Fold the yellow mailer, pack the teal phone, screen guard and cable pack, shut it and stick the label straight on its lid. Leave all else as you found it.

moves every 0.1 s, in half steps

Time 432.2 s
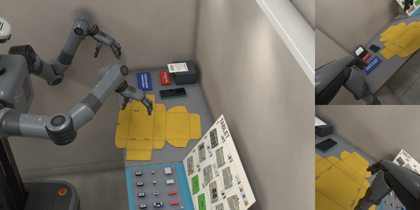C542 R479804588501600500600499497096t517487622i529606624m506607625r482607621e417757506 L438802686501600501400501503096t517513622i529394623m506393625r482393621e366828679

hold
R500496500 L500496500
R500488500e500488500 L500488500e500488500
R500476500e500474500 L500476500e498476500
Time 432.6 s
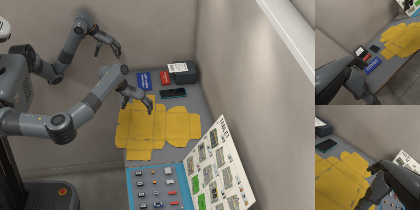C542 R479802588501600500600499497096t517487622i529606624m506607625r482607621e417757506 L438800686501600500400500503096t517513622i529394623m506393625r482393621e366827679

R498464500e500464500 L498464500e498464500
R498454500e500458500 L498454500e502458502
R500446500e500454500 L500446500e508452503
R500450500e500456500 L500452500e504456502
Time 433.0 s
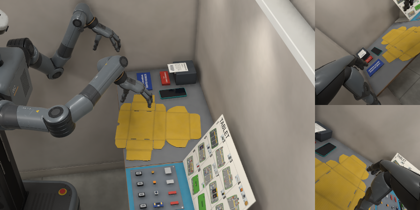C542 R479792588501600500600499497096t517487622i529606624m506607625r482607621e417748507 L438789686501600501400501503096t517513622i529394623m506393625r482393621e367818679

R500458500e500458500 L500458500e500460500
R500460500e500460500 L500460500e500460500
R500458500e500460500 L500458500e500460500
R500462500e500460500 L500462498e498460498
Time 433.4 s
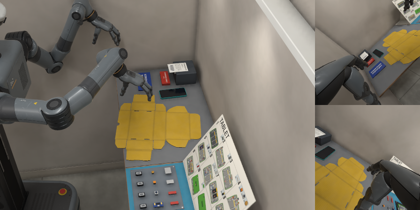C542 R479783588501600500600499497096t517487622i529606624m506607625r482607621e417739507 L438780686501600501400501503096t517513622i529394623m506393625r482393621e367809679

R500462500e500458500 L500460498e498460498
R500460500e500458500 L500458500e500458500
R500458500e500458500 L500458500e500458500
R498456500e500458500 L498458500e500458500
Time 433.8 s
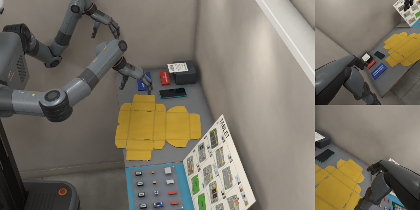C542 R479774588501600500600499497096t517487622i529606624m506607625r482607621e417729507 L438771686501600501400500503096t517513622i529394623m506393625r482393621e367799679

R498458500e500458500 L498460500e500460500
R500460498e500460500 L500460500e500460500
R500460498e500460500 L500458500e500460500
R500460500e500460500 L500458500e500458500
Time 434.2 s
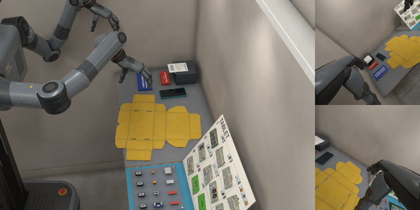C542 R479765588501600500600499497096t517487622i529606624m506607625r482607621e417720506 L438762686501600501400501503096t517513622i529394623m506393625r482393621e367791679

R500462500e500462500 L500462500e496460498
R500470500e500464500 L500472500e489464495
R500482500e500474500 L500484500e491478495
hold
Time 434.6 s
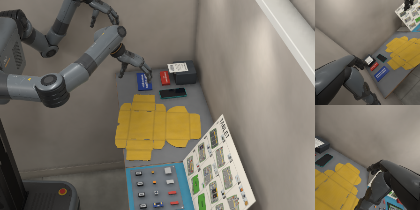C542 R479760588501600500600499497096t517487622i529606624m506607625r482607621e417713506 L438757686501600500400501503096t517513622i529394623m506393625r482393621e366783679

L500498500
R500498500
hold
hold
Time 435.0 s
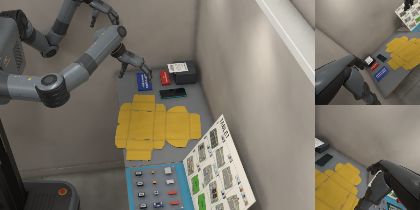C542 R479760588501600500600499497096t517487622i529606624m506607625r482607621e417713506 L438757686500600500400500503096t517513622i529394623m506393625r482393621e366783679

hold
R498502504504500502500
R495506513510502503500
R490512521519504506500
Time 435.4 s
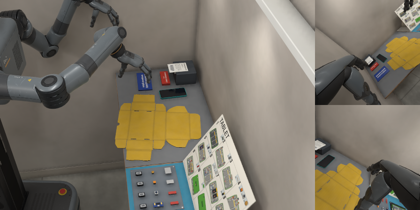C542 R478761590499600505600501496096t517487622i529606623m506607625r482607621e417714506 L438757686501600500400501503096t517513622i529394623m506393625r482393621e366783679

R485516532531504509500e499518490
R479518543542508513500e496516486
R474518551550512518500e499524488
R469512562559514524500e496536484
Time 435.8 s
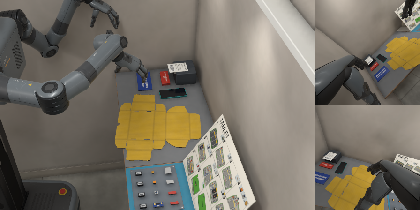C542 R474764599491594532599512493096t517487622i529606623m506607625r482607621e417718504 L438757686501600500400501503096t517513622i529394623m506393625r482393621e366783679

R463502569568518531500e494538483
R460490571577524538500e492544481
R458470571586528547500e487552477
R457450567593532558500e486560481
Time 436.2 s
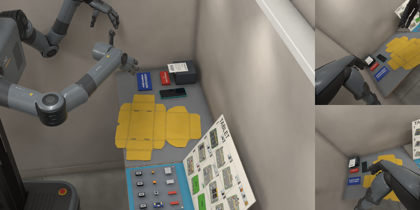C542 R464759619479549584587549494096t517487622i529606623m506607625r482607621e415728500 L438757687500600500400500503096t517513622i529394623m506393625r482393621e366783679

R464428558600536567500e482566482
R474410541605538577500e478574484
R494396515611540588500e472578485
R514392484616540598500e466582486
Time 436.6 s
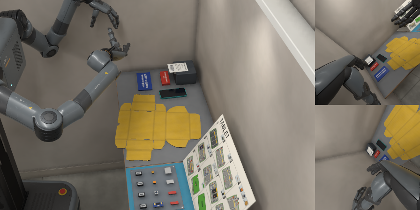C542 R461736626503466594547583529096t517487622i529606623m506607625r482607621e410742496 L438757687500600500400500503096t517513622i529394623m506393625r482393621e366783679

R536402448619540605500
R557426413619540611500
R571462383619538613500
R577504363619540613500
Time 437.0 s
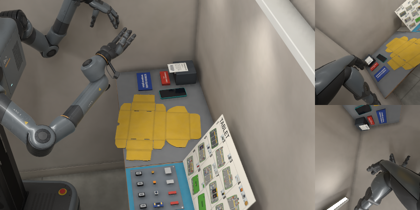C542 R477722603570437532504548587096t517487622i529606623m506607625r482607621e401759494 L438757686501600500400501503096t517513622i529394623m506393625r482393621e366783679

R572548351619542611500e434584501
R557588349617544608500e430576502
R536620355610546602500e428568504
R511640366603548597500e428560504
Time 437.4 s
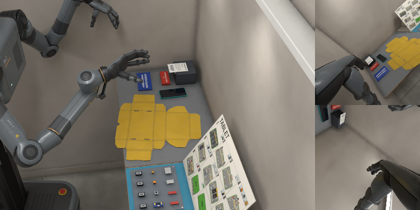C542 R488745569597507475526475593096t517487622i529606623m506607625r482607621e387774493 L438757686501600500400501503096t517513622i529394623m506393625r482393621e366783679

R485650383597552592500e430552506
R461652402588554585500e432546506
R442646418577552578500e434538505
R430634435568550571500e436532507
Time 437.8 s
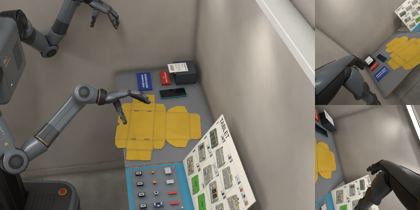C542 R478779549558576472577459549096t517487622i529606623m506607625r482607621e372784494 L438757686500600500400500503096t517513622i529394623m506393625r482393621e366783679

R422616450558548564500e443526508
R421598461547544557500e451520508
R424578472536540550500e458516507
R433562479529534541500e464512506
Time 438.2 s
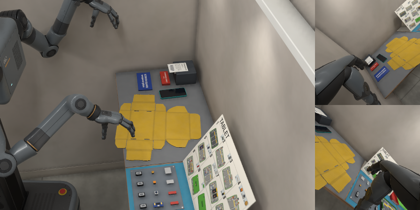C542 R460800542517598491598484511096t517487622i529606623m506607625r482607621e360789495 L438757686501600501400501503096t517513622i529394623m506393625r482393621e366783679

R444546486522526534500e470508503
R457532491515520524500e480506502
R473520495508512515500
R488510497503506508500
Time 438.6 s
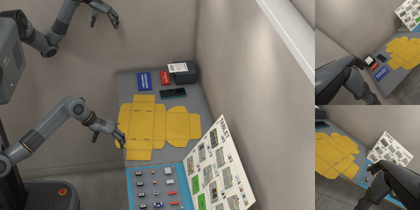C542 R451807540501600500600499497096t517487622i529606623m506607625r482607621e355790496 L438757686501600501400501503096t517513622i529394623m506393625r482393621e366783679

hold
hold
hold
L506522467e465500512
L515546436e433496528
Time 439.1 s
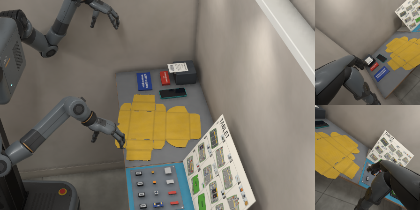C542 R451807540500600500600500497096t517487622i529606623m506607625r482607621e355790496 L439759684500600501400500503096t517513622i529394623m506393625r482393621e363783680

L518556424e429490532
L518556424e453496513
L500502500
hold
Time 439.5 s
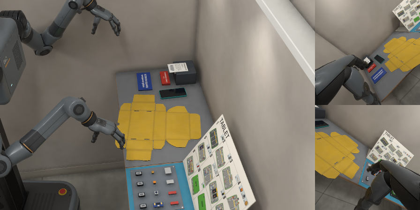C542 R451807540500600500600500497096t517487622i529606623m506607625r482607621e355790496 L440763679500600501400500503096t517513622i529394623m506393625r482393621e358783682

hold
hold
hold
L500500500
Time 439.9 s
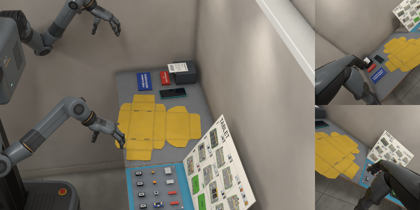C542 R451807540500600500600500497096t517487622i529606623m506607625r482607621e355790496 L440763679500600500400500503096t517513622i529394623m506393625r482393621e358783682

L503508494500500502500
L514522482498498502500
L527540469496496504500
L535558456496494504500e502516478
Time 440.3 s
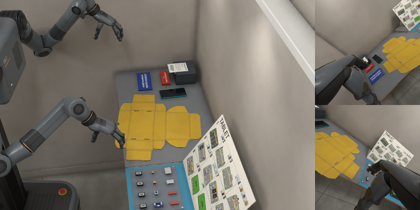C542 R451807540500600500600500497096t517487622i529606623m506607625r482607621e355790496 L444769674498600499400498501096t517513622i529394623m506393625r482393621e358784681

L539572439498492504500e501520470
L539580421498492504500e500522466
L536586407e498522464
L530588394500498502500e496522460
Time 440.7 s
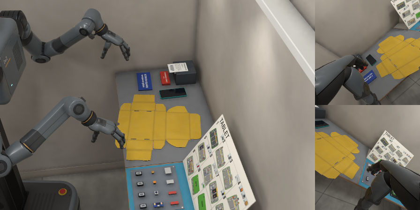C542 R451807540500600500600500497096t517487622i529606623m506607625r482607621e355790496 L452787656495600498400495497096t517513622i529394623m506393625r482393621e358788674

L521584387502500500500e496520460
L513574384504504496500e494518460
L503562387503506494500e492516465
L497548398501508494500
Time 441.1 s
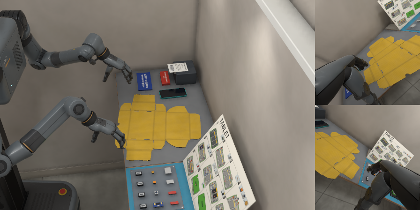C542 R451807540500600500600500497096t517487622i529606623m506607625r482607621e355790496 L455802631497600500400497499096t517513622i529394623m506393625r482393621e358792665

L495536416500508496500
L493524438500506496500
L496512466
L499504488
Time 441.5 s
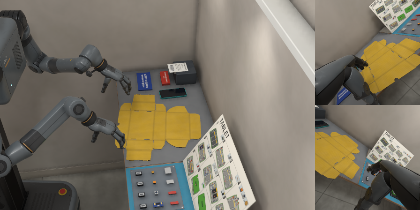C542 R451807540500600500600500497096t517487622i529606623m506607625r482607621e355790496 L454807620500600500400500503096t517513622i529394623m506393625r482393621e357794661

hold
hold
B500500499
B500500493
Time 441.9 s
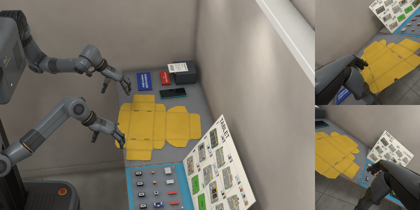C542 R451807540500600500600500497096t517487622i529606623m506607625r482607621e355790496 L454807620500600500400500503096t517513622i529394623m506393625r482393621e357794661

B500500482
B500500468
L500500498 B500500457
R500500496 L500500496 B500500447
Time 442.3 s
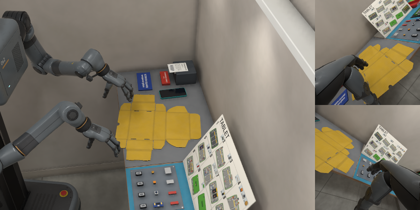C542 R446807528500600500599500487096t517487622i529606623m506607625r482607621e348790494 L457807607500600500401500513096t517513622i529394623m506393625r482393621e363794658

R498500496 B500500439
R498500498 B500500432
B500500427
B500500423
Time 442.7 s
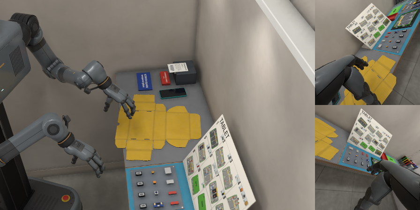C542 R432807504500600500594500467096t517487622i529606623m506607625r482607621e330790492 L459807580500600500406500533096t517513622i529394623m506393625r482393621e377794650

L500500498 B500500421
L500500498500502500500 B500500422
B500500424
B500500428
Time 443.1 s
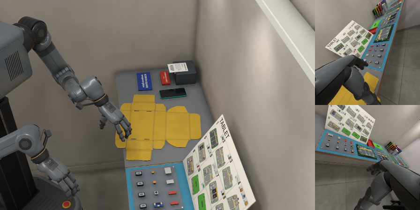C542 R411807482500600500584500446096t517487622i529606623m506607625r482607621e308790494 L454807549500600500416499555096t517513622i529394623m506393625r482393621e391794636

B500500433
B500500441
L500500502 B500500451
B500500462
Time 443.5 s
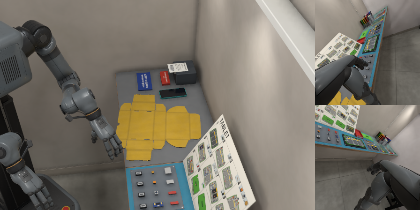C542 R393807470500600500574500432096t517487622i529606623m506607625r482607621e292790499 L447807528500600500427500568096t517513622i529394623m506393625r482393621e400794624

B500500473
R502500502 L500500504 B500500484
R504500502 L502500504500498500500 B502500495
B511500501
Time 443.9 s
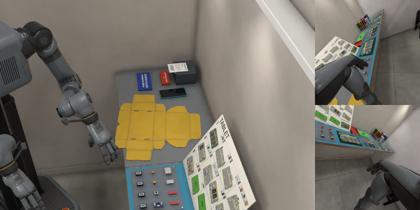C542 R389807467500600500571500429096t517487622i529606623m506607625r482607621e288790501 L445807524500600500429500570096t517513622i529394623m506393625r482393621e402794620

L502500500 B526500502
B540500501
B550500500
R505506493 B556500500
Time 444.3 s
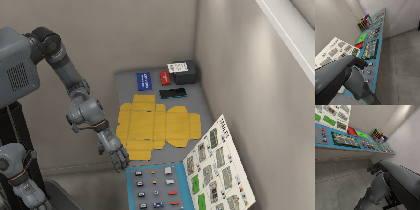C542 R402807454500600500571500429096t517487622i529606623m506607625r482607621e299790490 L458807511500600500429500570096t517513622i529394623m506393625r482393621e413794609

B558500500
B555500500
B549500499
B538500499
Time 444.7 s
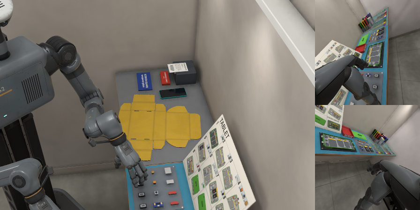C542 R417807439500600500571500429096t517487622i529606623m506607625r482607621e316790473 L473807496500600501429499570096t517513622i529394623m506393625r482393621e430794592

B523500500
B509500501
L491494509498500498500 B501500505
L493494507 B499500512
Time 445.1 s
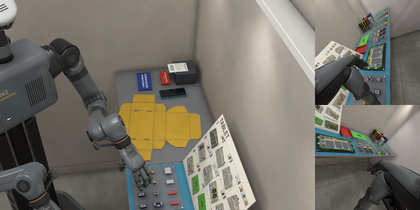C542 R422807436500600500571500430096t517487622i529606623m506607625r482607621e321790468 L477807493500600500428500570096t517513622i529394623m506393625r482393621e434794588

B499500522
R506502497 L506502497 B500500532
B500500540
R502500502 B500500547
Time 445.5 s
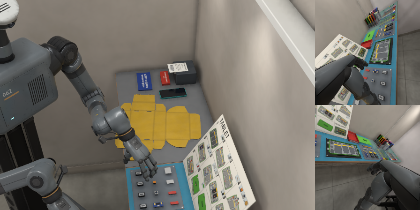C542 R431807441500600500577500436096t517487622i529606623m506607625r482607621e328790465 L482807503500600500423500564096t517513622i529394623m506393625r482393621e430794595

L498498504 B500500553
R498498504 L498498504 B500500559
B500500564
B500500570
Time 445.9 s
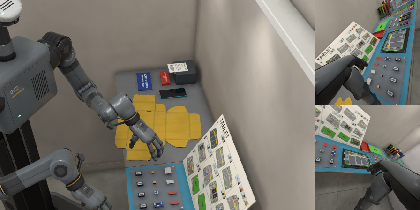C542 R452807458500600500588500453096t517487622i529606623m506607625r482607621e343790461 L489807529500600500412500547096t517513622i529394623m506393625r482393621e422794606

R502500500 B500500575
L498500502 B500500578
B500500581
B500500583
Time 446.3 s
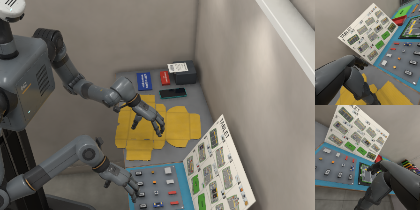C542 R471807482500600500597500475096t517487622i529606623m506607625r482607621e365790460 L491807560500600500403500525096t517513622i529394623m506393625r482393621e407794619

B500500584
B500500583
B500500582
B500500581
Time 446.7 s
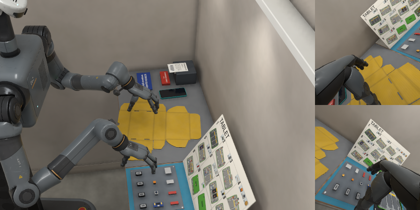C542 R484807508500600500600500496096t517487622i529606623m506607625r482607621e387790464 L486807588500600500400500503096t517513622i529394623m506393625r482393621e389794629

B500500578
B500500574
B500500569
B500500564
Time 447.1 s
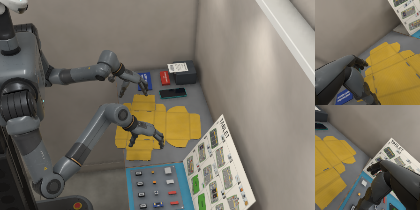C542 R490807537500600500598500519096t517487622i529606623m506607625r482607621e406790472 L474807615500600500402500481096t517513622i529394623m506393625r482393621e371794633

B500500558
B500500551
B500500543
R500500498 L502500498 B500500535
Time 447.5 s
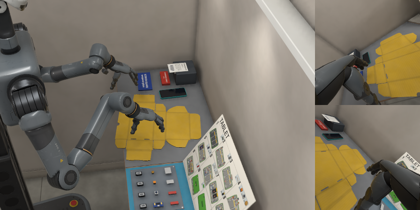C542 R491807560500600500594500535096t517487622i529606623m506607625r482607621e418790481 L462807634500600500407500464096t517513622i529394623m506393625r482393621e358794634

B500500528
B500500520
R500500498 B500500511
L502498498
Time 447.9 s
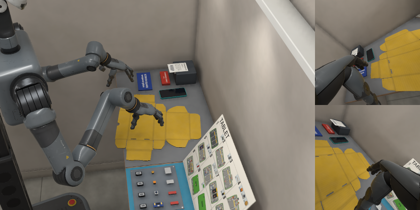C542 R490807566500600500592500540096t517487622i529606623m506607625r482607621e422790485 L457807639500600500409500459096t517513622i529394623m506393625r482393621e352794634

hold
hold
R500500498
hold
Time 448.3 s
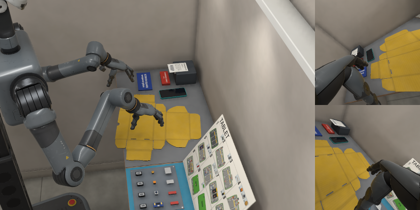C542 R490807566500600500592500540096t517487622i529606623m506607625r482607621e422790484 L458807639500600500409500460096t517513622i529394623m506393625r482393621e353794634

hold
R497526490500514502500 L531524509500508502500
R494552481498526504500 L562550515498518504500
R494564479499532506500 L577562520498520504500
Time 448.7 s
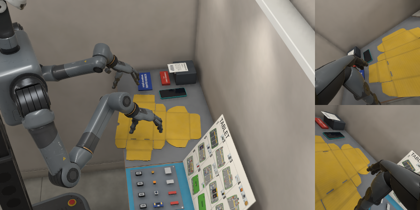C542 R489814563498600499596502528096t517487622i529606623m506607625r482607621e419792484 L466813641498600500405498467096t517513622i529394623m506393625r482393621e358793636

R496562478498532504500 L577562520498520504500
R496562478498532504500 L576560518498520502500
R494560479500530504500 L574558518498520502500
R496560480500528504500 L572560518498520502500
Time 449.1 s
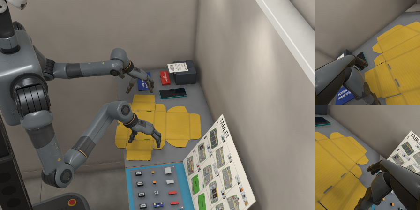C542 R488827558495600500600505505096t517487622i529606623m506607625r482607621e411794486 L483827645494600499402494482096t517513622i529394623m506393625r482393621e371790639

R498560484498524504500 L566562517498520502500
R499558490498516502500 L543560509
R500552496e496500498 L518556502500504500500
R498538498 L504542500
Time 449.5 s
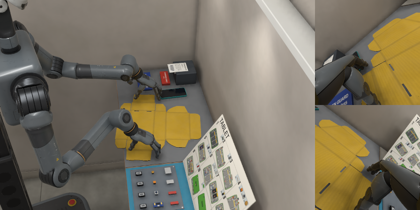C542 R488839557493600500600507495096t517487622i529606623m506607625r482607621e408795488 L490839647492600499401492489096t517513622i529394623m506393625r482393621e380787639

R498526498 L500526498
L498514498
R500508500
L500510500
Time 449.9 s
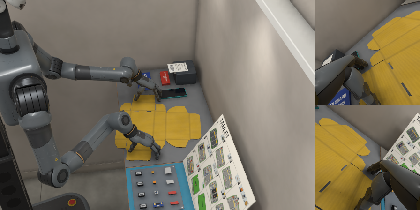C542 R487841556495600500600505495096t517487622i529606623m506607624r482607621e408795488 L490840647494600499401494489096t517513622i529394623m506392624r482393621e380787639

hold
R498506500 L498510500
R484504502 L486506502m500500501
R468502500500498504500 L472504501
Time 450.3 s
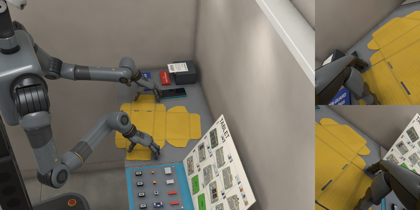C542 R486841556495600500600505495096t517487622i529606623m506610624r482607621e407795487 L490841647495600499401495489096t517513622i529394623m506390624r482393621e379788639

R458502487500486504500m500497501 L451502495500498504500
R456502471500476504500m500495502 L434502489500496502500m500505501
R456502463500470504500 L426502484498494502500
R462502464500472502500m500494502 L428502482498494504500m500505501
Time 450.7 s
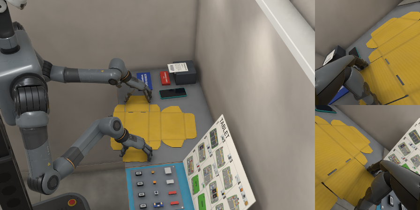C542 R477841551494600499599506513096t517487622i529606623m506610624r482607621e401792478 L476840644495600499401494486096t517513622i529394623m506392624r482393621e367791638

R475504477500482502500m500494501 L432502484500494504500m500504501
R491498491 L432504486m500504501
R504470504m500494501e516498496 L430504486498496502500
R517440512500500500500 L434504487498494502500
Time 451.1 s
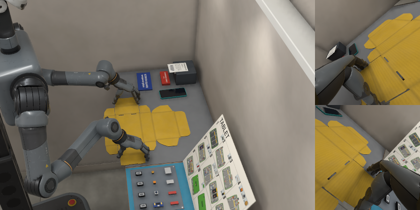C542 R476837550494600499598506518096t517487622i529606623m506604625r482607621e400790473 L461840641495600499402495483096t517513622i529394623m506393625r482393621e352793636

R541438528m500501500 L457502491
R561456545m500503499 L483498496
R575472558500500498500m500504499 L502470500500506498500m500502500
R579482562 L506440495501512492500t500498501i500502501m500502500r500503500
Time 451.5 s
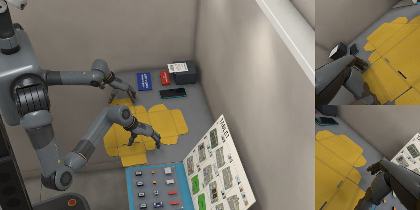C542 R489828560495600499598505518096t517487622i529606623m506607625r482607621e412792482 L458836640496600499401496485096t517513622i529394623m506396625r482393621e347793635

R577484562 L482444466501514490500t500492501i499508501m500506499r501508500
R575482560502500496500e573492560 L455468439501514490500t500488501i499511501m500510499r501512500
R575482560 L441486422501514490500t500487501i499511500m500511499r501512500
R577484560 L439496420501514490500i499512500m500512500r501512500
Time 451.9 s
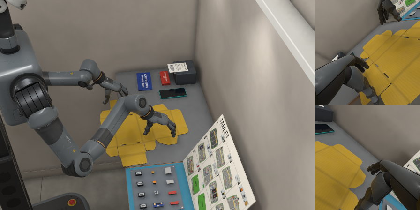C542 R506824573496600499598504518096t517487622i529606623m506607625r482607621e428791495 L449829626504600500400504495077t517501623i528407625m506407624r483407621e336792633

R577484562502500496500 L437502421501514490500i499512500m500512500r501512500
R577484562 L437504421499514490500i499512500m500512500r501512500
R577484562 L437504421499514490500t500498498i500505500m500505500r500505500
R579484560502500496500 L441502426501512490500t500492499i500505500m500505500r500505500
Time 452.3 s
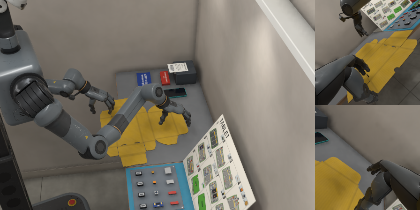C542 R523821586498600500598502518096t517487622i529606623m506607625r482607621e441785511 L436830609512599499401512505060t517496624i527419625m506419624r484419621e320788625

R577486560 L465502454501508494500t500489500
R573486556502500496500 L488502483t500496500i500504500m500502500
R546492535 Lt500485499i499510499m500506499
R517498512 Lt500496500i500501500m500501500
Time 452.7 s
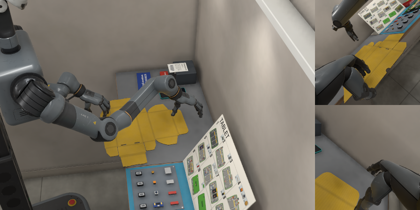C542 R536819596499600500598501518096t517487622i529606623m506607625r482607621e450776524 L433830606514599499401514508041t517483623i526427624m506424624r485421621e314786622

Lt500490499i500503500m500502500
Lt500503500i500495500m500497500
Lm500498500
hold
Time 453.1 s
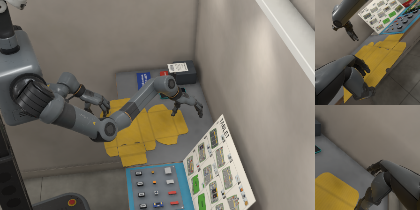C542 R535818595500600500598500518096t517487622i529606623m506607625r482607621e450776524 L432830605514599499401514508043t517482623i526424624m506422624r485421621e314786622

R502504502
R502504502 L500502502
hold
L500500500
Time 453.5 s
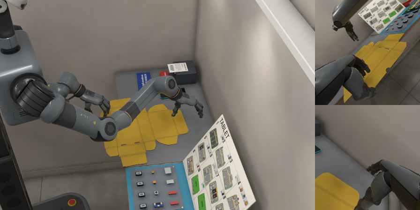C542 R536819596500600500598500518096t517487622i529606623m506607625r482607621e450775525 L433830606514599499401514508045t517484623i526422624m506422624r485421621e314786622

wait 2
Rt505503501i500502499
Rt534524502i501509496m500508499r500503499
Rt557553490i503525485m500521495r499512495
Rt552579470i504533476m500534486r498524488
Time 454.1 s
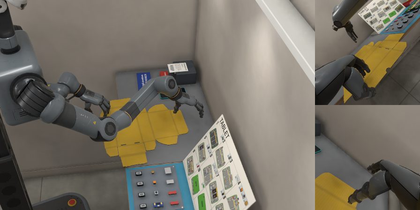C542 R536819596500600500598500518091t552509623i530616619m506617623r482611620e450776525 L433830606514599499401514508045t517484623i526422624m506422624r485421621e314786622

Rt515587454i503526478m500530484r497527484
Rt487565462m500519487r498523482
Rm500510491r499513488
Rt489510495
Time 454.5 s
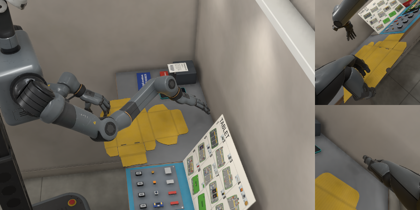C542 R536819596500600500598500518029t567598576i533639601m506648606r478641600e450776525 L433830606514599499401514508045t517484623i526422624m506422624r485421621e314786622

Rt496502500i498486508m500493505r500498501
Rt501498502i496462511m500468514r502480513
Rt503496503i495450505m500448510r504457514
Ri496461495m500452500r505447504
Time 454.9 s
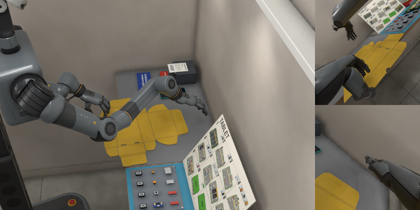C542 R536819596500600500598500518004t564598577i530611613m506627617r480629608e450776525 L433830606514599499401514508045t517484623i526422624m506422624r485421621e314786622

Rm500471495r504459494
Ri499493496
Rt501499501i500497498m500494497
hold
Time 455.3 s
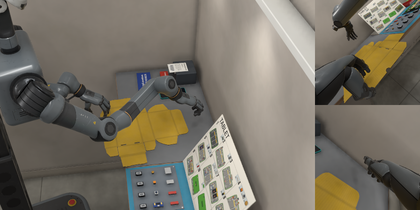C542 R536819596500600500598500518000t566595579i527582605m506587613r484579606e450776525 L433830606514599499401514508045t517484623i526422624m506422624r485421621e314786622

R500514504i499493495m500491493r501493495 L498518498500498500500t500503500i500498500m500498500r500498500
R505542509500498500500e505492509 L495550494500496500500
R508562515t498501499i499493496m500493496r500494496e511484511 L495560492
R512568515500498500500t496502499i500494497m500494497r500494497e510484521 L495544494500498500500
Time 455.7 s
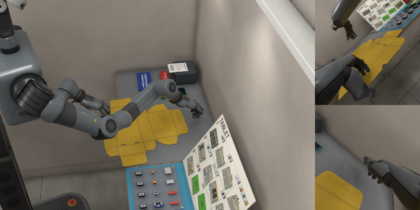C542 R537827598500600500598500519000t566595579i527575600m506578606r485573601e451774526 L432839605514599500401514506050t517486623i527421624m506420624r484420621e314786619

R509564511500498500500t496502499i500494497m500493496r500494497e501488528 L498530498
R505554508t495502499i500494497m500494496r500495497 L500526500
R500546504t503498501i500499500m500498500r500498500 L500518500
R500542500i500500501 Lm500499501
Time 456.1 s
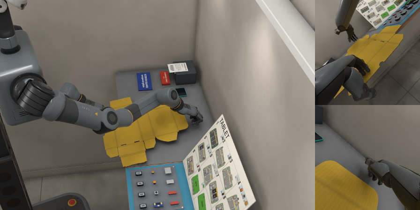C542 R538839600499600500598501520000t562597578i526568597m506571602r485566598e451771533 L432844604514599500401514505050t517487623i527421624m506420624r484420621e314787617

R492532499t505498501m500500502 L500502500
R477516495
R465504492
R463498490
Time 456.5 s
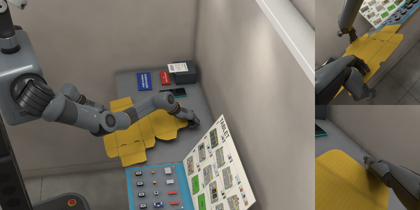C542 R534844599500600500598500520000t567595580i526569598m506571604r485567599e449775530 L432845605514599499401514505050t517487623i527421624m506420625r484420621e314787617

R469498493 L502486500500500502500
L504464502498500504500
L517452504499498506500
L533452506501498508500
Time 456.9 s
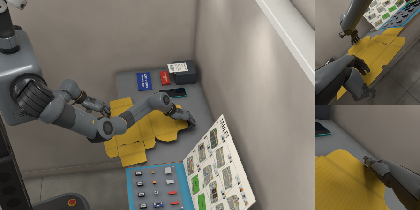C542 R530843598500600500598500520000t567595579i526569599m506571604r485567599e447778526 L433838605511599499401511505050t517487623i527421624m506420625r484420621e316788619

R500500500 L558460512501498508500
L584474517499498506500
L601482521499498506500
L605484522501498506500
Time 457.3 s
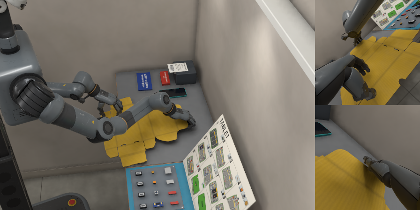C542 R530843598500600500598500520000t567595579i526569599m506571604r485567599e447778526 L450832608506600499400506503050t517487623i527421624m506420625r484420621e335795623

L605486522501498506500
L603486523501498506500
L603490519501498506500
L601496517501498506500e607486518
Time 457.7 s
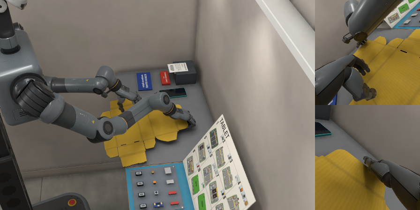C542 R530843598500600500598500520000t567595579i526569599m506571604r485567599e447778526 L472829613501600500400501502050t517487623i527421624m506420625r484420621e361796626

L596504513498500504500e601474535
L590510514498498504500e594468528
L580518511500498504500e582468517
L565526507500498504500e568468516
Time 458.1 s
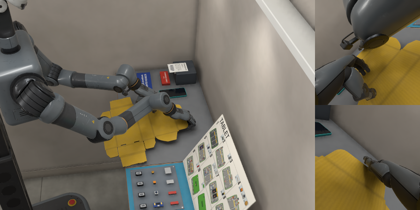C542 R530843598500600500598500520000t567595579i526569599m506571604r485567599e447778526 L492831616496600500400496501050t517487623i527421624m506420625r484420621e382790631

L545534505e545476509
L519538504e519488504
L502542500e503494510
L496544500e501496512
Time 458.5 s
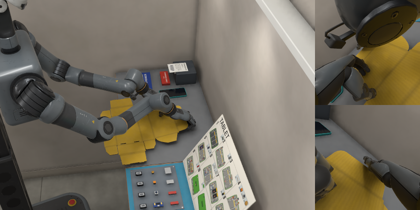C542 R530844598499600500598501520000t567595579i526569599m506571604r485567599e447778526 L498838616495600500400495500050t517487623i527421624m506420625r484420621e388786633

L494540503m500499500
Rr500499499 L492534503500500504500i500497501
Ri500499498 Lm500497501
Li500496501m500497501
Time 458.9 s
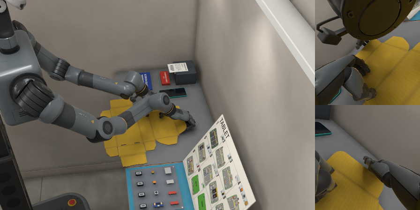C542 R530844598499600500598501520000t567595579i526570600m506571604r485567600e447778526 L499840616497600500400497500048t517487623i526422624m506422624r484420621e388786634

Rr500498498 Li500496501m500496501
R498496500 L492524501
R490490497r500498497 L492532501i500496501
R479484492 L492538501i500495501
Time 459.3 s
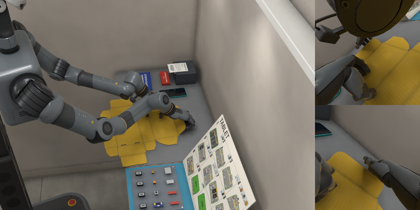C542 R529843597500600500598500520000t567595579i526569599m506571604r485567600e446779525 L499841616498600499400498500049t517487623i526423624m506421624r484420621e388786634

R473482491 Lm500496502
R473486493i500499499r500497498 Li501493502m500495502
R471492495
R469498495 Li501492502m500495502
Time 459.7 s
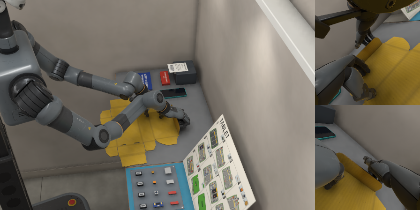C542 R523839596500600500598500520000t567595579i526569598m506571604r485568599e443782519 L499841616499600499400499500048t517487623i526423625m506421624r484420621e388786634

R467504494 Li501491501
R471510493i500500501 L492538503i501490501m500495502
R483512496r500496498 Lm500495501
R498512500i500500501 Li501489500
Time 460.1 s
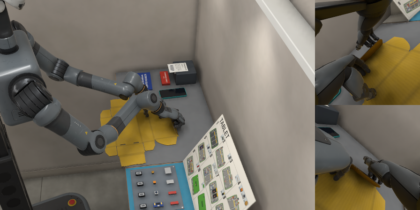C542 R517838595501600501598499521000t567595579i526569598m506572604r485569599e440785516 L499841616500600500400500501049t517487623i526423625m506420625r484420621e388786634

R521506506498500502500r500494498
R541502509 L492534505t500502500i501486500m500492501r500498500
R556500514 L487512506i501486500
R556496512 L482488504i501486500
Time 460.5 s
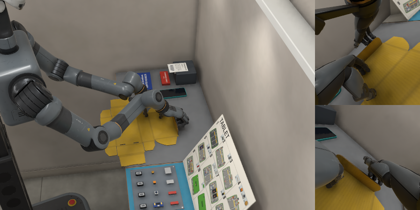C542 R524838596500600500598500521000t567595579i526569599m506571604r485564597e444782520 L497840616498600500400498501057t517488623i527415625m506415625r484418621e387786634

R544468511e528474515 L482464504i501494499
R519436512r500501501e523478504 L475450509t500498501i500501500m500502500r500502500
R487422524r500503502e511488505 L447466532500500500500t500498500i499510500m500505499
R469430532 L426490555500500498500t500498500i499511500m500505499
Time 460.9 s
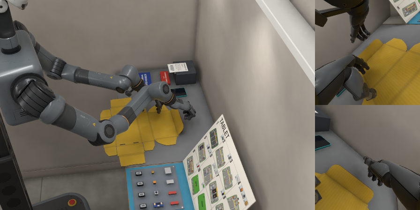C542 R528827599500600500598500520000t567595579i526569599m506571604r485564598e448778522 L491833619496600500400496501057t517487624i527412625m506415625r484419621e381787639

R476460523r500502501 L417504566500500498500i500505500m500505499
R493488511 L419506569500500498500m500501500
R502502500 L421506565500500498500t500494500i500502500m500502500
L420504561500500498500t499500500
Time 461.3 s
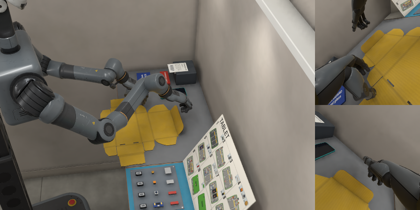C542 R525821603500600500598500520000t567595579i526569599m506571604r485566599e448778524 L475834632498600500400498500052t517486623i527418625m506419625r484420621e361788647

R500500496 L420506561502500496500t500496500i500503500m500502500
L428512556t500503500i500501500m500501500
L456524537
L483534514
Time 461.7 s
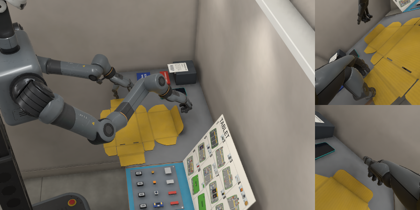C542 R525821602500600500598500521000t567595579i526569599m506571604r485566599e448778523 L460836644500600500400500501048t517484623i527421625m506420625r484420621e346785651

L498540502
L500536498
L500520500
L496520500i500498500m500498500
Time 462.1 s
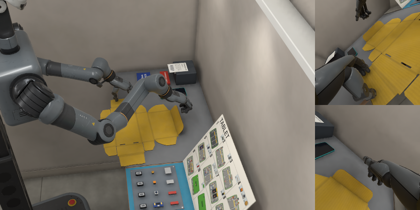C542 R525821602500600500598500521000t567595579i526569599m506571604r485566599e448777523 L459841645501600500400501501049t517487623i526422624m506421624r484420621e346786650

Li500498500
Li500498500
Li500497501
Lt500499501
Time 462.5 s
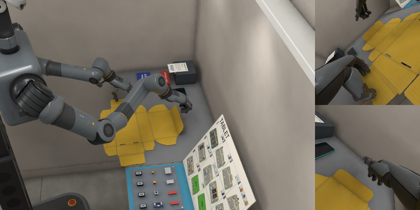C542 R525821602500600500598500521000t567595579i526569599m506571604r485566599e448778523 L459841645500600500400500501050t517487623i526422624m506420624r484420621e346786650

hold
R504502504 Li500496500
R504502504 Lt501499500
Li500496500
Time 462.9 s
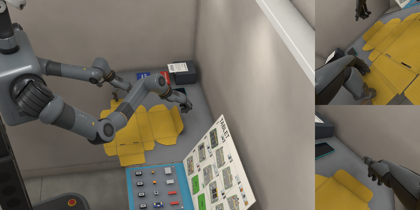C542 R525821602500600500598500521000t567595579i526569599m506571604r485566599e448777524 L459841645500600500400500501050t517487624i526421625m506420624r484420621e346786650

hold
Li500496500
Rt503497502i500501503 Li500495500m500501500
Rt511477515i500507516m500504505r500502503
Rt505446533i501522524m500516514r499511513 Li500496501
Rt476420541i502529520m500525517r498526520 Lm500501501
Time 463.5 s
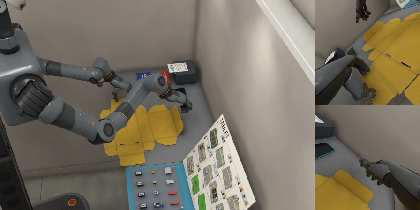C542 R525821602500600500598500521000t577573595i527579617m506577611r485569605e448777524 L459841645500600500400500501051t517487624i527419624m506420624r484420621e346786650

Rt445420529i502524508m500530513r497534517 Li500497501
Rt447442510r498528507 Lt501498500
Rt468469498i501506498 Li500497500
Rt487487496
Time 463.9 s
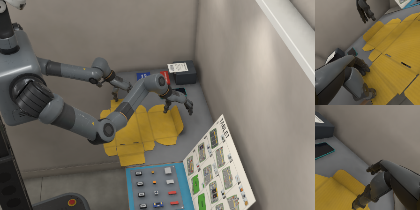C542 R525821602500600500598500521096t522491623i529603624m506606624r482605621e448777524 L459841645501600500400501501051t517487623i527420625m506420625r484420621e346786650

Rr500502500
R502504504t497501500i500501500m500498500r500498500 Li500498500m500499500
R501520512497502512500i500499500e512484515 L498526500
R498538520495504525500t499504501m500498500e522468536 L498530500
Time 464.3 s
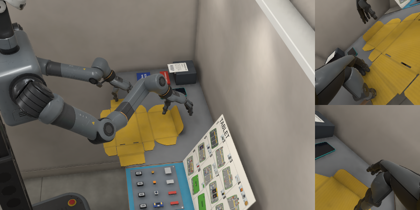C542 R525823603497600499598503520096t517489622i529604624m506605624r482605621e449776525 L459841645501600500400501501051t517487623i527419625m506420625r484420621e346786650

R496546523493504529500t500504501i500497500m500496500r500497500e518464548 Lt501497501
R496546521495504527500t500505501i500496500m500498500 L496530500
R493540513496502521500m500495500r500495500
R488532503498500514500t500508501i500497501m500498500r501494500
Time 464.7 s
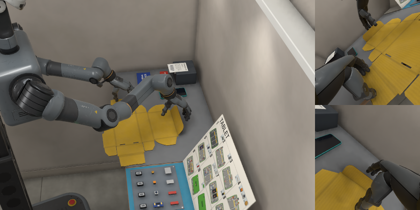C542 R522832606477597496596523517090t517494623i528599624m506602624r483601621e452770535 L460841645500600500400500501051t517487624i527420625m506420624r484420621e347786650

R488528499497500510500t500503500i500497500r500498500 Lt501496500i500498500
R486528500499500508500t500504500i499495500m500495500r500495500
R490510501t500503500
R494490501t500505500i500499500m500495500r501494500
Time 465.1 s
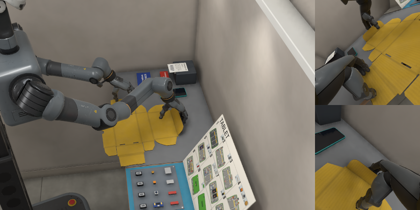C542 R519836606472596495594528517081t517499624i528595625m506598624r483596621e451770536 L459841645500600500400500501051t517487624i527420625m506420624r484420621e347786650

R496476500500500498500i500501500m500495500r500496500 Li500499500
R494472501t500505500m500495500r500495500
R490460499500500496500m500495500r500496500e510504467
R486450500501500492500t500505500m500495500r500499500e513504458
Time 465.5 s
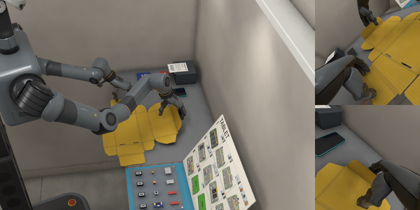C542 R517828605475597496595526517072t517504624i528596625m506591624r484590621e451772530 L460841645500600500400500501051t516487624i527420624m506420624r484420621e347786650

R482446498501500492500m500495500e508508463 Lt502495500
R480444498501500494500t500502500i500498500m500499500r500499500 Li500499501m500498501
R468440498499500494500t500513500i499491501m500496500r500497500
R455438495499500494500t501527497i499483501m500492499r500495500
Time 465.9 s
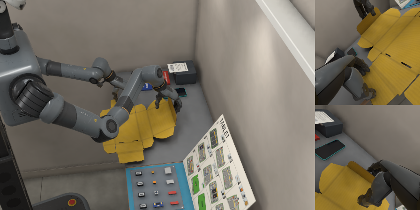C542 R511815604481598497597519517065t517510624i528593625m506590625r484589621e452774523 L460841645501600500400501501051t516487624i527420625m506420625r484420621e346786650

R447438494500500496500t502537492i498478500m500488499r500494500
R441442491500500498500t499489500i500497499m500498500r500498500 Li500499500
R433450491500500496500 L496532500t503495500m500498500
R427458492500498496500i501507499
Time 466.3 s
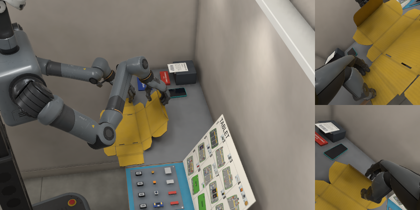C542 R500803602485599498597516517040t517526622i527582625m506583624r484585621e449778518 L460841645501600500400501501051t516487624i527420625m506420625r484420621e346786650

R422468491500498498500t500490500e482518482 Lt503494500
R420476489500500498500e480518482
R418482487500500496500i500499500e476520487
R422486489e477520489 Li500501500
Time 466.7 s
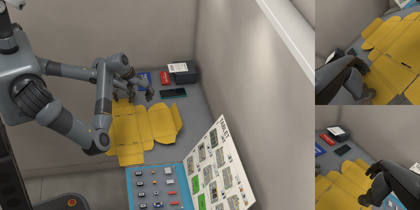C542 R479795598489599499598511518060t517509623i527586624m506586625r484585621e444783514 L459841645501600500400501501051t516487624i527419625m506419624r484420621e347786650

R451494493
R490502501498500500500 Lm500500501
R535510510
R572514516498500502500
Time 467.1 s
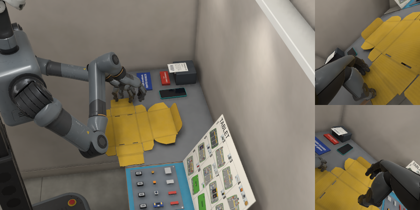C542 R475794598490600498598510518060t517509623i527585624m506586625r484585621e443784514 L459841645501600500400501501051t516487624i527419625m506419625r484420621e347786650

R587516518
R589520520500500502500 Lt504493499
R585530519500500502500
R580540517500500502500 Lt504493500
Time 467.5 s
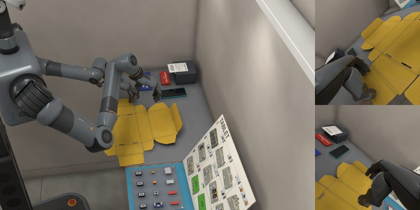C542 R492798601488599498598512518060t517509623i527585624m506586625r484585621e448780517 L460841645501600501400501501051t516488623i527420625m506420625r484420621e346786650

R578546517500500502500
R578550515e520480514 Lt504492500
R576550516e520478516 Lt504492500i500501500
R572550516500500502500
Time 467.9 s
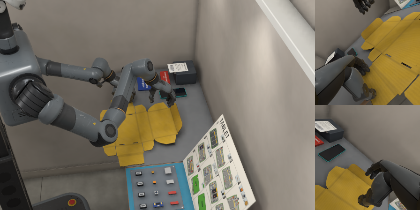C542 R508808604487599497598513518060t517509623i527585624m506586625r484585621e452775520 L460841645501600501400501501051t516488623i527420625m506420625r484420621e346786650

R548534511
R521514506
Lt504491500
R504504504
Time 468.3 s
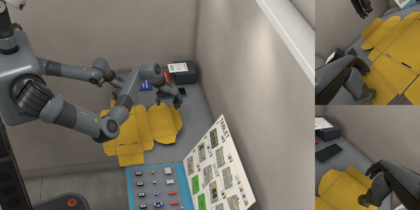C542 R514812605486599497597514518060t517509623i527585624m506586625r484585621e453773523 L460841645501600501400501501051t516488623i527420625m506420625r484420621e346786650

R506508503
R527526507498502502500 L496532500
R549546511499502506500 L496534500i500502500
R558558512499502510500 Lt505491500
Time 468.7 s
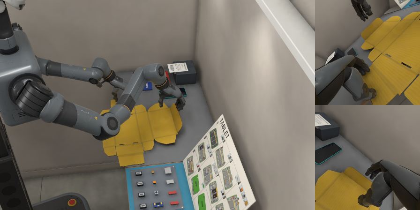C542 R518816605484599497597516517060t517509623i527585624m506586625r484585621e454771526 L459841645501600501400501501051t516487623i527420625m506419625r484420621e347786650

R551560510499502510500 Lm500501500
R529552507499500510500
R502542502497500510500 Lt505490501
R488536499497500510500
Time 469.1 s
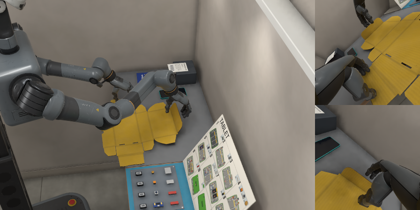C542 R524826606477597496596524516060t517509623i527585624m506586625r484585621e454767534 L460841645501600500400501501051t517488623i527420625m506420624r484420621e347786650

R484532500499500510500 Li500502501
R486514500 Lt505490500
R488492499
R488480499500500498500
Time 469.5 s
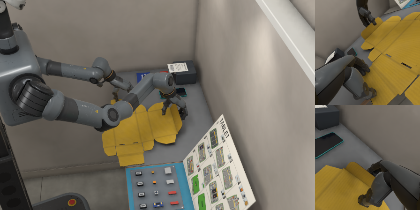C542 R519828605472596496594528516060t517509623i527585624m506586625r484586621e453769533 L460841645500600500400500501050t517487624i527420625m506420625r484420621e347786650

R488478499 Lt505490499
R482468500500500496500
R476458499499500492500 Li500501500
R472454497501500492500e498514464 Lt505489499
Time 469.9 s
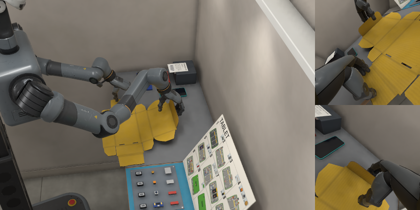C542 R515821604476597496596524516060t517509623i527585624m506586625r484586621e452773527 L460841645501600500400501501051t517487624i527420625m506420625r484420621e347786650

R470452497501500492500m500499500 Li500501499
R465452496501500492500i500499501 Lt505489499
R457448497
R449448494500500496500 Li500502500m500499500
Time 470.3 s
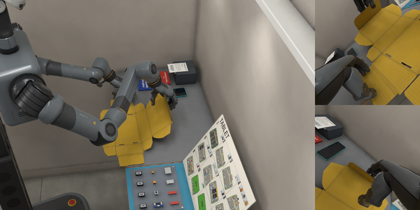C542 R506809603482598498597518516061t517509623i527586625m506586625r484586621e451776520 L460841645500600500400500501051t517487624i527420624m506421624r484420621e347785650

R441450495500498496500i500498500m500498500 Lt505489499
R435458493500498498500
R433464491500500498500
R428474490500500496500i500498500 Li500503500m500499501
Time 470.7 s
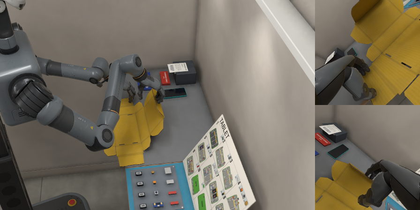C542 R492799600486599499598514517060t517509623i527585625m506585625r484586621e447780517 L459841645500600500400500502051t517487623i527419624m506420624r484420621e347785650

R424480490e482518486
R422486491498500498500
R426492490498500498500m500498500 Li500503501
R455498495i500500499
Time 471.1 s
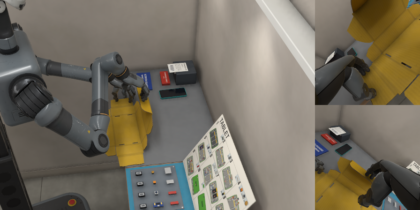C542 R476795598490599499598510516060t517509623i527584625m506586625r484586621e443784514 L459841645500600500400500502051t517487623i527419624m506420624r484420621e347786650

R490502501i500501500 Li500504501
R535508510i500501500
R572514516
R589518518m500498500 Lt502492500i500503500
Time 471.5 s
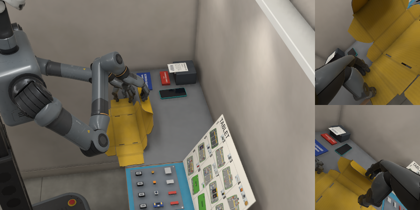C542 R479795598490599498598511516060t517509623i527585625m506585625r484586621e444783515 L460841645501600500400501501047t518484623i527420625m506420625r484420621e346786650

R591522518500500504500 Lt502493500
R586530516 Li500503499
R582540515500500502500e523480507 Lt502494500m500498500
R578548515e521480508 Lt501494500
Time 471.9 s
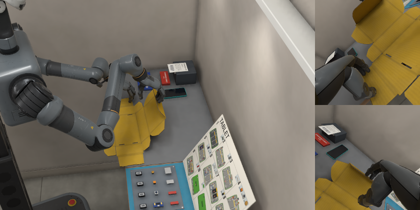C542 R496800601487599498598513517059t517509623i527585625m506584625r484586621e449778517 L460841645501600500400501501047t518484623i526422625m506420625r484420621e347786650

R578552515 Lt501495500
R576552516500500502500 Li500501500
R574548514 Lt501496500
R551532510 Lt500496500
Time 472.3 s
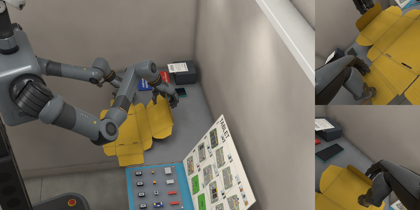C542 R509809603486599497598514517059t517509623i527585625m506584625r484586621e452774522 L460841645500600500400500501047t518484623i526422624m506420624r484420621e347786650

R523514507m500501500 Lt500497500i500500501
Lt500497501
Li500499500
Rm500501500 Lt500498501m500499501
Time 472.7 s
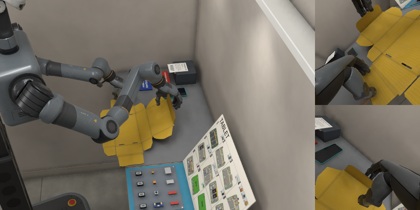C542 R513811604487599498598514517059t517509623i527585625m506584625r484586621e453774522 L460841645501600500400501501047t518484624i526422625m506419625r484420621e347786650

Li500498500
R506506503 Lt499499500m500500501
R507508505 Lt499499500
Lt499500500
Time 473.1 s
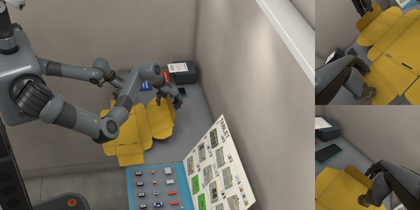C542 R514812604487599498598513517060t517509623i527585625m506585625r484586621e453774523 L460841645500600500400500501048t518484624i526421625m506419625r484420621e347786650

Li500498500
Lt498500500
Lt498501500
R504510504 Li500498500
R506530503498500502500
R506550503498500504500
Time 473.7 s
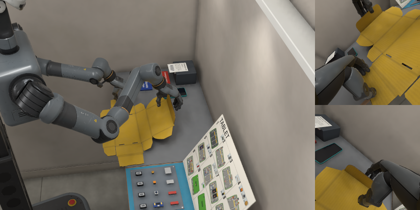C542 R514814604486599497598514517060t517509623i527585625m506585625r484586621e452774523 L460841645501600501400501500049t518485623i527420625m506420625r484420621e347786649

R502554504 Lt498501501
R496550502500502504500 Lt497501501
R490544501 Lt497502501
R484534500498500502500 Lt497502500
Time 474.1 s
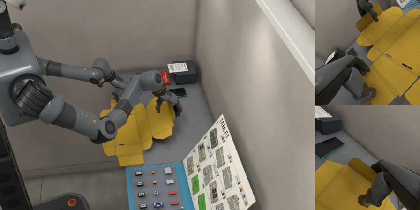C542 R513825604484599498597517516060t517509623i527585625m506585625r484586621e450776524 L460841645500600501400500500049t517485624i527419625m506420625r484420621e347786649

R478512498 Li500501500
R474492499500500502500
R474482499e498506482 Lt497502500
R470476497t500497500i500503500m500503500r500502500
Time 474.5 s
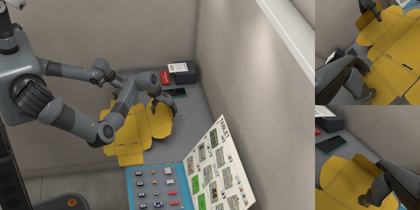C542 R507824603483599498597517516060t517509623i527585625m506585625r484586621e448778520 L460841645501600500400501500050t517486623i527419625m506420625r484420621e347786649

R455464495i500503500
R443450494t500497500i500503500m500503500r500503500
R435444493t500496500i500504500m500504500r500504500 Lt498502500
R433450493498500498500
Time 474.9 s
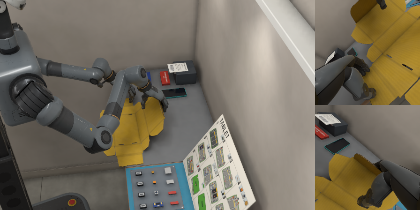C542 R495813601483599498597517516068t517505623i528591625m506589625r484589621e446781516 L460841645501600500400501500050t517486623i527420625m506421625r484420621e347786649

R427464492499500492500t500495500i500505500m500505500r500505500 Lm500498501
R418478491500498486500i500503500m500503500r500503500 Lt498502501i500501501
R412494488502498484500t500495500i500505500m500505500r500505500e470522465 Lm500497501
R410508488502500486500i500502500m500503500
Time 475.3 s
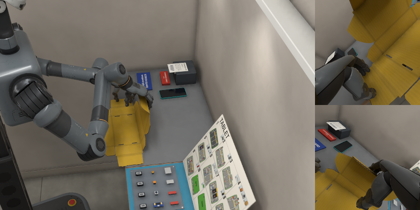C542 R478807598493600499598507516079t517500623i528597625m506594625r483594621e439786510 L460841645501600500400501500049t517486624i527420625m506420625r484420621e347786649

R412520490501500490500t500494500i500504500m500506500r500505500 Li500501500m500497500
R418528491t500496500
R424538490497500506500t500495500i500503500m500506500r500505500 Lt498503500
R431544492496500515500m500504500r500504500e468516487
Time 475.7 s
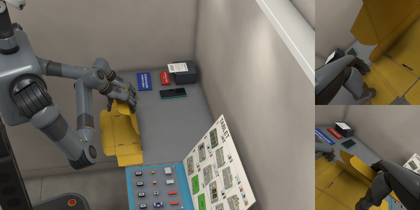C542 R459812595497600500599503516092t516494623i529602624m506602625r483600621e431791505 L460841645501600500400501500050t517486624i527420625m506419625r484420621e347786649

R441550495496500519500t501496499i500502500m500506500r500505500 Lt498504500
R451550495496500519500t501497499i500501500 Li500501499
R461546496496500517500t500495498i500502499m500505499r500504500 Lm500499500
R472540499497500512500t500497499m500503500 Lm500500501
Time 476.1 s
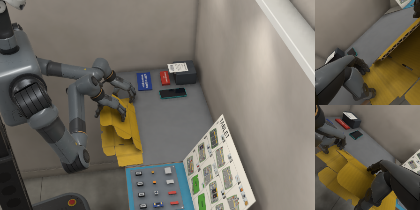C542 R447821593486599498598514516096t517488622i529606624m506609624r482606621e425793503 L460841645501600500400501500050t517486623i527421624m506418624r484420621e347786649

R486522502m500501500 Lm500501500
R500502504m500498500
R517474506499500494500t500501500m500497500 Li500499501
R527450507501500488500m500497501 Lm500501501
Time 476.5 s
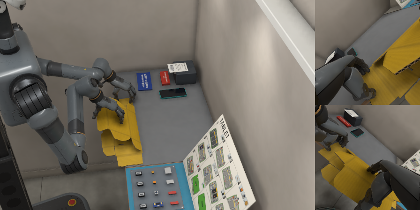C542 R446821593486599498598514516096t517487621i529605624m506609624r482607621e424794503 L460841645500600500400500500050t516486623i526421624m506419624r484420621e347786649

R531438509502498486500i500502499
R531438511502498486500i500503499e530488515 Lt499504501m500501501
R533438508500500486500i500504499e532486517 Li500498500
R529436505501498488500i500504499e528486515 Lt499504501m500502500
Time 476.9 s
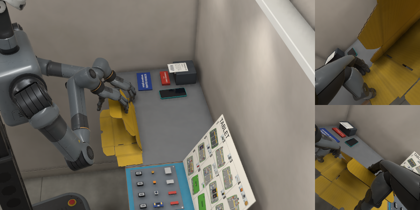C542 R453807594497600500599503516096t517487621i529606623m506607625r482607621e430791506 L460841645501600500400501501050t516486624i526421625m506419625r484420621e347786649

R514430496501490494500e525488505 Li500498500
R500428484500480498500i500499500
R489440475500474498500
R481462470499470494500
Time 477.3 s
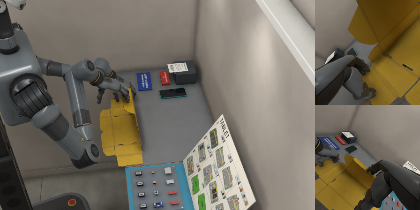C542 R453793590501600500596499529096t517487621i529604624m506607625r482607621e435789504 L460841645500600500400500501050t517486624i527420625m506419625r484420621e347786650

R477490470499468492500i500502499 Lt499504500
R476512468499468492500 Lm500502500
R474520469501466492500e479494418
R475520473501466492500e412522431 Li500498500
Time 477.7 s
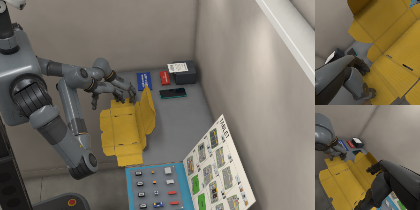C542 R447793583507600502585493552096t517487621i529602625m506607625r482607621e433787489 L460841645500600500400500501051t517487624i527420625m506419625r484420621e347786650

R483516478501472492500e355544462
R495510491500486496500e394530486
R502506500e464510498
Re496502500
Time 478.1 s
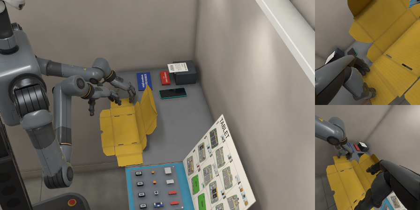C542 R445794579511599503577490562096t517487621i529602625m506607625r482607621e413793484 L460841645500600500400500501050t517485624i527419625m506420625r484420621e347786650

R506504503500500500500
Li500499500
Lt500504500
Li500499501
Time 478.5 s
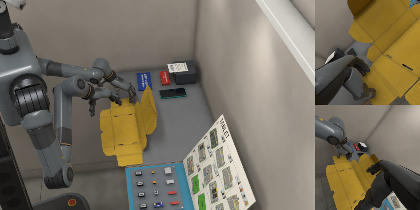C542 R445795579511599503577489562096t517487621i529602625m506607625r482607621e413793484 L460841645500600500400500501050t517486624i527419624m506421624r484420621e347786650

R503502506
R501500506
Re493504507 Li500499500
Lm500499500
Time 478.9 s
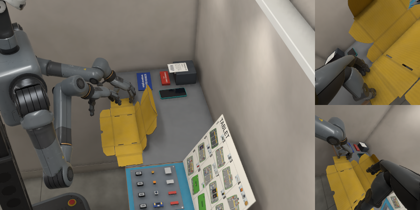C542 R445794579511599503577489562096t517487621i529602625m506607625r482607621e413793485 L460841645501600500400501501050t517486623i527420625m506421625r484420621e347786650

hold
R504500504
Lm500499500
Li500501500
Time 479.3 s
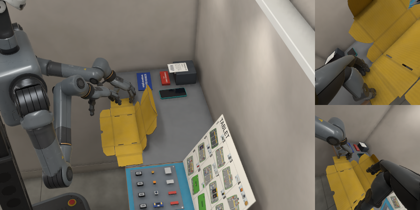C542 R445794579511599503577489562096t517487621i529602625m506607625r482607621e412793485 L460841645501600500400501501050t517486623i527420625m506420624r484420621e347786650

Lm500498500
hold
Lt500504501
hold
hold
hold
Lm500501500
hold
hold
hold
hold
hold
hold
Lt500505501
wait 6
Li500501500
hold
Lt500505500
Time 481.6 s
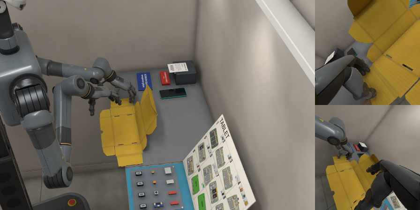C542 R445794579511599503577489562096t517487621i529602625m506607625r482607621e412793485 L460841645500600500400500501050t517487624i527420625m506420624r484420621e347786650

hold
Li500501501
hold
hold
Li500501500
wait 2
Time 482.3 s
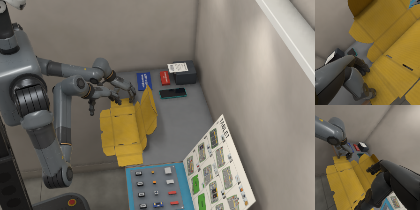C542 R445794579511599503577489562096t517487621i529602625m506607625r482607621e412793485 L460841645501600500400501501050t517487624i527420625m506420624r484420621e347786650

hold
hold
hold
Lt500504500
hold
hold
Li500500499
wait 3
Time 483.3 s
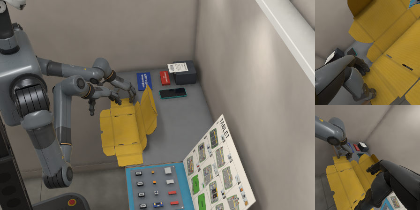C542 R445794579511599503577489562096t517487621i529602625m506607625r482607621e412793485 L460841645500600500400500501051t517487623i527420624m506420624r484420621e347786650

Li500501501
Lt500503501
Lm500499501
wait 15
Li500502500
hold
hold
hold
hold
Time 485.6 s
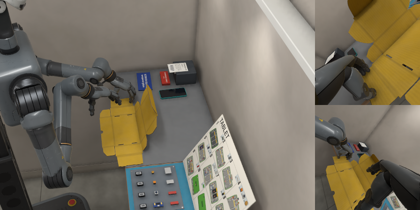C542 R445794579511599503577489562096t517487621i529603624m506607625r482607621e412793485 L460841645501600500400501501050t517487624i527420625m506420625r484420621e347786650

Rr501487502
Rr504458495
Rr505438468
Rr503450451
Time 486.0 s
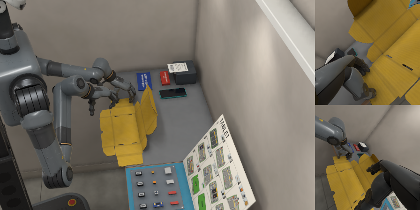C542 R445794579511599503577489562096t517487621i529603624m506607625r487551602e412793485 L460841645501600500400501501050t517487624i527420625m506420625r484420621e347786650

Rr501477457
hold
Rr500500491
Rr500501495
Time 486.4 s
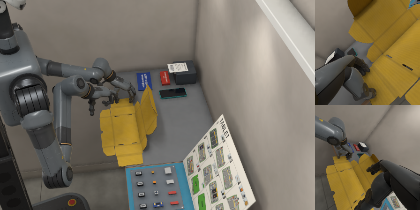C542 R445794579511599503577489562096t517487621i529603624m506607625r487540569e412793485 L460841645501600500400501501050t517487624i527420625m506420625r484420621e347786650

Le492510481
Rr500500499 Le491526455
Le492536432
Le497538424
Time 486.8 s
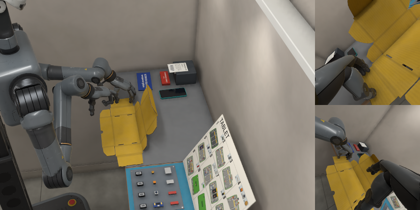C542 R445794579511599503577489562096t517487621i529604624m506607625r487540567e412793485 L460841645501600500400501501050t517487624i527420625m506420625r484420621e347790643

R502502504 L490536501e499534422
L488536501e503530419
Le509524418
Li500502499m500499500e509516433
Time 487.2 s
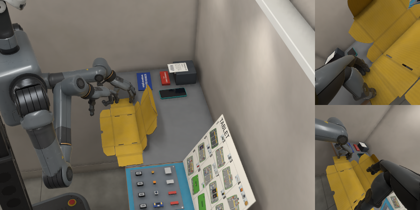C542 R445794579511599503577489562096t517487621i529604624m506607625r487540567e412793485 L460840645501600500400501501050t517486624i527420625m506420625r484420621e350796627

hold
hold
hold
R530516503496486504500t500509502i500499500m500498499e505496487 L490536501i500499501
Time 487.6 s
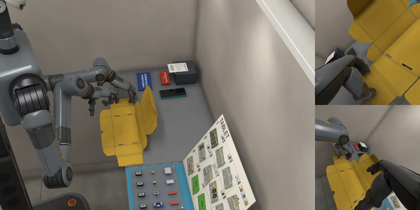C542 R445794579511599503577489562096t517487621i529604624m506607625r487540567e412793485 L460840645500600501400500501049t517485624i526422624m506419624r484420621e351797624

R556530498495470509500t500513502i499493500m500492499 Li500498501
R564536497495466509500i499490500m500488500 Lm500501501
R559536501495466507500t500507500i499490499m500487500 Lt500506501
R545536505496466500500t500506501i500501500m500497501
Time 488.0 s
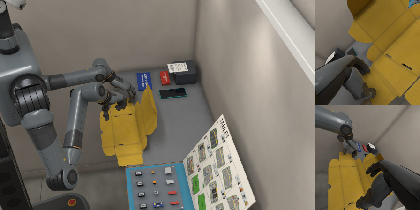C542 R457802578505600500558497581075t517501623i528592625m506594624r487540567e418790479 L460840645501600501400501501049t517485624i526422625m506419625r484420621e351797623

R533536508497466494500t500519500i500495501m500492500r500500498 Li500497500m500501500
R525540511499466490500t500503500i500498500m500499500r500500499 Lm500501500
R522540514499466490500t500510500i499492500m500494500r500500498 Lt501506500i500497500m500502500
R520542516497466490500t500491500i500500499m500501500r500500501 Lt501507500
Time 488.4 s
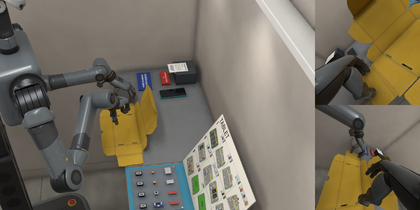C542 R462810580511599501535495594061t517512624i527588625m506590625r487540565e423785474 L460840645501600501400501501049t517485624i527420624m506419624r484420621e351797623

R520542518497466490500m500501500
R520542518499466490500m500501500
R520540518499466490500i500501500
R520540520499466490500 Li500497501
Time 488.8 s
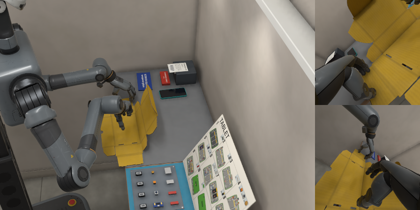C542 R466819583519598503509495599071t517503624i528590624m506591625r487540567e430782473 L460840645501600501400501501050t517486623i527421624m506419624r484420621e351797623

R520542520499466490500
R520544518499470492500 Lm500502501
R522546518497476494500
R522554518498486496500
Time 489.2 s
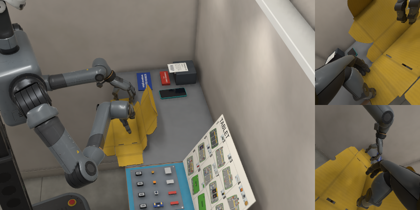C542 R470827586523597506490497599071t517503624i528590625m506591625r487540567e437779476 L460840645502600501400502501049t517486623i526421625m506420625r484420621e350797623

R520558516t500498500i500502500m500502500 L490532501496500502500t500509501i501494500m500499500r500498500
R515556510 L484514504490502499500
R513548507 L476492501481504496500t500510501i501494500m500498500
R505542506 L462478488477504491500t500510500i500501500
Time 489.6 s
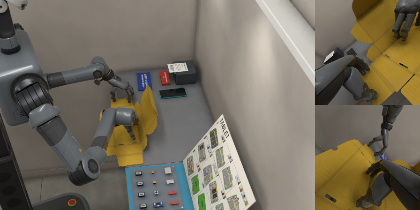C542 R474840589523597506487497599075t517501624i528592625m506592625r487540567e437781479 L457839645503600491400503503060t517494624i527415625m506419625r484418621e348797625

R498534502 L453472473477504489500t500501500m500499500
R498522496t500501500 L441486454477506489500t500495500i500503500e438494471
R497522494500500502500 L435504443477506491500
Rt502503500 L435514439479506492500t500495500
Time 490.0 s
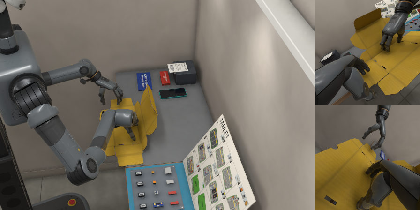C542 R473841589524597507488496599077t515499623i528592624m506592625r487540567e436782481 L444837634510596474401512505056t517490624i527418625m506418625r484418621e334795619

L435514439479506492500
Rt503504500 L433514439477504491500
Rt503505501 L433514439477504491500
L433514439479506492500e438470465
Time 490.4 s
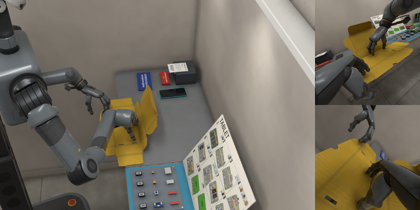C542 R473841589524597507488496599077t515499623i528592624m506592625r487540567e436781480 L429839619516590459402520506054t517489624i527418625m506418625r484418621e318790611

Rt504505501 L435514439479506492500e444468466
Rt504506501 L435514439479506492500e446464470
Ri500500501 L437514443479506492500e453466475
Rt504507501 L462510466e472480487
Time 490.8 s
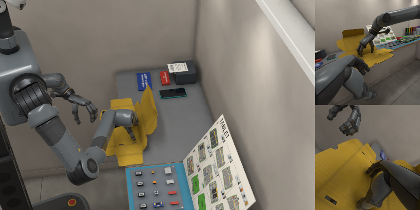C542 R473841589524597507487496599077t515499623i528593625m506592625r487540567e437781480 L414842606519582446404527507054t517489624i527418625m506418625r484418621e307782604

Rt505507501 L491504491
L504500502498500500500
Rt505507501
L502502502
R500522496 Lt500500499
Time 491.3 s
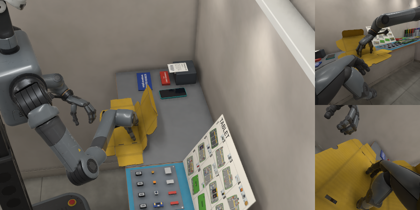C542 R474841589524597507487496599076t516500623i528593625m506592625r487540567e437781480 L414842606519581445404527507054t517488624i527418625m506418625r484418621e305781604

Rt505508502 Lt516492500i501491499m500496501r500499500
Rt506508501i500499499 Lt542471493i503472494m500482503r499489500
Lt553448478i505452482m500453494r497468497
Rt506508501 Lt536433461i505453475m500439479r495451485
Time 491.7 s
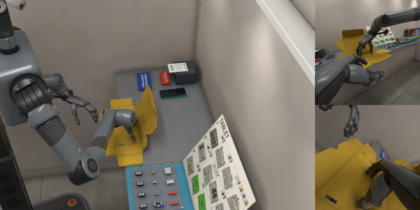C542 R474841589525597506487497599077t516500623i528593624m506592625r487540567e437781480 L414842606519581445404527507054t569452612i531379615m506384625r482395621e305781604

Lt503436457i503470479m500454477r496457480
Rt506509501 Lt485458471m500482487r498476485
Ri500498501 Lt486482489m500493493r499490492
Lt491496500i500503503m500505504r500496496
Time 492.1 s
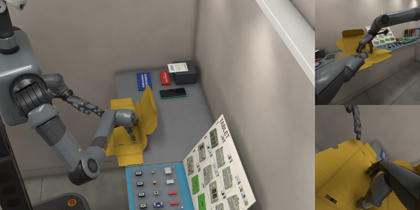C542 R474841589525597506487497599076t516500623i528593624m506592625r487540567e437781480 L414842606519581445404527507029t563400576i533359599m506351605r479360602e305781604

Ri500497501 Lt494506509i498513512m500550521r502523514
Rt506509501 Lt489513514i498520516m500597501r507577513
Lt481519515i498522515m500594458r508599474
Rt507510501 Lt479516510m500555443r505570446
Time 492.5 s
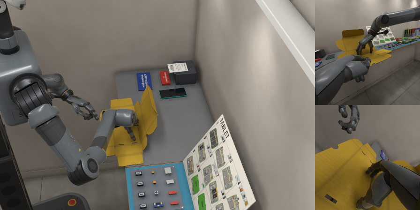C542 R474841589524597506487497599076t516500623i528593625m506592625r487540567e437781480 L414842606519581445404527507000t547415592i530382616m506456591r487454598e305781604

Lt486508503i499508504r501525447
Ri500496500 Lt495505502i499507503m500502488
Lt497503500m500500493
L502508500498500498500t498502500i500503502m500499495
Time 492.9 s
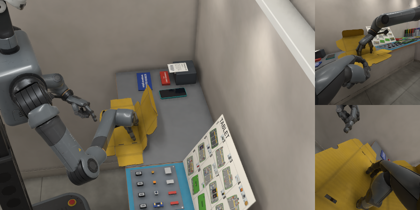C542 R474841589525597506487497599076t516500623i528593624m506592625r487540567e437781480 L414842606519581445404527507000t536422593i530390620m506460567r487462560e305781604

R498526496t507511501 L502534484494498487500t498502501
R500530496 L503564470491494475500
Ri500496501 L506576467491494475500
R500530496t507512501 L515574474494496481500e533524508
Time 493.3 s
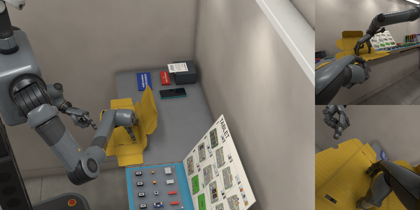C542 R474841589525597506487497599076t516500623i528593624m506592625r487540567e437781481 L415853600532575442409541502000t535423594i530390621m506460565r487462559e308783601

Ri500495501 L528562483e536526520
L537548490e535524526
Rt507513501 L538520494e525516523
L530494497e507506525
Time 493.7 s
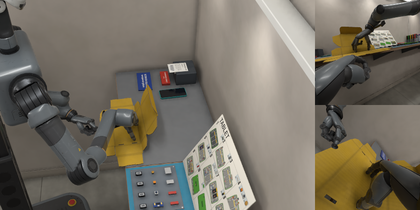C542 R474841589525597506487497599077t516499623i528593625m506592625r487540567e437781481 L422862597535572441411545501000t535423594i530390621m506460565r487462559e316788606

L522470500502504502500e491496527
Rt507514501 L515454506507508505500e483490528
L515446512511514509500
L524444515515518510500
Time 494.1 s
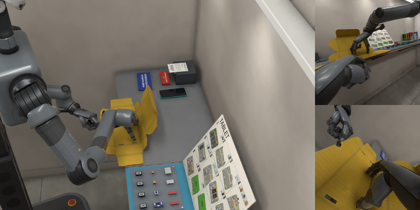C542 R474841589525597506487497599076t516500623i528593625m506592625r487540567e437781481 L424852598527578443409540511000t535423594i529394622m506460565r487462559e313787613

Rt508515501 L536444518515520512500i500497499
L546450517515518512500i500497498
Ri499495501 L552462516513514511500
L556476514509510507500i501495498
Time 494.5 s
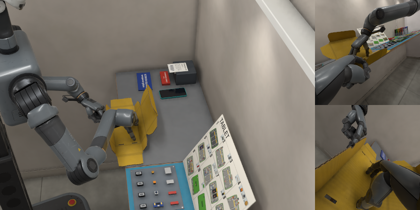C542 R474841589525597506487497599076t517500623i528593625m506592625r487540567e437781481 L432843602515585449409532526000t535423594i529395622m506460565r487462559e318788622

Rt508516501 L558492514i501493497
L556504512500502502500
L553518510i501491497
Rt508516501i499494501 L549528511
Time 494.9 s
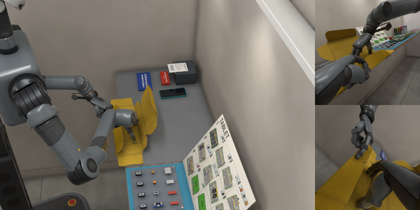C542 R474841589525597506487497599076t517500623i528593625m506592625r487540567e437781481 L441844603514585449409532528000t535423594i529398623m506460565r487462559e328792626

L535522508i501489496
L521518506
L502504504507498507500i501486495e495502489
Ri500497500 L485490506511502507500i502484495
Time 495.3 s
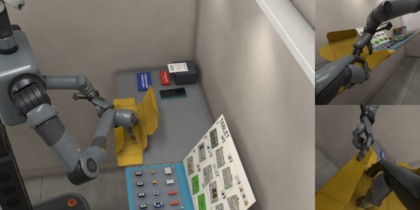C542 R474841589525597507487497599073t517502624i528591626m506592625r487540567e437781481 L441843604514586451410532530000t535423594i529391620m506460565r487462559e329792626

L471484509517508506500i501488496
L459488515523516504500i501491496
Rt507513501i500497500 L456494517524520501500i501494497
R498532496 L456496521524520501500i501495497
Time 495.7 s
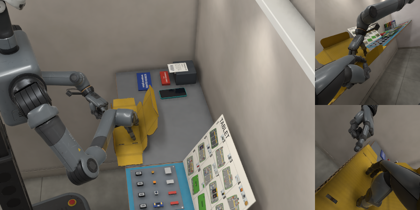C542 R474841589525597506487497599073t517502624i528591625m506592625r487540567e437781481 L432841607509593464415526545000t535423594i531380616m506460565r487462559e323788630

Rt507512501i500498500 L458490537526520499500i499505503
L462482555526520499500i499509504
Rt507512500i500498500 L474482573524520499500i499510505
L488486588522520500500e504476550
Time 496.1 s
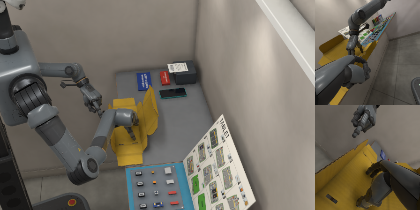C542 R474841589525597506487497599073t517502624i528591625m506592625r487540567e437781481 L424837620506598482423517562000t535423594i530388620m506460565r487462559e317782639

Rt506511500i500499500 L496488593524520499500
L496490587522520500500
L498494555514512500500
L502500520
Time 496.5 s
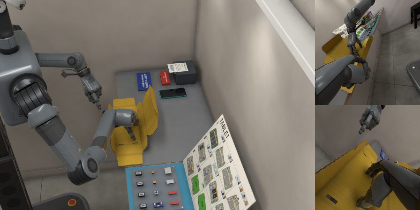C542 R474841589525597506487497599073t517502623i528591624m506592625r487540567e437781481 L423835635506600494431509571000t535423594i530390621m506460565r487462559e319777647

Rt506511501
hold
Ri500500501
hold
Rt506510501 L504504504
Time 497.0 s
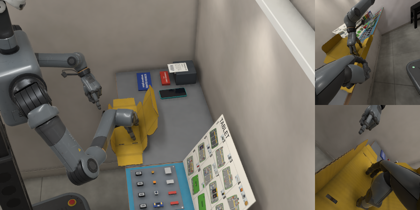C542 R474841589525597506487497599073t517502623i528591625m506592625r487540567e437781481 L423835635506600494430508571000t535423594i530390621m506460565r487462559e319777648

Ri500501500 L506504503
hold
hold
hold
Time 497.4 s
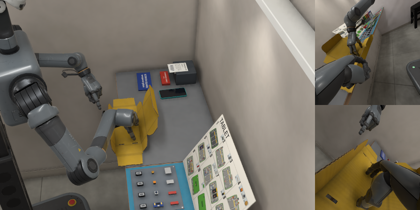C542 R474841589525597506487497599073t517502623i528591625m506592625r487540567e437781481 L423835635506600494430508571000t535423594i530390621m506460565r487462559e319777648

Rt506509502i500502500 L526524519502512504500
L550542535507522507500
Rt506508501i500502499 L560530533505518506500
L559508520502508504500
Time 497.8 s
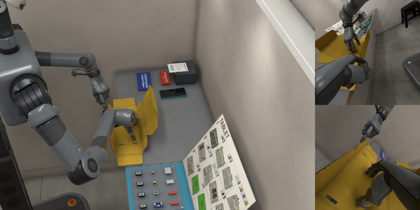C542 R474841589525597506487497599073t517502624i528591625m506592625r487540567e437781481 L432841641502600497439504579000t535423595i530390621m506460565r487462559e331780653

Rt502504501i500501500m500498500 L553496510
Rt501508501i500497501m500496500r500500498 L551492504
Rt500508500r500500497 L550492496500500500500
Rt501507500i500498500m500498500 L547492487
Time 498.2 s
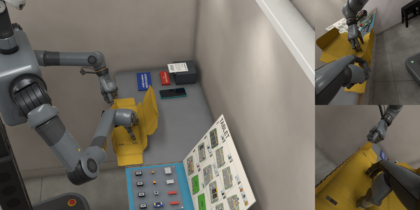C542 R474841589525597506488496599072t516501624i527590625m506589625r487540564e437782481 L442839640501600497439503579000t535423595i529391621m506460565r487462559e342781655

Rt501506500i500499500r500500497 L535490472
Rm500501500r500500497 L522488461i500499499
Rt501505501i500501501m500502500r500500497 L505492455i500498499
Rt501504500i500501500r500501498 L495498454e488512481
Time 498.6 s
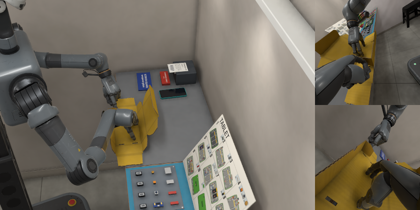C542 R474841590525597507488496599073t515500624i527589625m506590625r487540561e436782481 L445837632501600498439503579000t535423595i529393621m506460565r487462559e345783654

Rt501503500m500502500r500501500 L487506455i500496498
Ri500502500r500500502 L486510465498498500500
Rr500500503 L503510506494492499500i500497499
Rt501502501 L520508548488484497500
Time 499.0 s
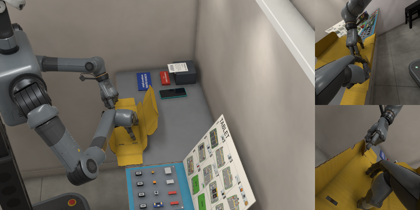C542 R474841589525597507488496599073t515501623i528590625m506591625r487541563e436782481 L444838629502600495436506576000t535423594i530388620m506460565r487462559e342785650

Rr500500502 L517512579485478496500
L512518591485476496500i500501501
Rm500501500 L527518581485476496500i500502501
Rr500500501 L554514564485478496500
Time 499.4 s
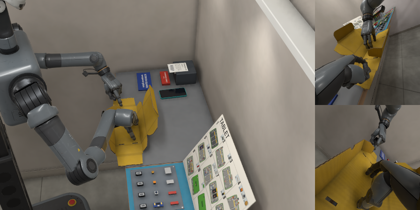C542 R473841590525597507488496599074t515500623i527589625m506592625r487541564e436782481 L449841646508598484424516563000t535423595i530389621m506460565r487462559e343784651

L578512546486482498500
L590512532490488497500
L594514516492494497500
L589520500494498497500
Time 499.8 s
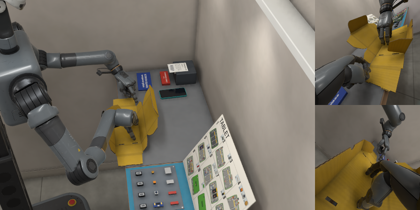C542 R473841590525597507488496599074t515500623i527589625m506592625r487541565e436782481 L467843651512596476420523555000t535423595i530390621m506460565r487462559e360785652

L561526473494500497500
L527528451496502496500
L492512461500502498500
L468490480504506500500
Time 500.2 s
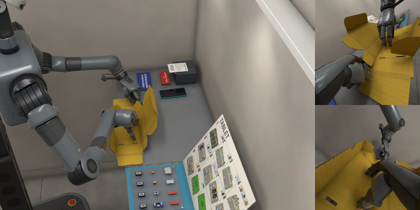C542 R473841590524597507488496599074t515500623i527589625m506592625r487541565e436782481 L471845644513596474421526556000t535423594i530390621m506460565r487462559e366786648

L458482487506508501500
L462480484506506503500
L475480473506506503500
L490482461506508503500i500501500
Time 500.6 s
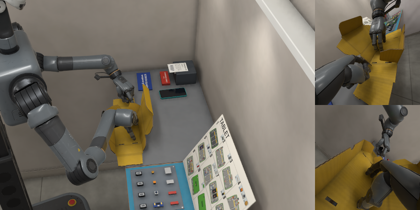C542 R473841590525597507488496599074t515500623i527589625m506592625r487541565e436782481 L463841638510597478424522561000t535423594i529390621m506460565r487462559e356787649

L509486457506508503500
L525492455504508502500
L536502458504508502500i500498499
L532510466506504501500i500497499
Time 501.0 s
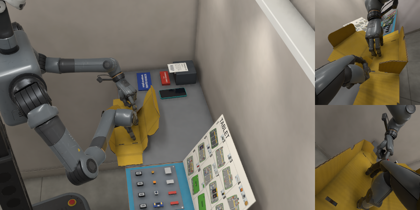C542 R473841590525597507488496599074t515500623i527589625m506592625r487541565e436782481 L467840629508598482427518566000t535423594i529392621m506460565r487462559e360787648

L500504498504496498500
L461500533500486496500i500497499
L442506557499480494500i500498499
L441514565499480492500i500499500e420500491
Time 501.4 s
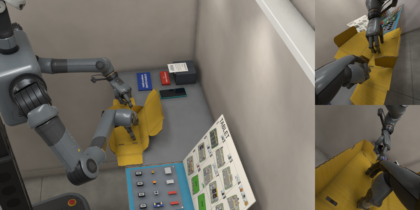C542 R473841590525597507488496599074t515500624i527589625m506592625r487541565e436782481 L459840636514598484421521558000t535423594i530389620m506460565r487462559e351788647

L437518565499482492500i500501500
L430518558499480492500
L419518549499480492500
L410516542499480492500
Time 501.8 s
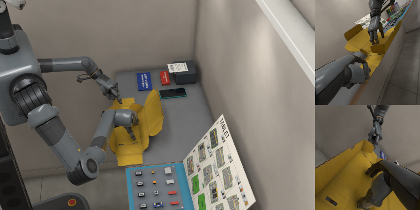C542 R473841590524597507488496599074t515500624i527589625m506592625r487541565e436782481 L442843648523596486415527545000t535423594i530390620m506460565r487462559e332786644

L408516541499482494500
L415516536499482494500
L450510522
L485506508500496500500
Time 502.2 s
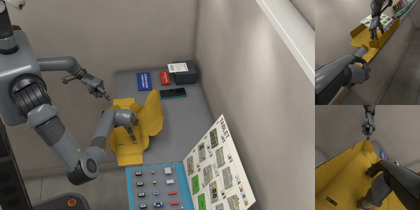C542 R473841590525597507488496599074t515500624i527589625m506592625r487541565e436782481 L428845654528595488412531536000t535423595i530390620m506460565r487462559e316781638

L504502504
hold
hold
hold
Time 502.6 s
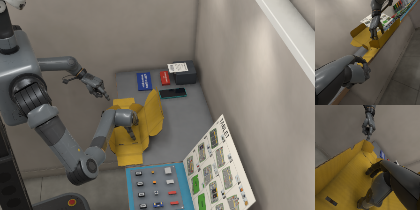C542 R473841590525597507488496599074t515500624i527589625m506592625r487541565e436782481 L428845654528595488412530536000t535423595i530390620m506460565r487462559e316781638

L500542502494498487500
L500578502489496475500
L510576501491494475500
L524552497494496483500
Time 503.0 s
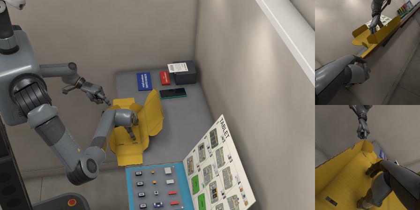C542 R473841590525597507488496599074t515500624i527589625m506592625r487541565e436782481 L429856654541590484416544532000t535423595i530390620m506460565r487462559e320786633

L536528494497498492500
L542506493
L530482497
L518460498
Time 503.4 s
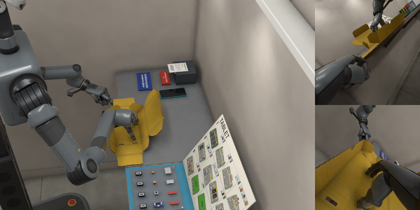C542 R473841590524597507488496599074t515500624i527589625m506592625r487541565e436782481 L436856653545588483418548531000t535423595i530390620m506460565r487462559e326789633

L514446496500502502500i500501501
L521438494500508502500
L531440490500518502500
L537448490500526504500i500498499
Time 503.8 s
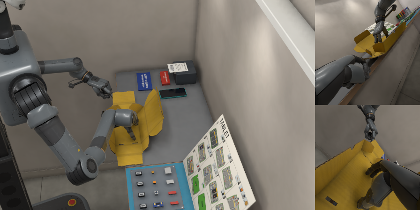C542 R473841590525597507488496599074t515500624i527589625m506592625r487541565e436782481 L439843650542589480420546539000t535423595i529392621m506460565r487462559e324786638

L541454487500532504500i500497499
L542456481500534502500
L539458469500532504500i500498499
L537460456502530504500
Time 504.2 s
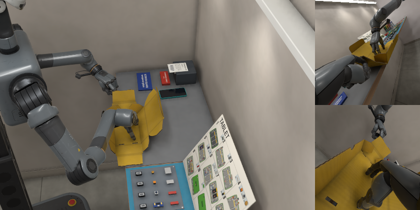C542 R473841590525597507488496599074t515500623i527589625m506592625r487541565e436782481 L447834645534590472431544557000t535423595i529391621m506460565r487462559e333784647

L534466448502528504500i500498499
L530476444502528504500
L528486443502528504500
L526490447502526504500i500497499
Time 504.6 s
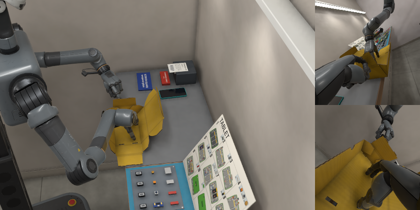C542 R473841590525597507488496599074t515500623i527589625m506592625r487541565e436782481 L452829632525591468443541572000t535423595i529391621m506460565r487462559e342784651

L519496468500516502500
L507502493
L493508527498488500500
L480514557500474502500
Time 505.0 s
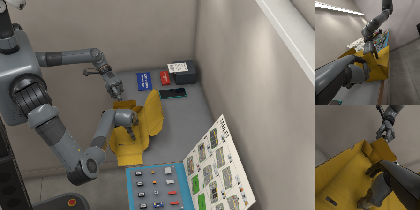C542 R473841590524597507488496599074t515500624i527589625m506592625r487541565e436782481 L451829633525591468442541571000t535423595i530388620m506460565r487462559e344784652

L475522567500468502500
R499528492 L473530563502466500500
R491506489500504500500t502501500i500503500 L462534555502468502500i500501500
R482480486504510500500t502499500i500504500m500502500r500500501 L448534542505470506500i500501501
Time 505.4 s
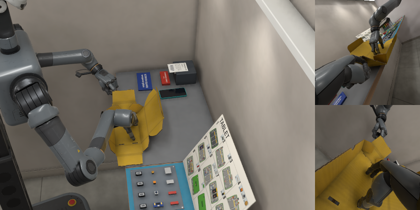C542 R472841588524597506491496599074t516502624i528592625m506592625r487541565e435782480 L444835646531592476426539555000t535423595i530389620m506460565r487462559e332783648

R479454488508512497500t502497500i500503500m500503500r500500502 L432526520507474509500i500501501
R476438487509514495500 L419518495507482509500
R479442470508514495500 L429508462507500507500i500501500
R483454458508514495500 L451502439505514506500
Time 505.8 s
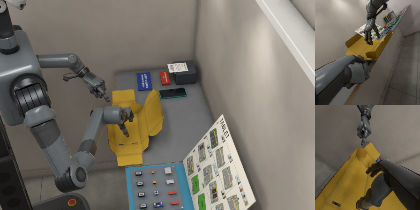C542 R468828584529595510500490599079t517499624i528594625m506595625r487541567e427783473 L429838643527595482420532551000t535423595i530390621m506460565r487462559e317779643

R492476469 L479502454502514504500
R501494488 L494502483
hold
hold
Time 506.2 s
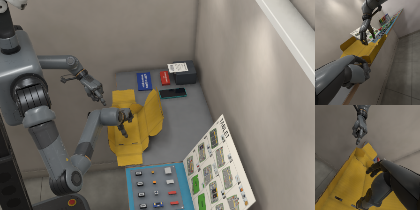C542 R468826581530595510503488599079t517499624i528594625m506595625r487541567e424782469 L427838639525595482422531555000t535423595i530390621m506460565r487462559e315778642

L500502502
hold
R498500498500502500500
R496500496
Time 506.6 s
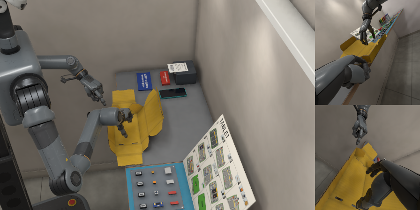C542 R467826581530595510503488599079t517499624i528594625m506595625r487541567e423782469 L427838639525595482422531555000t535423595i530390621m506460565r487462559e315778642

R496500496500500500500
hold
hold
hold
R499498454504506498500e466486464 L495502458500506500500
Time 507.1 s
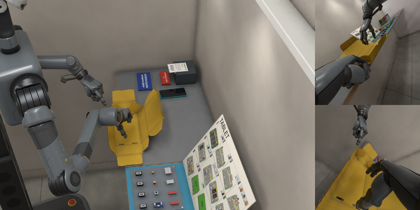C542 R467826580530595510503488599079t517499624i528594625m506595625r487541567e423782468 L427838639525595482422531555000t535423595i530390621m506460565r487462559e315778642

R498494410506512497500e437464427 L491504419498512500500
R494492390508514497500 L497506398498512498500
R496492390508514495500 L506506395500508498500
R505498399506514495500 L515508398498506496500e508524461
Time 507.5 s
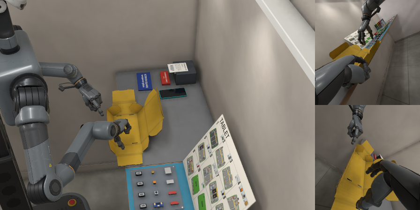C542 R466824559533594512512483598079t517499624i528594625m506595625r487541567e408771452 L427840619524595479427532560000t535423595i530390621m506460565r487462559e314780638

R512500412506516499500 L519510399496508496500e513528456
R512502442507518511500 L521512401498508496500e519530458
R507502471510520521500 L525510401498508496500e523530457
R506504485511522525500 L527508398498506498500
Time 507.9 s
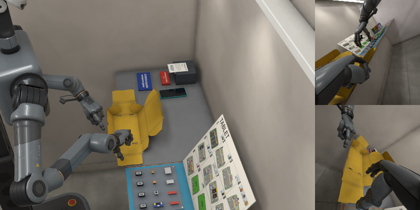C542 R468825546528595514526478594079t517499624i528594625m506595625r487541567e401763444 L431842597525594476431535563000t535423595i530390621m506460565r487462559e318786628

R507504487509522527500 L526508407498506498500
R505504489509522527500 L514506442498504498500
R507502491509522527500 L504502481
R505502493509522527500
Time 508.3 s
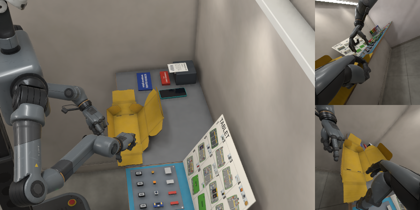C542 R468826544511598519546479586079t517499624i528594625m506595625r487541567e401762444 L434843584526593474433537565000t535423595i530390621m506460565r487462559e322790622

R507502493511522525500
R509504493511522527500
R511502493511522527500
R511500493511520525500
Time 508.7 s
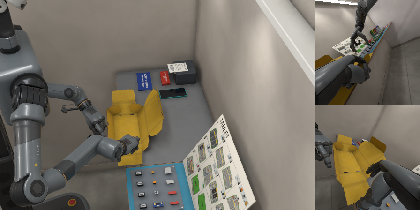C542 R470826542495596526563483576079t517499624i528594625m506595625r487541567e401763445 L434843584526593474433537565000t535423595i530390621m506460565r487462559e322790622

R509502495509520527500
R509502495509522527500
R509500495511522527500
R511500495511522525500
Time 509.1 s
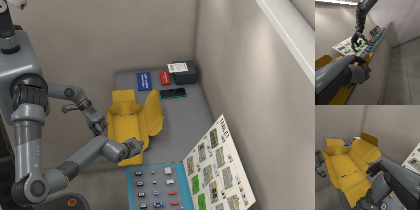C542 R471826542481591536577492563079t517499624i528594625m506595625r487541567e402764445 L434843584526593474433537565000t535423595i530390621m506460565r487462559e322790622

R511500495509522525500
R511500495509522527500
R511500495511520527500
R512500497511520527500
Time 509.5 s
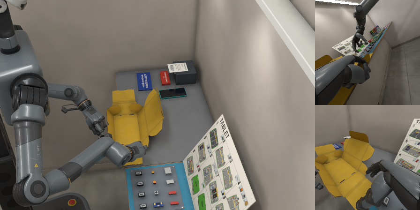C542 R473826541470583547587504550079t517499624i528594625m506595625r487541567e403765446 L434843584526593474433537565000t535423595i530390621m506460565r487462559e322790622

R512498497511522527500
R511498495511522525500
R513498494509522525500
R514498496509522527500
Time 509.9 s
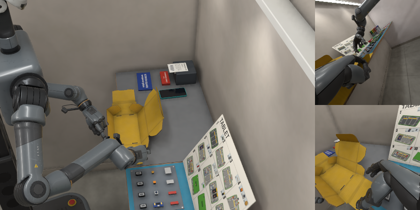C542 R476825540463572559592518536079t517499624i528594625m506595625r487541567e403767447 L434843584526593474433537565000t535423595i530390621m506460565r487462559e322790622

R514498496509520525500
R508498497506512515500
R502500500
hold
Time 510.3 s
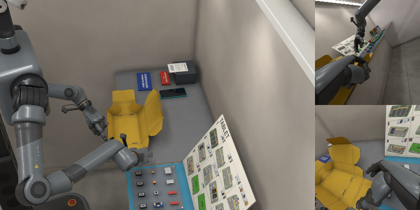C542 R478825540460564566592528528079t517499624i528594625m506595625r487541567e403768448 L434843584526593474433537565000t535423595i530390621m506460565r487462559e322790622

hold
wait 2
L498498498
R500498500
hold
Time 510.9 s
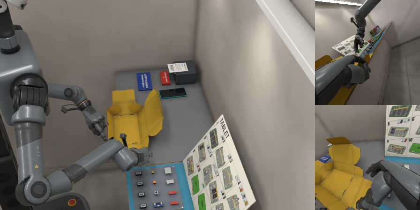C542 R478824540461565565592528528079t517499624i528594625m506595625r487541567e403768448 L434843584526593474433537565000t535423595i530390621m506460565r487462559e321790622

L498500500
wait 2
Rt500499500i500502499
Rt500491499i501511497m500506499r500499504
Rt500480495i502522491m500517495r500505523
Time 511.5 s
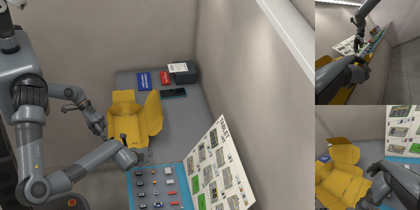C542 R478824540461565565592528528085t517496623i528598624m506596625r487540568e403768448 L434843584526593474433537565000t535423595i530390621m506460565r487462559e321790622

Rt500471487i503528486m500524491r497542546
Rt500474484i503524485m500529485r493581535
Rr493582510
Rm500511492
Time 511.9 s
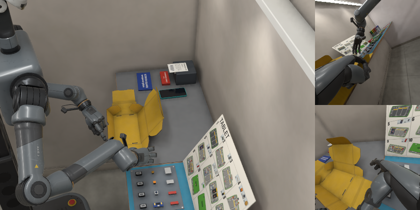C542 R478824540461565565592528528096t516464607i532629607m506629610r481621610e403768448 L434843584526593474433537565000t535423595i530390621m506460565r487462559e321790622

Ri500502498
Rr499505496
R507502509502506504500t501505503i499494505m500494505r501494505 L500500504
R521506524503516510500t500508508i499488510m500488510r501489510 L501500510
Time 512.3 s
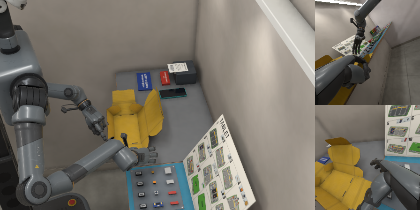C542 R479825541461563567592529525096t517466608i531627609m506628611r480626608e403769449 L434843585526593474433537565000t535423595i530390621m506460565r487462559e321790622

R532510537502524516500t500512509i499488509m500488509r501489509 L504502514
R539510542502528518500t500509507i499494505m500494504r501495504
R535510542504526516500t500508505i500497501m500499500r500496502
R525508543503520512500t500497499i500499501m500499501
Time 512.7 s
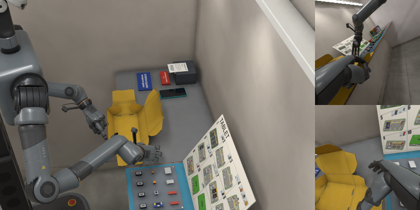C542 R487827551467557576591541509096t517477618i530617616m506619617r481618614e406778457 L434843586526593474433537565000t535423595i530390621m506460565r487462559e322790624

R511506543501514508500t500499499i500496503m500496503r500496502
R497504545t500502500
R489504546500502500500t500518505i501501497m500504495r500504498
R487502548t500500499i500502498m500501499r500500501
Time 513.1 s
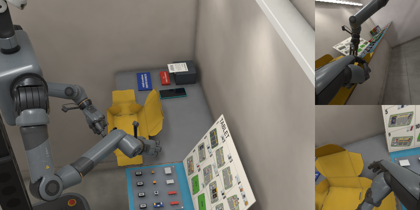C542 R486828560470556577590543505096t517484619i530615617m506618617r481617615e407783464 L434843586526593474433537565000t535423595i530390621m506460565r487462559e322790624

R487504546t500499499i500498501m500499501r500499501
R487504546t500508503i499489506m500492505
R482504536500500498500t500496499i500500501m500499501r500501499 L504500500
R476504517501500494500 L510500501
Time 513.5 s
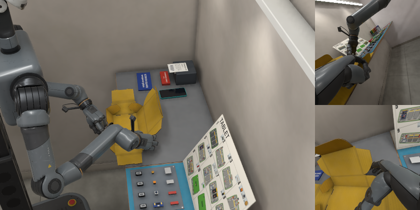C542 R483829569470556577591542505096t517483619i530612620m506615620r481616616e407788470 L435843586526593474433537565000t535423595i530390621m506460565r487462559e322790624

R470504501501500490500 L516498502
R468504498501500488500 L518498502
R468504498501500488500 L518500502
R468504498501500488500 L521500504
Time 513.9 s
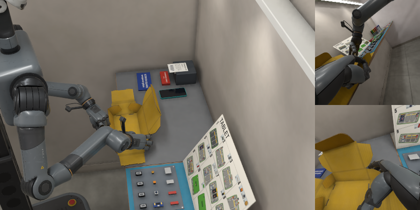C542 R476829568476558577594533505096t517477617i530617617m506618618r481617615e398788470 L439843587526593474433537565000t535423595i530390621m506460565r487463559e325791624

R468506498501500488500i500499500 L521502504
R468506498501500490500 L520500502
R472510499500500486500 L516500500
R482516500502500480500i500497501
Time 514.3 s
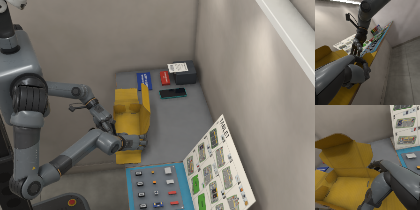C542 R471831568483560578598522505096t517477617i530618617m506618618r481617615e388787470 L442843587526593474434537565000t535423595i529392621m506460565r487462559e329792625

R492520499503500475500 L504498502
R498520500503500472500
R498516500501500476500i500498501 Li500497499
Ri500498501
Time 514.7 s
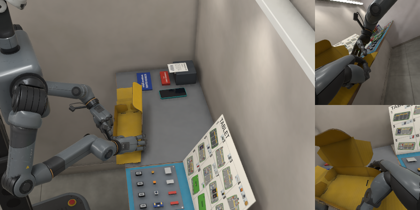C542 R470833568494561579600504505096t520475616i530616617m506617619r481617615e381788473 L442843587526593474434537565000t535423595i529392621m506460565r487462559e329792625

Rt497503501i500499500m500499500r500496503 L492500499500496500500e486498485
Rt497507503i500498501m500498501r501495503 L476498499500490498500i500496499e463492474
R502506500500500498500t497510504i500496502m500497501 L459496513500486498500i500497499e445482480
Rt498511505 L451494544500486500500i500501500e442472501
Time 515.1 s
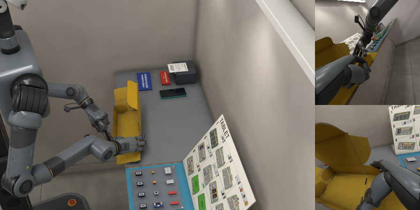C542 R470834568493561579600504505096t519476617i530614618m506615619r481613618e380788473 L438842588528593475430537561000t535423595i530388620m506460565r487462559e322791621

Rr500498501 L454492572498486500500e446466518
Rt498507502r500499500 L459494587498486498500e451466528
Rt498507502 L466496592500486498500
Rt498508502i500499500m500499500 L468496594500486500500
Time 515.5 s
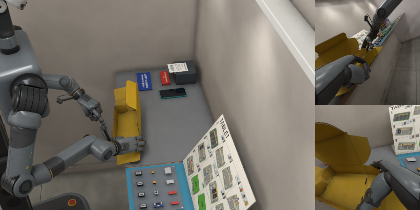C542 R470834568494561579600504505096t519479618i530612619m506614620r481612618e380788473 L428841608532592478424539552000t535423595i530390620m506460565r487462559e312783627

Rt498507502i500498501m500497502 L474498593500486500500
Rt498506502i500499501m500498502r500501500 L482502595500484500500
Rt497503501i500501500m500500501 L489504596500484500500e492484519
Ri500501500 L491506596500486500500e496488517
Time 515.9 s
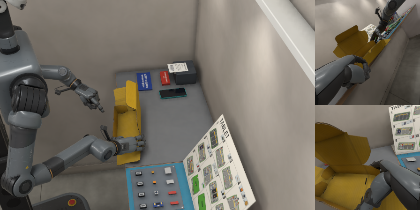C542 R470834568494561579600504505096t519480618i530612619m506612621r481613618e380788473 L424841629534592482418539543000t535423595i530390620m506460565r487462559e307777633

Rt498502501 L490506594500486498500e500490516
L491504596500486498500e502494516
L493504577498488500500
L496502539
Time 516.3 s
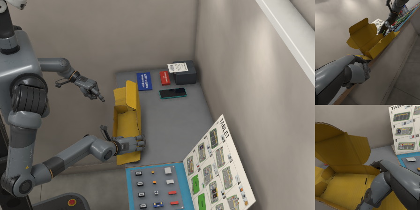C542 R470834568494561579600504505096t519479618i530613619m506613621r481613618e380788473 L423841645537592484416540535000t535423595i530390620m506460565r487462559e308776636

L501500510
Rt498502500 L502500500502500500500
hold
hold
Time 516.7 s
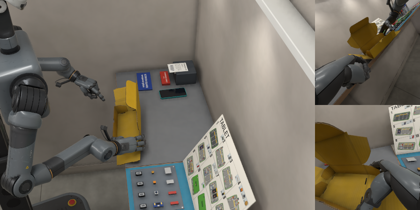C542 R470834568494561579600504505096t519479617i530613619m506613621r481613618e380788473 L423841647537592484415540535000t535423595i530390620m506460565r487462559e308776637

R502498502499500508500i500501500 L502500462500508500500
R504492502498500518500t498500500i500502499m500502499r500502499 L501500423500514502500
R510488501498500522500t498493498i501507496m500508495r499507495 L502500407500516502500
R514488502498500522500t499495498i500503498m500504497r500504498 L502498407500516502500
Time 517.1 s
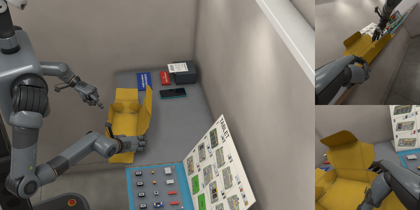C542 R471833568487561578599515505096t517479618i530616618m506616620r481616616e385788471 L423842634535592482418539542000t535423595i530390620m506460565r487462559e307776635

R519490504498500522500t499492496i501506495m500507495r499507495 L502498407500518502500
R521490504498500520500t500493494i501506495m500507495r499506495 L504500409500518500500
R524492501498500516500t500495495 L512502410500518500500
R524492501500500514500 L520504409500518502500e523528475
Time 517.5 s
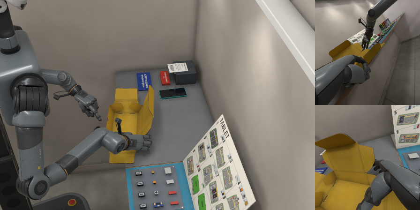C542 R475830569477559578595531505096t517469611i531623612m506625613r480624610e394788470 L424842611531592477425538554000t535423595i530390620m506460565r487462559e308778632

R522496502499500510500t500499498r500501499 L528506408502516502500
R520498502t500500499 L530506408500516502500
R512498501500500502500 L530506410500518500500
L527506418500516500500
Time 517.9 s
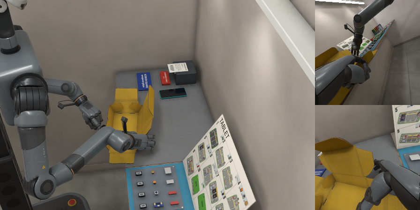C542 R479830569475558578594535505096t517469610i531624612m506625613r480624609e399788470 L430843591527593474432537563000t535423595i530390620m506460565r487462559e316786627

L518504448500510500500
R500500500
hold
hold
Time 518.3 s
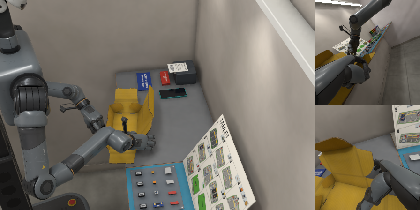C542 R479830569475558578594534505096t517469610i531624612m506625613r480624609e399788470 L432844587526593474434537565000t535423595i530390620m506460565r487462559e319788625

hold
hold
R492500505 L511486505
R485500512500502500500 L519476510e512506499
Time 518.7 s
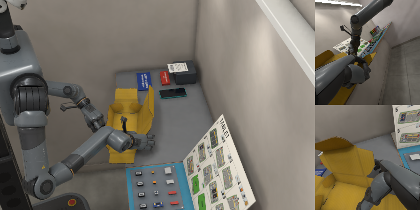C542 R478830570475558578594534505096t517469610i531624612m506625613r480625609e399788471 L433842588526593474434537565000t535423595i530390620m506460565r487462559e320788626

R484500516 L525482511500500498500
R485500514500502500500 L527494511
R491500509500502500500 L528500513
R494500505 L525500511
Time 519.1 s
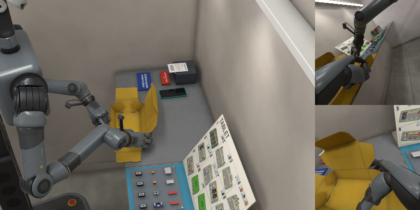C542 R475830572477558578594534503096t517469610i531624612m506625613r480625609e396790473 L439840590527593474434538565000t535423595i530390620m506460565r487462559e324790627

R492502501500500498500 L519498506
R486502500500500496500 L512496503
R482502498501500494500 L508496501
R482502498501500494500 L506496499
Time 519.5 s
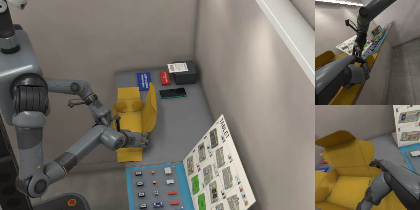C542 R473830572478558578595531503096t517469610i531625611m506625613r480625609e392790473 L441840591527593474434538565000t535423595i529390621m506460565r487462559e327791627

R482504500499500494500 L508496499
R482504500500500496500i500498501 L510496501
R482504500500500496500 L510498501
R484504500501500494500 L508498501
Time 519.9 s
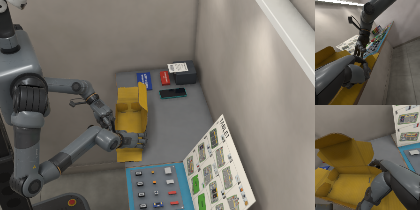C542 R469831572481560578596527503096t517469610i531624611m506626613r480625609e387789474 L443839591527593474434538565000t535423595i529391621m506460565r487462559e329791628

R488508501501500488500i500498501
R494514501500500480500 Li500498499
R498516500502500478500m500499500
R498516500502500478500t500500502i500499500m500497502r500498502 Li500497499
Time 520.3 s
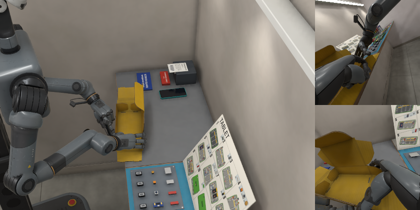C542 R468833572490561579599513503096t517469610i531625611m506625613r480625609e381789476 L444839591527593474434538565000t535423595i529391621m506460565r487462559e329792628

R500512498500500482500t500502504i500499501m500499501r501495504
R504508498500500486500t500507504i500495503m500498501
R508502497501500492500t499517508i500489506m500495502
R508498497t499529511i499483507m500491502
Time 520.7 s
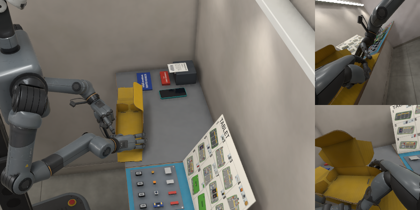C542 R469834572495561579600504503096t517478617i531619614m506621615r481620613e378789477 L444839591527593474434538565000t535423595i530389620m506460565r487462559e329792628

R508498497t499529510i500483506m500491502
R508500497t499523507i500485505m500492502r500498502 L498500500i500501500
Rt499515504i500488504m500496502 L480498498500494500500
Rt500512503i500489504 L460496502500488500500
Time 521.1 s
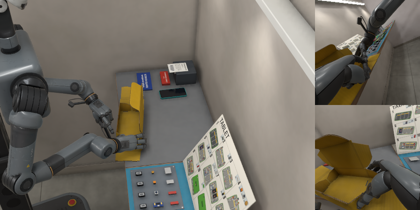C542 R470834571495561579600504503090t515502625i529607619m506612617r481618615e380789477 L441839591527593474432538563000t535423595i530390620m506460565r487462559e327791627

Rt501511501i500486506m500489506r500496502 L453496531500486498500e440478487
Rt501509499i500489506m500490507r501491505 L455494563500484498500
Rt501504500i500489506m500486506r501486506 L459494583500484500500
Rt500500499i500490503m500488502r502484504 L464494591500486500500
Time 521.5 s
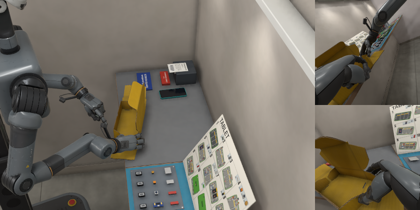C542 R470834571495561579600504503071t516510626i528596625m506599624r482607620e379789477 L432837605531592478426538555000t535423595i530390620m506460565r487462559e315785627

Rt500496499i500494501m500492501r502483502 L470496592498486498500e465466528
R500500500t499495499i501498500m500498500r501488500 L474496591498486498500e472472523
Ri501500499m500499500r501492500 L480500593500486500500e482478522
Rt499497499i501500499r500495500 L486504594500486500500
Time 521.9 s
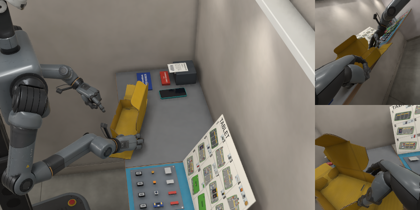C542 R470834571495561579600504503073t515504625i528593625m506594624r483591621e379789477 L427837625534592480421540546000t535423595i530390620m506460565r487462559e309779633

Rt502495499i500504499m500504500r500502500 L491504596500486498500
Rt502492499i500504500m500504500r499507500 L493504595500486498500
Rt502488499i501508500m500509500r499510500 L492504593500486500500
Rt500485497i501511498m500512499r499511500 L494504575500488500500
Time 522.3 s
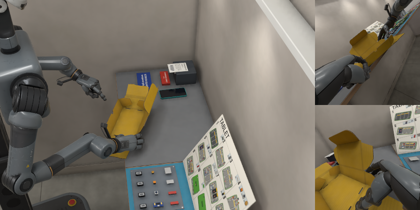C542 R470834571495562579600504503091t517494623i529601625m506601625r483599621e379789477 L425837645537591483417540538000t535423595i530390620m506460565r487462559e309776637

Rt500484494i501514495m500516496r498516496 L496502537
Rt500485493i501513493m500514494r499515495
Rt500490495r499511495 L500500498
L500500500
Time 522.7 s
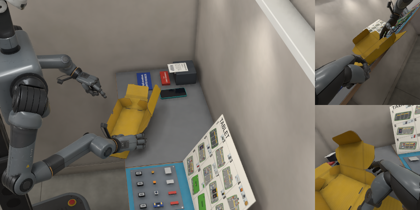C542 R470834571495561579600504503096t517478617i530615618m506616619r481615616e379789477 L425838648537591484416541536000t535423595i530390620m506460565r487462559e309776638

L499500508500498500500
L498500514
L499500510500498500500
hold
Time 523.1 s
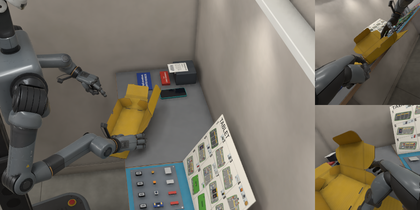C542 R470834571495561579600504503096t517477617i530616617m506617619r481617615e379789477 L425838650538591484416541535000t535423595i530390620m506460565r487462559e309776638

hold
L500500498
hold
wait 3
L500500498
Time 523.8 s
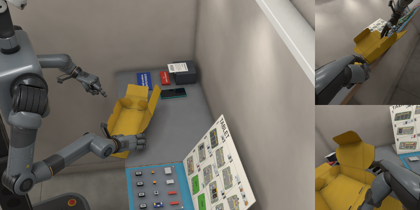C542 R470834571495561579600504503096t517477617i530616617m506617619r481617615e379789477 L425838650538591484416541535000t535423595i530390620m506460565r487462559e309776638

Lt500508509i500501501m500501505r500501501
Lt497531525i500502502m500498527r501505514
Lt489560530i500504503m500470553r500487548
Lt486572519m500446551r497455560
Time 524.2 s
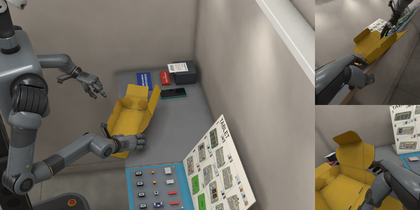C542 R470834571495561579600504503096t517477617i530616617m506617619r481617615e379789477 L425838650538591484416541535028t529465624i529392622m506447608r488462594e309776638

Lt486558504m500438529r495430543
Lt491535496r496448515
Lt495516496m500481500r498477500
Lt498507498m500493500r499488497
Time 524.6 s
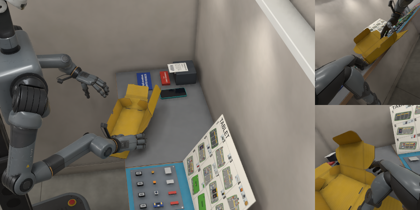C542 R470834571495561579600504503096t517477617i530616617m506617619r481617615e379789477 L425838650538591484416541535096t517511622i529394623m506395625r483401623e309776638

R502498496498500500500 L502496496t499494501i499507502m500504500r500497498
R506492483487496506500 L511476469497498506500t500487502i499513502m500511500r500505499
R513486470475494513500 L519456437491496513500t500488501i499515501m500511500r501511500
R518482466472494515500 L523444421492496517500t500488500i499511500m500512500r501511500
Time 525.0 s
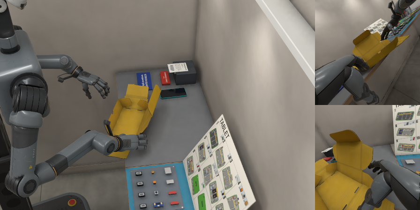C542 R472832567489570571599510505096t517477617i530616617m506617619r481617615e384788473 L427832641532593482413536532076t517499624i528409625m506405625r483406621e308775639

R518484466472492515500 L525444419492496517500t500490500i499509500m500512500r501511500e508516481
R521484469469492514500 L531452420490496515500t500488500i499510500m500512500r501511500e523534473
R525486473469492514500 L539464419490496515500t500488500i499510500m500512500r501511500e539542473
R532490478470492516500 L549476420490496517500t500500499i500498500m500501500r500505500e556548476
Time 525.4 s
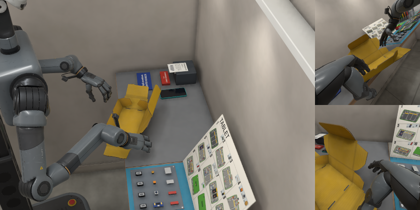C542 R476830560478582553597522507096t517477617i530616617m506617619r481617615e397787467 L434822623521595476408527528049t517486624i527420625m506420625r484419621e313781634

R538492482470492516500 L557486419490496515500t500490499i500504499m500503499r500505500e568550474
R544494483470492516500 L559494419490496515500t500501500m500503500r500502500e575548473
R543496487471492513500 L556498423492496515500t500497500i500505500m500505500r500503500e573542472
R527496493483496508500 L540512441493498511500t500493499i500504500m500502500
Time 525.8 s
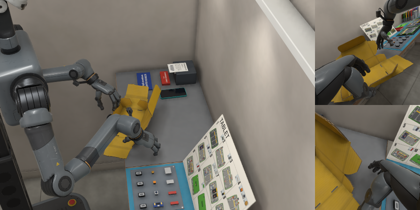C542 R484829556467588535594533506096t517477617i530616617m506617619r481617615e416785469 L445821608511595471405518524045t517484624i526423624m506422625r485422621e328791628

R508498497494498503500 L522528461t501478496i499511499m500505499
L507538477t500498500i500502500m500502500
L502542484500500500500t500507501i500497500m500500501
L502544486m500499501
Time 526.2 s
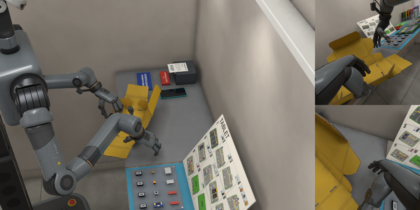C542 R485829555466588532594534506096t517477617i530616617m506617619r481617615e418785470 L448830601509595469404517523038t517479623i526425624m506424625r485423621e332794625

L505540487m500499500
L501526494
L500508498
hold
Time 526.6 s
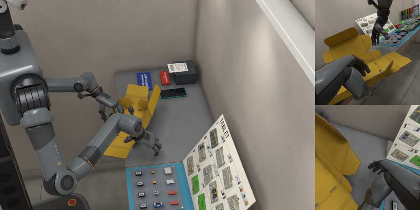C542 R485829555466588532594534506096t517477617i530616617m506617619r481617615e418785470 L448834599509595469404517523042t517482623i526424624m506424625r485423621e332794623

hold
hold
hold
L500500502
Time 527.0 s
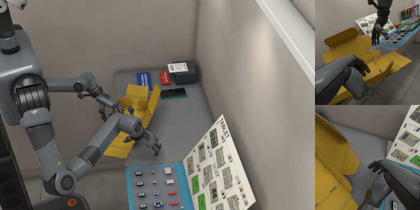C542 R485829555466588532594534506096t517477617i530616617m506617619r481617615e418785470 L448834599509595469404517523042t517482623i526424624m506424625r485423621e332794623

L500498502
hold
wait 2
Lt500495500i500504500m500505500r500506500
hold
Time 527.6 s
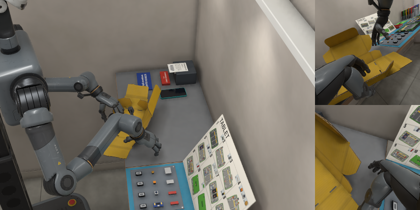C542 R485829555466588532594534506096t517477617i530616617m506617619r481617615e418785470 L448834600509595469404517523042t517482623i526424624m506424625r485423621e332794624

Lt500495500i500504500m500505500r501506500
Lt500496500i500504500m500505500r501506500
Li500504500m500505500r501506500
Lt500497500i500504500m500505500r501506500
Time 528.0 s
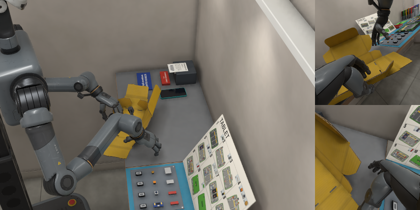C542 R485829555466588532594534506096t517477617i530616617m506617619r481617615e418785470 L448834600509595469404517523028t517475623i526430624m506432625r486433621e332794624

Lt500497500i500504500m500505500r501506500
Lt500496500i500504500m500505500r501506500
Lt500496500i500504500m500505500r501506500
Lt500496500i500504500m500505500r501506499
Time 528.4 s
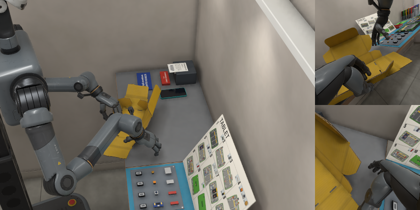C542 R485829555466588532594534506096t517477617i530616617m506617619r481617615e418785470 L448834600509595469404517523019t517471624i525435624m506438625r486440621e332794624

Lt500496500i500504500m500505500r501506499
Lt500496500i500504500m500505500r501506500
Lt499496500i500504500m500505500
Lt499495500i500504500m500506500
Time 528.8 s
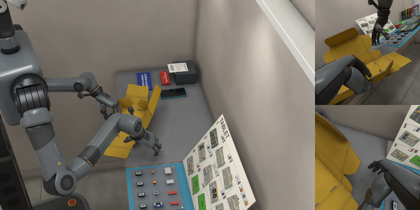C542 R485829555466588532594534506096t517477617i530616617m506617619r481617615e418785470 L448834600509595469404517523009t517467624i525440625m506444625r487447621e332794624

Lt500497500i500504500
Lt500501500i500505500
Li500505500
Li500505500
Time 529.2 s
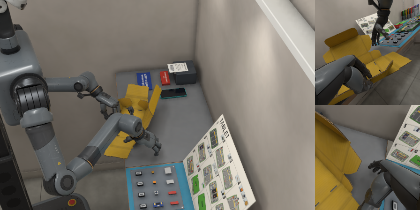C542 R485829555466588532594534506096t517477617i530616617m506617619r481617615e418785470 L448834600509595469404517523004t517467624i524445625m506448625r487448622e332794624

Lt501493498i500501499m500502499r500502499
Lt501485496i500504498m500504498r500503499
Lt502480493i500506496m500505497
Lt502481494i500506497m500506497r500504498
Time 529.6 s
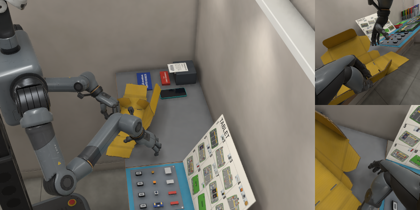C542 R485829555466588532594534506096t517477617i530616617m506617619r481617615e418785470 L448834600509595469404517523000t517464623i524448624m506448625r487448621e332794624

L502502496500496500500t502483494i499507497m500507497
L501502488500492500500
R500500500 L500500480500490500500r500502499
L501500476500488500500
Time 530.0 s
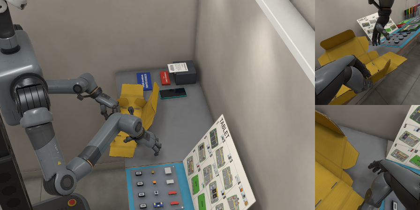C542 R485829556466588532594534506096t517477617i530616617m506617619r481617615e418785470 L448834598511595470403517519000t517463623i524448624m506448625r487450620e331794620

L502502478500488500500
L502502478500488502500
L500502478500488502500
L500500478500488500500
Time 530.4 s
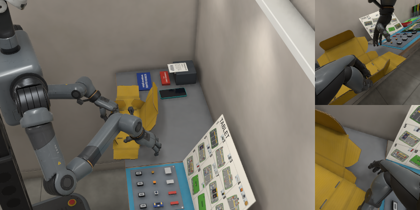C542 R485829556466588532594534506096t517477617i530616617m506617619r481617615e418785470 L449834593513595471402517510000t517463623i524448624m506449625r487450620e330795611

L502500478500488500500e493498473
L502502478500488500500e496498480
L502502480500488500500e496498478
L502502478500488500500e495496476
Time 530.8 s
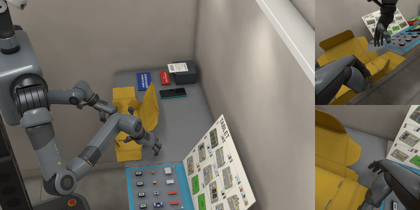C542 R485829555466588532594534506096t517477617i530616617m506617619r481617615e418785470 L449834588516595472401517501000t517463623i524448624m506449625r487450620e329794605

L502502478500488500500e497496474
L502500478500488500500e497496474
L502500478500488500500e497496474
L500502478500488500500e497496472
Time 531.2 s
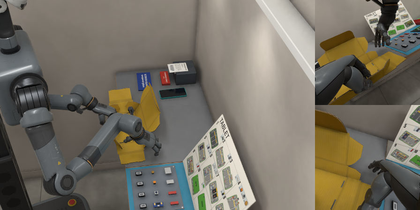C542 R485829555466588532594534506096t517477617i530616617m506617619r481617615e418785470 L450834584519595474402517492000t517463623i524448624m506449625r487450620e328793600

L500502484500490500500e498496478
L501500492
hold
hold
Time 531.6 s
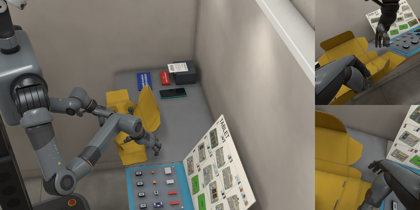C542 R485829555466588532594534506096t517477617i530616617m506617619r481617615e418785470 L450834581520595475402517487000t517463623i524448624m506449625r487450620e328793597

R491510509 L500500502500504502500
R482520518500498500500 L500500502500508502500e506508540
R476524523 L500500502500510500500e506508552
R472518523500498500500 L500500502500510500500t501484494i499509496m500507496r500500501e505506548
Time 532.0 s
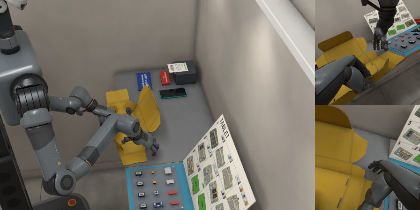C542 R482832558465588532594534507096t517477617i530616617m506617619r481617615e416786471 L450834582518595474402517492000t517463623i524447624m506449625r487451620e329794603

R465502514 L500500502500510500500r500501500
R456486505 L500500502498508500500
R452478501 L500500500498506500500
R452478505 L500500500500502500500
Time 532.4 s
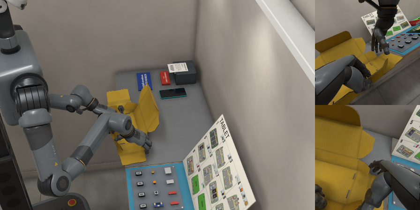C542 R473831560466588532594534507096t517477617i530617617m506617619r481617615e412787470 L450834582517595473401517498000t517463623i524447624m506450624r487451620e330795609

R462480518i500499501 L500500500
R472482533
R487486548
R499492544 Lm500505498
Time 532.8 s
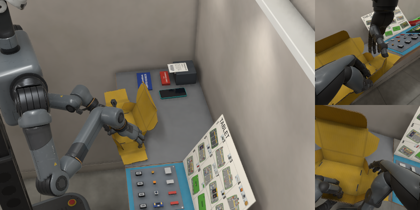C542 R467827567466588532594534507096t517477617i530616618m506617619r481617615e411789473 L450834582517595473401517497000t517463623i524447624m506450624r487451620e330795609

R503498506506502501500
R504502461513504505500
R516508446515506506500e475478455
R535514454515506504500
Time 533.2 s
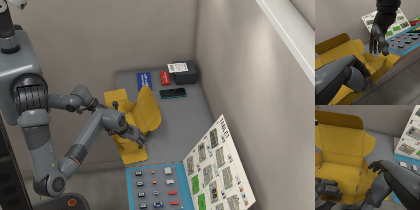C542 R468827563464585539593536507096t517477617i530616618m506617619r481617615e408787470 L449834582517595473401517497000t518463623i524447624m506450625r487451620e330794609

R554514476515506504500 Lt500485494m500505497
R560512497515506506500
R550506513519508506500
R536504518521510506500
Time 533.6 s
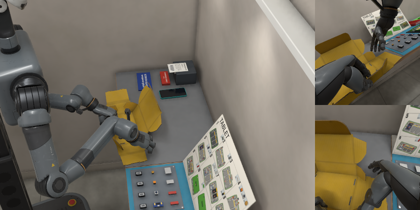C542 R480829561463577551592539507096t517477617i530616618m506617619r481617615e410787470 L450834582517595473401517497000t517463623i524447624m506450624r487451620e330794609

R521500522525512505500
R511498525527514507500
R505500528529514507500
R503500528527514507500
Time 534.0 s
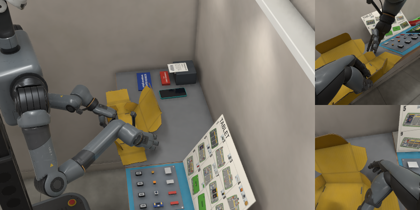C542 R483829567465564568590543507096t517477617i530616618m506617619r481617615e408789474 L450834582517595473401517497000t517463623i524447624m506450624r487451620e330794609

R502500516517508504500
hold
R500500500
hold
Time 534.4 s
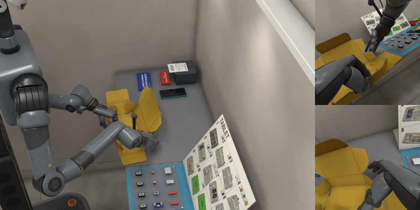C542 R483829570466558574590544507096t517477617i530616618m506617619r481617615e406790475 L450834582517595473401517497000t517463623i524447624m506450624r487451620e330794609

R502500502500498500500
R510500501502488498500
R518500500504476498500
R522502500504472498500
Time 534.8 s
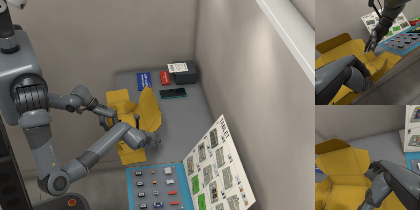C542 R485829570458557571589543518096t517477617i530616618m506617619r481617615e411789474 L450834582517595473401517497000t517463623i524447624m506450624r487451620e330794609

R522502500504470498500
R518500502504470498500
R516500502504470498500 Lt499485495i499510496
R510500503504470498500
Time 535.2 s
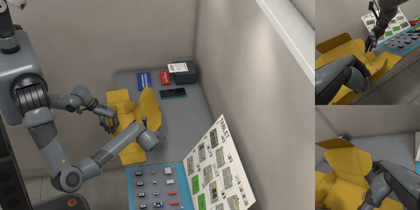C542 R489829570444556561583540539096t517477617i530616618m506617619r481617615e423785474 L450834582517595473401517497000t517463623i524447624m506450624r487451620e330794609

R508500503506472497500
R506502503506472499500
R504502504504472500500
R494500501502482498500
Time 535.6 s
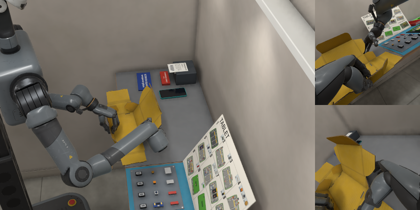C542 R489829570433554550573537557096t517477617i530616618m506617619r481617615e431783478 L450834582517595473401517497000t517463623i524448624m506450624r487451620e330794609

R481500496
R475500493
R473502493502502498500
R470504497504512496500 L502500500498500504500
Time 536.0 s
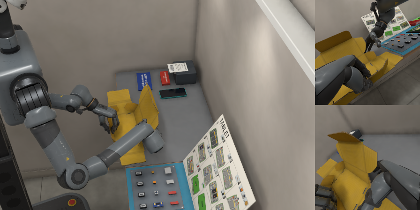C542 R484830569434555551574536557096t517477617i530616618m506617619r481617615e428783475 L449834582516595473401516497000t516463623i524448624m506450624r487451620e330794609

R466504500504522496500 L504498502497502508500
R462504502506530495500 L508496501496502515500e529510525
R460502506505534493500t500497499i500503498m500503498r500503498 L510498501496500519500m500504498e539510526
R459504509505534493500t500496499i500504497 L510498503494500521500e540510520
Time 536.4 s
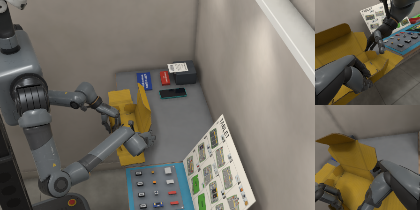C542 R477830570450556567587530539096t517476616i530617617m506618617r481618614e413786470 L451834582505595470400505497000t516463623i524448623m506449624r487451620e335796613

R459504511505534493500 L510496503494500521500e543506523
R463506510505534493500i500502498r500501499 L510498503494500519500e542504530
R469504512505532489500 L508498503496500517500e537502528
R479510508504520483500 L504500502e522502516
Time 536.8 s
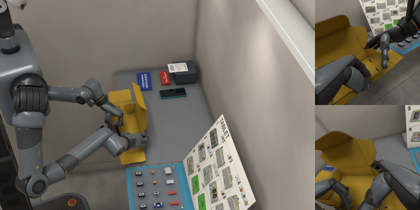C542 R470831573472556578596523518096t516473616i531621614m506620617r481620613e392790474 L452833583493594467400492497000t516464623i524448623m506449624r487451620e344797618

R491514505505508475500
R496518500505500473500i500499501
R500516498505498475500t500498499i500501499m500498502r500498502
R504512498502500484500t499502500i500499500m500499500r500496503 L502498500
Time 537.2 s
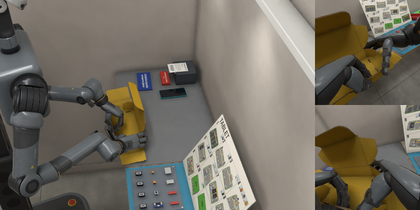C542 R470834572482557580598505518096t518472615i531621613m506619617r481619614e385790475 L452834583493594467400492497000t516463623i524448624m506449624r487451620e345797619

R508504499t498507504i500496502m500498501
R508500501t499505503i500497502
R504502502t500505503i500497502r500498501
Rt500503501 Lt501485495i499512495
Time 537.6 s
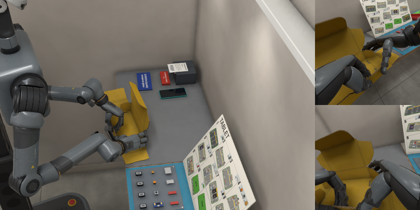C542 R471834573483557580598504518096t518476617i531619615m506618618r481616616e386790475 L453833583493594467400492497000t516463623i524447624m506450624r487451620e345797619

hold
Rt500507502i499492505m500493504r500497502
Rt500510503r501493504
hold
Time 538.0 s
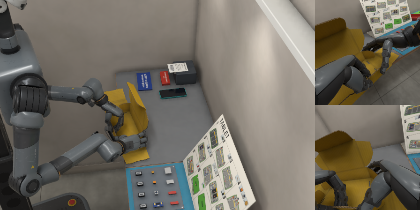C542 R471835573484557580598503518096t518479618i530615618m506612621r482610619e386790475 L453833583493594467400492497000t517463623i524447624m506450624r487451620e345797619

Rt500509503i500495503m500497502 Li499512494m500502499
Rt500509503i500496502m500498501
hold
R500500502500500502500t500503501i500498500
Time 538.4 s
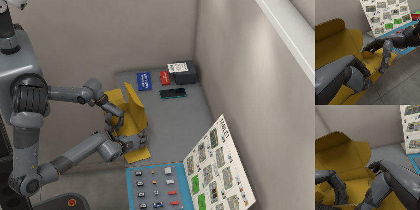C542 R471835573483557580598504518096t518484619i530613620m506609623r482608620e386790475 L453833583493594467400492497000t517463623i524446624m506450624r487451620e345797619

R500500504500500504500t500498499i500499500r500499500
R502498504499498508500t500497499i500501500m500501500r500501500
R502494504496496515500r500500501
R506492501494494521500t501499499i500501499m500502499r500501500
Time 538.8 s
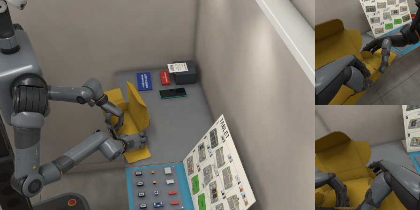C542 R471834573478557579597511519096t517480618i530615619m506610623r482609620e388790475 L452833583493594467400492497000t517463623i524446624m506450624r487451620e345797619

R512490499495488527500t501498499i500501499m500503498r500502499
R520490496495482527500t501491496i501507494m500511493r499510493
R527492491493476525500t500487489i502514489m500512492r498520485
R533494486492472521500t499489491i502513488m500512491r498521484
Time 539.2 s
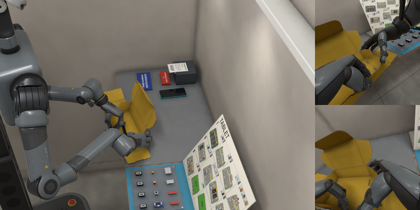C542 R475832571457555571590530532096t519481617i531625610m506621615r480623610e403788470 L452833583493594467400492497000t517463623i524447623m506450624r487451620e345797619

R532494484494472517500t499489492i501506495m500508493
R523492487497480510500t498484492m500505496r500504497
R509496493498490504500i500498502
R502498500r500498502
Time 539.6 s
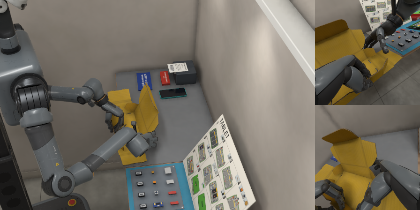C542 R478831569445553564584536542096t517470612i532628608m506628610r480630604e416784468 L453833583493594467400492497000t517463623i524448623m506449624r487451620e345797619

Ri500499501r500498502
Rt500498497r500498502
R500500500500498500500t500501501i500499502m500498502r500498502
R506498495504490502500t500504503i500500499m500501500r500497503
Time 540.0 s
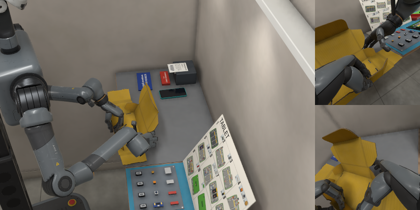C542 R478831569445553564583536542096t517467609i531627609m506627610r480628607e417784468 L452833583493594467400492497000t517463623i524448623m506449624r487451620e345797619

R513498490509484505500t499509506i500497501m500499500r501495504
R509498491511484505500t499518510i500492504m500496501
R499500494510488501500t499520510i500491505m500494502
R480504498508506497500t500525510i500488506m500493503e476500487
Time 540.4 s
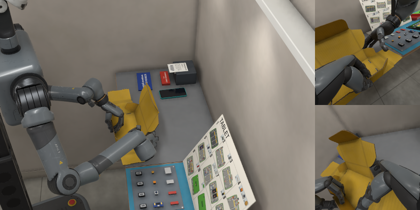C542 R479830567437547562578534553096t516486620i531619613m506623612r480623611e421783469 L453833583493594467400491497000t517463623i524448623m506449624r487451620e345797619

R466504502505526493500t500523508i500489505m500494503r500499501e441504476
R458504503503534492500t500517505i500491504r500498501e417508477
R456504505501536490500t500510502i500493504m500495503r500497502e406512490
R460506506501536488500t501471490i501506500m500501503r500497502e394518508
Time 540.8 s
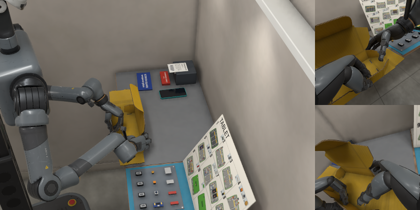C542 R472831568458550576591527533091t516506626i530611617m506616616r481621612e405785465 L452833583493594467400492497000t516463623i524448623m506449624r487451620e345797619

R467506508500534486500t500464488i501513496m500505500r500501499e387522531
R473510509500530482500i501512495
R481514510499526476500t500488495m500502499r500501499
R491514509499518474500
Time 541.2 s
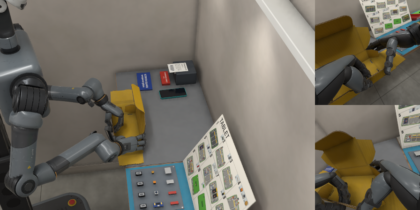C542 R468834570480554582598515514096t517477618i531625612m506622615r480622611e383789474 L452833583493594467400492497000t516463623i524448623m506449624r487451620e345797619

R497512506499512476500t500500499i499494505m500495504r501495504
R502508504500506486500t500498498i499494503m500498501r500498502
R504504502t500499499i499493504 Lr500502499
Ri500496501m500501499
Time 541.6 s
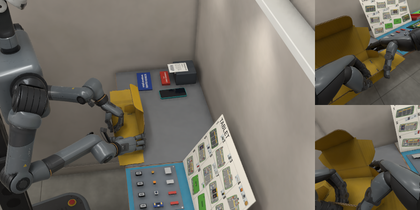C542 R469835571490556582599504509096t517473615i531621615m506619617r481619613e377789479 L452833583493594467400491497000t516463623i524448623m506449624r487451620e345797619

Rt499500500i499493504r500499501
R500500500t500501501i499492504m500499501r501493505
Rt500506503i499490505m500497501
Rt500509504
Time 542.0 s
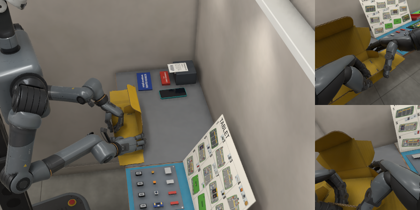C542 R469835571490556582600504509096t517474616i530617617m506618617r481614617e377789479 L452833583493594467400492497000t516463623i524448623m506449624r487451620e345797619

R500500502500500498500t499512505i500491504m500496501
R500500504500502496500t499512505i500490503m500496501
R502502504500502496500t500516506i500488504m500495501
R504502504500500496500t500518506i500489503m500496501
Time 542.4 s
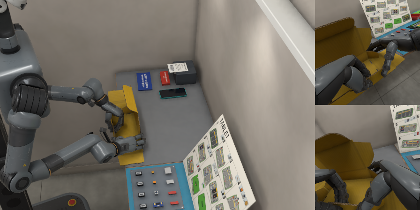C542 R469835571492556582600501508096t516481619i530610620m506612619r481612618e376790480 L452833583493594467400492497000t516463623i524447623m506449624r487452620e345797619

Rt501525507i500487503m500496501
Rt501528507i500485504m500496501
R502502504502502498500i500488503m500495502r500499500 Li499511495m500502499
Rt501522501i499485505m500487506r501493503 Lm500500501r500499500
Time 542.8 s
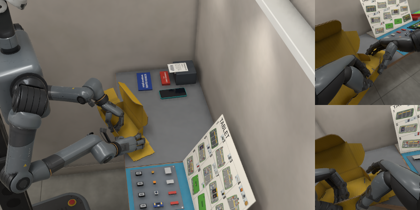C542 R469835571493556583600501509086t516498625i528596624m506607621r482612618e377790479 L453833583493594467400492497000t518463624i524445624m506451624r487452619e345797619

R502500502t500511501i500493504m500491506r501488503
Rt499506501i501497502m500488503r501486502
Rt500501501i500497499m500494500r501485500 Lt498487495m500504497
Rt501501500i500497498r501489500
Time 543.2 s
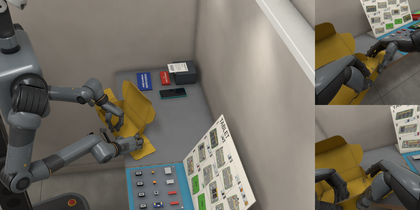C542 R469835571493556583600500508076t516499625i527589626m506594625r483594621e377790479 L453833583494594467400492496000t519463624i524444624m506451624r487452619e345797619

Rt501500501i500500499m500501500
Rt501500500i500503499 Lt498485495i499513495
Rt501499500
Rt501500500m500501500
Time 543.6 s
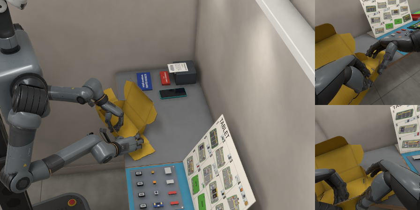C542 R469835571493556583600500508082t516495624i528592625m506595625r484590621e377790479 L453833583493594467400492497000t518464624i524445624m506452623r487452619e345797619

Rt500499500i500501500 Lt498484494i499513495m500501500
Rm500501500
hold
Rr500499500
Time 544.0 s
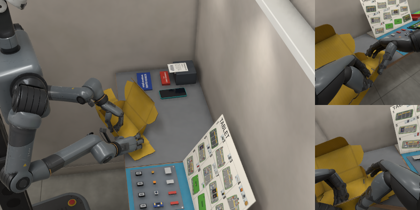C542 R470835571493556583600500508084t516494624i528593625m506596625r484590621e377790480 L453833583493594467400492497000t518464624i524445624m506452624r487452619e345797619

hold
R502500496t501497499i500504499m500504499r500504499
R501498488t501487495i502516495m500515495r498518496
R504496479498500502500t501479490i503525490m500525490r497527493
R505494475498500504500t500480488i503525488r497528490 Lt497484494
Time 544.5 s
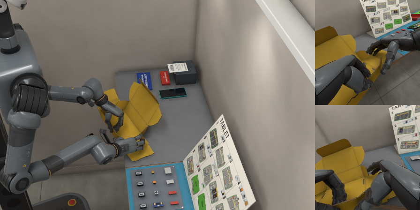C542 R470835569493556583600500508096t517482620i529608620m506611620r482606618e377789478 L452833583493594467400492497000t518464624i524446624m506452624r487452619e345797619

R507492475499498506500t500487492i502520489m500514493 Li499513494
R511490473499494508500t500494495i501510494r499509495
R517490470501490512500i500502499
R523490469502486516500t500498498i500498501m500499500r500500501
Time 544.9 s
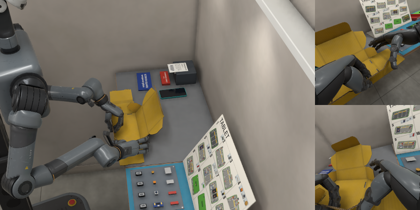C542 R472833563486556582599507512096t517470612i531626610m506624613r480624610e383786469 L452833583493594467400492497000t515464624i524449623m506450624r487451620e345797619

R532492476500482520500t500503503i499492506m500493505r501494505
R539494488500476520500t500511506i499488508m500490507r501494504
R548494499500470518500t500510506i500495502m500499500r501495503 Lt501484494m500504498
R557498506500470514500t500498500i500498501m500499501r500496502
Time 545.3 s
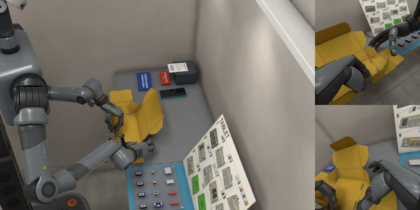C542 R479831560465552578594521529096t517478616i530616617m506617618r481618614e410776456 L452833583493594467400492497000t515464623i524449623m506450624r487451620e345797619

R554498514499470510500t500501500i500497502m500497502r500495503
R541498522501468508500t500497499i500499502m500498502r500499501
R523498526501468506500t500501500
R511500525500472502500t500502501i500498501m500499500
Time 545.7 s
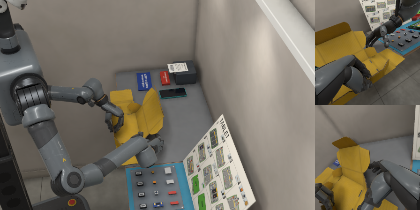C542 R487831563446549569584526547096t517476617i530615618m506616619r481615616e428775463 L453833583493594467400492497000t515464623i524449623m506450624r487451620e345797619

R502502518500480500500t500501500i500500499m500501500
Ri500500499
Rm500501500 Lt502484494
Ri500501500
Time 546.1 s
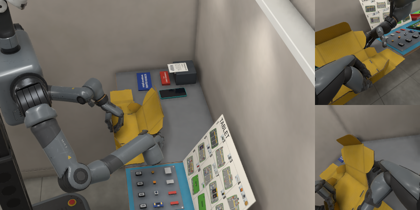C542 R487831566438548562578526557096t517478617i530615617m506617619r481616616e432776467 L453833583493594467400492497000t515464623i524449623m506450624r487451620e345797619

hold
hold
R492498505496500504500
R481496508493502511500
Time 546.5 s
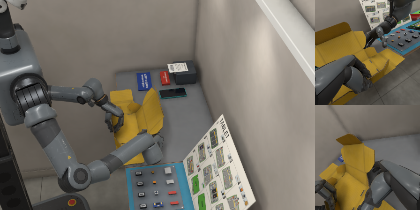C542 R487831566438548562578528556096t517477617i530616618m506617619r481616616e432775467 L453833583493594467400492497000t516464623i524449623m506450624r487451620e345797619

R474496505493502509500
R472500499
R472500497502502498500
R468504498507506491500
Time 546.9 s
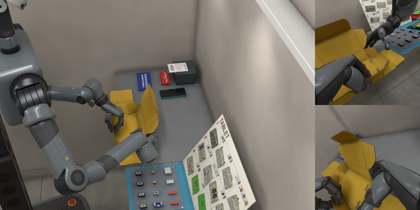C542 R480831566438548562578530554096t517477617i530616618m506617619r481616616e430774464 L452833583493594467400492497000t516464623i524449623m506450624r487451620e345797619

R468506500507512487500e461500474 Lt503483495i499509496m500503499r500501500
R466508500506516483500e457498473 L502500500
R466508504506518481500
R466510506504520481500i500499501
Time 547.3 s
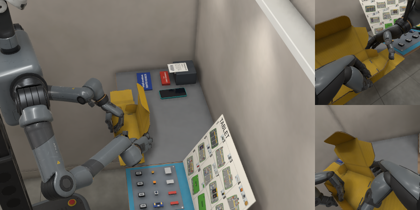C542 R475833567451551570586519547096t517477617i530616617m506617619r481616616e420774458 L453833583493594467400492497000t516464624i524449623m506450624r487451620e345797619

R469508510502522482500 L502500500
R469508512502524482500 L504500502t502484494r500502499
R476508515500526484500i500497501
R482506516499528488500
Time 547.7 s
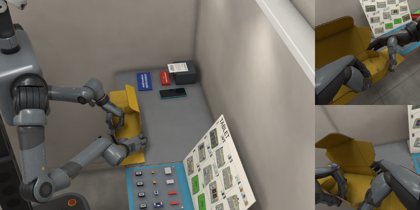C542 R469834569474556578596506528096t517477617i530617617m506617619r481616616e400782462 L453833583493594467400491497000t516464624i524449623m506450624r487452620e346797619

R486504518497530492500
R490504519496532496500
R495504513496522498500i500496502
R497504506
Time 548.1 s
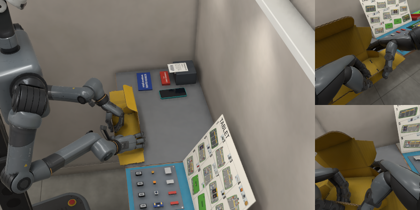C542 R468835572490559580599503510096t517477617i530616617m506617619r481616616e378790479 L453833583493594467400492497000t516464624i524449623m506450624r487452620e346797619

hold
hold
Lt502490497i500506498m500502500
Ri500496502 L500498500t500498500i500501500m500501500r500501500
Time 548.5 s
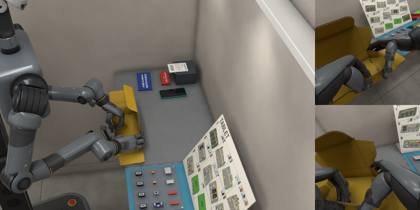C542 R468835572490559581599503510096t517477617i530616617m506617619r481616616e377790479 L453833583493594467400491497000t516465624i524449623m506450625r487452619e346797619

Lt500501500i500499500m500499500r500499500
Lt500501500i500498500m500498500r500498500
Ri500496502 Lt500501499i500497500m500497500r500496500
Lt501501499i500497500m500496500r500496500
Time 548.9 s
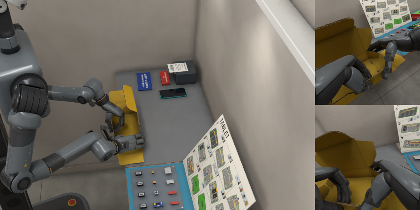C542 R468835572490559580599503510096t517477617i530614619m506617619r481616616e377790479 L453833583493594467400491497006t515469624i524446623m506448625r487450619e346797619

Lt501504499i501492501m500489500r499489501
Ri500498501 L500500500t501510499i501485501m500484500r499484501
Ri500499500 Lt501511499m500486500r499488501
Ri500500499 Lt501507500r499490501
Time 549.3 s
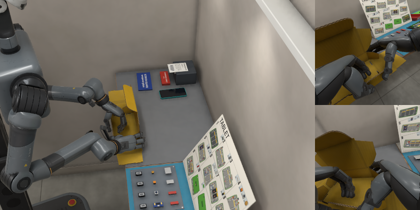C542 R468835572490559580599504510096t517477616i530613619m506617619r481616616e377790480 L453833583493594467400492497030t517479623i525432624m506432624r486435621e346797619

Rt500501500i500501499 Lt500500501i500497500
Lt500497500
L498490502t500497500r500498500
L499466508
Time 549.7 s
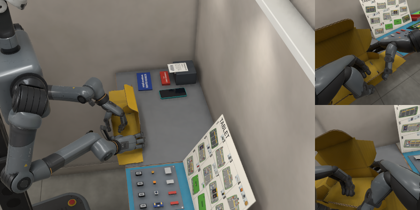C542 R468835572490559580599504510096t517478617i530615618m506617619r481616616e377790479 L453832583493594467400491497030t517477623i526431624m506430624r485430621e346797619

Ri500500501 L494450519
Ri500501500 L483448530502502498500
Rt499499500 L468462540506506495500
Ri500499500 L448484552509508491500
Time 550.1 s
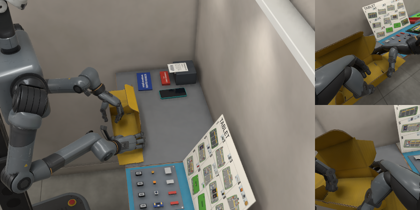C542 R468835572490559580599504510096t517477617i530616618m506617619r481616616e377790479 L448822590495595470400494500030t517477623i526431624m506430624r485430621e343796623

L435500566513510488500
L434508574515510488500
L443512581513510488500
L454518588513510488500
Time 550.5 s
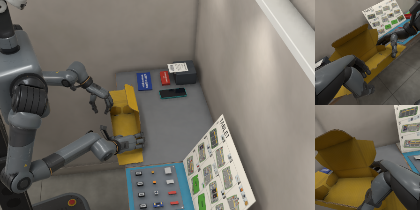C542 R468835572490559580599503510096t516477617i530616618m506617619r481616616e377790479 L437824605501598478400502506030t517477623i526431624m506430624r485430621e324789632

L460520591513510488500
Rt501501500 L460522593513510488500
L460522595513510488500
Ri500498501 L462522595513510488500
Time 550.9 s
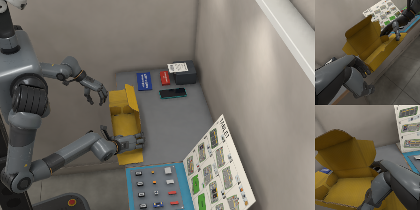C542 R468835572490559580599503510096t517478617i530616618m506617619r481616616e377790479 L427829628510599488402511516030t517477623i526431624m506430624r485430621e312776642

L462520595513510488500
L462520595515510488500
L469516580513508490500
L483510542506504495500
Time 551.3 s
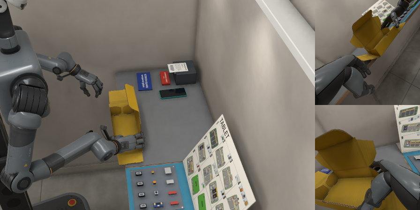C542 R468835572490559580599503510096t517478617i530616618m506617619r481616616e377790479 L421833646517598496404517524030t517477623i526431624m506430624r485430621e306761652

Rt500499500
L500500498
hold
hold
hold
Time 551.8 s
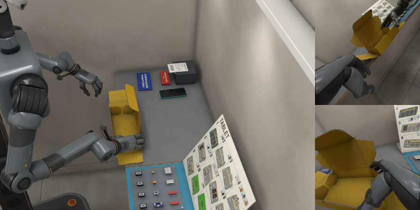C542 R468835572490559580599503510096t517477616i530615618m506617619r481616616e377790480 L421833646517598496404517524030t517477623i526431624m506430624r485430621e306760653

Rt500501500 L500502498
hold
hold
L498500500
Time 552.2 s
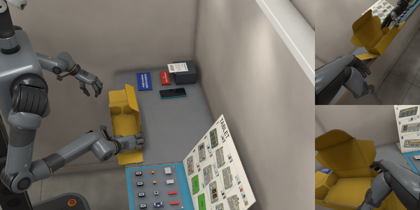C542 R468835572490559580599503510096t517478617i530615618m506617619r481616616e377790480 L421833646517598496404517524030t517477623i526431624m506430624r485430621e306760653

hold
Li500499501
Lt509495501i501491501m500497501
Lt535479495i503472499m500484505r499491502
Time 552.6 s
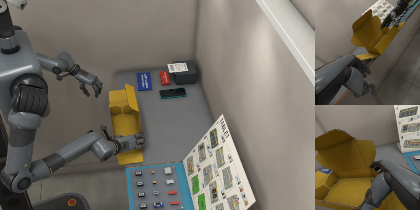C542 R468835572490559580599503510096t517478617i530615618m506617619r481616616e377790480 L420833646517598496404517524032t523474624i526425625m506428625r485429621e306760653

Rt499499500 Lt550459481i505447487m500454501r497469501
Lt541444464i506442475m500435487r495442488
Lt507440457i505459476m500443478r495444480
Lt490459469i502481484
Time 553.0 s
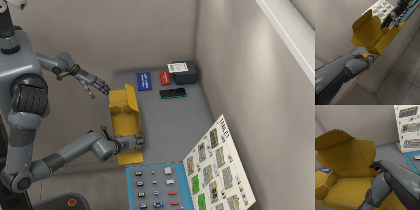C542 R468835572490559580599503510096t516477616i530615618m506617619r481616616e377790480 L420833646517599496404517524038t574419590i532365605m506364617r480374613e306760653

Rt500501500 Lt490482486m500487490r499487489
Lt493495497i500501501m500498497r499494494
Lt495504507i499509509m500537518r501514509
Lt490512514i497521517m500589506r506567516
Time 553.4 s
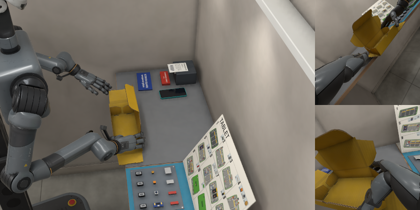C542 R468835572490559580599503510096t516478617i530615618m506617619r481616616e377790480 L420833646517598496404517524022t560401578i533363602m506362614r479363604e306760653

Lt482518516i497525518m500599462r509599483
Rt501500500 Lt480517512i498519511m500564443r506579449
Lt485509504i499511506r502533443
Lt493505501
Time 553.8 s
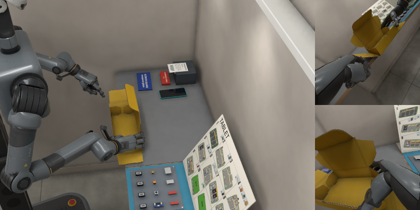C542 R468835572490559580599503510096t517478617i530615618m506617619r481616616e377790480 L420833646517598496404517524000t538419594i530389620m506460570r487463565e306760653

Lt497504502i500502501m500500493
Lt498503502e499506494
Le496520478
Lt499501499e492534461
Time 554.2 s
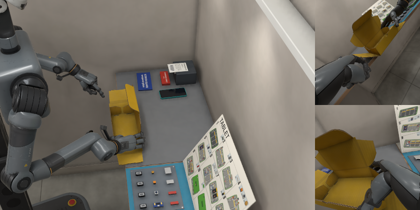C542 R468835572490559580599504510096t517478617i530615618m506617619r481616616e377790479 L420833646517598496404517524000t536422595i530390621m506460565r487462560e305762651

Lm500500499e492542449
Le496546444
Rt499500500 Le501546439
Le505546437
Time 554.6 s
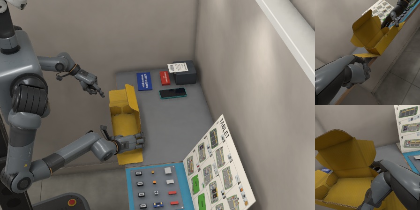C542 R468835572490559580599503510096t517477617i530615618m506617619r481616616e377790480 L421833646517598496405518524000t535423594i530390621m506460565r487462560e304771639

L498502498e508538443
Ri500499501 Le504522467
L500500500
hold
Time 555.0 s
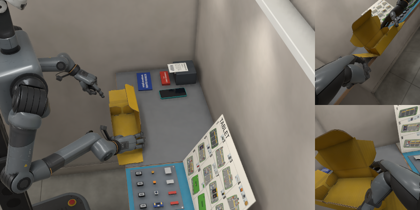C542 R468835572490559580599503510096t517477617i530616618m506617619r481616616e377790480 L420833646517598496404518524000t535423594i530390621m506460565r487462560e305776632

hold
Ri500498500
Rt501500500 L500502500500502496500
L502508504496504484500
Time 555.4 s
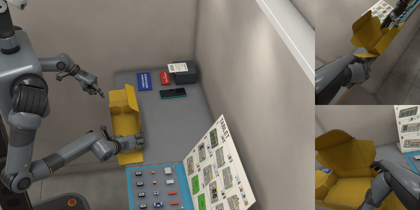C542 R468835572490559580599504510096t517477617i530615618m506617619r481616616e377790480 L421833646518598495405519524000t535423594i530390621m506460565r487462560e305776632

L505514509491506473500
L508516513490508467500
Rt500501500 L512516515490506467500
L521512512493504473500
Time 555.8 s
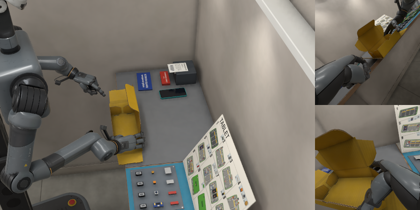C542 R468835572490559580599503510096t517478617i530615617m506617619r481616616e377790479 L423836648539591488413541527000t535423594i530390621m506460565r487462560e304773637

L531506507496506482500
L538500502
Rt499499500 L540496498500504498500
L533484488500504502500
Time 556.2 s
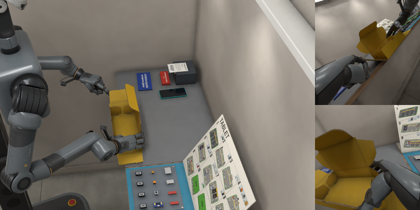C542 R468835572490559580599503510096t517478617i530616617m506617619r481616616e377790480 L432836649545588485417548529000t535423594i530390621m506460565r487462560e310777639

Ri500498502 L526474479500506502500
L524472479500516502500
L522476483500526502500
L527478489500532502500
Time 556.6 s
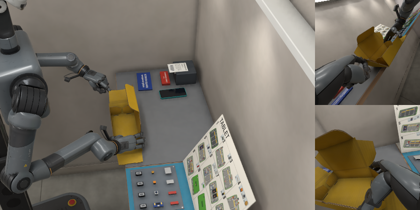C542 R468835572490559580599503510096t517477617i530616618m506617619r481616616e377790480 L437831644541589479421546541000t535423594i530390621m506460565r487462560e315777644

L529482491500536502500
Ri500498500 L531484490500538500500
L531486488498538498500
Rt501501500 L531488486498536498500
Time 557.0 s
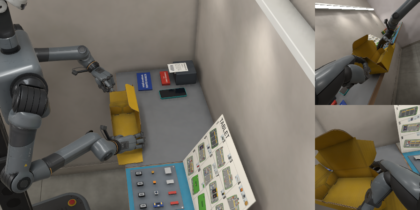C542 R468835572490559580599503510096t516477617i530615618m506617619r481616616e377790480 L442828642535589469434546559000t535423594i529390621m506460565r487462560e327778653

L530490484498536500500
L530492484498536500500
L530494484498536498500
L530496484498536498500
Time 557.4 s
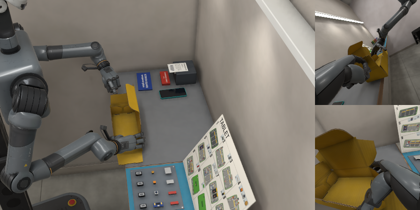C542 R468835572490559580599504510096t517478617i530616618m506617619r481616616e377790480 L449826638525588459455548575000t535423594i529391621m506460565r487462560e343779657

L532494482498538498500i500499499
L532494480500538500500
L530496481500532500500
Rt499499500 L517498488500518500500
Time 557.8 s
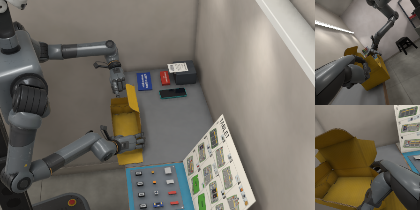C542 R468835572490559580599504510096t517478617i530616617m506617619r481616616e377790480 L455825635514587454475549584000t535423594i529392621m506460565r487462560e361779659

hold
L498500498500500500500
Ri500498501
Li500499500
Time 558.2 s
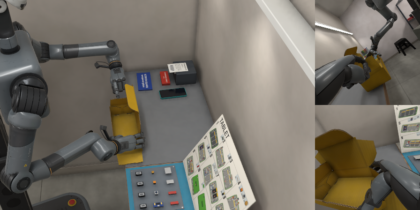C542 R468835572490559580599504510096t516477617i530615618m506617619r481616616e377790479 L455825635513587453476549584000t535423594i529391621m506460565r487462560e362779659

Rt501500500 Lt500506508m500501504
Lt497527524i500501502m500500522r500500501
Lt490564531i500502502m500473552r500499504
Rt501501500i500498501 Lt486574520m500440553
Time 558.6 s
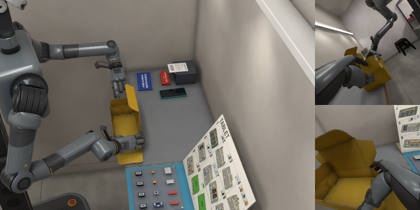C542 R468835572490559580599504510096t517477616i530615618m506617619r481616616e377790479 L455825635513587453476549584007t533450618i529393623m506459592r487462561e362779659

Lt485560505i500501501m500442534r500499504
Lt490535496m500461508r500498504
Lm500481499
Lm500490499
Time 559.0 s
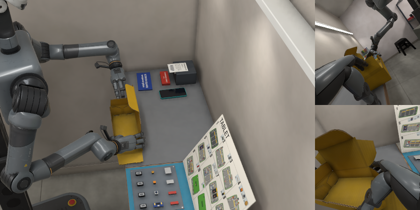C542 R468835572490559580599504510096t517478617i530616618m506617619r481616616e377790480 L455825635513587453476549584096t518511622i529394624m506396625r487460566e362779659

hold
Rt500499500i500498502 L502500496500502500500t499499500i500502500m500501500
L503502490498504500500i500502501
Rt500499500 L504504485498504500500t499496501i500503501m500504500
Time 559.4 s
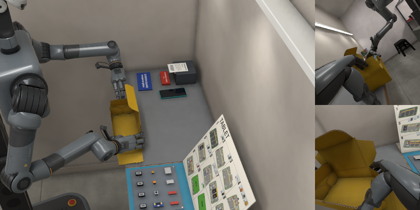C542 R468835572490559580599503510096t517477617i530616618m506617619r481616616e377790479 L455825633512587452478550584096t517511622i529396624m506395624r487460567e363779659

L506504483498504498500i500503501
L506504481498504498500t500496501i500504500m500504500
Ri500497501 L506504481498504500500t500493502i500502501m500501501
Ri500497500 L504504483498504500500t500485502i500505501m500505500r500500498
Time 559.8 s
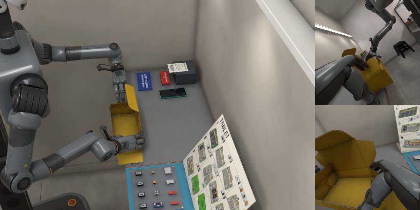C542 R468835572490559580599503510096t517477616i530615619m506617619r481616616e377790480 L456826630511586450481551584089t517505624i529399625m506400625r487460567e365780657

R500500500500500500500 L504504483496506498500t501476502i499510502m500510501r500500497
Rt501501500 L504506483t501473500i499513502m500511500r500500497
L504506483498504500500t502466495i499515500m500517499r500500497
L504506483498506500500t501479496i500510498r500500497
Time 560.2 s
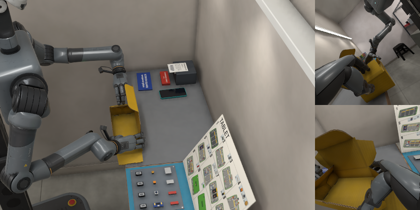C542 R468835572490559580599504510096t517478617i530615618m506617619r481616616e377790479 L457827626510584447484554582037t518469623i527417628m506416624r487460563e368780656

L506506483498506500500t499520499i500497495m500499500r500500504
Ri500499501 L506506485500504500500t499527501i501491495m500495500
L504504485504502500500t499526500i501488496m500492500r500500504
L502504484508500501500t500504500i500502500m500503501
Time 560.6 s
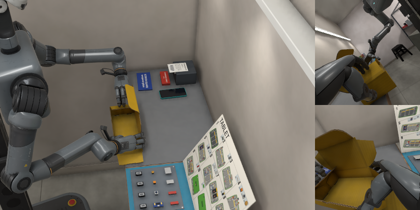C542 R468835572490559580599504510096t517478617i530616618m506617619r481616616e377790479 L458827623509584447486554583063t517491623i528411623m506414624r487460567e370781655

L502504484508500501500t500503500i500502502m500499501
L502504484508500501500t500498500i500505502m500502501
R500500502t500499500 L502504484508500501500
L502504486512500503500t500498500m500501500
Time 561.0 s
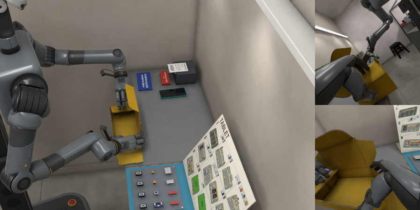C542 R468835572490559580599504510096t517477617i530616618m506617619r481616616e377790479 L459829619508588453486548587060t517492623i527415625m506416625r487460567e369781654

L503504488516500502500t500491500i500504500m500504499r500500499
L503502490521500504500t501482499i499508500m500508499r500500497
L501502492521500504500t502472496i499514499m500514498e499488512
L501502492521500504500t501480496m500511498r500500497
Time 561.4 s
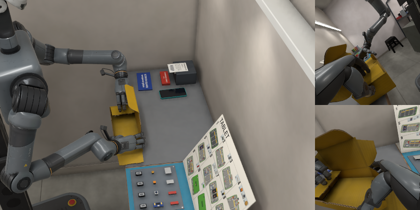C542 R468835572490559580599504510096t517477616i530616618m506617619r481616616e377790480 L459829618506593464485536592041t518480623i526423625m506423624r487460564e369780656

L503502488521500504500t500486497i499508499m500509499r500500497
Rt500501500 L504504485523500504500t500491498i500503500r500500498
L503504488525500503500t499498500i500498501m500500501r500500501
L503506490525500503500t499504501i501494501m500495502r500500504
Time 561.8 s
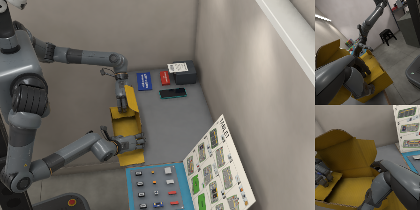C542 R469835572490558581599504509096t517478617i530617617m506617619r481616616e377790479 L459831617503599483484517597032t518478623i526429624m506429623r487460563e370778658

Ri499496502 L503508492525500503500t499507501i501493501m500493502r500500505
L501512494525500505500t499504500i500497500m500496501
Ri499495502 L500514498521500504500m500498501
L500514500516500502500t500498500i500502500m500501501
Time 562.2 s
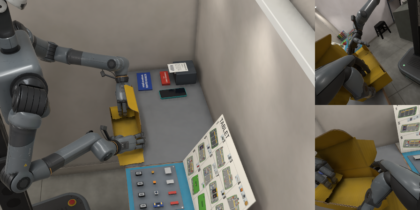C542 R468835572490558581599504510096t517478617i530616618m506617619r481616616e377790480 L459833616501600499483501599043t517483623i526424625m506424625r487460567e372777658

L500514502516500502500t500495500m500501500
L500512502517500504500t501491499i500503500m500503499r500500498
L500512502517500504500r500500497
L500512502516500502500t500493499i500503499m500504499
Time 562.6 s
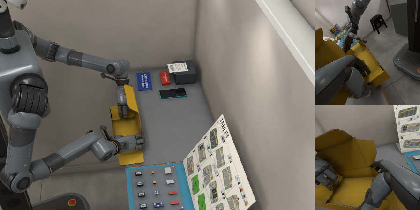C542 R468835572490559580599504510096t517478617i530615618m506617619r481616616e377790480 L459835617498599512483488598036t517478623i526427625m506426624r487460565e374777658

L500512500514500502500t500493499i500503499
L498512500512500503500t500493499i500503499m500504499r500500499
Rt500499500 L498510502510500503500t501492499i500503500m500503500r500499499
L498508502506500501500t501491499i500503500m500503500r500499499
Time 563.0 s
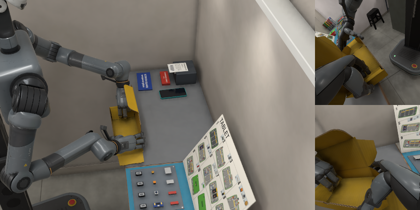C542 R468835572490559580599504510096t517477617i530615618m506617619r481616616e377790480 L459837618497598520484479596028t517474623i526430624m506429623r487459563e376776658

L500508502504500502500t501491499i500504500m500504500r500500499
L500508502t501490498i500505499m500504499r500500499
L500506502502500500500t501489497i500505499m500505499
L498504502t500488497i500505499m500505499r500500499
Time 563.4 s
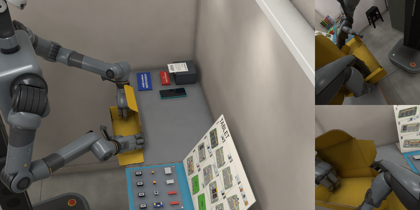C542 R468835572490559580599504510096t517476616i530615618m506617619r481616616e377790480 L459838619496597522484478596023t517472623i525433623m506432623r487459562e376776657

Rt500501501 L498504504i500505499
Lt501487496i500506499m500507498
Rt500502501 L499504506502500502500t501485496i500507499r500500499
Rt499500500i500499501m500499500r500499501 L499502506504500502500
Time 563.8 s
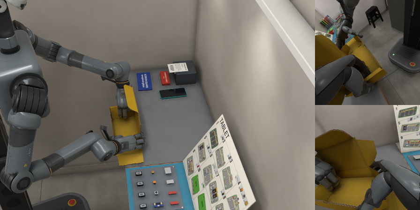C542 R468835572490559580599504510096t517477617i530615618m506617619r481616616e377790480 L459838619496597523484477596021t517471623i525434624m506432623r487459561e376776658

Rt500503502i500498501m500498501r501494503 L499502506504500502500t501484496i499508499m500509498
Rt500507503i500496501m500496501 Lt502483495i499509498
Rt500509504i500495502 Lt502482494m500510497r500499499
Rt500512504i500494502m500497501 Lt502480493i499509497
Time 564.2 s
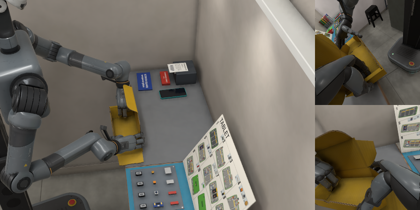C542 R468835572490559580599504510096t517479618i530614618m506613620r482611618e377790480 L459838620496597524484476596020t517470623i525435624m506433624r487459560e376776658

Ri500494502 L498502504502500500500
Rm500498500 Lt502479493i499510497m500511496r500500499
Rt500506502i500495502m500498500r500499501 L500502502
Rt500506501i500494503m500497502r500496502 Lt502478492i499511497
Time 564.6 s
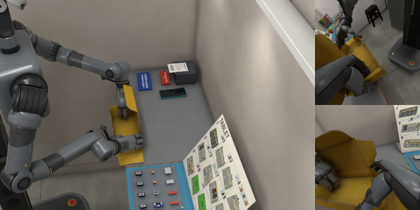C542 R468835572490559580599504510096t517481619i530613618m506612620r482611619e377790480 L458838620496597524483475596018t517469622i525435624m506434624r487458559e376776658

Rt500503501i500496503m500498502 Lt502476491i499512496m500513495
Rt500501500i500496502r500498501 L500502500t503475491i499512497r500500499
Rt500499500i500496502m500499501r500502500 Lt503475491i499512497m500512496
Rm500499500 Lt503476490i499512496
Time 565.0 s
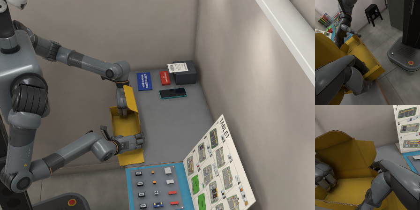C542 R468835572490559580599503509096t517481618i530614619m506613622r482609620e377790480 L458838621496597525483475595005t516463621i525441623m506441622r487458559e376776658

Rt500500499i500497501r500501500 Lt503477490i499511496m500508497
Rt500500499m500499500r500499500 L501504494t504476490i499512496m500509497r500499499
Rt500499499i500498501 L501512494498500500500t503480492i499509497m500507498
L499520494496500500500t502485495i500505499m500504499r500499498
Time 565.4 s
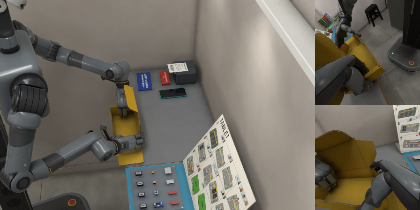C542 R468835572490559580600503509096t517480617i530614619m506612621r482609620e377790480 L458838621496597525483475595005t516463622i525442623m506442622r487458558e376776658

L498526496496500500500t502487496i500503499m500501500
L498530496496498500500t502489497i500501500m500499501
L498524498t502491497i500499500m500497501
Lt502491497m500499500
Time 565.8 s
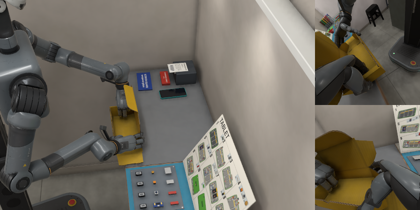C542 R468835572491559581600503509096t517479617i530614619m506612621r482609620e377790480 L459840620498597523482477596008t516466623i525442623m506441623r486457554e375777657

hold
Rm500501500 Lt502492498
Lm500499500
Lt501492498
Li500499501m500499501
Ri500498501m500499500 Lt501492498
L496518500
L496522500
L496526500t501492498
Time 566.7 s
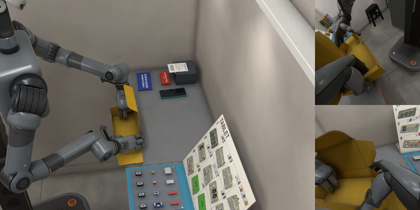C542 R468835572491559581600503509096t517479617i530614619m506613621r482609620e377790480 L459841620498597524483476596010t516467623i525442623m506440623r486457554e375777657

hold
hold
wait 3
L496528502
L496532502
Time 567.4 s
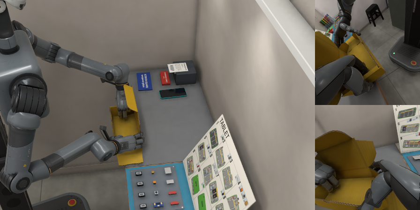C542 R468835572490559581599503510096t517479617i530614619m506613621r482609620e377790480 L459841619498597523482477596011t516469623i524444622m506441623r486457554e376777657

L494532505
hold
hold
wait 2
L495530507497500508500
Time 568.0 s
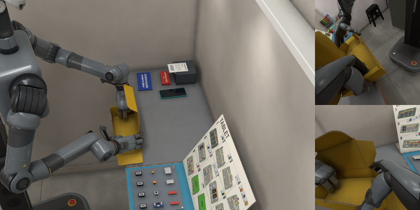C542 R468835572490558581599503510096t517479617i530614619m506613621r482609620e377790480 L459841619498597523482477596011t516470623i524445622m506441623r486457554e376777657

L492528505495500513500
L492526505496500517500
L492524505496498517500
L491522505496498517500
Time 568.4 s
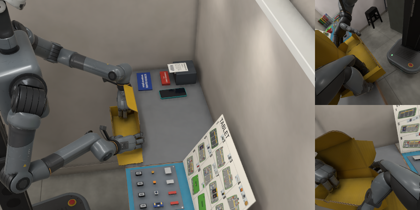C542 R468835572490559581599503510096t517479617i530614619m506613621r482609620e377790480 L458841619492597523485476596011t515470624i524444622m506442622r486458553e378776656

L491522505494498517500
hold
L492522505
hold
hold
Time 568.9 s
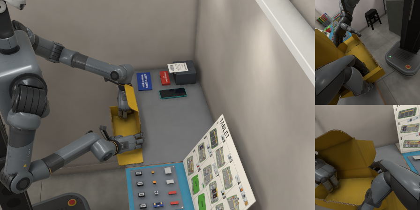C542 R468835572490559580599503510096t517479617i530614619m506613621r482609620e377790480 L458841619488597522486476596011t515471624i524444623m506443622r486457554e380776656

L491524505495498513500
L491526505494498517500
L489530505494496517500
L489532505494496517500
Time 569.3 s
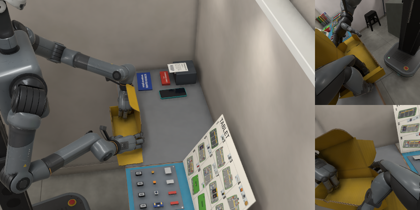C542 R468835572490559580599503510096t517479617i530614619m506613621r482609620e377790480 L458841619484596522487476596011t515472624i524445622m506444621r486457555e382776655

hold
hold
hold
hold
hold
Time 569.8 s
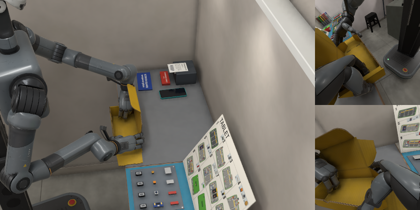C542 R468835572490559580599504510096t517479617i530615619m506613621r482609620e377790480 L458842619481596520487477597010t515472624i524445622m506445620r486457556e383776654

L489522505498498502500t503489498i501494502m500494504r500501501
L491514505500498496500t502495499i501490502m500490504r500502504
L492506505499498494500t502502500i501486503m500487505r500502506
L494500503501498492500t502505500i501486503m500486504r500502506
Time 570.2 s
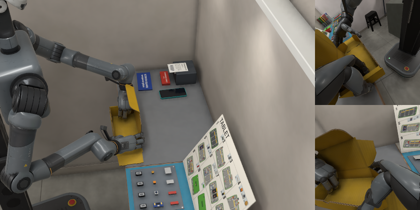C542 R468835572490559580599503510096t517479617i530615619m506613621r482609620e377790480 L458841619486597521486477596017t516472624i525440623m506439622r487458560e381776656

L496494502501500490500t502506500i501486503m500486504r500501505
L498490500501500488500t500504500i501488502m500488503r500501504
L502488500501500488500t500501500i501490501m500491502r500501504
L504486500501500488500i500498500m500498500r500501504
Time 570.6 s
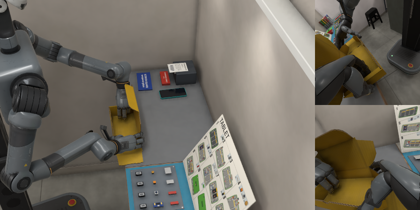C542 R468835572490559580599504510096t517479617i530614619m506612621r482609620e377790480 L458839619494597522485477596035t517477624i526426625m506426625r487459566e377776657

L502490498i500503500m500503500r500501502
L500496498m500504500
Lm500503500
Li500501499m500501499
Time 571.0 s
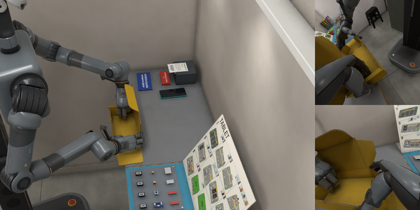C542 R468835572490559580599504510096t517479617i530614619m506612621r482609620e377790480 L458838619496597522484478596031t517477624i526429625m506430625r487460567e375776658

hold
hold
L500500500500498500500t500503500i500497500m500497500
L500500500500496500500
L502502498t500505500i500495500m500495500
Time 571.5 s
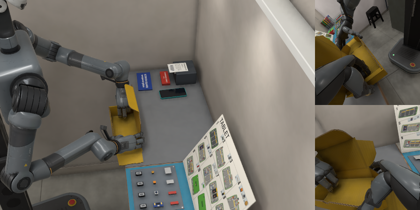C542 R468835572490559580599503510096t517479617i530614619m506612621r482609620e377790480 L458838619496597522483478596035t517479624i526428624m506428625r487460567e375776658

L504502496t500502500i500498500m500498500
L504500496t500506500i501494500m500494500
L504500496t500502500i500498500m500498500
L506500495t500507500i501494500m500494500
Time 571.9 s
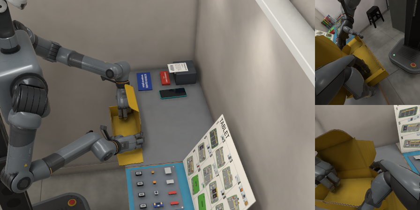C542 R468835572490559580599503510096t517479617i530614619m506612621r482609620e377790480 L459838618496597522483478596044t517483624i526423624m506422625r487460567e376776657

L505500493t500502500i500499500m500499500
L503500494t500507500i501494500m500494500
Ri500499500 L504502496i501495500m500495500
R502500500 L504508496t500505500m500495500
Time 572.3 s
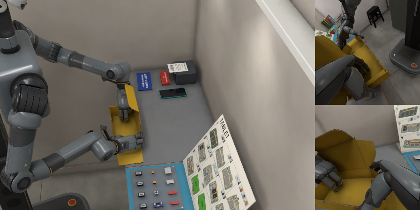C542 R468835572490559580599503510096t517479617i530614619m506612621r482609620e377790480 L460838617496597522483478596056t517489624i527417624m506417625r487460567e377776657

Rt500499500i500501500m500501500 L502512496
R502500500t500498500i500502499m500502499r500502499 L502514496
R502498498498500500500t500497499i500502498m500503498r500503498 L502514496
R506490479485500496500t500497499i500503498m500503498r500503498 L500514500
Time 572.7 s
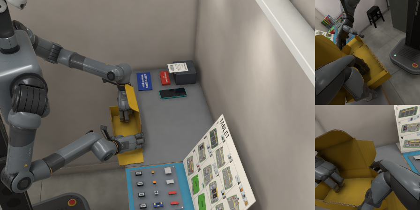C542 R468835572490559580599504510096t517477617i530615618m506614620r482610619e378790480 L460839616496598522483478596058t517492624i527418624m506417624r487460567e378777656

R511480458473502491500t500495498i501506496m500506496r499506496 L500514502i500496501
R512476446467502490500t500497499i501506496m500506496r499509494 Lm500497501
R507478441465502490500i500502498r499508495 Li500495501
R505478435465502490500 Li501494501m500497501
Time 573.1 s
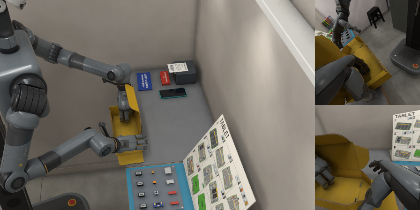C542 R470831560496576565600499508096t516473615i531621614m506621616r481619613e373788479 L460839616496598521483479596058t517492624i527418625m506417624r487460567e378777656

R503480433465502490500 Lt500499499i501493500m500496500
R497482436465500492500
R492484443467498492500 Li501492500
R489490457471488493500 Lt500500501
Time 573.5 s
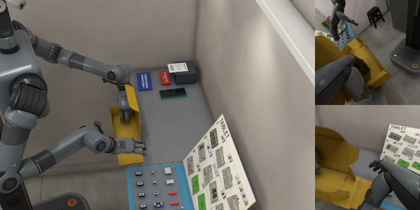C542 R469827546502590543599494509096t516473615i531620614m506621616r481621613e368784475 L460839616496598521483479596058t517491623i527418624m506415624r487460567e378777656

R489496471475478497500 Lt500500501i501491501m500497501
R488498479478474498500 L500514500i501491500m500497501
R484500482478472498500
R482500484478472498500 Li501490500
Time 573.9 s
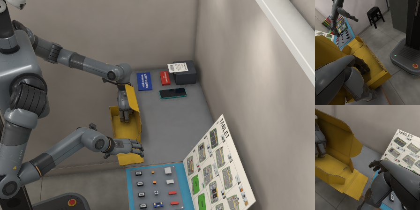C542 R466826540498597526596494528096t516473615i531620614m506621616r481621613e372780465 L460839616496598521483479596059t517491624i527418625m506415624r487460567e378777656

R482500486478472498500 Li501489500
R483500488478472498500
R485500488478472498500 Li501489499m500498501
R485500488478472498500 Li501488499
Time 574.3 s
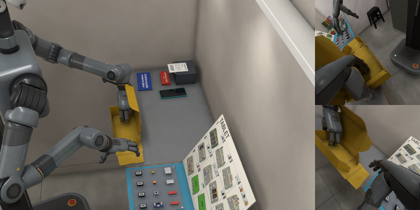C542 R461826536496600508588499548096t516473615i531620614m506621616r481621613e379775456 L460839616496598521483479596059t517491624i527417625m506414625r487460567e378777656

R485502488480472498500
R480510484490470497500 Li501489499
R474514483500466496500
R472520483504466496500 Lm500499501
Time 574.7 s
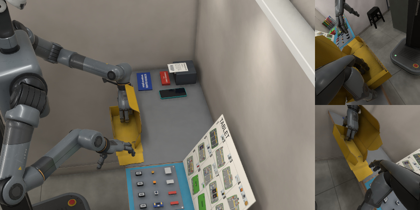C542 R456827532499600499574502567096t516473615i531620614m506621616r481621613e382767449 L461839616497598520483479596061t517491624i527413624m506414625r487460567e378777656

R472522483506466495500
R474524483506466497500 Li501492500
R478522486504468498500
R489514493502480498500
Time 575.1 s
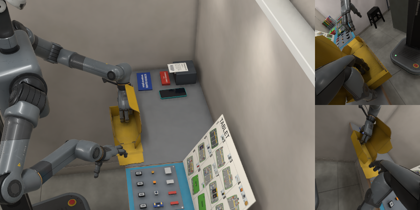C542 R450832529502600502555497583096t516473615i531620614m506621616r481621613e386755441 L461839616497598520483479596061t517491624i527414624m506415625r487460567e378777656

R498506498502492500500 Li501492500
Li501493500
Lt500500499m500499500
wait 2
R504502500 Li501494500
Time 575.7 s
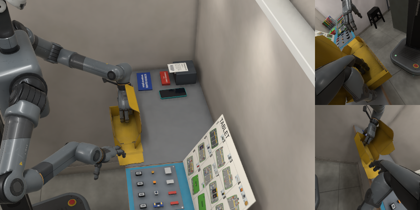C542 R450833529502600503552496585096t516473615i531620614m506621616r481621613e388753440 L461839616497598520483479596061t517491623i527414625m506415625r487460567e378777656

Lt500500501
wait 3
Li501495500
Rt505503502i500501500
Rt533522506i501507496m500505500r500502499 Lt500500499
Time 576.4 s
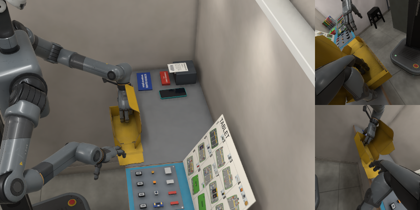C542 R450833529502600503552496585096t520475616i531621614m506621616r481621613e388753440 L461839616496598520483479596061t517492624i527414625m506415625r487460567e378777656

Rt559557497i502514490m500514497r499509496
Rt557588476i502518485m500522492r498515492
Rt518601457m500525486r498516490 Li500496500m500499499
Rt483578461i501508492r499514489
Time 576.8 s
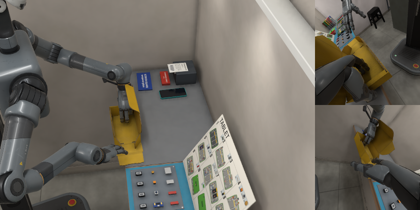C542 R450833529502600503552496585065t587560596i533639600m506645608r479636605e388753440 L461839616496598520483479596061t517492623i527414625m506415625r487460567e378777656

Lt500500501
Rt482513496i500501499m500501500 Lm500501500
Rt494498506i499494506m500481515r501492508 Lm500501501
Rt493489513i498481516m500425522r505451523
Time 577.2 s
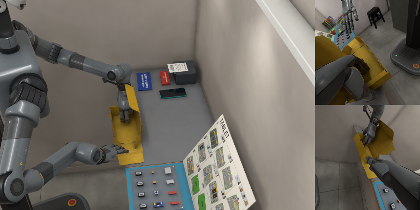C542 R450833529502600503552496585024t560599579i533638601m506640613r479638604e388753440 L461839616496598520483479596061t517492624i527415625m506415624r487460567e378777656

Rt486483516i497476519m500394485r509406502
Rt477482513i498481513m500415449r507408454
Rt483488507i499490506m500463447r504447443
Rt490493502i499492504m500494474 Li500496501
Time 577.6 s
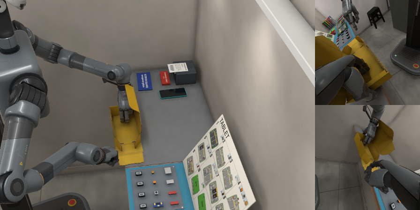C542 R450833529502600503552496585000t538580594i530616618m506540572r487537568e388753440 L461839616496598520483479596061t516492624i527415625m506415625r487460567e378777656

Rt497496502i499494503 Lt501498499
Rt498498501m500501494r500501494
R504500502e492510505 Lt500498500i500500499m500502500r500500499
Rt499500499e470524516 Lt500494500i500503499m500504499r500500497
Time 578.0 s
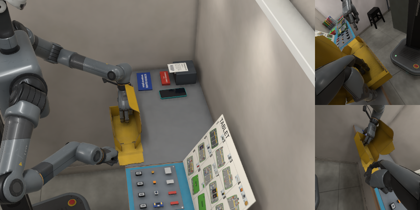C542 R450833529502600503552496585000t536578595i530610620m506540565r487537560e387754440 L461839616496598520483480596059t517491623i527415625m506415625r487460567e378777656

Re451536526
Re443542533 Li500505500m500504499r500500497
Re444544539 Lt500497500i500504500m500502500r500500497
Re443542547 Li500504501m500500501r500500497
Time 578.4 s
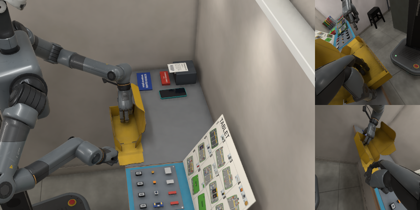C542 R450833529502600503552496585000t536578594i530610620m506541564r487538560e376762447 L461839616496598520482480596056t517490623i527415624m506420624r487460563e378777656

Re444542553 Lt500499501i500503501r500499498
Re446542558 Lr500499500
R502500502e449542566 Lt500499500r500500501
R502500504e452540572 Lr500500502
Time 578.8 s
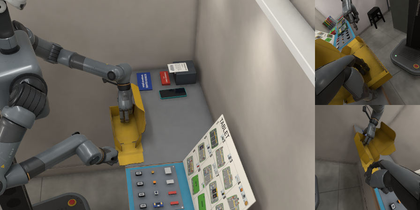C542 R450833529502600503552496585000t535578594i530610620m506541564r487538560e364771459 L461839616496598520482480596058t517491624i527416625m506419625r487459562e378777656

Re466528558 Li500502500m500499500
Lt500499500r500500502
hold
hold
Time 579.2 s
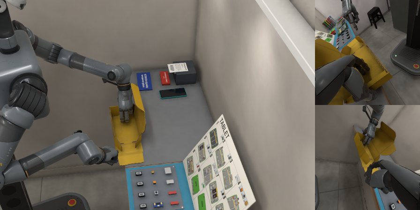C542 R450833529502600503552496585000t535578594i530610620m506541564r487538560e360775467 L461839616496598520482480596058t517492623i527416624m506418625r487459564e378777656

Lr500500501
hold
R495504507500490500500 L496518504
R485510514502474500500 L496522504
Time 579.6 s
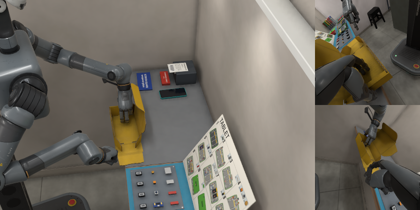C542 R449833529502600503550496587000t535578594i530610620m506541564r487538560e361774466 L461839616497598520482480596059t517492623i527416624m506418625r487459565e378777656

R484514522504466500500 L496524504
R491514527504464500500
R506512536504462500500e562516481 L497524506
R521508544504462500500
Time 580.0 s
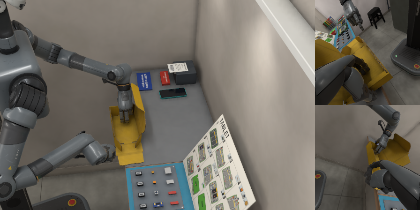C542 R448836536502600507521493598000t535578594i530610620m506541564r487538560e371775460 L461840615497598519482480596059t516493623i527417624m506419625r487459565e378777655

R531508547504466500500
R537506546504470502500
R544504535502480502500
R551502522
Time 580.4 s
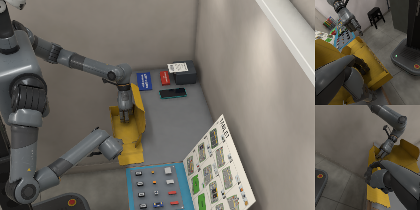C542 R456837544500600509502491600000t535578594i530610620m506541564r487538560e389781460 L461840615497598519482480596059t516493623i527417624m506419625r487459565e378777655

R551502520
R549500525
R540500536
R529500545
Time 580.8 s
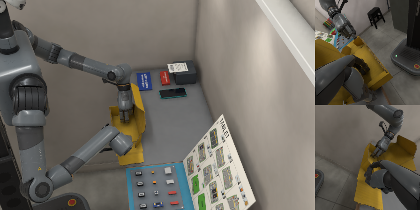C542 R464837549500600509502491600000t535578594i529609621m506541564r487538560e399784464 L461840615497598519482480596059t516493623i527417624m506419625r487459565e378777655

R512502551
R496502553
R481500548e493518527
R470500542i500502499
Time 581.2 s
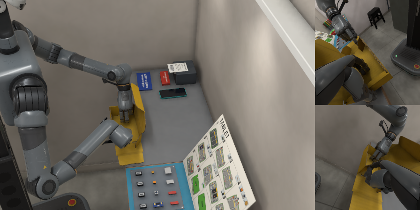C542 R463837560500600509503491600000t535578594i529609621m506541564r487538560e402788471 L461840615497598519483480596059t516493623i527417624m506419625r487459565e378777655

R481502514502510500500
R507506475506526501500i500502499
R516506446508534503500
R509504435509536505500i500501500
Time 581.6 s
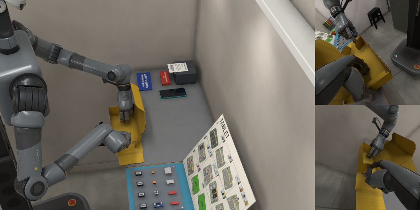C542 R462837554501599513522487597000t535578594i530611620m506541564r487538560e393788469 L461840615497598519483480597058t516493623i527417624m506419624r487459565e378777655

R503502433508536503500i500500501
R505500439508536503500i500499501e429482492
R523502455508536503500e449494510
R545504475508534503500e477510525
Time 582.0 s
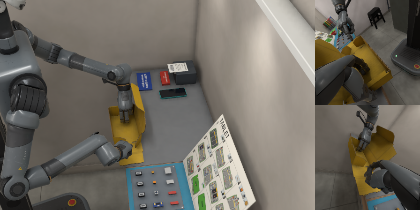C542 R465837543503598520547481586000t535578594i530610621m506541564r487538560e379784468 L461840615497598519482480596058t516493623i527417624m506419625r487459565e378777655

R565506491506530503500
R577506501506522503500
R582510513508512501500
R585512525508504499500
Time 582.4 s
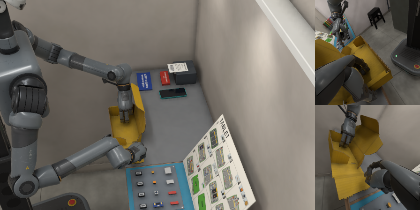C542 R481839544504597526559477577000t535578594i530610621m506541564r487538560e385789474 L461840615497598519482481597058t516493623i527417624m506419625r487459565e378777656

R555514540508500497500
R508514555508500497500
R471508544502498498500
R458498517498496498500e464498506
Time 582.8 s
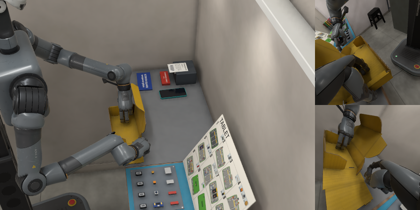C542 R482840552506596529557473577000t535578594i530610621m506541564r487538560e390792478 L461840615497598519482481597058t516493623i527417624m506419624r487459565e378777656

R454494501494494501500
R454492505494494501500
R460494519494492501500
R465496532492492501500
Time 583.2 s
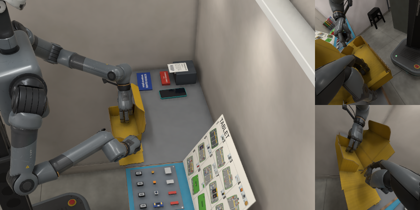C542 R472839554504597525554477581000t535578594i530610621m506541564r487538560e383791478 L461840615497598519482480596058t516493623i527417624m506419624r487459565e378777655

R477496543492494501500
R492498551494494501500
R510500553494492501500i500501499
R524500550492492501500
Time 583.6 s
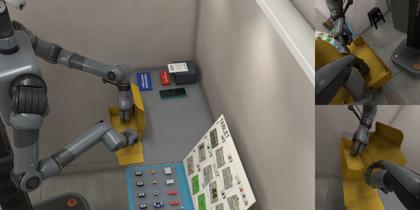C542 R471838564503598520550481585000t535578594i529609621m506541564r487538560e385793483 L461840615497598519482481596058t516493623i527417624m506419624r487459565e378777655

R516502514498492498500
R498502466504488496500e498486464
R494504430508486495500
R501504415507486493500
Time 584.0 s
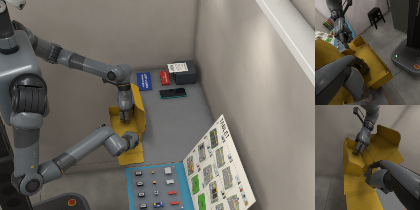C542 R471838556505597523541477588000t535578594i530610620m506541564r487538560e387791477 L461840615497598519482481596058t516492623i527417624m506419624r487459565e378777655

R498508414507486493500
R487510417508486495500e482456434
R467512423508488495500
R452514429508488495500
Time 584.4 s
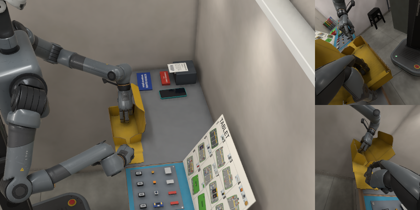C542 R465840538507596529531471590000t535578594i530610620m506541564r487538560e383782463 L461840615497598519482481597058t516493623i527417624m506419624r487459565e378777655

R444514434507486493500
R444514436507486493500
R463510454506490497500
R486506481
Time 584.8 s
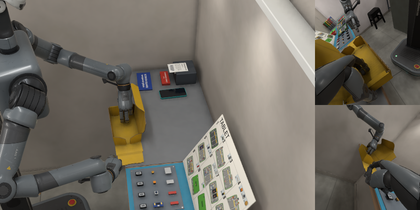C542 R455842526509594534522465591000t535578594i530610620m506541564r487538560e374772455 L461840615497598519482481596058t516493623i527417624m506419624r487459565e378777655

hold
hold
hold
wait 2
R502504504
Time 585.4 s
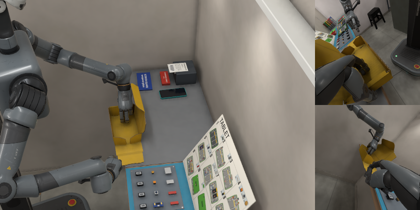C542 R455842527508594534522465591000t535578594i530610620m506541564r487538560e374772455 L461840615497598519482481597058t516493623i527417624m506419624r487459565e378777655

hold
hold
R506526497503494488500 L497524506
R507550493509488477500 L497526506
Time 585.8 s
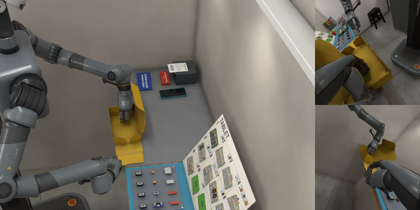C542 R455844526511593535519464591000t535578594i530610620m506541564r487538560e374773456 L461840615497598519482481597058t516493623i527417624m506419624r487459565e378777655

R507556493511484473500
R512550497511486473500
R523534507506492483500
R532518517501496494500
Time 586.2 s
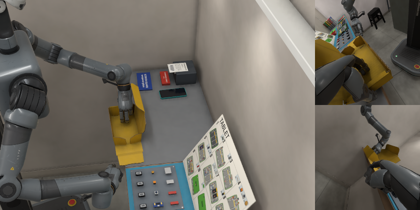C542 R457854526523587543504455589000t535578594i530610620m506541564r487538560e377779462 L461840615497598519482481597058t516493623i527417624m506419624r487459565e378777655

R532500519
R530486515
R521468512500500502500
R513454511500500504500
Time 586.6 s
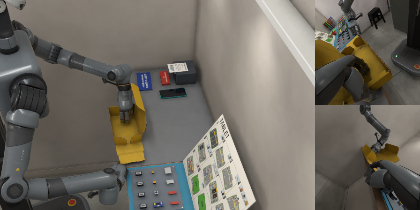C542 R463851529523587544502455589000t535578594i530610620m506541564r487538560e381780462 L461840615497598519482481597058t517493623i527417624m506419624r487459565e378777655

R514446515501498508500
R519442524501496512500
R522442534502496520500
R523446544503496524500i500500501
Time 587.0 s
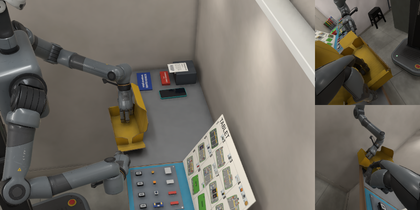C542 R465839534514588545503454589000t535578594i529609621m506541564r487538560e385778458 L461840615497598519481481596059t518493623i527417624m506419625r487459565e378777655

R520448552504494520500
R515454561504490516500i500501500
R509462565503486508500i500501500
R508470568502486504500i500500499
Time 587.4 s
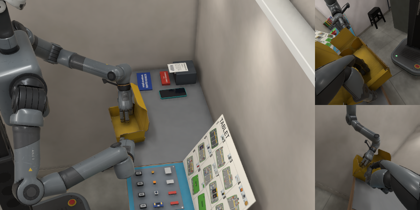C542 R468829546501588547501453588000t535578594i529608622m506541564r487538560e396780459 L461840615497598519482480596057t517493623i527421624m506419624r487459565e378777655

R503478566502486502500
R501486560502486500500i500501499
R500494538502490500500i501505498
hold
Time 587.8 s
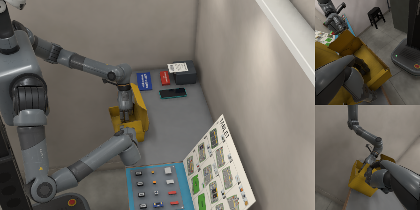C542 R468826557497587548494451587000t535578594i529607622m506541564r487538560e404783463 L461840615497598519482480596057t517493623i527421624m506419624r487459565e378777655

Ri501505498
hold
Ri500501500
Rt499493508i500499501m500499504
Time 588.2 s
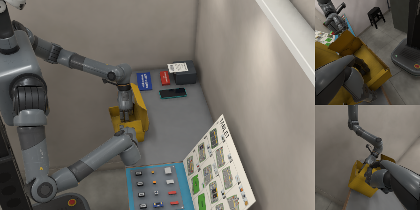C542 R468826557496587549493451587000t535578594i530610620m506541564r487538560e404783463 L461840615497598519482480596057t517493623i527421624m506419624r487459565e378777655

Rt497471524i500498502m500500522r500500501
Rt491443530i499495503m500527552r500501504
Rt486423519i499494503m500560553r500502506
Rt485439506i500498502m500558534r500502506
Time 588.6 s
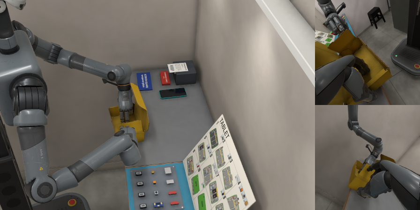C542 R468826557496587549493451587063t525512626i529605624m506578623r487539564e404783463 L461840615497598519482480596057t517493623i527421624m506419624r487459565e378777655

Rt489462496
Rm500518500
Rm500510499
hold
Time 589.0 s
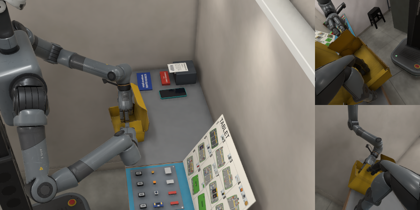C542 R468826557496587549493451587096t517488622i529605624m506605625r487540567e404783463 L461840615497598519482480596057t517493623i527421624m506419624r487459565e378777655

Rt500499500i500502499
hold
Ri500503499
hold
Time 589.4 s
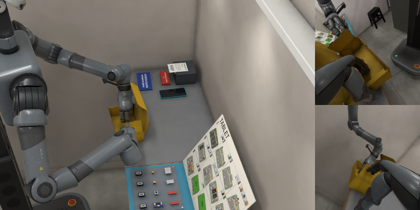C542 R468826557496587549493451587096t517487622i529605624m506607625r487540567e404783463 L461840615497598519482480596057t517493623i527421624m506419624r487459565e378777655

R505502506t500501500i500501500
R506504513500496500500t500506502i500497501m500497501r500501499
R508506521502492502500t500516504i499492503m500492501r500500497
R509506523502492502500t500527505i499485504m500484501
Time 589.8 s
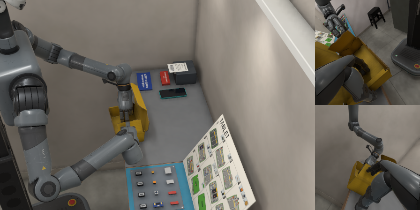C542 R468826559495587550491450586093t517493624i529602625m506603625r487540566e406784464 L461840615497598519482480596057t517493623i527421624m506419624r487459565e378777655

R508506521502492502500t500524503i499486503r500500497
R508506521502492500500t501522501i499488501m500488499r500500497
R508506521502492500500t501508500i500495499m500495499r500500497
R506508521502492500500t500500499m500498499r500500497
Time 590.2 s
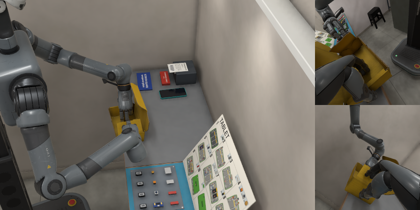C542 R469826564491585552485448584049t517520627i527584628m506587625r487540561e411785468 L461840615497598520482480596056t517493623i527421624m506419624r487459565e378777655

R509508523502492502500r500500497
R509508523502492502500t500502498i500498498m500498500
R509508523502494500500m500497500r500501498
R508506521502494500500t500483498i501510498m500505500r500500503
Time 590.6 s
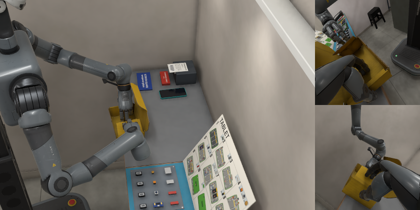C542 R470827568487584553480446582047t517520625i527582625m506586625r487541558e415786471 L461840615497598519482480596056t517493623i527421624m506419624r487459565e378777655

R506506521500494500500t499490499i500502499m500497500r500501508
R504506520496496500500t499488499i501506499m500502500
R500506518494500499500t500497499i500501500m500501500r500500505
R500506518492500497500t500497499i500501500
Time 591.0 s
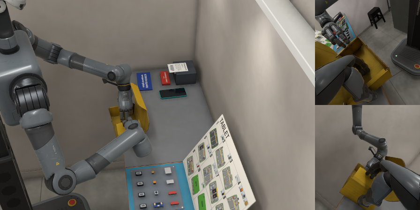C542 R471828571486585551478447582064t517507624i527588625m506586624r487541566e418787474 L461840615497598519482480596056t517493623i527421624m506419624r487459565e378777655

R498506518492500499500i500499500m500499500
R498506516492500499500t500507500i500495500m500495500r500500499
R498508516490500497500t501518499i499490500m500491499r500500497
R500506514483500496500t502530496i499484499m500486498
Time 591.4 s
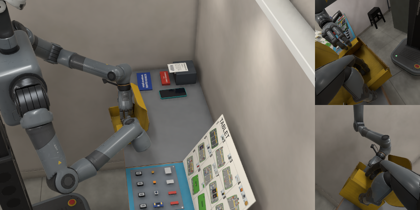C542 R469829575488589544477454586047t517518623i527581625m506581624r487540565e419787475 L461840615497598519482480596057t517493623i527421624m506419624r487459565e378777655

R501506512479500494500i499486499m500486498r500500497
R501504512479500494500t499491500i500503500m500502501r500500502
R500504516481500496500t499489501i501506501
R498506518479500496500t499489501i501507501m500508503
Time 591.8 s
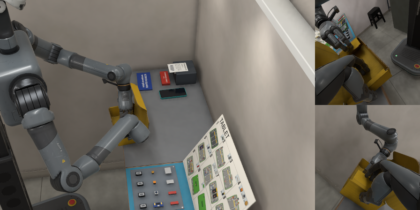C542 R469830576492595531476468592048t517514623i526579625m506579624r487540566e423786475 L461840615497598519482480596057t517493623i527421624m506420624r487459565e378777655

R499508512477500495500t500497500i500501500
R501508508475500493500t500502500i500499500
R503512506475500493500t500504500m500499500
R503514506473500493500t501512499i500495499m500494498r500500499
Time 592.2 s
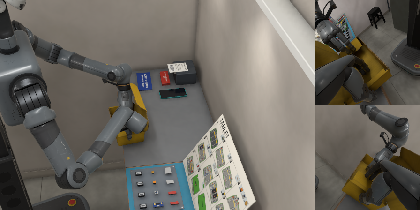C542 R469832577497599513475487596048t517515624i526579625m506580625r487540566e427785477 L461840615497598519482480596057t517493623i527421624m506419624r487459565e378777655

R503514506475500495500t502522496i499491498m500489497r500500497
R502514504479500496500t503531492i499486497m500484496
R500516504483500496500t503532491i499487498m500486496r500500497
R499518508483498496500t502526493i500494499m500493498r500500497
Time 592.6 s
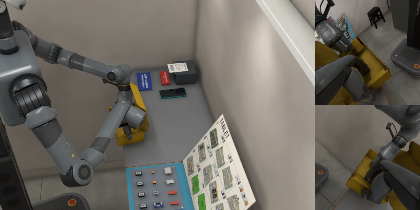C542 R470834575501600497475503597024t517526622i525566623m506567621r487540563e431784479 L461840615497598520482480596057t517494623i526421624m506420624r487459565e378777655

R497518512486498498500t502522495i500496500m500495500r500500497
R498518514486500498500t501513497i500499500m500499501r500500497 L495524507
R497520512486500498500t501509499i500502501m500502502r500500497
R497520510488498497500t501505499i501505501m500505501 L495524507
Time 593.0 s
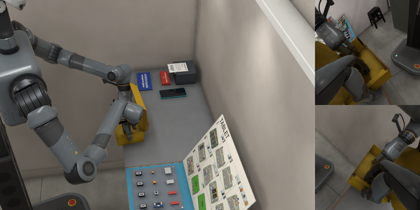C542 R470836575504599486475515596025t517525623i525566623m506567623r487540559e434784482 L461840615497598520482480596057t517494623i527421624m506420624r487459565e378777655

R499518508488498499500t501506499m500503501r500501498
R501514506492500499500t501508498i500501500m500501500
R500512502494500501500t501516496i500496499m500496499r500501499
R500512500496500500500t503528491i499489497m500490496r500501500 L495524507
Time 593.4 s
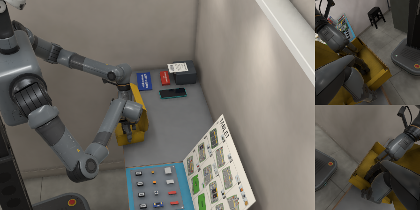C542 R470838575506598479475522594024t517527622i525567623m506568623r487542557e436784485 L461840615497598520482480596057t517493623i527420624m506419624r487459565e378777655

R502510502496500500500t504533488i499487497m500487495r500501500
R500508504i499489497r500501499
R499506506t504531487i499488497m500488497
R499506508t504531487i499488496
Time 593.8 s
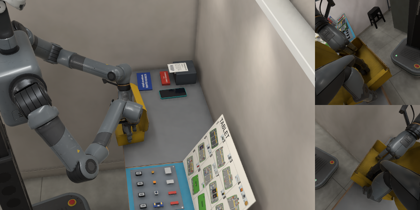C542 R470838573506597477475524594005t517535620i524557621m506557620r486543557e436784484 L461840615497598520482480596057t517493623i527421624m506420624r487459565e378777655

R499506508t505530487m500491498
R499506508500500500500t505531486i499491497m500492497
R499506508498500500500
R499506506m500491496
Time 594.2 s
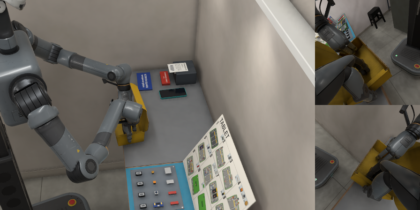C542 R470838573507597476476525594004t516536621i524557622m506557621r486543557e436783484 L461840615497598520482480596057t517493623i527421624m506420624r487459565e378777655

R501506506498498502500i499490496
hold
R501508506498500500500m500490495
hold
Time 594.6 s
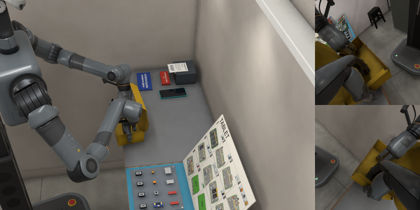C542 R470838573508597475475526593004t517536621i524557622m506557621r486543557e436783484 L461840615497598520482480596057t517493623i527421624m506419624r487459565e378777655

R501508506500500502500
hold
hold
hold
R501514506498500504500t504528487i499491496m500491496
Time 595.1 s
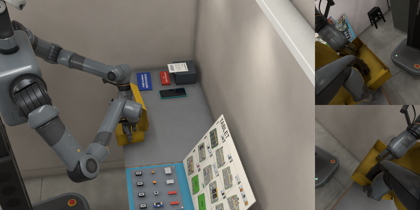C542 R470838573507597476475525593004t517536621i524557622m506557621r486543557e436783484 L461840615497598520482480596057t517493623i527421624m506419624r487459565e378777655

R501520506497500506500t503521492i500494498m500495498
R500524504497500508500t503517494i500497499m500497499
R502530504497500508500t502514496i500499500m500499501
R502530502497500508500t502512496i500501500m500501501
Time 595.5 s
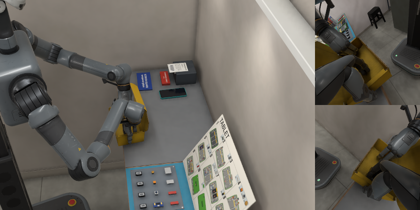C542 R470840573504596474474526593005t517535622i524557622m506557621r486543555e437783486 L461840615497598520482480596057t516493623i527420624m506419624r487459565e378777655

R502528502497500508500t502511497i500502501m500502502
R502526500t502510497m500502501
Rt502510497
Rt501510497i500501500m500501500
Rt501509497m500501500
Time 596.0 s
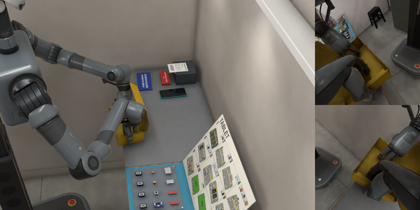C542 R470841574503596473473527592009t517533623i525559623m506559622r486542553e438783487 L461840615497598520482480596057t516493623i527420624m506419624r487459565e378777655

Rm500501500
hold
Rt501509498
R504504502500500500500 L504504502500500500500
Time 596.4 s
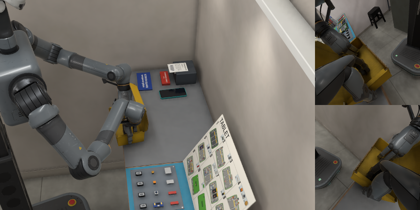C542 R470841574503596473473527592011t517532622i525559623m506560622r486542553e438783487 L461840615497598520482480596057t516493623i527420624m506419624r487459565e378777655

hold
Rt501510497i500499500m500499500
R502504502 L502504500
hold
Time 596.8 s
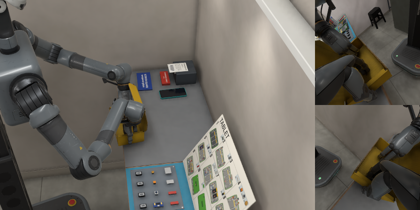C542 R471841574505596472473528592009t518533623i525559623m506559622r486543555e438783487 L461840616498598519482481596057t517492623i527419624m506418625r487459565e378777656

hold
R500512500503502508500 L498514500504500502500
R498522498503502512500 L494526503507500505500
R498524496501502512500 L492530503509500505500
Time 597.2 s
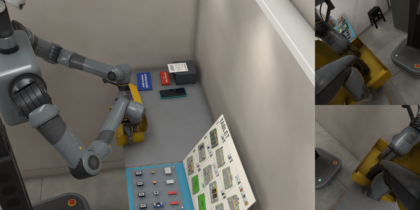C542 R470841574502596473473527593010t517532623i525558623m506559622r486543554e438783487 L461840616497598520482480596057t517493623i527420624m506419624r487459565e379777655

hold
Rt501511497
hold
hold
R504504502500500500500 L504504502500500500500
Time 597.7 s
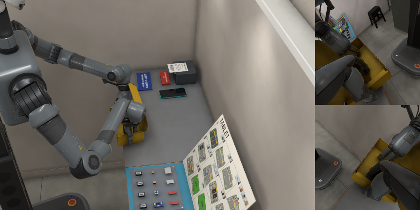C542 R470841574502596473473527592010t517532623i525558623m506559622r486542554e438783488 L461840615497598520482480596058t516494623i527420624m506419624r487459565e379777655

hold
hold
hold
hold
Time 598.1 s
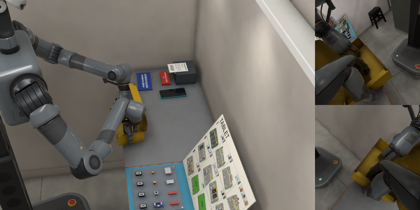C542 R471841574503596472473528592009t518533623i525558623m506559622r486543555e438783488 L462839616498598519481481596058t516493623i527419624m506418625r487459565e378777655

R498516498503502508500 L496518500506500503500
R495524494503504510500 L490528501509502505500
R497524492 L488530503509502505500
R497524492t500511497
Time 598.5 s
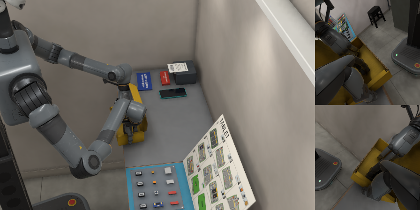C542 R471841574501596473473526593010t518531623i525558623m506559622r486543554e438783488 L462840616498598520482480596059t516494623i527419624m506419624r487459565e379777655

hold
hold
R500512496500502504500t501514496i500499500m500499500 L484498502i500498501m500499500
R502502500500500500500t501515496 L478464500t500498500i500496501m500497500r500500501
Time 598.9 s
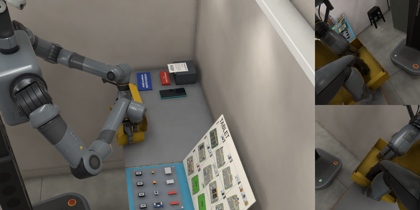C542 R471841574502596472473527592009t518533623i525558623m506558622r486543554e438783488 L459838616496598521482478596058t516492623i527418625m506418624r487459565e378777656

R502500502 L485434496t501501500i500495500m500495500
R504502502t500513496i500497499m500498499 L489422493i500496500m500495500r500500502
R527502503502504502500i500495499m500497499 L487422493t500502500
R553502504500506502500 L488428503i500498500m500498500
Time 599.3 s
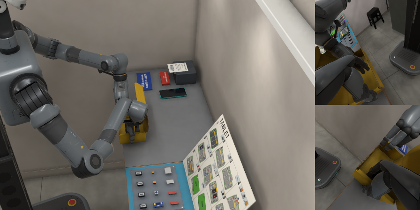C542 R475841575502596472475527593006t518536622i525559623m506557622r486543556e439783488 L456822614496597523483476596065t517494623i527413625m506413624r487459567e376774660

R567502505500506502500 L490456537496498500500t500506500i501493500m500493500
R569504504i499494498 L490484576492494499500t500508500i501492500m500492500
R567504505502504500500 L488498594490494499500
R565502505502506500500 L493502597490494497500
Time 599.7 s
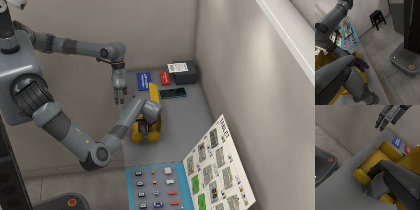C542 R489841576500596473478527594006t518536623i525559623m506557622r486543556e445780494 L454817630496598518479482596080t517501623i528405625m506405624r487459567e370770666

R567502505500506500500 L506510592490494497500
R569504504500506500500 L522518588490494497500
R567504505502506500500 L537528580490494499500
R567502503502506500500 L548534573490496499500
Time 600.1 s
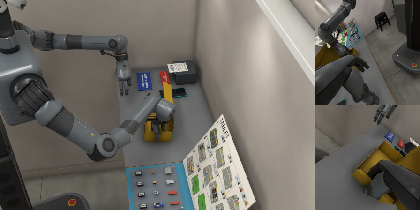C542 R503841577499596473482527595006t518536623i525559623m506557622r486543556e451776502 L460822648497600509475491596081t517502623i528405625m506405624r487459567e369768667

R567502503500506500500 L554536566490496497500
R563504503t500509498i500495499m500499500 L554536566492494497500
R538502502500502500500t500503499i500498500 L552538569492494497500
R514502500t500499500i500501500m500501500 L547536563492494497500
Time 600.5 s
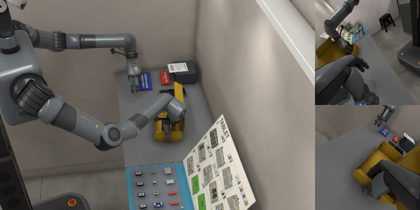C542 R514841577498596472484527595007t518534623i525559624m506557622r486543556e456771510 L472830663499600501471499596081t517502623i528405625m506405624r487459567e383766664

Ri500502500m500502500 L528522537
Rt500499500i500503500m500503500 L510508513
Rt500498499i500504500m500503500
R496498498502502500500t499494500i501508501m500506501r500499501
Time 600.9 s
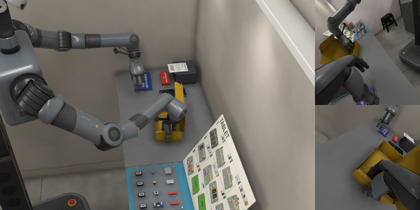C542 R514841577498596473484527595012t518532623i525561623m506560622r486543556e456771511 L474831666500600500470500595081t517502623i528405625m506405624r487459567e390764661

R490470497508504499500t499489500i501514501m500510501r500498505
R485440494516508498500t499491501i501515501m500510502r500497507 L500500500500500500500
R481424490520510498500i501506500r500499506
R477424489520510500500i500500501m500503501r500500505
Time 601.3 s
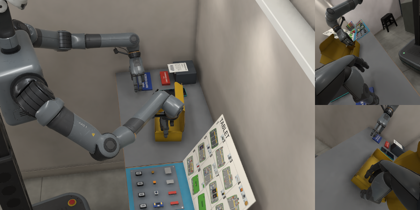C542 R511828576499599484491516598034t517522624i526574624m506571624r487540563e454774500 L474831666500600500470500595081t517502623i528405625m506405624r487459567e390764661

R464432480520510500500t500494500i500503500m500507500
R448442468520512500500t500488500i501509500m500512500r500500503
R430452453520512500500t500484500i501514500m500516500
R419460445520510500500t500484500i501514500m500515500
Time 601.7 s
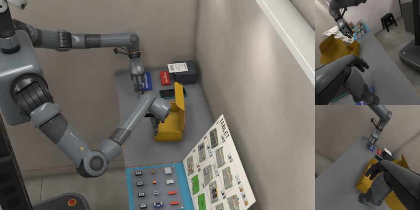C542 R498816569499600499499501600060t517509624i527585625m506585625r487540567e444777483 L474831666500600500470500595081t517502623i528405625m506405624r487459567e390764661

R415466441520510500500
R415468441520510500500t500495500
R415468441520510500500
R422470446518508500500e394496437
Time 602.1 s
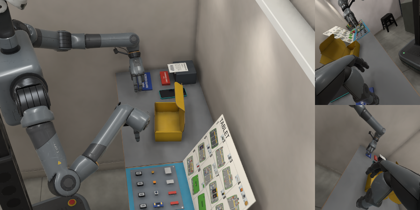C542 R480809557501599514506486599074t517501624i528591625m506592624r487540567e423779464 L474831666500600500470500595081t517502623i528405625m506405624r487459567e390764661

R452482465510506501500
R483496488
R500502500
hold
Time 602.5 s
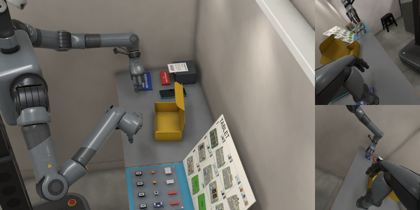C542 R476807554501598517508483598074t517501624i528591625m506592624r487540567e414778460 L474831666500600500470500595081t517502623i528405625m506405624r487459567e390764661

hold
hold
R496498498
R496498496 L500498500
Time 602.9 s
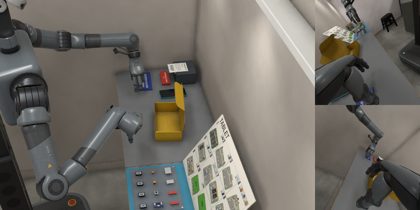C542 R476807554501599517508483598074t517501624i528591625m506592624r487540567e414778460 L474831666500600500470500595081t517502623i528405625m506405624r487459567e390764661

hold
hold
hold
B502500499
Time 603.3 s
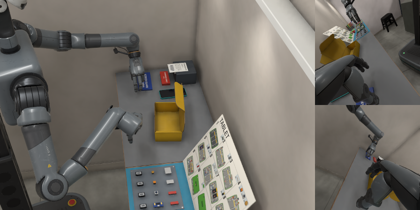C542 R476807554501599517508483598074t517501624i528591625m506592624r487540567e414778460 L474831666500600500470500595081t517502623i528405625m506405624r487459567e390764661

B510500495
L500500500 B524500487
B539499478
R510506503 B550499471
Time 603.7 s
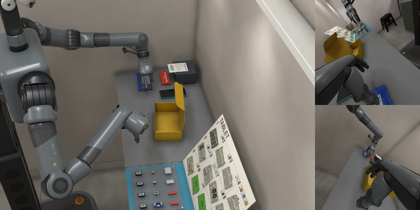C542 R486806553503599517513483598074t517501624i528591625m506592624r487540567e419778462 L490830665501600500474500597081t517502623i528405625m506405624r487459567e402764664

L512506501 B555498469
B554498471
B546499476
B534499484
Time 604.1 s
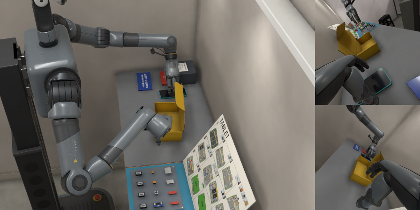C542 R508808550503599517521483596074t517501624i528591625m506592624r487540567e432778465 L521831662499600500482500598081t517502623i528405625m506405624r487459567e433764668

L490496501 B519500491
hold
hold
hold
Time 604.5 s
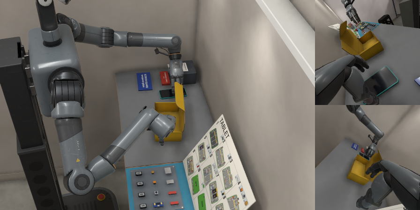C542 R509807550504599517522483596074t517501624i528591625m506592624r487540567e435778465 L523831662500600500483500599081t517502623i528405625m506405624r487459567e439764668

hold
hold
R504502502 L504502500
hold
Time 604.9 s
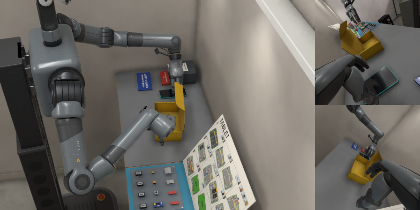C542 R510807550503599517522483596074t517501624i528591625m506592624r487540567e435778466 L524831662500600500483500599081t517502623i528405625m506405624r487459567e439764668

hold
hold
hold
L495524494
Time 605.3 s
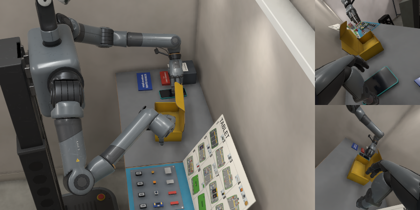C542 R510807550503599517522483596074t517501624i528591625m506592624r487540567e435778466 L523831662500600500483500599081t517502623i528405625m506405624r487459567e439764668

L489546489498500500500
L491550491
L496538498
L498522500
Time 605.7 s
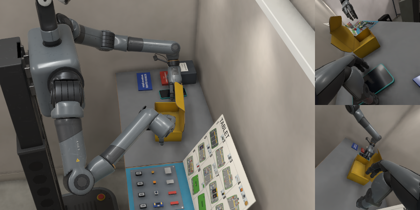C542 R510807550504599517522483596074t517501624i528591625m506592624r487540567e435778466 L522841660500600499483501599081t517502623i528405625m506405624r487459567e440767665

L500506500
hold
hold
hold
hold
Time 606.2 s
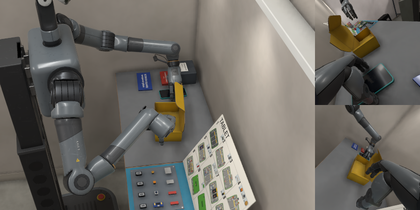C542 R510807550503599517522483596074t517501624i528591625m506592624r487540567e435778466 L522841660500600499483501599081t517502623i528405625m506405624r487459567e440767665

L502502500
L502502502
hold
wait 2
L500502498
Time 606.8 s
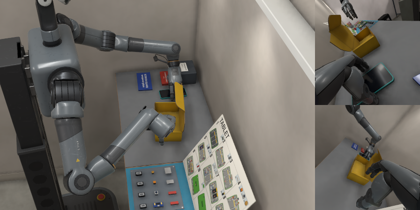C542 R510807550503599517522483596074t517501624i528591625m506592624r487540567e435778466 L522841660500600499483501599081t517502623i528405625m506405624r487459567e441767665

L500506498
hold
hold
hold
Lt500493500i500505500m500505500
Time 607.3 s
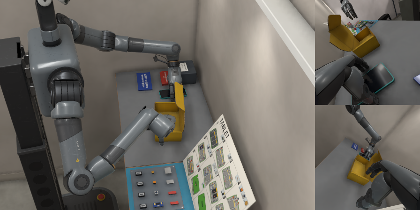C542 R509807550504599517522483596074t517501624i528591625m506592624r487540567e435778466 L522842660500600499483501599081t517503623i528405625m506405624r487459567e441767664

hold
Li500505500m500506500
Lt500492500i500505500m500505500
Lt500497501i500505500m500505501
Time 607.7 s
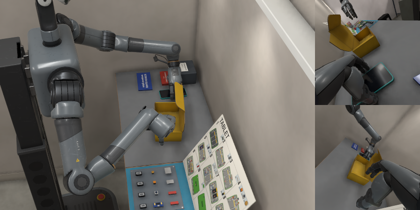C542 R509807550504599517522483596074t517501624i528591625m506592624r487540567e435778466 L522842660500600500483500599070t517498623i527412625m506410624r487459567e441767664

Li500505500m500505501
Li500505500m500505500
Lt500499500i500505500m500505500
Lt500499500i500501500m500505500
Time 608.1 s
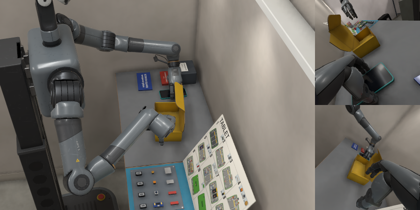C542 R509807550504599517522483596074t517501624i528591625m506592624r487540567e435778466 L522841660500600499483501599067t517499623i527416625m506416625r487459567e441767664

Li500499500m500505500
Lt500499500
Lm500505500
Lt500496500i500502500m500501500r500500499
Lt500491501i500504500m500503500r500500498
Lt500487501i500506500m500504499r500500497
Lm500505499r500500497
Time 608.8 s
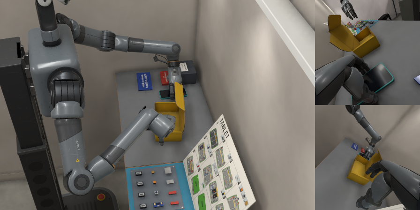C542 R509807550504599517522483596074t517501624i528591625m506592624r487540567e435778466 L522841660500600499483501599065t517498624i527417625m506417625r487459565e441767664

Lm500506499r500500497
Lt501488500r500500497
L492506497500490500500r500500497
L476504487500476500500
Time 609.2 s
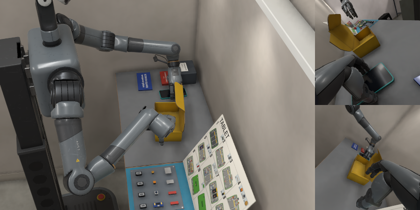C542 R510807550503599517522483596074t517501624i528591625m506592624r487540567e435778466 L522841660500600500480500598064t516498624i527418625m506417624r487459561e439767665

L461504478498468500500r500500497
L457504477498464500500
L457504475500464500500
L459504474500464500500t503488501r500499498
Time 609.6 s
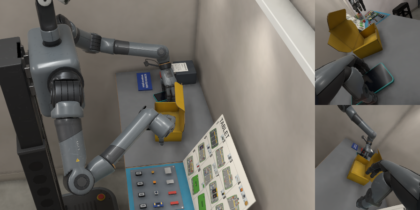C542 R509807550503599517522483596074t517501624i528591625m506592624r487540567e435778466 L514842655500600500457501590064t515497623i527418625m506417624r487459559e421774671

L459504476500464500500
L459502476500464500500
L457502477500462500500e426510504
L456502481500462502500
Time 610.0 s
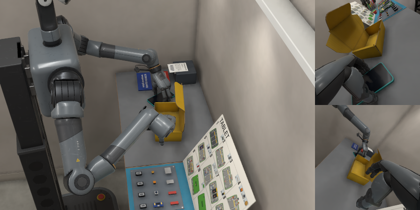C542 R510807550503599517522483596074t517501624i528591625m506592624r487540567e435778466 L507842650501600500437501578064t516497624i527417625m506417624r487458557e405777673

L456502483498464500500
L456502485500464500500
L454502487500464500500
L452502489500464500500
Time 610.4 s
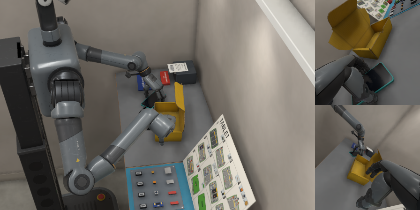C542 R510807550503599517522483596074t517501624i528591625m506592624r487540567e435778466 L498842646501600500418501558064t517497624i527417625m506417624r487458557e390780670

L453502491500464500500
L453502491500464500500
L453504493500464502500
L453504493500464502500
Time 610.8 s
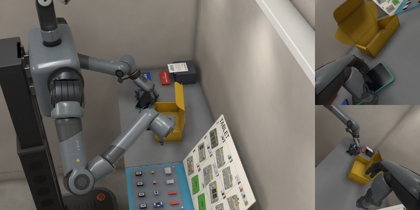C542 R510807550503599517522483596074t517501624i528591625m506592624r487540567e435778466 L487842644501600500405501531064t517497624i527417625m506417624r487458557e376783661

L451502493500464500500
L451502493500464500500
L451504493502464502500
L451504493502464502500
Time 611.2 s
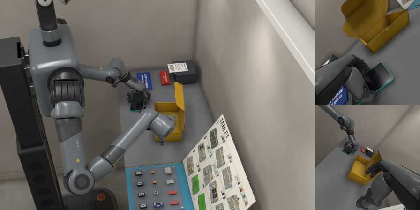C542 R510807550503599517522483596074t517501624i528591625m506592624r487540567e435778466 L477841643501600500400501505064t517497624i527417625m506417624r487458557e364786647

L449502494500468502500
L445502494500478502500
L443502494502488500500
L441502493
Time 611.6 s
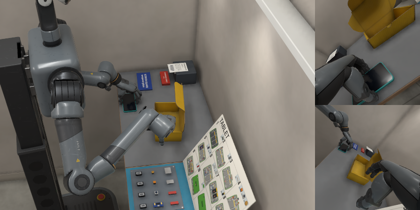C542 R510807550503599517522483596074t517501624i528591625m506592624r487540567e435778466 L466841642501600500401501487064t518497624i527417625m506417624r487458557e353783635

L445502492
L453502493500500502500
L467502496t500490500i500506500r500499499
hold
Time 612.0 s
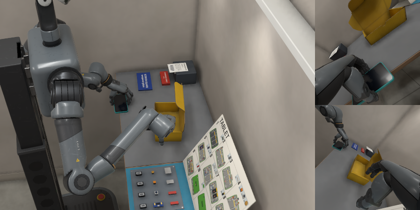C542 R509807550503599517522483596074t517501624i528591625m506592624r487540567e435778466 L457841640501600500401501487064t517497624i527417625m506417624r487458557e345777631

L496502500
hold
hold
L506502501t500487500i500507499m500506499
L512502503t500490500i500506499m500505499
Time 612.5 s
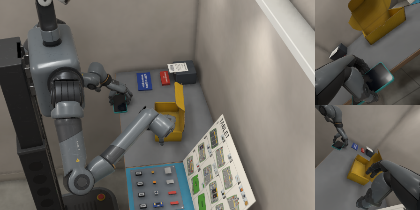C542 R509807550504599517522483596074t517501624i528591625m506592624r487540567e435778466 L456841640501600500401501487063t517497624i527417625m506417624r486457556e345777631

Lt500496500i500501500m500501500
L506502501t501500500i500498500m500499500
Lt501500500i500497500m500498500
Lt500501500i500496500m500497500
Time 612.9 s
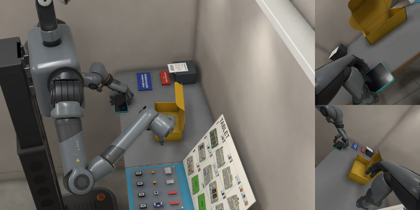C542 R509807550504599517522483596074t517501624i528591625m506592624r487540567e435778466 L458841641501600500401501487066t517499623i527417624m506417624r486457556e346778632

Lt500502500i500496500m500496500
Lt500505500i501491500m500491500r500501502
Lt500505500i501487500m500487500r500501505
Lt500502500i501487500m500487500r500502507
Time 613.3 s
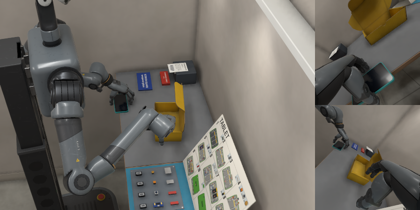C542 R510807550503599517522483596074t517501624i528591625m506592624r487540567e435778466 L458842641501600500401501487082t517504623i528405625m506407624r487458559e346778632

Lt500498500i500495500m500489500r500502506
Li500501500r500501505
Li500503500
L500502500500500498500i500502500m500499500r500500502
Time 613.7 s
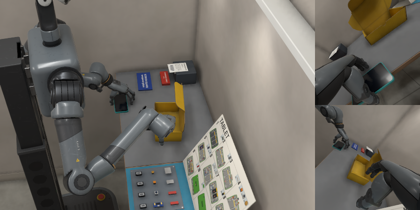C542 R510807550504599517522483596074t517501624i528591625m506592624r487540567e435778466 L458842641501600500401501487084t517502623i528404625m506399624r487460565e346778632

L498504500501500492500m500500501
L496506500502500486500m500502501r500500501
L494508499502500482500m500503501
L496508498502500482500m500504500
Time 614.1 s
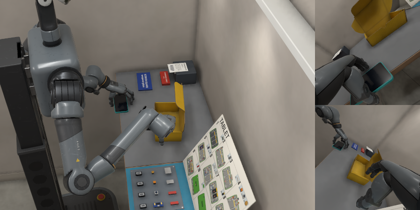C542 R510807550503599517522483596074t517501624i528591625m506592624r487540567e435778466 L457843640512599502402512487083t517502623i528404625m506401625r487460567e343776628

hold
Lm500503500
hold
Lt499494500i499506500m500505500
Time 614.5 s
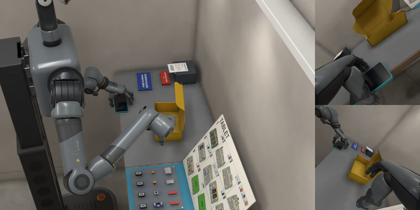C542 R510807550503599517522483596074t517501624i528591625m506592624r487540567e435778466 L458843640515599502402515487081t517502623i528405625m506404625r487460567e342775626

L498500500
Lt500494500i499506500m500505500
Lt500501500i499506500m500505500
L500502500500500500500t500502500i499506500m500505500
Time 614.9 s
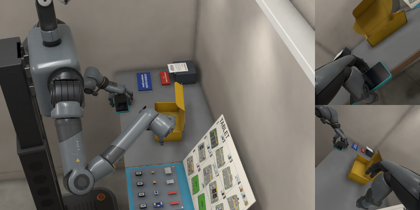C542 R510807550503599517522483596074t517501624i528591625m506592624r487540567e435778466 L457843640515599502402516487070t517498623i527414625m506409625r487460567e342775626

Li499506500m500505500
L498502500500500500500i499505500m500505500
L498502500i499505500m500505500
Li500501500m500505500
Lm500505500
Lm500505500
hold
Lm500505500
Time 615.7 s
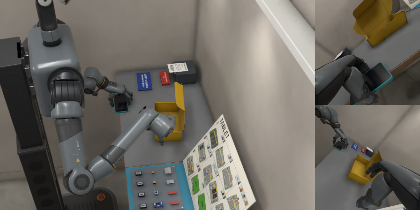C542 R510807550503599517522483596074t517501624i528591625m506592624r487540567e435778466 L458843640516599502402516487068t516499623i527416625m506414625r487460567e341775626

hold
Lm500505500
hold
Lt500494501i500503500m500502500
Lt501488501i500505500m500504499r500500497
Lt501485500i499507500m500507499
Li499508500r500500497
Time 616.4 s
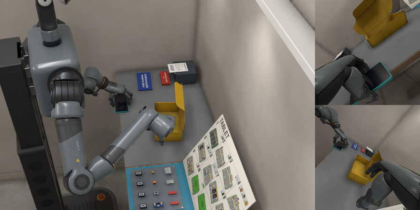C542 R510807550503599517522483596074t517501624i528591625m506592624r487540567e435778466 L457843640516599502402516487064t517495624i527415625m506415624r487460564e341775626

Li499509500m500507500r500500497
Lr500500497
L498498500m500507499r500500497
L498492500r500500497
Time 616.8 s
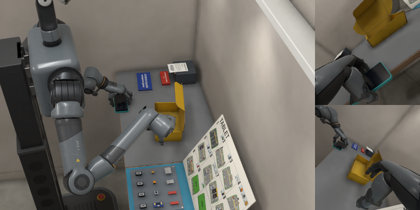C542 R510807550503599517522483596074t517501624i528591625m506592624r487540567e435778466 L457843640516599502402516487063t517496623i527416625m506416624r487460560e341775626

L500486500
L502482500t501487500r500499498
L504472496
L505454489
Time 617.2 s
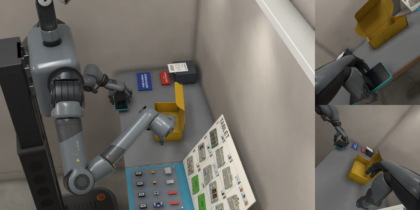C542 R510807550503599517522483596074t517501624i528591625m506592624r487540567e435778466 L458838640515599502402516487063t516496623i527416625m506416624r487459558e341774626

L504444485r500499499
L504442483
L502454486
L501478494
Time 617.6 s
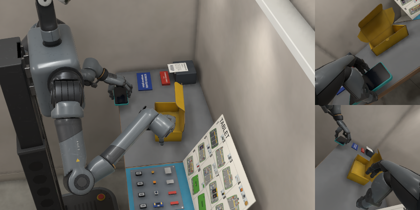C542 R510807550503599517522483596074t517501624i528591625m506592624r487540567e435778466 L458828637515599502402516487063t516496623i527416625m506416624r487458557e339773626

hold
hold
hold
L535480474500508496500
L569464448501516492500
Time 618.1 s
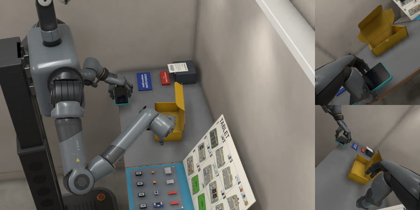C542 R510807550503599517522483596074t517501624i528591625m506592624r487540567e435778466 L459827636515599502402516488063t516496623i527416625m506416624r487458557e341775627

L583462436501518492500
L585472436499516494500
L587484436499508494500
L587494436
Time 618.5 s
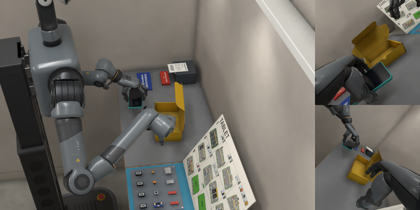C542 R510807550503599517522483596074t517501624i528591625m506592624r487540567e435778466 L479820621522598500402522500063t516496623i527416625m506416624r487458557e357787628

L589498434500500496500e593546484
L589498434500502496500e595538505
L589500436499502494500e599530523
L588502440e602520533
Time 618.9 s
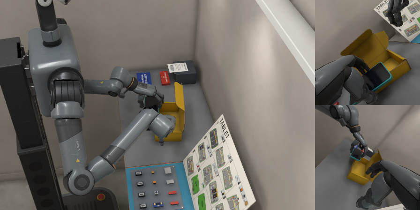C542 R510807550504599517522483596074t517501624i528591625m506592624r487540567e435778466 L499820607524597500403524500063t516496623i527416625m506416624r487458557e379796628

L580510457e596510529
L568522474498500500500e582504529
L547538489498500502500e555500520
L526550499500500504500e529500507
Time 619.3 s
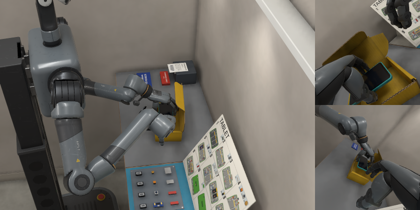C542 R510807550503599517522483596074t517501624i528591625m506592624r487540567e435778466 L514825600524597500403524500063t516496623i527416625m506416624r487458557e396797633

L512556501498500504500e512500499
L504556502498500504500e509498509
L500544502499500506500e511498511
L500532502501500508500t500490501i500506500m500504500r500499499e511498505
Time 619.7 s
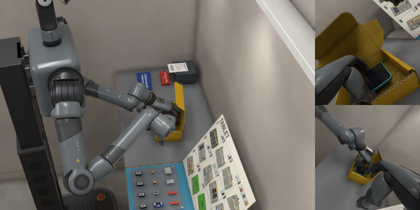C542 R510807550504599517522483596074t517501624i528591625m506592624r487540567e435778466 L515836600520598500402520500063t516496623i527416625m506416624r487458557e399797634

L500516500t500497500i500502500m500501500r500499500e506500501
Lt500501500i500499500m500499500r500501500
Li500499500m500499500r500501501
Lt500501500i500498500m500498500
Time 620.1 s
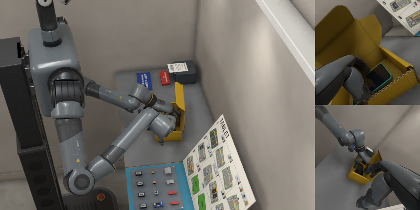C542 R510807550503599517522483596074t517501624i528591625m506592624r487540567e435778466 L515838600518598500402518500065t516497623i527416625m506415624r487458557e400797634

Lt500503500i501494500m500494500r500501503
Lt501502500r500501504
Lm500495500
Lm500495500
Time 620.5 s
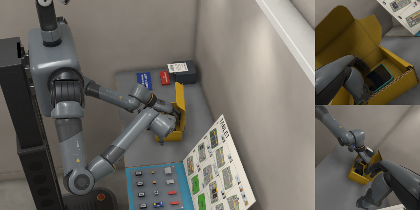C542 R510807550503599517522483596074t517501624i528591625m506592624r487540567e435778466 L515838600517598500402517500071t516498624i528410625m506412625r487459561e400797634

hold
Lt501502500m500495500
Lm500495499
Lt500503500m500495499
Lt500501500m500498500r500501505
L500496500t500497500i500504500m500503500
L500494500m500504500r500500504
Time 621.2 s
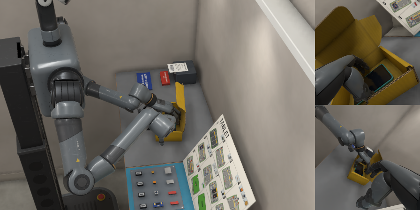C542 R510807550503599517522483596074t517501624i528591625m506592624r487540567e435778466 L515838600518598500402518500068t517496624i527412625m506412625r487460566e400797634

L500490500500500498500
L498486500499500494500t500501500i500499500m500501500
L498472500499500492500t500497500i500501500m500501500
L496458500499500492500t500498500i500500499m500499500
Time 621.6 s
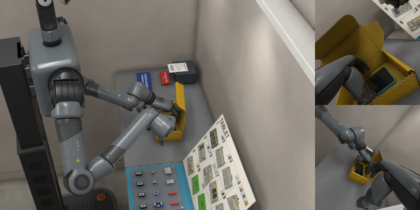C542 R510807550503599517522483596074t517501624i528591625m506592624r487540567e435778466 L515833600522598500402522500064t517494624i527413625m506415624r487460567e399797635

L494450503501500492500t500497500i500501500m500501500
L492450505501500494500t500500499i500499500m500498500
L477454515500500496500
L455460531t500502500i500499500
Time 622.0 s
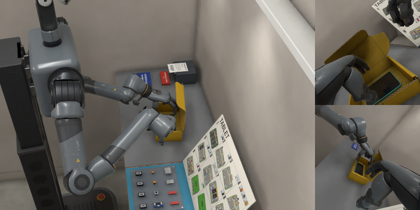C542 R510807550503599517522483596074t517501624i528591625m506592624r487540567e435778466 L512823602526597500403526500064t517493623i527413625m506413624r487460567e395797636

L456474559500500502500t500507500i501493500m500493500
L477490585501500506500t500512500i501488500m500488500
L495498597501500508500e489478562
L499500601499500508500e493474565
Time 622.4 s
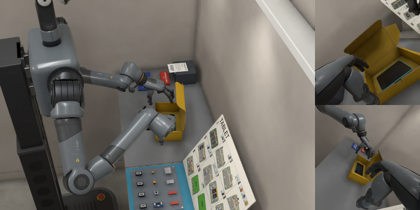C542 R510807550504599517522483596074t517501624i528591625m506592624r487540567e435778466 L507820620522598500402522500087t517505623i528402625m506402625r487460567e389793647

L499500601499498508500e493474561
L495500599501498508500
L485502596501498508500
L472506594499496508500
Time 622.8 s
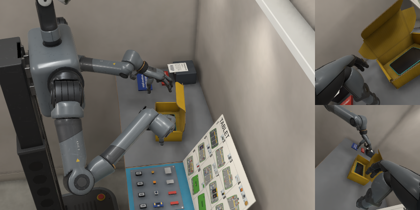C542 R510807550503599517522483596074t517501624i528591625m506592624r487540567e435778466 L505821639517599500401517499088t517506623i528401625m506401624r487460567e386787659

L464508593499494508500
L462508591501494510500
L462510591501494510500
L464510591499494510500
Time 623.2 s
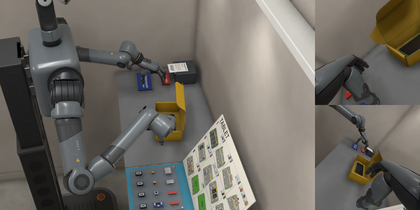C542 R510807550503599517522483596074t517501624i528591625m506592624r487540567e435778466 L497823659510600500401510495088t517506623i528401625m506401624r487460567e379780667

L462510591499494510500
L462508591501494508500
L462510591501494508500
L464510589499494510500
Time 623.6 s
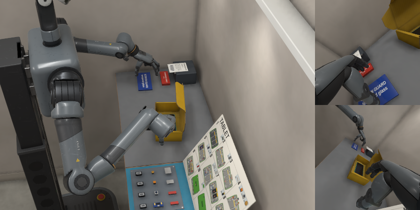C542 R510807550503599517522483596074t517501624i528591625m506592624r487540567e435778466 L488825681502600500400502490088t517506623i528401625m506401624r487460567e374772674

L475506563
L489502525
hold
hold
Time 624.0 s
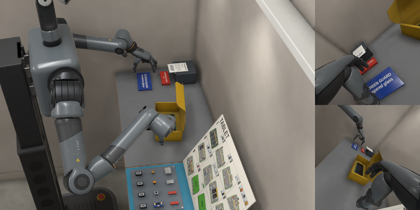C542 R510807550503599517522483596074t517501624i528591625m506592624r487540567e435778466 L486826687500600500401500489088t517506623i528401625m506401624r487460567e372768676

hold
L500500500
L500508500t500499500i500501500
L502534496
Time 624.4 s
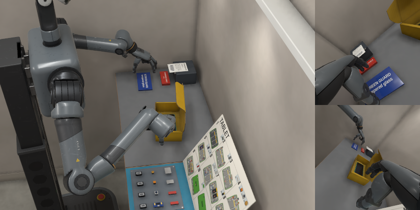C542 R510807550503599517522483596074t517501624i528591625m506592624r487540567e435778466 L486827687500600500401500489088t517505623i528402625m506401624r487460567e373768676

L501554492500502500500
L499556494
L500548496
L500542498502500498500
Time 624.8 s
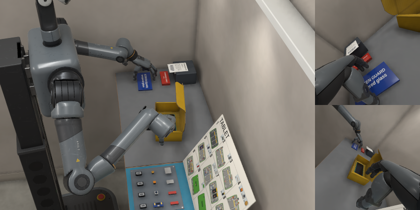C542 R510807550503599517522483596074t517501624i528591625m506592624r487540567e435778466 L486839686500600500400500490087t517505623i528402625m506401624r487460567e374773673

L500534500
L500518500
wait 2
Lt500495500i500504500m500505500
Lt500494500
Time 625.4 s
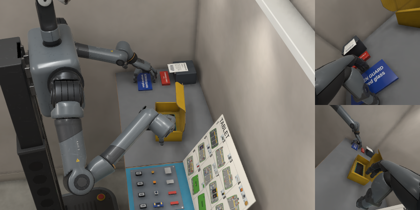C542 R510807550504599517522483596074t517501624i528591625m506592624r487540567e435778466 L486842686501600501400501490087t517505623i528402625m506401624r487460567e375774671

Lt500494500i500504500m500506500
Lt500493501i500504500m500506501
Lt500493501i500504500m500506501
Li500504500m500505500
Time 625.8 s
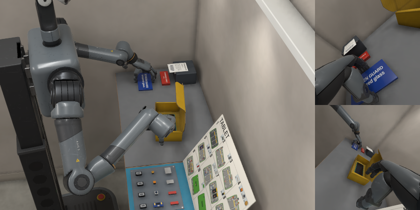C542 R509807550504599517522483596074t517501624i528591625m506592624r487540567e435778466 L486842686501600501400501490074t517498624i528409625m506407625r487460567e375774671

Lt500501500i500499500m500505500
Lt500501500i500499500m500501500
Lt500496500i500502500m500501500
Lt500491500i500505500m500502500r500500498
Lt501488501i500506501m500504500r500500497
Lr500500497
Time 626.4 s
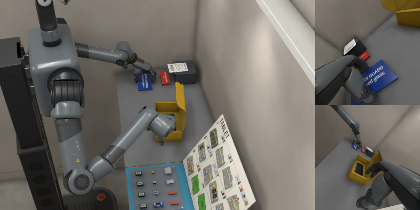C542 R509807550504599517522483596074t517501624i528591625m506592624r487540567e435778466 L486842686501600501400501490072t516497624i528410625m506409625r487460565e375774671

Lt501488500i500506500m500506500r500500497
Lr500500497
L500502500r500500497
L500494500
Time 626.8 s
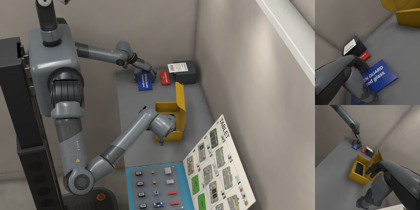C542 R510807550503599517522483596074t517501624i528591625m506592624r487540567e435778466 L486842686501600501400501490070t517497624i527410625m506410625r487460561e375774671

L500488500r500500497
L500482500
L498476498
L495460492r500499498
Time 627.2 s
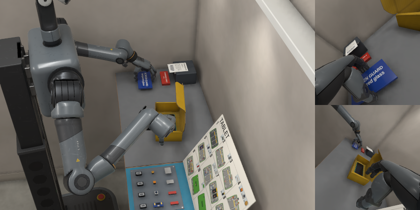C542 R510807550503599517522483596074t517501624i528591625m506592624r487540567e435778466 L486838685501600500400501490070t517496624i527410625m506410625r487460558e374773672

L494448487
L492442485
L492448485r500498499
L495470491
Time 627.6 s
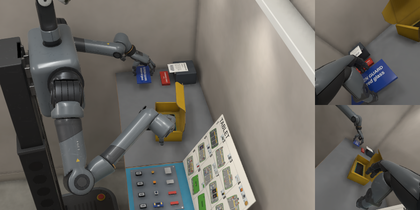C542 R510807550503599517522483596074t517501624i528591625m506592624r487540567e435778466 L484827682501600501400501490070t517496624i527410625m506410625r487458556e370769674

hold
hold
hold
hold
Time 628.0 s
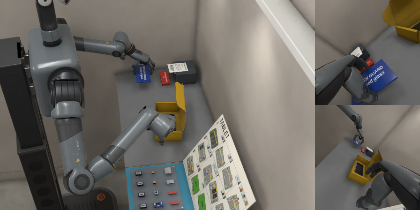C542 R510807550503599517522483596074t517501624i528591625m506592624r487540567e435778466 L484826682501600500400501490070t517496624i527410625m506410625r486457556e370769674

L520494462500502496500
L539490421501506490500
L550488406501506488500
L550488406501506488500
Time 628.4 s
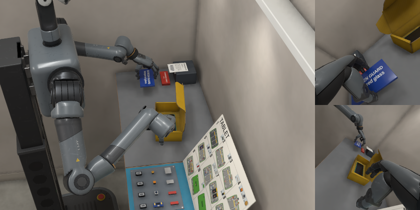C542 R510807550503599517522483596074t517501624i528591625m506592624r487540567e435778466 L491824669507600501400507493070t517496624i527410625m506410625r486457556e373775670

L548488406501506488500
L546488406501506488500
L546488406500506486500
L544490407499506488500
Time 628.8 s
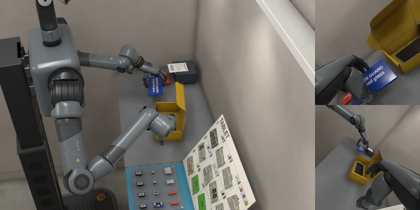C542 R510807550504599517522483596074t517501624i528591625m506592624r487540567e435778466 L501821649516599501401516498070t517496624i527410625m506410625r486457556e381784662

L535492401499506490500
L527494398499504492500
L515498398501502494500
L506500397499500494500
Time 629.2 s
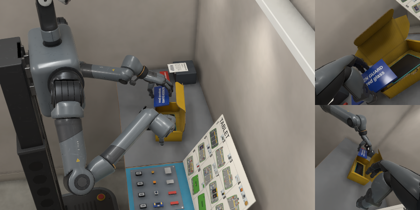C542 R510807550503599517522483596074t517501624i528591625m506592624r487540567e435778466 L507820627522598500402522500070t517496624i527410625m506410625r486457556e387792651

L504500395499500494500
L506500397
L516508412500500496500
L526518431e532510464
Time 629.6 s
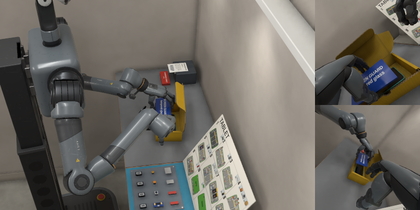C542 R509807550504599517522483596074t517501624i528591625m506592624r487540567e435778466 L509821606525597500403525500070t517496624i527410625m506410625r486457556e391796637

L532532462e532504480
L531542488
L520550502
L508550503
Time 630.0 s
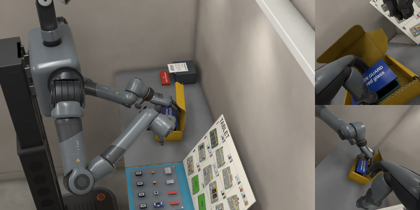C542 R510807550503599517522483596074t517501624i528591625m506592624r487540567e435778466 L515829601526597500403526500070t517496624i527410625m506410625r486457556e397797634

L500542500500502504500
L498530500501500506500t500492500i500504500m500504499
L500514500500500504500t500497500i500501500m500501500
Lt500501500i500499500m500499500
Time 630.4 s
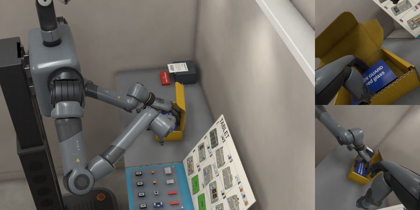C542 R510807550503599517522483596074t517501624i528591625m506592624r487540567e435778466 L516836601523597500403523500070t516497623i528410625m506410624r486457556e397797633

Lt500501500i500499500m500498500
Lt500502500i500498500m500497500
Lt500503500i500497500m500496500
Lt500504500i500497500m500495500
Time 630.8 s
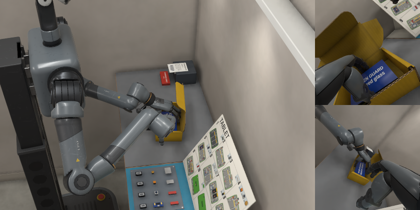C542 R510807550503599517522483596074t517501624i528591625m506592624r487540567e435778466 L515836601523597500403523500073t516498624i528407625m506409625r486457556e397797633

Lt500504500m500495500
Lt500505500m500494500
Lm500493499
Lt501504499
Lt501504499m500493499
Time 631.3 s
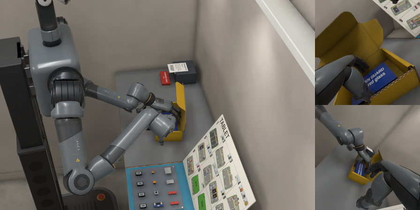C542 R510807550503599517522483596074t517501624i528591625m506592624r487540567e435778466 L515836601523597500403523500077t516500624i528406625m506408625r486457556e397797633

Lm500492499
hold
Lt501505498m500491499
Li500501500m500495499r500501502
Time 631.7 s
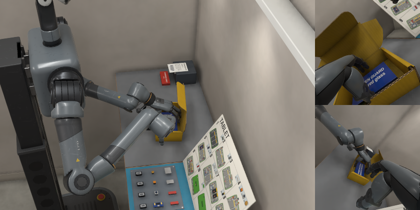C542 R510807550503599517522483596074t517501624i528591625m506592624r487540567e435778466 L515836601522597500403522501077t517499624i528406625m506407625r486457556e398797633

L500498500t500498499i499506500m500503500r500503511
L500494500t500497500m500505500
L500488500500500498500t500496500i499506500m500505500
L498486500499500494500i500503500
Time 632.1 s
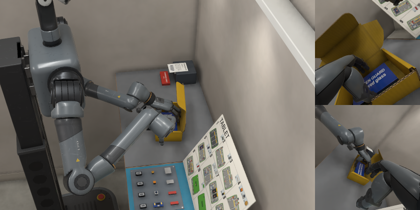C542 R510807550503599517522483596074t517501624i528591625m506592624r487540567e435778466 L516835601523597500403523501068t517496623i527412625m506411624r487460566e397797633

L498472500499500494500t500495500i500503500r500499500
L496450500t500499500i500501500r500499500
L479440512i500499500r500501500
L455444531t500499500i500501500r500501500
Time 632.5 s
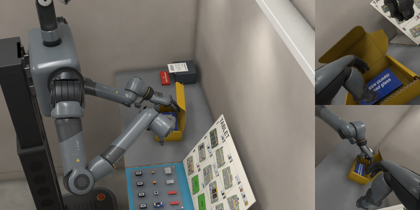C542 R510807550503599517522483596074t517501624i528591625m506592624r487540567e435778466 L514826602526597500403526500063t517493623i527414625m506413624r487459567e395797635

L452462558500500502500t500498500
L471484584501500506500t500494500i500503500m500503500r500500499e472484557
L489498598501500508500t500498500r500499500e487480564
L497500601499500508500t500497500i500502500m500501500e491478563
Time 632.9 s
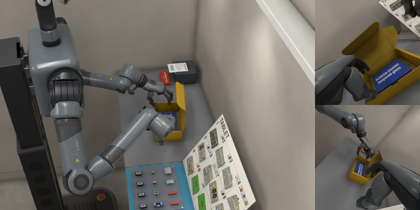C542 R509807550504599517522483596074t517501624i528591625m506592624r487540567e435778466 L507821618523597500403523501057t517489623i527416625m506415624r487460566e388794646

L495500601499498508500t500501500m500502500r500500501e491474559
L493498599501498508500
L485502596501498506500
L476506591501498506500
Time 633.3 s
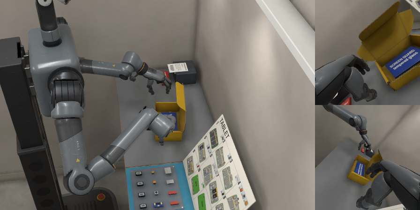C542 R510807550503599517522483596074t517501624i528591625m506592624r487540567e435778466 L505821639517598500402517500057t517490623i527417625m506416624r487460567e385788658

L470510588501496506500
L468510588500494504500
L468512588500494504500
L470512588500494504500
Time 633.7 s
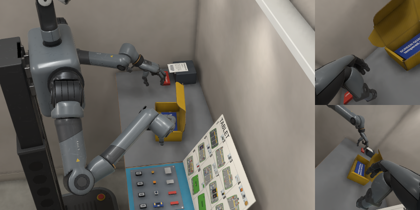C542 R510807550503599517522483596074t517501624i528591625m506592624r487540567e435778466 L498823658514599501401514497057t517490623i527417625m506417624r487460567e378781666

L474512587500494504500
L478516587500496504500
L489520582499496506500
L503524576499494506500
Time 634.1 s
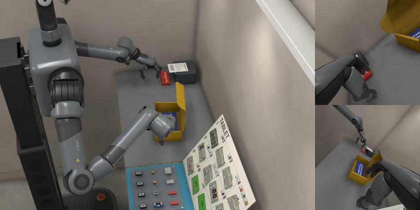C542 R509807550504599517522483596074t517501624i528591625m506592624r487540567e435778466 L494827677510599500401510493057t517490623i527417625m506417624r487460567e375774672

L514528571500494504500
L520530566500494504500
L517522546
L508508521
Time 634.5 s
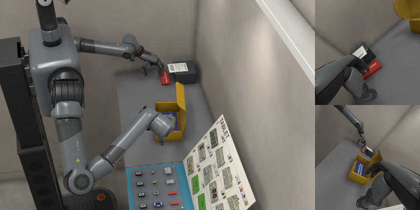C542 R510807550503599517522483596074t517501624i528591625m506592624r487540567e435778466 L497833691507600500401507489057t517490623i527417625m506417624r487460567e382773675

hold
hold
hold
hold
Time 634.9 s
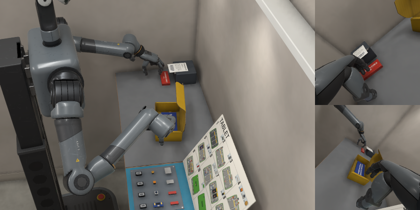C542 R509807550504599517522483596074t517501624i528591625m506592624r487540567e435778466 L497832691507600501401507489057t517490623i527417625m506417624r487460567e382773675

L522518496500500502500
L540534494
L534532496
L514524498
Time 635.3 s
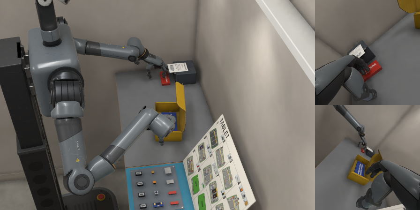C542 R510807550503599517522483596074t517501624i528591625m506592624r487540567e435778466 L503838690506600501401506489057t517490623i527417625m506417624r487460567e389776674

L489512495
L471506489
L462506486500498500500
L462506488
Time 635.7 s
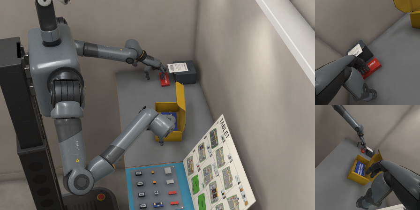C542 R509807550504599517522483596074t517501624i528591625m506592624r487540567e435778466 L500839689507600501401508489057t517490623i527417625m506416624r487460567e385776672

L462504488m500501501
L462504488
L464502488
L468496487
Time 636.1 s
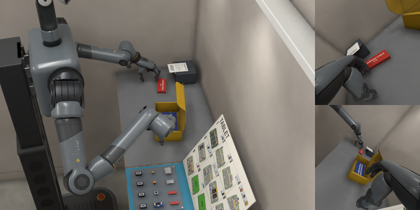C542 R510807550503599517522483596074t517501624i528591625m506592624r487540567e435778466 L492839686507600501401507488057t517490623i527417625m506417625r487460567e377776671

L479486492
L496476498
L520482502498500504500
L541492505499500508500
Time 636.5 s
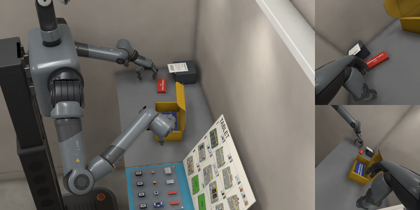C542 R509807550504599517522483596074t517501624i528591625m506592624r487540567e435778466 L490836685506600501401506488057t517490623i527417625m506417625r487460567e376774672

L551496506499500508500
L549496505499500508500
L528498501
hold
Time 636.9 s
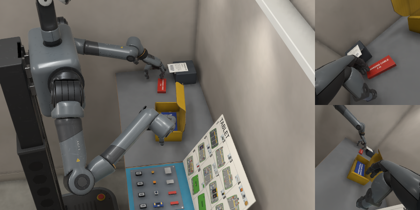C542 R510807550503599517522483596074t517501624i528591625m506592624r487540567e435778466 L500835686501600500401501488057t517490623i527417625m506417625r487460567e387775674

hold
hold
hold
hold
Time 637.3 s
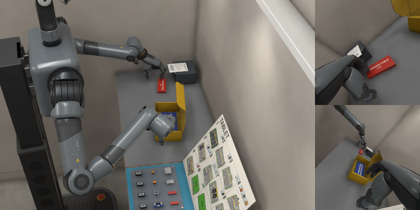C542 R509807550504599517522483596074t517501624i528591625m506592624r487540567e435778466 L499835686501600500401501488057t517490623i527417625m506417625r487460567e386775674

L501500472500506500500
L504500445500512500500
L518500448500516500500
L536500464500516500500
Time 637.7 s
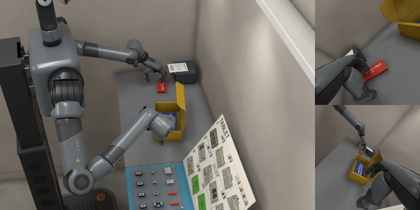C542 R509807550504599517522483596074t517501624i528591625m506592624r487540567e435778466 L501835678501600500400501496057t517490623i527417625m506417625r487460567e388776673

L546508477500514500500
L545514485500512500500
L527522493
L508528497500502500500
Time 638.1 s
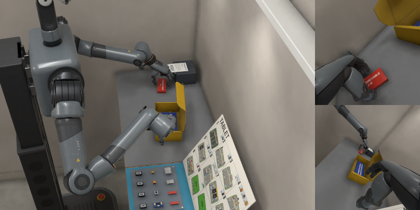C542 R510807550503599517522483596074t517501624i528591625m506592624r487540567e435778466 L509838674500600500400500504057t517490623i527417625m506417625r487460567e396777673

L498520498
hold
hold
hold
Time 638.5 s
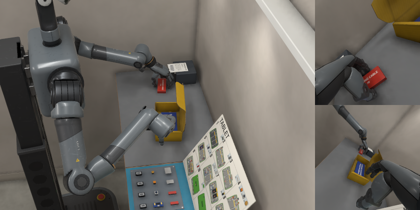C542 R509807550504599517522483596074t517501624i528591625m506592624r487540567e435778466 L509841674501600500400501504057t517490623i527417625m506417625r487460567e397778672

Lt500497500i500503500m500503499
Lt500495500i500505500m500506499
Li500505500
Lt500495500i500505500m500505500
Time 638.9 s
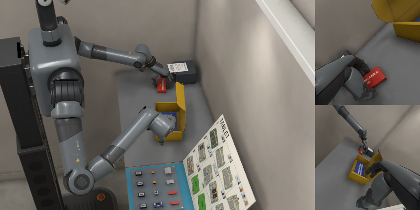C542 R510807550503599517522483596074t517501624i528591625m506592624r487540567e435778466 L509841674501600500400501504050t517487623i527420625m506421624r487460567e397778672

Lt500496500i500505500m500504500
Lt500496500i500505500m500504500
Lt500501500i500505500m500501500
Lt500497500i500501500r500500499
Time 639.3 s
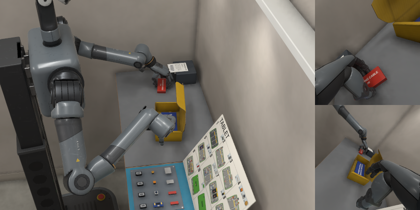C542 R510807550503599517522483596074t517501624i528591625m506592624r487540567e435778466 L509841674501600500400501504043t517485624i526426625m506425624r487460567e397778672

Lt500492499i500501499m500502499r500500497
Lt501488498i500503499m500504499
Lr500500497
L500500500i500506500m500506499r500500497
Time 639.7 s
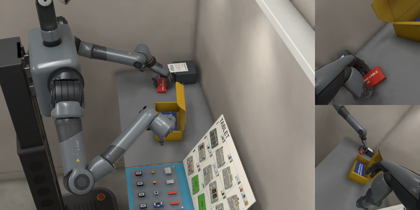C542 R510807550503599517522483596074t517501624i528591625m506592624r487540567e435778466 L509841674501600500400501504041t517482623i526425624m506425624r487460564e397778672

Lr500500497
L500492500r500500497
L500486500r500500497
L500482500
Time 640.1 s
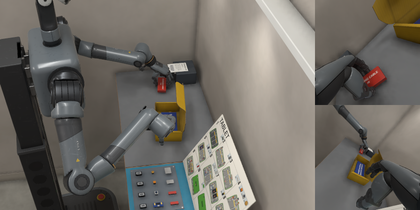C542 R510807550503599517522483596074t517501624i528591625m506592624r487540567e435778466 L509839674501600500400501504040t517483623i526426625m506426624r487460560e396778673

L498480498t501490499r500499497
L497466492
L495452489
L492442485r500499499
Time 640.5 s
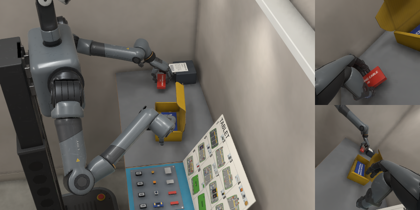C542 R510807550503599517522483596074t517501624i528591625m506592624r487540567e435778466 L509832673501600500400501504040t517483623i526426625m506426624r487459557e395776674

L490444483
L495464489
hold
L500500500
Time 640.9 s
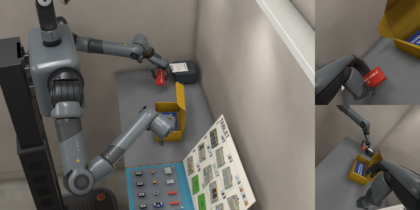C542 R509807550503599517522483596074t517501624i528591625m506592624r487540567e435778466 L507825670501600501400501504040t517483623i526426625m506426624r487458557e393774676

hold
L499498492500500498500
L499492454499500492500
L496488414500498484500
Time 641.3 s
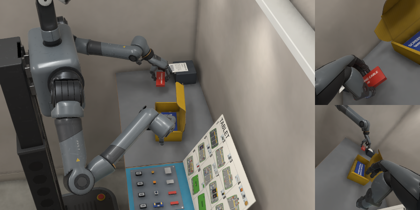C542 R510807550503599517522483596074t517501624i528591625m506592624r487540567e435778466 L507824664505600500400505504040t517483623i526426625m506426624r487458557e392776674

L496486394500496482500
L496484390500496482500
L498488390500496482500
L500492391500496486500
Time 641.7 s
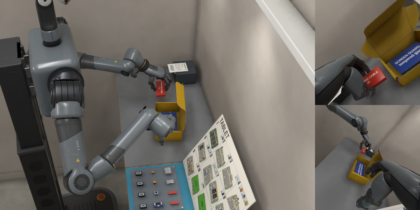C542 R510807550503599517522483596074t517501624i528591625m506592624r487540567e435778466 L507821640518598500402518501040t517483623i526426625m506426624r487458557e387785662

L502494391
L506496391500500500500
L508498390
L508500390498502504500
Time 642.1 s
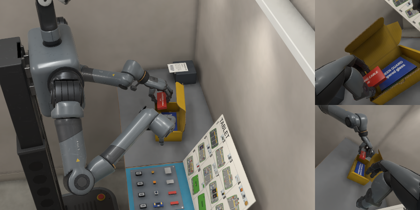C542 R510807550503599517522483596074t517501624i528591625m506592624r487540567e435778466 L508820616519598500402519500040t517483623i526426625m506426624r487458557e391793649

L510504394
L518510407500500504500
L528526443501500506500
L536540478499500508500e545502489
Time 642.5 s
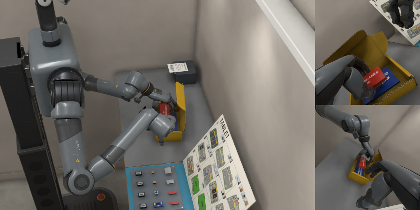C542 R509807550504599517522483596074t517501624i528591625m506592624r487540567e435778466 L512824600515599501401515500040t517483623i526426625m506426624r487458557e400796638

L528552497499500508500
L512554503499500508500
L502544502499500508500
L500528500499500508500t500492499i500504499m500503499r500499500
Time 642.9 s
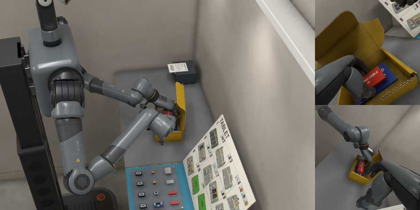C542 R510807550503599517522483596074t517501624i528591625m506592624r487540567e435778465 L515834600508600500400508500040t517483623i526426625m506426624r487458557e405796637

L500514500t500497500i500501500m500501500r500499500
Lt500501500i500499500m500499500r500501500
Lt500501500i500499500m500499500r500501500
Lt500502500i500498500m500498500
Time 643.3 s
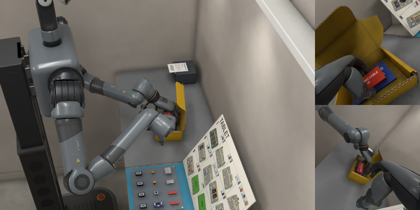C542 R510807550503599517522483596074t517501624i528591625m506592624r487540567e435778465 L515836600507600500400507500044t517484623i526424625m506424624r487458557e405796637

Lt500502500i500497500m500498500
Lt500503500m500497500
Lt500501500i500497500r500501503
Lr500501505
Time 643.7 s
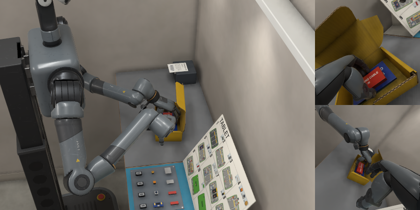C542 R510807550503599517522483596074t517501624i528591625m506592624r487540567e435778465 L515836600507600500400507500049t517487623i526421625m506421625r487459558e405796637

Lm500499500r500502506
Lr500501506
Lr500500505
hold
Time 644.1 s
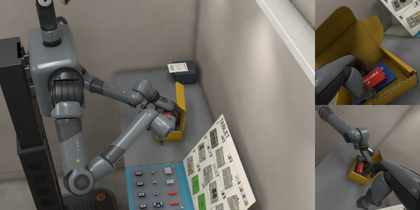C542 R510807550503599517522483596074t517501624i528591625m506592624r487540567e435778466 L515836600507600500400507500050t517486623i527420625m506421625r487460566e405796637

L500498500t500502500i500498500m500498500
L498480500501500494500
R500496502502498498500t500502500i500496500m500497500 L496460500501500488500
R501472512507492489500i500498500m500499500 L494450501500500486500
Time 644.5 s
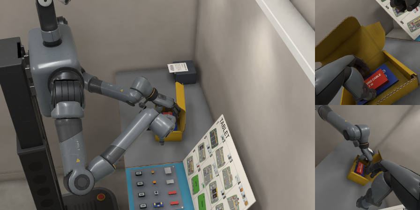C542 R510806550505598518520482596071t517502624i527589625m506590624r487540567e435778465 L515830601513599500401513500053t517488623i527419625m506419625r487460566e403796637

R505448524514488480500t500508500i500496500m500496500r500500498 L491450505501500488500
R510442531517484476500t500501500i500499500m500499500r500499500 L472456521
R514448535519482476500t500505500i500496500m500496500r500500499 L456460537500502498500t500502500i500497500m500497500
R523462540519482476500t500499500i500500501m500499500r500500501 L465462544500514500500t500506500i501493500m500493500
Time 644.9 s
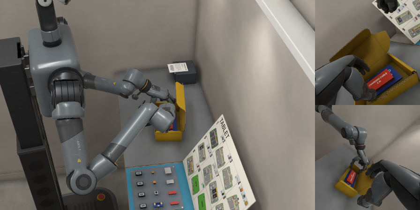C542 R513794558519593532504467594064t517507624i527586625m506588625r487540566e437779467 L508820606517599500401517502056t517489623i527417625m506417625r487460566e397796641

R533476543519484476500i500501500 L481462544498528500500t500506500e488474574
R543490545519484476500m500501500 L491462543498534502500
R550498547519484476500 L493462545500536502500i500499500
R552500549519484476500 L493460543500536502500
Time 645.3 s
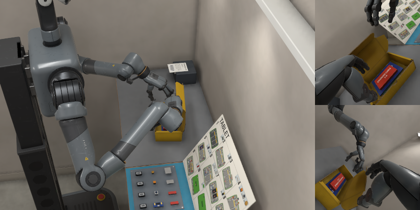C542 R523792568530583547485455588066t517506624i527588625m506588625r487540567e444782473 L506812615516599496405516527066t517494623i527412625m506412625r487460566e395789657

R550502547517484476500 L494458539498536502500
R550502547517484476500 L498456534498534502500
R547502545517484476500 L501456530498534500500
R529500529512490485500 L509454523498534500500
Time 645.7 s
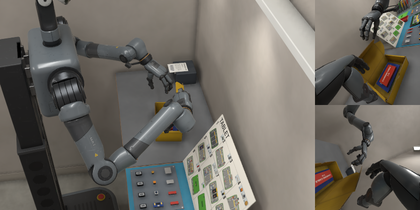C542 R533792579537570561466448579066t517506624i527588625m506588625r487540567e453785482 L505803622513599492415516551066t517494623i527412625m506412625r487460566e398778672

R509500509 L512452519498534502500
L515448512498536504500
L521446506498536502500
L525452505498534502500
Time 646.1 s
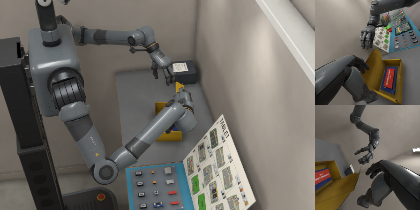C542 R533792579537569562466448578066t517506624i527588625m506588625r487540567e454785484 L509792625509599488431515571066t517494623i527412625m506412625r487460566e407769680

L528460503498534502500
L534470500498534502500
L536480496498536502500
L542492493500536502500
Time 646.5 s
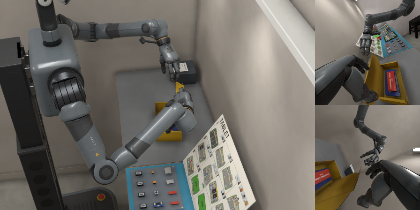C542 R534792579537569562466448578066t517506624i527588625m506588625r487540567e454785484 L516786625504599486452514587066t517494623i527412625m506412625r487460566e421764680

L547502491500534500500
L549514488498534500500
L551520488500534502500
L553522488500534502500
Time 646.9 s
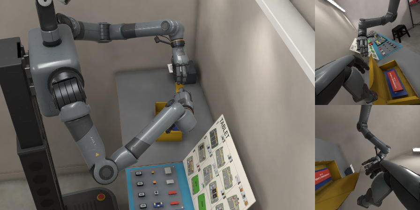C542 R534792579537569562466448578066t517506624i527588625m506588625r487540567e454785484 L527789622499599485476514596066t517494623i527412625m506412625r487460566e438761673

L553522488500534500500
L553522488500534500500
L549520488500532500500
L529512493500520500500
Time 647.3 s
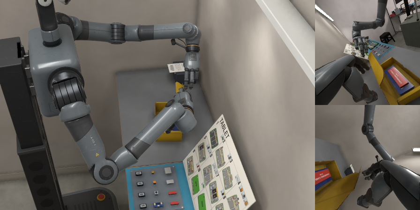C542 R534792579537569562466448578066t517506624i527588625m506588625r487540567e454785484 L538793620495599485500515599066t517494623i527412625m506412625r487460566e455753660

hold
hold
hold
hold
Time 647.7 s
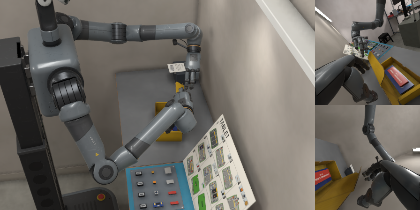C542 R533792579537569562466448578066t517506624i527588625m506588625r487540567e454785484 L538793620495599485501515599066t517494623i527412625m506412625r487460566e457752658

L502502500
R504500500
R504500500
hold
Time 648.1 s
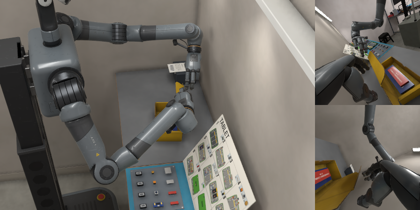C542 R534792579537569562466448578066t517506624i527588625m506588625r487540567e454785484 L538794620495599485501515599066t517494623i527412625m506412625r487460566e457752658

hold
hold
hold
R500510498 L498520502
R498518496502496498500 L495538507
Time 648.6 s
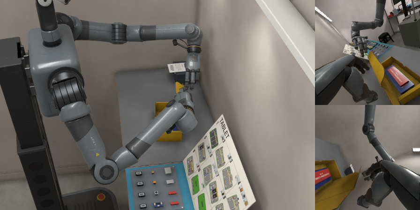C542 R534793579537569562466448578066t517506624i527588625m506588625r487540567e454785484 L538795620495599485501515599066t517494623i527412625m506412625r487460566e457753658

R495522494506492495500 L495544507
R491520495505486491500 L498540502
R483518494504480485500 L498532498
R477518491504474479500 L496522498502502500500
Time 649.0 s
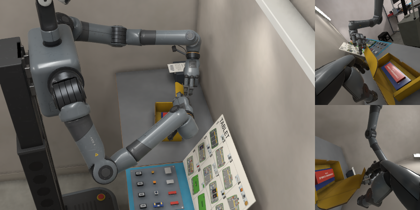C542 R532797578535564568454448572066t517506624i527588625m506588625r487540567e453786485 L537804621495599485501515599066t517494623i527412625m506412625r487460566e456755656

R475520491501472476500 L496512500
R477522495500474478500 L496504500
R490526499494484485500i500499500
R504524502487498493500
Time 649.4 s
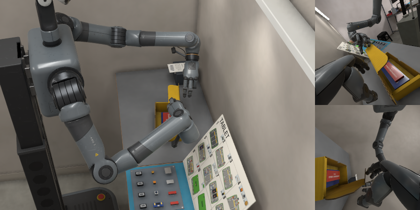C542 R527801577532560574435457563067t517506624i527590624m506588625r487540567e454786485 L537805621495599486501514599066t517494623i527412625m506412625r487460566e456756656

R509516505480512502500i500497501 L500500502500494500500
R507508507475522507500 L499500506500490502500
R505504508475526509500 L495500509500488502500
R505504508479528510500i500497500 L495500509500488502500
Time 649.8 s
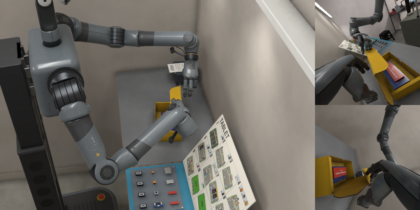C542 R529804577538572559446466577066t517505624i527589625m506588625r487540567e454784483 L536805622495599486495514599066t517494623i527412625m506412625r487460566e454757658

R503504508489518505500i500497500
R502502504496508500500
hold
L500500500500498500500
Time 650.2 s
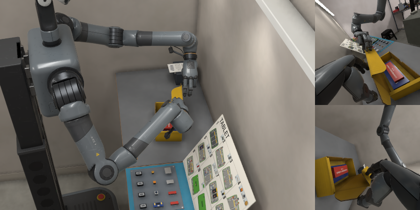C542 R529804578540575552453468582066t517505624i527588625m506588625r487540567e454784482 L536805622495599486492514599066t517494623i527412625m506412625r487460566e453758659

R502504502 L500500500
Ri500498500
hold
R502504502496506502500 L500500500500496500500
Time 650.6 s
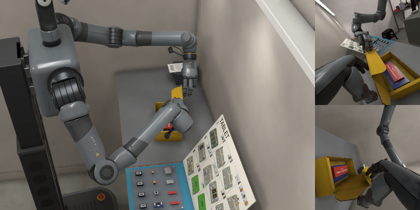C542 R529804578541575552453468582066t517505624i527587625m506588625r487540567e454784482 L536805622495599486491514599066t517494623i527412625m506412625r487460566e452758659

R498504502493516507500i500499500 L496500502500486502500
R492502503491526511500 L493500507500476504500
R489500507491532511500 L489500507500472504500
R489500509493534511500 L489500505498470504500
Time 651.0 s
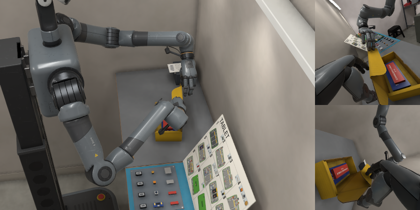C542 R528804578543581541469470590066t516505624i527587625m506588624r487540567e451785481 L534805623495599485476513596066t516494623i527412625m506412625r487460566e447762663

R489502511493534511500 L488500503499468506500e463512526
R489504513495534509500 L488500499499468506500
R490504515495534509500i500501500 L488502497499468506500t503500501
R490506519495534509500t502502500i500501500 L487502491499466506500
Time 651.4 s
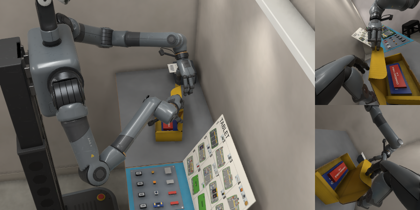C542 R526803579545584529493472596067t516504624i527587625m506588624r487540567e444789485 L532805623495598483454512588067t514495623i527412625m506412625r487460566e439765668

R489508527497532508500 L488502485497466506500t504499501
R490508533497526506500t502503500m500502502 L488502479495472507500t505499500
R490508537498518504500t502504500i500501500 L489502473494482505500t505498500
R494510533498510504500t502505500m500504503 L493502473496490502500t506498500
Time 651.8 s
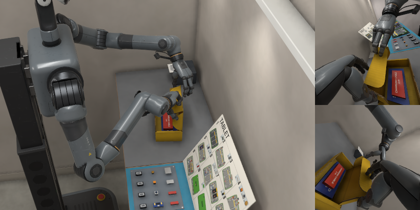C542 R523803585547586520511472595067t516503623i527587625m506585623r487540567e439794494 L529805619495598480437512577068t515496624i527412625m506412625r487460566e433768670

R496510521m500505502 Lt505497500
R499508508498502502500t502505500m500506502 L501502492498498500500
Rm500506502
Lt502496500
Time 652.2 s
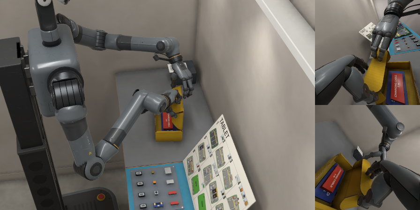C542 R523803587547586519513472595066t517505623i527588625m506588625r487540567e438794497 L529805617495598479435513575068t518496623i527412625m506412625r487460566e432769670

R500508504t502504501m500504501 L500502498
R489512505502494502500e494502497 L487504495496504498500
R472516505504482500500e491496477 L473508493492508497500t502496501
R466518502504476498500m500500501e496490464 L467512492492510497500
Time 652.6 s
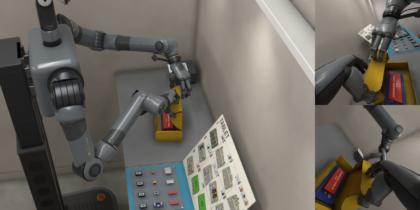C542 R520804588546585524507470595067t517506624i527588625m506592625r487540567e437794494 L526806616495597476437516576068t518496623i527412625m506412625r487460566e429770670

R468520500502474498500t501502500m500502500 L471512491494512497500
R472520499500474496500t500505500i500498500m500498499r500500499 L477514495500512498500t501495501
R475522497495472494500t500510500i500495500m500495499r500500497 L481516494504512498500t500496500m500501500
R477522496491470493500t500515499i499492500m500491499 L483516496506512497500t499494500i500502500m500503500r500500499
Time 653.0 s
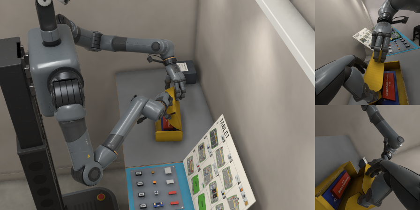C542 R514807588545583533486470594065t517508624i527587625m506592625r487540566e439791485 L520808615496597476444518581068t518496624i527411625m506412625r487460566e426771671

R477522495491470491500t500512499i500494500r500500497 L485518496506510499500t499490500i500505500m500505500r500500497
R485518496493480495500t500508499i500495500m500492500r500500497 L490514497504508500500t499489500
R494510499496492498500t500504500r500500497 Lt499491500m500503500r500500497
R500504502t500502500r500500497 Lt499495500i500504500m500500499r500500497
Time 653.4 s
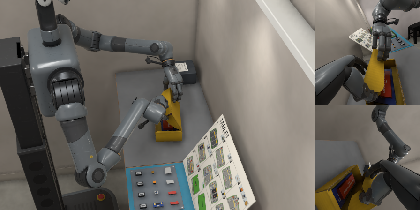C542 R510810587544582536471475592053t517515623i527580625m506589624r487540562e443787480 L518810615496597478448517584063t518493624i527411625m506416625r487460564e425771672

Rt500501500m500495500r500501498 Lt499498500i500503500m500499500
Rt499500500i500501500m500497500 L500506496502502502500t500499500i500502500m500498500r500499498
R496508498494492499500r500501501 L496508498506506499500t500499500m500498500
R489512493489482493500t499500500r500500503 L488512499512514499500t500499500r500500501
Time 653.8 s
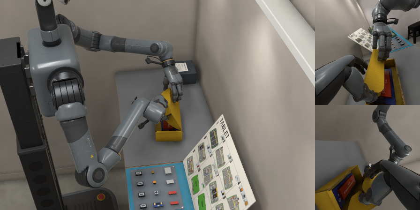C542 R510810587544582536470476592054t517513624i527579625m506588624r487541560e444787480 L518810615496598478448516584065t517494624i527411624m506416624r487459561e425771672

R487516491485476490500i500501500 L486516500516520498500m500499500r500500502
R489516493483476490500r500499503 L488518497516520500500r500500503
R492518497481482492500t499500500 L490520497512514501500r500500502
R490520501481492494500 L488522499i500503500m500499500r500501502
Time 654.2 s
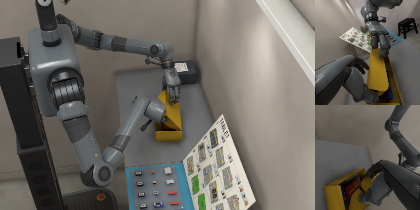C542 R506814586544584533453490588055t518513624i527580625m506588624r487540564e449783478 L516813616496599488459509591069t518497623i528410624m506414624r487459563e427770672

R490524503479498496500r500500501e506508515 L486526500504500502500
R490524503480500498500 L486526500502498502500t499493500i500504500m500501500
R496518502486502500500r500500501 L492520499t499491500i500506501r500499499
Lr500499498
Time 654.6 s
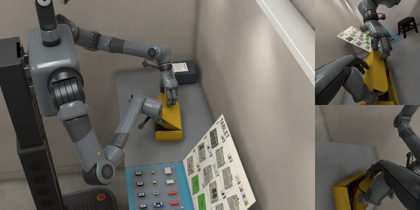C542 R504819586545587522452502588055t518512624i527580625m506587624r487540565e450785480 L513816616496599488458509590069t517497623i528408624m506415624r487460564e424771672

Lt500494500i500505501
hold
Lt501496500m500499500
R502502502498504498500 L498508498
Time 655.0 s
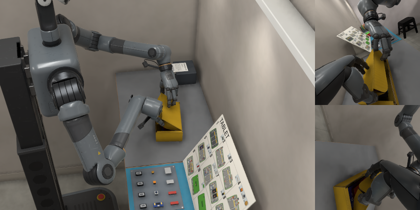C542 R504819586545587521452503588055t518512624i527580625m506587624r487540565e450785481 L513816616496599488458509590069t516497623i528408624m506415624r487459562e424771672

R502508504492510499500 L496514498502502502500r500500501
R500512504488512499500 L494518499
R500514504488508499500 L494520499500502500500i500504500r500501502
R500516502 L494522499498502500500
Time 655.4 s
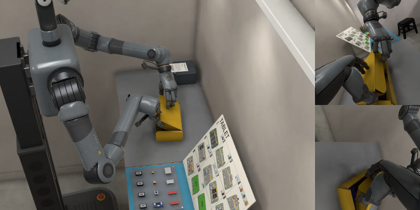C542 R503822586546588512458510590056t518511624i527581625m506587624r487540565e450786483 L512819616496599486458511590070t517498623i528409624m506414624r487460564e423772672

R500516500500500500500 L494522499498502502500
R496516498504496500500 L494524499498502502500t500496501r500500501
R496514498508492499500 L494524499496504500500
R498512498510490499500 L494522501
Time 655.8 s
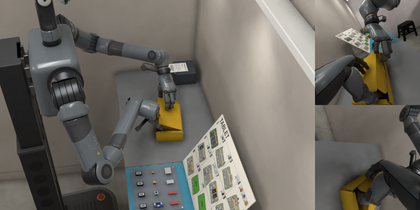C542 R502826585546587517454507588056t518511624i527581625m506586624r487540565e449786482 L511822616496598482459515590071t516499623i528409624m506414624r487460565e421774671

Lt501492500i500505501m500501500
Rt499498500i500504500m500498500r500500502 Lt501488500i499507501m500503500r500500498
R500498502t498493500i501507500m500503500 Lt501485500i499509501m500504500r500500497
Lt501487501i499508501
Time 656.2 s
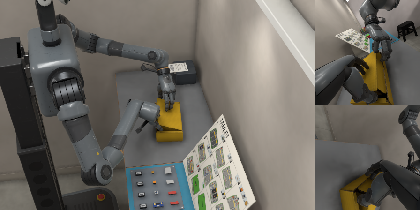C542 R502826585546587519452506588060t518508624i527584625m506585624r487540566e448786481 L510823616496598482460515590067t516496623i528408624m506417624r487460563e421774671

Rt498495499 L500508498t501491500i499507500m500501500r500500497
Rt498498499 Lt500494500m500499500r500500497
Ri500501500 L502500500500500500500i499506500r500499498
Rt498501500 Lt500494500
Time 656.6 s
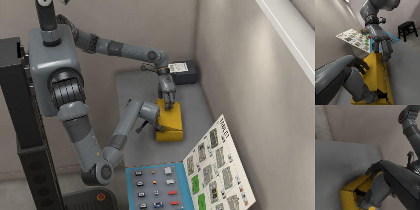C542 R502826585546587519452505588069t517502623i527587625m506588624r487540567e448786481 L511823616496598481459516590066t516496623i528410624m506416624r487459560e420774671

R500500500t498502500
Rt498503500 L500502498
Rt498504500
Rt499504501 Lt501495500m500499500r500500501
R500500502t499505501 L498508496504502502500t501496500r500500502
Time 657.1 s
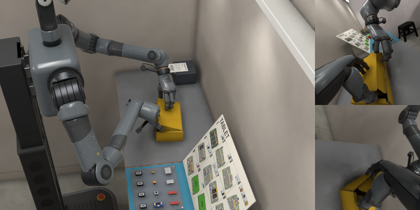C542 R502826585546587519453505588069t516503623i527588625m506588624r487540567e448786481 L511822616496598481459516590066t516496623i527410624m506416624r487459560e420774671

L496514496i500503500m500498500
Rt499505500 L496514496504502502500t501496500r500500502
Rt499505500 Li500502501r500500502
R500498502 Lt501496501
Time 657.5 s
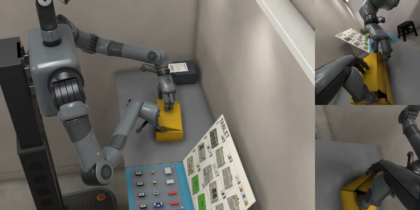C542 R502826585546587519453505588067t517504624i527588625m506588624r487540567e448786481 L510823616496598482460515590069t516498623i527411624m506414624r487459563e420774671

Rt498505500 Lr500501502
L498508496
Lt501493500i500502500
Rt498506500 Lt501489500i500504500m500502500r500500499
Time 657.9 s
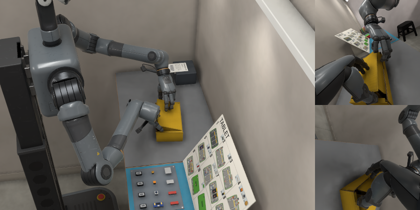C542 R502826585546587519453505588067t517504624i527588625m506588624r487540567e448786481 L510823616496598482460515590070t516498623i527411625m506414624r487460564e421774671

R498496500500504504500 L498506500508504503500t502485500i500506500m500504500r500500497
R495492494499516512500 L499502506523508505500t502486501
R494488487500526518500 L497500508533512506500t501490501i500506501m500501500r500500497
R498484480500528520500 L491498505537512506500t501494500i500506501m500499500r500500497
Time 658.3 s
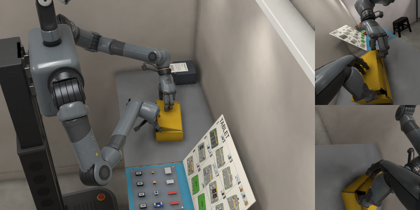C542 R501825584541590515462502592063t515508624i527588625m506588624r487540567e446787481 L510823617493600494464503593061t516491624i527410624m506417624r487460561e424772672

R505482473498528520500t501500500 L485502496533510504500m500499500r500499498
R515478468498530520500t501497500 L483508490525508503500t500505500i500501500m500496501r500500506
R520478462498530520500t501496500 L482514486517504504500t500507500i500499500m500496501r500501506
R516480466498524516500 L489512489510502503500m500496500r500500506
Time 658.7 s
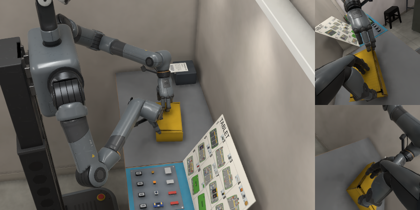C542 R503821577528596507483498599064t516507624i527588625m506588624r487540567e444787480 L507824616490599513469485594062t517492624i527413625m506414625r487460564e427770672

R510488483499512508500 L495508494
L498504498
R500502500 Lm500497500
hold
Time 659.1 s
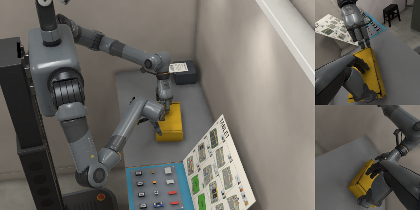C542 R504820574525597505488498599066t516506624i527588625m506588624r487540567e443786479 L506825616490598515469483594066t517495624i527412625m506413624r487460567e427770672

R500500500 L500500500500500500500m500497501
hold
Lm500497501
hold
Lm500497500
R502498498500502502500
R505494491501508506500 L500506496m500497500
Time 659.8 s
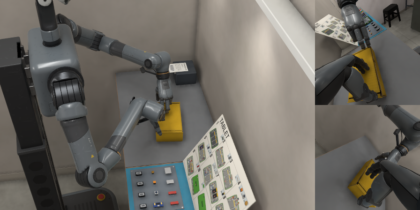C542 R504819574525597505489498599066t516506624i527588625m506588624r487540567e444786479 L506825616490598515469483594067t517495624i527412625m506412625r487459567e427770672

R508490483501514508500 L498510496500500502500m500497500
R513484472500520514500 L496514496
R518478462498526518500 L494516499
R520476460498528520500 Lm500496501
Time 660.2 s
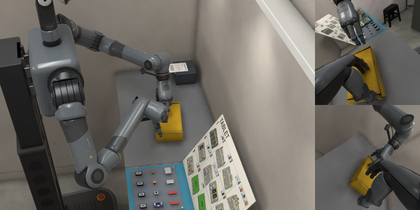C542 R506816568516599502504497600066t516506624i527588625m506588624r487540567e443786478 L506826615491599514469484594066t517495624i527412625m506413623r487459567e427771671

R518480464500526518500 L494508503500498502500
R512488479499516512500 L495492511496488496500m500495502
L496476521491476493500t500498500i500502500m500502502
L501464530489470489500t500492500i499508500m500511500
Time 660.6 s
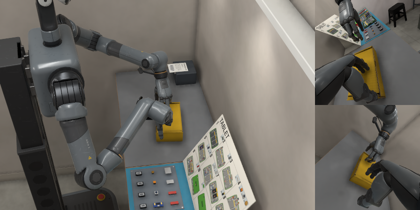C542 R508813563506600500516499599066t516506624i527588625m506588624r487540567e443786478 L506824617493599509460488591067t517495624i527412625m506410625r487459567e422771674

R500498502 L504464540487470487500t500489500i499511500
L514468553487470487500t500490500i499510500
L521472564487470487500t500497500i500505500m500506500
L524476570487470487500t500498500i500503500
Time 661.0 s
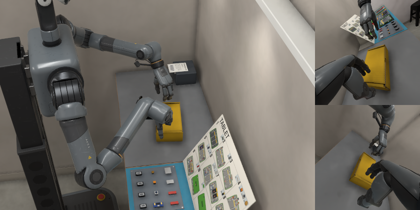C542 R508813563507600500516499599066t516506624i527588625m506588624r487540567e443786478 L509816627501600498440502580045t517484624i526424625m506422625r487459567e412770678

L522480572487470487500t500501500m500501500
L516482573487470487500t500495499i500503499m500502499r500500499
L512488571488470485500t500498500i500500499m500501500r500501500
L506496568492470485500t500497500i500501500m500502500
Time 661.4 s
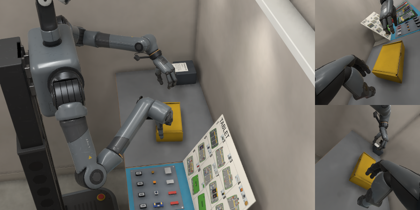C542 R508813563507600500516499599066t516506624i527588625m506588624r487540567e443786478 L513813642513599490424516563039t517482623i526426624m506425624r487460566e403769680

L499504564494470485500t500500501i500499500m500499500
L495510561496470482500t500501500m500499500
L491516561496470482500t500501500i500499500r500499500
L489518562496470482500
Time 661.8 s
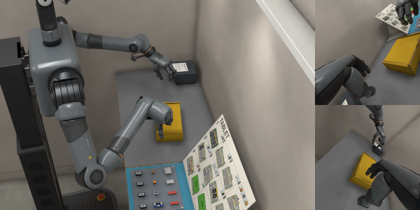C542 R508813563507600500516499599066t516506624i527588625m506588624r487540567e443786478 L513814656527596490415529544041t517482624i526425624m506425625r487460567e391772678

L489518564496470484500
L489518562496468484500
L489518562498468482500
L489518562498470482500
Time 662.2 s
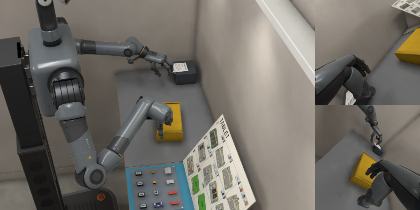C542 R508813563507600500516499599066t516506624i527588625m506588624r487540567e443786478 L511818670541591494412541522041t517482624i526425624m506425625r487459567e382777672

L489518562496470484500
L489518562496468484500
L491520559496470482500
L491520559496470482500
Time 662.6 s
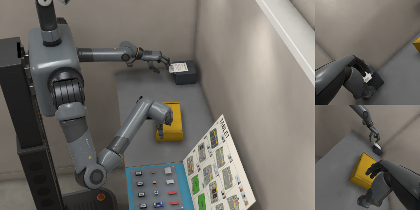C542 R508813563507600500516499599066t516506624i527588625m506588624r487540567e443786478 L510821683553585502415553501041t517482624i526425624m506425625r487459567e378784662

L490518553496472484500
L494510533499482492500
hold
hold
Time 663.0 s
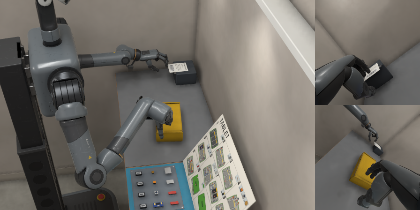C542 R508813563507600500516499599066t516506624i527588625m506588624r487540567e443786478 L509823691558581508420558489041t517482624i526425624m506425625r487459567e379788654

hold
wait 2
R498500500
hold
hold
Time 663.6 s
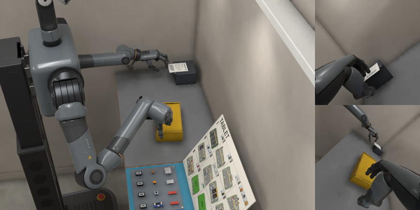C542 R508813563507600500516499599066t516506624i527588625m506588624r487540567e443786478 L509823691558581508419558489041t517482624i526425624m506425625r487459567e379788654

R500498500 L504500500
L520504498
L538508496
L544508497
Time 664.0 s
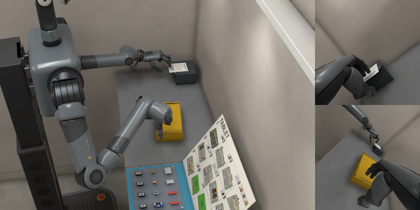C542 R508813563507600500516499599066t516506624i527588625m506588624r487540567e443786478 L514824691558581508420558489041t517482624i526425624m506425625r487459567e383789654

L540506500
L534502502
L530498503t500496500i500502500m500503500
L518494502t500494500i500504500m500505500
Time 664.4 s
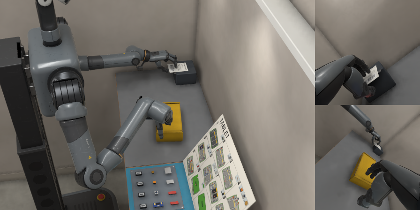C542 R508813563507600500516499599066t516506624i527588625m506588624r487540567e443786478 L522824691558581508420558489038t517480624i526426624m506426625r487459567e391790654

L506492499t500494500i500504500m500505500
L500494500t500495500i500504500m500505500
Lt500499500i500501500m500501500
Lt500496499i500502500m500502499r500500499
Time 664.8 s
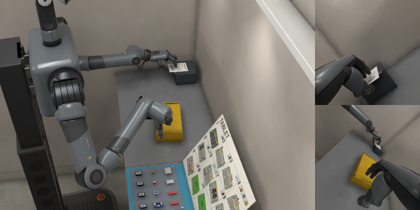C542 R508813563507600500516499599066t516506624i527588625m506588624r487540567e443786478 L522823691558581508419558489029t517475624i526430624m506431625r487459567e392790654

Lt500498500m500502500r500501500
Lt500496500i500504500m500505500
Lt500496500i500504500
Lt500495500i500504500m500505500
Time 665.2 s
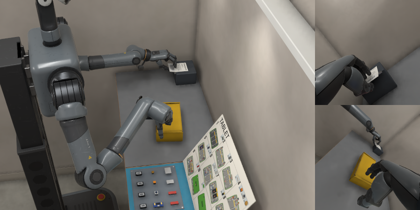C542 R508813563507600500516499599066t516506624i527588625m506588624r487540567e443786478 L522823691558581508419558489020t517471624i525434624m506436624r487460567e392790654

Lt500496500i500504500m500505500r500499500
Lt500496500i500504500m500505500
Lt500496500i500504500m500505500
Lt500496500i500504500m500505500
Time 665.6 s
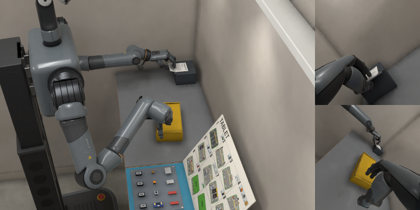C542 R508813563507600500516499599066t516506624i527588625m506588624r487540567e443786478 L522823691558581508419558489009t517466624i525439625m506442625r487459567e392790654

Lt500495500i500504500m500505500
Lt500495500i500505500m500505500
Lt500499500i500505500m500500499
Lt500501500i500505500
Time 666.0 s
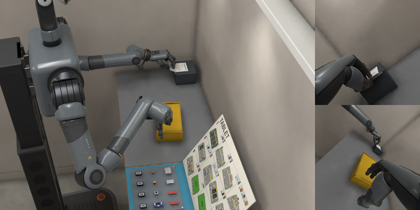C542 R508813563507600500516499599066t516506624i527588625m506588624r487540567e443786478 L522823691558581508420559489003t517463624i524443625m506443625r487459567e392790654

Lt500498499i500501500m500503499
Lt501493498i500501499m500505499r500500499
Lt501489496i500503498m500506498r500500497
Lt501488496i500505498m500507497
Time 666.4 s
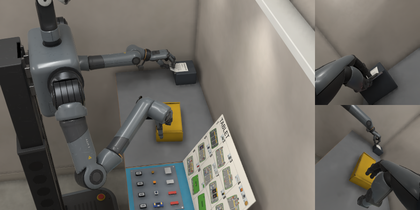C542 R508813563507600500516499599066t516506624i527588625m506588624r487540567e443786478 L522823691558581508420559489000t517460623i524444625m506444625r487459566e392790654

L500498500t501492498m500508497r500500497
L500490500i500506498r500500497
L500478500r500500497
L504464500r500500497
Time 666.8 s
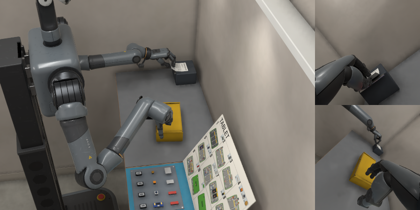C542 R508813563507600500516499599066t516506624i527588625m506588624r487540567e443786478 L522820691558581508419558489000t517459623i524445624m506446625r487459561e392790654

L502456500i500504498r500500497
L500448500e500500500
L496444500m500504497r500499498e496500500
L492440501e492498503
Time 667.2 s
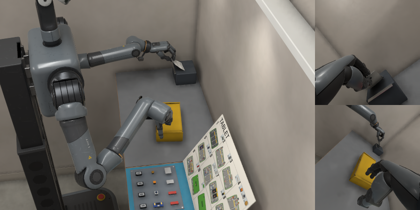C542 R508813563507600500516499599066t516506624i527588625m506588624r487540567e443786478 L522810691558581508419558489000t517459623i524445624m506447624r487459559e392790654

L490452501e492496505
L494476499i500504499r500499498e496498502
hold
hold
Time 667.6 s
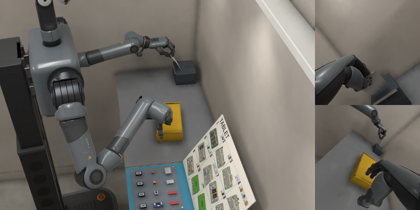C542 R508813563507600500516499599066t516506624i527588625m506588624r487540567e443786478 L521804691558581508419558489000t517459623i524445624m506447624r486458556e391790655

hold
L500500500
L499498494
L501498458500504498500
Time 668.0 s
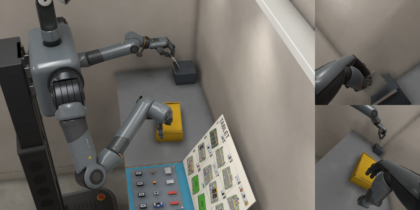C542 R508813563507600500516499599066t516506624i527588625m506588624r487540567e443786478 L521804690558581508420559489000t517459623i524445624m506447624r486458556e391790654

L501500417500506500500
L501498399500506500500
L503496397500508500500
L501498397502508500500
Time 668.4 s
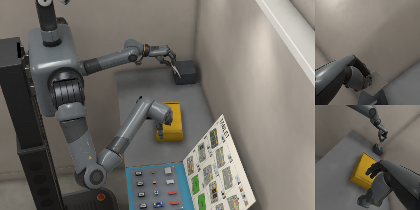C542 R508813563507600500516499599066t516506624i527588625m506588624r487540567e443786478 L521803668558581505419559494000t517459623i524445624m506447624r486458556e389794644

L501498399502506500500
L501498401500506500500e493508456
L501496399500508500500e486502485
L499500400500508500500e485500494
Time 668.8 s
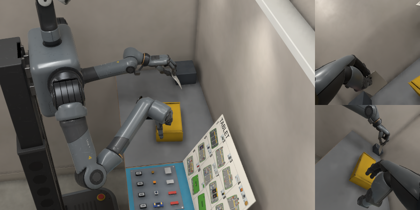C542 R508813563507600500516499599066t516506624i527588625m506588624r487540567e443786478 L521803646559581503419559498000t517459623i524445624m506447624r486458556e387796634

L499502400500508500500e491500489
L497502402500508500500e491500493
L493504406500508500500e491500493
L490506409500508500500e491500495
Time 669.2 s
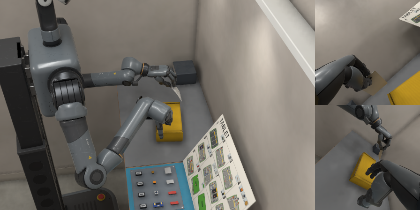C542 R508813563507600500516499599066t516506624i527588625m506588624r487540567e443786478 L520803628559581501419559502000t517459623i524445624m506447624r486458556e385797631

L490508409500508500500e494498497
L490510409502508500500e498500496
L490510413502506500500e502500500
L494518426500506500500e504502498
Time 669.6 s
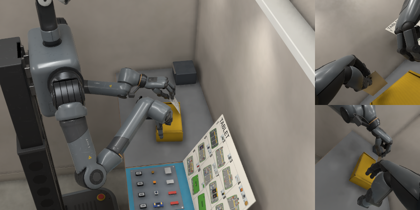C542 R508813563507600500516499599066t516506624i527588625m506588624r487540567e443786478 L517806606559581499419559507000t517459623i524445624m506447624r486458556e384797630

L496524446e503502494
L497520470e502500496
hold
L500500500
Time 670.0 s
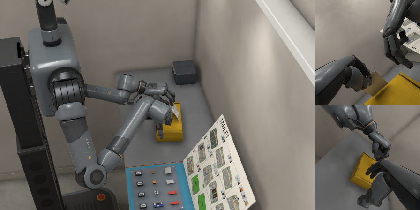C542 R508813563507600500516499599066t516506624i527588625m506588624r487540567e443785478 L516809600559581498419559508000t517459623i524445624m506447624r486458556e385797629

hold
hold
L502504500500502500500
L504508500500506500500
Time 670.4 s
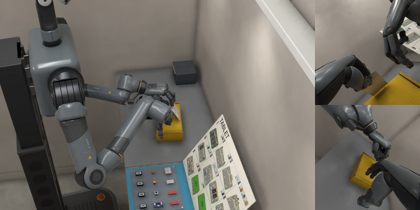C542 R508813563507600500516499599066t516506624i527588625m506588624r487540567e443786478 L517810600559581497420559509000t517459623i524445624m506447624r486458556e385797630

L502510500
L498512500
L492514499
R504502504 L486516498
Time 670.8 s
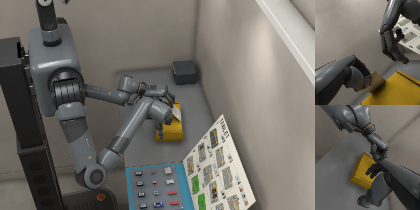C542 R508813563507600500516499599066t516506624i527588625m506588624r487540567e443786478 L516812600558581496420559510000t517459623i524445624m506447624r486458556e384797630

R532506519496496502500 L482518498
R562510535490490503500 L480520500
R577512544488488503500 L480526502e475496497
R579512543489488505500 L482530502e480496502
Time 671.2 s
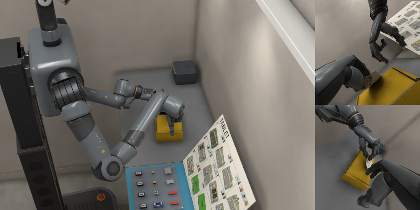C542 R521816571504600494509506599066t516506624i527588625m506588624r487540567e457784485 L512817600559581496420559510000t517459623i524445624m506447624r486458556e379796628

R577512544489488505500 L484530500e483496496
R571510540490490503500 L486528500
R543504525494494501500 L490524499
L494522499
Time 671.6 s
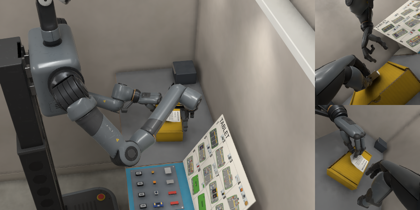C542 R533817577502599488502512599066t516506624i527588625m506588624r487540567e472780497 L509823600559581496420559510000t517459623i524445624m506447624r486458556e376795625

L496512498
hold
hold
hold
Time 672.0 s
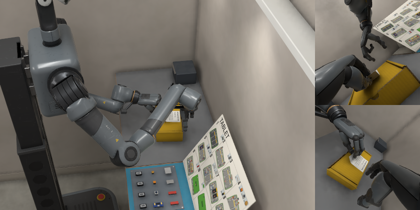C542 R533817577502599488503512599066t516506624i527588625m506588624r487540567e472780497 L509824600559581496420559510000t517459623i524445624m506447624r486458556e375795624

R485508526
R466516552
R459520563
R462520559
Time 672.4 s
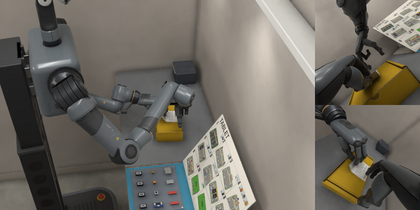C542 R527820588502599488503512599066t516506624i527588625m506588624r487540567e471782502 L509824600559581496420559510000t517459623i524445624m506447624r486458556e375795624

R476526539
R490530515
R496530502
R498524500
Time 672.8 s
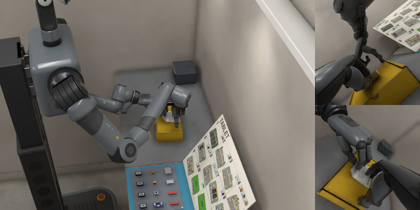C542 R525825592503599489503511599065t516506624i527587624m506588624r487540567e470783505 L509824600559581496420559510000t517459623i524445624m506447624r486458556e376795624

R498520498
hold
Rm500501501
R500516496i500503500
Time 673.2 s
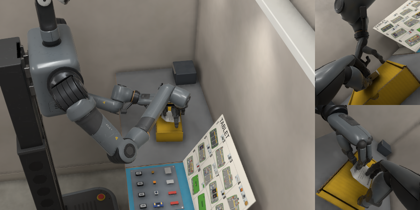C542 R524826592503599490503510599064t516506624i527586624m506587624r487540567e469784504 L509824600559581496420559510000t517459623i524445624m506447624r486458556e376795624

hold
R500520496i500504500
R500522496m500502502 Lt500495498m500504498
R500522496i500505501 Lt500498500i500501500m500501500
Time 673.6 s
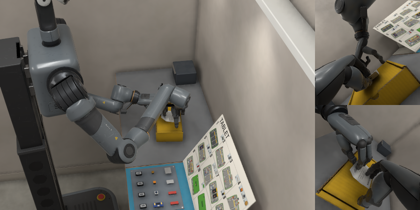C542 R524826592504600491503509600064t516506624i527585624m506587624r487540567e469784504 L508824600559581496420559510000t517459623i524445624m506447624r486458556e376795624

Ri501506501 Lt500501500i500499500m500499500
Rm500503502 Lt500501500i500498500m500498500
Ri501507500 Lt500502500i500498500m500498500
Ri501508499 Lt500503500i500497500m500497500
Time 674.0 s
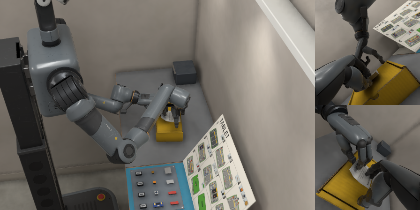C542 R524826592504600491503509600064t516506624i527585625m506587625r487540567e469784504 L508824600559581496420559510001t516461623i524443624m506445624r486458556e376795624

Rm500504501 Lt500507500i501494500m500494500r500501502
Ri501508499 Lt501509500m500493500r500501505
Lt501509500r500501505
Rm500505501 Lt500508500m500497501r500501506
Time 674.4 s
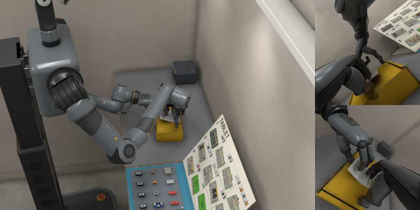C542 R524826592504600491502509600065t516506624i527589625m506587624r487540567e469784504 L509824600559581496420559510015t517469623i525437624m506438624r487459561e376795624

L498500502t500506500r500501505
L486496502r500501504
Rm500505502 L472494503r500500503
Ri500504500 L468496504t500498501
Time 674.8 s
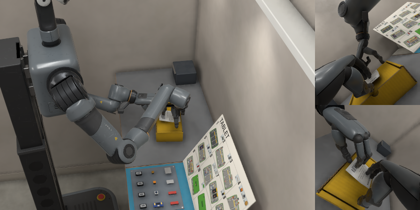C542 R524826592504600491503509600066t516506624i527589625m506587624r487540567e469784504 L505823600559581496420559510020t517473623i525437624m506437625r487460566e373794624

Rm500505502 L470500501
L470502499t500496500
Ri500503499m500506501 L472502501
L484502502
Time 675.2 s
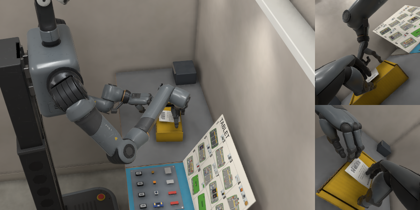C542 R524826592504600491503509600066t516506624i527590624m506587624r487540567e469784504 L497823600559581496420559510016t517470624i525437624m506437625r487460567e365791621

Ri500502499m500507501
Rm500507502
hold
Ri500501501 L504502502
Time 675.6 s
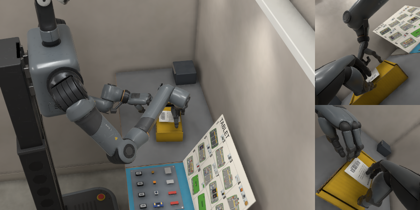C542 R524826592504600491503509600066t516506624i528590624m506587624r487540567e469784504 L497823600559581496420559510016t517469624i525437624m506437625r487460567e364791621

Rm500508502
Ri500500501 L504502502
Ri500499500 L506504503
Ri500499500m500509502 L506504503
Ri500498500
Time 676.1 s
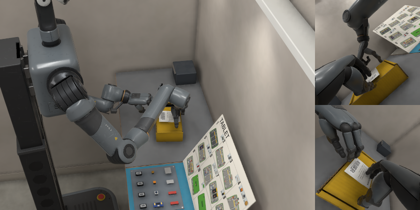C542 R524826592504600491503509600066t516506624i528590625m506587624r487540567e469784504 L498823600559581496420559510016t517469624i525437624m506437625r487460567e365791621

hold
hold
Ri500497500m500510502 L504476516499498506500t500505500i500495500m500495500
R500520496 L506452534500498514500t500511500i501489501m500490500
R498502498m500510502e501502506 L516448551498500516500t500515500i501485501m500485500
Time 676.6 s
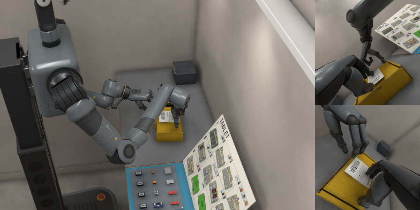C542 R524826592504600491503509600066t516506624i527588624m506588624r487540567e469784504 L498818603555583497417555509025t517474624i525432625m506432625r487460567e367791633

R492482499e500500504 L527454563498500516500t500517500i502483500m500483500
R470480499i500501500 L534456569500498516500t500513500
R451490497m500497499 L531458563500498514500
R457514497m500492499 L516472538
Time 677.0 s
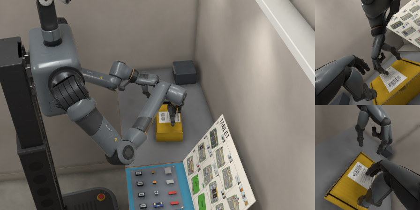C542 R520823592503599488503511599070t516506624i527588625m506597626r487540567e467785503 L503810616546589496412546508057t517490624i527416625m506416625r487460567e379788655

R480530498m500493499 L504488514500500504500
R496524498m500496499
R500512498m500498500
R500496496
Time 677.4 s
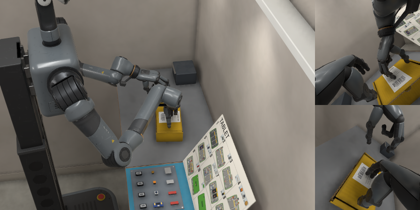C542 R516826592503599489503511599066t516506624i527588625m506589624r487540567e465786502 L504807619543590496410543508060t517492624i527415625m506415625r487460567e380787657

R491482495
R472480497
R452492499
R460514499
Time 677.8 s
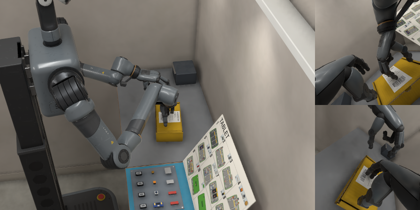C542 R512823591503599488503512599066t516506624i527588625m506588625r487540567e462787500 L505808619543590496410543508060t517492624i527415625m506415625r487460567e380787657

R482530498
R498526500
R502508500m500501500
R499488494500506502500 L502502500
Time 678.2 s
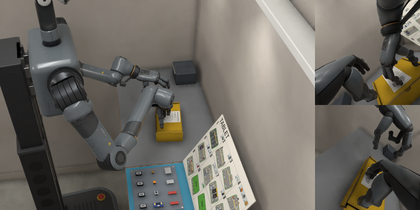C542 R508826591503599489503511599065t516506624i527588624m506586624r487540567e460788499 L504807619543590496410543508060t517492624i527415625m506415625r487460567e380787657

R499464490502514502500m500503501
R497450476506518501500m500501500
R493452456508518501500
R495462434506516499500
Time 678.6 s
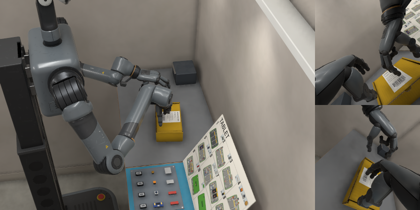C542 R507819588501600492513508599066t516506624i527588625m506589625r487540567e456788494 L505808619543590496410543508060t517492624i527415625m506415625r487460567e380787657

R497470420506516499500e454500445
R498474414506516501500e445496444
R498476412506516501500e445490444
R498476412504516502500e446486446
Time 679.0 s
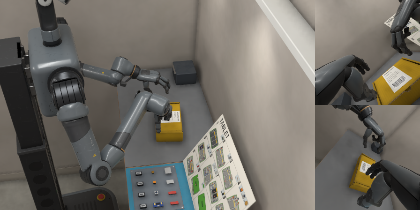C542 R506812568500600498526502596066t516506624i527588625m506589624r487540567e445787482 L505807619543590496410543508060t517492624i527415625m506415625r487460567e380787657

R497476420504514502500
R499484452502508500500
R500496484500504500500
hold
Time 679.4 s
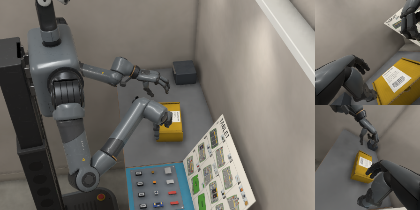C542 R506808557500600500533500594066t516506624i527588625m506589624r487540567e438785475 L504807618543590496410543508060t517492624i527415625m506415625r487460567e380787657

R500502502
hold
hold
L498498498
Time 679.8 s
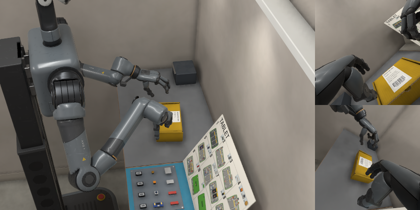C542 R506808557500600500533500594066t516506624i527588625m506589624r487540567e438785475 L504807619543590496410543508060t517492624i527415625m506415625r487460567e380787657

L496498498
R500500500
hold
hold
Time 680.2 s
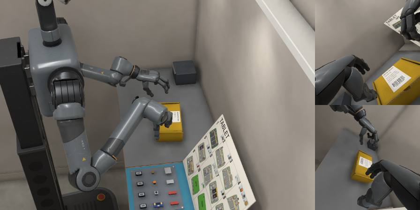C542 R506808557500600500533500594066t516506624i527588625m506589624r487540567e438785475 L504807618543590496410543508060t517492624i527415625m506415625r487460567e380787657

hold
hold
hold
hold
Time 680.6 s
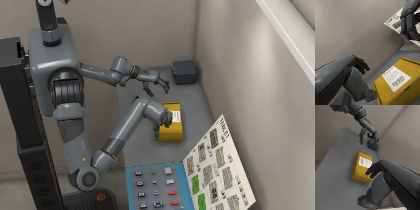C542 R506808557500600500533500594066t516506624i527588625m506589624r487540567e438785475 L504807618543590496410543508060t517492624i527415625m506415625r487460567e380787657

hold
hold
hold
hold
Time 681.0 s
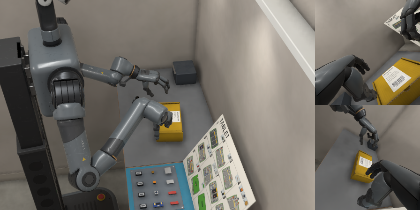C542 R506808557500600500533500594066t516506624i527588625m506589624r487540567e438785475 L504807618543590496410543508060t517492624i527415625m506415625r487460567e380787657

done
